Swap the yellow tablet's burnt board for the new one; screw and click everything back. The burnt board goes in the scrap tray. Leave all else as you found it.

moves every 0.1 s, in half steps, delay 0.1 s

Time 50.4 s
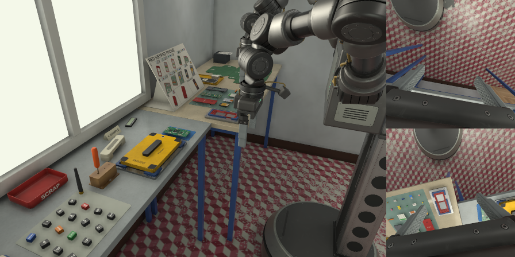C528 R558586529500600500459500409110e615490558 L542597426500600500459500409110e578506379

hold
R500496500 L500496500
R500488500e500488500 L500488500e500488500
R500476500e500476500 L500476500e500476500
R502466501e500464500 L500464500e498464499
R502456501e500458500 L502456501e500458500
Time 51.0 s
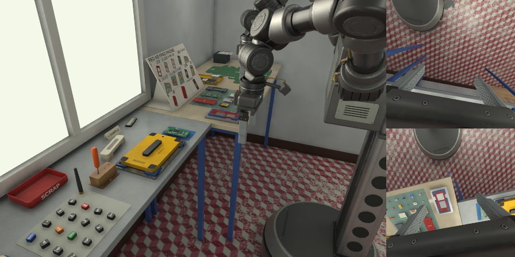C528 R558582529500600500459500409110e616488558 L542593426500600500459500409110e578503379

R500446500e504452499 L502446501e504452501
R500448500e504454499 L502448501e504452501
R502454501e502456501 L500454500e502456501
R502458501e499458502 L500458500e500458500
R500458500e500458500 L499458502e500458500
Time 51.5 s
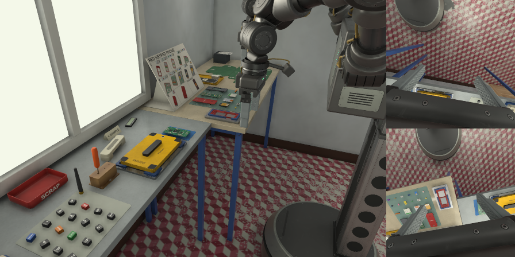C528 R558569529500600500459500409110e616476558 L542580426500600500459500409110e579492379

R499460502e498460499 L500460500e500460500
R499458502e500458500 L500458500e500458500
R500456500e500456500 L500456500e500456500
R500456500e500456500 L502456501e500456500
R500458500e500458500 L502458501e500458500
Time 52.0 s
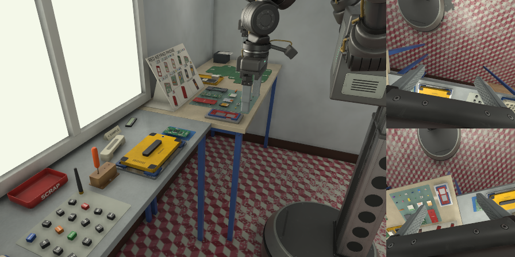C528 R558558529500600500459500409110e616465558 L542569426500600500459500409110e579480379

R500460500e500458500 L500460500e498460499
R502458501e500458500 L500458500e500458500
R502460501e499458502 L500460500e500458500
R500458500e500458500 L502458501e500458500
R500458500e500458500 L502458501e498458499
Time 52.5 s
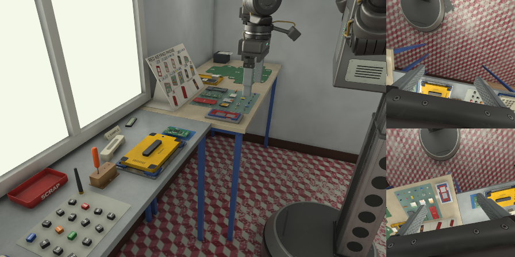C528 R558547529500600500459500409110e616454558 L542558426500600500459500409110e579469379

R500458500e500458500 L499456502e498458499
R502464501e497460501 L500464500e496460501
R500472500e495464502 L500472500e494466500
R500486500e496480501 L500484500e496480499
R500496500
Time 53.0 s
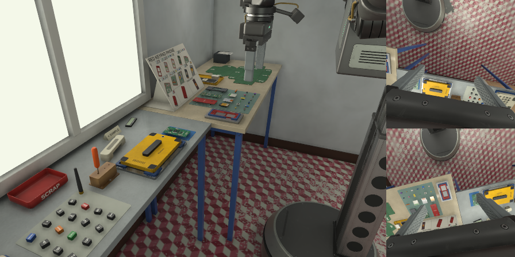C528 R558538529500600500459500409110e616443558 L542549426500600500459500409110e578459379

L500500500
hold
hold
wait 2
L501502498
L501504492504500501500
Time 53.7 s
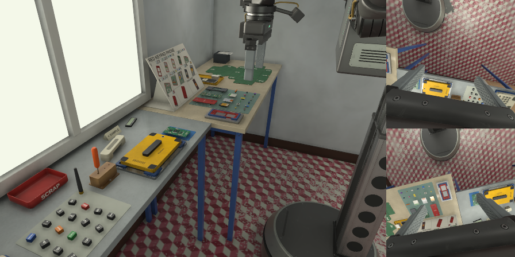C528 R558538529500600500459500409110e615443558 L542549426500600500459500409110e578458379

L503510486506502500500
L504514482508504501500e515522469
L507520481511504500500e518526466
L508528482513506500500e521540457
L510534484515508501500e521554452
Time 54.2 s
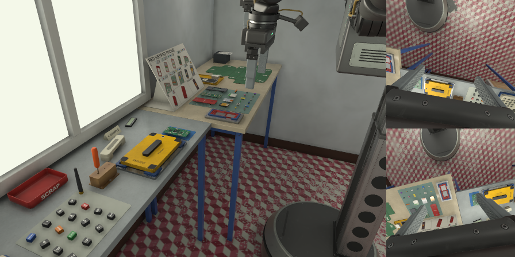C528 R558538529500600500459500409110e615443558 L543553422500600508456507410110e581463372

L512542489519512500500e520564450
L514550496521516501500
L517558506521518501500
L519562519523522502500e505592461
L521564537525528502500e496602469
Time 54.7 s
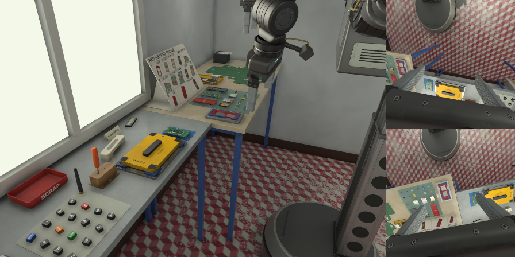C528 R558538529500600500459500409110e615443558 L547566421502597525445522420110e586481359

L521566554525532502500e485604478
L524566570527538503500e474610491
L523562584527544507500e462610506
L526556596526550509500e449604518
L528548601523552512500e438592533
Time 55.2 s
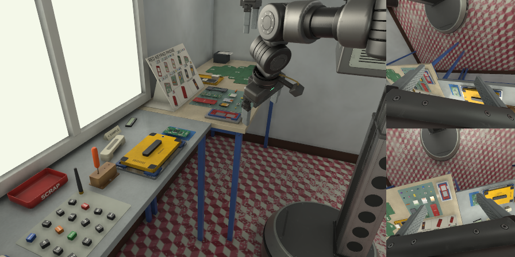C528 R558538529500600500459500409110e616443558 L553583438510588546420535451110e581509355

L533542605521554514500e434578545
L534532609519560517500e425566558
L537524602517562519500e421550568
L538520592514562522500e420532578
L536516580511560523500e424516579
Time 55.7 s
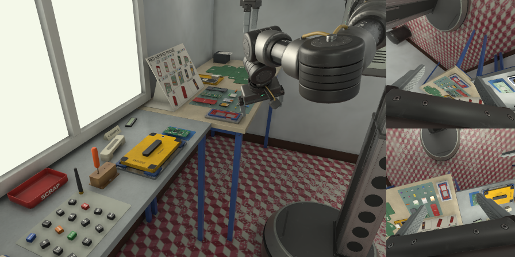C528 R558538529500600500459500409110e615443558 L561592466525582552404526505110e562529369

L535514569509560524500e426502584
L530512555506558525500e435492583
L525510545503558527500e439480585
L519510532500552525500e446470581
L512508521498548523500e455462573
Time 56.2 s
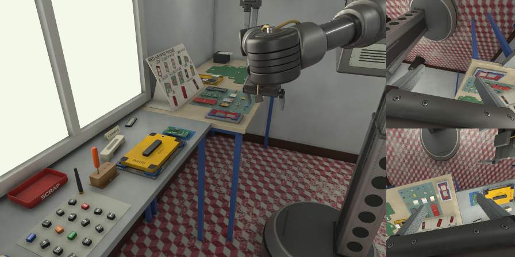C528 R558538529500600500459500409110e615443558 L569596481531586541417503556110e543529390

L506508513497542522500e464460568
L501506504495536520500e471460558
L498504499496532518500e478464552
L496504499495526515500e483470543
L496502499496520511500e486474533
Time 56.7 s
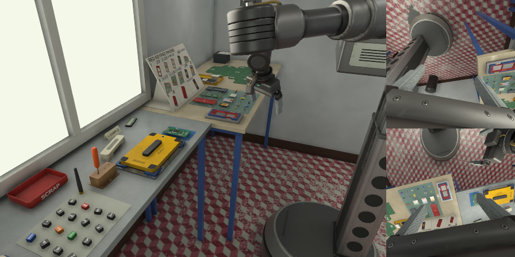C528 R558538529500600500459500409110e615442558 L570598483527593527442493581110e534519407

L496502499497514508500
L498502499499508504500
L501500498499504502500
L501500498e499494502
Le499490502
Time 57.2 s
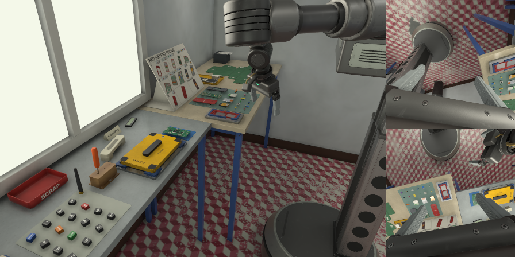C528 R558538529500600500459500409110e616443558 L569598483524594523451492587110e532516412

hold
R501500504502500501500 L499500502500500500495
R496500518508502503500 L502500507499508502500
R493500527514504503500 L503500510498514506500
R495502521512504502500e496506494 L503500510498512506500
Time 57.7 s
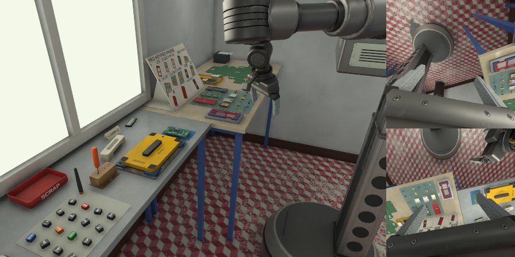C528 R557538532499600503458503409110e616442558 L569598484524595522454491588105e532515413

Re485514518
Re480518533
Re477522534
Re475524534
R497496527514504503496e485514505 L502500507501514504485
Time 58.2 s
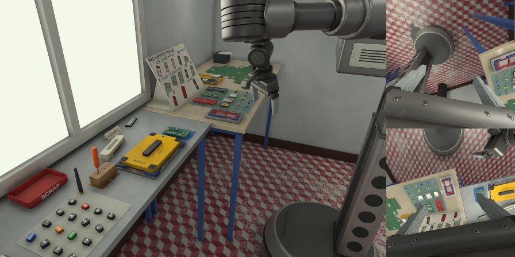C528 R557538534498600507457506410110e612446561 L570598485523595520458491590105e531514417

R488488572537510509500e501498460 L507500522497538514500
R486484601552528516491e505494444 L511502536494560523465
R498488603549552523500e498502457 L511502546492574529500
R511508582532572530496e486514493 L509502548492578529465
R523536548509584535500 L508500543491572526500e510464635
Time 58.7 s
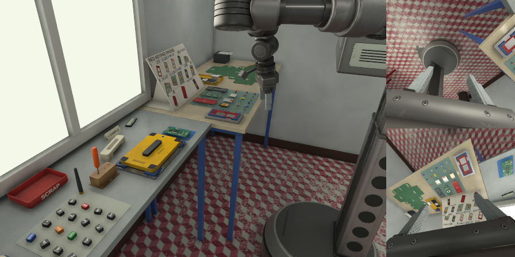C528 R555536553493591540432525431097e610447556 L571599492513599508504491600068e528511437

R529554521494590536496 L505498534493554521489e519456610
R532558507487590536500 L504498520495534515500e518470576
R534556501487592536496e480528552 L503500510497518508500e511486540
R534556499487594536500e482530551 L502500501499508502500e505496517
R532556499488592534495e485526543 L500500500500502500500
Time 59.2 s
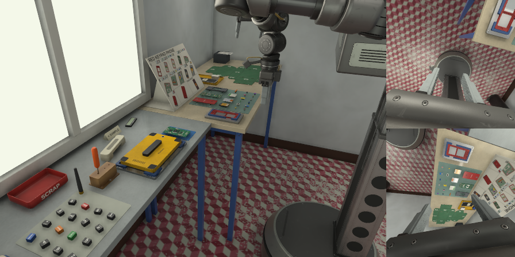C528 R563550558497592538400495504089e604454568 L573599499500600500540500591050e532503462

R534558501487594531500e491522539 L500500500
R535554504488594530496e491526539
R537554504488596530500e487536549
R535552502488596528496e485542550
R534552499489596526500e485542548
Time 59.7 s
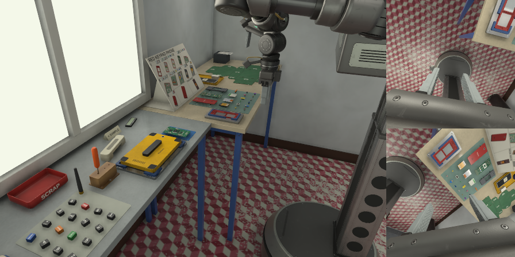C528 R572564558499596529442476578076e601462579 L573599499500600500541500591050e532503463

R534550499490596524495e489544545
R536550500490598524500e491544545
R535550502490598522496e493544544
R537548502489598519500e494544540
R538546501490598518496
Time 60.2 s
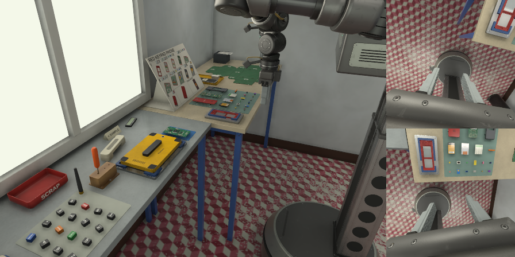C528 R581578558500598520528481594067e598474591 L573599499500600500541500591050e532503463

R537544498488600515500
R535544497489598513495
R536544500490598511500e501544534
R536544500490598509496e502540530
R538542501491600507500e503540533
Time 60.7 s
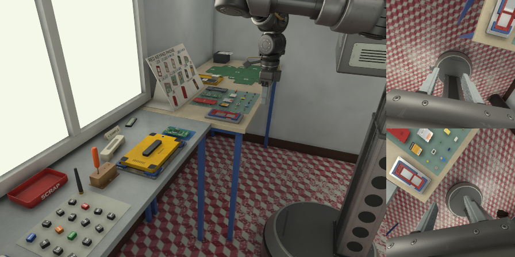C528 R591590558501600509593496537054e597486601 L573599499500600500541500591050e532503463

R537538498490594505497e505542529
R532532499490584505500
R526524498492566504500
R518516498496544501500
R509508499498526499500
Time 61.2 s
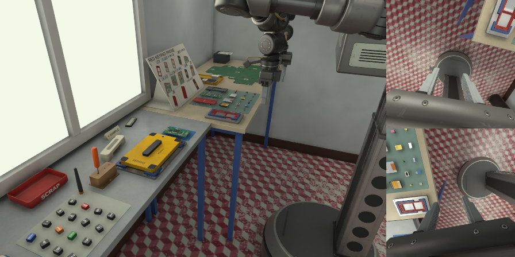C528 R599598558500600501594500466051e598496608 L573599499500600500541500591050e532503463

R503502499
hold
hold
hold
B500500502
R500500500 B500500507
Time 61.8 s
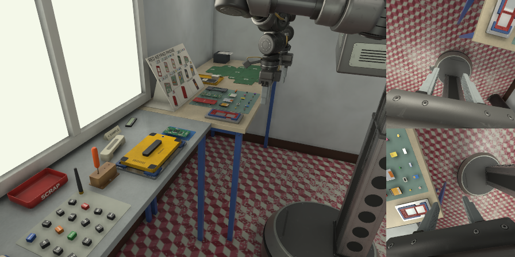C528 R600599558500600500591500459051e598497609 L573599499500600500541500591050e532503463

B501500515
B502500523
L499500497 B502500530
L499500497 B502500538
R499500497 B503500545
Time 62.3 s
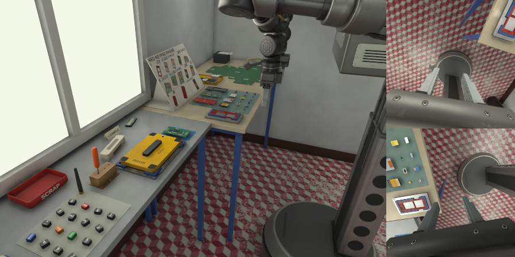C528 R594599553500600500594500466051e591497605 L572599492500600500533500594050e533503454

B503500551
B504500557
L499500497 B504500562
B504500568
L501500498 B504500572
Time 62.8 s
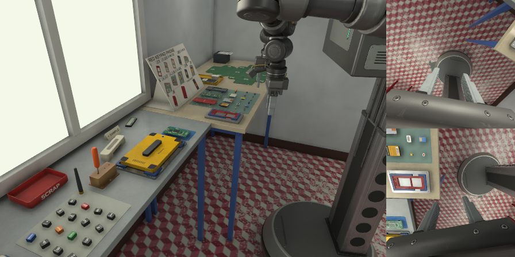C528 R581599537500600500599500486051e568497588 L572599472500600500513500599050e542503429

B505500575
B506500578
B506500581
B505500583
B505500584
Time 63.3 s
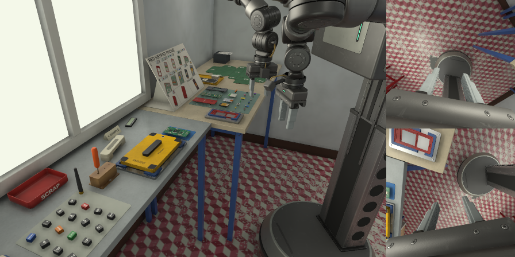C528 R569599511500600500599500516051e542497557 L579599447500600500484500599050e562503397

R503498499 B505500585
B506500585
B506500583
B505500580
B505500577
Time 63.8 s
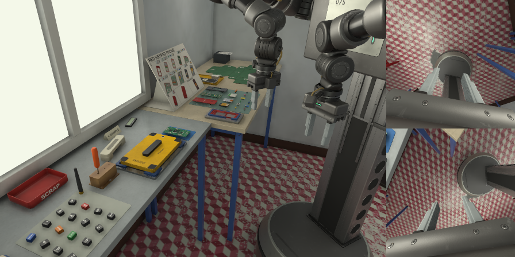C528 R565599480500600500589500546051e525497516 L595599423500600501454500589050e594503370

B505500575
B505500570
B504500565
B504500559
B504500554
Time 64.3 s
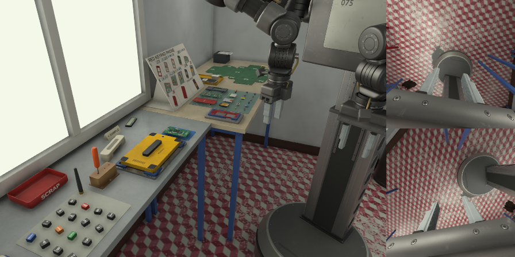C528 R569599455500600500574500567051e522497477 L613599407500600501432500573050e627503356

B503500549
R499500502 B503500542
B502500534
B502500526
L497500501 B501500519
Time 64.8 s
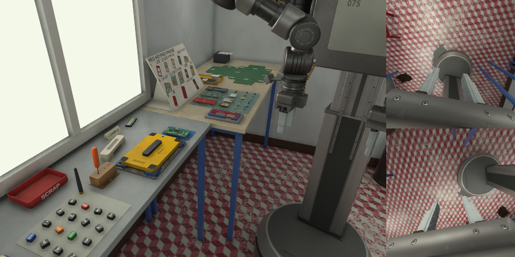C528 R575599440500600500562500579051e525497453 L626599400500600501421499561050e650503352

B501500512
R499500502 L497500501 B501500504
B505500495
B511500486
B519500476
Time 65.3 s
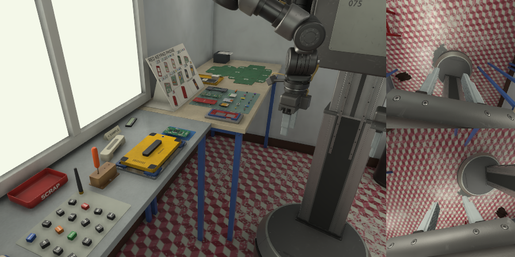C528 R576599438500600500560500580051e525497448 L627599399500600500420499560050e654503351

R494502498 B527499468
L494502498 B534499460
B540499454
R497500501 B546498447
B551497439
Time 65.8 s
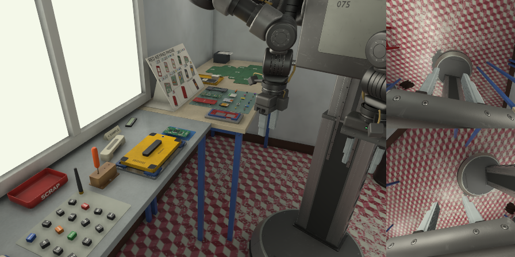C528 R557599437500600500571500570051e511497453 L603599390500600500429500571050e626503341

B556497432
L495500502 B560496429
B564496424
B566495421
B567495419
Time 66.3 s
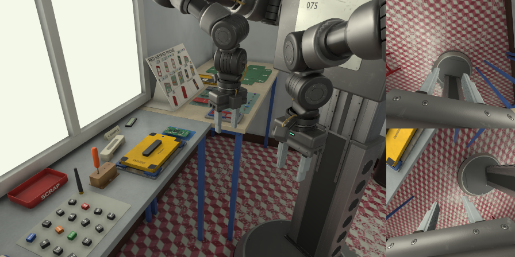C528 R525599442500600500587500549051e485497469 L556599385500600501451500587050e567503331

B569495418
B568495420
B567495419
B565495422
B561495428
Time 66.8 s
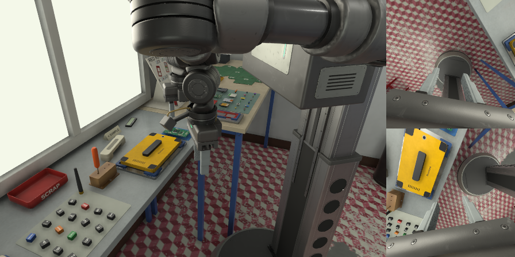C528 R490599458500600500598500520051e461497496 L502599394500600501480500598050e497503339

B558496431
B554496437
B549496443
B543497450
B538497457
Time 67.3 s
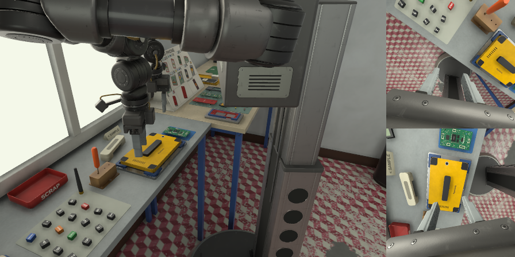C528 R467599478500600500600500495051e448497523 L463599413501600500505500600050e442503362

B531498465
L503498497 B523498474
B516499484
R504498495 B508499492
B502499493
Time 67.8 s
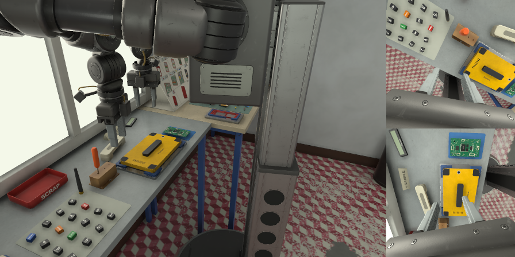C528 R458599489500600500599500484051e444497538 L447599425501600500515500599050e418503378

B499499482
B500499463
R500500506 B500499446
R499502510 L499500508 B500499437
L500500506 B500499434
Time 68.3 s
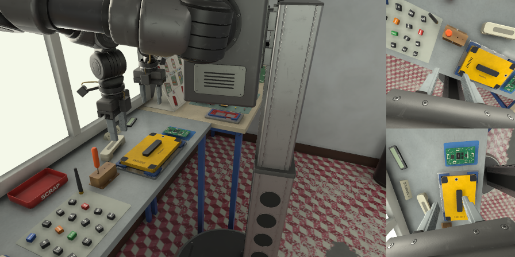C528 R464599497500600500596500473051e453497546 L446599435500600500527499596050e412503390

B500499436
B499499444
B499499458
B499499474
hold
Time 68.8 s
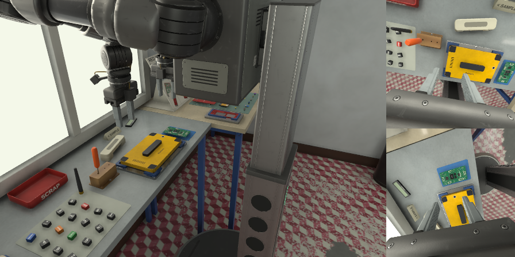C528 R477599512500600500589500454051e477497562 L446599454500600500546500589050e404503419

R497500497 L498500495
hold
L501500498
hold
L501500503
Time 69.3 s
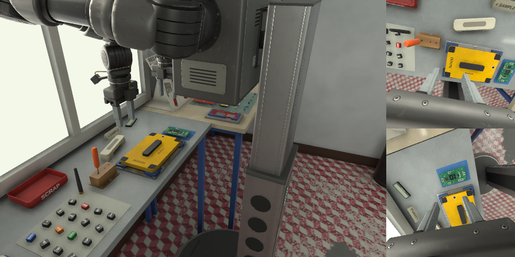C528 R477599511500600500589500453051e479497563 L446599454500600500546500589050e403503421

hold
hold
hold
R495510483 L504514495509492499500 B500500500
R488524468500498500497 L509532493518484496503
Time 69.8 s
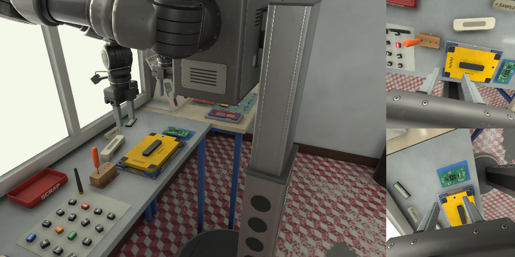C528 R477599511500600500588500453051e479497563 L446599454500600501546499589050e403503421

R481538447 L513554488530476493500
R473548431500496500500 L516570484539468492500
R471554424 L519580481546462491500
R473552425500496500500 L522582480548460489500e517658313
R476550430 L519572481545462492500e547646292
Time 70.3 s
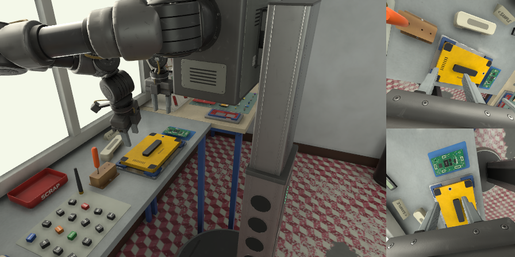C528 R471611496501600500590499456048e469508549 L451616451503595532520468593053e399527399

R476550430499496502500 L517562483540466495500e578628294
R476552430499496502496 L510554484534470495500e598608316
R475550432 L503544486527476497500e596582360
R476548436499498502500 L498530489522482499500e577554408
R480540448e496554456 L498516495e545530450
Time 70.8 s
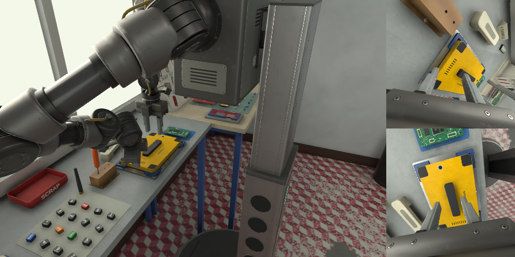C528 R464624478500600500591500458044e462521531 L454630447496581558494442581053e417558355

R487526466500498500500e500546475 Le519512481
R493512483
L501498504502500501500
hold
hold
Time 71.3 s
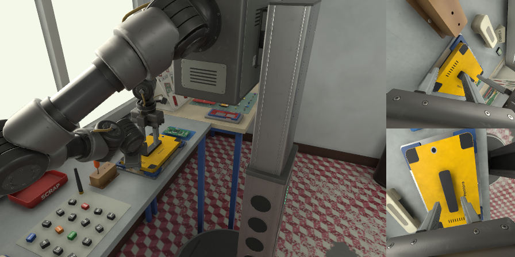C528 R462629471500600500591500459044e461529523 L454632447494579561492439579053e423561348

R500510500 L502516505
R499522502 L505530510
R501528503 L509528518500498500500
R501528503e507532505 L510516520
R502526501e510536508 L511506523e495516528
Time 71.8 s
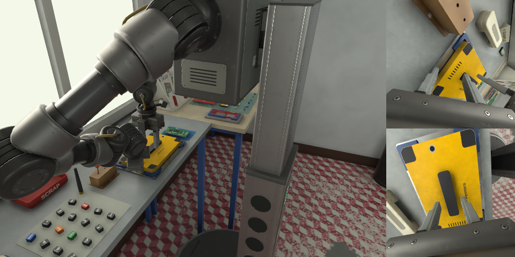C528 R462633471500600500591500459044e462532523 L455636449493579561491439578053e425565350

R502522501e508530507 L510502525
R501514503e506520502 L514500532
L518502540
hold
L518502540
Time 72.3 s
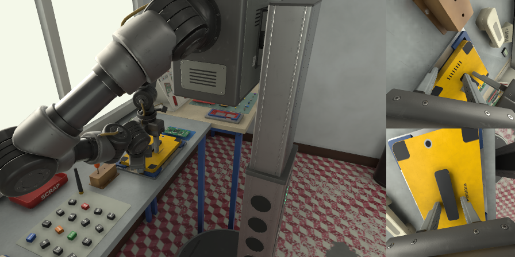C528 R462637470501600501591500459044e463539524 L456637450491581558492442581055e423567356

R504500508497500501460
R502500507497500501460
R502500507500500500460
R502498507500500500468
hold
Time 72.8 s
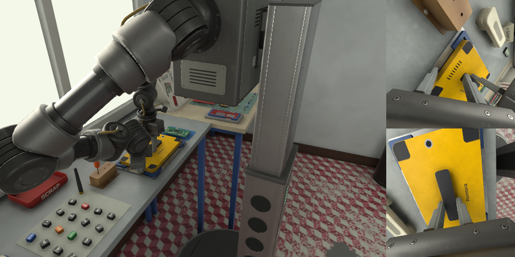C528 R461637471500600501591500459025e464539524 L456637450491582557493443582056e422567357

R504498506 L518500538
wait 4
R504492506
R504488506
R504482506
R504476506
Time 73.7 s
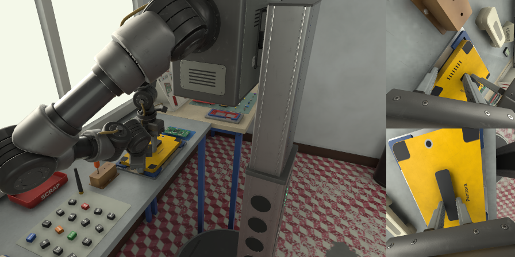C528 R461637471500600501591500459025e464539524 L456637450491582557493443582056e422567357

hold
hold
hold
hold
R502498507
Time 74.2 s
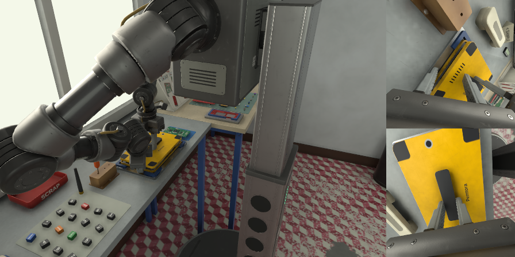C528 R462635471500600501591500459025e463537525 L456637450491582557494443582056e423567357

hold
R503498510
R504498512
R504498512
hold
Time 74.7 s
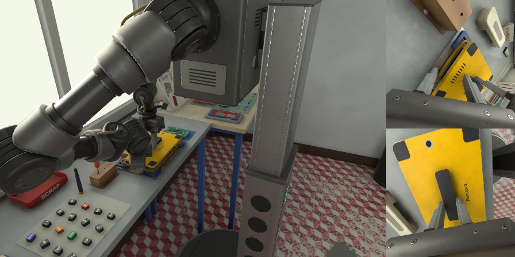C528 R462634471500600501591500459025e463537525 L456637450491582557493443582056e422567357

hold
L517500536
L510498525
L505496510
L496492492
L490484475
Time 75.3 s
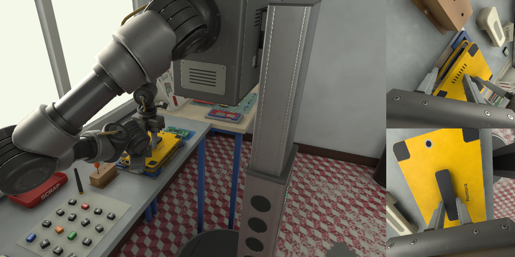C528 R462634472500600500591500459025e463537525 L456637450492581558493441581054e423567355

L486472468
R501496498500498500500 L487462470
R501480503 L491462482
R505464517 L494468492
R518464546 L499482497
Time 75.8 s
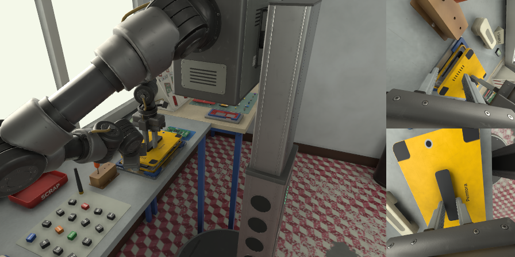C528 R462633472500600500592500460025e463535526 L453630444493579561491438578053e424559346

R529476576
R539490600e528482597
R542498610
R545498615
R545500615
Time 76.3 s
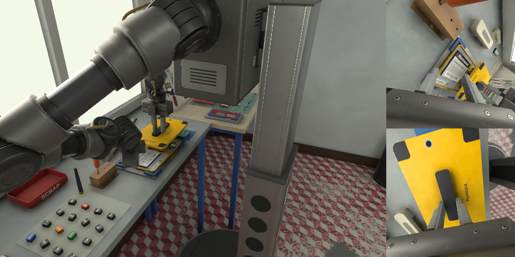C528 R470627492500600500592500460025e468530546 L453628443493579561491438578053e423558345

R545500615
R545500615e578484604
R543498613e587482598
R543500613e598484596
R545500613e609486589 L500500500
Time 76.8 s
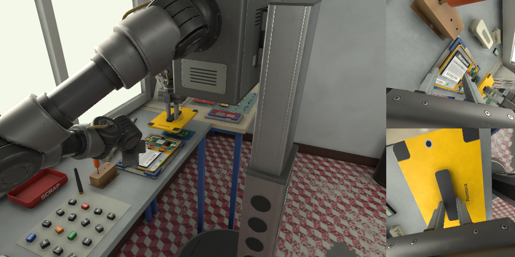C528 R481627522500600500592500460025e488527575 L453628443493579561491438578053e423558345

R545500615e616482581
R543500614e624488571
R542504610e631504561
R534520586
R524540559
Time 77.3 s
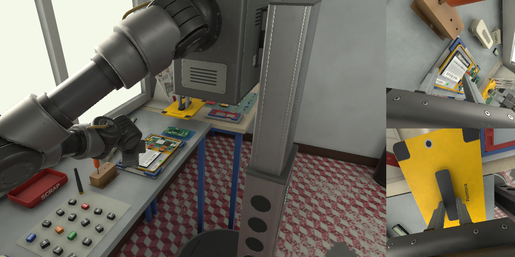C528 R492627552500600500592500460025e520524596 L453628444493579561491439578053e423558345

R511550529
R501546509 L498500499
R498540499
R501532498
R503518499
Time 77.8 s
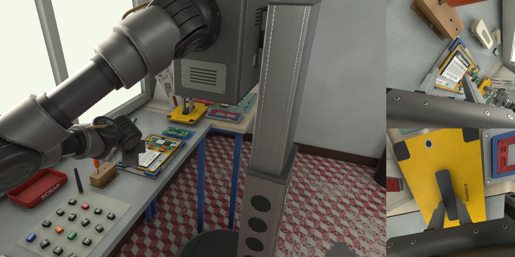C528 R495639560500600500592500460025e527532597 L453627444493579561491439578053e423558345

R500506500
hold
hold
hold
hold
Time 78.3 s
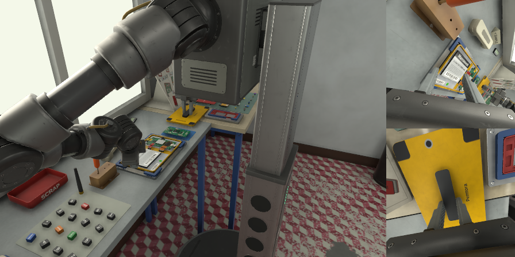C528 R495641560500600500592500460025e527533597 L453627444493579561491439578053e423558345

R501500498
R500500494
R498500493
hold
hold
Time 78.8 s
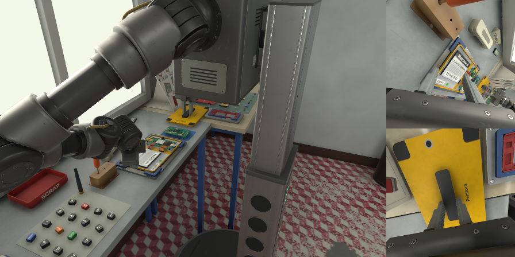C528 R495641559500600500592500460025e526534597 L453627444493579561491439578053e423558345

hold
R501500498500502500517 L502484505500502500500
L505468515502508501481
R500498500500500500500 L511472540506524500500e462478542
L520486564510542497460
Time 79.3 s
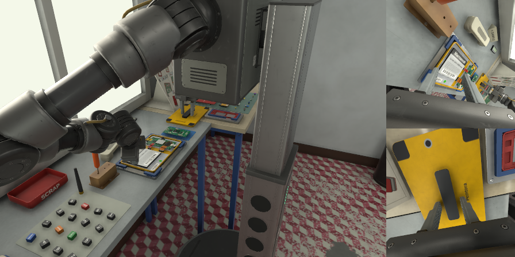C528 R495641559500600500591500459042e526534597 L454623446496578562495438578053e422556346

L525494585511556498460
R499498502 L528500590511558498463
R500480500 L522516571511546498500
R499460496 L516532546507532498500
R491452476e479470499 L508544520504516499500
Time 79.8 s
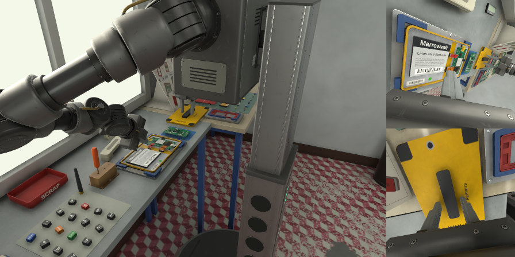C528 R495639559500600500591500459042e527533597 L459625466526572565526430567000e411554366

R479456452500500500495 L503548503
R464474426 L499550497
R453490403500500500492 L498548499
R451500392e383518436 L498536499
R451500392501500498496e383514423 L501524498e502508505
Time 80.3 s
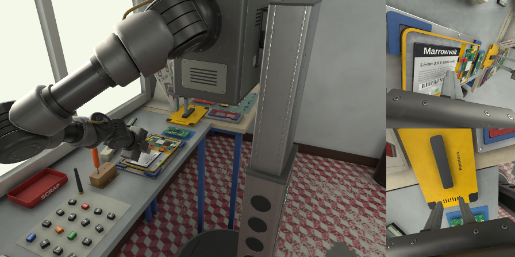C528 R487631542500600500591500460034e512530592 L460637467529571565529429565000e414562370

R452500390e386514414 L501518498
R450500389500500500497 L500518500
R449500391
R448500393500500500497
R446500392
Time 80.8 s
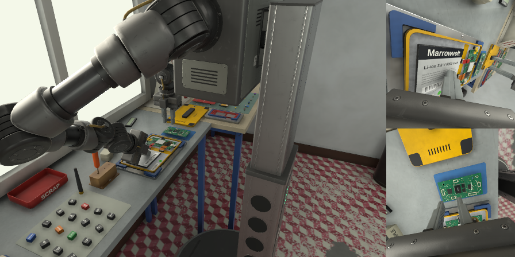C528 R475631513500600500591500460024e484534569 L460639467529569566528428563000e414563370

R450500394500500500497e436508397
R453498399e447502403
R458498409e459504411
R466500433e474504436
R477500456e484502456
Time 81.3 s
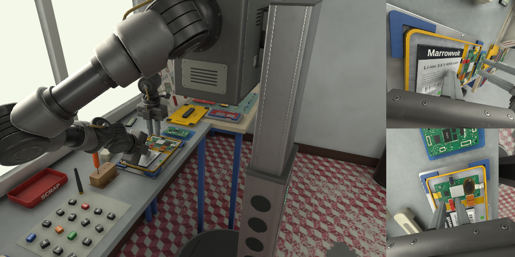C528 R463631487500600501591500459021e468536543 L460639467529569566528428563000e414563370

R488500481e492498480
Re498498495
hold
R499500502
R499502502
R499512502
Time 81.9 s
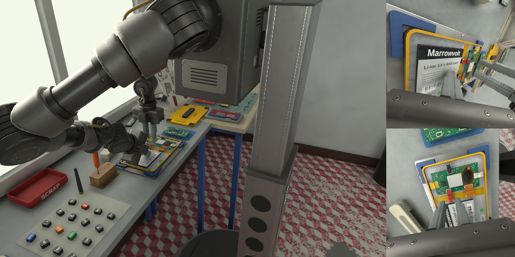C528 R461631482500600501591500459021e466537537 L460639467529569566528428563000e414563370

R499522504
R499526504
R499528502
R497526501
R497522501
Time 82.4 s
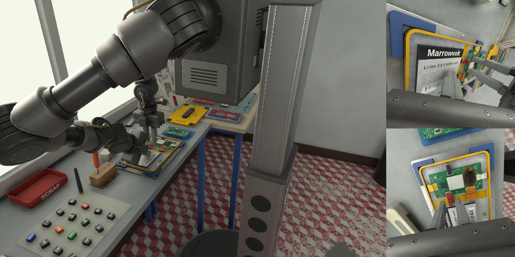C528 R461636483500600501591500459021e467540536 L460639467529569566528428563000e414563370

R499514502
hold
hold
R497500501498500499495
hold
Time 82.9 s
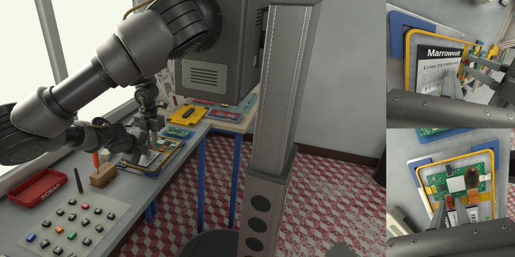C528 R461639483500600501591500460021e468543536 L460639467529569566528428563000e414563370

R499500502500500500500
R499500502500500500495
hold
R499502502500500500497
hold
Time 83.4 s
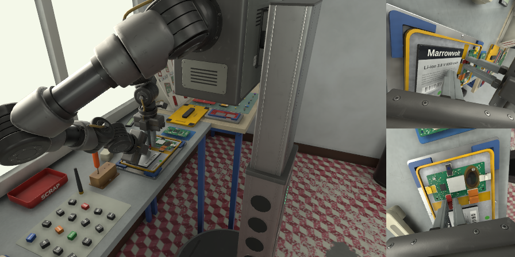C528 R461639483500600500591500460011e468543536 L460639467529569566528428563000e414563370

R502502501500500500497
hold
hold
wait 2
R500492500
R500480500
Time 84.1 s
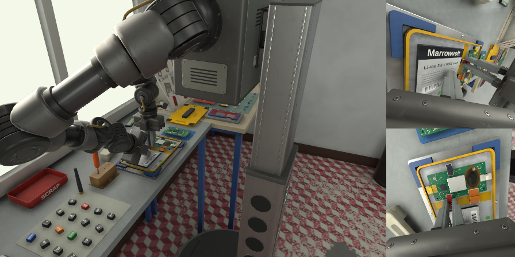C528 R460639483500600500591501459008e468543536 L460639467529569566528428563000e414563370

R492468504
R478466509
R443476518
R412492528e492474497
R401510533e491482488
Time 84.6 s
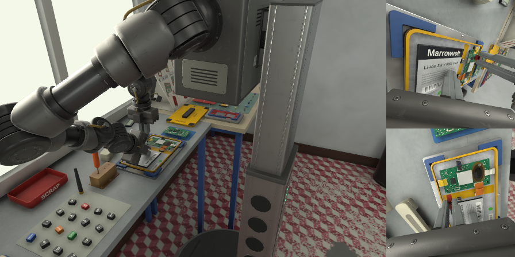C528 R453632485500600500591500459008e467537538 L460639467529569566528428563000e414563370

R414522529e493496483
R447534518e500520483
R481542506e503528486
R499546502
R501538503
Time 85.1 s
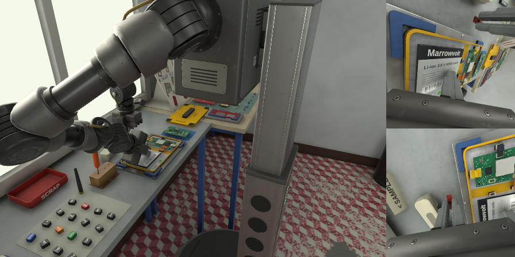C528 R438640490500600500591500459008e466538534 L460639467529569566528428563000e414563370

R499522502
R498510499
hold
hold
R499500502
hold
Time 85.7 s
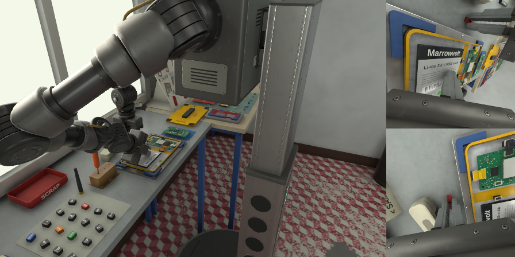C528 R438644490500600500591500459008e466542533 L460639467529569566528428563000e414563370

R499500502500500500512
hold
hold
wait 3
R497492501
R497474501
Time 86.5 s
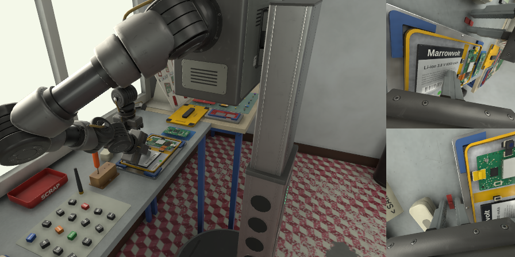C528 R438643490500600500591500459020e466541533 L460639467529569566528428563000e414563370

R504458499
R514448496
R537458490500500500503
R565478478
R589494470499500497506e504508506
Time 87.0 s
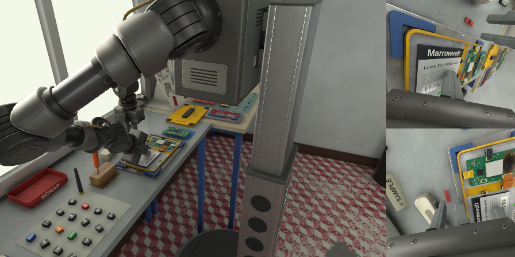C528 R442633489499600500591501459020e466536536 L460639467529569566528428563000e414563370

R600500467e503514497
R596502468e501518490
R586504471e498516482
R565510476e495510477
R543520485e498514480
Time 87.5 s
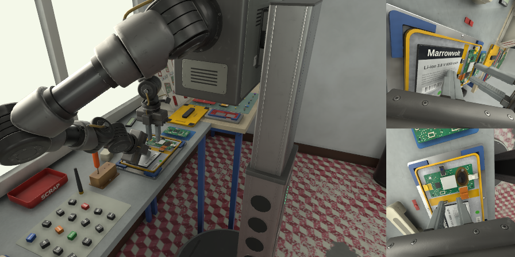C528 R466633480500600500591500459026e466539535 L460639467529569566528428563000e414563370

R523528493500500500503
R509532499
R502526501
hold
hold
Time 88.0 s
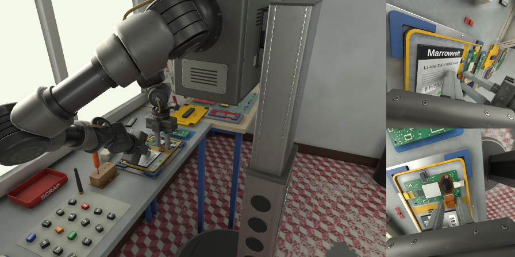C528 R473639478500600500591500459029e467544532 L460639467529569566528428563000e414562370

hold
R499500502500500500495
hold
R497502501501500498495
R497502501501500498495
hold
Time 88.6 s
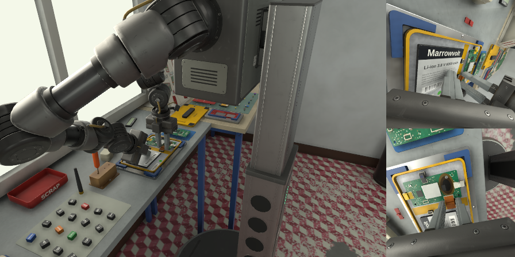C528 R473639478500600500591500459023e467544532 L460639467529569566528428563000e414562370

R500500500498500499495
hold
hold
hold
R500500500500500500495
hold
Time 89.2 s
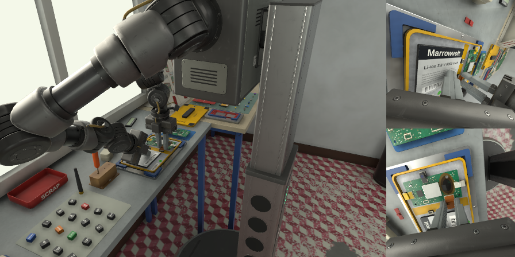C528 R472639478500600500591500459017e467544533 L460639467529569566528428563000e414562370

hold
R500490500
R499480502
R496468505
R485464514
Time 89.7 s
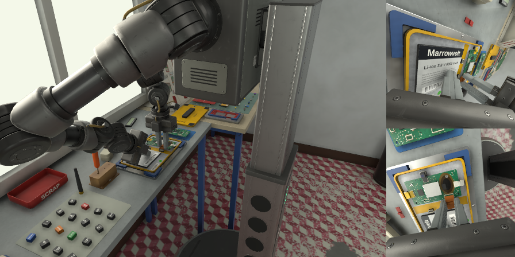C528 R473637478500600500591500459017e467543533 L460639467529569566528428563000e414562370

R456476535
R428492560
R412500575e513474553
R407502580e511470546
R402500580
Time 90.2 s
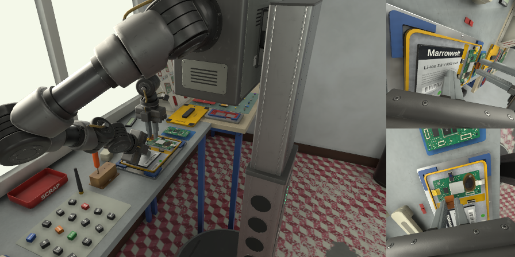C528 R460632489501600500591500459017e468535542 L460639467529569566528428563000e414563370

R405502577
R419512569
R436526556
R463538532
R486544510
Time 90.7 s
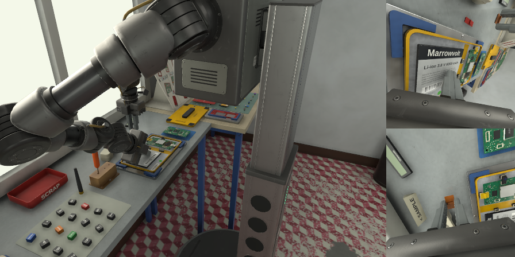C528 R438635507501600500591499459017e469533547 L460639467529569566528428563000e414563370

R497542501
R500534500
R500522500
hold
hold
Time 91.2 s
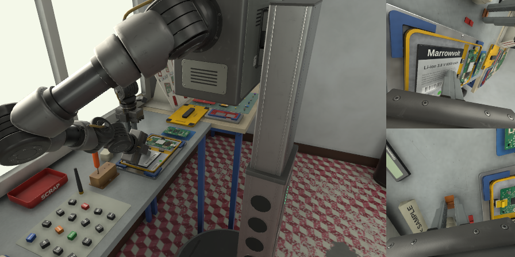C528 R436644508500600500591500459017e470539545 L460639467529569566528428563000e414563370

hold
hold
hold
R497502503
hold
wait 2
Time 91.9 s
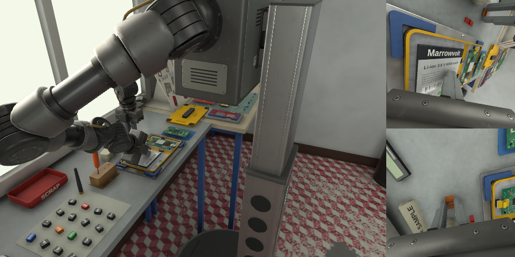C528 R436644509500600500591500459017e470539545 L460639467529569566528428563000e414563370

R500502500500500500511
hold
R499502502
hold
R499492502
R499474502e494474504
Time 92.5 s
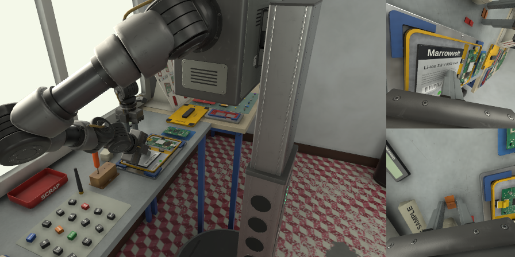C528 R436644508500600500591500459028e470539545 L460639467529569566528428563000e414563370

R503456499
R511448493
R533458480500500500495
R557478463
R574494452
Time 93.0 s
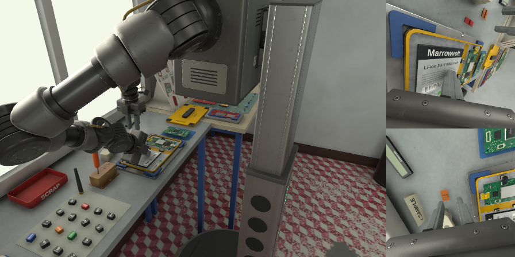C528 R441633505500600500591501459026e470532548 L460639467529569566528428563000e414563370

R574502452498500499495
R561510460
R541520474501500498497e496514486
R522528486
R508532494
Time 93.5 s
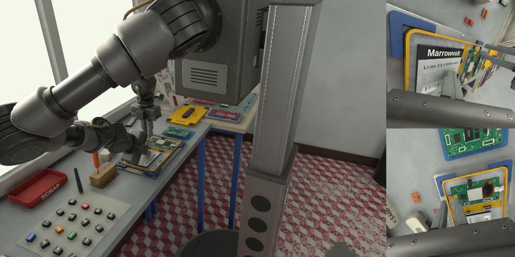C528 R456635495500600500591501459015e470536547 L460639467529569566528428563000e414563370

R501526498
R497512501
R499504502
hold
R499502502500500500495
hold
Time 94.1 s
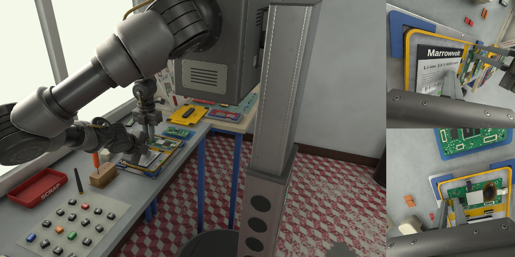C528 R457639495500600500591500459015e470539545 L460639467529569566528428563000e414563370

hold
R497500501498500499497
hold
R498500499500500500497
hold
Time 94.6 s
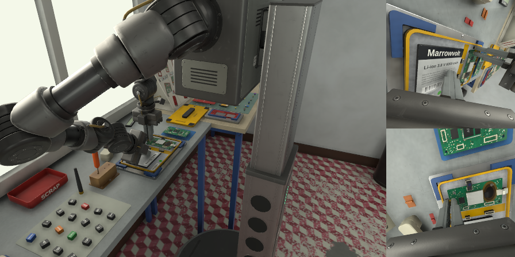C528 R457639495500600500591500459005e470539545 L460639467529569566528428563000e414563370

hold
R500500500500500500505
hold
hold
hold
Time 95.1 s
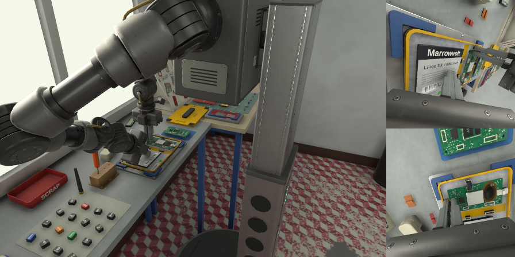C528 R457639495500600501591501459004e470539545 L460639467529569566528428563000e414563370

hold
R497492501
R497480501
R496468505
R493466514
R476476545
R460494571
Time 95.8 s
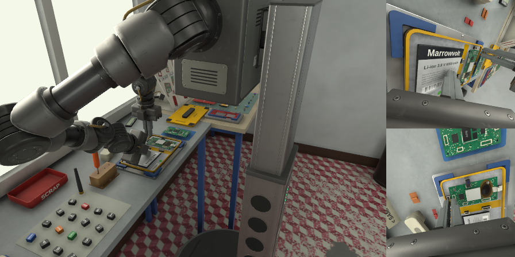C528 R456634496500600501591501459004e470535547 L460639467529569566528428563000e414563370

R457514576498500499500
R465530564
R481538536
R491542514e502522494
R497540501
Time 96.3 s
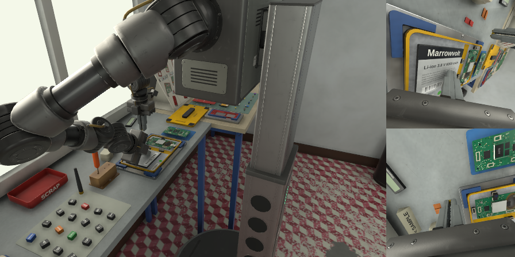C528 R448637511500600500591500459004e474535555 L460639467529570566528428563000e414562370

R498534499
R499520502
R499508502
hold
hold
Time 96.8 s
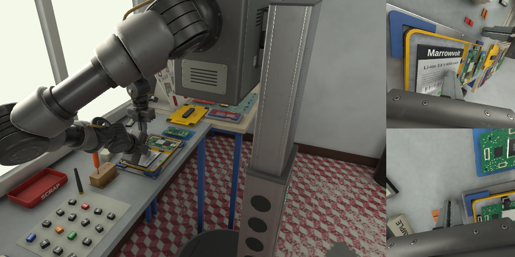C528 R448644511500600500591500459004e474539553 L460639467529569566528428563000e414563370

R500502500500500500511
hold
hold
R497500501
R497488501
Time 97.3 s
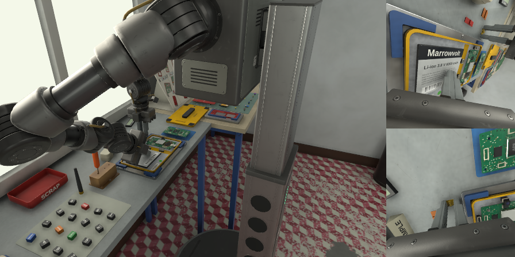C528 R448644511500600500591500459015e474539553 L460639467529569566528428563000e414563370

R497470501
R505454498
R517448489
R538458469
R565480448e489492483
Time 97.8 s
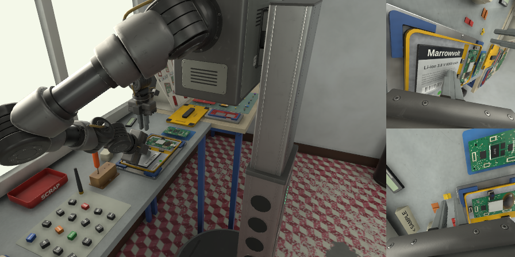C528 R451634509500600500591501459015e474534555 L460639467529569566528428563000e414563370

R583496432
R591502426
R591502428
R584502434
R568508445
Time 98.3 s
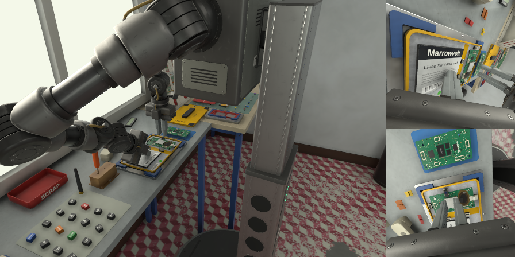C528 R473633491499600500591501459015e471537547 L460639467529569566528428563000e414563370

R547518461
R526528479
R512534491
R503526499
R499512502
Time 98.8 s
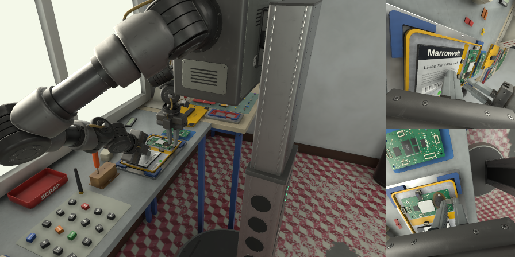C528 R482639483500600500591500459015e469545538 L460639467529569566528428563000e414563370

R497504501500500500495
hold
hold
R499500502500498500497
Re496492499
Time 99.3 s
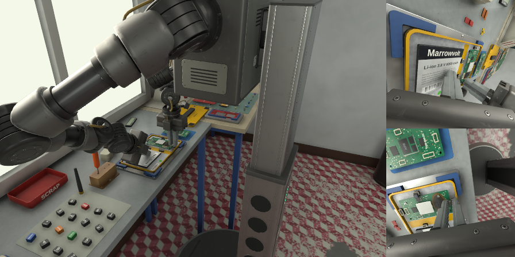C528 R482639483500600500591500459005e470547538 L460639467529569566528428563000e414563370

R499500502500500500497
hold
hold
R499500502498500499505
hold
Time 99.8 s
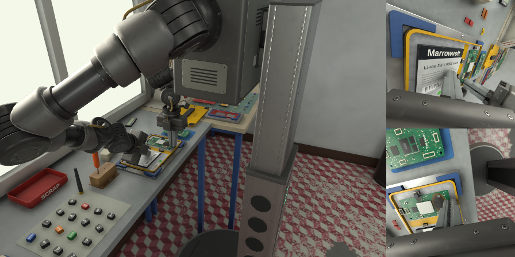C528 R482639483500600500592501460004e469546537 L460639467529569566528428563000e414562370

hold
hold
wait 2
R499492502
R499480502
R495468502
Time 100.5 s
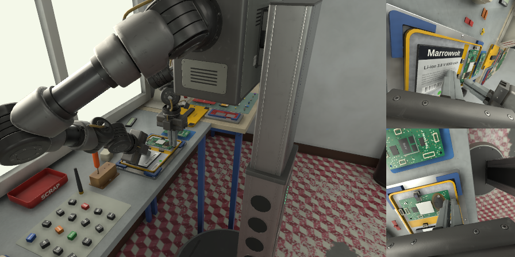C528 R482639483500600500591500460004e469546538 L460639467529569566528428563000e414562370

R487466508501500498500
R458476523
R428490543
R407498554
R399500560e511470542
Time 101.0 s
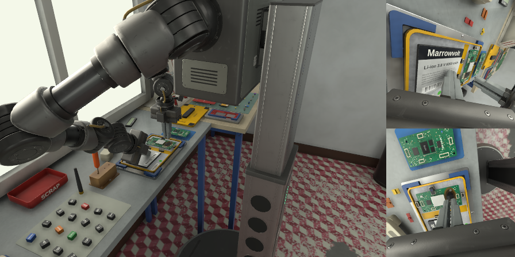C528 R474632488500600500592500460004e469538543 L460639467529569566528428563000e414562370

R397502559
R400504556
R418514548
R438530538
R468540519
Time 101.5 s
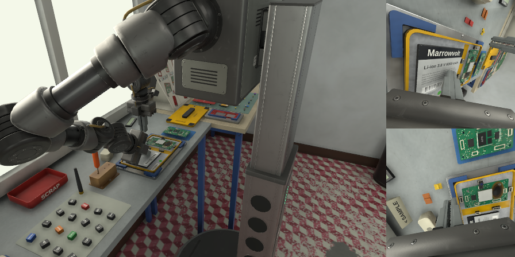C528 R449633502501600500591499460004e471533550 L460639467529569566528428563000e414563370

R489542507
R500540500
R500534500
R499520502
hold
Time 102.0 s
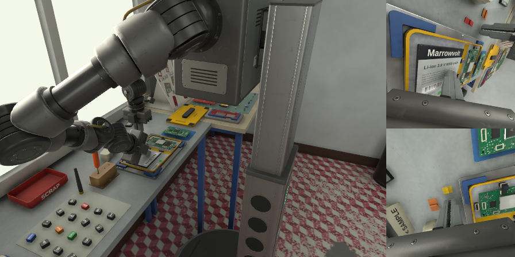C528 R445643504500600500592500460004e472540547 L460639467529569566528428563000e414563370

hold
hold
R498502499500500500511
hold
hold
hold
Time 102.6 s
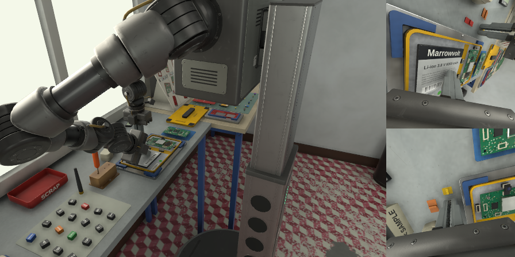C528 R445644504500600500591500460012e472541547 L460639467529569566528428563000e414563370

R499490502e496484501
R499472502
R504456501
R516448497
R537456490500500500503
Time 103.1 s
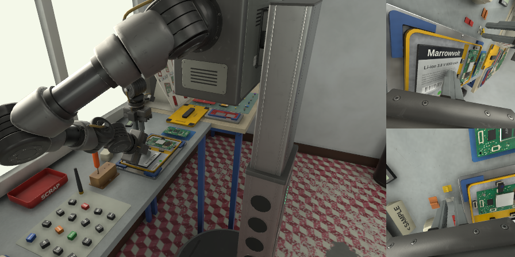C528 R446639504500600500592500460015e471536548 L460639467529569566528428563000e414563370

R569478479
R588496473
R590502472e504514501
R573508479
R548520485
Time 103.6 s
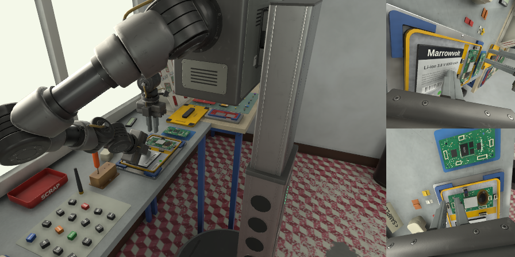C528 R463633499500600500591501460018e472535552 L460639467529569566528428563000e414563370

R526530492
R509532499
R502524501
R499514502
hold
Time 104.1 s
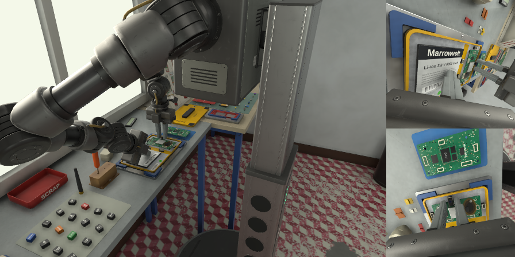C528 R470639497500600500592500460018e473541550 L460639467529569566528428563000e414563370

hold
R499500502500500500495
hold
hold
R497500501500500500496
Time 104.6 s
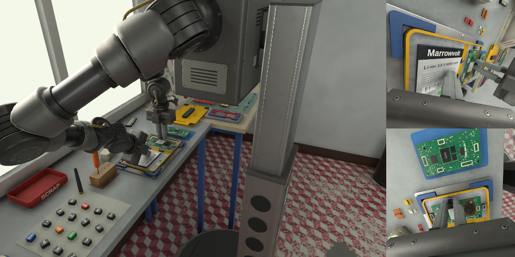C528 R470639497500600500592500460013e473542550 L460639467529569566528428563000e414563370

hold
R498502499498500499497
hold
R498502499500500500500
hold
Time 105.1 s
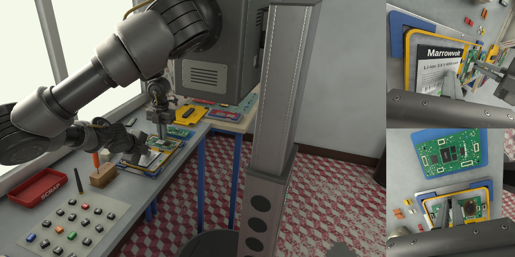C528 R470639497500600500592500460008e474542551 L460639467529569566528428563000e414562370

hold
R497492501
R497482501
R497470501
R489466500
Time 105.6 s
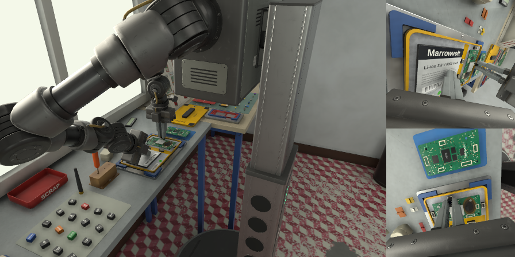C528 R470637497500600500592500460008e473540550 L460639467529569566528428563000e414563370

R456474504
R421490506e487472489
R396498508
R392502507
R409516506
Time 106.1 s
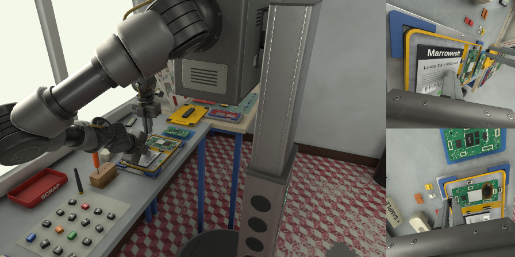C528 R453632498500600500592500460008e470534548 L460639467529569566528428563000e414563370

R435530505
R466540505
R489542502
R499540502
R500532500
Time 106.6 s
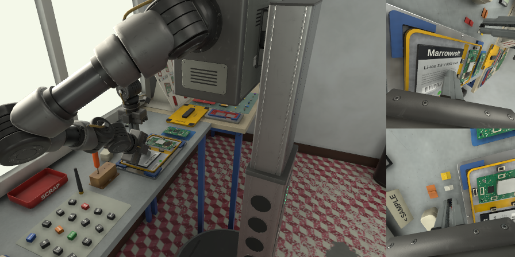C528 R442641498500600500592500460008e468538542 L460639467529569566528428563000e414563370

R499520502
hold
hold
R500502500
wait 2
R499502502500500500511
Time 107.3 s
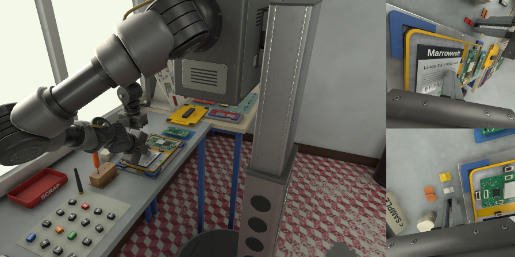C528 R442644498500600500592500460008e469541541 L460639467529569566528428563000e414563370

hold
hold
hold
R497490501
R497470501
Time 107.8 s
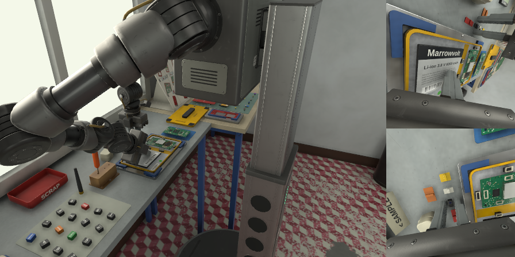C528 R442644498500600501592500460019e469541541 L460639467529569566528428563000e414563370

R507452498500500500503e495462513
R521446495e497460516
R548458485498500499510e500474517
R579482475e505496515
R595498470501500498509
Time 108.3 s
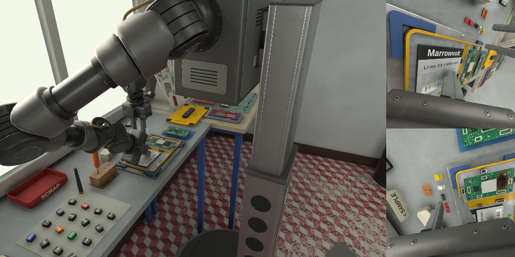C528 R449633496499600500591501460032e469534545 L460639467529569566528428563000e414563370

R597502470501500498500
R576510476
R548522485
R524530491
R510534497
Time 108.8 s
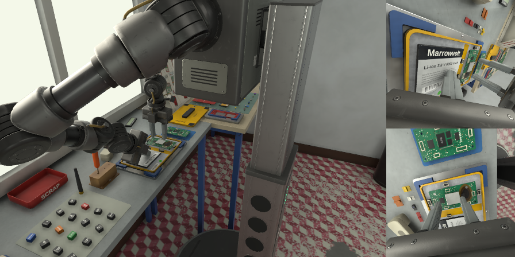C528 R468636490500600500591500460041e470539544 L460639467529569566528428563000e414562370

R502528501500500500503
R499516502500500500503
R497504501500500500503
hold
R497500501500500500494
hold
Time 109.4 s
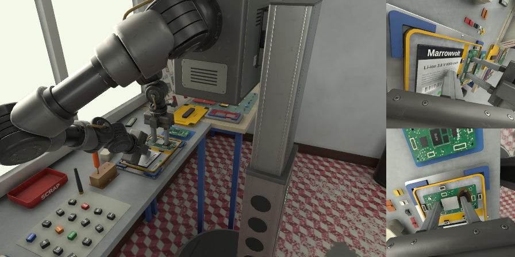C528 R469640489500600501591500459044e471543543 L460639467529569566528428563000e414562370

hold
hold
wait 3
R499502502498500499494
hold
R499502502500500500494
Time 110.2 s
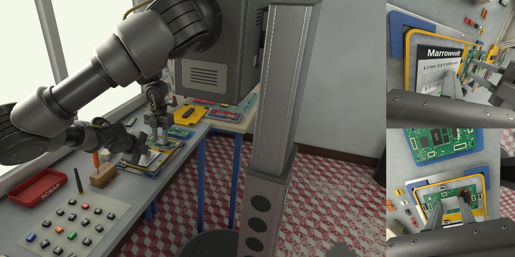C528 R469640489500600500591500460033e471543544 L460639467529569566528428563000e414562370

hold
R499500502500500500494
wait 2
R499492502
R499482502
R499466504
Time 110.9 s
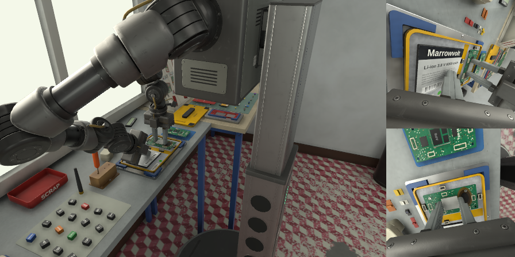C528 R469640489500600500591500460033e471543544 L460639467529569566528428563000e414562370

R496464511
R484472541e505464534
R472486575
R464496602
R464504608
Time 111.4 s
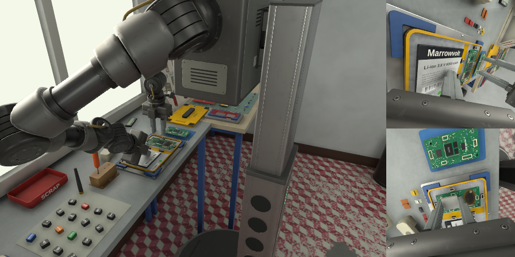C528 R466632497500600500591500460033e472536551 L460639467529569566528428563000e414563370

R470518593
R478532564
R488542534
R493544513
R499540502
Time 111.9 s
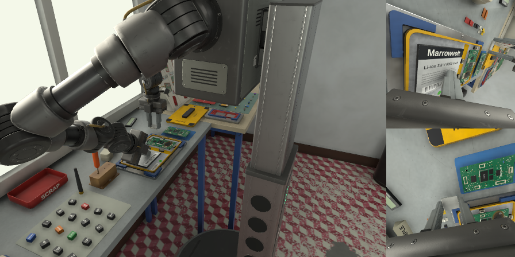C528 R460638517500600500591500460033e481536564 L460639467529570566528428563000e414563370

R498532499e499518491
R500520500
R499508502
R497502501
hold
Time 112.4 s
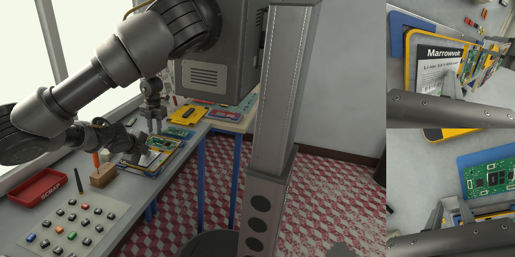C528 R460645517500600500591500460033e481541563 L460639467529569566528428563000e414563370

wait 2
R497502501500500500510 L500498500
L502474501
L501444503
R503500499 L499428502
L500424500
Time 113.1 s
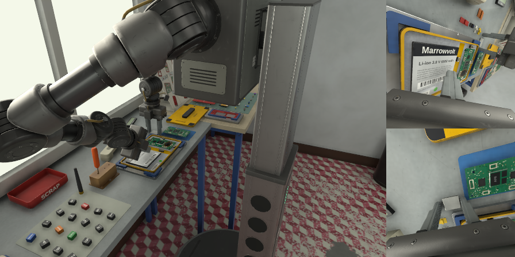C528 R459645518500600500591500460043e481540563 L460633467528570565528429564000e413560370

R503496499 L500424500
R503482499 L497428497e478448501
R503462499 L491432490499506502510e477440500
R503446499 L481452476493526513508
R509444505 L469472462489550526513
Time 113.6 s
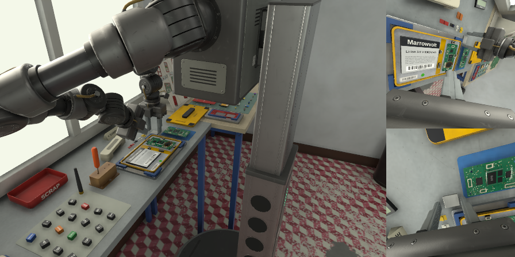C528 R459641517499600500591501460043e481538564 L459614466529571564530430564000e407547370

R527454520 L453484447485570537500
R552468539501502498500 L440490437482580545509
R575478554501504498500e551478560 L431490431481586548500e478406539
R588484563500506500500e567480570 L430488429479588548508e482410547
R591486566 L428488428479588548500e488418547
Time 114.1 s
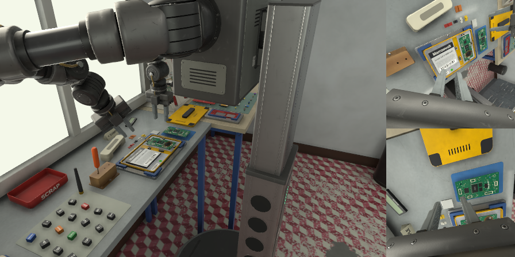C528 R469630524500600501591500458043e487530573 L446608452532588535582456537021e401525375

R591486566500504500500 L425488429480586546505
R583486559500504500500 L431488438484578541500
R573488551501504498500 L440490447486566535500
R554490538501504498500 L454494461488548528500
R536494525 L469496474492532518500
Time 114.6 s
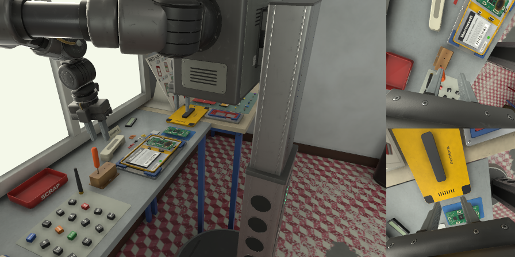C528 R491626540500600500589500455043e509526590 L428605435508600505596493474034e399509383

R519498513 L485498488495518509500
L495500496499506504503
hold
hold
hold
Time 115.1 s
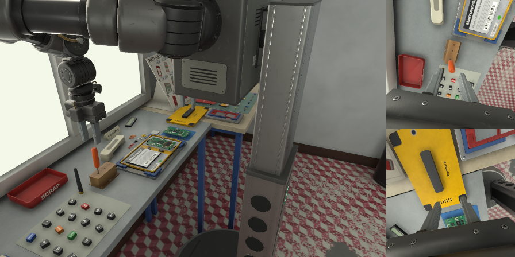C528 R496625544500600500589500454043e515526594 L424604432500600500592500460037e399507384

L500500500
hold
hold
L503516497501502503500
R500500500 L504530495502502505500
L504542495502502505500
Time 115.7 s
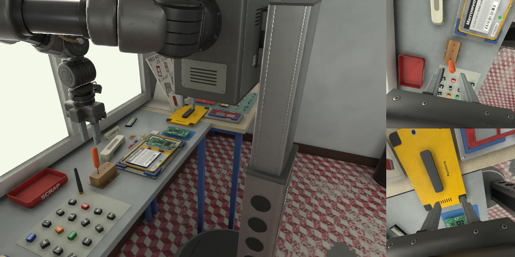C528 R496625544500600500589500454043e515526593 L424605432499600501591501459037e399508385

L503546499e497534509
L500550500501500503500
L498548499
L500544500
L500538500
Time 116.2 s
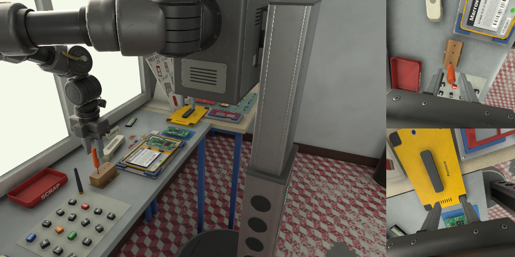C528 R496625544500600500589500454043e515526593 L424618431496600502591504459037e399517386

L500522500
hold
L500500500
L500500500500500500464
hold
hold
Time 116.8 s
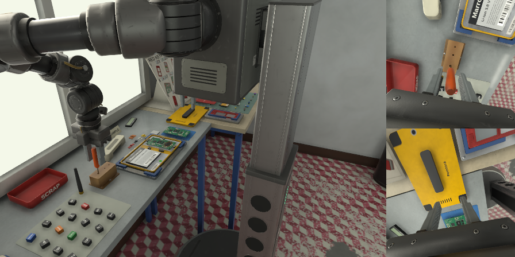C528 R496625544500600500589500454043e515526593 L424623431496600502591504459037e399522386

hold
hold
hold
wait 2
L500480500
L503460499
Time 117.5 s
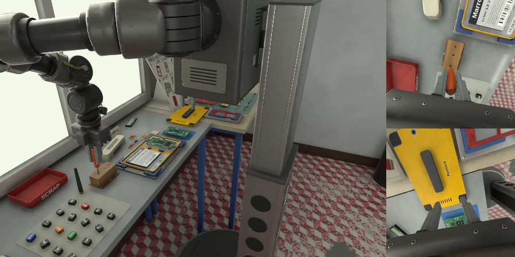C528 R496625544500600500589500454043e515526593 L424623431496600502591504459017e399522386

L503446499
L505444504
L518458527e498464542
L531476555e500476585
L546490582498502499500
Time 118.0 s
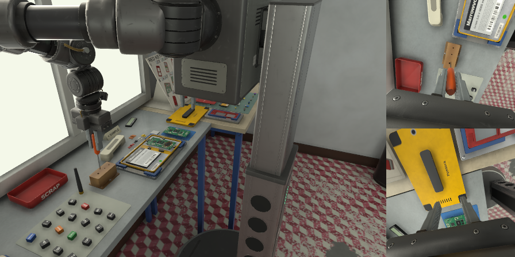C528 R496625544500600501589500454043e515526593 L427610435496600502591504459017e399512388

L553498597499502497500
L557498605
L560500601499500497500
L559500599
L558500601501500498500e544504611
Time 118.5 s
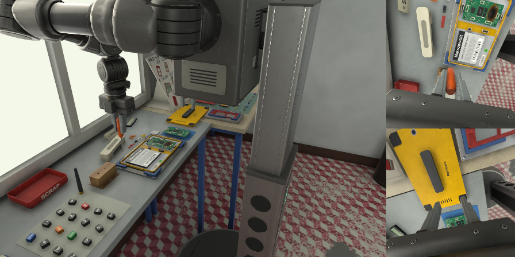C528 R496625544500600500589500454043e515526594 L441610460498600500591502458017e403512420

L556500600501502498500e547498601
L557500603501502498500
L558500601
L554500595501500498500
L544506579
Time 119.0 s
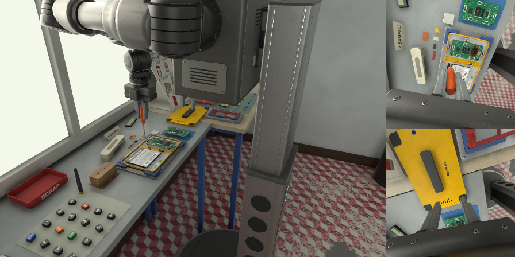C528 R496625544500600500589500454043e515526593 L456610487499600500590501457017e416513447

L533514558
L519524532
L506530513
L500522500
L499508497
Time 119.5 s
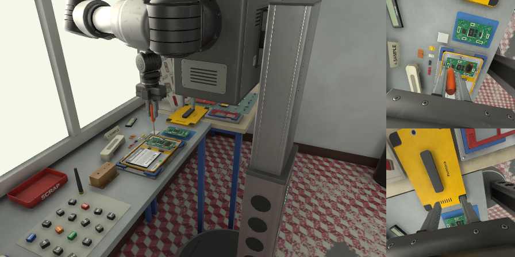C528 R496625544500600500589500454043e515526593 L462615498500600500590500457017e425518458

hold
hold
L503508499
L503516497
L501518498
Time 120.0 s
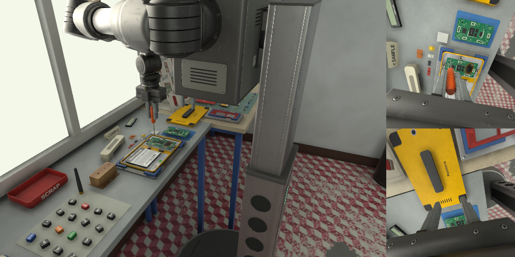C528 R496625544500600500589500454043e515526593 L462617498500600500590500457017e425519458

L501514498
hold
hold
hold
L497504501
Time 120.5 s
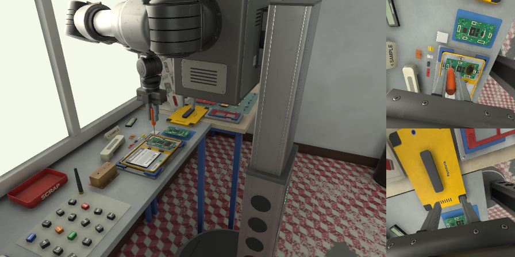C528 R496625544500600500589500454043e515526593 L462619497499600501590501457017e425521459

L495504502
L493504502
L490504503
L496504501500500500500
L501504498
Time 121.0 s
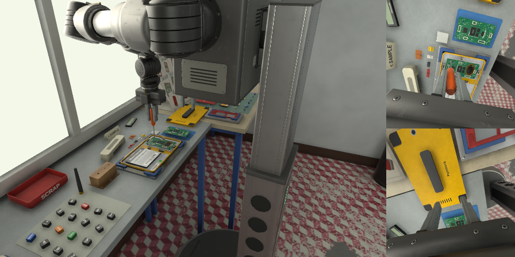C528 R496625544500600500589500454043e515526593 L462619498501600500590499457017e425522458

hold
hold
L501504498
hold
L501504498500492500500
L501504498500450500500
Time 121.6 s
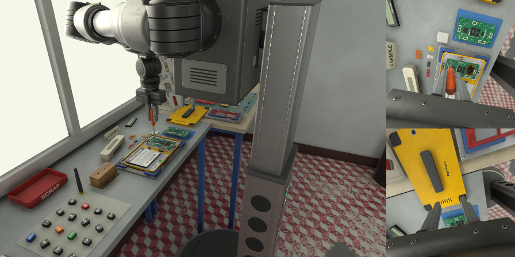C528 R496625544500600500589500454043e515526593 L462619498500600500591500458017e425522458

L501504498500406500500
L500504500501382498500
L500504500501376498500e499508497
L500504500500376500500
L500504500500374500500e504496506
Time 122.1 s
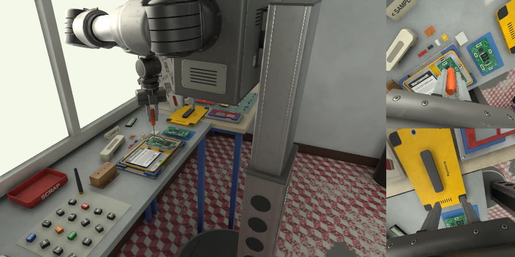C528 R496625544500600500589500454043e515526593 L462619498500600500590500543017e424526457

L500504500500374500500
L500504500500374500500e503502503
L500504500500376500500e503500503
L498504499500376500500e500500500
L498504499500374500500e500502500
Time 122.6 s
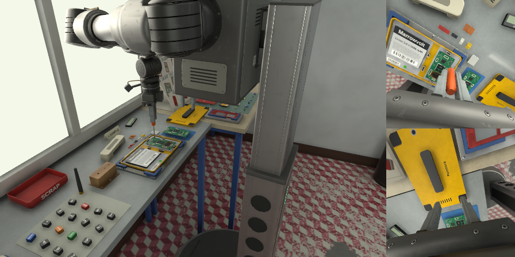C528 R496625544500600500589500454043e515526593 L462619498500600500499500600017e424525457

L498504499498374499500e503504503
L498504499498374499500e503500503
L499504497499384502500
L499504497499426502500
hold
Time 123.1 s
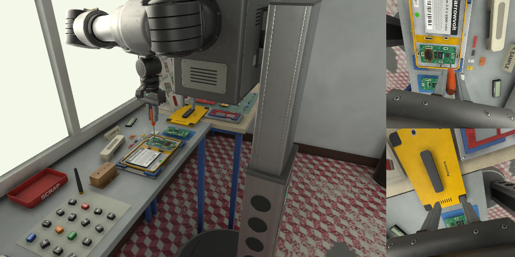C528 R496625544500600500589500454043e515526593 L462619498500600501412500548017e424526457

hold
hold
L499498497500510500500
L499492497500526500500
L500492500500564500500e505472510
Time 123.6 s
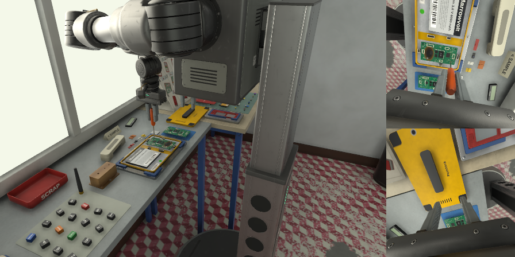C528 R496625544500600500589500454043e515526593 L462619498500600501412500548017e424527456

L502496501500602500500
L503498499500618500500
L501500498500622500500
L500500500500624500500e511466512
L500500500500624500500
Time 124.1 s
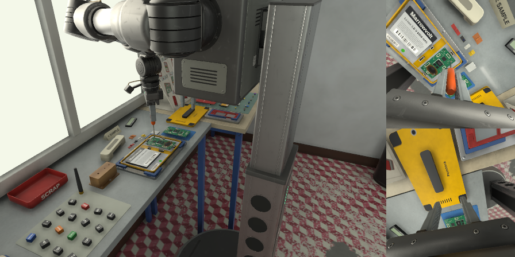C528 R496625544500600500589500454043e515526593 L462618498500600500487500599017e425520459

L502498501500624500500e507482509
L500500500500624500500e503494503
L501500498500624500500e498506499
L501500498500624500500
L501500498500624500500e500504500
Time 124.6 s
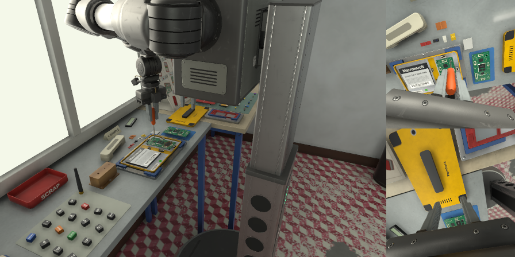C528 R496625544500600500589500454043e515526594 L462618498500600500584500554017e427516460

L501500498500622500500
Re500498500 L501500498500622500500e495508496
L500500500500616500500
L500504500501574498500
L498506499500530500500
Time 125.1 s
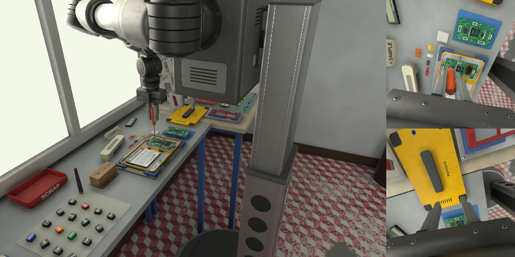C528 R496625544500600500589500454043e515526593 L462618497500600500589500454017e427516460

L498504499
L495504502500498500500
L490504503500488500500
L490504503500472500500
L498504499500434500500
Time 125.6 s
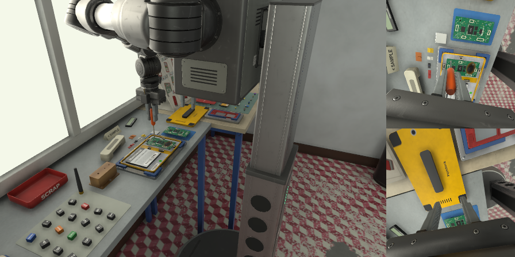C528 R496625544500600500589500454043e515526593 L462619498501600499588499453017e427516460

L503504499501396503500
L503504497501380503500
L503504499500376500500e496522494
L500504500500374500500
L500504500500374500500
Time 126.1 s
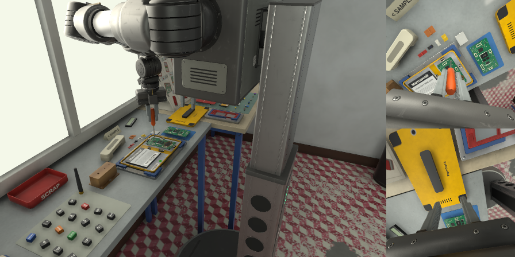C528 R496625544500600500589500454043e515526593 L462619498500600500590500544017e425522458

L500504500500374500500e496526492
L500504500500372500500e502508501
L498504499500374500500e499504497
L498504499500376500500e500498500
L498504499500374500500
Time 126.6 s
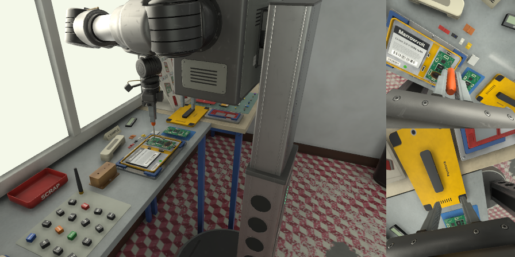C528 R496625544500600500589500454043e515526593 L462619498500600500499500600017e425525457

L498504499500374500500e504500506
L499504497500374500500
L501504498500382500500e503504503
L500504500498424499500
L500504500498470499500
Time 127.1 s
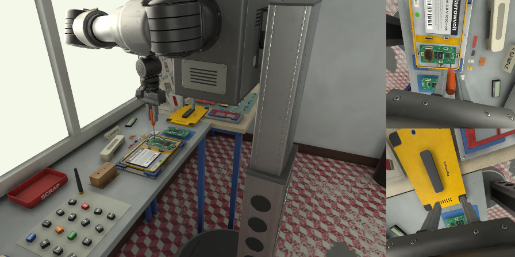C528 R496625544500600500589500454043e515526593 L462619498500600501412500548017e424526457

hold
hold
L501498498500510500500
L501492498500526500500
L500492500500564500500
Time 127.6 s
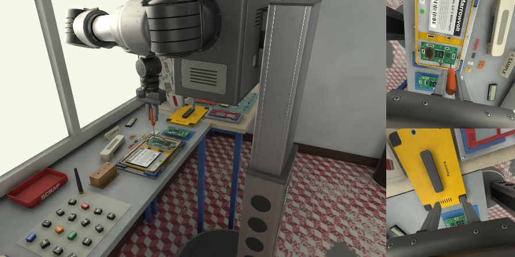C528 R496625544500600500589500454043e515526593 L462619498500600500412500548017e424526457

L500496500500600500500e507472511
L500498500500618500500
L500500500500624500500
L500500500500624500500e511468512
L500500500500624500500
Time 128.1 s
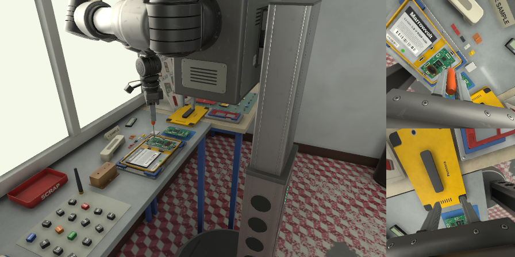C528 R496625544500600500589500454043e515526593 L462618498500600500487500599017e426519459

L501500498500622500500e504486506
L501500498500624500500e499498502
Re500500500 L503500499500624500500e499506497
Re500498500 L500498500500624500500e500500500
L501500498500624500500e500502500
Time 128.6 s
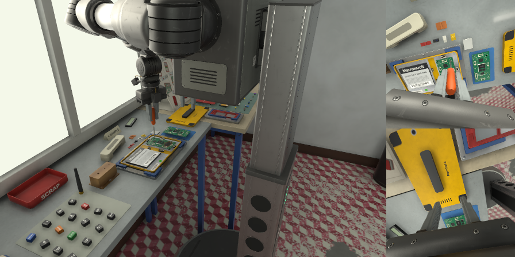C528 R496625544500600500589500454043e515526593 L462618498500600500584500555017e427516461

Re500500500 L501500498500624500500e498498499
Re500502500 L501502498500622500500e497504497
L498500499500616500500
L500502500500574500500
L500504500500530500500e498510499
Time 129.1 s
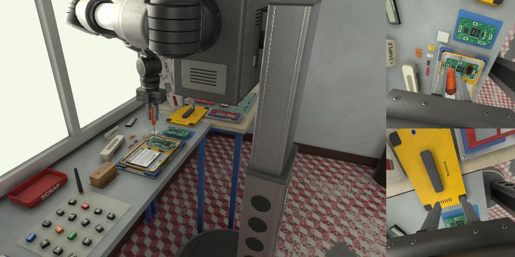C528 R496625544500600500589500454043e515526594 L462618498499600500589500454017e427515461

L498504499
L495504502501498498500e491520490
L492504504501488498500e491518490
L492504504500472500500
L497504501499434502500
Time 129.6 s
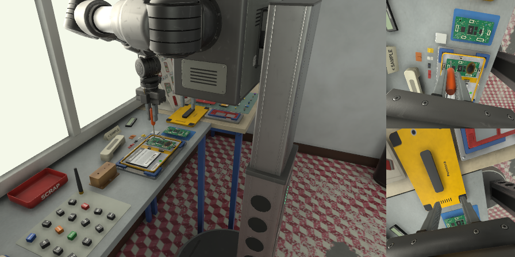C528 R496625544500600500589500454043e515526593 L462619498501600500588499453017e426518459

L503504499501396503500
L503504499501378503500e494524492
L501504498502374501500
L500504500500374500500
L500504500500374500500e498514495
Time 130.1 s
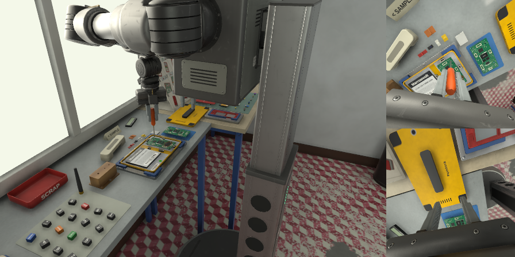C528 R496625544500600500589500454043e515526593 L462619498500600500590500544017e425524458

L500504500500374500500e499502497
L500504500500374500500e500496500
L500504500500374500500e503504503
L500504500500372500500e499506497
L500504500500374500500e500500500
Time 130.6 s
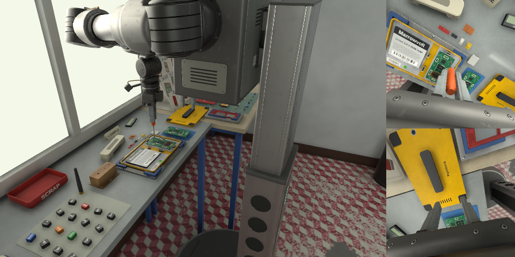C528 R496625544500600500589500454043e515526593 L462619498500600500500500600017e425525457

L498504499500374500500
L498504499500374500500e500502500
L500504500500382500500
L500504500500424500500e502506501
hold
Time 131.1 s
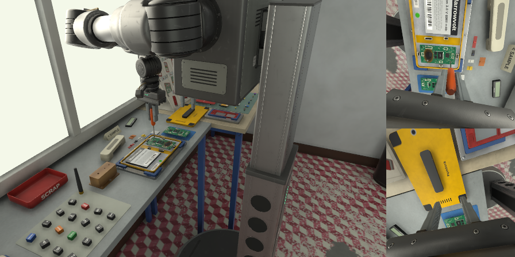C528 R496625544500600500589500454043e515526593 L462619498500600500412500548017e424526457

hold
L501504498500498500500
hold
hold
L499498497500510500500
L499492497500528500500
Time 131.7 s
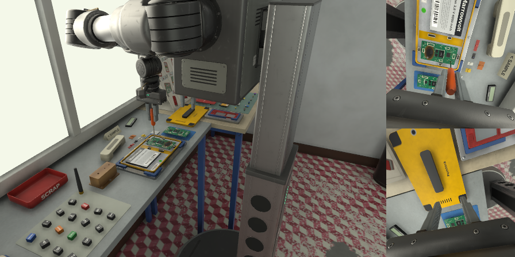C528 R496625544500600500589500454043e515526593 L462619498500600500410500543017e425526457

L500492500500564500500
L502496501500600500500
L502498501500618500500e507470511
L500500500500622500500
L500500500500622500500
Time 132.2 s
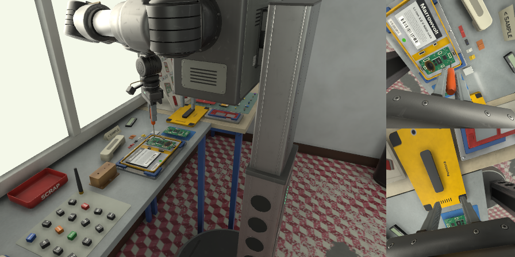C528 R496625544500600500589500454043e515526593 L462618498500600500465500594017e425521458

L500500500500624500500e512466513
L501500498500624500500e506482508
L501500498500624500500
L503500499500622500500e500504500
L500500500500624500500
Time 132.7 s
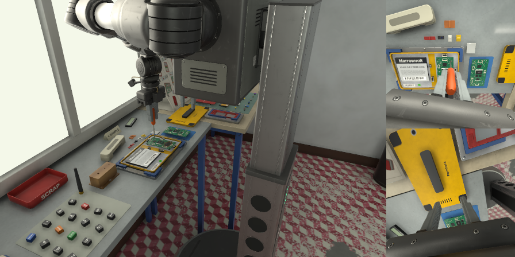C528 R496625544500600500589500454043e515526593 L462618498500600500570500572017e427515461

L500500500500622500500e498506499
L500500500500624500500
L501500498500624500500e496508499
L501500498500616500500
L501504498500574500500
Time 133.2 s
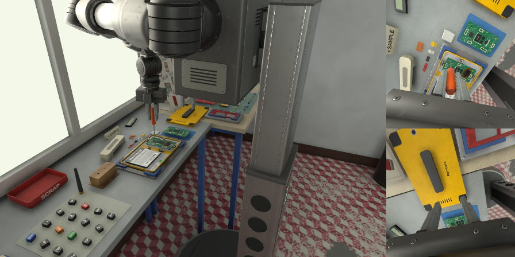C528 R496625544500600500589500454043e515526593 L462618497500600500595500469017e427515461

L498504499500528500500
L497504501
L495504502
L492504504500488500500
L490504503500472500500
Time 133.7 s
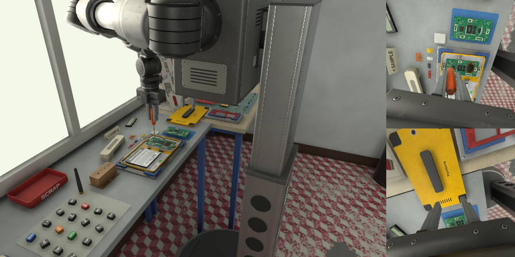C528 R496625544500600500589500454043e515526594 L462618498500600500586500449017e427515461

L498504499500434500500
L503504499501398503500
L503504497501378503500
L501504498500374500500
L500504500500374500500e498524495
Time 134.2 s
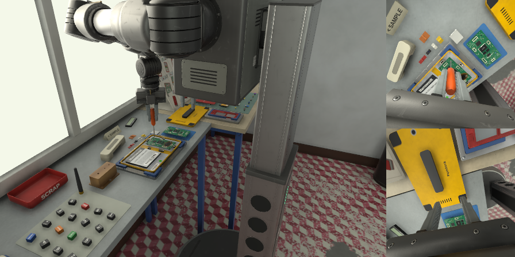C528 R496625544500600500589500454043e515526594 L462619498500600500597500522017e425520459

L500504500500374500500
L500504500500374500500e498520495
L498504499500372500500e499510497
L498504499500374500500
L498504499500376500500e500500500
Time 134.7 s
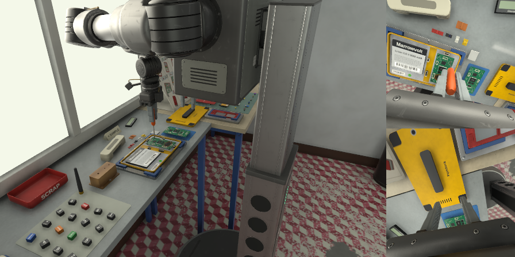C528 R496625544500600500589500454043e515526593 L462619498500600500521500598017e424525457

L498504499500374500500e500500500
L500504500500376500500e504496506
L500504500499374502500e503502503
L498504499498382499500e503504503
L499504497500424500500
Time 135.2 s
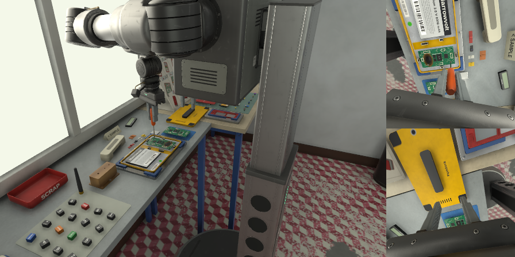C528 R496625544500600500589500454043e515526593 L462619498500600500422500563017e425525457

L499504497500468500500
hold
hold
L501498498500510500500
L501492498500526500500
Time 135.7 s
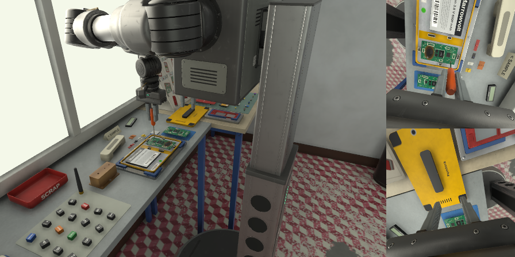C528 R496625544500600500589500454043e515526594 L462619498500600500410500544017e424526457

L500492500500564500500
L500496500500600500500e508468513
L500498500500618500500
L500500500500622500500
L500500500500622500500
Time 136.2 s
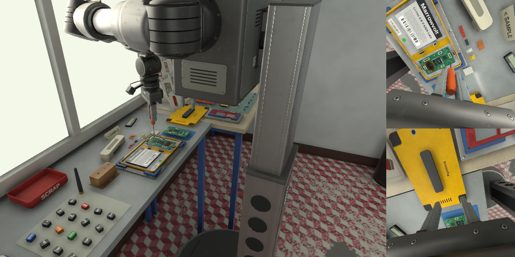C528 R496625544500600500589500454043e515526594 L462618498500600500465500594017e425520459

L501500498500624500500
L501500498500624500500e506484508
L500500500500622500500e501500503
Re500500500 L502500501500622500500e498504499
L501500498502624501500e498502499
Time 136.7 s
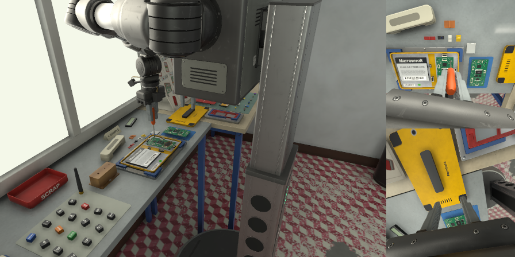C528 R496625544500600500589500454043e515526594 L462618498500600500569500572017e427515460

L501500498502624501500e498500499
L501500498500624500500e500502500
L501500498500622500500e499500502
L500500500500614500500e500500500
L501504498500572500500e497512497
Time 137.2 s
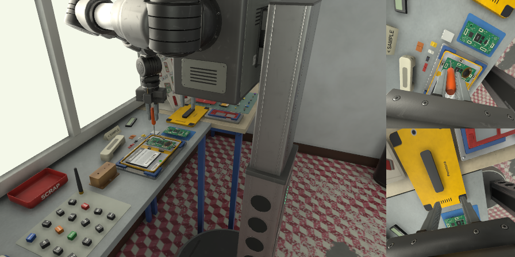C528 R496625544500600500589500454043e515526593 L462618497500600500595500469017e427516460

L498504499500528500500
L496504501
L493504502500498500500e497510497
L492504504500488500500
L492504504500472500500
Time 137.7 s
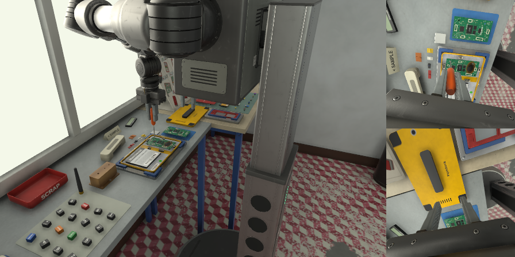C528 R496625544500600500589500454043e515526593 L462618498500600500587500450017e426518459

L497504501499436502500
L503504499501398503500
L503504497501380503500e499522497
L501504498500374500500
L500504500500376500500
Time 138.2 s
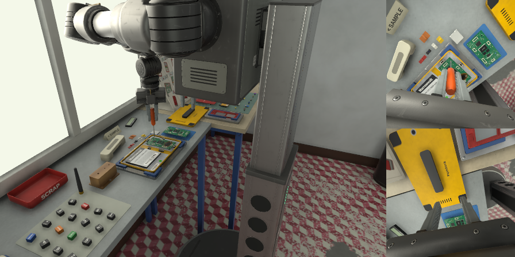C528 R496625544500600500589500454043e515526593 L462619498500600500597500523017e425522458

L500504500500376500500e502514501
L500504500500376500500e500500500
L500504500500376500500
L500504500500374500500e503504503
L500504500500374500500e503500503
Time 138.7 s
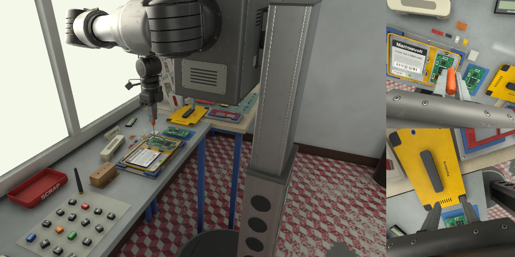C528 R496625544500600500589500454043e515526594 L462619498500600500521500598017e424526457

L501504498500376500500e500496500
L501504498500376500500
L498504499500374500500e500500500
L498504499498382499500
L498504499500424500500e500502500
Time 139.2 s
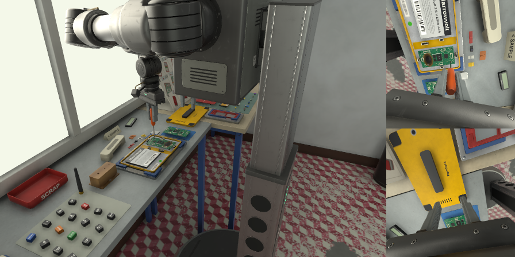C528 R496625544500600500589500454043e515526594 L462619498500600500422500562017e424526457

L501504498500470500500
L501504498500494500500
hold
L500502500500502500500
L500498500500510500500
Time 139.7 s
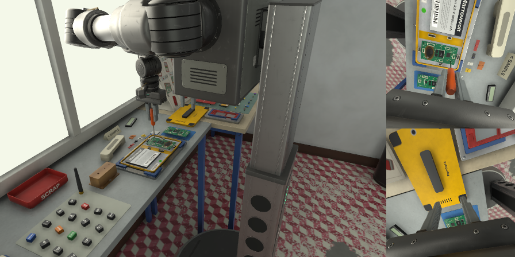C528 R496625544500600500589500454043e515526594 L462619498500600500410500543017e424526457

L500492500500526500500
L501492498500564500500
L501496498500600500500
L500498500500618500500
L500500500500624500500e510468514
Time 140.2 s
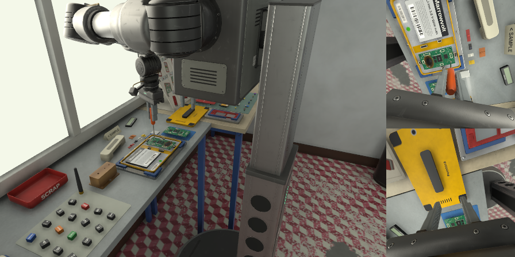C528 R496625544500600500589500454043e515526594 L462618498500600500445500584017e425522458

L502500501500624500500
L502500501500624500500
Re500498500 L500500500500622500500e505488504
L500500500500624500500
Re500500500 L501500498500622500500e499502497
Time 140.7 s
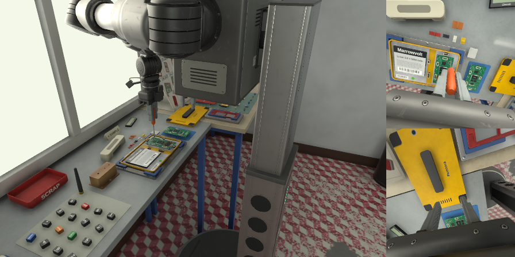C528 R496625544500600500589500454043e515526594 L462618498500600500551500586017e427516460

L501500498500624500500
L501500498501624498500e497502497
L501500498501626498500e498496499
L501500498500622500500e496508499
L501500498500616500500
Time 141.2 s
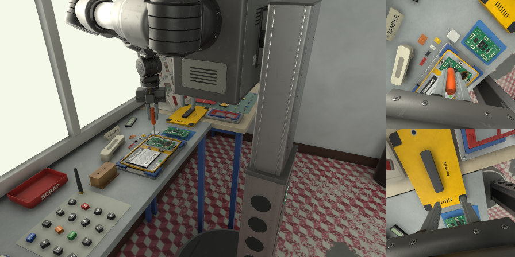C528 R496625544500600500589500454043e515526593 L462618497500600500600500491017e427515460

L501504498500574500500
L499504502500528500500
L497504501
L495504502500498500500
L492504504502488501500
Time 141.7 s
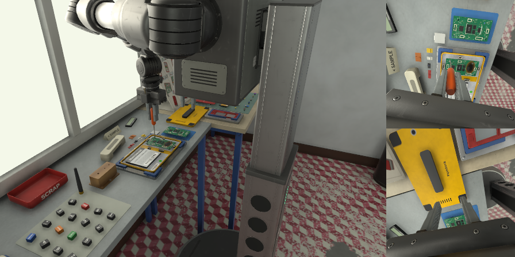C528 R496625544500600500589500454043e515526594 L462618497500600499586500449017e427515461

L492504504502472501500
L497504501500434500500
L501504498499398502500
L503504499501378503500
L501504498501374503500e494532492
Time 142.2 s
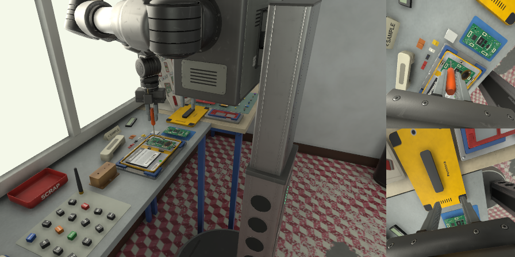C528 R496625544500600500589500454043e515526594 L462619498500600500600500501017e426519459

L501504498500376500500e494522492
L500504500501376498500
L500504500500376500500
L500504500500374500500e502510501
L500504500500374500500
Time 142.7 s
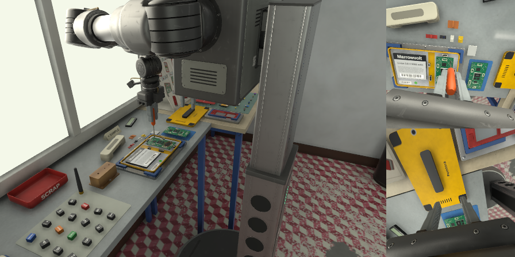C528 R496625544500600500589500454043e515526594 L462619498500600500543500590017e425525457

L500504500500376500500e500496500
L500504500500374500500e500500500
L500504500500374500500e500498500
L501504498500374500500e500502500
L499504497500382500500e500502500
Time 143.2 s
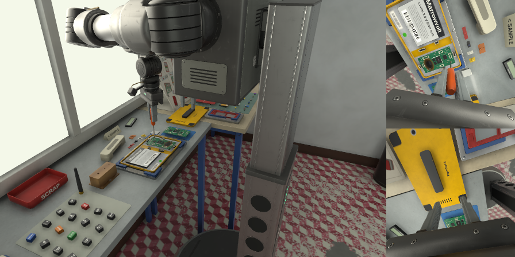C528 R496625544500600500589500454043e515526593 L462619498500600500437500578017e425525457

L499504497500424500500
hold
L500504500498494499500
hold
L501504498500500500500
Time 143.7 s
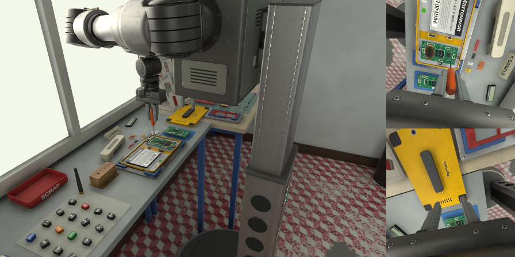C528 R496625544500600500589500454043e515526594 L462619498500600500409500542017e424525457

hold
hold
L501498498500510500500
L501492498500528500500
L500492500498566499500e502474505
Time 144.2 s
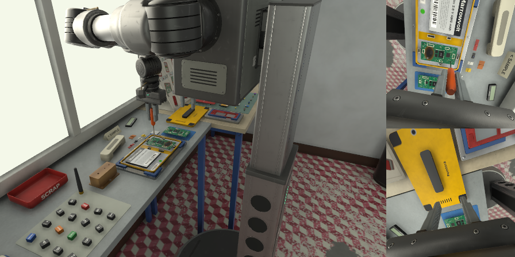C528 R496625544500600500589500454043e515526594 L462618498500600500412500547017e424525457

L500496500500602500500e507466511
L502498501500618500500
L500500500500622500500
L500500500500622500500
L500500500500624500500
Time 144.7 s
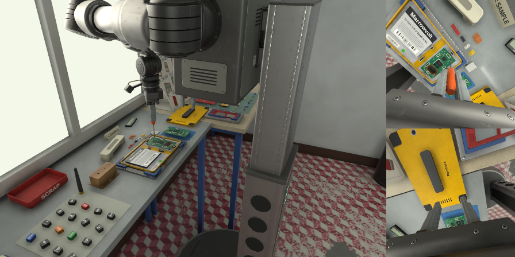C528 R496625544500600500589500454043e515526594 L462618498500600500487500599017e426518459

L500500500500624500500e504488506
L501500498500624500500e500502500
Re500498500 L503500499500622500500e497504497
L501500498500624500500e500502500
Re500502500 L501500498500624500500e498500499
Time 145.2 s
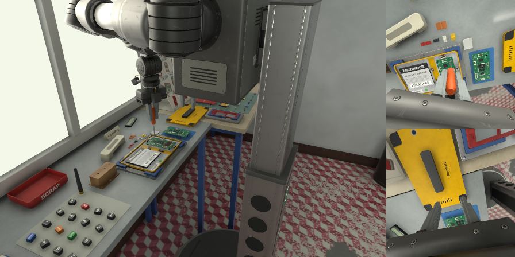C528 R496625544500600500589500454043e515526593 L462618498500600500583500555017e427516460

Re500500500 L501500498500626500500e497502497
Re500498500 L500500500500622500500e498498499
L500500500500614500500e500500500
L498502499500574500500
L499506497500528500500e496514494
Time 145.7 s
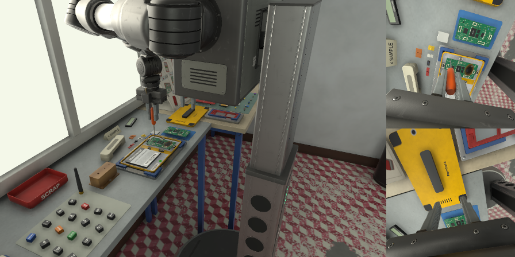C528 R496625544500600500589500454043e515526594 L462618497500600500589500454017e427516460

L497504501
L495504502
L492504504500490500500
L492504504500472500500
L497504501500434500500
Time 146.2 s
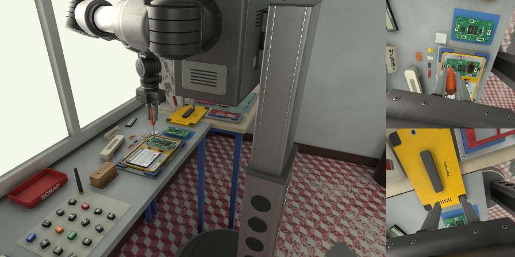C528 R496625544500600500589500454043e515526594 L462619498500600500588499453017e426517460

L503504499501398503500
L503504499501378503500e498528495
L501504498502376501500
L500504500500374500500
L500504500500374500500e499512497
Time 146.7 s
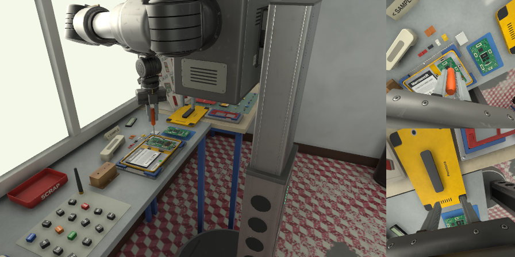C528 R496625544500600501589500454043e515525593 L462619497500600500590500544017e425523458

L500504500500372500500e500502500
L500504500500376500500e500502500
R500500500 L500504500500374500500e503504503
L498504499500374500500
L498504499499376502500e503502503
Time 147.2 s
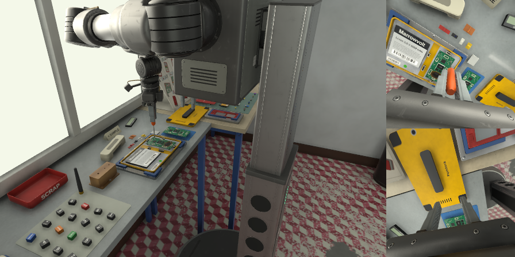C528 R496625544500600500589500454043e515526593 L462619498500600500499500600017e424525457

L498504499498374499500e503500503
L498504499500376500500e504496506
L499504497499382502500
L499504497499424502500e502508501
L499504497500470500500
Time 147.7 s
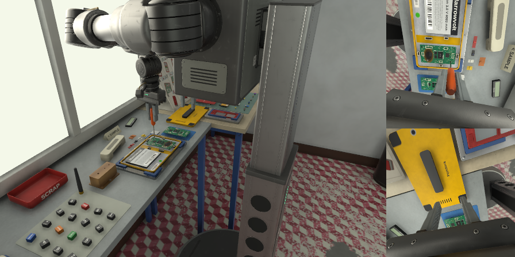C528 R496625544500600500589500454043e515526593 L462619498500600500412500548017e424526457

hold
hold
L500498500497510501500
L500492500497526501500
L502492501500564500500
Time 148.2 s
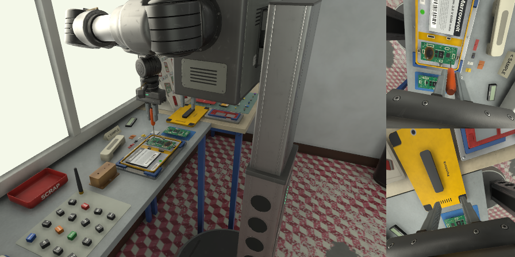C528 R496625544500600500589500454043e515526593 L462618498500600500412500548017e424526457

L503496499500600500500e504470508
L501498498500620500500
L500500500500622500500
L500500500500626500500e511466512
L502500501500624500500
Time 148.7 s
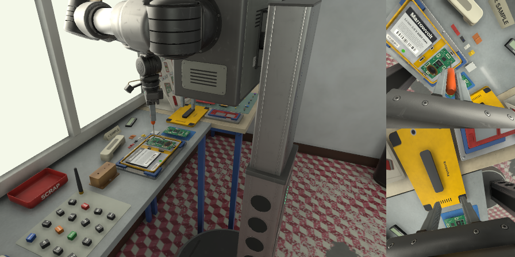C528 R496625544500600500589500454043e515526594 L462618498500600500487500599017e426519459

L503500499500624500500e504488506
L501500498500624500500
L501500498501622498500e497502497
Re500500500 L500500500500624500500e498500499
L500500500500624500500e498506499
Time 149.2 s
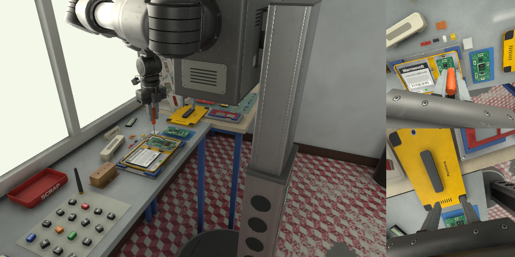C528 R496625544500600500589500454043e515526594 L462618497500600500584500554017e427515461

L500500500500622500500
L501500498500622500500e498502499
L501500498500614500500
L499504497500572500500
L498506499500530500500
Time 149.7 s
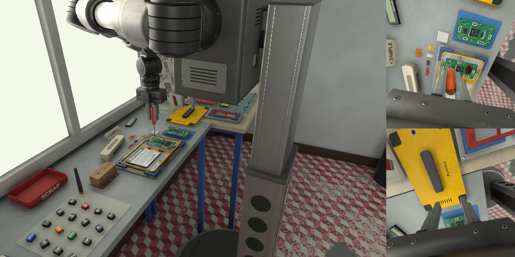C528 R496625544500600500589500454043e515526593 L462618497500600500589500454017e427515461

L497504501
L495504502500498500500
L492504504500488500500
L492504504500472500500
L497504501500436500500
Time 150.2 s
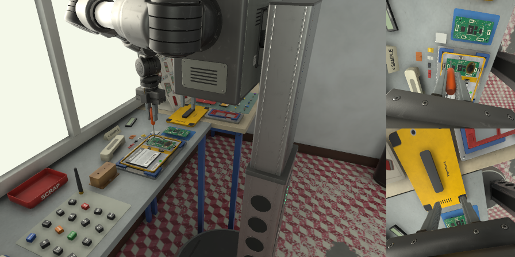C528 R496625544500600500589500454043e515526593 L462618498501600500588499453017e427514461

L503504499501400503500
L503504499501382503500
L503504499501378503500
L500504500500376500500e494526492
L500504500500378500500
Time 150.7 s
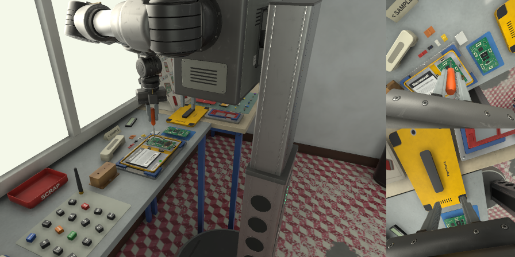C528 R496625544500600500589500454043e515526593 L462619498499600500591501542017e425521459

L500504500500378500500
L498504499500378500500e499512497
L498504499501378498500e497502497
L498504499500380500500e501496503
L500504500499378502500e503500503
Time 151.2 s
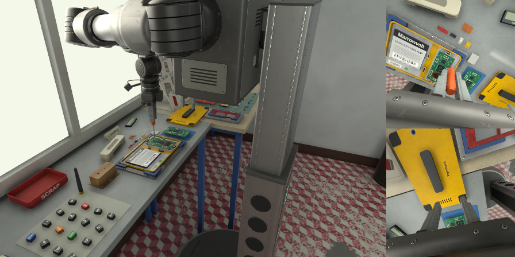C528 R496625544500600500589500454043e515526594 L462619498501600500505500600017e424525457

L498504499499378502500e502506501
L499504497500378500500e500500500
L499504497500378500500
L499504497498378499500e502512501
L498504499498380499500e503496503
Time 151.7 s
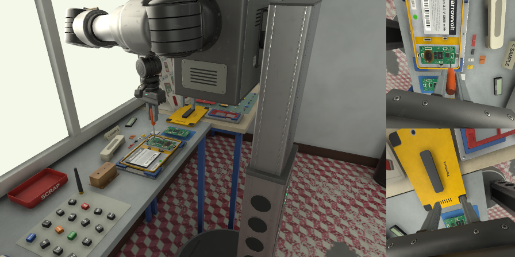C528 R496625544500600500589500454043e515526593 L462619498500600501413499550017e424525457

L499504497498380499500e500498500
L501504498500388500500
L501504498500426500500
L501504498500470500500
hold
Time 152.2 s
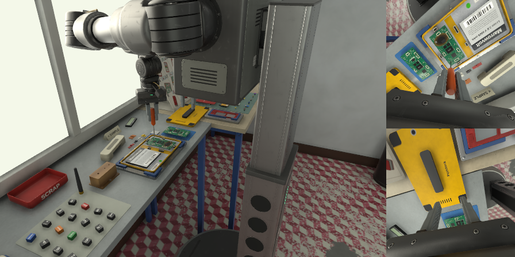C528 R496625544500600500589500454043e515526593 L462619498500600500405500467017e424527457

hold
L501492498
L501482498498502499500
L503482499500520500500
L508492496500544500500
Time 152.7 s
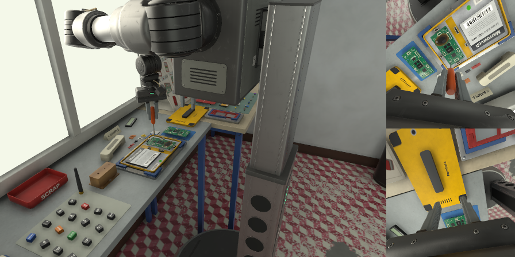C528 R496625544500600500589500454043e515526593 L462616498500600500405500468017e424526456

L513498494500572500500e506480508
L515498495500590500500e510474514
L515498493500602500500e509476512
L516500491500610500500e512476515
L517500493500612500500
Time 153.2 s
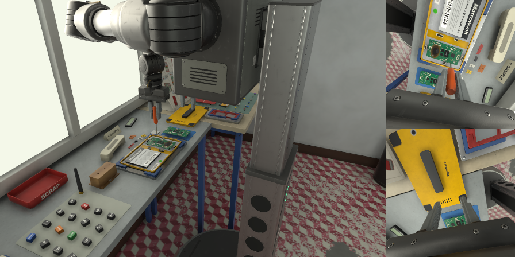C528 R496625544500600500589500454043e515526593 L465616496500600500409500542017e425521459

L518500491500612500500
L516498491500612500500
L518498491500614500500
L518500491500614500500e507498509
L518500491500614500500e508500507
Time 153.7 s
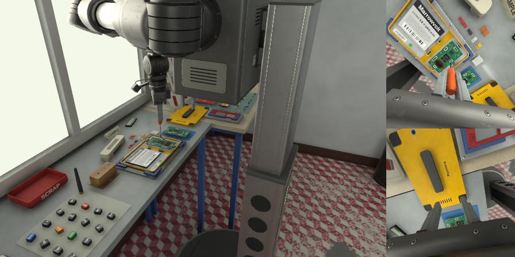C528 R496625544500600500589500454043e515526593 L470616494500600500488500599017e428515462

L518500491500614500500e505510504
L517498493500614500500e508502507
L518500491500614500500e508502507
L515498493500614500500e505508504
L518500491500614500500
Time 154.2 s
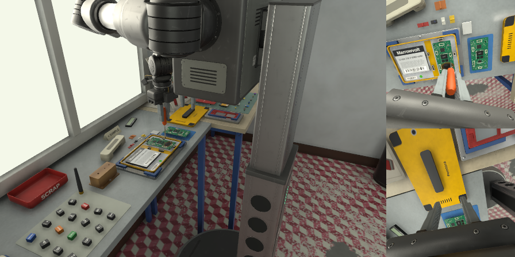C528 R496625544500600500589500454043e515526594 L474616492500600500580500561017e430516463

L518500491500612500500e508506507
Re500500500 L515500493500602500500e505510504
L513500494500590500500
L510498495500566500500
L508500496500544500500
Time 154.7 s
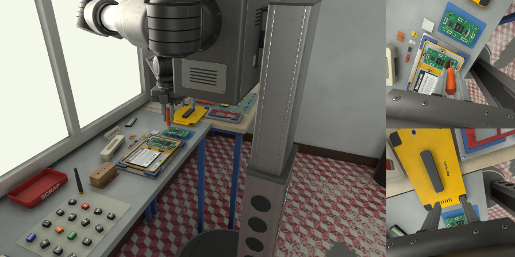C528 R496625544500600500589500454043e515526594 L478616490500600500597500474017e432517465

L503500497500522500500
L501500498500508500500
hold
hold
L500508500
L503516499
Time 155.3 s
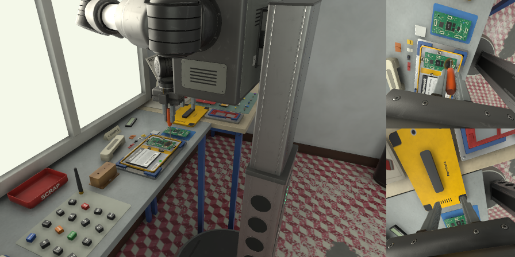C528 R496625544500600500589500454043e515526594 L479616490500600500592500460017e432517465

L503516499
L501514498
hold
hold
L497504501
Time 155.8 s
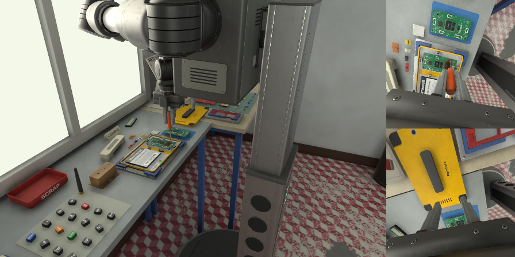C528 R496625544500600500589500454043e515526594 L479619490500600500592500461017e433519466

L495504502
L492504504
L490504503
L496504501
L501504498501500503500e502512501
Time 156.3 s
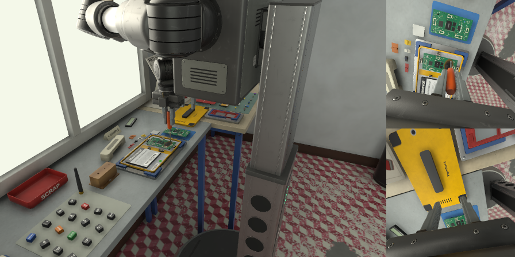C528 R496625544500600500589500454043e515526593 L479619490501600500592499460017e432519465

Le502514501
hold
hold
L500504500500450500500
L500504500500400500500
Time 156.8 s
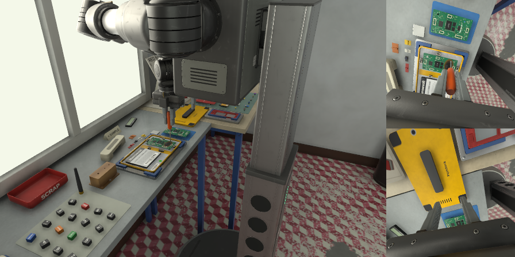C528 R496625544500600500589500454043e515526594 L479619490500600500592500460017e432521465

L500504500500378500500
L500504500500376500500
L500504500500374500500e496516494
L498504499500374500500e498496499
L498504499500374500500
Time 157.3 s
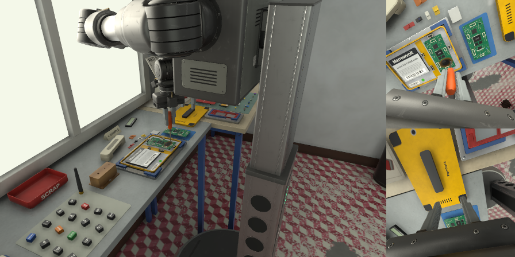C528 R496625544500600500589500454043e515526594 L479619490500600500583500556017e431526463

L500504500499376502500e505502504
L498504499499376502500e503498503
L498504499500376500500
L498504499500374500500e500500500
L498504499499376502500e506494506
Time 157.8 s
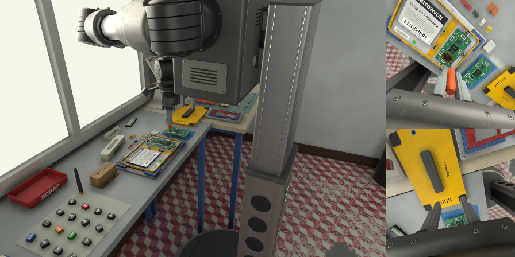C528 R497625544500600500589500454043e515526593 L479619490500600500485500599017e431527463

L498504499499374502500
L498504499499382502500e503500503
L498504499498426499500e502484505
L496504499500468500500
hold
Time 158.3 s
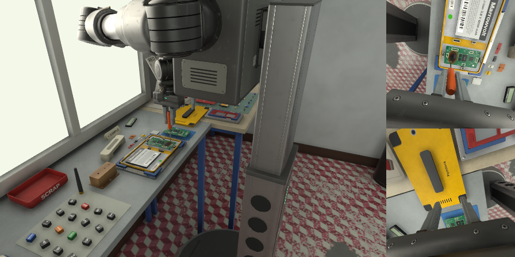C528 R496625544500600500589500454043e515526594 L479619490500600500409500542017e431525464

hold
L498498499500510500500
L499492497500528500500
L501492498500566500500
L503496499499602502500
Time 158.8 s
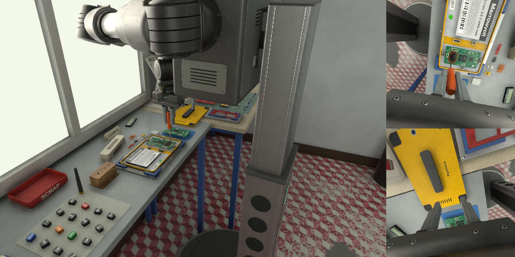C528 R496625544500600500589500454043e515526594 L479618490500600500412500548017e431523464

L502500501499618502500
L500500500500624500500e503490503
L500500500500624500500e500496500
L501500498500624500500
L501500498500622500500e502506501
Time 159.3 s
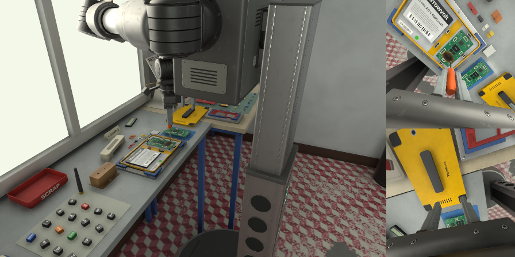C528 R496625544500600500589500454043e515526594 L479618490500600500495500600017e432520465

L501500498500622500500
L500500500500622500500
L500500500500624500500e497504497
L501500498500624500500
L501500498500624500500e500500500
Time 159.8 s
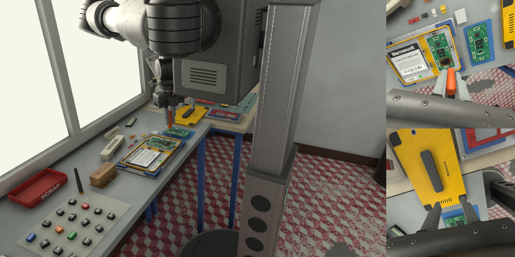C528 R496625544500600500589500454043e515526594 L480618490500600500587500548017e432520465

L501500498500624500500e500504500
L501500498500616500500
L498502499500574500500
L500506500
L497504501
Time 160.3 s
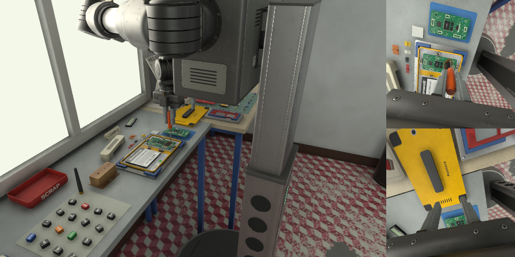C528 R496625544500600500589500454043e515526594 L479618490500600500589500454017e432520465

L495504502
L492504504500490500500
L490504503500472500500
L497504501500434500500
L503504499501398503500
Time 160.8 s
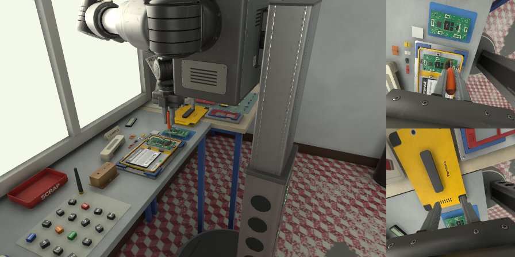C528 R496625544500600500589500454043e515526594 L479619490501600499591499459017e432520464

L503504497501378504500e504518501
L503504499499374502500
L500504500500376500500
L500504500500376500500e494524492
L498504499500374500500e500500500
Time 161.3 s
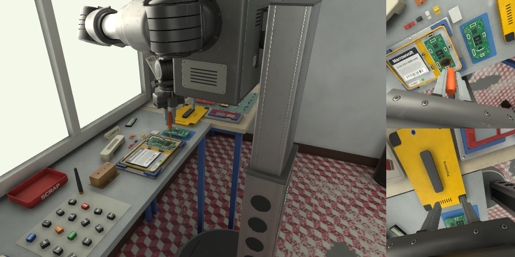C528 R496625544500600500589500454043e515526594 L480619490500600500582500557017e431526464

L498504499500372500500e503494503
L498504499500376500500
L498504499499376502500e503498503
L498504499499376502500
L498504499500374500500e499510497
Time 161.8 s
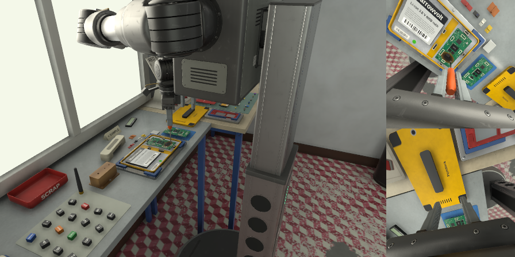C528 R496625544500600500589500454043e515526594 L480619490500600500484500599017e431526463

L498504499500374500500e503496503
L498504499498384499500
L499504497498424499500
L499504497500470500500
hold
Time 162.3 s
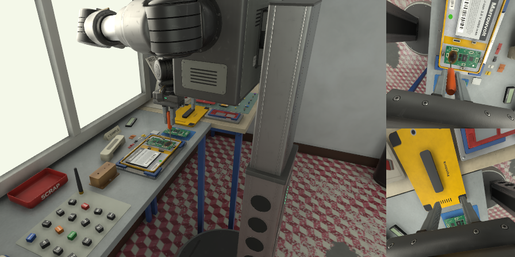C528 R496625544500600500589500454043e515526594 L479619490500600500409500542017e431526463

hold
L501498498499510502500
L501492498497526501500
L500492500498564499500e507476509
L500496500500600500500
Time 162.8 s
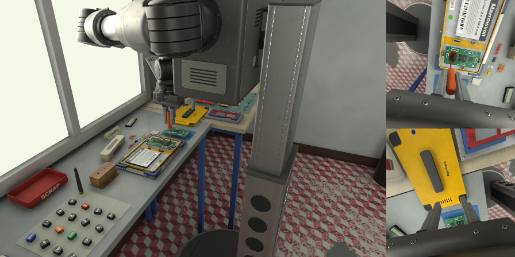C528 R496625544500600500589500454043e515526594 L479618490500600500412500548017e431526463

L500500500502620501500
L501500498500624500500
L500500500500622500500
L502500501500624500500e500500500
L500500500500624500500
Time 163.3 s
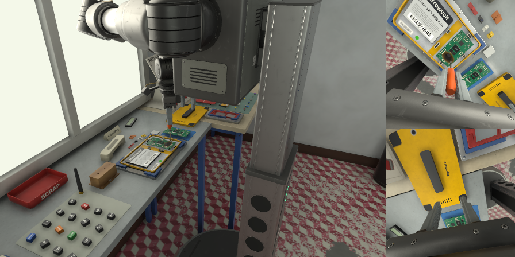C528 R496625544500600500589500454043e515526594 L479618490500600500494500600017e432520465

L501500498500624500500e500500500
L501500498500622500500e500500500
L503500499500624500500
L500500500500624500500e497506497
L501500498500624500500
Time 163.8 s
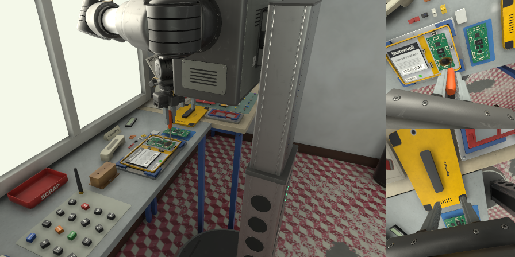C528 R496625544500600500589500454043e515526594 L480618490500600500587500549017e433519466

L499500497500624500500e500496500
L499500497500616500500e497508497
L500502500500574500500
L500506500500528500500
L497504501
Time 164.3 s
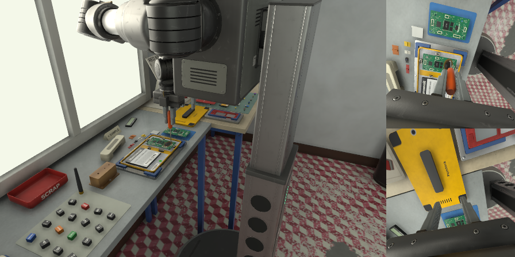C528 R496625544500600500589500454043e515526594 L480618490500600500589500454017e432521465

L495504502500498500500
L492504504500488500500
L492504504500472500500
L497504501500434500500
L501504498501398503500e504512501
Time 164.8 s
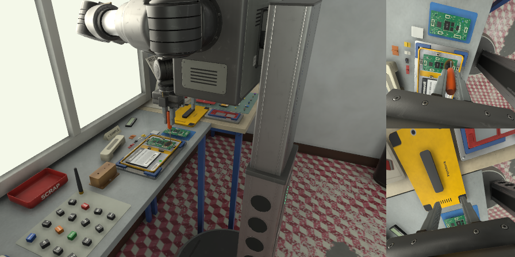C528 R496625544500600500589500454043e515526594 L479619490501600499591499460017e431522464

L503504497501378503500
L503504499501374503500
L500504500500376500500e498522495
L500504500500374500500e500504500
L498504499500372500500e500500500
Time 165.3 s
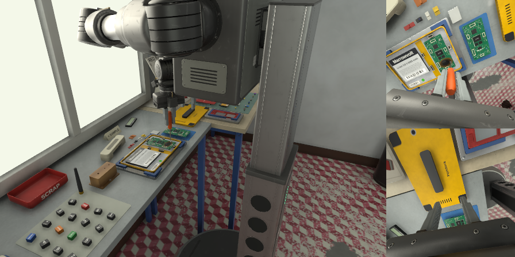C528 R496625544500600500589500454043e515526594 L479619490500600500583500556017e431526463

L500504500500374500500e502504501
L498504499500374500500e503496503
L498504499500374500500
L498504499500376500500e502504501
L500504500500376500500e505498504
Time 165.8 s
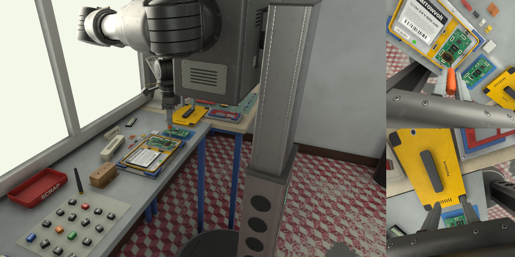C528 R496625544500600500589500454043e515526594 L479619490500600500484500599017e431526463

L500504500500374500500
L500504500500384500500e502506501
L498504499500424500500
L498504499500470500500
hold
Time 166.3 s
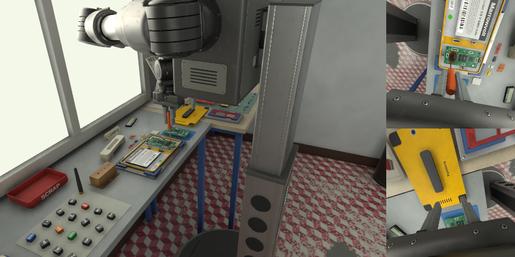C528 R496625544500600500589500454043e515526594 L479619490500600500409500542017e431526463

hold
L501498498500510500500
L501492498500526500500
L501492498500564500500
L500496500500600500500e507474509
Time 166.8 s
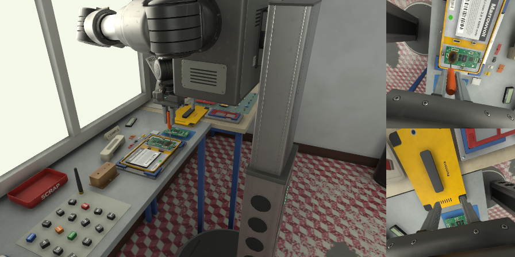C528 R496625544500600500589500454043e515526594 L479618490500600500412500548017e431525463

L500500500500620500500
L502500501500624500500
L500500500500624500500e503490503
L500500500500622500500e500500500
L500500500500622500500
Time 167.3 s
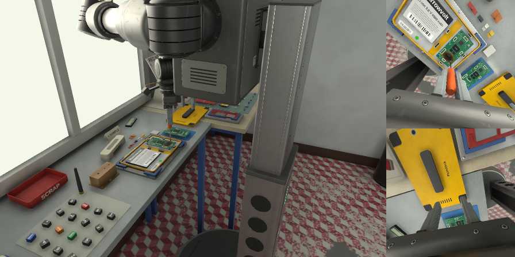C528 R496625544500600500589500454043e515526594 L479618490500600500495500600017e432520465

L501500498500624500500e500502500
L501500498500624500500
L501500498500624500500
L500500500500624500500e497508497
L500500500500622500500
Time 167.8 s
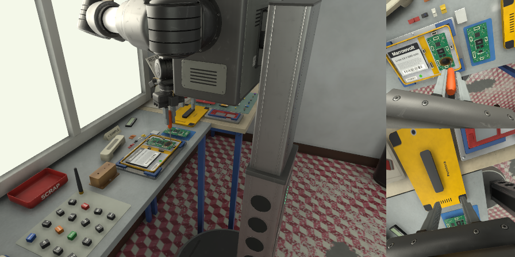C528 R496625544500600500589500454043e515526594 L480618490500600500588500548017e433519466

L501500498501624498500
L501500498500616500500e495504496
L501502498500576500500
L500506500
L497504501
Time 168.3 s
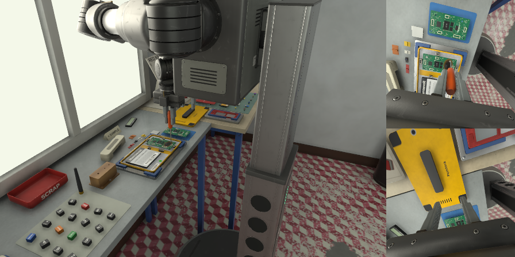C528 R496625544500600500589500454043e515526594 L480618490500600500589500454017e432521465

L495504502
L492504504502490501500
L490504503502472501500
L498504499500434500500
L501504498499398502500e504514501
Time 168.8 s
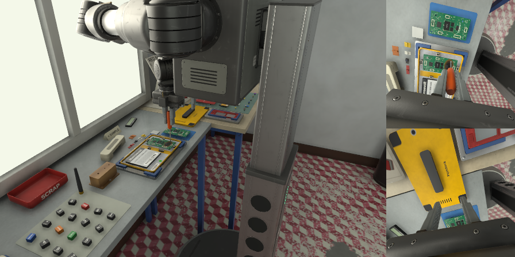C528 R496625544500600500589500454043e515526594 L479619490501600500591499459017e431522464

L503504499499378502500
L501504498499376502500
L501504498500372500500
L500504500500374500500e500502500
L500504500500376500500e501494503
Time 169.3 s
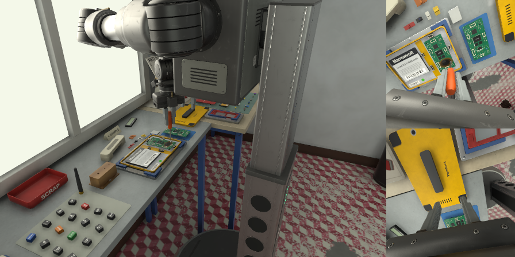C528 R496625544500600500589500454043e515526594 L479619490500600500582500557017e431527463

L500504500500374500500
L500504500500376500500e505498504
L500504500500374500500
L498504499500374500500e502504501
L501504498500372500500e503498503
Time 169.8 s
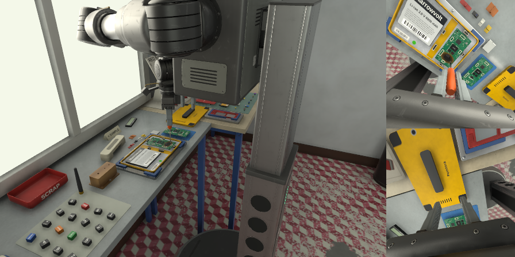C528 R496625544500600500589500454043e515526594 L479619490500600500486500599017e431526463

L499504497500374500500
L498504499500382500500e499510497
L498504499498426499500
L500504500500468500500
hold
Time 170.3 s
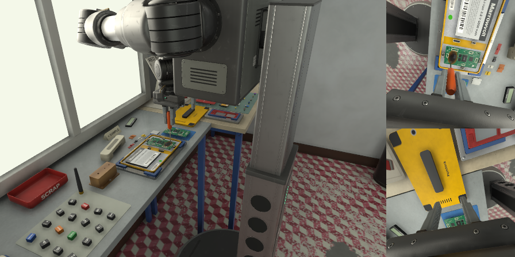C528 R496625544500600500589500454043e515526594 L479619490500600500409500542017e431527463

L501504498500498500500
L498504499500502500500
L500498500500510500500
L500492500500526500500
L501492498500564500500
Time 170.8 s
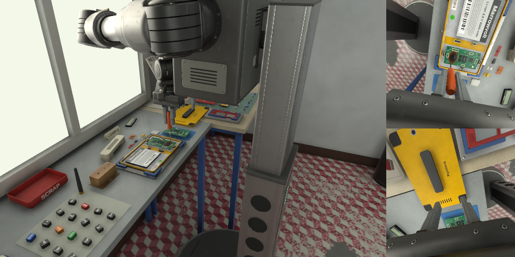C528 R496625544500600500589500454043e515526594 L479619490500600500409500542017e431527463

L501496498500600500500
L500500500500618500500
L500500500500622500500e507474509
Re497494501 L500500500500624500500
L500500500500624500500
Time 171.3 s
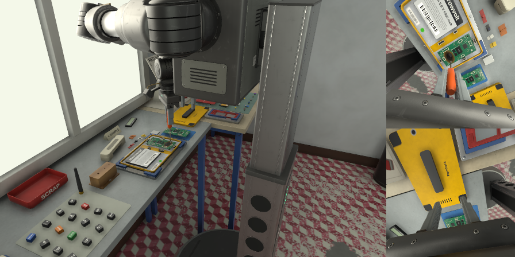C528 R496625544500600500589500454043e515526594 L479618490500600500472500596017e432522464

L502500501500626500500e500500500
L500500500500624500500
L501500498500624500500e502504501
L501500498500624500500e502506501
L501500498500622500500
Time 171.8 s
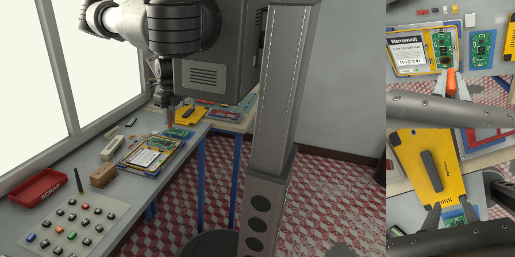C528 R496625544500600500589500454043e514525593 L479618490500600500575500566017e433519465

L501500498500622500500e497508497
L501500498500624500500
L501502498500616500500
L500502500500574500500
L500504500500528500500
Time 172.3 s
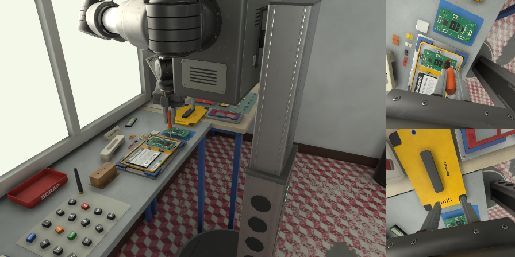C528 R496625544500600500589500454043e514525593 L480618490500600500593500463017e433519466

L497504501
L495504502
L490504503500488500500
L490504503500472500500
L497506501500434500500
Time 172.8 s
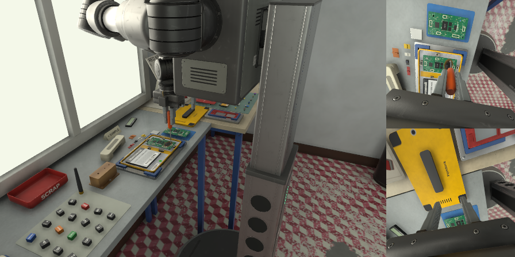C528 R496625544500600500589500454043e515525593 L479618490500600500589500454017e432519465

L503504499501398503500
L503504499501380503500
L500504500502374501500e499514497
L500504500500372500500
L500504500500374500500
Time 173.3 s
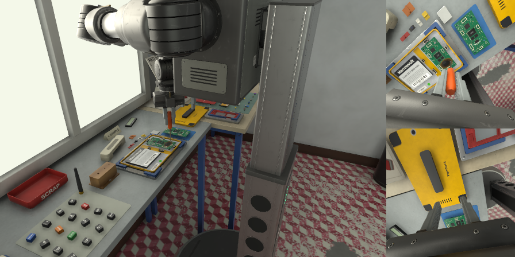C528 R496625544500600500589500454043e514526593 L479619490500600500593500537017e431524464

L500504500500374500500e498518495
L498504499500374500500e502500501
L498504499499374502500
L498504499499374502500e505502504
L498504499499372502500e501496503
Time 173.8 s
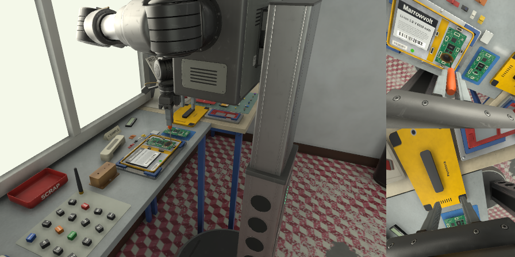C528 R496625544500600500589500454043e515525593 L480619490501600500508500600017e431526463

L498504499500374500500
L499504497499376502500e502508501
L499504497498382499500
L499504497498424499500
L499504497498468499500
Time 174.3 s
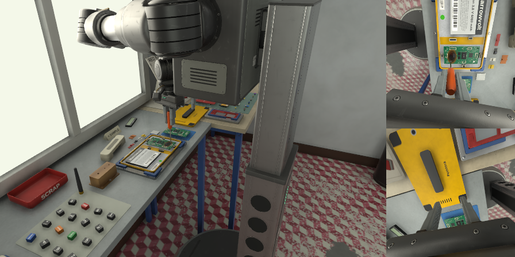C528 R496625544500600500589500454043e515526593 L479619490500600501414500552017e431527463

hold
hold
L499498497499510502500
L499492497499526502500
L501492498500564500500e506474508
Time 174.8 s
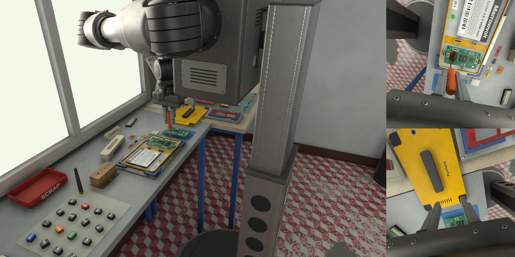C528 R496625544500600500589500454043e515526593 L479619490500600500409500542017e430528463

L503496499500602500500
L500500500500618500500
L500500500500622500500
L500500500500622500500
L500500500500622500500
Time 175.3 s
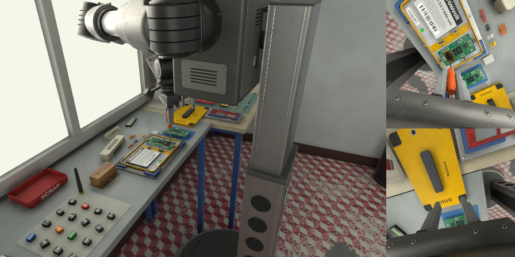C528 R496625544500600500589500454043e515526593 L480618490500600500473500596017e432522464

L500500500500624500500e500496500
L501500498500624500500
L501500498500622500500e502508501
L501500498500624500500
L500500500500622500500
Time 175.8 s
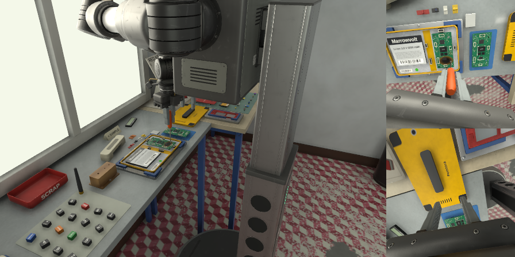C528 R496625544500600500589500454043e515526593 L479618490500600500575500566017e432520465

L500500500500624500500e497504497
L501500498500624500500
L501500498500616500500
L501504498500574500500
L500504500500528500500
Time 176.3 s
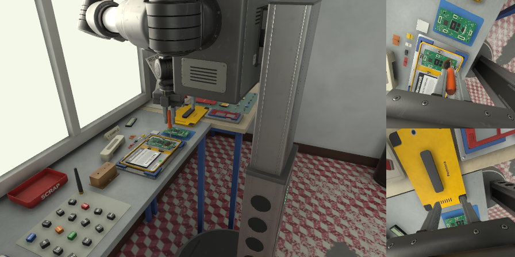C528 R496625544500600500589500454043e515525593 L480618490500600500593500463017e433519466

L497504501
L495504502
L490504503501488498500
L490504503502472501500
L497506501501434503500
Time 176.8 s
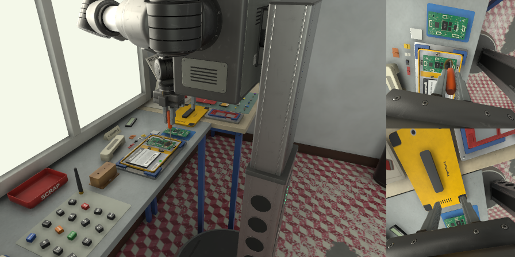C528 R496625544500600500589500454043e515525593 L479618490501600500589499454017e432519465

L503504499501398503500
L503504499501378503500
L500504500500376500500e499516497
L500504500500374500500
L500504500500374500500
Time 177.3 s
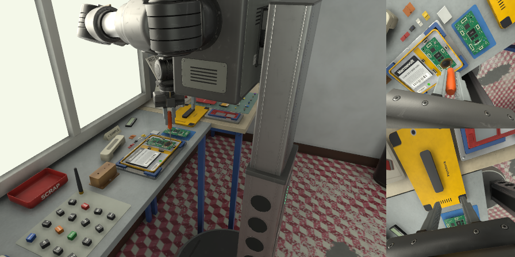C528 R496625544500600500589500454043e515525593 L479619490500600500593500537017e431523464

L500504500500374500500e501514498
L498504499500374500500e500498500
L498504499500374500500
L498504499499376502500e500504500
L498504499499374502500e506496506
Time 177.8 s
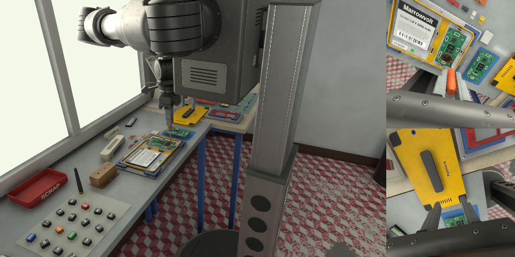C528 R496625544500600500589500454043e515525593 L480619490501600500507500600017e431526463

L498504499499374502500
L498504499500372500500e499508497
L499504497500384500500
L499504497500424500500
L499504497498470499500
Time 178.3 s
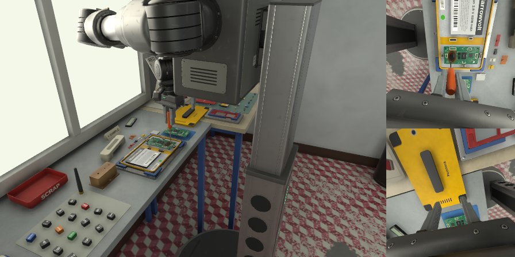C528 R496625544500600500589500454043e515525593 L479619490500600501414500551017e431527463

hold
hold
L499498497499510502500
L499492497499528502500
L500492500500564500500e506476508
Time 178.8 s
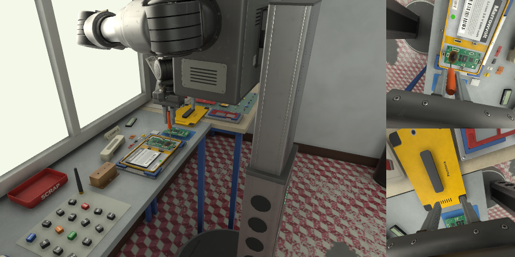C528 R496625544500600500589500454043e515526593 L479619490500600500409500542017e430527463

L502496501500600500500
L503500499500618500500
L500500500500624500500
L500500500500622500500
L498500499500622500500
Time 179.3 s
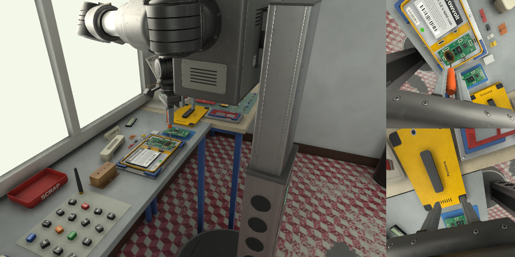C528 R496625544500600500589500454043e515526593 L480618490500600500473500596017e432522465

L501500498500624500500e503492503
L503500499500622500500
L502500501500622500500e497506497
L500498500500624500500e497506497
L501500498500624500500
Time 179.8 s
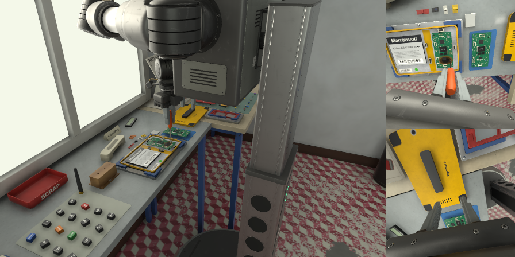C528 R496625544500600500589500454043e515526593 L480618490500600500574500567017e433519465

L501502498500624500500e500502500
L501500498500624500500e497506497
L499500497500614500500
L499504497500574500500
L500506500
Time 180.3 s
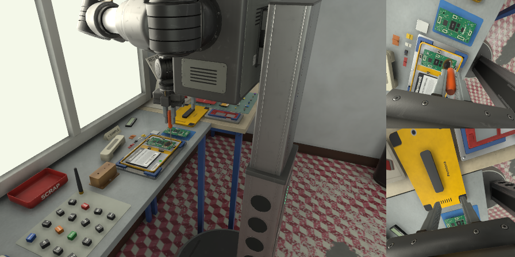C528 R496625544500600500589500454043e515525593 L480618490500600500593500464017e432520465

L499504502
L495504502
L492504504501490498500
L492504504502472501500
L497506501501434503500
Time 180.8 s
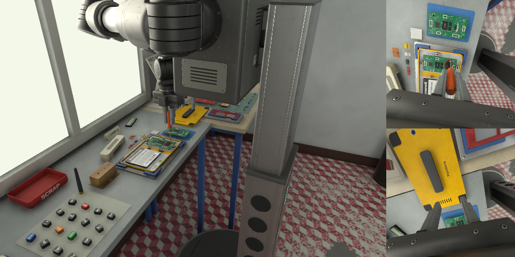C528 R496625544500600500589500454043e515526593 L479618490501600499589499454017e432519465

L503504499501396503500
L503504499499380502500e499520497
L500504500500374500500e499514497
L500504500500376500500
L500504500500372500500
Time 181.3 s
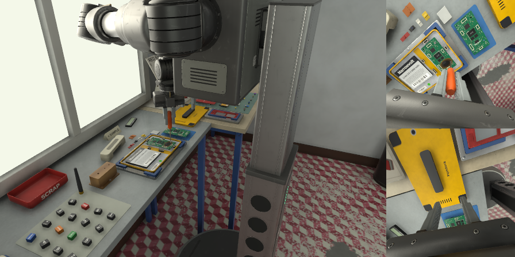C528 R496625544500600500589500454043e515526593 L479619490500600500593500536017e431523464

L500504500500374500500e499512497
L498504499500374500500e503494503
L498504499500374500500
L498504499499374502500e500502500
L498504499499374502500e503498503
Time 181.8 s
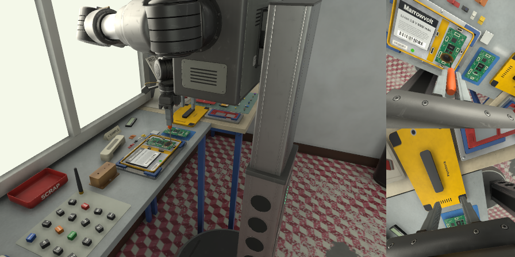C528 R496625544500600500589500454043e515526593 L479619490500600500507500600017e431526463

L499504497500374500500
L499504497500374500500e499508497
L499504497500382500500
L498504499498424499500
hold
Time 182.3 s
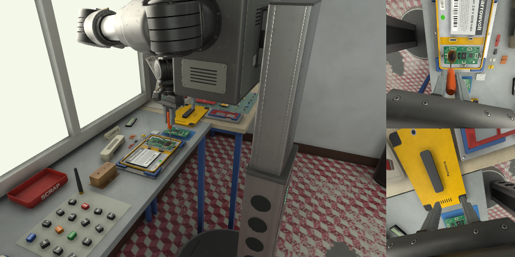C528 R496625544500600500589500454043e515526593 L479619490500600501414500551017e431527463

hold
hold
L499498497499508502500
L499492497499526502500
L500492500500564500500e506476508
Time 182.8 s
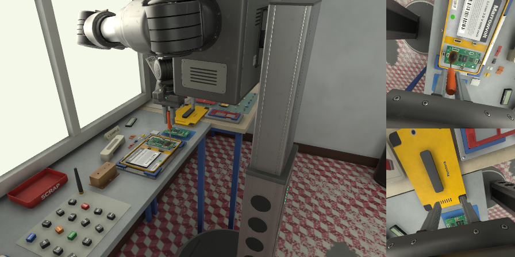C528 R496625544500600500589500454043e515526593 L479619490500600500409500542017e430527463

L502496501500600500500
L501498498500618500500
L500500500500622500500
L500500500500622500500
L500500500500624500500
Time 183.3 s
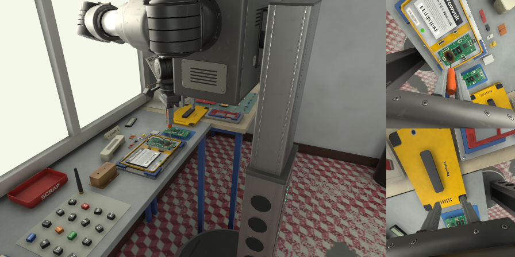C528 R496625544500600500589500454043e515526593 L479618490500600500473500596017e432522464

L503500499500624500500e503494503
L501500498500622500500
L500500500500624500500e497506497
L500500500500622500500
L501502498500622500500
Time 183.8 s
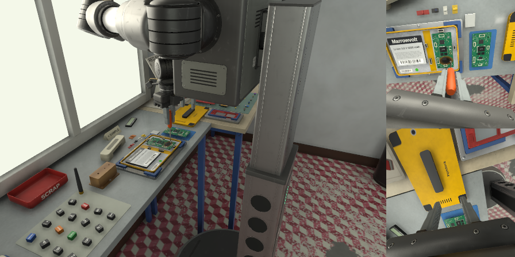C528 R496625544500600500589500454043e515526594 L479618490500600500575500566017e432519465

L501500498500624500500e497508497
L501498498500626500500
L501500498500616500500
L499504497500574500500
L500506500
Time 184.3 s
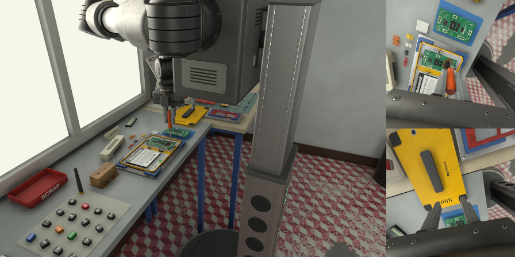C528 R496625544500600500589500454043e515526593 L480618490500600500593500463017e433519466

L497504501500504500500
L495504502500498500500
L492504504500488500500
L490504503500472500500
L497506501502434501500
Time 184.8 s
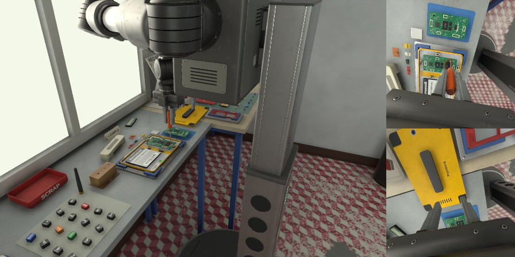C528 R496625544500600500589500454043e515526593 L479618490500600499589499454017e432519465

L502504501501398503500
L503504499501380503500
L502504501502374501500e499514497
L500504500502376501500
L499504502500374500500
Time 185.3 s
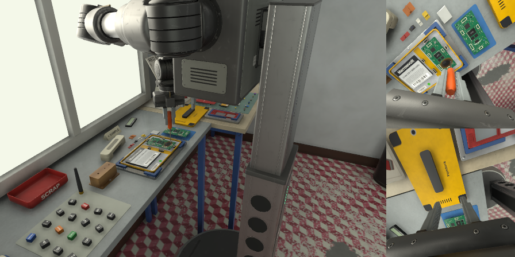C528 R496625544500600500589500454043e515526593 L479619490500600500593500537017e431523464

L497504501500372500500e498518495
L497504501500372500500e500500500
L498504499499376502500
L498504499499374502500e503498503
L496504499499372502500e503496503
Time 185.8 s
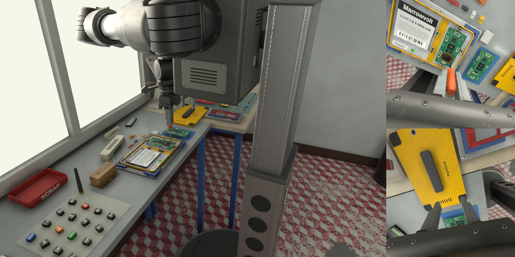C528 R496625544500600500589500454043e515526593 L480619490501600500508500600017e431526463

L496504499499374502500
L497504497499376502500e504510501
L497504497497382501500
L497504497497422501500
L497504497497468501500
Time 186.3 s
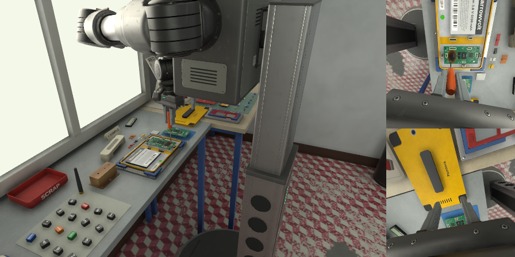C528 R496625544500600500589500454043e515526593 L480619490500600501414500552017e430527463

hold
hold
L499498497497510501500
L499492496497526501500
L501492498500564500500e506476508
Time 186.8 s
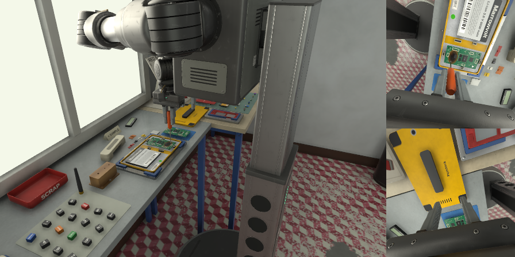C528 R496625544500600500589500454043e515526593 L479619490500600500409500542017e430527463

L501496498500600500500e506474508
L502498501500620500500
L500500500500622500500
L500500500500622500500e504476506
L500500500500624500500
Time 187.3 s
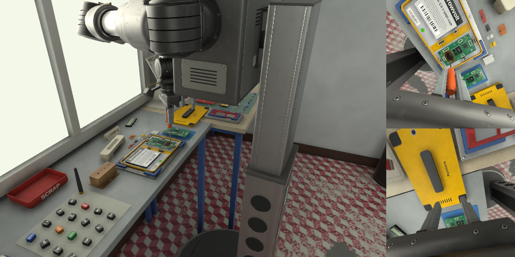C528 R496625544500600500589500454043e515526593 L480618490500600500473500596017e432522465

L502500501501624498500e500496500
L501500498500622500500
L501500498500622500500e497510497
L501500498500624500500
L500502500500624500500
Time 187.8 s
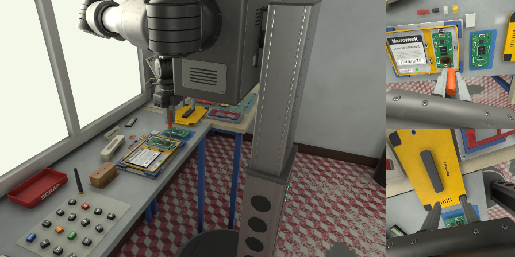C528 R496625544500600500589500454043e515526593 L480618490500600500575500566017e432520465

L500500500500624500500e500502500
L501500498500624500500
L499500497500614500500
L499502497500572500500
L501506498500530500500
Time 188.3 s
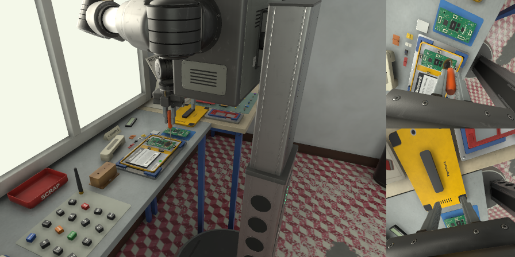C528 R496625544500600500589500454043e515526594 L479618490500600500593500464017e433518466

L499504502
L497504503501498498500
L492504504501488498500
L492504506500472500500
L497506501499440502500
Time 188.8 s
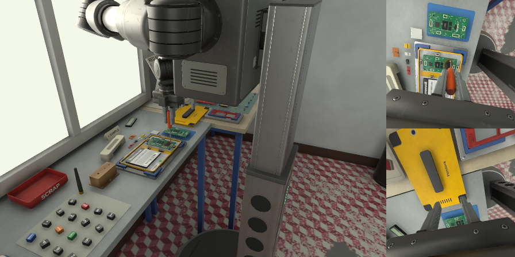C528 R496625544500600500589500454043e515526594 L479618490501600500589499454017e432518465

L503504499501410503500
L503504499501394503500
L503504499500396500500e501516498
L500504500500432500500
L500504500500472500500
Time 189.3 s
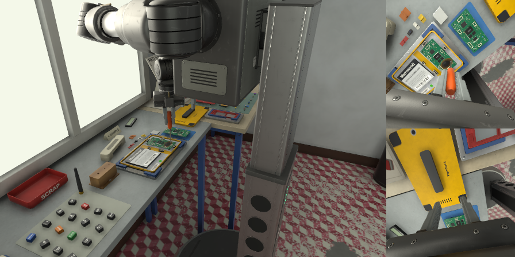C528 R496625544500600500589500454043e515526594 L479619490500600500597500525017e431523464

hold
hold
L498492499
L498478499
L498456499
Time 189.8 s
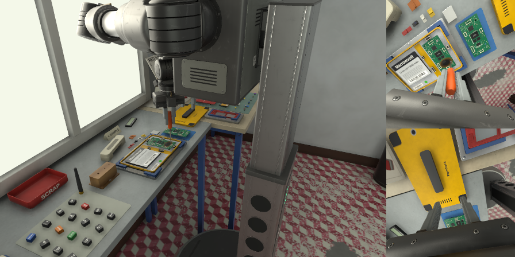C528 R496625544500600500589500454043e515526593 L479618490500600500593500537017e431522464

L497444497500500500500
L483448481500506500500
L463462460500516500500
L438480436500526500500
L419492417500532500500
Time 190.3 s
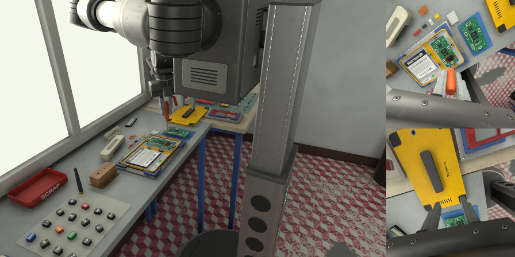C528 R497625544500600500589500454043e515526593 L476606486500600500595500532017e427513460

L411500408500536500500
L410502405498538499500e428488390
L412500406498536499500
L411498408500536500500
L413500408500536500500
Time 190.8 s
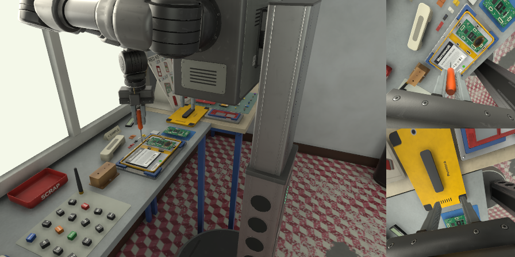C528 R496625544500600500589500454043e515526594 L453606463500600500600500501017e408510433

L413500408499536502500
L413500408499536502500e475488360
L418500414500534500500
L435504433500530500500
L454510450499522502500
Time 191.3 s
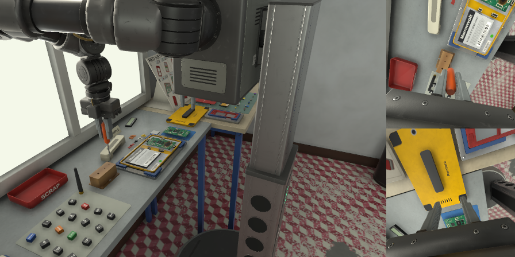C528 R496625544500600500589500454043e515526593 L430606439500600500595500469017e399508395

L472522471497512501500
L487528489
L496520499500502500500
hold
hold
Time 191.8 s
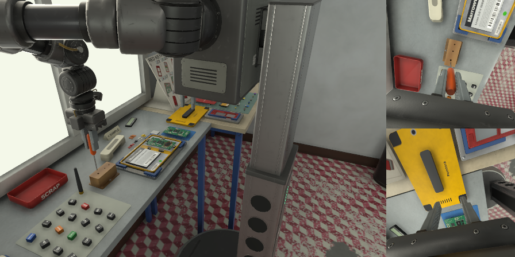C528 R496625544500600500589500454043e515526593 L423611432500600500591500459017e399512385

hold
hold
L501510503
L501520503
L502522501
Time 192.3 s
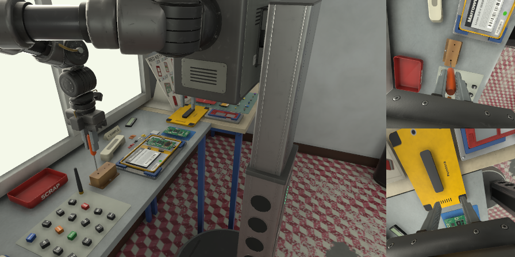C528 R496625544500600500589500454043e515526593 L424611432500600500591500459017e399512385

L500516500
L500508500
hold
hold
L501510498
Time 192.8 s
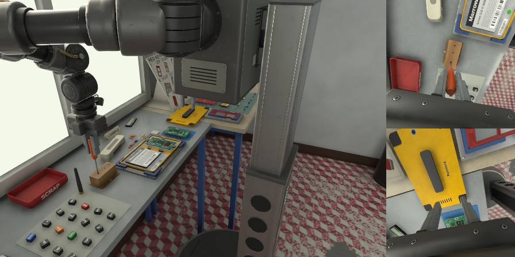C528 R496625544500600500589500454043e515526593 L424615432500600500591500459017e399515385

L499520497503500499500
L499526497505500498500
L497526497507500498500
L499526496505500498500
L499522497504500499500
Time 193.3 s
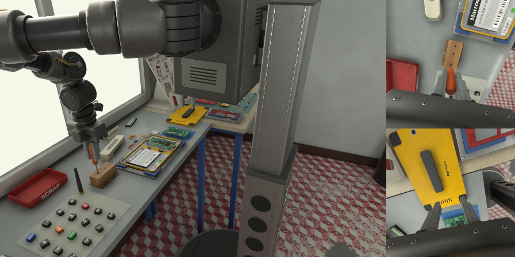C528 R496625544500600500589500454043e515526593 L423621431501600503591500459017e399520382

hold
L500504500
L500500500
hold
L500500500500500500517
hold
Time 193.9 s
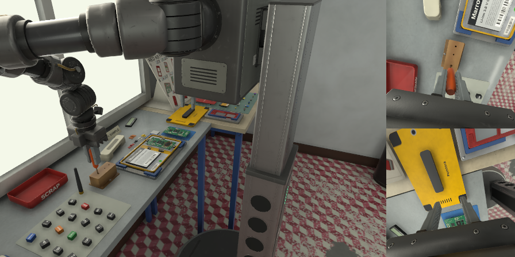C528 R496625544500600500589500454043e515526593 L423623431502600505591500459017e400522380

hold
hold
L500496500
L501476498
L501454498e498462495
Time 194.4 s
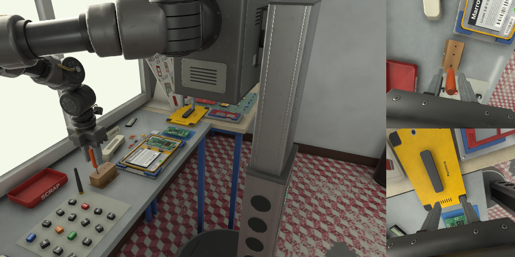C528 R496625544500600500589500454043e515526593 L423623431502600505591500459034e400522380

L501434498e498446495
L502428501500496500500e501440498
L512450521499472497500
L525482545499442497496
L535504563499420497500
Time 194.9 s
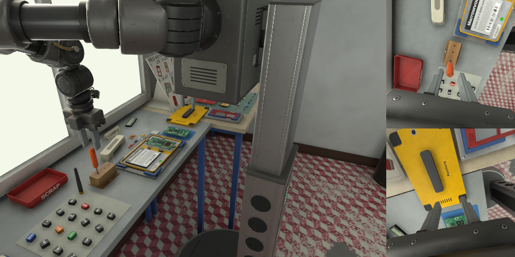C528 R496625544500600501589500454043e515526593 L424608432502600505594500466034e399511381

L541510576499408497494
L544510579499404497500e505512612
L545510577499402497497e511512614
L546510575499402497500e517512608
L545510577499402497500
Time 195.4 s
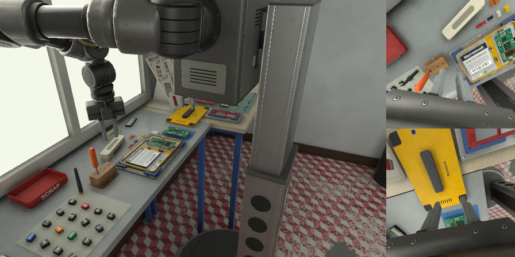C528 R496626544500600500589500454043e515526593 L435610451500600504589498545025e400514407

L545512577499400497500
L543510577498402499495
L546510575498402499500
L546510575501402498500e541510584
L546510575501402498500e548496587
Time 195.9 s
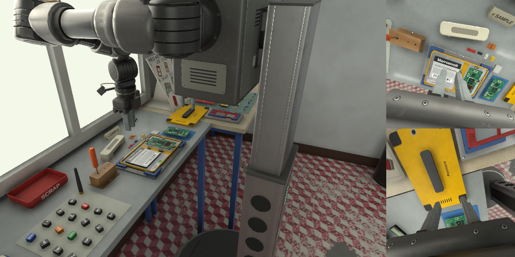C528 R496625544500600500589500454043e515526593 L446613472499600502520499598020e407519433

L543510577499402497495e549504578
L545510577499402497500e550520570
L545512573499406497500
L535524559500422500500
L525540543500442500500
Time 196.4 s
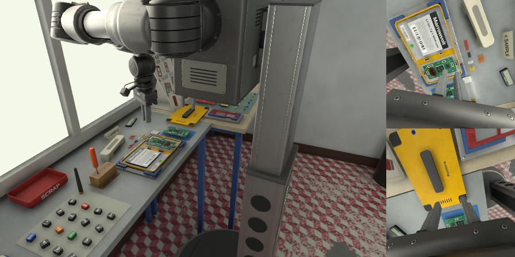C528 R496625544500600500589500454043e515526593 L458616492500600500437500578015e420522452

L514556522500470500500
L504564506
L500558500
L499546497
L500524500
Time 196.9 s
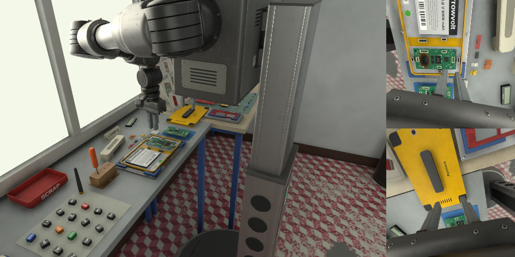C528 R496625544500600500589500454043e515526593 L462630498500600499419500559015e426534457

hold
hold
hold
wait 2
L500514500
L500528500
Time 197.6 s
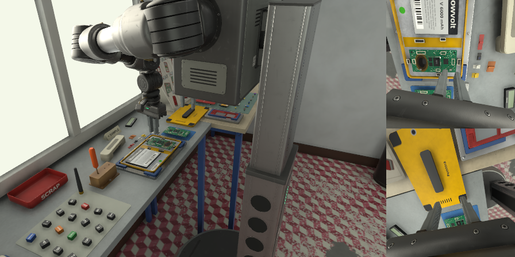C528 R496625544500600500589500454043e515526594 L462633498500600500419500559015e427537457

L501534498
L500530500
L500518500
hold
hold
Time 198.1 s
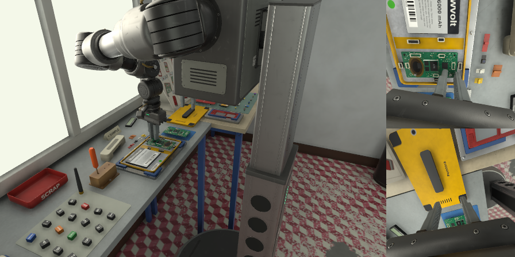C528 R496625544500600500589500454043e515526594 L462640498500600499419500559015e428542457

L501500498500500500497
hold
hold
L500498500500500500497
hold
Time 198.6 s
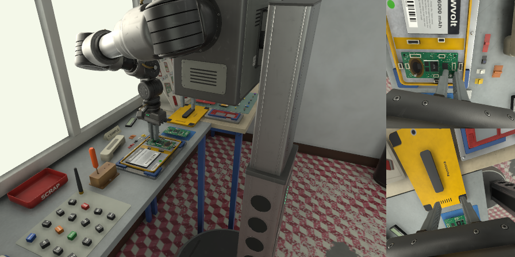C528 R496625544500600500589500454043e515526594 L462640497500600499419500559009e428542457

L500500500500500500497
hold
hold
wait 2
L500500500500484500500e500498500
L500500500500468500500
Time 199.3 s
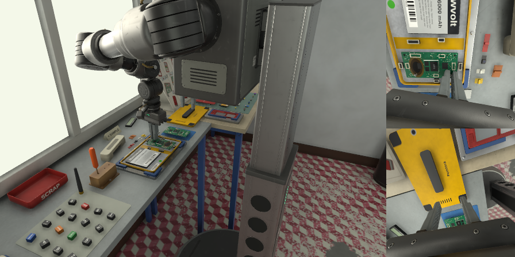C528 R496625544500600500589500454043e515526593 L462640497500600499418500558005e428542457

L500498500502452501500
L500498500502440501500
L500498500500442500500
L500498500500454500500
L500494500500472500500
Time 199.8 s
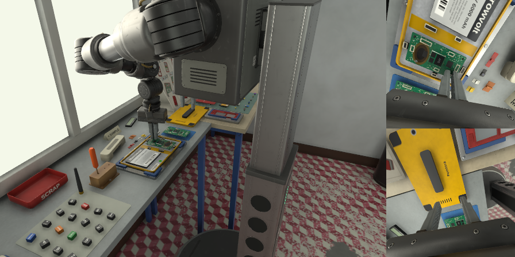C528 R496625544500600500589500454043e515526593 L462639498500600500401500516005e428545455

L500494500500488500500
L500494500500496500500
hold
hold
hold
L501478498e494478504
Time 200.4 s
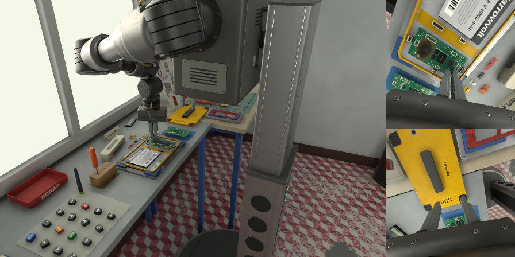C528 R496625544500600500589500454043e515526593 L462638498500600500400500507005e428545454

L499458496e487454506
L486452478e473444493
L472460454500502500500e458456468
L452476424500504500500e441472437
L439490402499506497500e433484413
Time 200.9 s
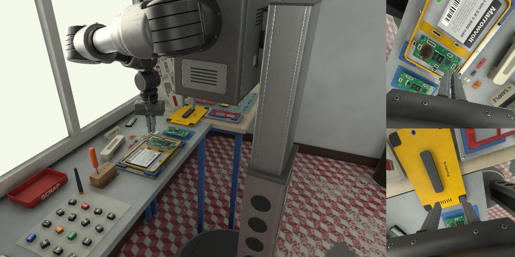C528 R497625544500600500589500454043e515526593 L459630493499600500400499507005e422536452

L436498393499506497500e434492398
L435498390500506500500e438488392
L436496393500506500500
L436496393
L438496398500504500500
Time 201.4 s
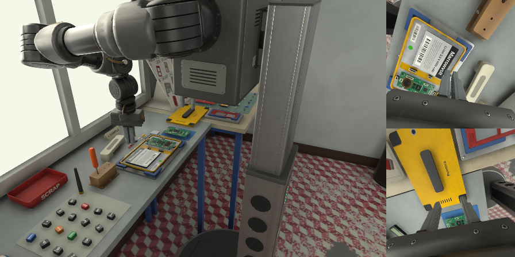C528 R496625544500600500589500454043e515526594 L443628466500600500401500513005e406532426

L443498408500506500500
L455498427
L472498452
L487500476
L496500494
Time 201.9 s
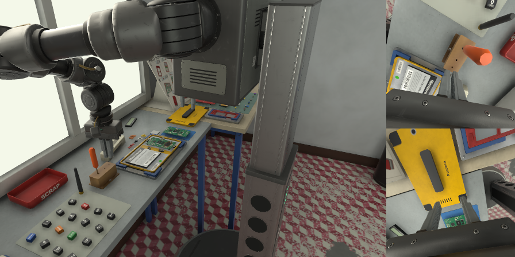C528 R496625544500600500589500454043e515526594 L430627444500600501401500516005e400530400

L500500500497502501500
hold
L500500500500500500500
hold
L500502500
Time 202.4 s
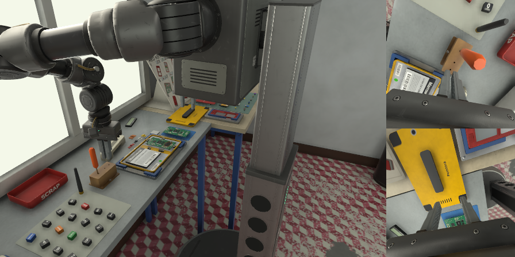C528 R496625544500600500589500454043e515526593 L429627444500600500401500517005e400529399

L500510500
L502520501
L502524501
L500524500
L500518500
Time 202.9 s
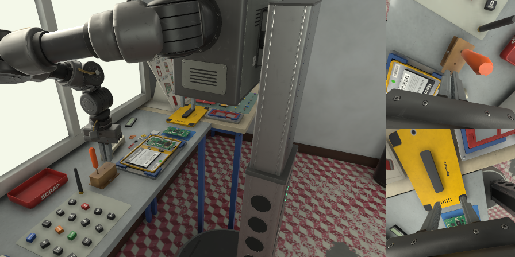C528 R496625544500600500589500454043e515526593 L429631444500600500401500516005e400532399

L500512500
L500510500
L500510500
hold
hold
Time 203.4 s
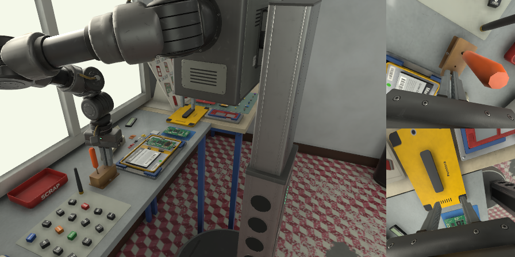C528 R496625544500600500589500454043e515526594 L429634444500600500401500516005e401535399

hold
L500500500500500500509
hold
hold
hold
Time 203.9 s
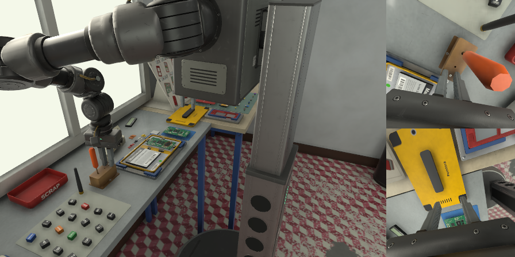C528 R496625544500600500589500454043e515526594 L429635444500600500401500516014e401535399

L500490500
L500472500
L510466508500502500500
L528474523500506500500
L548486544500512500500
L565496563500518500500
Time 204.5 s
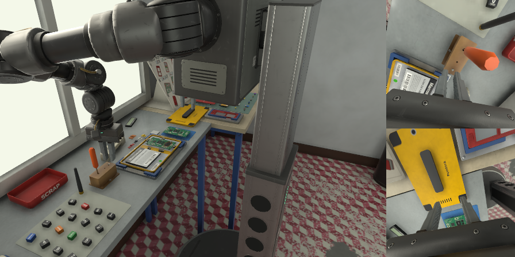C528 R496625544500600501589500454043e515526593 L432629446500600500402500518014e400532402

L579504572500522500500
L585506578500522500500
L587506579500522500500e549514621
L589506580500524500500e558496626
L585506578500524500500e564488620
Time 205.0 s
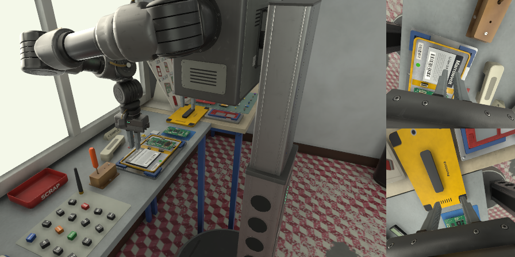C528 R496625544500600500589500454043e515526593 L452630465500600500407500536014e409536430

L585506578500522500500e569496607
L582504573500520500500e570506590
L577504569500520500500e568508577
L562506553500516500500
L540510537502512501500
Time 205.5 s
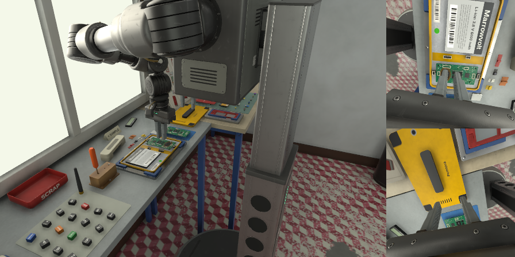C528 R496625544500600500589500454043e515526593 L473631485500600499416500554014e427536457

L522508521
L508504507501502498500
hold
hold
hold
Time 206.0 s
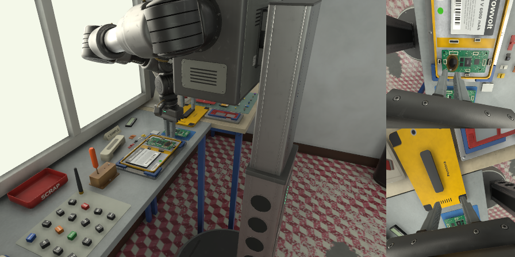C528 R496625544500600500589500454043e515526593 L479633490500600500419500558014e432538462

L500514500
L500528500
L499534497
L498532499
L500520500
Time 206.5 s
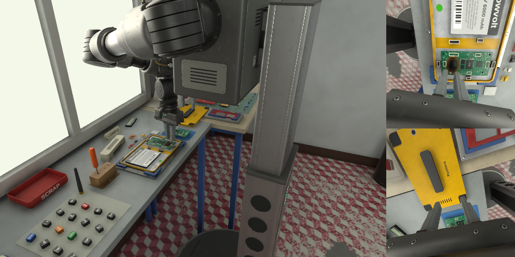C528 R496625544500600500589500454043e515526593 L479637490500600500419500558014e433541461

hold
hold
L500498500500500500497
hold
hold
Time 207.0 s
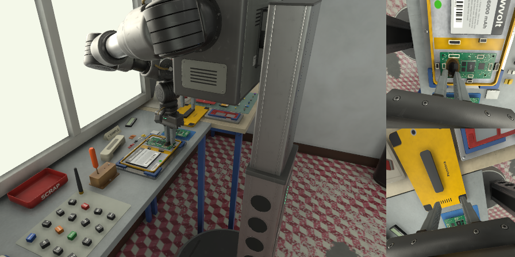C528 R496625544500600500589500454043e515526593 L479640490500600500419500558014e433543461

L501500498500500500497
hold
L500500500500500500497
L500500500
hold
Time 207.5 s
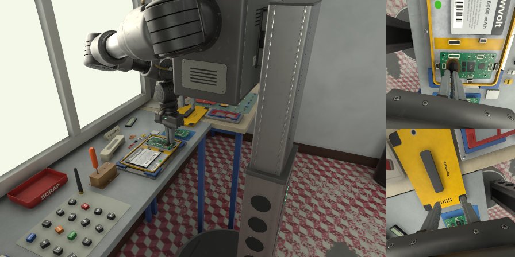C528 R496625544500600500589500454043e515526593 L479640490500600500419500558005e433543461

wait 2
L500500500500486500507
L500500500500468500500
L500498500500450500500
L500498500500440500500e499510496
L500498500500444500500
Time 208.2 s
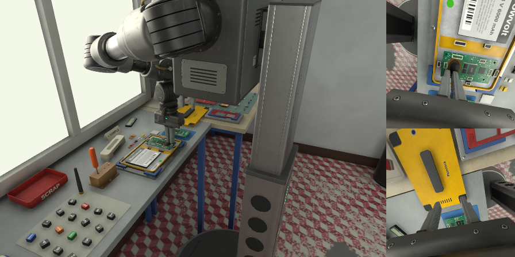C528 R496625544500600500589500454043e515526593 L479640490500600500408500540005e433545460

L500496500500456500500
L500494500500472500500
L500494500499488502500
L501496498500496500500
hold
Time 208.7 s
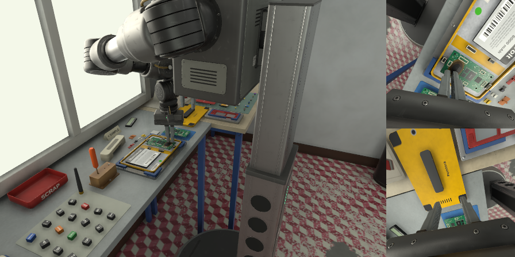C528 R496625544500600500589500454043e515526593 L479639490500600500400500507005e433546459

L500500500500500500500
L500500500
L500496500
L500478500
L497460497
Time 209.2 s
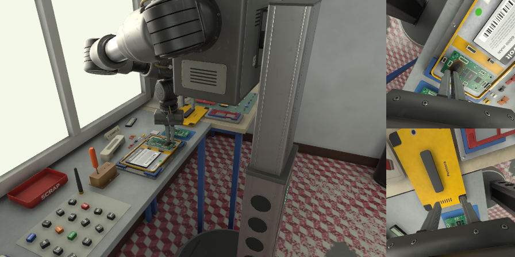C528 R496625544500600500589500454043e515526593 L479638490500600500400500507005e433546459

L483454483e477444500
L465460467500502500500e461440484
L441476444500504500500e442458454
L423490424500504500500
L413496415500504500500
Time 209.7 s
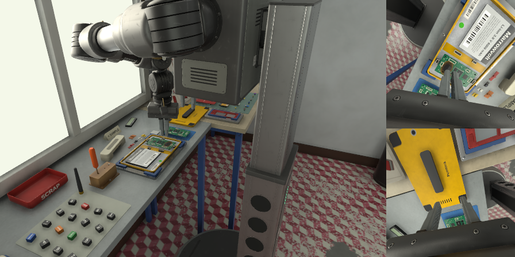C528 R497625544500600500589500454043e515526593 L472629483500600500400500508005e425535455

L412498412498504499500
L412498412498504499500
L415498415500506500500e442480387
L413498415500506500500e449486374
L411496414500504500500
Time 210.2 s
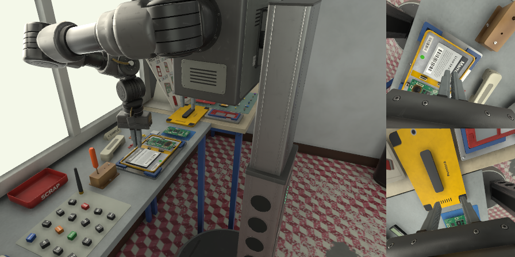C528 R496625544500600500589500454043e515526594 L450628461500600500401500512005e407531428

L418498419500504500500
L426498427
L443498444499502502500
L462498463499502502500
L481498483
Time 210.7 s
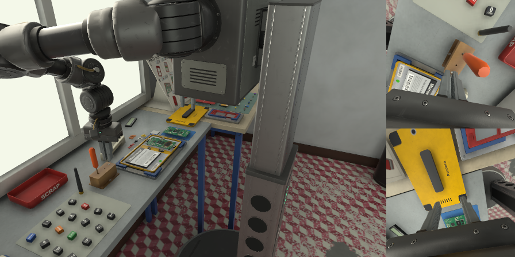C528 R496625544500600500589500454043e515526594 L429627441500600500401500516005e399528397

hold
hold
hold
L500510500
L500520500
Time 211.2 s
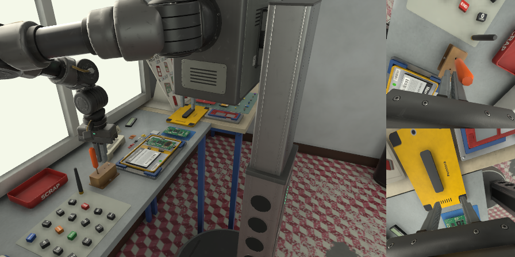C528 R496625544500600500589500454043e515526593 L427627439499600500401500516005e399527394

L502526501
L502526501
L500520500
L500512500
L500510500
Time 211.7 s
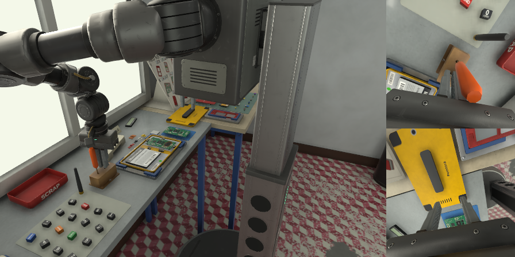C528 R496625544500600500589500454043e515526593 L427633439500600500401500516005e400532394

L500508500
L500506500
hold
hold
hold
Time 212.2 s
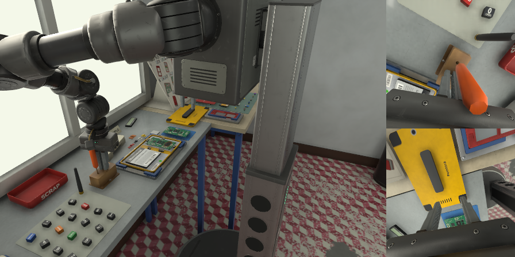C528 R496625544500600500589500454043e515526593 L427635439500600500401500516005e400533394

L500498500500500500510
L500498500500500500509
hold
hold
L500490500
L502472501
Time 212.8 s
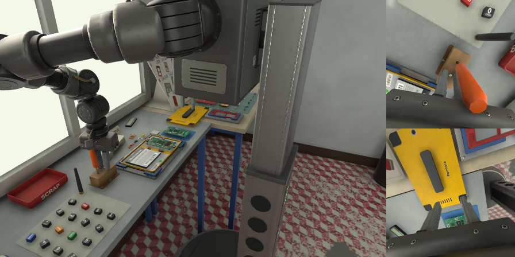C528 R496625544500600500589500454043e515526593 L427635439500600500401500516014e400533394

L509464510500510500504e495472513
L522474522501526498500e498474535
L539490541498544499510e503494565
L555500561500564500500e514508594
L568504577500580500510e522510614
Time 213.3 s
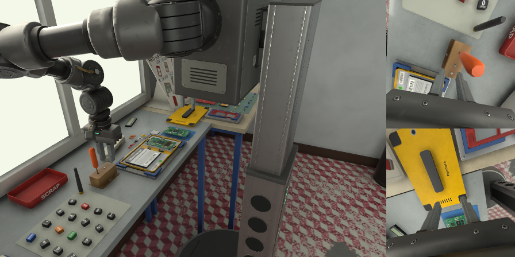C528 R496625544500600501589500454043e515526593 L431629443500600500406500533026e400529401

L578504586500592500500
L585506591500598500510
L585506591500598500500
L584506588500596500510e562502621
L584506588500596500500e568498615
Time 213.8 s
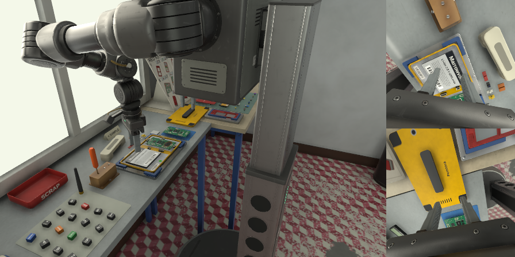C528 R496625544500600500589500454043e515526593 L451630466500600500460500592047e409532433

L575506581500588500506e568498598
L567504570500576500500e562498579
L546504550500556500500e549498555
L531508534503536499500e530508530
L517508519503520499500e512516508
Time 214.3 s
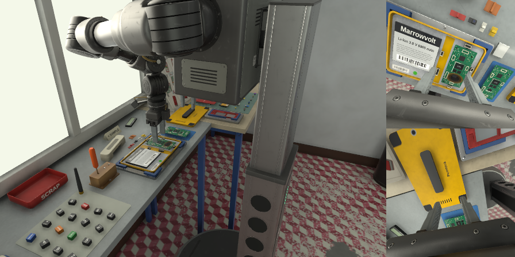C528 R496625544500600500589500454043e515526593 L470632485499600499532501595063e426531457

hold
L500502500500502500503
hold
hold
hold
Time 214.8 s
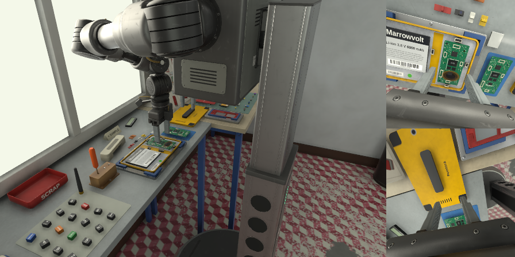C528 R496625544500600500589500454043e515526593 L472633488500600500541500591066e428533459

hold
L501510498
L501522498
L500528500
L499526502e501532490
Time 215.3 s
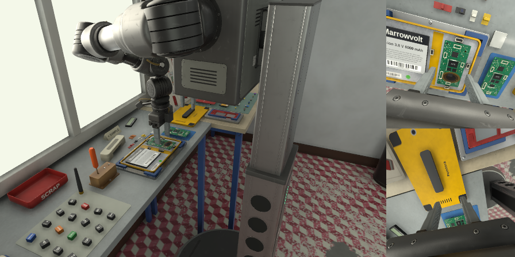C528 R496625544500600500589500454043e515526593 L472636488500600500540500591066e428535459

L500526500e500536487
L501522498e500534487
L500514500
hold
hold
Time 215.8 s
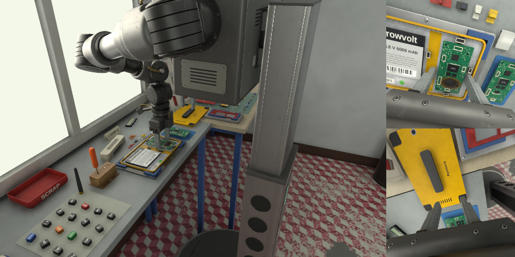C528 R496625544500600500589500454043e515526593 L472641488500600500541500591066e429543456

hold
L501500498500500500495
hold
hold
L500498500500500500495
hold
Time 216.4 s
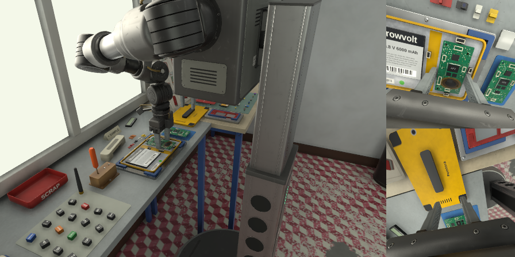C528 R496625544500600500589500454043e515526593 L472641488500600500540500591058e429543456

L498500499500500500495
hold
L500500500500500500495
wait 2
L500488500
L501476498
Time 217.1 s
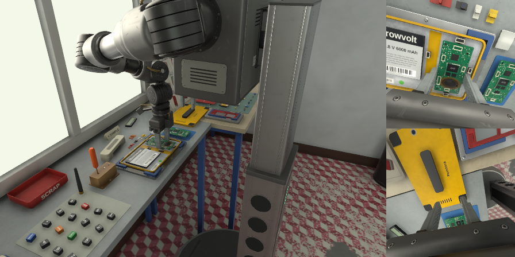C528 R496625544500600500589500454043e515526593 L472641488500600500540500591057e429543456

L501462498
L498452499
L496440499
L490438492500496500500
L469452479500484500500
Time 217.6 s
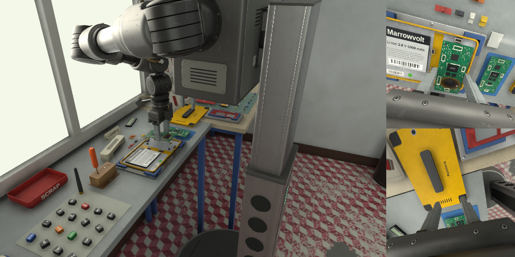C528 R496625544500600500589500454043e515526593 L471631488500600500541500591057e426536457

L445472464500472500500e455458459
L421488447498462499500e445458440
L405496437498454499500e437470419
L400500433500452500500
R499500497500498500503 L399500431500452500500
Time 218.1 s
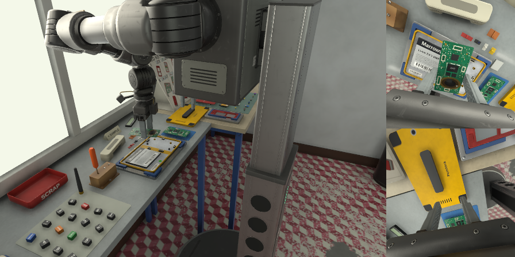C528 R496625544500600500589500454043e515526594 L456623477500600500514500599057e414526444

R497502490500486500500 L401500432500452500500
R493504483500472500506 L402500434500452500500
R491506471500452500500 L398500433499450502500
R488508462500436500506e452508473 L398500433499450502500e473486395
R483510452500424500500e442510465 L399500431500450500500e479484402
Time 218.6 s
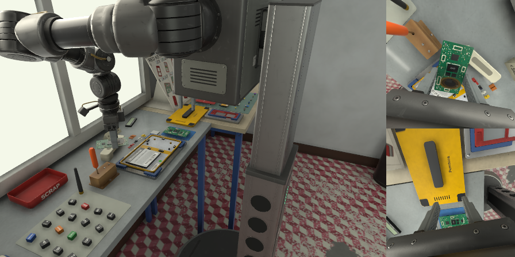C528 R495626541500600500596500472049e511527591 L429623459500600500470500595057e401524415

R480510448500416500505e440514460 L401500432500452500500
R481510445500412500500e439516455 L398498433500452500500
R482510447500412500505e444516455 L400498435499452502500
R482512447500412500500e446516454 L400498433499452502500
R482512447500412500504e449516452 L403500432499452502500
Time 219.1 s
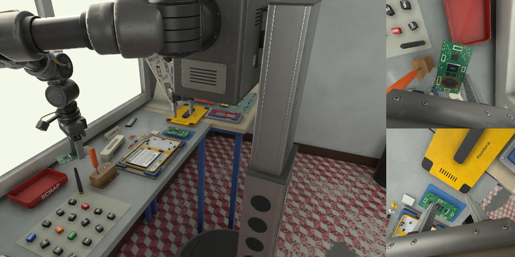C528 R490629527500600500589500545065e495531581 L403623442500600500432500573057e399521391

R483510452500422500500e456514457 L405500437500454500500
R487512459500434500500e466514465 L414504442500458500500
R491516476500456500500e481514476 L443522463499472502500
R496518488500478500500e492516487 L474540483499486502500
R499514496498492499500e499510496 L494546498
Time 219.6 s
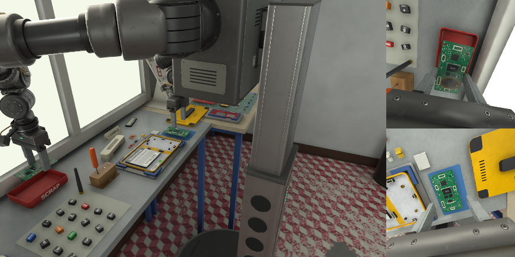C528 R487632516500600501544499590069e485535570 L380625426500600500409500542057e400522379

L499540502
R500500500499500502500 L500524500
hold
hold
hold
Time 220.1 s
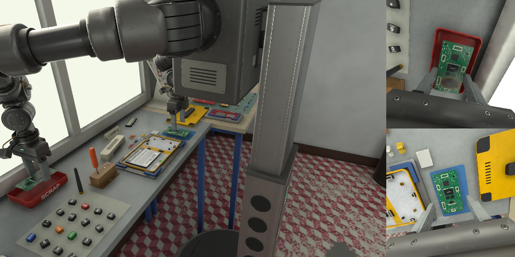C528 R486634515500600500540500592069e485536569 L379633426500600500409500540057e400527381

hold
hold
hold
hold
hold
L499514497
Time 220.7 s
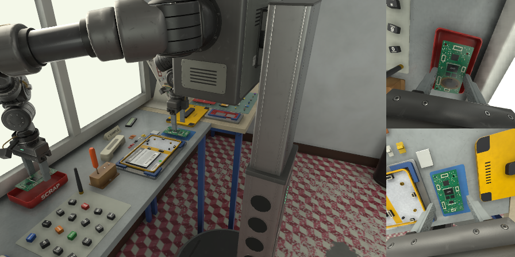C528 R486634515500600500540500591069e485536569 L379633426500600500409500540057e400527381

L498528495
L498534493
L499534497
L500532500
L502528501
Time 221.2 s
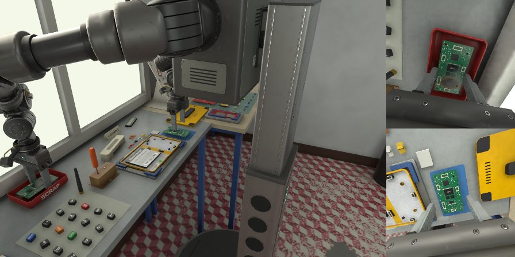C528 R486634515500600500540500591069e485536569 L379641425500600500409500541057e400532382

L500516500
L500506500
hold
hold
R503510499
R503522499500500500497
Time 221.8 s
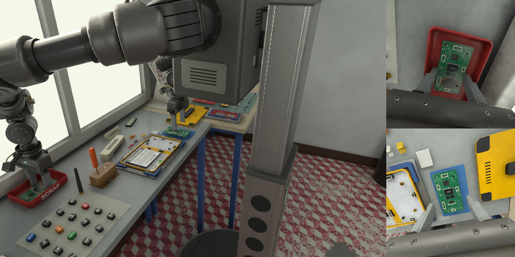C528 R486634515500600500540500591069e485536569 L379644425500600500409500541057e401534384

R501528498
R498528499
R501528498500500500497
R501524498
R501514498
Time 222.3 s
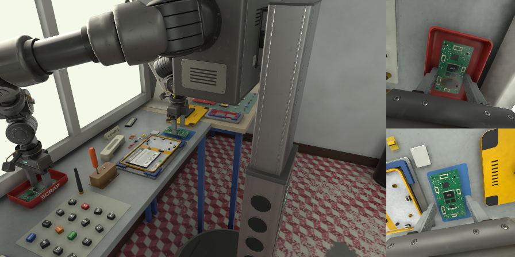C528 R486641515500600500541500591065e486542569 L379644425500600500409500541057e401534384

hold
hold
R502500501500500500495
hold
R500500500500500500495
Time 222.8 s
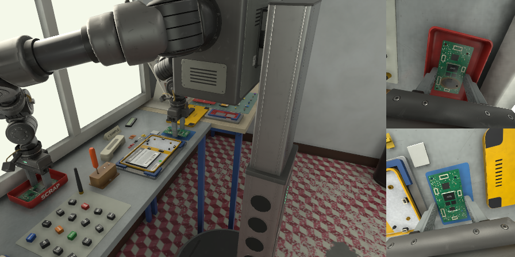C528 R486643515500600500540500591060e487543568 L379644425500600500409500541057e401534384

hold
R500500500500500500495
hold
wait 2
R500488500 L500500500500500500510
R500476500 L500500500500500500506
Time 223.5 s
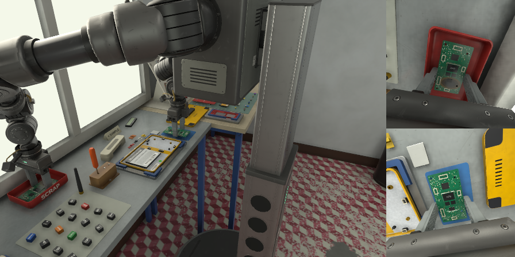C528 R487643515500600500540500591057e487543569 L379644425500600500409500541057e401534384

R500464500
R499458496
R488458479
R477464458 L500496500
R462478432 L501478498
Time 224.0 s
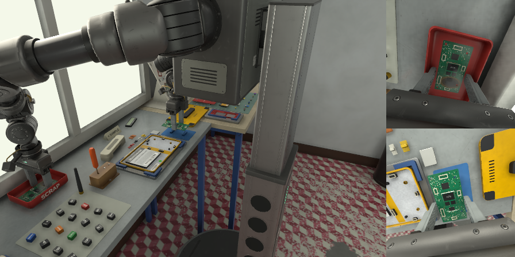C528 R485633512500600500541500591057e484537568 L379644425500600500409500541063e401534384

R453494411e438496411 L501458498
R451502411e445500409 L500442500
R456504419 L500430500
R470512445 L502426501
R482524466 L501426503
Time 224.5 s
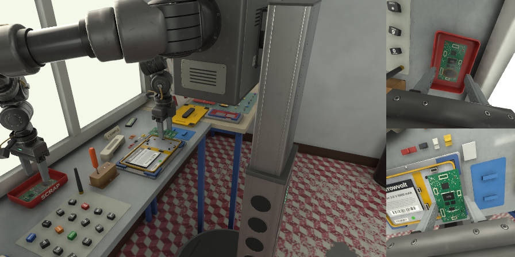C528 R474632491500600500540499591057e470536547 L379630424500600500409500540063e400527380

R491530484 L501428503e498454489
R496530494 L500428500e498450489
R501518498 L500428500
L504430499500500500495
L520438505501498498500
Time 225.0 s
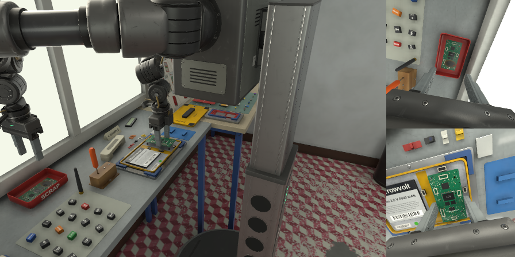C528 R472638488500600500540500591057e469541542 L379611425499600500409500541063e400514376

R500500500 L540452512501494498500
L571472523500490500495
L598490530500484500500
L613500533498482499495e495502526
L617500535498482499500e492502540
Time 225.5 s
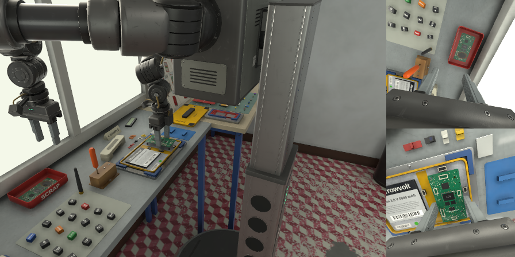C528 R472638488500600500540500591057e469541542 L396603430500600500405500532048e401510374

L617500536501484498495e494486559
L615504536501484498500e493482569
L598520528501486498495
L573540521501488498500
L541566510501492498495
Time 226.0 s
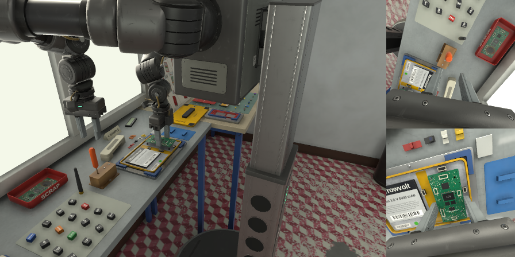C528 R472638488500600500540500591057e469541542 L424605438499600500402500518038e399508388

L514580503
L501580498500500500495
L498570499
L500558500500500500495
L502542501e503528503
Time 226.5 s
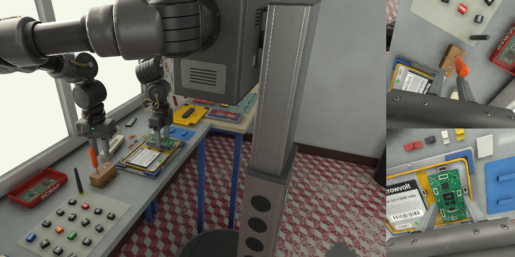C528 R472638488500600500540500591057e469541542 L427624439500600500401500516023e399524394

L500524500500500500495
hold
L500500500500500500496
hold
hold
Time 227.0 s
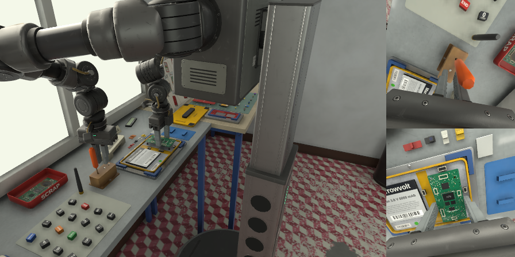C528 R472638488500600500540500591057e469541542 L427629439500600500401500516014e399528394

hold
R500504500
R500510500
R502512501
R502508501
R500508500
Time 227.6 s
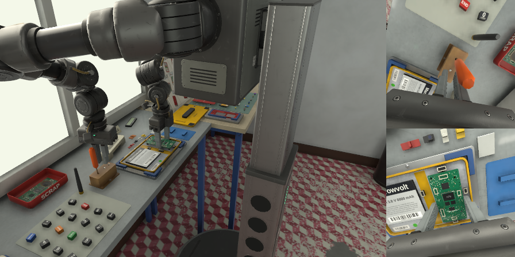C528 R472640488500600500540500591057e470542542 L427629439500600500401500516014e399528394

R500508500
hold
hold
R500502500500500500510
R500502500500500500507
hold
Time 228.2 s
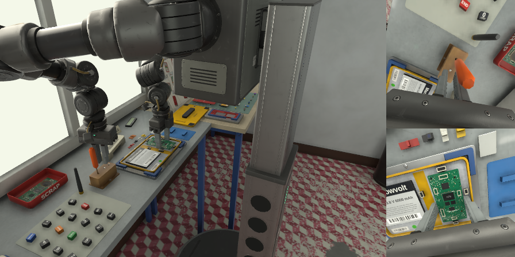C528 R472641488500600500541500591058e470543541 L427629439500600500401500516014e399528394

hold
R500496500
R502478501
R502460501
R503454510500508500500
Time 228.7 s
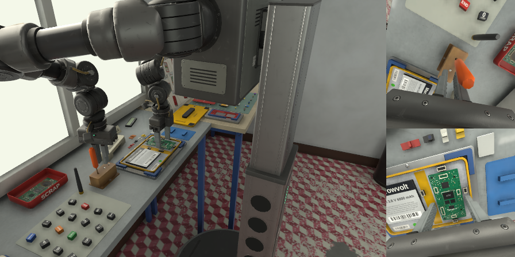C528 R472638488500600500540500591064e470542542 L427629439500600500401500516014e399528394

R509456522500520500500
R521470548500540500500
R534482573500560500500
R543490595500578500500e551488592
R547488608500588500500
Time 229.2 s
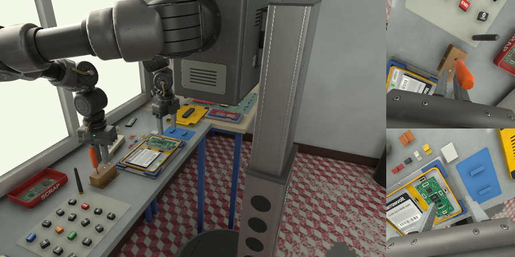C528 R477630500500600500569500572064e473536552 L427629439500600500401500516014e399528394

R548488610500592500500
R548488610500594500500
R548488606501592498500
R545488601501586498500e601476586
R541490589500576500500e598474572
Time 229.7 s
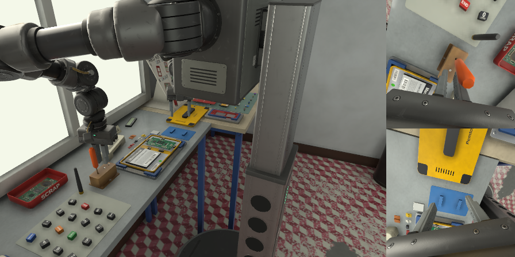C528 R489627528500600500600500497064e495532580 L427629439500600500401500516014e399528394

R534492573500562500500
R524494553500544500500
R513496534500528500500
R505498517500514500500
hold
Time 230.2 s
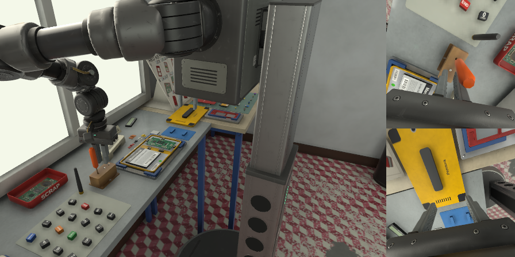C528 R496625544500600500589500454064e516528594 L427629439500600500401500516014e399528394

R500500500
hold
L502502501
L502512501
L500524500
L499530497
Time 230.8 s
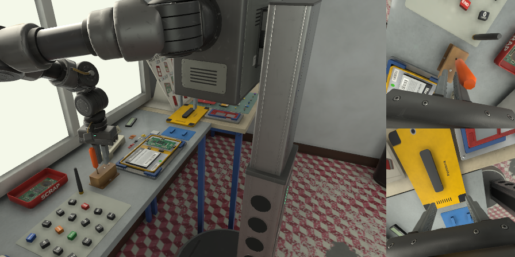C528 R496625544500600500589500454064e516527594 L427630439500600500401500516014e400529394

L500528500
L500516500
hold
L500500500500500500497
hold
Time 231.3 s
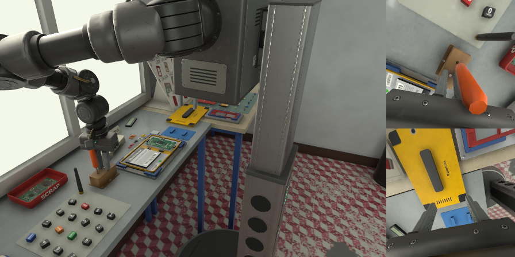C528 R496625544500600500589500454064e516527594 L427635439500600500401500516014e400533394

hold
L500500500500500500497
hold
L500500500500500500497
hold
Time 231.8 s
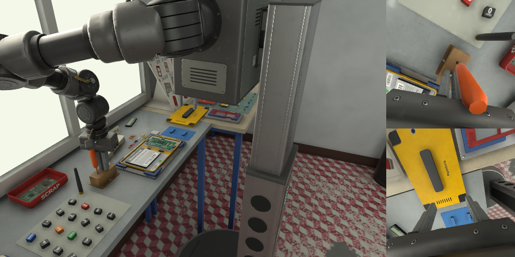C528 R496625544500600500589500454064e516527594 L427635439500600500401500516006e400533395

hold
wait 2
L500490500500500500507
L502478501
L506470506500502500500
L517472517500504500500
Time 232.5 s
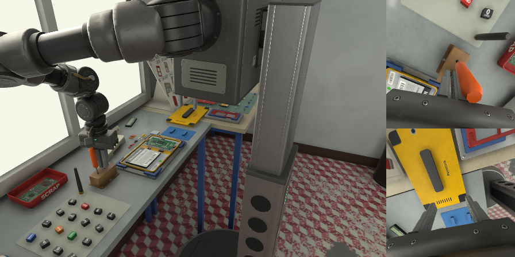C528 R496625544500600500589500454064e516527594 L427632439500600500401500516005e400532394

L541482540500506500500
L563492562500508500500e509502594
L579498576500510500500
L584500582500512500500
L585500583500512500500
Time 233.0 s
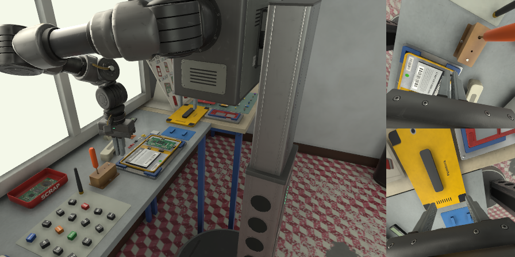C528 R496625544500600500589500454064e516527594 L441629453500600500403500523005e402531412

L586500581500512500500
L586500581500512500500
L585500583500512500500e562506608
L585500583500512500500e571504605
L584500580502512501500
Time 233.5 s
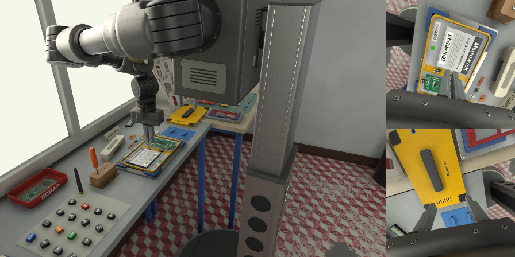C528 R496625544500600500589500454064e516527594 L464629475500600499406500533005e415535443

L575502571502510501500
L559508556500508500500
L535520533
L514528513
L503520503
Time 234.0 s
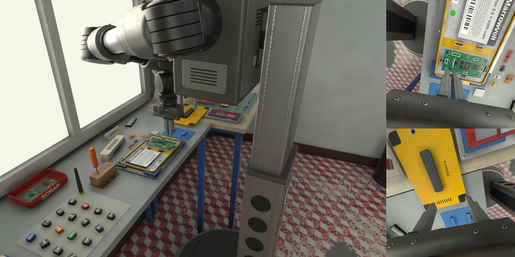C528 R496625544500600500589500454064e516527594 L479632489500600499408500540005e431538461

L500508500
hold
hold
L500512500
L500524500
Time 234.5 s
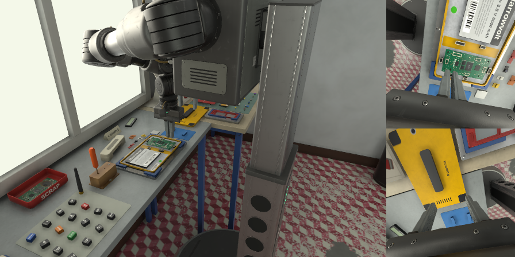C528 R496625544500600500589500454064e516527594 L479634490500600500408500540005e432540461

L500526500
L500520500502502501500
L501516498
L501510498
L500506500
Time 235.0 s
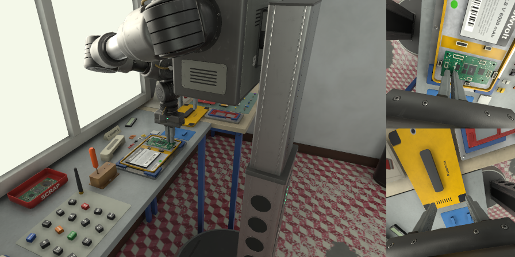C528 R496625544500600500589500454064e516527594 L479640490500600500409500541006e433544460

L500502500
hold
hold
L500500500500500500514
hold
hold
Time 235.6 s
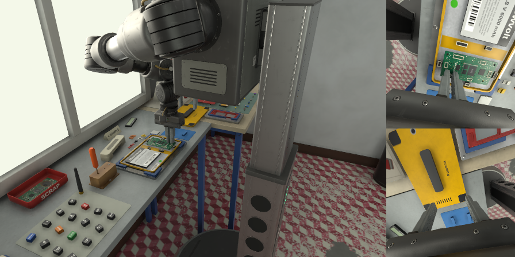C528 R496625544500600500589500454064e516527594 L479640490500600500409500541013e433545460

hold
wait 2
L500482500
L499462497
L492448493500498500500e486456504
L483448483
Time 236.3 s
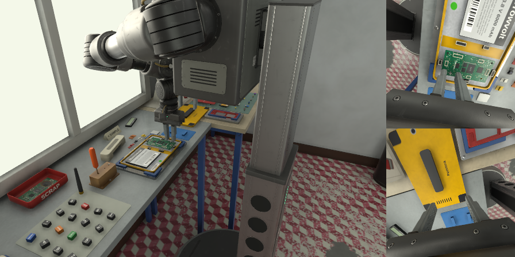C528 R496625544500600500589500454064e516527594 L479636490500600500409499541019e433542460

L458464462498494499500
L433486438498490499497
L414498424500488500500
L410500418501488498500
L411500416500486500500
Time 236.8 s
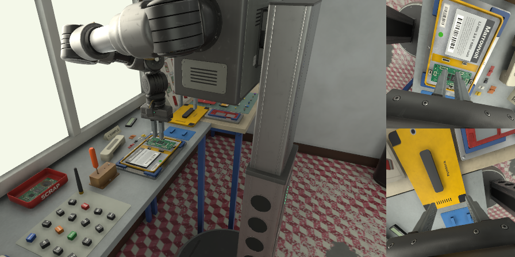C528 R496625544500600500589500454064e516527594 L466629478500600500406500535016e420535449

L412500418500486500500e438484392
L412500418500488500500e445480385
L409500420500488500500
L417500422500488500500
L425500429500488500500
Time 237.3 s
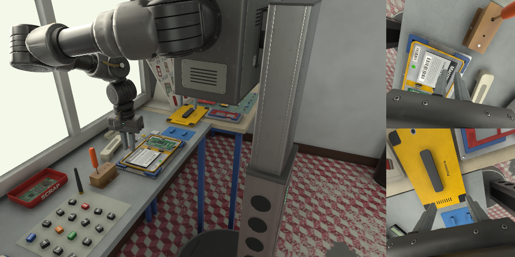C528 R496625544500600500589500454064e516527594 L443629456500600500403500523016e404532418

L442500448500490500500
L461500465
L483498483497498501500
hold
L499500502
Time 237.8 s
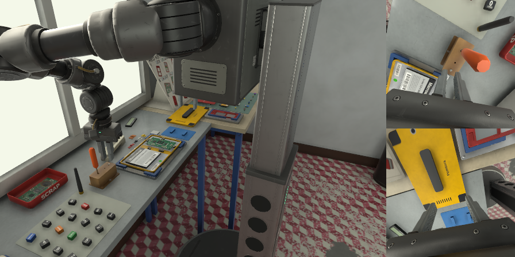C528 R496625544500600500589500454064e516527594 L429629444500600500401500517016e400530399

L500500500500500500500
L500502500
L500512500
L500526500
L502530501e503518503
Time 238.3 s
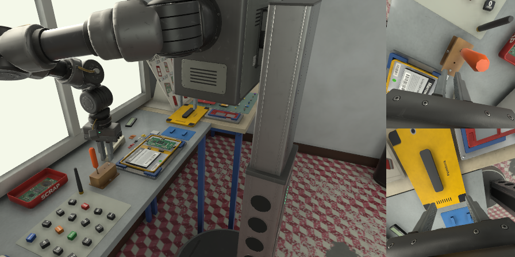C528 R496625544500600500589500454064e516527594 L429630444500600500401500516016e400530400

L500528500e503516503
L500516500e502510501
Le500502500
hold
hold
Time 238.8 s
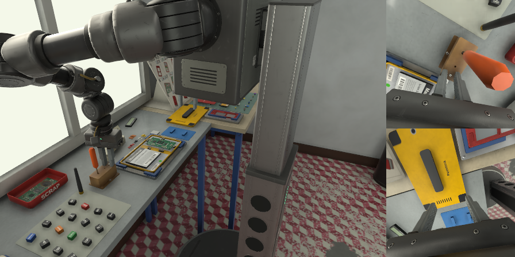C528 R496625544500600500589500454064e516527594 L429635444500600500401500516016e401534400

hold
L500500500500500500497
hold
L500500500500500500497
hold
L500500500500500500497
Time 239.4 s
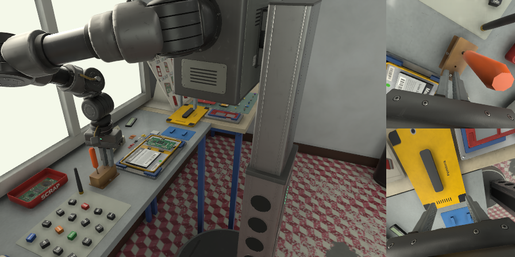C528 R496625544500600500589500454064e516527594 L429635444500600500401500516010e401534401

hold
L500500500500500500497
hold
hold
L501500498500500500507
hold
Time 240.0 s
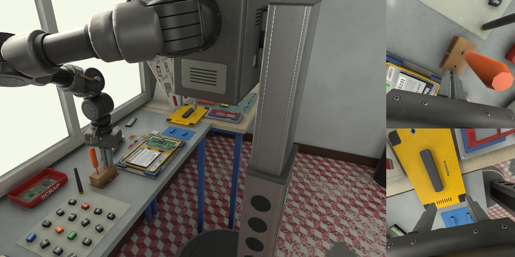C528 R496625544500600500589500454064e516527594 L429635444500600500401500516005e401534401

hold
hold
hold
L500490500
L501478503
L505470510
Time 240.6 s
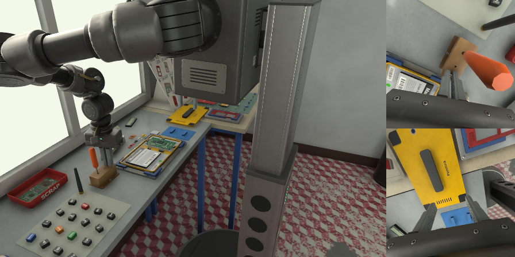C528 R496625544500600500589500454064e516527594 L429634444500600500401500516005e401533400

L515472522500504500500
L531482551500508500500
L548492580500510500500
L559500597500512500500
L563500605500514500500e538506621
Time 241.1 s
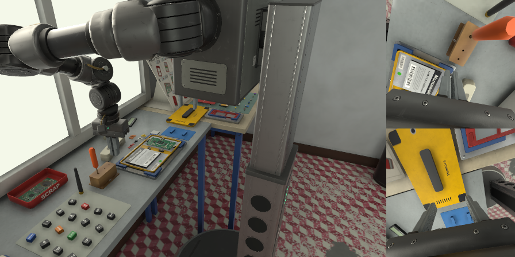C528 R496625544500600500589500454064e516527594 L435629454500600500402500521005e402531412

L564500603500514500500e546504618
L564500603500514500500e552502611
L564500601500514500500
L562500600502514501500
L556502587502514501500
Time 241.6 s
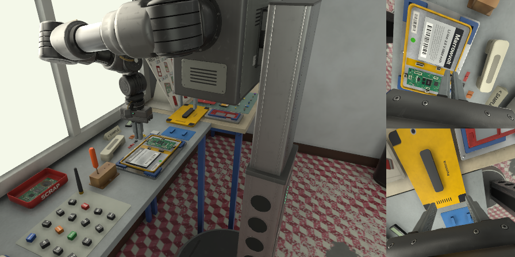C528 R496625544500600500589500454064e516527594 L452629481500600499406500533005e415532443

L545506573502512501500
L527518545
L512528521
L502522505
L498508499
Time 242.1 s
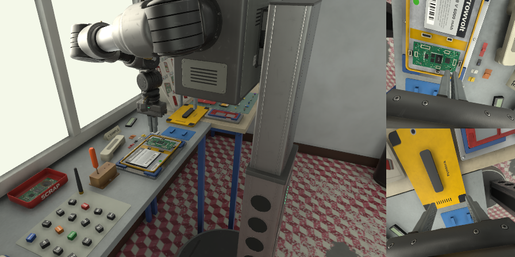C528 R496625544500600500589500454064e516527594 L462633497500600500409500540005e426536456

hold
hold
hold
L502512501
L502524501
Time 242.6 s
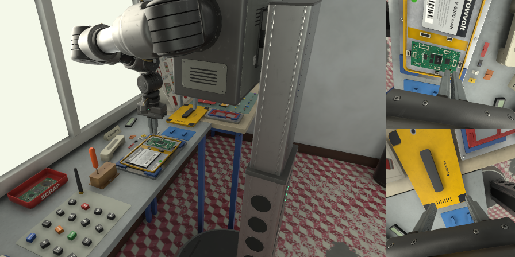C528 R496625544500600500589500454064e516527594 L462634497500600500409500540005e426537456

L503526499
L500520500
L500516500
L498512499
L498506499
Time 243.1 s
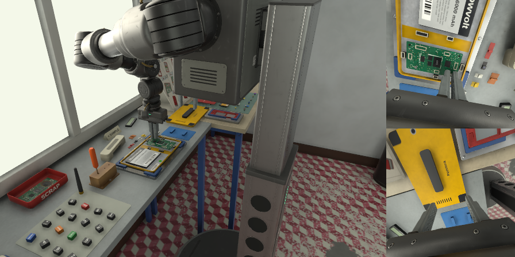C528 R496625544500600500589500454064e516527594 L462639497500600500409500540005e428541456

hold
hold
L500502500500500500514
hold
hold
hold
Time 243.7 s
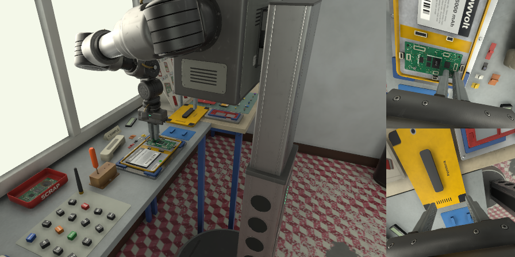C528 R496625544500600500589500454064e516527594 L462640497500600500409500540018e428542456

hold
hold
L500482500e496480505
L500462500
L500446500
L498440495
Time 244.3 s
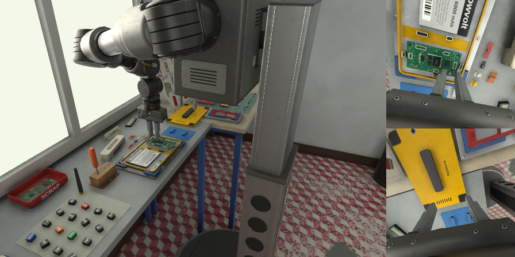C528 R496625544500600500589500454064e516528594 L462636498500600500409500541019e427538457

L490440482
L479444463498500499504
L465458437
L449468415500500500505e443458433
L444472404e439454419
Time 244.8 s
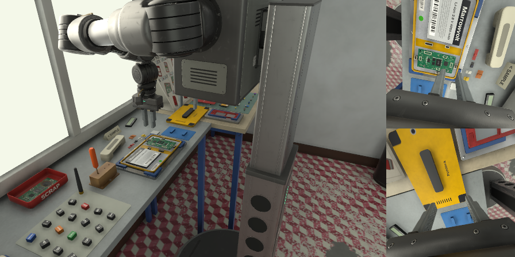C528 R496625544500600500589500454064e516527594 L458622490500600500409500540023e419528450

L443472402498502499503
L445472402
L443472402
L443472402
L443472402500500500505
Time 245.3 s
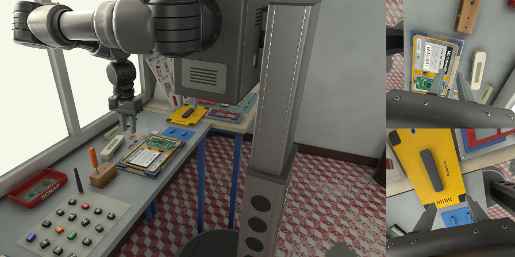C528 R496625544500600500589500454064e516527594 L443614464500600500409500541028e405519426

L441472401e473464376
L444474404
L448474408
L454476418498500499503
L464482439
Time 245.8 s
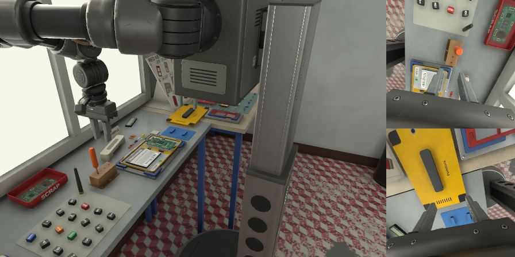C528 R496625544500600500589500454064e516527594 L428607439500600500409500541033e399511394

L476488460
L488494479
hold
hold
L499500502
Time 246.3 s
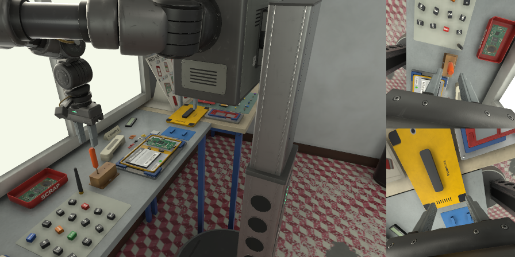C528 R496625544500600500589500454064e516527594 L423604429500600500409500541036e399509380

L499502502
L501514503504500499500
L502530505508500496500
L502540505506500496500
L501546504505500498500
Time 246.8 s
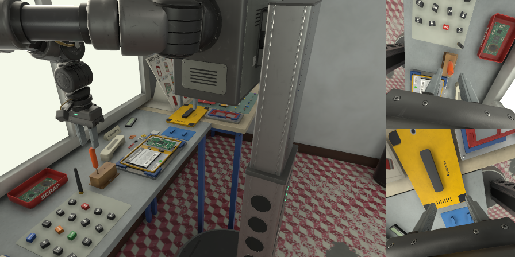C528 R496625544500600500589500454064e516527594 L423608430501600502409500541036e400512379

L501550503e500534500
L503548503
L503542503
L502536501
L500522500
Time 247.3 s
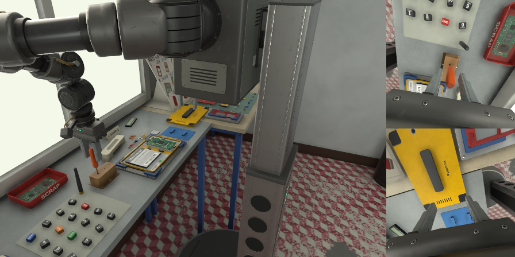C528 R496625544500600500589500454064e516527594 L423620431502600504409500541036e400521379

hold
hold
L502498501500500500464
hold
hold
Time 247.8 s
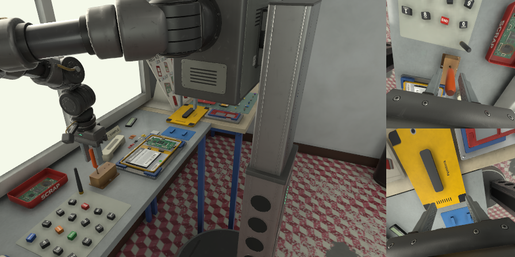C528 R496625544500600500589500454064e516527594 L423623431502600504409500541035e400524379

hold
hold
hold
L499480497
L499458497
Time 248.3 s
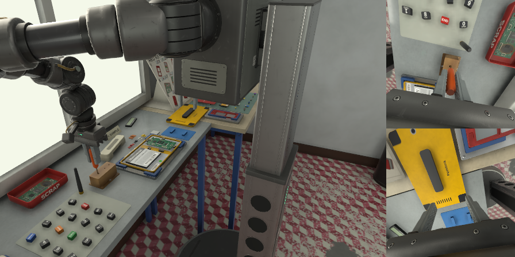C528 R496625544500600500589500454064e516527594 L423622431502600504409500541017e400524379

L499442497
L501440503500504500500
L515458524500520500500
L531480551499540502500e492482578
L546494580499560502500e495490619
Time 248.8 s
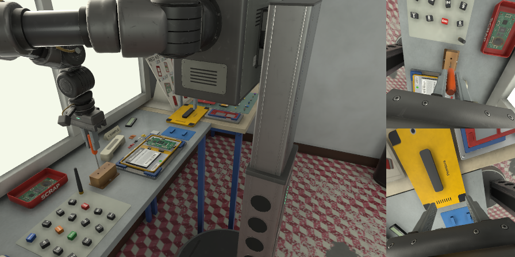C528 R496625543500600500589500454064e516527594 L425610434503600504413500550017e399515380

L553498597499574502500
L560500606499582502500
L563500605499582502500
L565500605501582503500
L563500605501582503500e545494632
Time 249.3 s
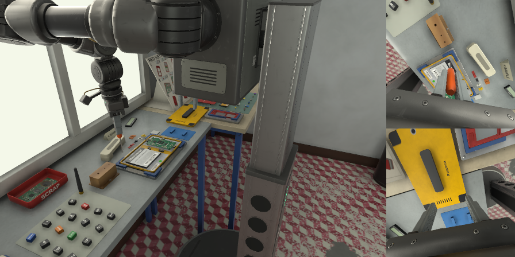C528 R496625544500600500589500454064e516527594 L440610460503600501465500594017e401514414

L562500607501584503500
L560498606499582502500
L560498601499578502500
L555500591501572503500
L544502575501562503500
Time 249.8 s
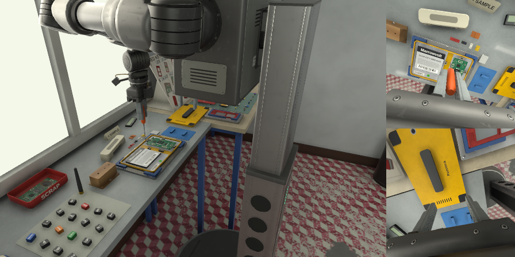C528 R496625544500600500589500454064e516527594 L456610487501600499537500593017e415513447

L531508555502548501500
L517522531502526501500
L506532513
L501522503
hold
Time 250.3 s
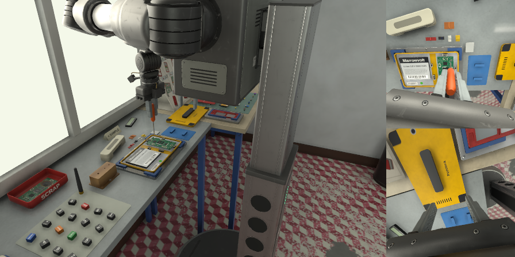C528 R496625544500600500589500454064e516528594 L462615498500600500563500578017e425516459

L500500500
hold
L500502500
L501508498
L503516499e505504504
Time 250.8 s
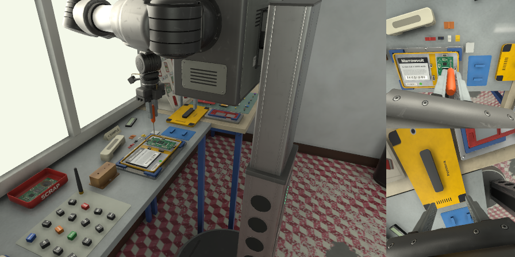C528 R496625544500600500589500454064e516528594 L462615498500600500562500578017e425517459

L502516501500498500500
L502512501
L503508499
L500502500
hold
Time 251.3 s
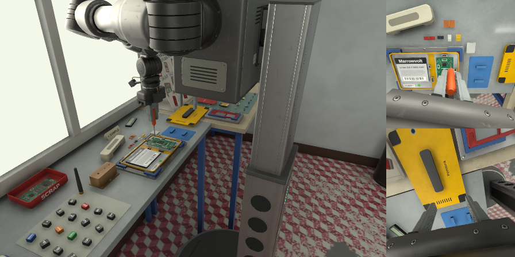C528 R496625544500600500589500454064e516527594 L462618498500600500562500579017e426518460

hold
L499502497
L495502496
L494504494
L494504494
L497504497
L500506500
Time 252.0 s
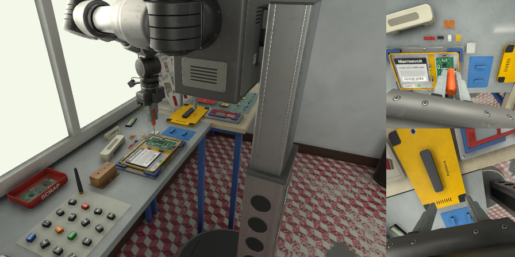C528 R496625544500600500589500454064e516527594 L462618497501600501562499579017e425518458

hold
L500506500
hold
hold
L498506499500542500500
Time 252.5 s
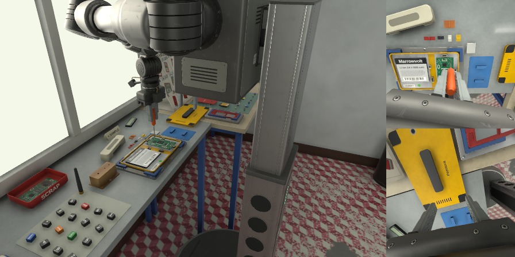C528 R496625544500600500589500454064e516527594 L462618497500600500562500579017e426518459

L498504499500584500500
R500500500 L500504500500602500500e504498506
L500504500500604500500
L500504500500606500500e500510500
L500504500500606500500
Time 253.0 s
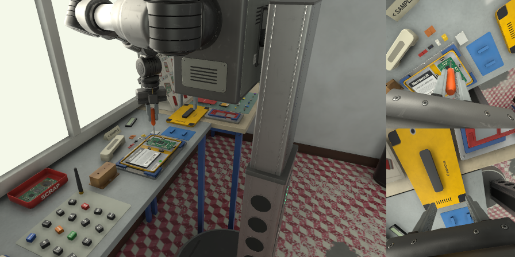C528 R496625544500600500589500454064e516527594 L462618498500600500597500524017e427516460

L500504500500606500500e499508497
L501504498501606498500
L501504498501604498500e498502499
L500504500500606500500e499506497
L500504500500606500500
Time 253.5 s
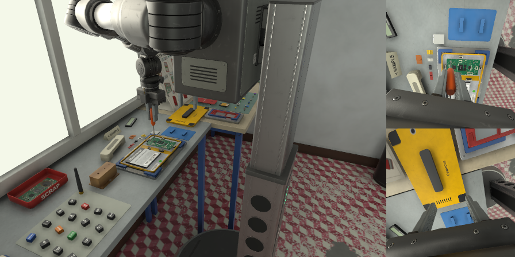C528 R496625544500600500589500454064e516527594 L462618498500600500576500435017e427516460

L500504500498598499500e499508497
L501504498500562500500
L501504498501524498500
hold
hold
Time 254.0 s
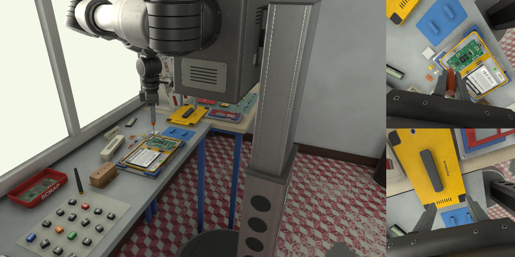C528 R496625544500600500589500454064e516527594 L462618498500600500521500402017e426517460

L503498499500490500500
L502492501498474499500
L500492500498436499500
L501496498500398500500
L501500498500382500500
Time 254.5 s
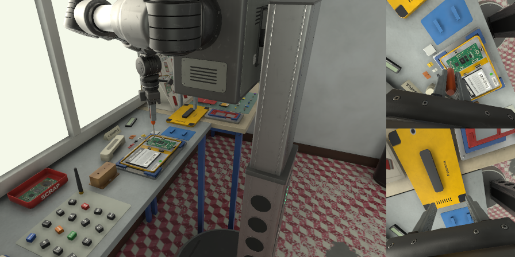C528 R496625544500600500589500454064e516527594 L462617498500600500543500410017e426518459

L500500500500378500500
L500500500500376500500e499514497
L502500501499376502500
L501500503499380502500e502504501
L500500500500376500500e500500500
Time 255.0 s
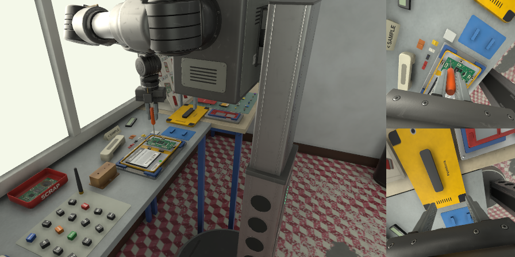C528 R496625544500600500589500454064e516527594 L462617498500600500600500497017e424524457

L500500500500376500500e501492503
L498502499500376500500e501494503
L498500499500376500500
L500500500500376500500e500500500
L500500500499376502500
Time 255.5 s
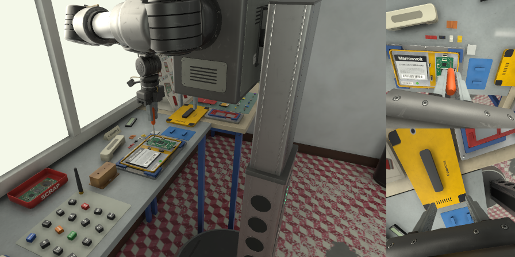C528 R496625544500600500589500454064e516527594 L462618498500600500546500589017e424524457

L500500500499384502500e504494506
L500504500500426500500
L500504500500470500500e501490503
L499504496
L500504494500502500500
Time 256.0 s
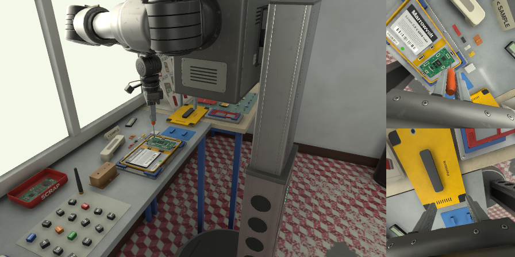C528 R496625544500600500589500454064e516527594 L462618498500600500471500596017e425523458

L501504490500512500500
L501504492498528499500
L499502496498566499500
L499504502496602499500e507490509
L499504502496620501500
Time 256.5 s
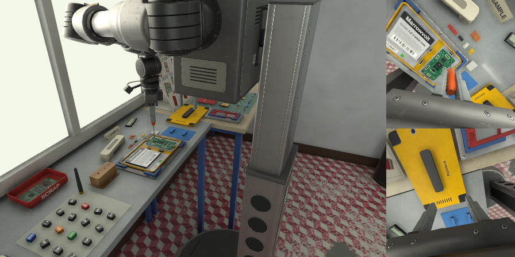C528 R496625544500600500589500454064e516527594 L462618497500600501493499600017e424522457

L500504500497624501500
L500504500500624500500
L501504498500626500500e504492506
L501504498500624500500
Re500498500 L501504498500624500500e500502500
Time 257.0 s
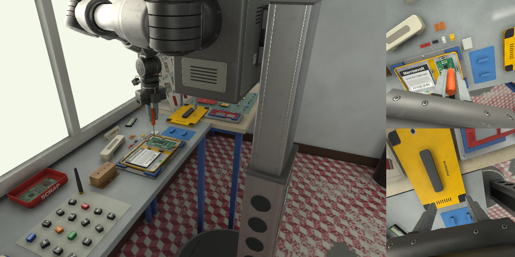C528 R496625544500600500589500454064e516527594 L462618498500600500586500551017e426517460

L501504498498626499500
L501504498498626499500e502504501
L501504498498626499500e502502501
L499504497498626499500e500508500
L499504497500626500500e500502500
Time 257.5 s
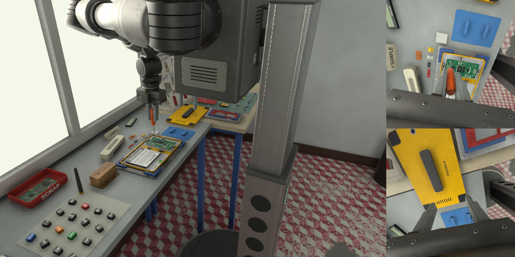C528 R496625544500600500589500454064e516527594 L462618498500600500584500445017e427516460

L499504497500618500500e500502500
L499504497500576500500
L498504499498530499500
hold
hold
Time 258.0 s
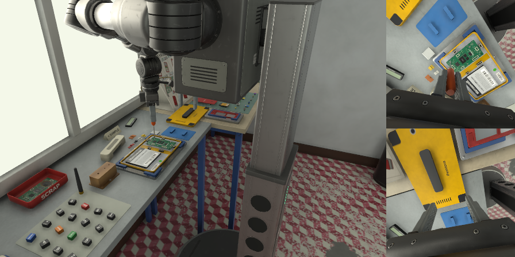C528 R496625544500600500589500454064e516527594 L462618498500600500521500402017e427516460

L501498498499490502500
L501492498499472502500
L500492500500436500500
L500496500500400500500
L501500498500382500500
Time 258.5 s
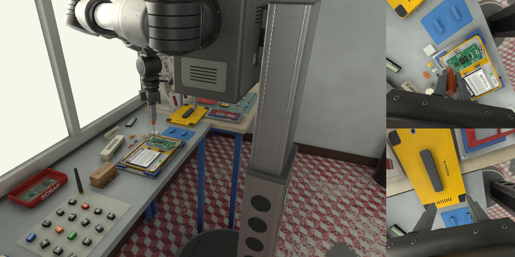C528 R496625544500600500589500454064e516527594 L462617498500600500542500409017e426517460

L500500500500376500500
L500500500500376500500
L500500500500378500500e499514497
L500500500501376503500e500500500
L500500500499376502500e503502503
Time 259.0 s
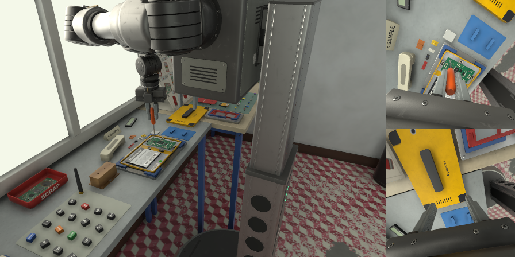C528 R496625544500600500589500454064e516527594 L462618498500600500600500497017e425524457

L500500500500378500500e500500500
L500500500500378500500
L498500499500378500500e500500500
L500502500500376500500e500498500
L500500500500376500500e501492503
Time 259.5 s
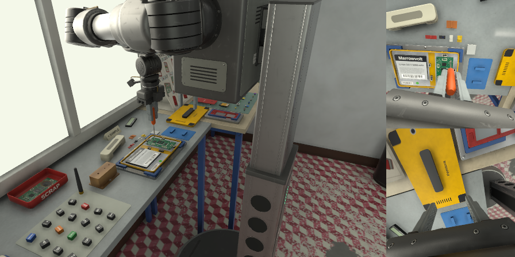C528 R496625544500600500589500454064e516527594 L462618498500600500547500589017e425524457

L500500500500384500500e500502500
L498502499500426500500
L500506500
L501504496
L502504494
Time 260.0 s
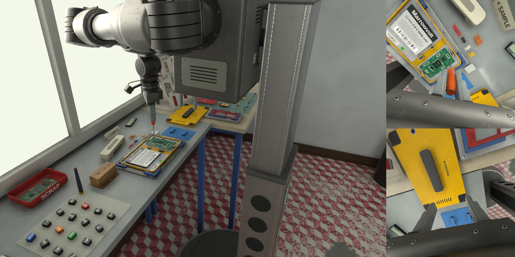C528 R496625544500600500589500454064e516527594 L462618498500600500471500596017e424525457

L503504492500510500500
L503502492498528499500
L499502496498566499500
L497504501497602501500
L499504502497622501500
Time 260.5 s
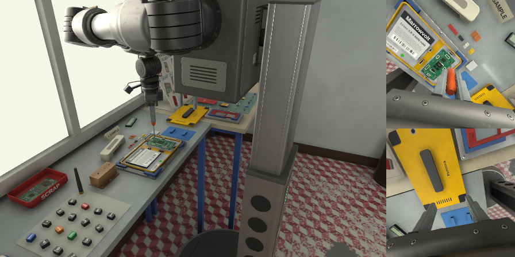C528 R496625544500600500589500454064e516527594 L462618497500600501493499600017e424524457

L499504502497626501500
L500504500498626499500
L500504500500624500500
L500504500500626500500e506490506
L500504500500626500500
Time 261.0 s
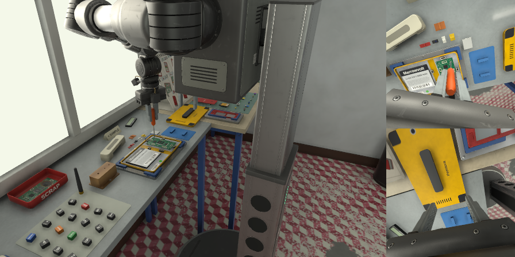C528 R496625544500600500589500454064e516527594 L462619498500600500586500552017e426517460

L499504497500626500500e501506503
L499504497500626500500
L499504497500626500500e497510497
L499504497500626500500
L498504499500626500500e503498503
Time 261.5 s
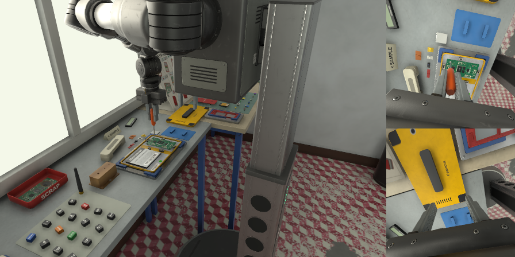C528 R496625544500600500589500454064e516527594 L462619498500600500584500445017e426516460

L498504499497616501500e502510501
L500504500499576502500
L498504499500532500500
L498504499
hold
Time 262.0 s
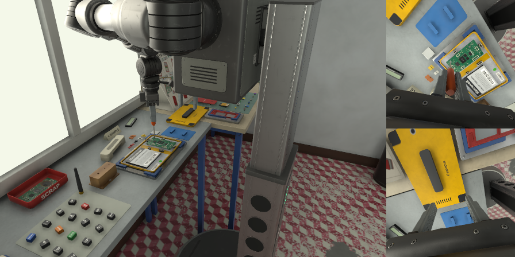C528 R496625544500600500589500454064e516527594 L462619498500600500521500402017e427517460

L500502500
L500498500500490500500
L501492498500474500500
L501492498500436500500
L501496498500400500500
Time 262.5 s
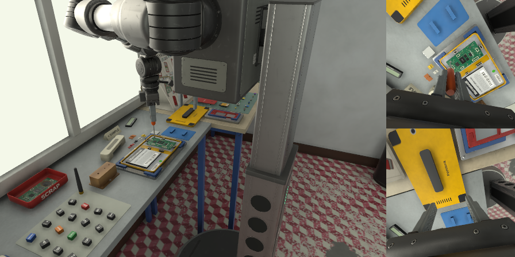C528 R496625544500600500589500454064e516527594 L462618498500600500529500404017e426517459

L500500500500380500500
L500500500499376502500
L500500500499376502500e498518495
L500500500500378500500e500504500
L500500500500376500500e500498500
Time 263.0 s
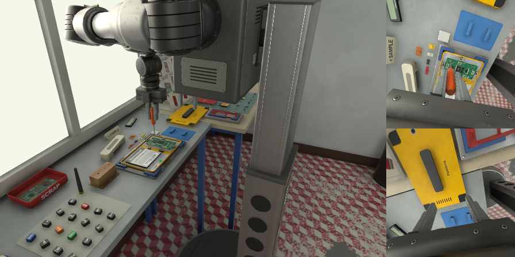C528 R496625544500600500589500454064e516527594 L462618497500600500597500475017e425524457

L500500500500376500500e500498500
L500500500500376500500
L500500500500378500500e500500500
L500500500500378500500
L500500500500378500500e501494503
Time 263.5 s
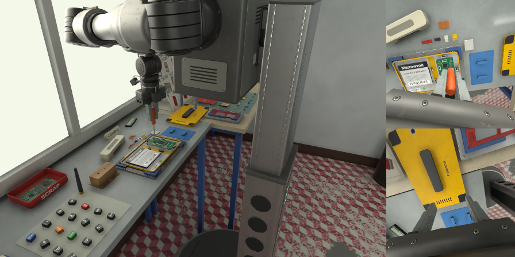C528 R496625544500600500589500454064e516527594 L462618498500600500565500576017e424524457

L500502500500378500500e501498503
L500500500500384500500e500500500
L500502500500426500500e500498500
L498506499500472500500
L501504496e501492503
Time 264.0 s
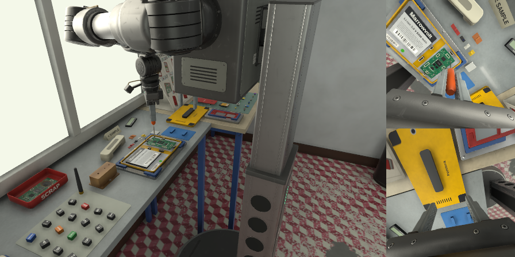C528 R496625544500600500589500454064e516527594 L462618498500600500473500596017e424524457

L502504494500502500500
L501504492498512499500
L501502492498528499500
L499502496497564501500e503498503
L499504502496602501500
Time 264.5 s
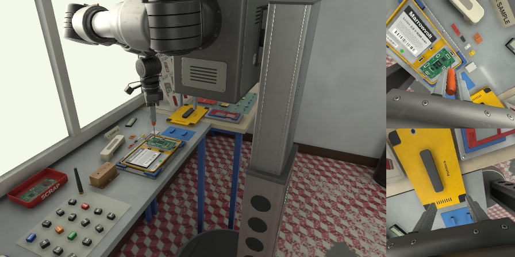C528 R496625544500600500589500454064e516527594 L462619497500600502479499598017e424522457

L499504502496620501500
L500504500498624499500
L498504499500626500500
L500504500500626500500e507488509
L500504500500626500500
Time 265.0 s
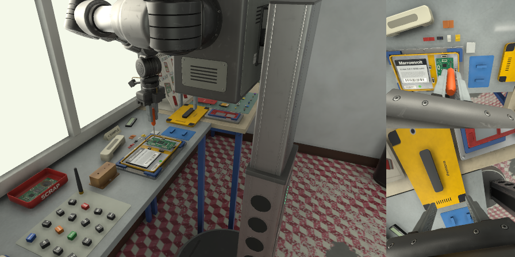C528 R496625544500600500589500454064e516527594 L462619498500600500572500569017e426518460

L500504500500624500500e502502501
L501504498500626500500e500504500
L501504498500628500500e499506497
L499504497500626500500e500500500
L498504499498626499500e499508497
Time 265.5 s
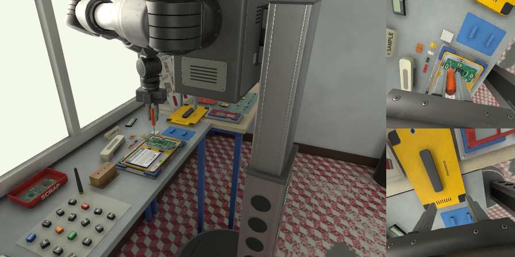C528 R496625544500600500589500454064e516527594 L462619498500600500594501465017e427516460

L498504499498626499500e501506503
L501504498498616499500
L501504498500576500500
L501504498500532500500
hold
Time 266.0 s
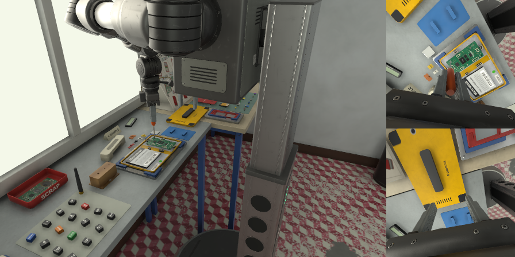C528 R496625544500600500589500454064e517527594 L462619498500600500523500403017e427515461

hold
L498498499498490499500
L498492499498474499500
L501492498500436500500
L503496499500400500500
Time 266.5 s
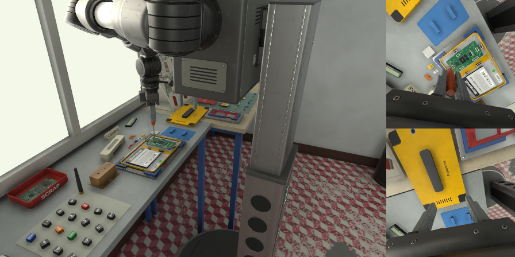C528 R496625544500600500589500454064e516527594 L462618498500600500529500404017e427515461

L500500500500380500500
L500500500500376500500
L500500500499378502500
L500500500499378502500
L500500500499376502500e502508501
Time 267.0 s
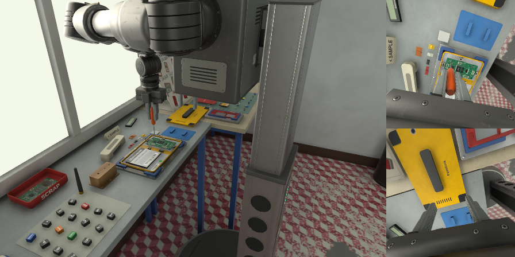C528 R496625544500600500589500454064e516527594 L462618497500600500597500475017e425522458

L500500500502376501500
L500500500502378501500e500498500
L500502500500376500500e500498500
L499500502500378500500e501490503
L500500500500376500500e500502500
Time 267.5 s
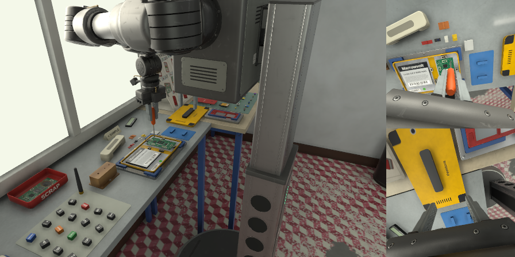C528 R496625544500600500589500454064e517527594 L462618498500600500565500576017e425524457

L500500500500376500500e500498500
L500502500500384500500e500500500
L498502499500428500500
L501504498500470500500
L501504496
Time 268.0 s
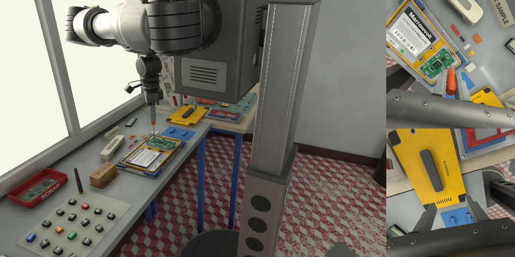C528 R496625544500600500589500454064e516527594 L462618498500600500473500596017e425524457

L503504492500502500500
L503504491499512497500
L501504492498528499500
L501504496496566499500
L499504502496602501500
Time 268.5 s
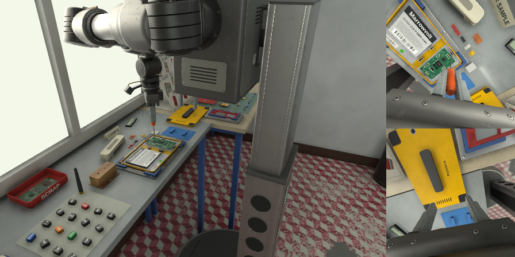C528 R496625544500600500589500454064e517527594 L462619497500600502479498598017e424524457

L499504502496622501500
L500504500498624499500
L500504500500626500500
L501504498500624500500
L501504498500626500500e504494506
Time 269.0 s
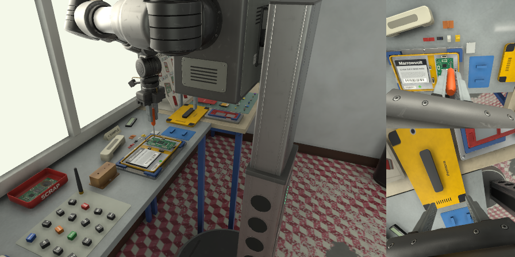C528 R496625544500600500589500454064e516527594 L462619498500600500572500569017e426518459

Re500500500 L501504498498626499500e502502501
L501504498498626499500e501504498
L499504497500626500500e500502500
L499504497500626500500e500502500
L499504497498624499500e503498503
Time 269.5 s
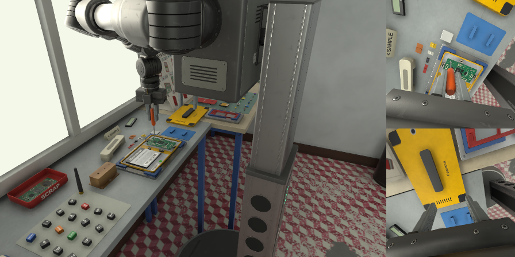C528 R496625544500600500589500454064e517527594 L462619498500600500593500464017e427517460

L499504497498624499500e501504503
L499504497500618500500e497512497
L499504497500574500500
L499504497500528500500
hold
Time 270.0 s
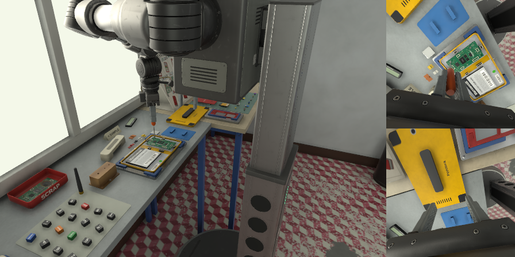C528 R496625544500600500589500454064e517527594 L462619498500600500523500403017e426517460

L500504500497502501500
hold
hold
L499498497500490500500
L499492497500472500500
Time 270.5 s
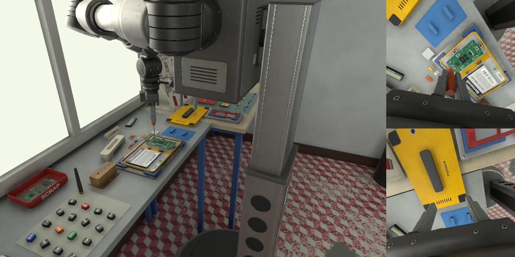C528 R496625544500600500589500454064e517528594 L462619498500600500520500402017e427517460

L501492498500436500500
L501496498500400500500
L500500500500382500500
L499500502500378500500
L500500500502376501500
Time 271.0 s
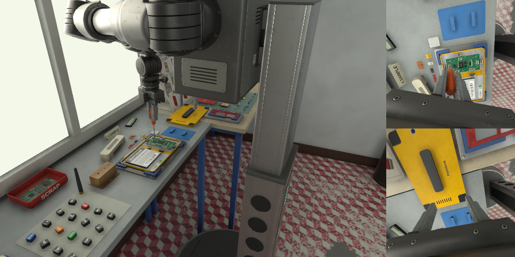C528 R496625544500600500589500454064e517527594 L462618497500600500576500435017e425521458

L500502500501376503500e502508501
L502500501500378500500e504496506
L502500501500376500500e501490503
L500500500500376500500
L498500499500378500500e500496500
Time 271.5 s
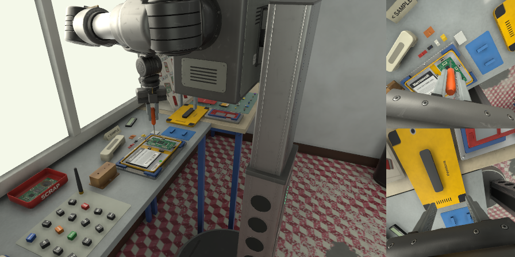C528 R496625544500600500589500454064e517528594 L462618498500600500591500541017e425524457

L500500500500378500500
L500500500500378500500e500498500
L500500500500376500500e501498503
L498500499500386500500e501496503
L500502500500426500500e501492503
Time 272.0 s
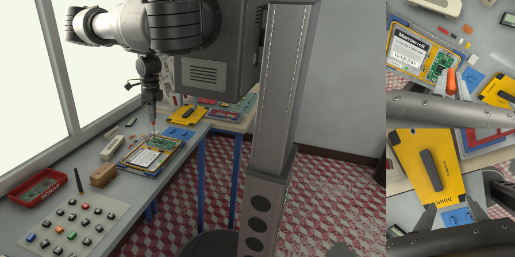C528 R496625544500600500589500454064e517528594 L462618498500600500503500600017e425524457

L498504499500470500500
L501504496
L502504494500502500500
L503504492500512500500
L501502492498528499500
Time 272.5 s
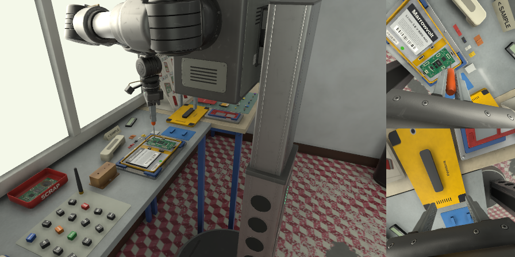C528 R496625544500600500589500454064e517528594 L462618497500600500471499596017e425523458

L499502496496566499500
L497504501496602499500
L499504502497622501500
L500504500499624502500
L500504500500626500500e507486509
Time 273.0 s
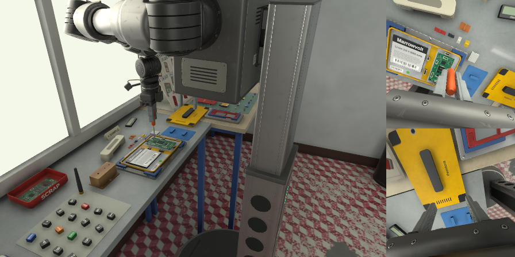C528 R496625544500600500589500454064e517528594 L462619498500600500535500594017e425520459

L500504500498624499500e505492504
L500504500500624500500e504500506
L501504498500624500500e502500501
L501504498500626500500e500506500
L501504498500626500500e500504500
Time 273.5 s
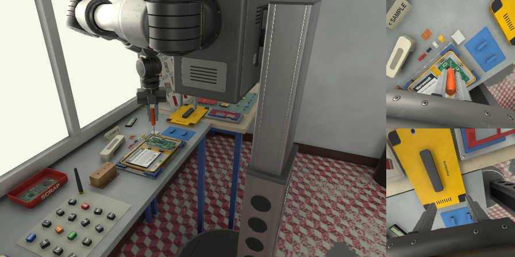C528 R496625544500600500589500454064e517527594 L462619498500600500600500510017e427517460

L498504499498626499500e502500501
L498504499498626499500e502500501
L499504497500626500500e501500503
L499504497500618500500e501504503
L499504497498574499500
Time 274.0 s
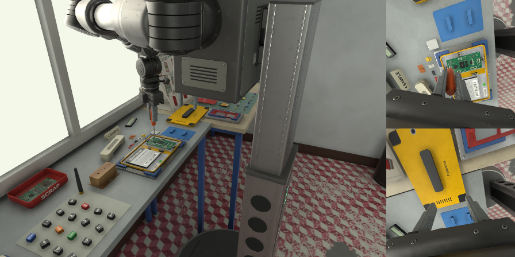C528 R496625544500600500589500454064e517527594 L462619498500600500551500414017e427516460

L498504499498530499500
hold
hold
L501498498500490500500
L501492498500474500500
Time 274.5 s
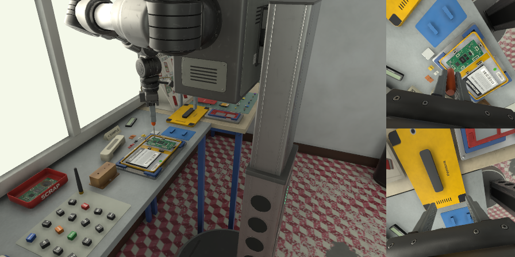C528 R496625544500600500589500454064e517528594 L462619498500600500521500402017e427516460

L500492500500436500500
L500496500500400500500
L501500498500380500500
L500500500499376502500
L500500500499376502500
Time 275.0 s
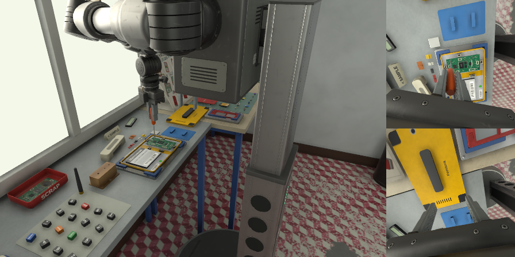C528 R496625544500600500589500454064e517528594 L462618497500600500576500435017e425520458

L500500500500376500500e499510497
L500500500500378500500
L502500501500376500500e500496500
L502502501500376500500e500498500
L500500500500378500500e501496503
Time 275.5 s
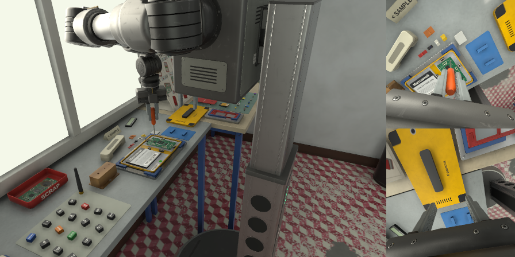C528 R496625544500600500589500454064e517528594 L462618498500600500591500541017e425524457

L498500499500376500500e500502500
L498500499500376500500e500498500
L500500500500376500500e500500500
L500500500500386500500
L500502500500426500500
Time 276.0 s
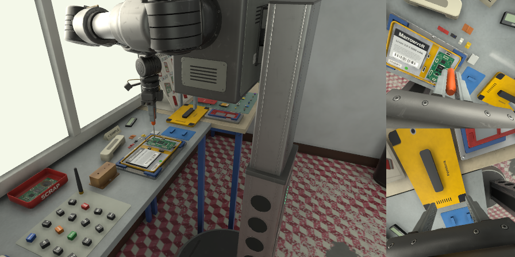C528 R496625544500600500589500454064e517528594 L462618498500600500503500600017e425524457

L498506499500470500500
L499504497
L500504494500502500500
L501504492499512502500
L501504492497528501500
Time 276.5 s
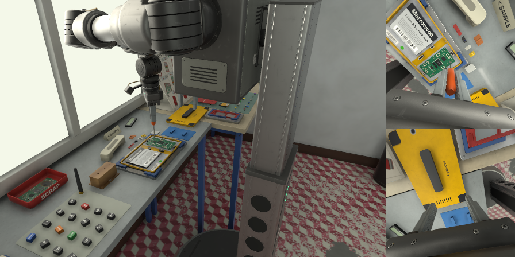C528 R496625544500600500589500454064e517528594 L462618497500600501471499596017e424526456

L501502496496566499500
L499504502496602499500
L499504502497622501500
L500504500500626500500
L500504500500626500500
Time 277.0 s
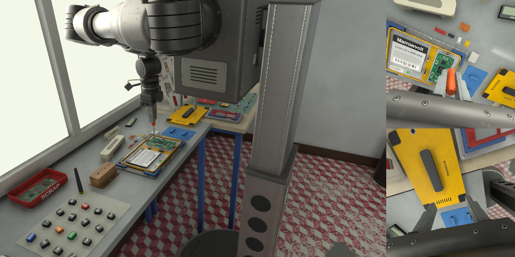C528 R496625544500600500589500454064e517528594 L462619498500600500534500594017e425523458

L500504500498624499500
L500504500500628500500
L501504498500628500500e504494506
L501504498500626500500e503500503
L501504498500624500500e500506500
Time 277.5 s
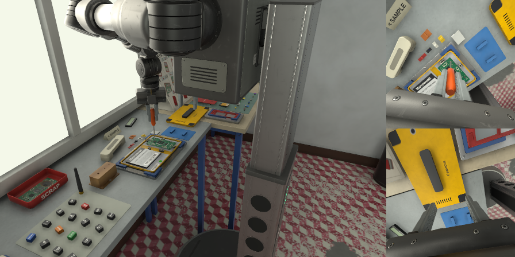C528 R496625544500600500589500454064e517528594 L462619498500600500600500509017e427517460

L501504498500626500500e500506500
L501504498500626500500e500506500
L498504499498626499500
L498504499498616499500e502498501
L499504497500574500500
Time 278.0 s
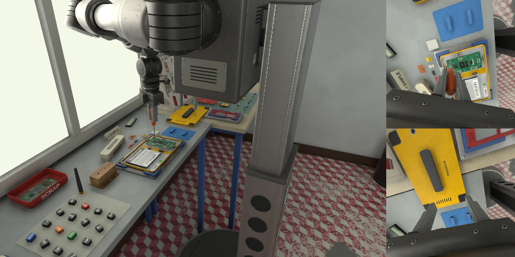C528 R496625544500600500589500454064e517528594 L462619498500600500551500414017e427516460

L499504497500530500500
hold
hold
L500498500498490499500
L500492500498472499500
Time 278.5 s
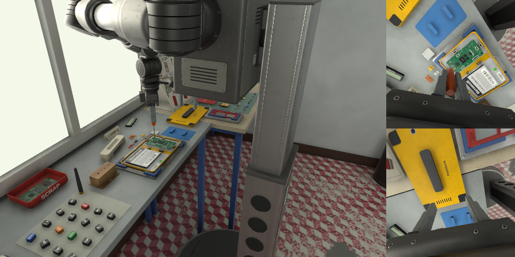C528 R496625544500600500589500454064e517528594 L462619498500600501520500402017e427516460

L500492500500434500500
L501496498499398502500
L501500498500382500500
L500500500500380500500
L500500500500376500500
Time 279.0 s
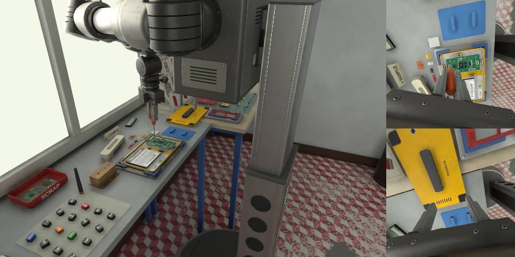C528 R496625544500600500589500454064e517528594 L462618497500600500576500435017e425521458

L500500500499374502500e502510501
L500500500499378502500
L502500501499378502500e503498503
L500502500500376500500e500500500
L500500500502376501500e500498500
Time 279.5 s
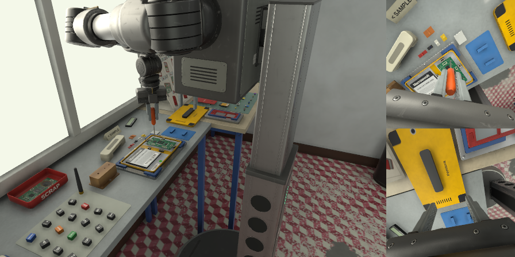C528 R496625544500600500589500454064e517528594 L462618498500600500591500541017e425525457

L498500499502374501500e497500497
L500500500500376500500e501494503
L498500499498378499500e500498500
L500500500500384500500
L500504500500426500500
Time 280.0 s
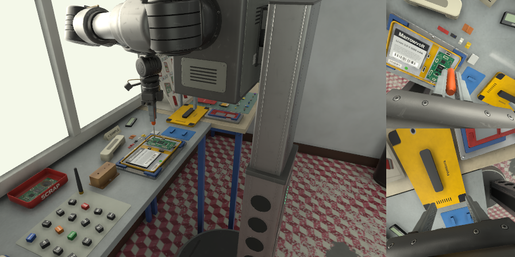C528 R496625544500600500589500454064e517528594 L462618498500600500503500600017e425524457

L501506498500472500500
L499502497
L502502494500502500500
L503500492500512500500
L503500491498528499500
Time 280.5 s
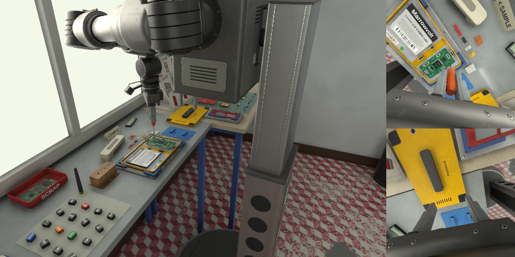C528 R496625544500600500589500454064e517528594 L462619497500600500471500596017e424527456

L501502496496564499500e504480508
L499504502496602499500
L499504502496620501500e509482512
L500504500497624501500
L500504500498624499500
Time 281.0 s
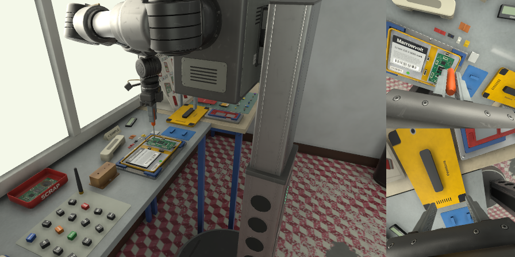C528 R496625544500600500589500454064e517528594 L462619498500600500535500594017e425522458

L501504498500626500500
L501504498500626500500
L501504498500626500500e504492506
L501504498498626499500e503500503
L501504498498624499500e502502501
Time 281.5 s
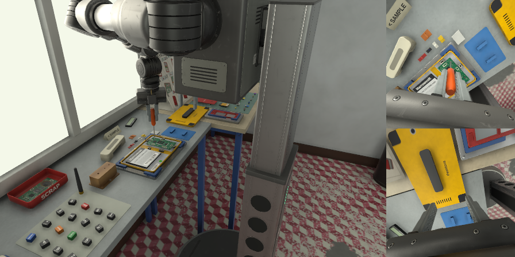C528 R496625544500600500589500454064e517528594 L462619498500600501600500509017e427517460

L499504497498624499500e500504500
L499504497500624500500e500504500
L499504497500626500500e501502503
L500504500498616499500e504498501
L500504500500574500500
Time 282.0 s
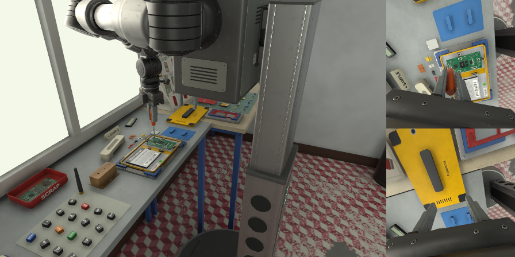C528 R496625544500600500589500454064e517527594 L462619498500600500551500414017e427517460

L501504498500530500500
hold
hold
L500498500498488499500
L500492500498470499500
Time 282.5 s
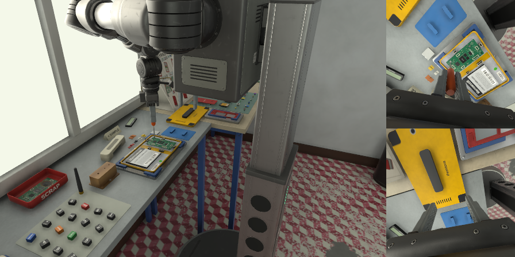C528 R496625544500600500589500454064e517528594 L462619498499600500520500402017e427516460

L501492498500434500500
L501496498500398500500
L501500498500382500500
L500500500502378501500
L500500500502376501500
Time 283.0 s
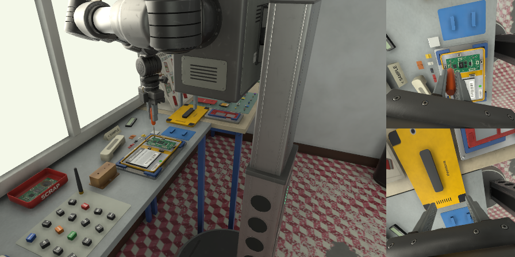C528 R496625544500600500589500454064e517527594 L462618497500600499576499435017e425521459

L500500500500376500500e500510500
L502500501500376500500
L502500501500378500500e501496503
L500500500500376500500
L500500500500378500500e500498500
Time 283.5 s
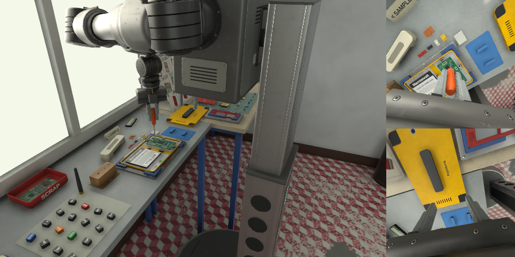C528 R496625544500600500589500454064e517528594 L462618498500600500591500541017e425524457

L500500500500378500500e501496503
L497500501500378500500e501494503
L498500499500376500500e500500500
L498500499500384500500
L500502500500426500500
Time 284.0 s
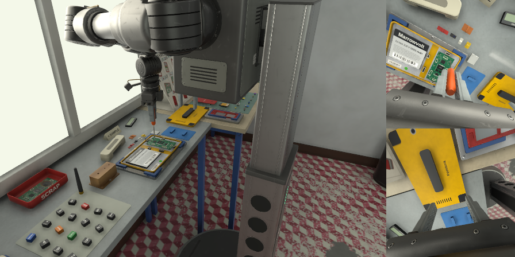C528 R496625544500600500589500454064e517528594 L462618498500600500504500600017e425524457

L500506500500472500500
L501504498
L502504494500502500500
L503504492498512499500
L501504492498520499500
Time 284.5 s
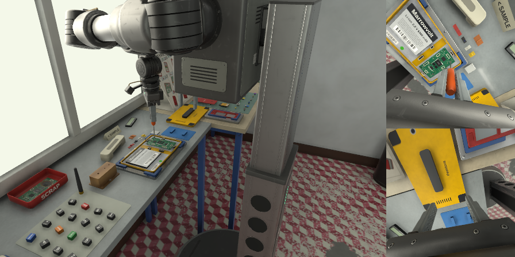C528 R496625544500600500589500454064e517528594 L462618497500600501471499596017e424526457

L499502496498516499500
L498504499
L499504502
hold
hold
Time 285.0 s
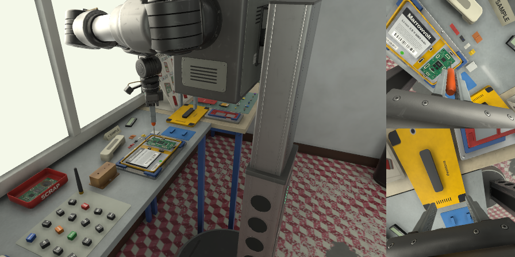C528 R496625544500600500589500454064e517528594 L462619497500600500480500598017e424526457

L498504499
L498504499500504500500
L498504499500524500500
L498504499500546500500
L500504500500556500500
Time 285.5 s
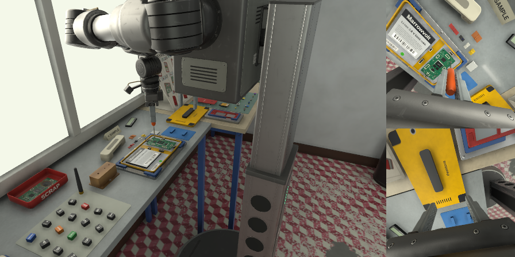C528 R496625544500600500589500454064e517528594 L462619498500600500486500599017e424526457

L500504500499558502500e506482508
L500504500500558500500
L500504500500560500500
L498504499500560500500
L499504497500560500500
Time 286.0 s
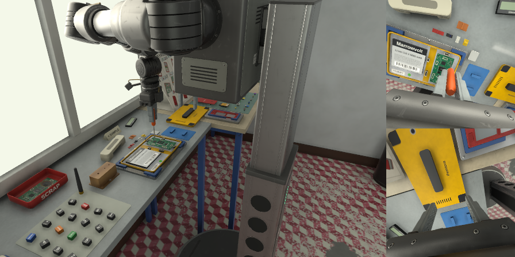C528 R496625544500600500589500454064e517528594 L462619498500600500536500593017e425522458

L499504497500560500500
L500504500500560500500
L500504500500560500500
L501504498499556502500e509482510
L501504498500544500500
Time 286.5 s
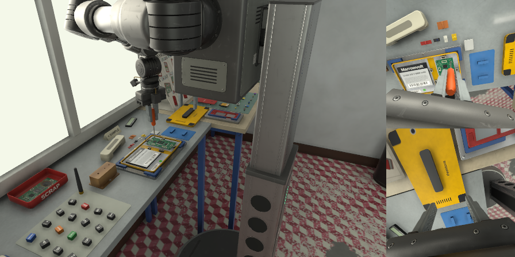C528 R496625544500600500589500454064e517528594 L462619498500600500578500563017e426518459

L498504499500532500500
L498504499500524500500
L500504500500522500500e500508500
L500500500500500500500e500500500
hold
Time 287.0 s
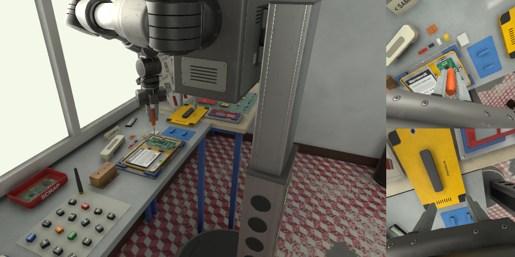C528 R496625544500600500589500454064e517528594 L462619498500600500592500539017e427516460

hold
hold
hold
L500498500
L500490500
L503480499
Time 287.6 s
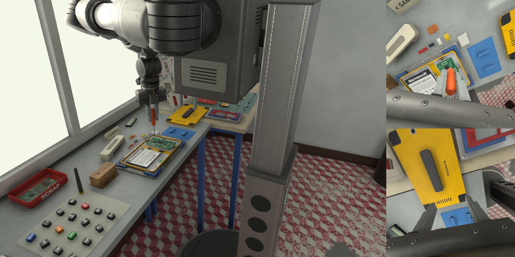C528 R496625544500600500589500454064e517528594 L462619498500600500590500543017e427516460

L518482490500498500500
L541488480500496500500
L560494472500494500500
L571496467500492500500
L563498471498494499500
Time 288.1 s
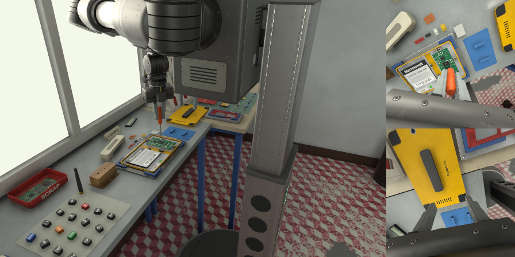C528 R496625544500600500589500454064e517528594 L471615493500600500589500546017e428514462

L543498481498496499500
L522498491
hold
L501500498
hold
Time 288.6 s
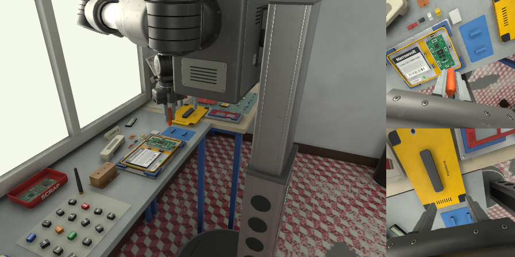C528 R496625544500600500589500454064e517528594 L479615490500600500588500548017e432516465

L501502498
L502508501
L502516501e502520501
L502518501e501530498
L500514500e498530495
Le496520494
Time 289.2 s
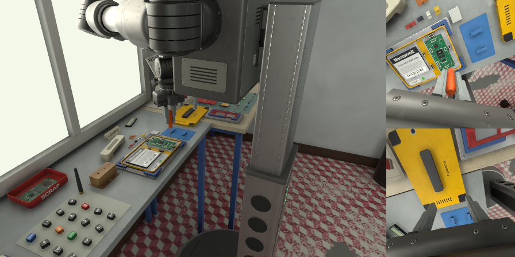C528 R496625544500600500589500454064e517528594 L480618490500600499588500548017e432520465

hold
hold
hold
L497504497
L495504496
L491504495
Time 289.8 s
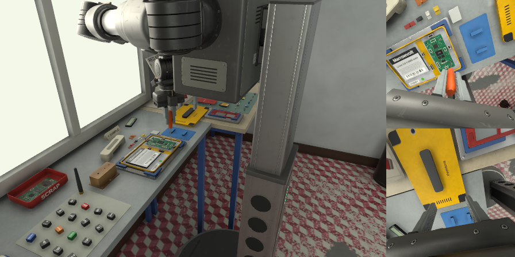C528 R496625544500600500589500454064e517528594 L480618490501600500588500548017e432522464

L491504495
L497504497
L500504500
L502504501499500504500
hold
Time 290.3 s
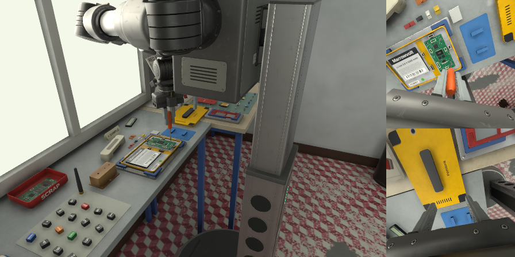C528 R496625544500600500589500454064e517528594 L479618490501600500588499548017e431522463

hold
hold
L498504499500540500500
L498504499500584500500
L500504500500604500500e503494503
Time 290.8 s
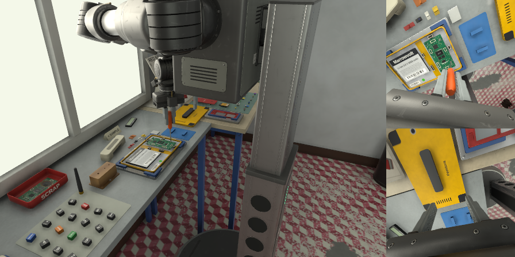C528 R496625544500600500589500454064e517528594 L479618490500600500592500539017e432522464

L500504500500604500500e500502500
L500504500500604500500
L500504500500606500500e500504500
L501504498500606500500e497510497
L501504498500604500500
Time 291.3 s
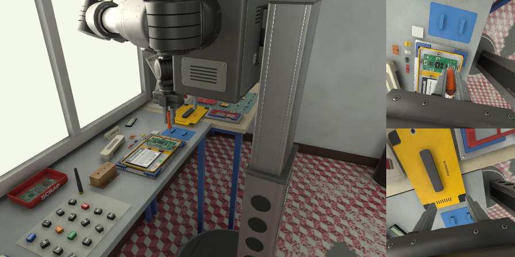C528 R496625544500600500589500454064e517528594 L479618490500600500586500449017e432520465

L498504499500604500500
L498504499500606500500e497506497
L500504500500606500500
L501504498500600500500
L501504498498564499500
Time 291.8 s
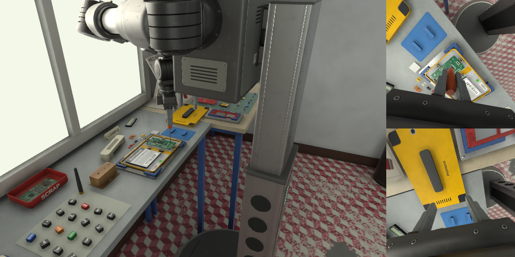C528 R496625544500600500589500454064e517528594 L479618490500600501509501400017e432520465

L501504498498526499500
hold
hold
L501498498500490500500
L503492499500472500500
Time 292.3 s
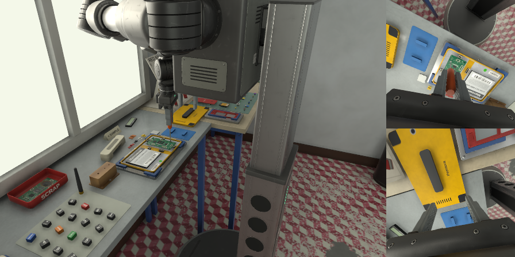C528 R496625544500600500589500454064e517528594 L479618490500600500481500402017e433519465

L502492501498434499500
L502496501498400499500
L502500501500384500500
L500500500502378501500
L498500499500376500500
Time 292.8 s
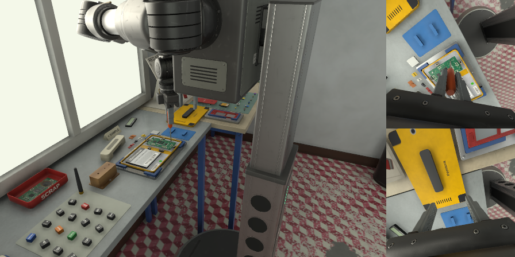C528 R496625544500600500589500454064e517528594 L480617490500600500545500411017e432522464

L500500500500376500500e500500500
L502500501499376502500
L502500501499378502500e500506500
L500500500500376500500e498496499
L498500499500378500500e498496499
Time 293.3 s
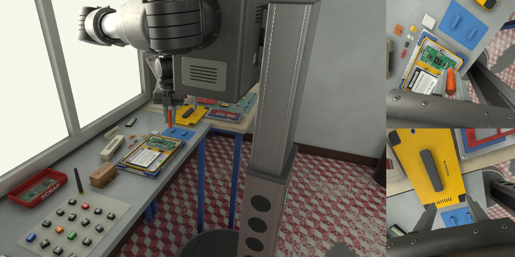C528 R496625544500600500589500454064e517528594 L480618490500600500600500502017e431525464

L498500499500378500500e497504497
L500502500500378500500e503496503
L500500500500376500500
L500500500500384500500
L500502500500426500500e499510497
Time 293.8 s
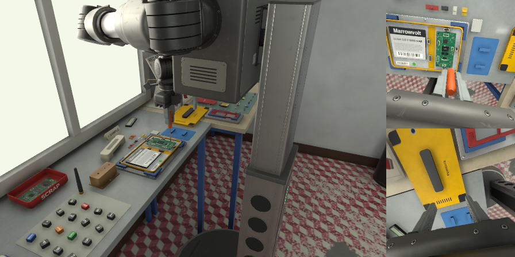C528 R496625544500600500589500454064e517528594 L479618490500600500542500591017e431525464

L498506499500470500500
L499504496
L500504494500502500500
L499504491500512500500
L499504491498528499500
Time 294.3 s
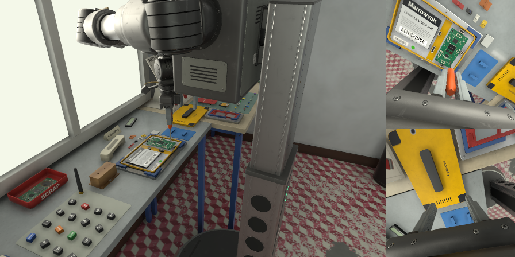C528 R496625544500600500589500454064e517528594 L479618490500600501510499599017e430526463

L499504497497564501500
L499504502497602501500
L499504504497622501500
L499504502499626502500
L500504500500626500500
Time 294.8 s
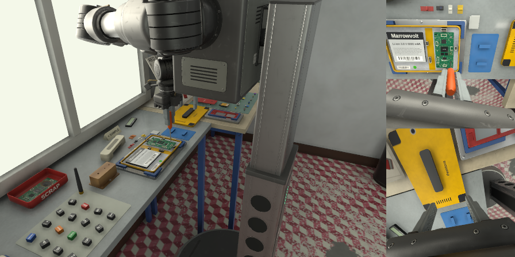C528 R496625544500600500589500454064e517528594 L479618490500600500568500573017e431523464

L500504500500626500500
L500504500500626500500e500502500
L500504500500624500500e497510497
L500504500500624500500
L500504500500626500500e497508497
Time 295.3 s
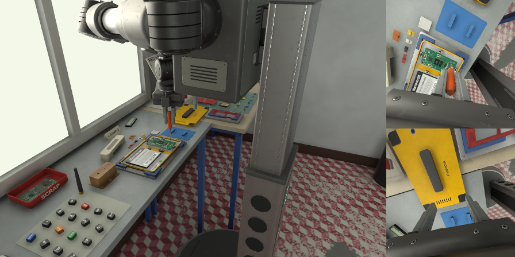C528 R496625544500600500589500454064e517528594 L479618490500600500595500470017e432521465

L501504498500628500500
L501504498500624500500
L501504498500624500500e498498499
L500504500498618499500e494518494
L500504500498576499500
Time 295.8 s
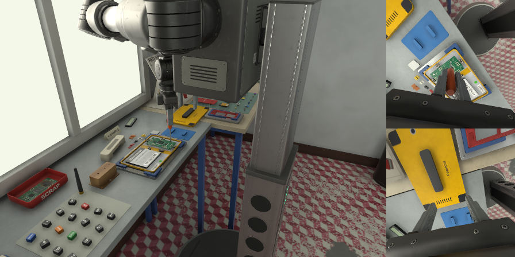C528 R496625544500600500589500454064e517528594 L480619490500600500514501401017e433520465

hold
L501504498500508500500
hold
hold
L500498500500490500500
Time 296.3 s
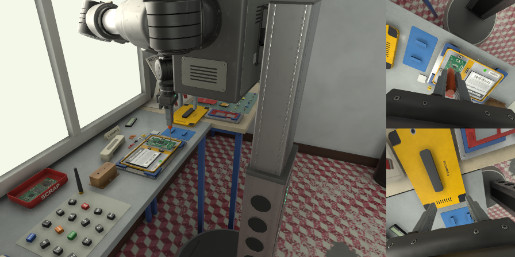C528 R496625544500600500589500454064e517528594 L480619490500600500481500402017e432521465

L500492500501472498500
L501492498501436498500
L501496498500400500500
L500500500499382502500
L500500500500378500500e502504501
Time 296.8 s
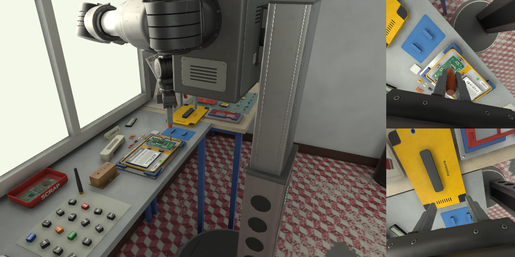C528 R496625544500600500589500454064e517528594 L480617490500600500525500403017e431523464

L500500500500376500500
L500500500500376500500e497506497
L502500501500378500500e501492503
L500500500500378500500
L500500500500378500500e499508497
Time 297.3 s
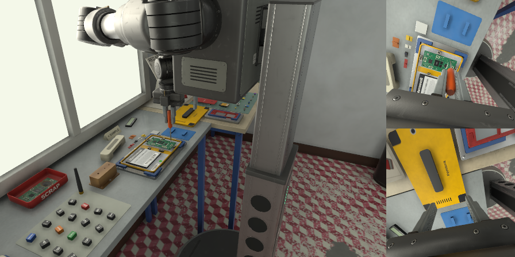C528 R496625544500600500589500454064e517528594 L480618490500600500598500480017e431524464

L500502500500376500500e503496503
L500500500499376502500
L500500500500376500500e500500500
L500500500500376500500e498494499
L498500499500386500500
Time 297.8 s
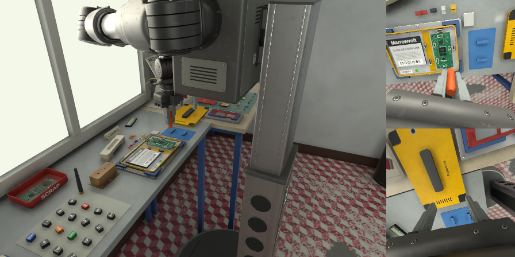C528 R496625544500600500589500454064e517528594 L480618490500600500560500580017e431525464

L500502500500426500500
L498506499
L499504497
L498504493
L497504490499510502500
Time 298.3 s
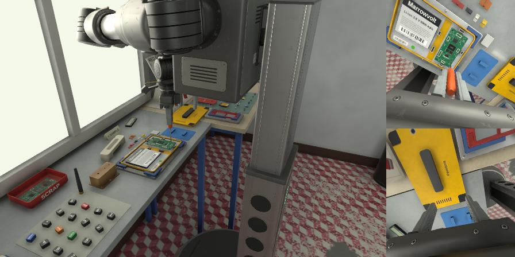C528 R496625544500600500589500454064e517528594 L479618490500600500510500600017e431526463

L497504490497528501500
L499504497497566501500e506482508
L499504502497602501500e507486509
L499504502497622501500
L499504502497624501500
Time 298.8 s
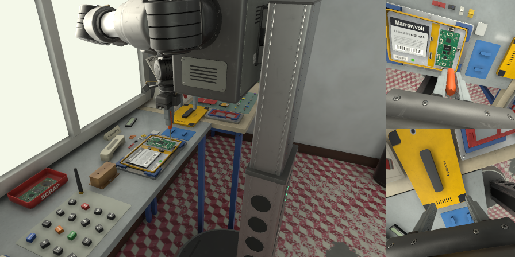C528 R496625544500600500589500454064e517528594 L479619490500600501551499586017e431524464

L500504500500628500500
L500504500500626500500e503496503
L500504500500628500500e500504500
L500504500500626500500
L500504500500626500500e497508497
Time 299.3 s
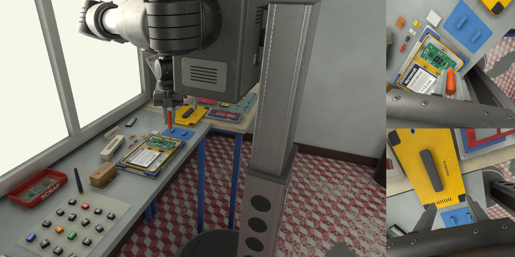C528 R496625544500600500589500454064e517528594 L479619490500600500600500492017e432521465

L501504498500628500500
L501504498500626500500e500502500
L501504498500626500500e497506497
L500504500500626500500
L500504500498616499500e503494503
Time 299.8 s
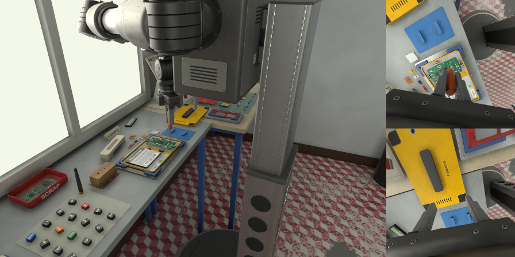C528 R496625544500600500589500454064e517528594 L480619490500600500535501407017e432521465

L500504500498574499500
L501504498500530500500
hold
hold
L500498500498490499500
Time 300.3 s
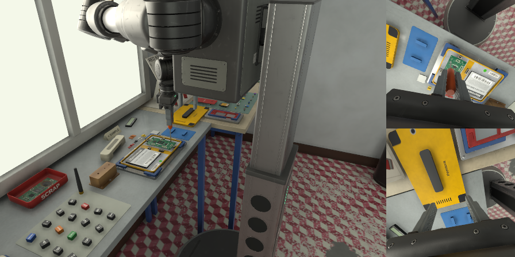C528 R496625544500600500589500454064e517528594 L480619490500600500481500402017e433520465

L500492500498474499500
L500492500500436500500
L501496498500400500500
L501500498500380500500
L500500500500378500500
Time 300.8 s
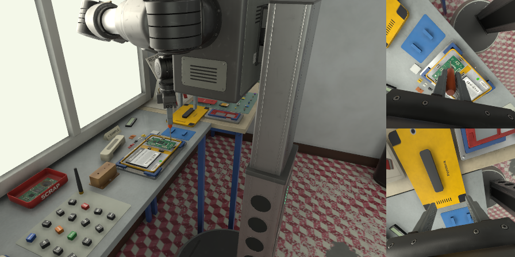C528 R496625544500600500589500454064e517528594 L480618490500600500525500403017e432522464

L500500500502378501500e502504501
L500500500499378502500
L500500500500376500500e502504501
L502500501500374500500e503496503
L500500500500374500500
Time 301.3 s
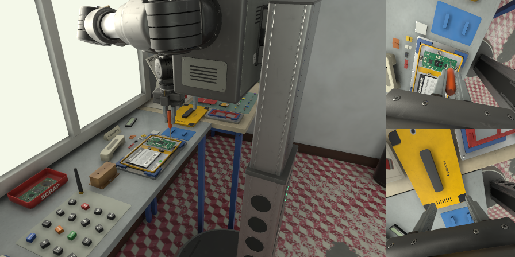C528 R496625544500600500589500454064e517528594 L480618490500600500598500479017e431525463

L500500500500378500500e499510497
L498502499500378500500e500498500
L497500501500378500500e503494503
L499500502500378500500
L500500500500384500500e503494503
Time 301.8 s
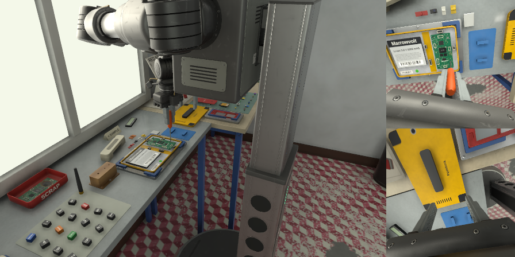C528 R496625544500600500589500454064e517528594 L479618490500600500561500579017e431524464

L498502499500426500500
L499504497500472500500
L501504496
L500504494
L499504491498510499500
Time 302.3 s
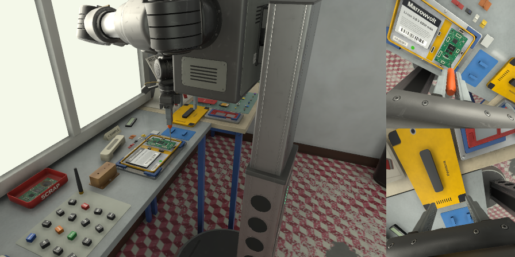C528 R496625544500600500589500454064e517528594 L479618490500600500510500599017e431524463

L499504491498528499500
L499504496497566501500
L499506502497602501500
L499504502497622501500
L499504502499626502500
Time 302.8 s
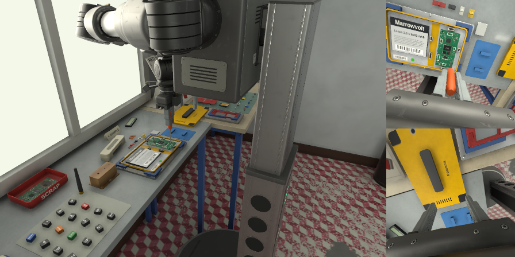C528 R496625544500600500589500454064e517528594 L479619490500600500551499586017e431523464

L500504500500628500500e505500504
L500504500500626500500e497508497
L500504500500626500500
L500504500500626500500e500504500
L500504500500626500500
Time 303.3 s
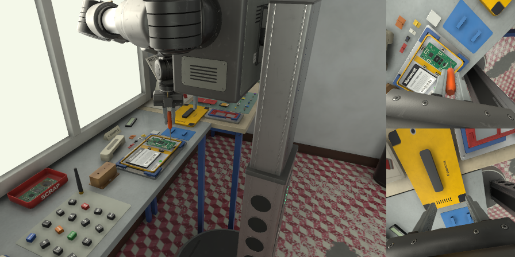C528 R496625544500600500589500454064e517528594 L479619490500600500600500492017e433520465

L500504500500624500500e500502500
L500504500500624500500e497510497
L501504498500624500500
L501504498500626500500e498498499
L501504498500618500500
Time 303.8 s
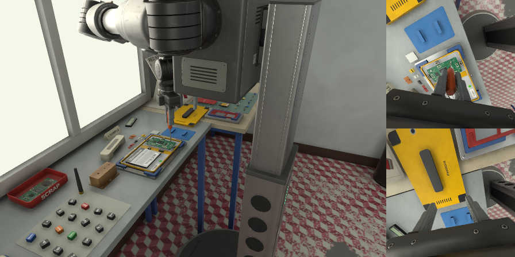C528 R496625544500600500589500454064e517528594 L480619490500600500536500407017e433521465

L500504500498578499500
hold
hold
L501504498500502500500
L501502498500500500500
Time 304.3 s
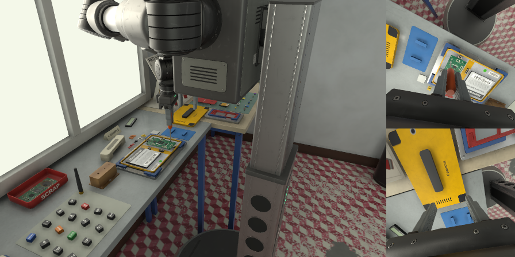C528 R496625544500600500589500454064e517528594 L480619490500600500481500402017e433519466

L501498498500490500500
L501492498500474500500
L500492500500436500500
L500496500500400500500
L500500500500382500500
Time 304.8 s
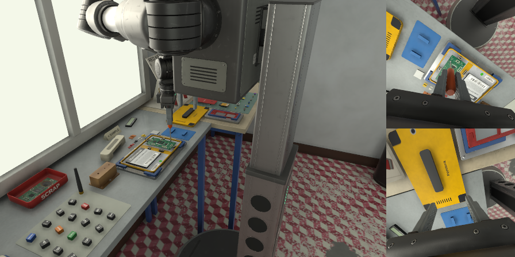C528 R496625544500600500589500454064e517528594 L480618490500600500504500400017e432520465

L500500500500378500500
L500500500500376500500
L500500500502378501500e500498500
L500502500500378500500
L502500501500378500500e502504501
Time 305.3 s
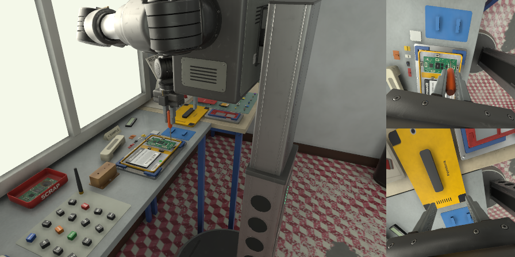C528 R496625544500600500589500454064e517528594 L480618490500600500591500459017e431525463

L502500501500376500500e503498503
L498500499499378502500e501494503
L498500499500376500500
L500500500500376500500e498496499
L498500499500376500500
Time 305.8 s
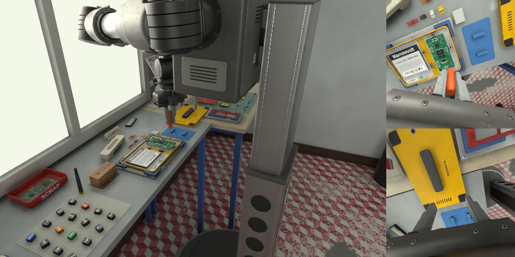C528 R496625544500600500589500454064e517528594 L480618490500600500577500564017e431525463

L498500499500384500500e499508497
L500504500500426500500
L500504500
L501504498500496500500
L500504494500502500500
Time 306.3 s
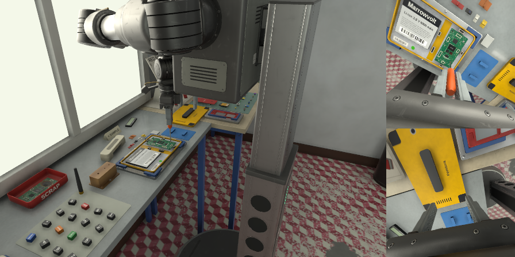C528 R496625544500600500589500454064e517528594 L479618490500600500510500600017e431526463

L499504491500512500500
L499504491498528499500
L499504497498564499500
L499504502496602501500
L501504503497622501500
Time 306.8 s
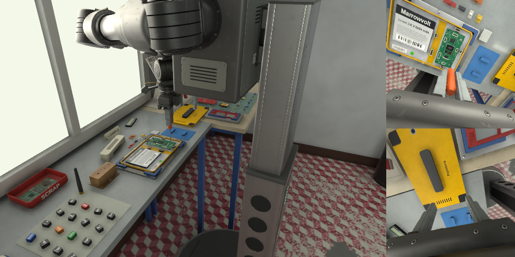C528 R496625544500600500589500454064e517528594 L479619490500600501532499595017e430526462

L501504503499626502500
L500504500500626500500
L500504500500626500500
L500504500500626500500e500502500
L500504500500626500500
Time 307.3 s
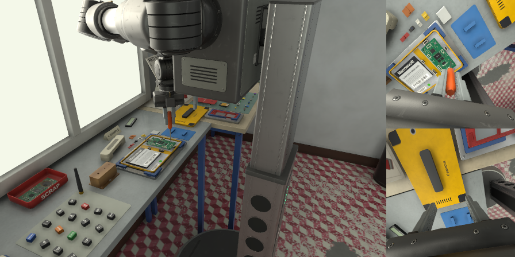C528 R496625544500600500589500454064e517528594 L479619490500600500599500515017e432520465

L500504500500624500500e500502500
L501504498500626500500e497508497
L501504498500624500500
L500504500500626500500e498498499
L500504500498628499500
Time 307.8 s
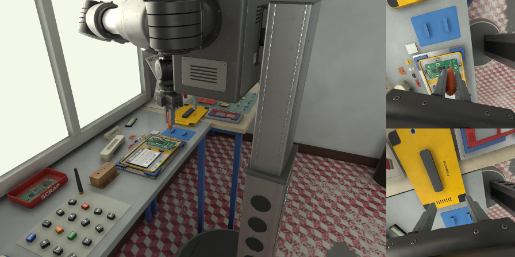C528 R496625544500600500589500454064e517528594 L480619490500600500556500417017e432521465

L500504500498618499500e497510497
L501504498500574500500
L501504498500530500500
hold
hold
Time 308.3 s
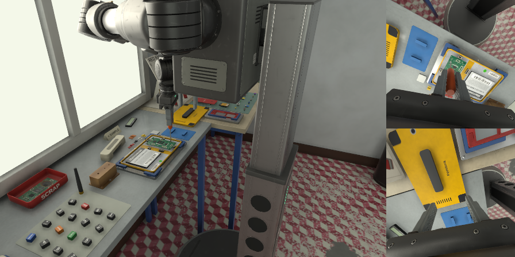C528 R496625544500600500589500454064e517528594 L480619490500600500481500402017e432521465

L498498499500490500500
L498492499500474500500
L500492500500436500500
L501496498500400500500
L501500498500382500500
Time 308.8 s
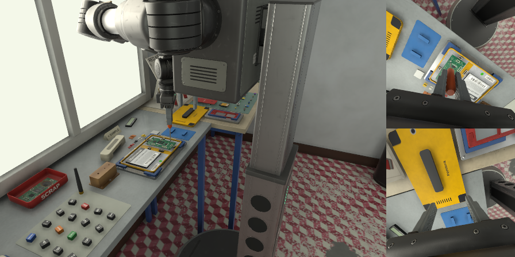C528 R496625544500600500589500454064e517528594 L479618490500600500504500400017e432522465

L500500500500376500500e499510497
L502500501500376500500e500502500
L502500501502376501500
L500500500502376501500e500498500
L500500500500376500500e503494503
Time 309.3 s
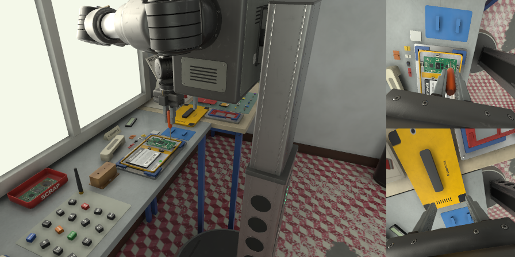C528 R496625544500600500589500454064e517528594 L480618490500600500591500458017e431525463

L500500500500378500500
L500502500500376500500e503496503
L498500499500376500500
L500498500500376500500e499508497
L500500500500376500500e500500500
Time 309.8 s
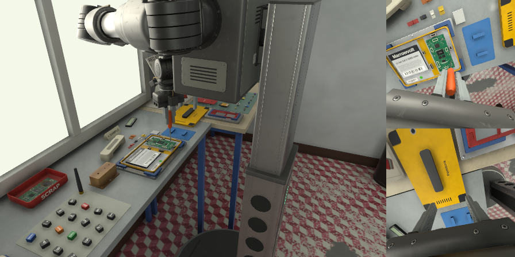C528 R496625544500600500589500454064e517528594 L479618490500600500577500564017e431524464

L497502501500386500500e501492503
L498504499500428500500
L501504498500470500500
L501504496
L500504494500502500500
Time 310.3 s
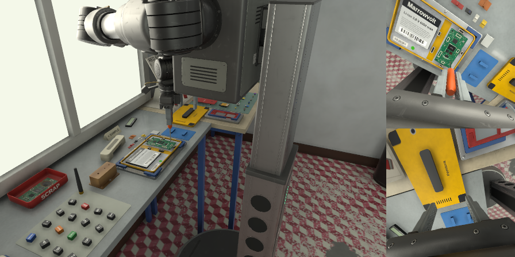C528 R496625544500600500589500454064e517528594 L479618490500600500510500600017e431525463

L499504491498512499500
L498504493498528499500
L499502497498566499500
L499504502497602501500
L501504503497622501500e509490510
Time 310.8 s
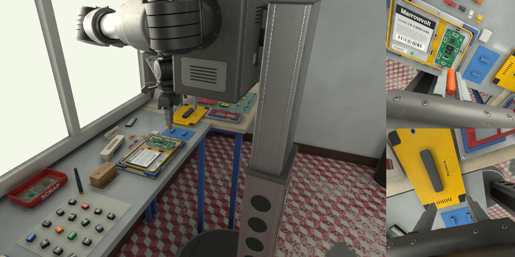C528 R496625544500600500589500454064e517528594 L479619490501600501532499595017e430525463

L501504503499626502500
L500504500500624500500
L500504500500624500500e500500500
L500504500500626500500
L500504500500626500500e500500500
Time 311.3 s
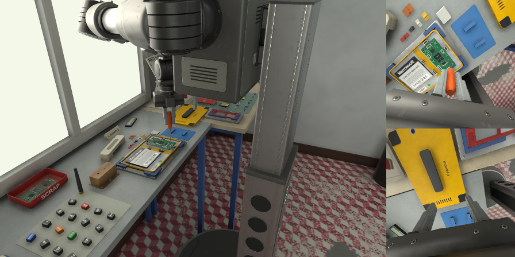C528 R496625544500600500589500454064e517528594 L479619490500600500599500515017e432521465

L501504498500626500500e497510497
L501504498500626500500
L500504500500626500500e500500500
L498504499500626500500e502502501
L498504499500626500500
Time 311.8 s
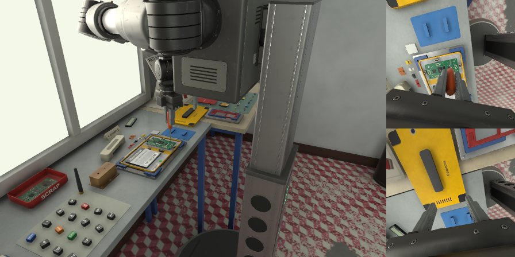C528 R496625544500600500589500454064e517528594 L480619490500600500556500417017e432521465

L498504499500618500500e498498499
L498504499500576500500
L500504500499530502500
hold
hold
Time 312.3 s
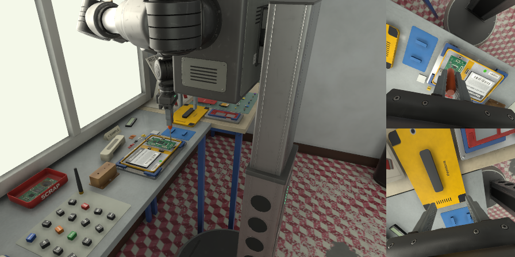C528 R496625544500600500589500454064e517528594 L480619490500600500481500402017e432520465

L498498499500490500500
L498492499500472500500
L500492500500436500500
L501496498500400500500
L501500498500380500500
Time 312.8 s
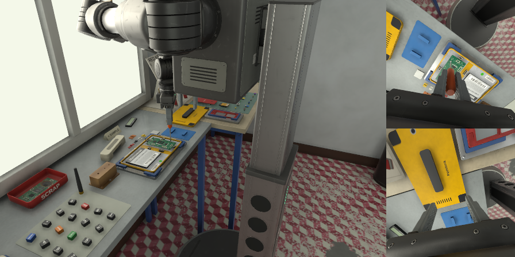C528 R496625544500600500589500454064e517528594 L479618490500600500504500400017e432521465

L500500500500378500500
L500500500500378500500e502502501
L502500501500376500500
L502500501500376500500
L500500500500376500500e503496503
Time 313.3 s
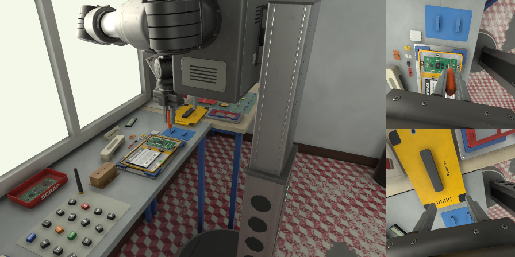C528 R496625544500600500589500454064e517528594 L480618490500600500591500458017e431524464

L498500499499378502500
L500500500499376502500e500502500
L502502501500376500500e500498500
L497500501500376500500e498494499
L498500499500378500500e497504497
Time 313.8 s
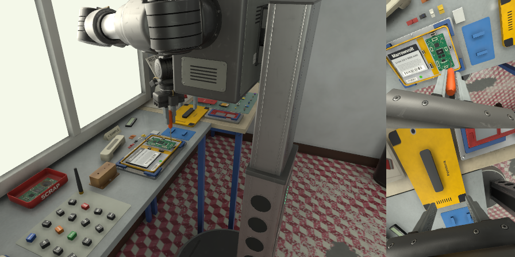C528 R496625544500600500589500454064e517528594 L480618490500600500577500564017e431525464

L500500500500384500500e501494503
L500504500500426500500
L500504500
L499504496
L498504493
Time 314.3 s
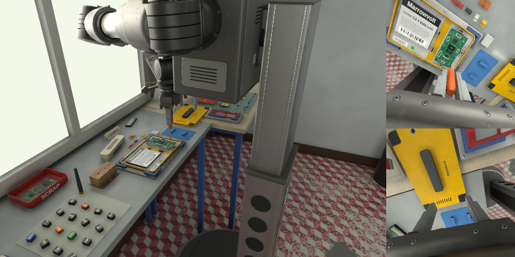C528 R496625544500600500589500454064e517528594 L479618490500600500510500599017e431524464

L499504491500510500500
L499504491497528501500
L499504497497566501500
L499504502497602501500
L499504502497622501500
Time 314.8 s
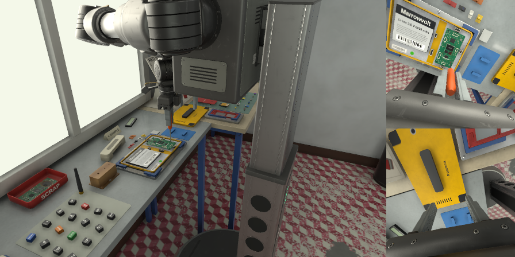C528 R496625544500600500589500454064e517528594 L479619490500600501532499595017e431524463

L499504502499624502500
L500504500500624500500e505498504
L500504500500626500500e502506501
L500504500500626500500
L500504500500626500500e499512497
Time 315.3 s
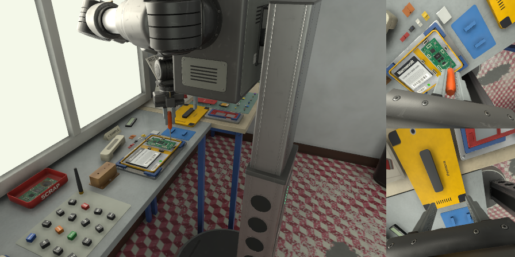C528 R496625544500600500589500454064e517528594 L479619490500600500599500515017e432521465

L500504500500626500500
L500504500500626500500e497508497
L501504498500626500500e497508497
L501504498500626500500
L501504498500626500500e501490503
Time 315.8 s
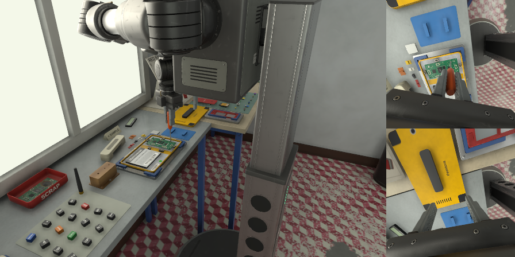C528 R496625544500600500589500454064e517528594 L480619490500600500556500417017e432522465

L500504500498618499500e498498499
L500504500498578499500
hold
hold
L501504498500502500500
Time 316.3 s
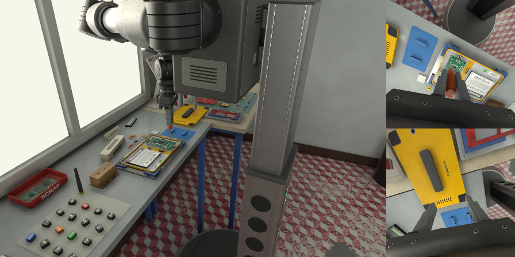C528 R496625544500600500589500454064e517528594 L480619490500600500481500402017e433520465

L501502498500500500500
L500498500500490500500
L500492500500474500500
L500492500500436500500
L501496498500400500500
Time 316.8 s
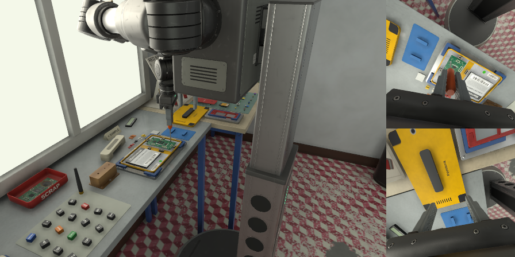C528 R496625544500600500589500454064e517528594 L480618490500600500490500400017e432520465

L501500498500382500500
L500500500500376500500
L500500500500376500500e502504501
L500500500500376500500
L500500500500378500500e500498500
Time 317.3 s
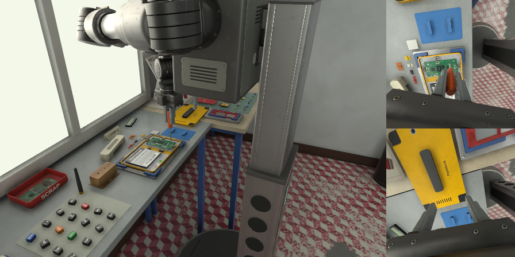C528 R496625544500600500589500454064e517528594 L480618490500600500580500440017e431525463

L500502500500376500500e503494503
L500500500499378502500
L500500500500378500500e499510497
L500500500500376500500e498496499
L498500499500376500500
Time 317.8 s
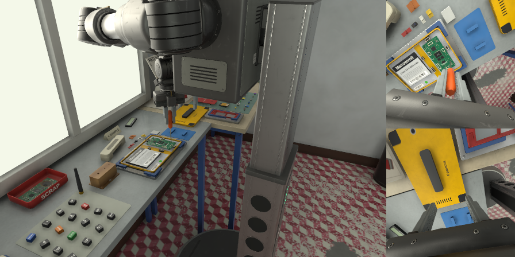C528 R496625544500600500589500454064e517528594 L480618490500600500589500545017e431525463

L500500500500376500500e500500500
L500502500500384500500e501492503
L497502501500428500500
L500504500500470500500
L501504496
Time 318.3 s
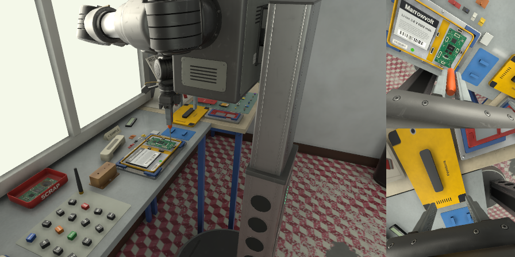C528 R496625544500600500589500454064e517528594 L479618490500600500512500599017e431524464

L500504494500502500500
L499504491498512499500
L497504490498528499500
L499504496497566501500
L499504502497602501500
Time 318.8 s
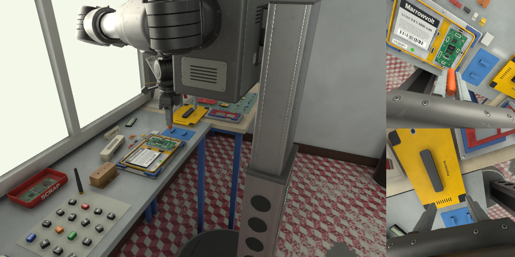C528 R496625544500600500589500454064e517528594 L479619490500600501518499598017e430525463

L499504502497620501500
L499504502499626502500
L500504500500626500500e503496503
L500504500500626500500e497510497
L500504500500626500500
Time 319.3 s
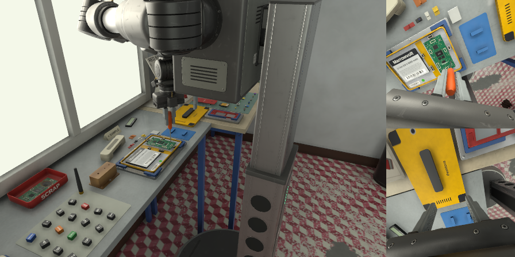C528 R496625544500600500589500454064e517528594 L479619490500600500593500536017e432521465

L500504500500626500500e502506501
L501504498500628500500
L501504498500626500500e500502500
L501504498500626500500e497510497
L500504500498624499500
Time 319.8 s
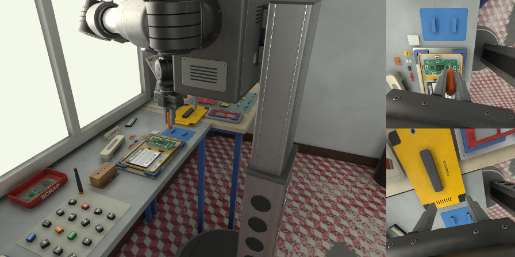C528 R496625544500600500589500454064e517528594 L480619490500600500572500431017e432521465

L498504499498626499500e500498500
L499504497500618500500
L499504497500576500500
L500504500500530500500
hold
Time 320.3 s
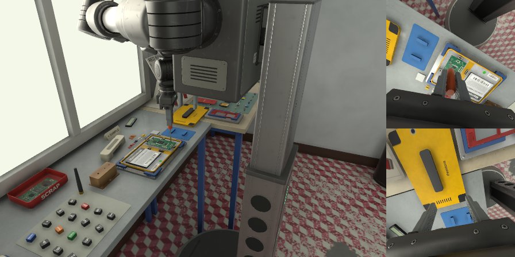C528 R496625544500600500589500454064e517528594 L480619490500600500484500401017e433520465

hold
L501498498500492500500
L501492498500474500500
L500492500500436500500
L500496500500400500500
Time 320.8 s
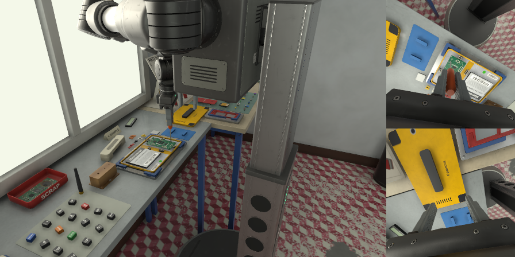C528 R496625544500600500589500454064e517528594 L480618490500600500490500401017e432520465

L500500500500380500500
L500500500500376500500
L500500500500376500500
L500500500500376500500e503498503
L500500500499378502500
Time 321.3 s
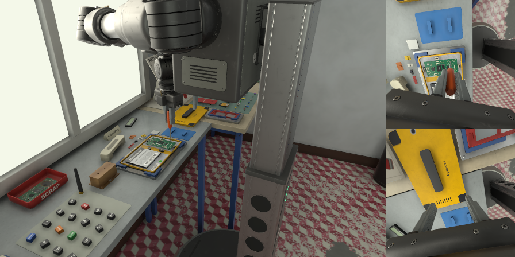C528 R496625544500600500589500454064e517528594 L480618490501600500580500440017e431526463

L500500500499376502500e500504500
L502500501500376500500e500498500
L500500500500378500500
L500500500500376500500e498498499
L498502499500378500500e501492503
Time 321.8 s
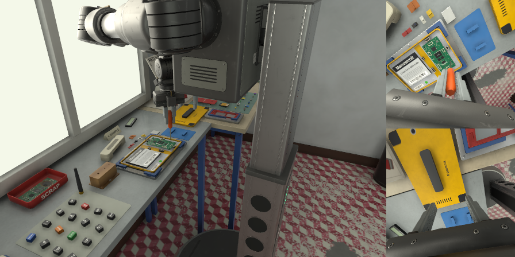C528 R496625544500600500589500454064e517528594 L480618490500600500589500545017e431525463

L498500499500378500500
L500500500500384500500e502504501
L500504500500426500500e503496503
L500504500500470500500e504486506
L501504496
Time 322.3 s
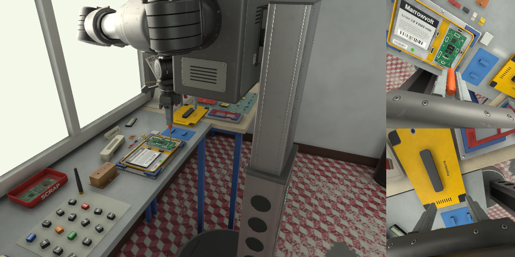C528 R496625544500600500589500454064e517528594 L479618490500600500512500599017e431525464

L500504494500502500500
L499504491498512499500
L499504491498520499500
L499502496498516499500
L499504502
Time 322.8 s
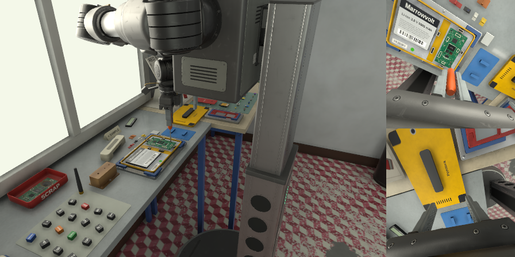C528 R496625544500600500589500454064e517528594 L479619490500600501517499599017e431524463

hold
hold
hold
L498504499500522500500
L498504499500544500500
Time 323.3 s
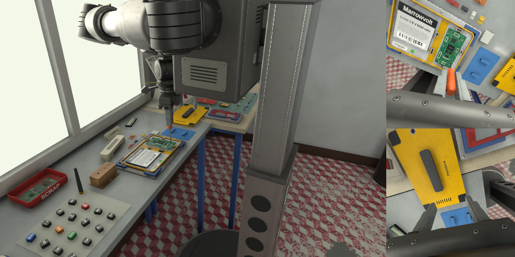C528 R496625544500600500589500454064e517528594 L479619490500600500519500598017e431523464

L500504500500554500500
L500504500500556500500
L500504500500556500500
L500504500500558500500
L500504500500558500500e497510497
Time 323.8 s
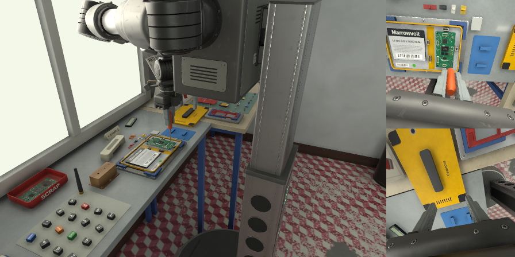C528 R496625544500600500589500454064e517528594 L479619490500600500559500581017e432521465

L500504500500556500500
L500504500500556500500
L500504500500556500500
L500504500502556501500
L500504500500554500500e497506497
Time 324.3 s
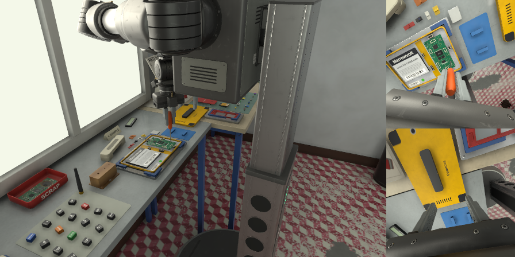C528 R496625544500600500589500454064e517528594 L479619490500600500591500543017e432521465

L500504500500542500500
L500504500500530500500e494516494
L500504500500522500500
L500504500500520500500
L500504500500520500500
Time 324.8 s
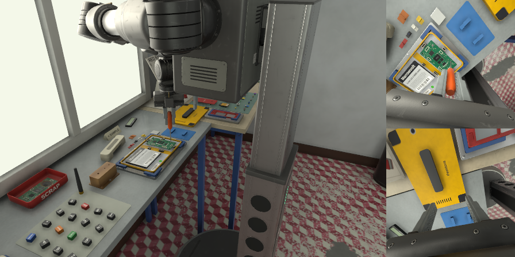C528 R496625544500600500589500454064e517528594 L479619490500600500599500511017e432522465

L500504500500522500500
L500504500500522500500
L500504500500520500500
L500500500500500500500
hold
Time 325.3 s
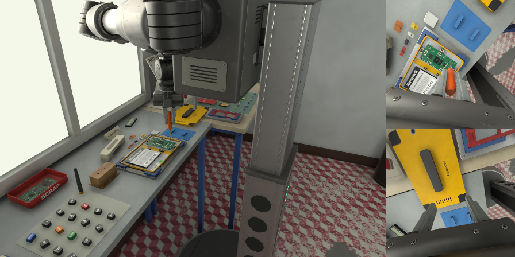C528 R496625544500600500589500454064e517528594 L479619490500600499600500495017e432521465

hold
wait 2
L500498500
L500488500
L500474500
L500456500
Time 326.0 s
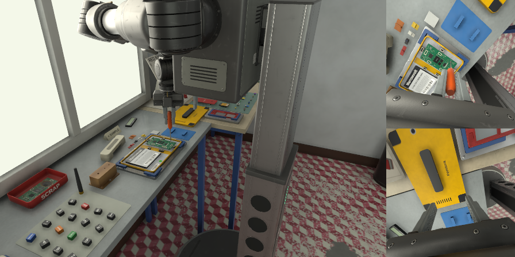C528 R496625544500600500589500454064e517528594 L479618490500600499600500498017e432521465

L499444497500498500500
L488448487500484500500
L476462472500466500500
L458480456500442500500
L442494442500422500500e449476446
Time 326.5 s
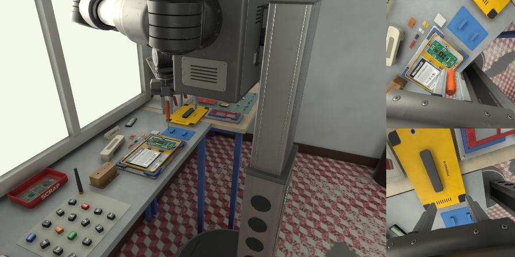C528 R496625544500600500589500454064e517528594 L477606488500600500599500510017e428512462

L433500432500408500500e444472436
L430500427498404499500e440482424
L431500425498402499500
L431502425500400500500
L430500427500400500500
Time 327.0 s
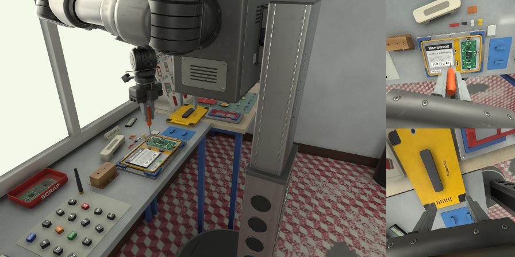C528 R496625544500600500589500454064e517528594 L460606470500600500562500579017e413509443

L430500427500400500500
L430500427498400499500
L430500427497400501500e467492393
L431500429499402502500e474488391
L430498429499402502500e481492385
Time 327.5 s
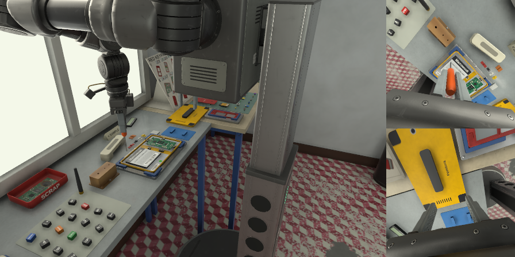C528 R496625544500600500589500454064e517528594 L442606451501600500476500597017e401509415

L435500431500408500500e490496390
L441502437500416500500e495506394
L454504454500434500500e500512422
L469510468500452500500
L484522484499476502500
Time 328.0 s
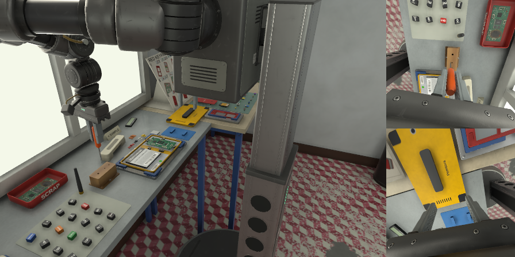C528 R496625544500600500589500454064e517528594 L426606434501600501414500551017e399509388

L492528493
L497518497
L501506498500500500500
hold
hold
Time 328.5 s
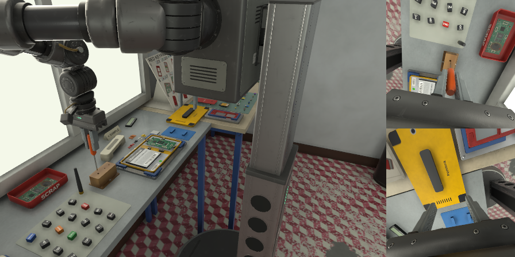C528 R496625544500600500589500454064e517528594 L424611432500600500409500541017e399513384

L500510500
L500520500
L500522500
L502516501
L502508501
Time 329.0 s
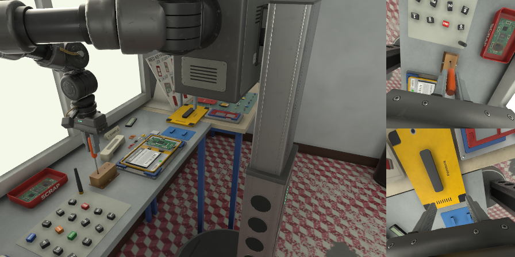C528 R496625544500600500589500454064e517528594 L424614432500600500409500542017e399515385

hold
L500500500
hold
L500502500
L501510498503500499500
L499520497
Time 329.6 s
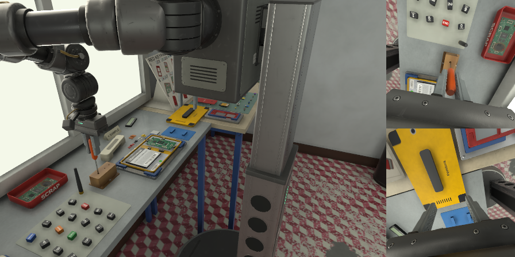C528 R496625544500600500589500454064e517528594 L424615432500600500409500542017e399517385

L499526496505500498500
L499526497505500498500
L499524497505500498500
L499520497
L501512498503500499500
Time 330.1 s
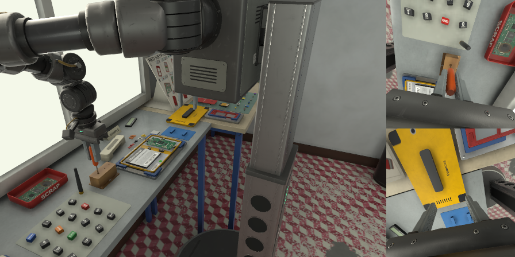C528 R496625544500600500589500454064e517528594 L423621431502600504409500542017e400522381

hold
hold
R485502488500500500497 L500500500500500500517
R468506476500498500495
R447510463500496500496
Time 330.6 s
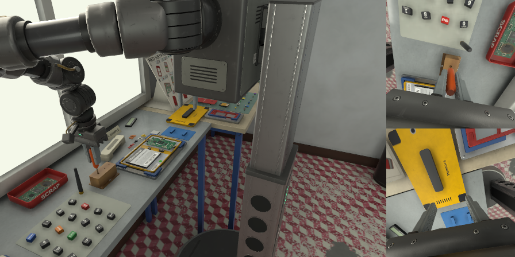C528 R495625543500600500589500454062e516528593 L424623431502600505409500542017e400523379

R430512450500496500495
R419514442
R414516438500496500495 L500496500
R412516436500496500500e416510431 L500478500
R417516439500496500495e425508429 L499456497
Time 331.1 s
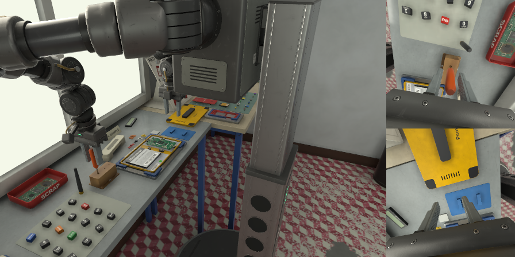C528 R477629530500600500590500457049e496532581 L423623431502600505409500542034e400523379

R429516448500496500500 L499434496
R442520459 L493426491e501440485
R466526475499498502500 L469448466
R486530491 L445476440
R497520497 L430494422
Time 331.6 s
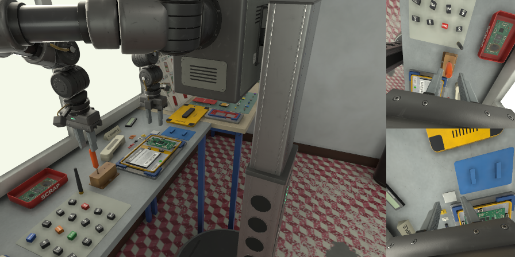C528 R460634518501600500591499459044e482536566 L421608428502600505409500542034e400511373

R499506497 L430498422
L443500438
L463500460
L481500481e507492486
Le501492496
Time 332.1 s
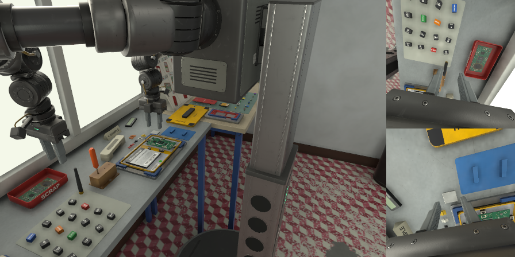C528 R460637517500600500591500459044e483538565 L405607411503600505409500542034e407511353

hold
hold
hold
hold
R500514500
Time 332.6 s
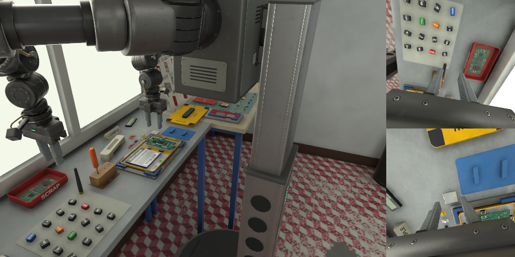C528 R460637517500600500591500459044e483538565 L404607410503600505409500542034e407510353

R499530502
R500536500
R500532500
R500520500
hold
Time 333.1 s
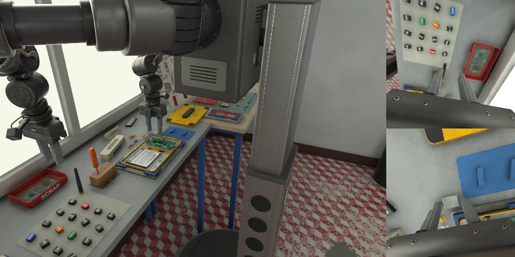C528 R460643517500600500591500459044e483543564 L404607410502600505409500542034e407510353

hold
R500500500502500501494
hold
R501500498500500500500
R500500500500500500494
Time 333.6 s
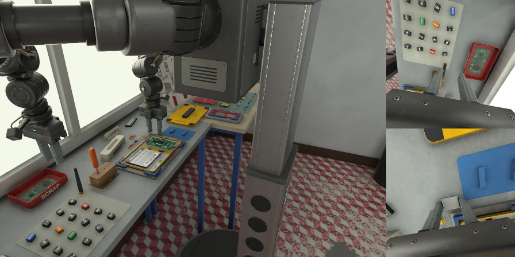C528 R460644517500600500591500459038e483543564 L404607410502600505409500542034e407510353

hold
R502500501500500500494
hold
R500500500500500500494
R500500500
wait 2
R500478500
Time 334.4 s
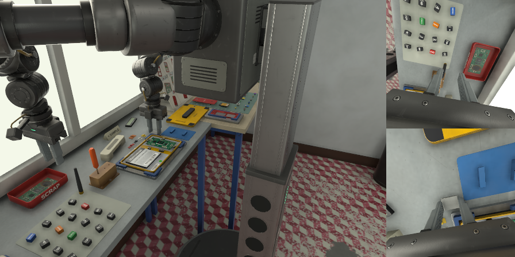C528 R460644517500600500591500459033e483543564 L404607410502600505409500542034e407510353

R501458498
R505446487e489464502
R511448470e481468489
R521466435e469486466
R530486407e460508439
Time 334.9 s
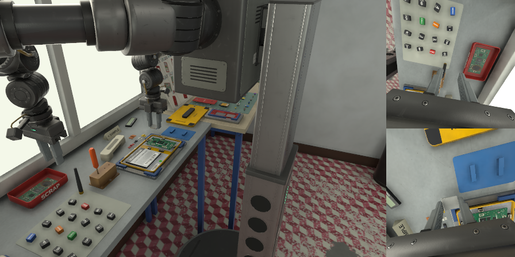C528 R461635515500600500591501459033e481537564 L404607410502600505409500542034e407510353

R534498397e458520426
R530502407e459512422
R523506429e465498435
R515510457e477496456
R509508480e491500482
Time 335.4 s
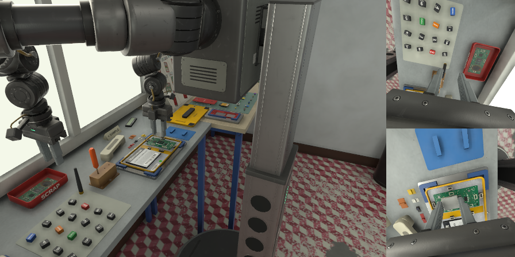C528 R468633492500600501591500459033e471539546 L404607410502600505409500542034e407510353

Re498500495
hold
hold
R500514500
R500528500
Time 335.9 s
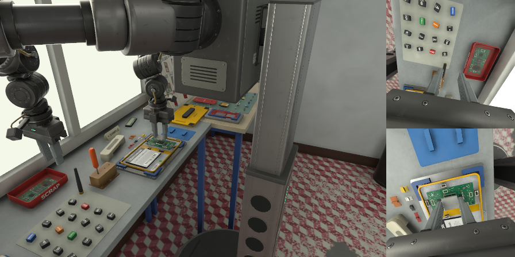C528 R469634489500600500591500459033e470539543 L404607410502600505409500542034e407510353

R499528502
R499520502
R499514502
R502512501
hold
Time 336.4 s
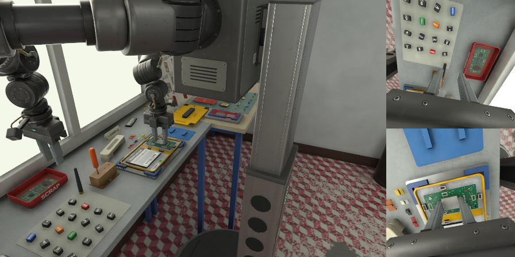C528 R469640489500600500591500460033e471543543 L404607410502600505409500542034e407510353

R502512501
hold
hold
R502516501
R502518501
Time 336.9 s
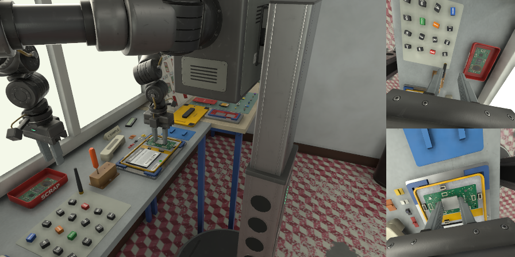C528 R469640489500600500591500460033e471543543 L405607410502600505409500542034e407510353

R502518501
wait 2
R502508501
R502500501500500500510
R502498501
hold
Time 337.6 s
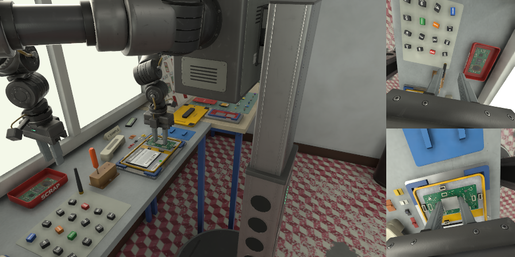C528 R469640489500600500591500459033e471543543 L404608410502600505409500542034e407510353

hold
R500496500
R498480499
R493464502500500500494
R471462511
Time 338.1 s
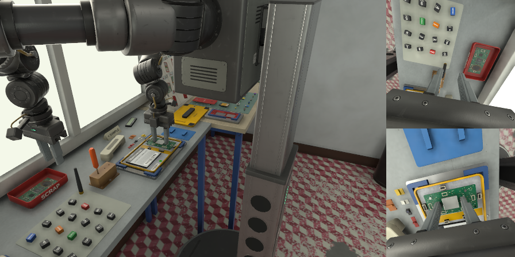C528 R469638489500600500591500459043e471542543 L404607410502600505409500542034e407510353

R445472519
R418484529500500500494e495468509
R403496534498500499494e495476502
R406502533500500500494e495484496
R425508527500500500494e495496490
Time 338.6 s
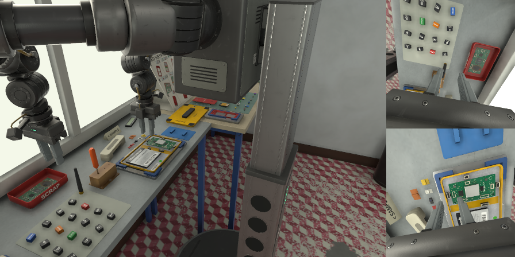C528 R453632495500600500591500459031e469534545 L404607410502600505409500542034e407510353

R452518515500500500494e496504488
R478526507499500502494
R495520502
R499508502
hold
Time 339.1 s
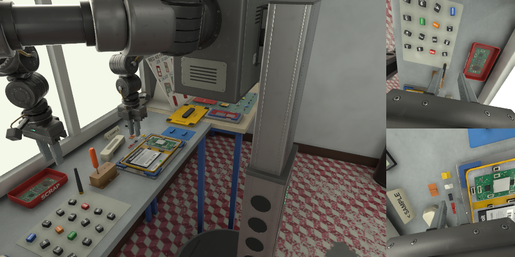C528 R442636498500600500591500460019e468535543 L404607410502600505409500542034e407510353

hold
L500500500
hold
R500508500
R500522500
R500532500
R500534500
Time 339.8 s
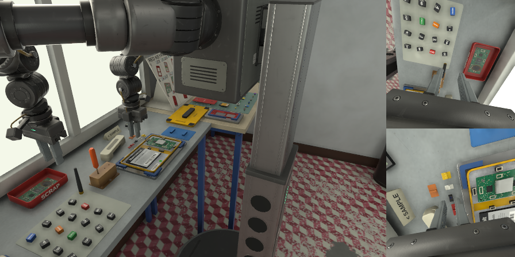C528 R442639499500600500591500460019e469537542 L404607410502600505409500542034e407510353

R503526499
hold
R500502500
hold
R500500500500500500495
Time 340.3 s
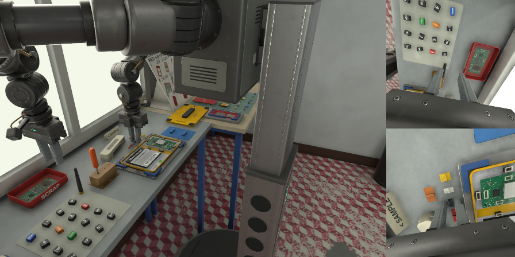C528 R442644498500600500591500460019e469541541 L404607410502600505409500542034e407510353

hold
hold
R500500500500500500496
hold
R500500500500500500497
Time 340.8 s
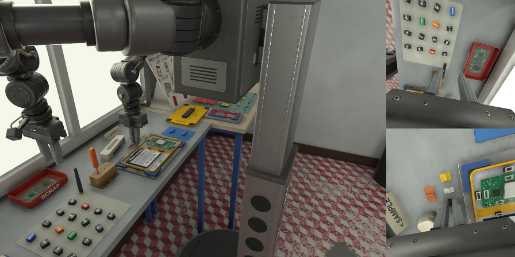C528 R442644498500600500591500460010e469541541 L404607410502600505409500542034e407510353

hold
hold
hold
R502500501500500500497
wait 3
R500478500
R503456499
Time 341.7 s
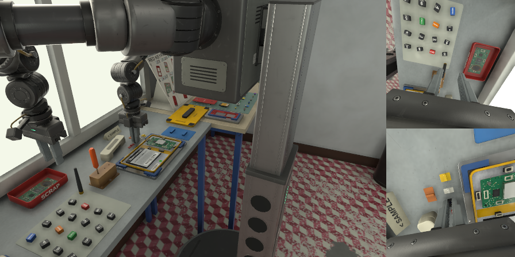C528 R442644498500600500591500460008e469541541 L404607410502600505409500542034e407510353

R515444499
R539448499
R573468498e508478530
R602488493e515500531
R608500495e517514525
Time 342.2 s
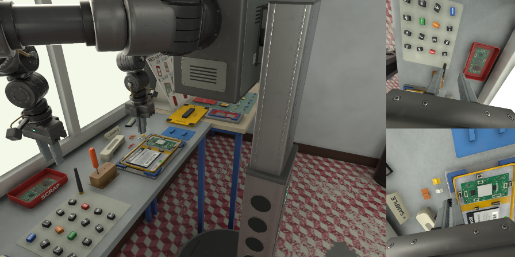C528 R453632498500600500591500459008e470533547 L404607410503600505409500542034e407510353

R593504494
R563516496
R535526497
R513530500
R504526501
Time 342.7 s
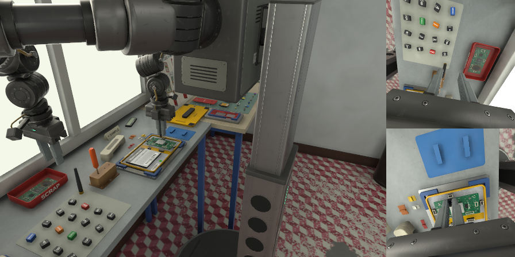C528 R470636497500600500591500459008e473539551 L404607410502600505409500542034e407510353

R500520500
R501516498
R500514500
R500516500
R500518500
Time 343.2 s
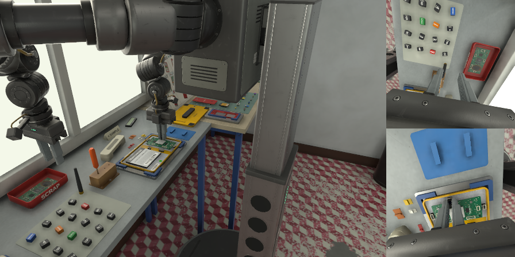C528 R470639497500600500591500460008e474542551 L405607410502600505409500542034e407510353

hold
hold
hold
R500508500
R500500500500500500511
R500498500
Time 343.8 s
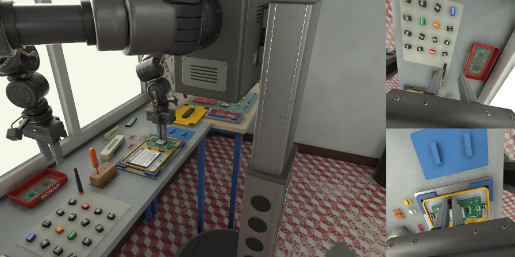C528 R470639497500600500591500460008e474542550 L405607410502600505409500542034e407510353

hold
hold
R500496500
R500482500
R493468502
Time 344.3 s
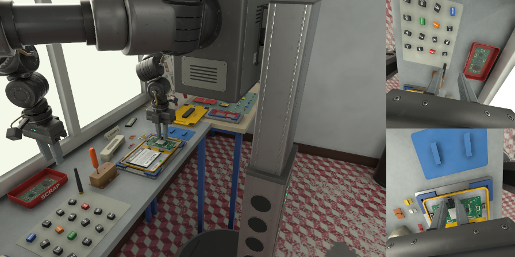C528 R470639497500600500591500460019e474542550 L404607410502600505409500542034e407510353

R471466509
R449472518500500500497e493464508
R426484525e492466504
R411496530
R414504527
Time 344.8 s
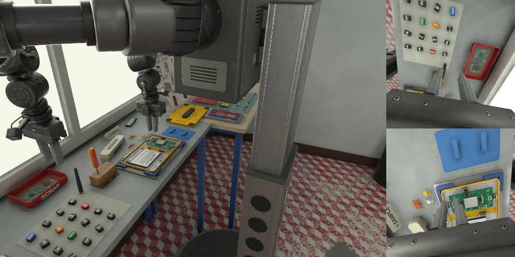C528 R458632501500600500591500460016e472534552 L404607410502600505409500542034e407510353

R431510522
R459518513500500500500
R483524507
R495518502
hold
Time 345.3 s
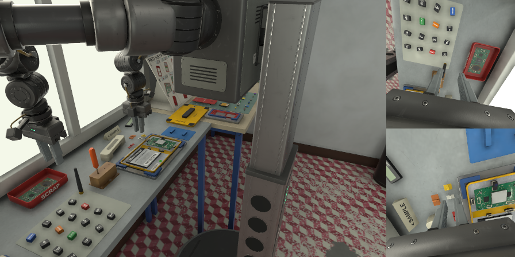C528 R445636505501600500591499460016e471535549 L404607410502600505409500542034e407510353

hold
hold
R500516500
R500530500
R503534499
R500530500
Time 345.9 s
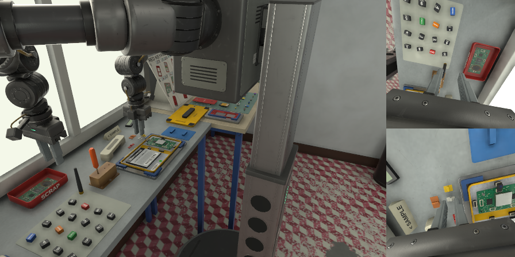C528 R445640505500600500591500460016e472538548 L404607410502600505409500542034e407510353

R500518500
R500508500
hold
hold
R502500501500500500495
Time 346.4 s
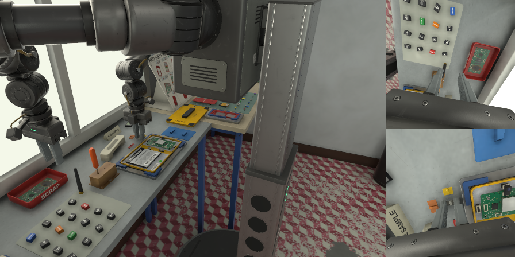C528 R445644505500600500591500460016e472541547 L404607410502600505409500542034e407510353

hold
hold
R500498500500500500497
hold
R500500500500500500497
hold
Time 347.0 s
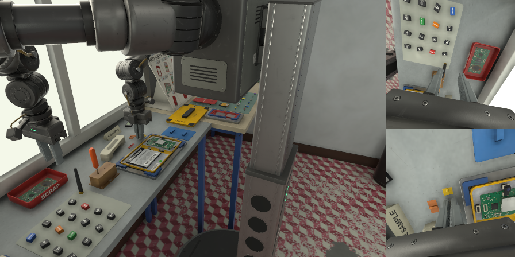C528 R445644505500600500591500460005e472541548 L404607410502600505409500542034e407510353

hold
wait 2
R500478500500500500505
R503456499e496468511
R513446492e495460513
R534450482e495464509
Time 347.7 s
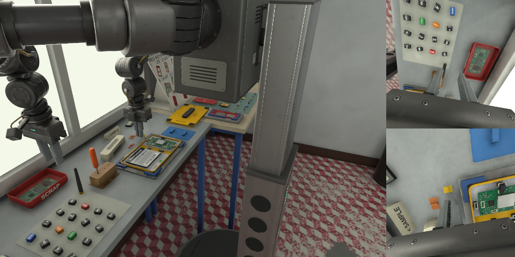C528 R445639505500600500591500460004e472537549 L404607410503600505409500542034e407510353

R564468463
R590488449
R604498439
R607500438
R598502443
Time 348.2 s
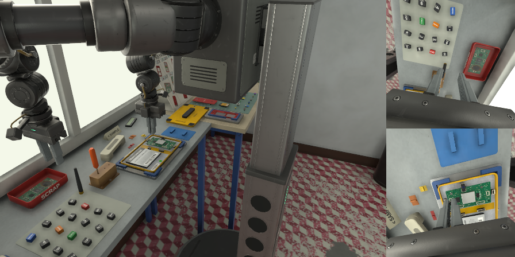C528 R463632495500600500591500459004e471536548 L404607410503600505409500542034e407510353

R587504450e482514447
R558514467e485508457
R531524483
R513528494
R504526499
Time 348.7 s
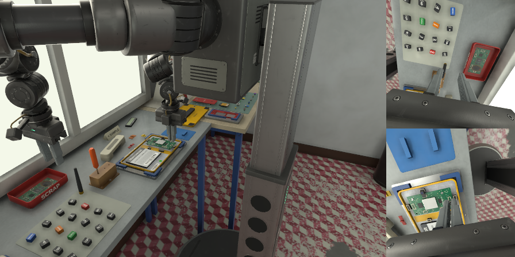C528 R482635484500600500591500459004e468541537 L404607410502600505409500542034e407510353

R500520500
R500516500
R500514500
R500516500
R500518500
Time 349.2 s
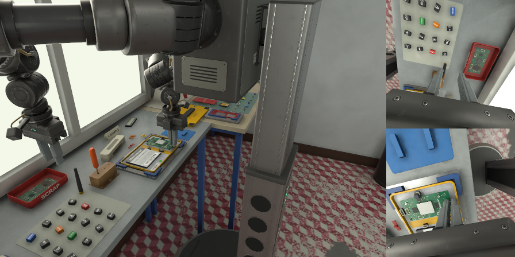C528 R482639484500600500591500460004e470545537 L405607410502600505409500542034e407510353

hold
R500514500
hold
R500512500
R500506500
R500498500500500500511
R500496500
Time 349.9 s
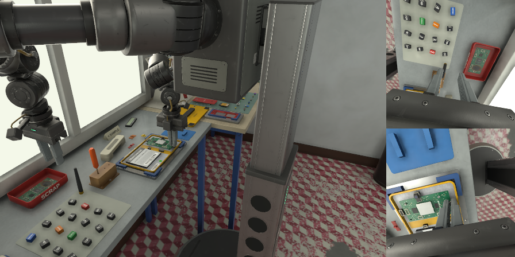C528 R482640484500600500591500460004e470545537 L404607410502600505409500542034e407510353

hold
hold
R500496500
R497480503
R491464507
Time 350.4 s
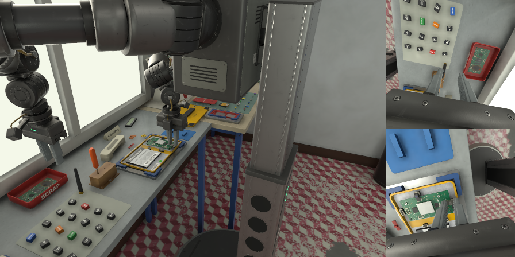C528 R482639484500600500591500460015e469545537 L404607410502600505409500542034e407510353

R471466524
R447476543
R428490560
R414496572e518466559
R409500574e518468553
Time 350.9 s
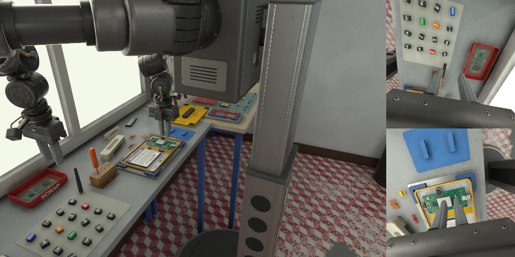C528 R472632491500600501591500460015e470537546 L404607410502600505409500542034e407510353

R412500571e514472539
R420502565
R435508553
R458518534
R480526516
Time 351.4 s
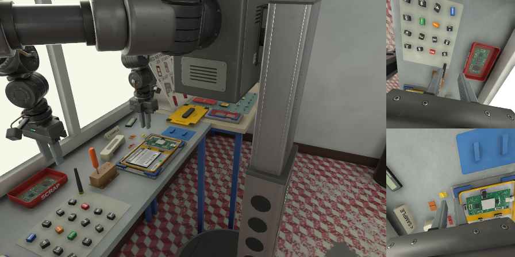C528 R451633509501600500592500460015e473531555 L404607410502600505409500542034e407510353

R496520505
R500508500
hold
hold
R500500500
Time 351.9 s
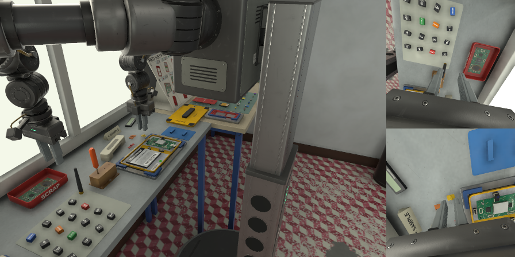C528 R448637511500600500591500460015e474533554 L404607410502600505409500542034e407510353

R500502500
R500514500
R500528500
R500534500
R502532501
R502520501
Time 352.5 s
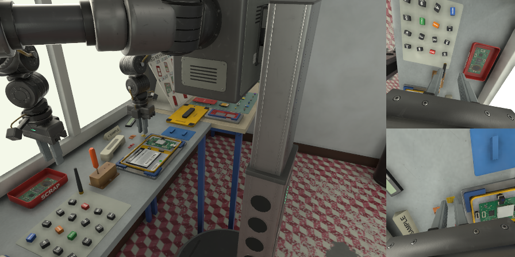C528 R448641511500600500591500460015e474537553 L404607410502600505409500542034e407510353

hold
hold
R500498500500500500495
hold
hold
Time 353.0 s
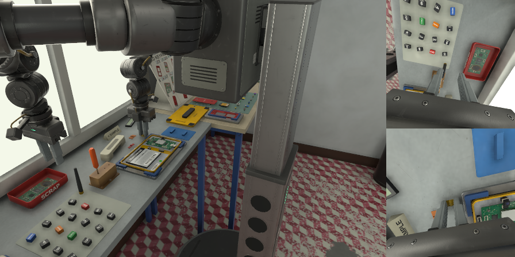C528 R448644511500600500591500460010e474539553 L404607410502600505409500542034e407510353

R500500500500500500497
hold
R500500500500500500497
hold
hold
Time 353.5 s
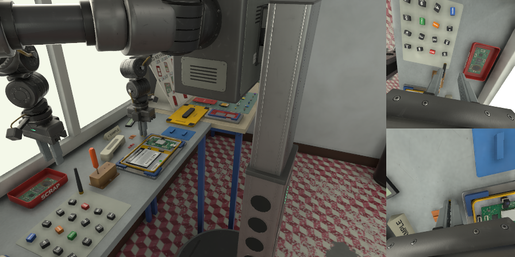C528 R448644511500600500591500460004e474539553 L404607410502600505409500542034e407510353

R500500500500500500505
hold
hold
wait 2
R500482500
R501462498
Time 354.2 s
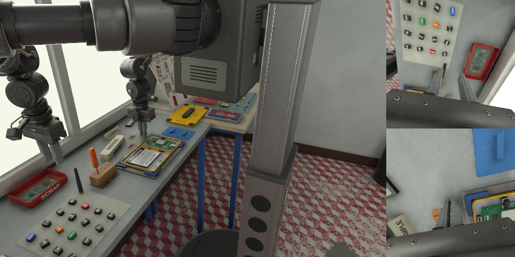C528 R448643511500600500591500460004e474539553 L404607410502600505409500542034e407510353

R505448491e495462509
R514448479e491462501
R527464454e486480485
R538484435e483502469
R536500432500500500500e483514462
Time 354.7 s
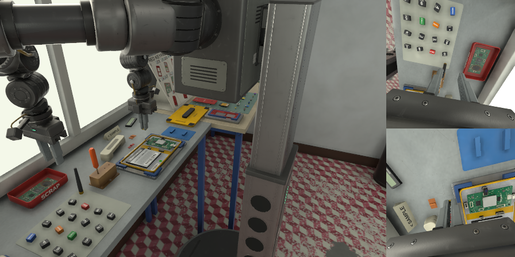C528 R452633504500600500591500460004e472531553 L404607410502600505409500542034e407510353

R529508447e487516466
R518522468e493520477
R508530488
R503528499
R500518500
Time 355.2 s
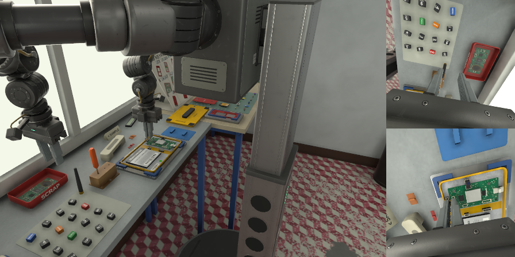C528 R457637495500600500591500459004e470536545 L404607410502600505409500542034e407510353

R500514500
R500512500
R500514500
R500516500
R500518500
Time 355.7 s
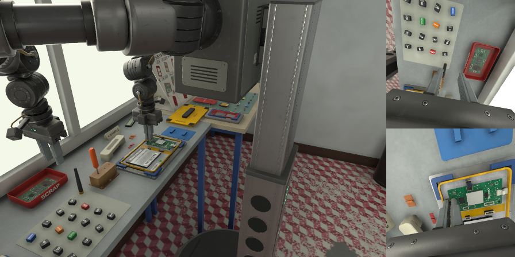C528 R457639495500600501591500460004e470539545 L405607410502600505409500542034e407510353

hold
hold
R500506500
R500498500500500500511
R500496500
hold
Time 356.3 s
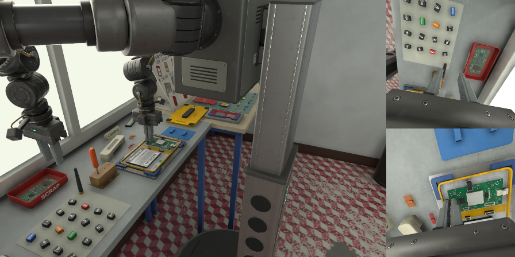C528 R457640495500600500591500460004e470539545 L404608410502600505409500542034e407510353

hold
R502496501
R499484502
R494470506498500499504
R475466517
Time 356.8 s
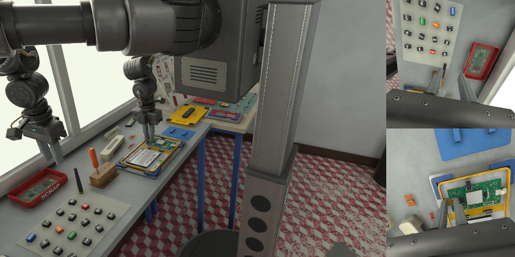C528 R457638495500600500591500460015e470538545 L404607410502600505409500542034e407510353

R456472529500500500509
R436484543
R425496550500500500504e497480503
R430504548
R444510538
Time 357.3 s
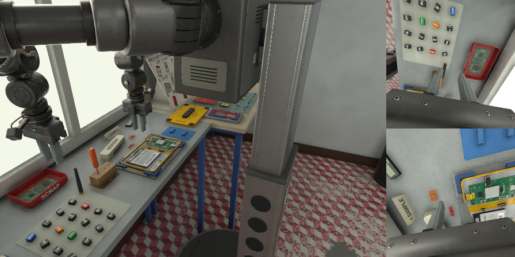C528 R444632503500600500591500459028e470531548 L404607410502600505409500542034e407510353

R467518522
R485524512
R497518503
hold
hold
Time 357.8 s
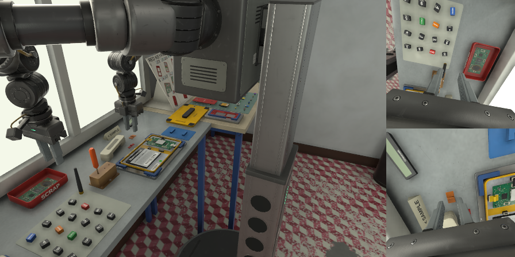C528 R436637509500600500591500460028e470533547 L404607410502600505409500542034e407510353

R500500500
R500502500
R500514500
R500528500
R502534501
R502532501
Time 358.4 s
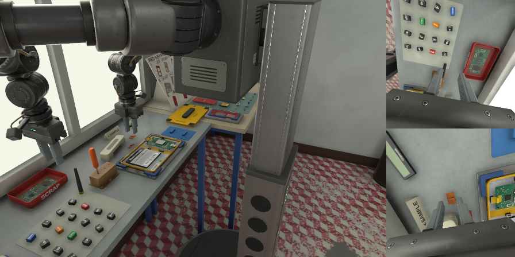C528 R436639509500600500591500460028e470535546 L404607410502600505409500542034e407510353

R500520500
hold
hold
R503498499500500500495
hold
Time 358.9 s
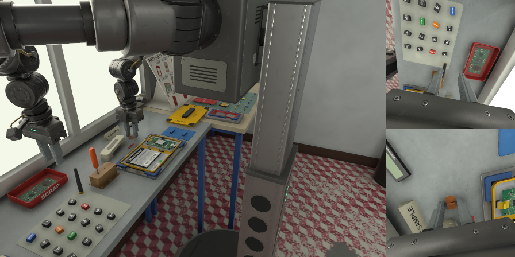C528 R436644509500600500591500460028e470539545 L404607410502600505409500542034e407510353

R500500500
R499500502500500500495
R500500500
R500500500500500500495
hold
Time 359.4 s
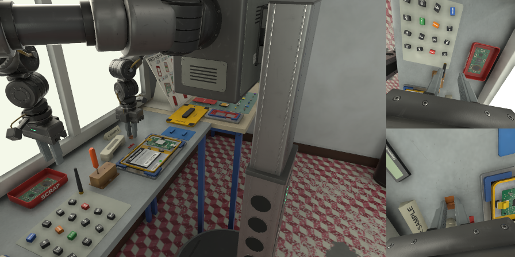C528 R436644509500600500591500460018e470539545 L404607410502600505409500542034e407510353

R500500500500500500495
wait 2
R502480501
R503458499
R509446493e495458513
R524448481
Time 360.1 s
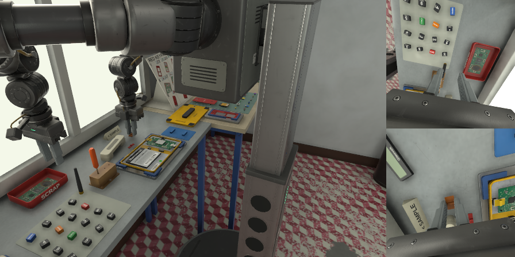C528 R436640509500600500591500460017e470536546 L404607410503600505409500542034e407510353

R548466460
R570486440
R585498428
R590500425e490516469
R590500425
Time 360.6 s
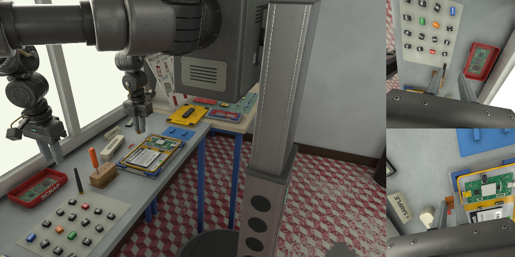C528 R450632497500600500591500460017e469533546 L404607410503600505409500542034e407510353

R586500428
R575502437
R557506452
R536518470
R517528487
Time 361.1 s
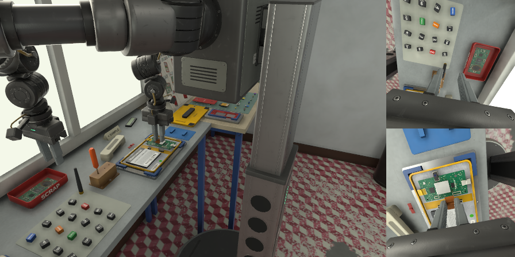C528 R470633480500600500591500460017e467539535 L404607410502600505409500542034e407510353

R505530498
R500524500
R500516500
R500512500
R500514500
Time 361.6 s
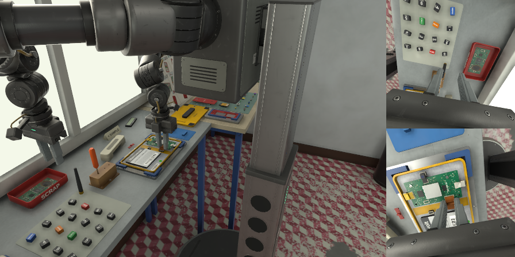C528 R472639478500600500591500460017e468544533 L404607410502600505409500542034e407510353

R500518500
R500516500
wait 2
R500506500
R500500500500500500511
R500498500e497492497
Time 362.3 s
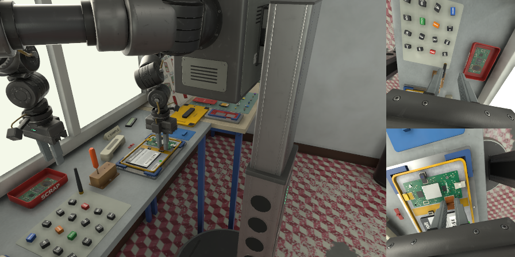C528 R472640478500600500592500460017e468545533 L405607410502600505409500542034e407510353

hold
hold
R500496500
R497478501
R488460504500500500497
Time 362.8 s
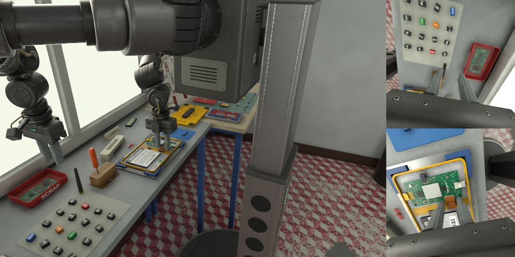C528 R472639478500600500592500460028e467544532 L404607410502600505409500542034e407510353

R459464515
R426478525
R399490535500498500500
R386498541500498500495e496470511
R393502539
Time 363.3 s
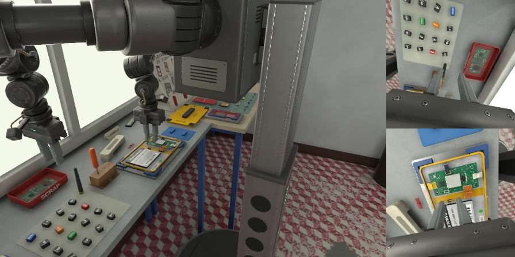C528 R458632483500600500592500460025e466536536 L404607410502600505409500542034e407510353

R408504532
R443516518
R471528511
R492524504
hold
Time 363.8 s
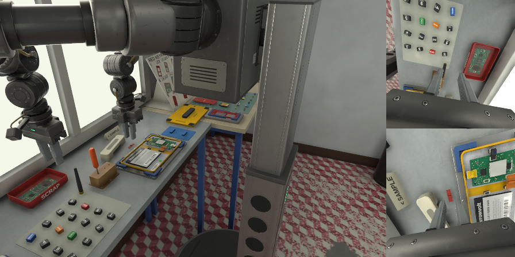C528 R439635490500600500592500461020e465535534 L404607410502600505409500542034e407510353

R500500500
hold
R500502500
R500514500
R500528500
R502532501
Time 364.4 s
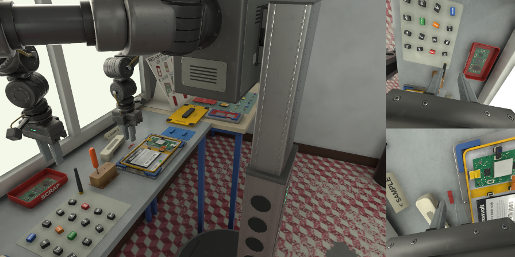C528 R438638490500600500592500460020e466536534 L404607410502600505409500542034e407510353

R502530501
R500518500
hold
hold
R500500500500498500495
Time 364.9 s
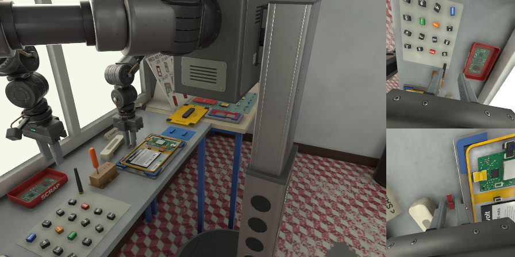C528 R438644490500600500592500461020e466541532 L404607410502600505409500542034e407510353

hold
R500500500500500500495
R502500501500500500495
R502500501500500500496
R500500500500500500497
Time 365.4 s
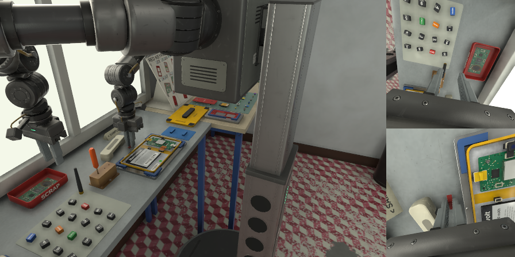C528 R438644490500600500592500461010e466541532 L404607410502600505409500542034e407510353

hold
hold
R502500501500500500497
hold
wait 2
R500480500
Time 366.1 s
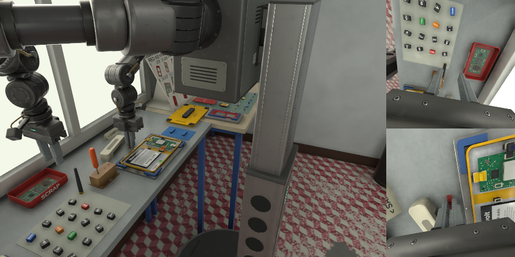C528 R438644490500600500592500461008e466541532 L404607410502600505409500542034e407510353

R502458501
R511446498
R529448491e496462518
R560466481500502500500e500478517
R583486474e504500512
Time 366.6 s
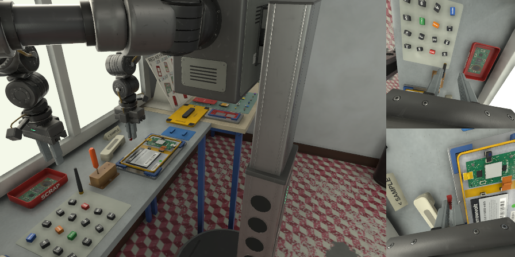C528 R442633489500600500592501461008e466534535 L404607410503600505409500542034e407510353

R586500473e505516504
R574506477e504518499
R545518486501502498500
R521530495
R508530496
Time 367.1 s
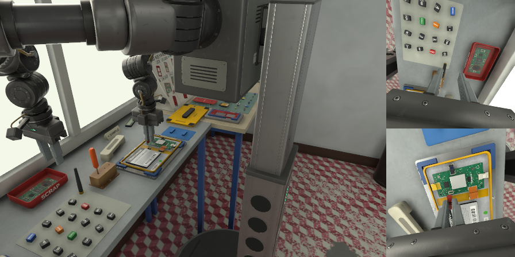C528 R460635483500600501591500460008e467537536 L404607410502600505409500542034e407510353

R501522498
R500516500
R502514501
R500514500
R500518500
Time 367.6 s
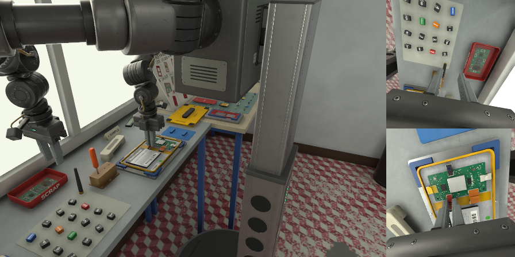C528 R460639483500600501591500460008e468541535 L405607410502600505409500542034e407510353

R499518502
R499518502498500499500
hold
hold
R501508503
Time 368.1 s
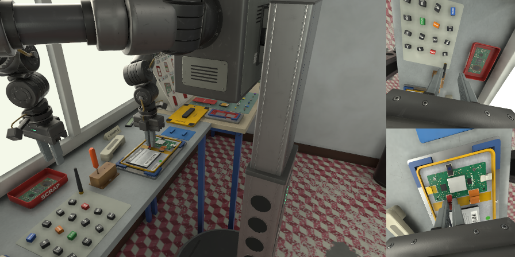C528 R460639483500600500591500460008e468541536 L405607410502600505409500542034e407510353

R501500503500500500512
R501498503
hold
R500498500
R500496500
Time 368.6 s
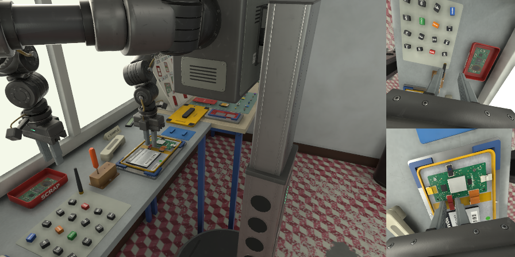C528 R460639483500600500591500460020e468541536 L404607410502600505409500542034e407510353

R501480503
R503464510500500500503
R514462532
R529472561500500500503e516472558
R540486586e530478583
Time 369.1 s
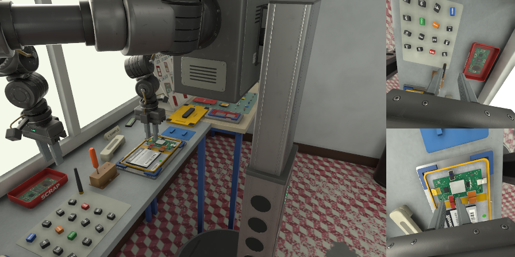C528 R462633488500600500592500460026e468537540 L404608410503600505409500542034e407510353

R546496599500500500504e544486594
R550500606
R550500606501500498503
R549500604
R550500606500500500504
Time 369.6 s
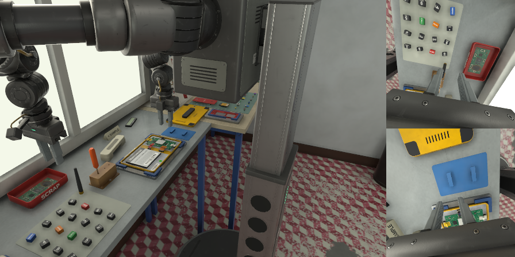C528 R474631514500600500591500460033e480533564 L404607410503600505409500542034e407510353

R550500606e591482591
R550500606500500500503e594478582
R549500604e601480575
R547500601500500500503e606482567
R545500596
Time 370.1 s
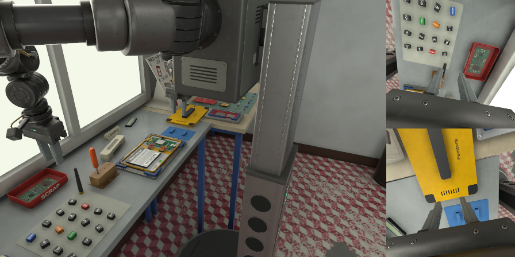C528 R487632542500600500592500460043e505529587 L404607410503600505409500542034e407510353

R540502586
R531506564
R518508540
R508506520
hold
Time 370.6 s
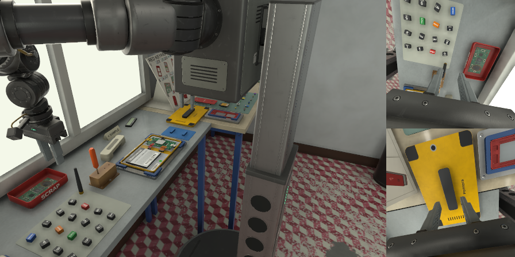C528 R495633559500600500592500460043e526526597 L405607410502600505409500542034e407510353

hold
hold
R502512501
R501522503
R501528503
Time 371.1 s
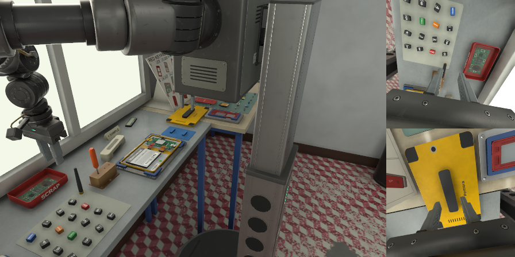C528 R495634560500600500591500460043e526527598 L404607410502600505409500542034e407510353

R501530503
R501528503e506528496
R501524503e510528497
R502514501500498500500
R502504501
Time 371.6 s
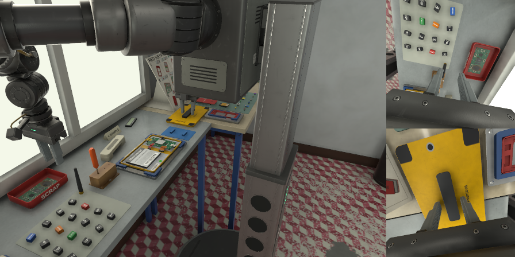C528 R496641560500600500592500460043e527533597 L404607410502600505409500542034e407510353

R500498500500500500500
hold
R500500500
R500500500500500500460
R500500500500500500460
R500500500500500500460
R500500500500500500468
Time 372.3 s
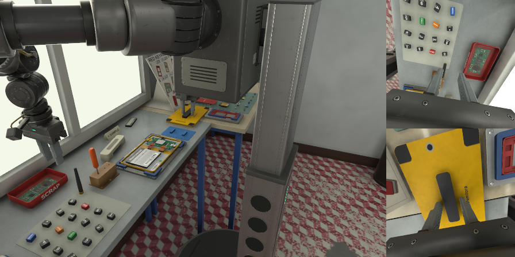C528 R496641560500600500592500460032e528534597 L404607410502600505409500542034e407510353

hold
hold
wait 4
R500478500
R499456497
R496440492
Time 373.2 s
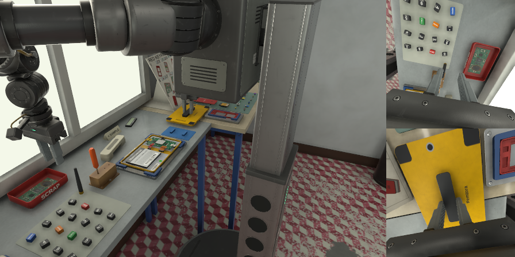C528 R496639560500600500592500460025e528533597 L404607410502600505409500542034e407510353

R493438483
R482452454
R470474422e417496471
R461492400e391508455
R456498389e381516440
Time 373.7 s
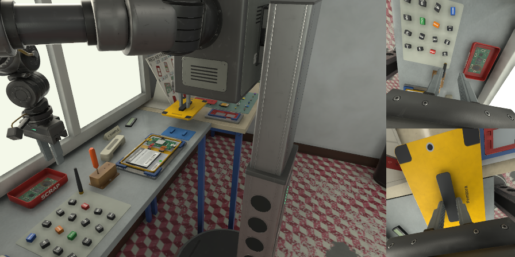C528 R491627548500600500592500460025e520527595 L405607410502600505409500542034e407510353

R455500385e380520424
R457498386e385516416
R458500384e393520406
R456500383e401516400
R455500385e412512395
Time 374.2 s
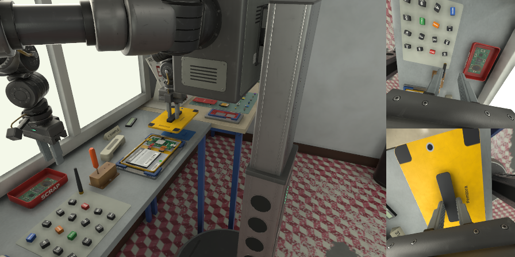C528 R480627518500600500592500460025e489531575 L404607410502600505409500542034e407510353

R455498385e423510393
R457498386e431500389
R459498386e435484382
R460498391e447486384
R460500397e462496396
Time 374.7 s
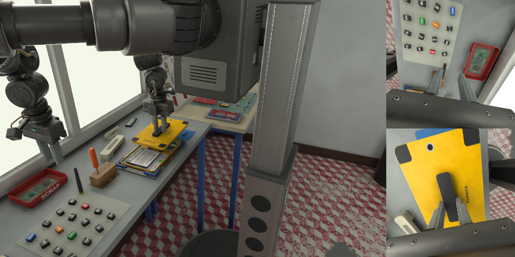C528 R468627488500600500592500460025e469532545 L404607410502600505409500542034e407510353

R468510421
R479520446
R488528473
R496530488
R499520497
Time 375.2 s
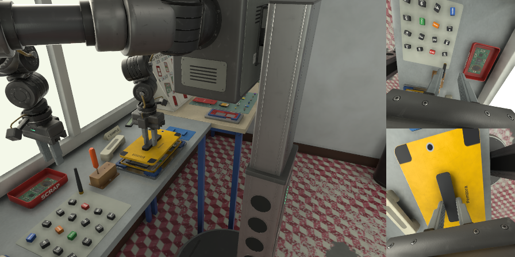C528 R462632472501600500592500460025e463535526 L404607410502600505409500542034e407510353

hold
hold
hold
R502508501500502500500
R502516501
R502516501
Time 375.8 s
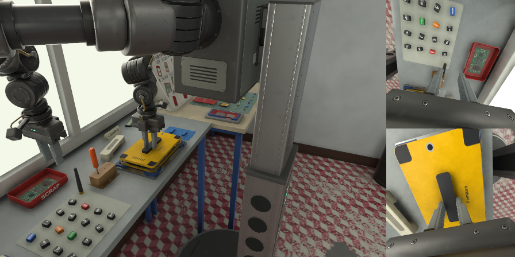C528 R462634472500600500592500460025e464538525 L404607410502600505409500542034e407510353

R499512502
R500512500
R500512500
R500516500
R500520500
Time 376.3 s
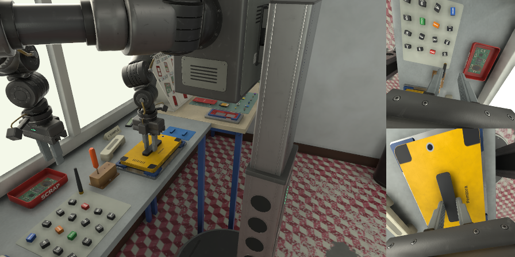C528 R462637472500600500591500459025e464539525 L405607410502600505409500542034e407510353

R500522500
hold
hold
R500510500
R500502500500500500525
hold
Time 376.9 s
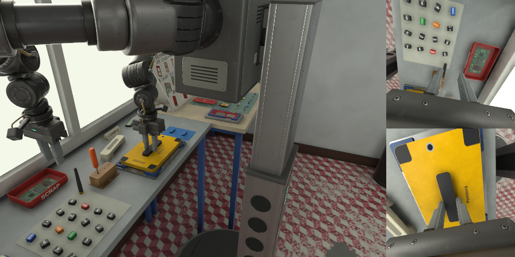C528 R462637472500600500591500459025e464540525 L405607410502600505409500542034e407510353

hold
R500500500
hold
hold
R500496500
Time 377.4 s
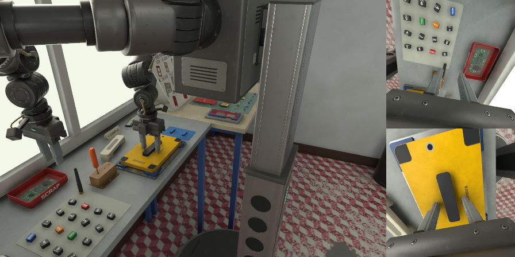C528 R462637472500600500591500459050e464540525 L404607410502600505409500542034e407510353

R502478501
R502456505
R507440517e493452521
R515436535500500500507e497446539
R529448567e510456569
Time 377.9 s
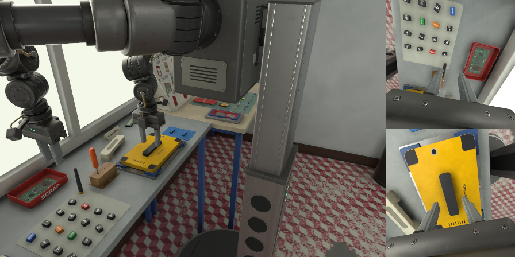C528 R462629473500600500591500459050e463534527 L404607410503600505409500542034e407510353

R542464593500500500512e524468595
R547474608e536476604
R548478610501500498505e543474606
R547478603e549474602
R542478591e552476592
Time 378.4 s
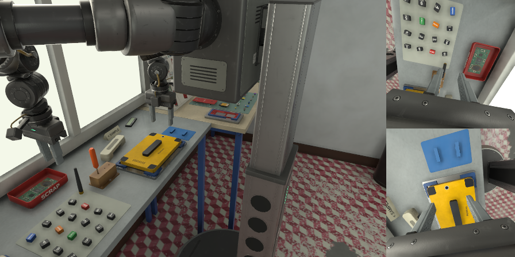C528 R473619496500600500591500460068e470525551 L404607410503600505409500542034e407510353

R533484571500500500500e546480569
R523490550
R512494525
R504498508500500500503
hold
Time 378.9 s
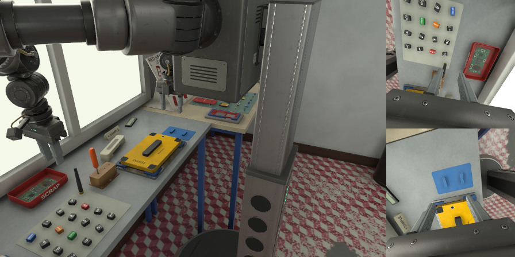C528 R480615513500600500591500460068e480520567 L404607410502600505409500542034e407510353

hold
hold
hold
hold
hold
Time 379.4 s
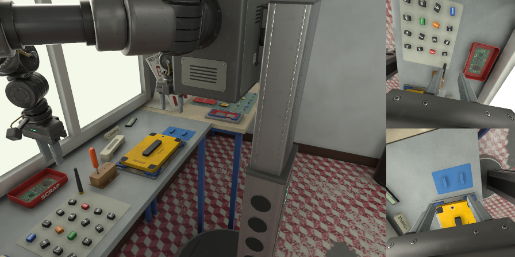C528 R480615513500600500591500459071e481520568 L404607410502600505409500542034e407510353

hold
hold
hold
hold
hold
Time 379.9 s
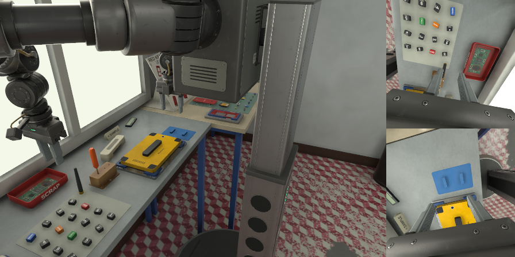C528 R480615513500600500591500459071e481520568 L404607410502600505409500542034e407510353

hold
hold
hold
hold
hold
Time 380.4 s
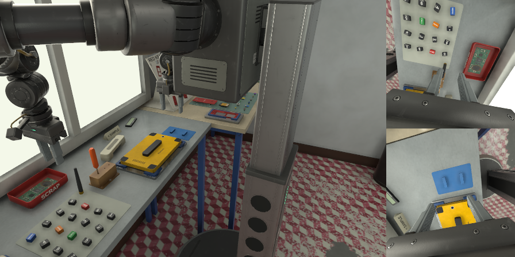C528 R480615513500600500591500459071e481520568 L404607410502600505409500542034e407510353

done
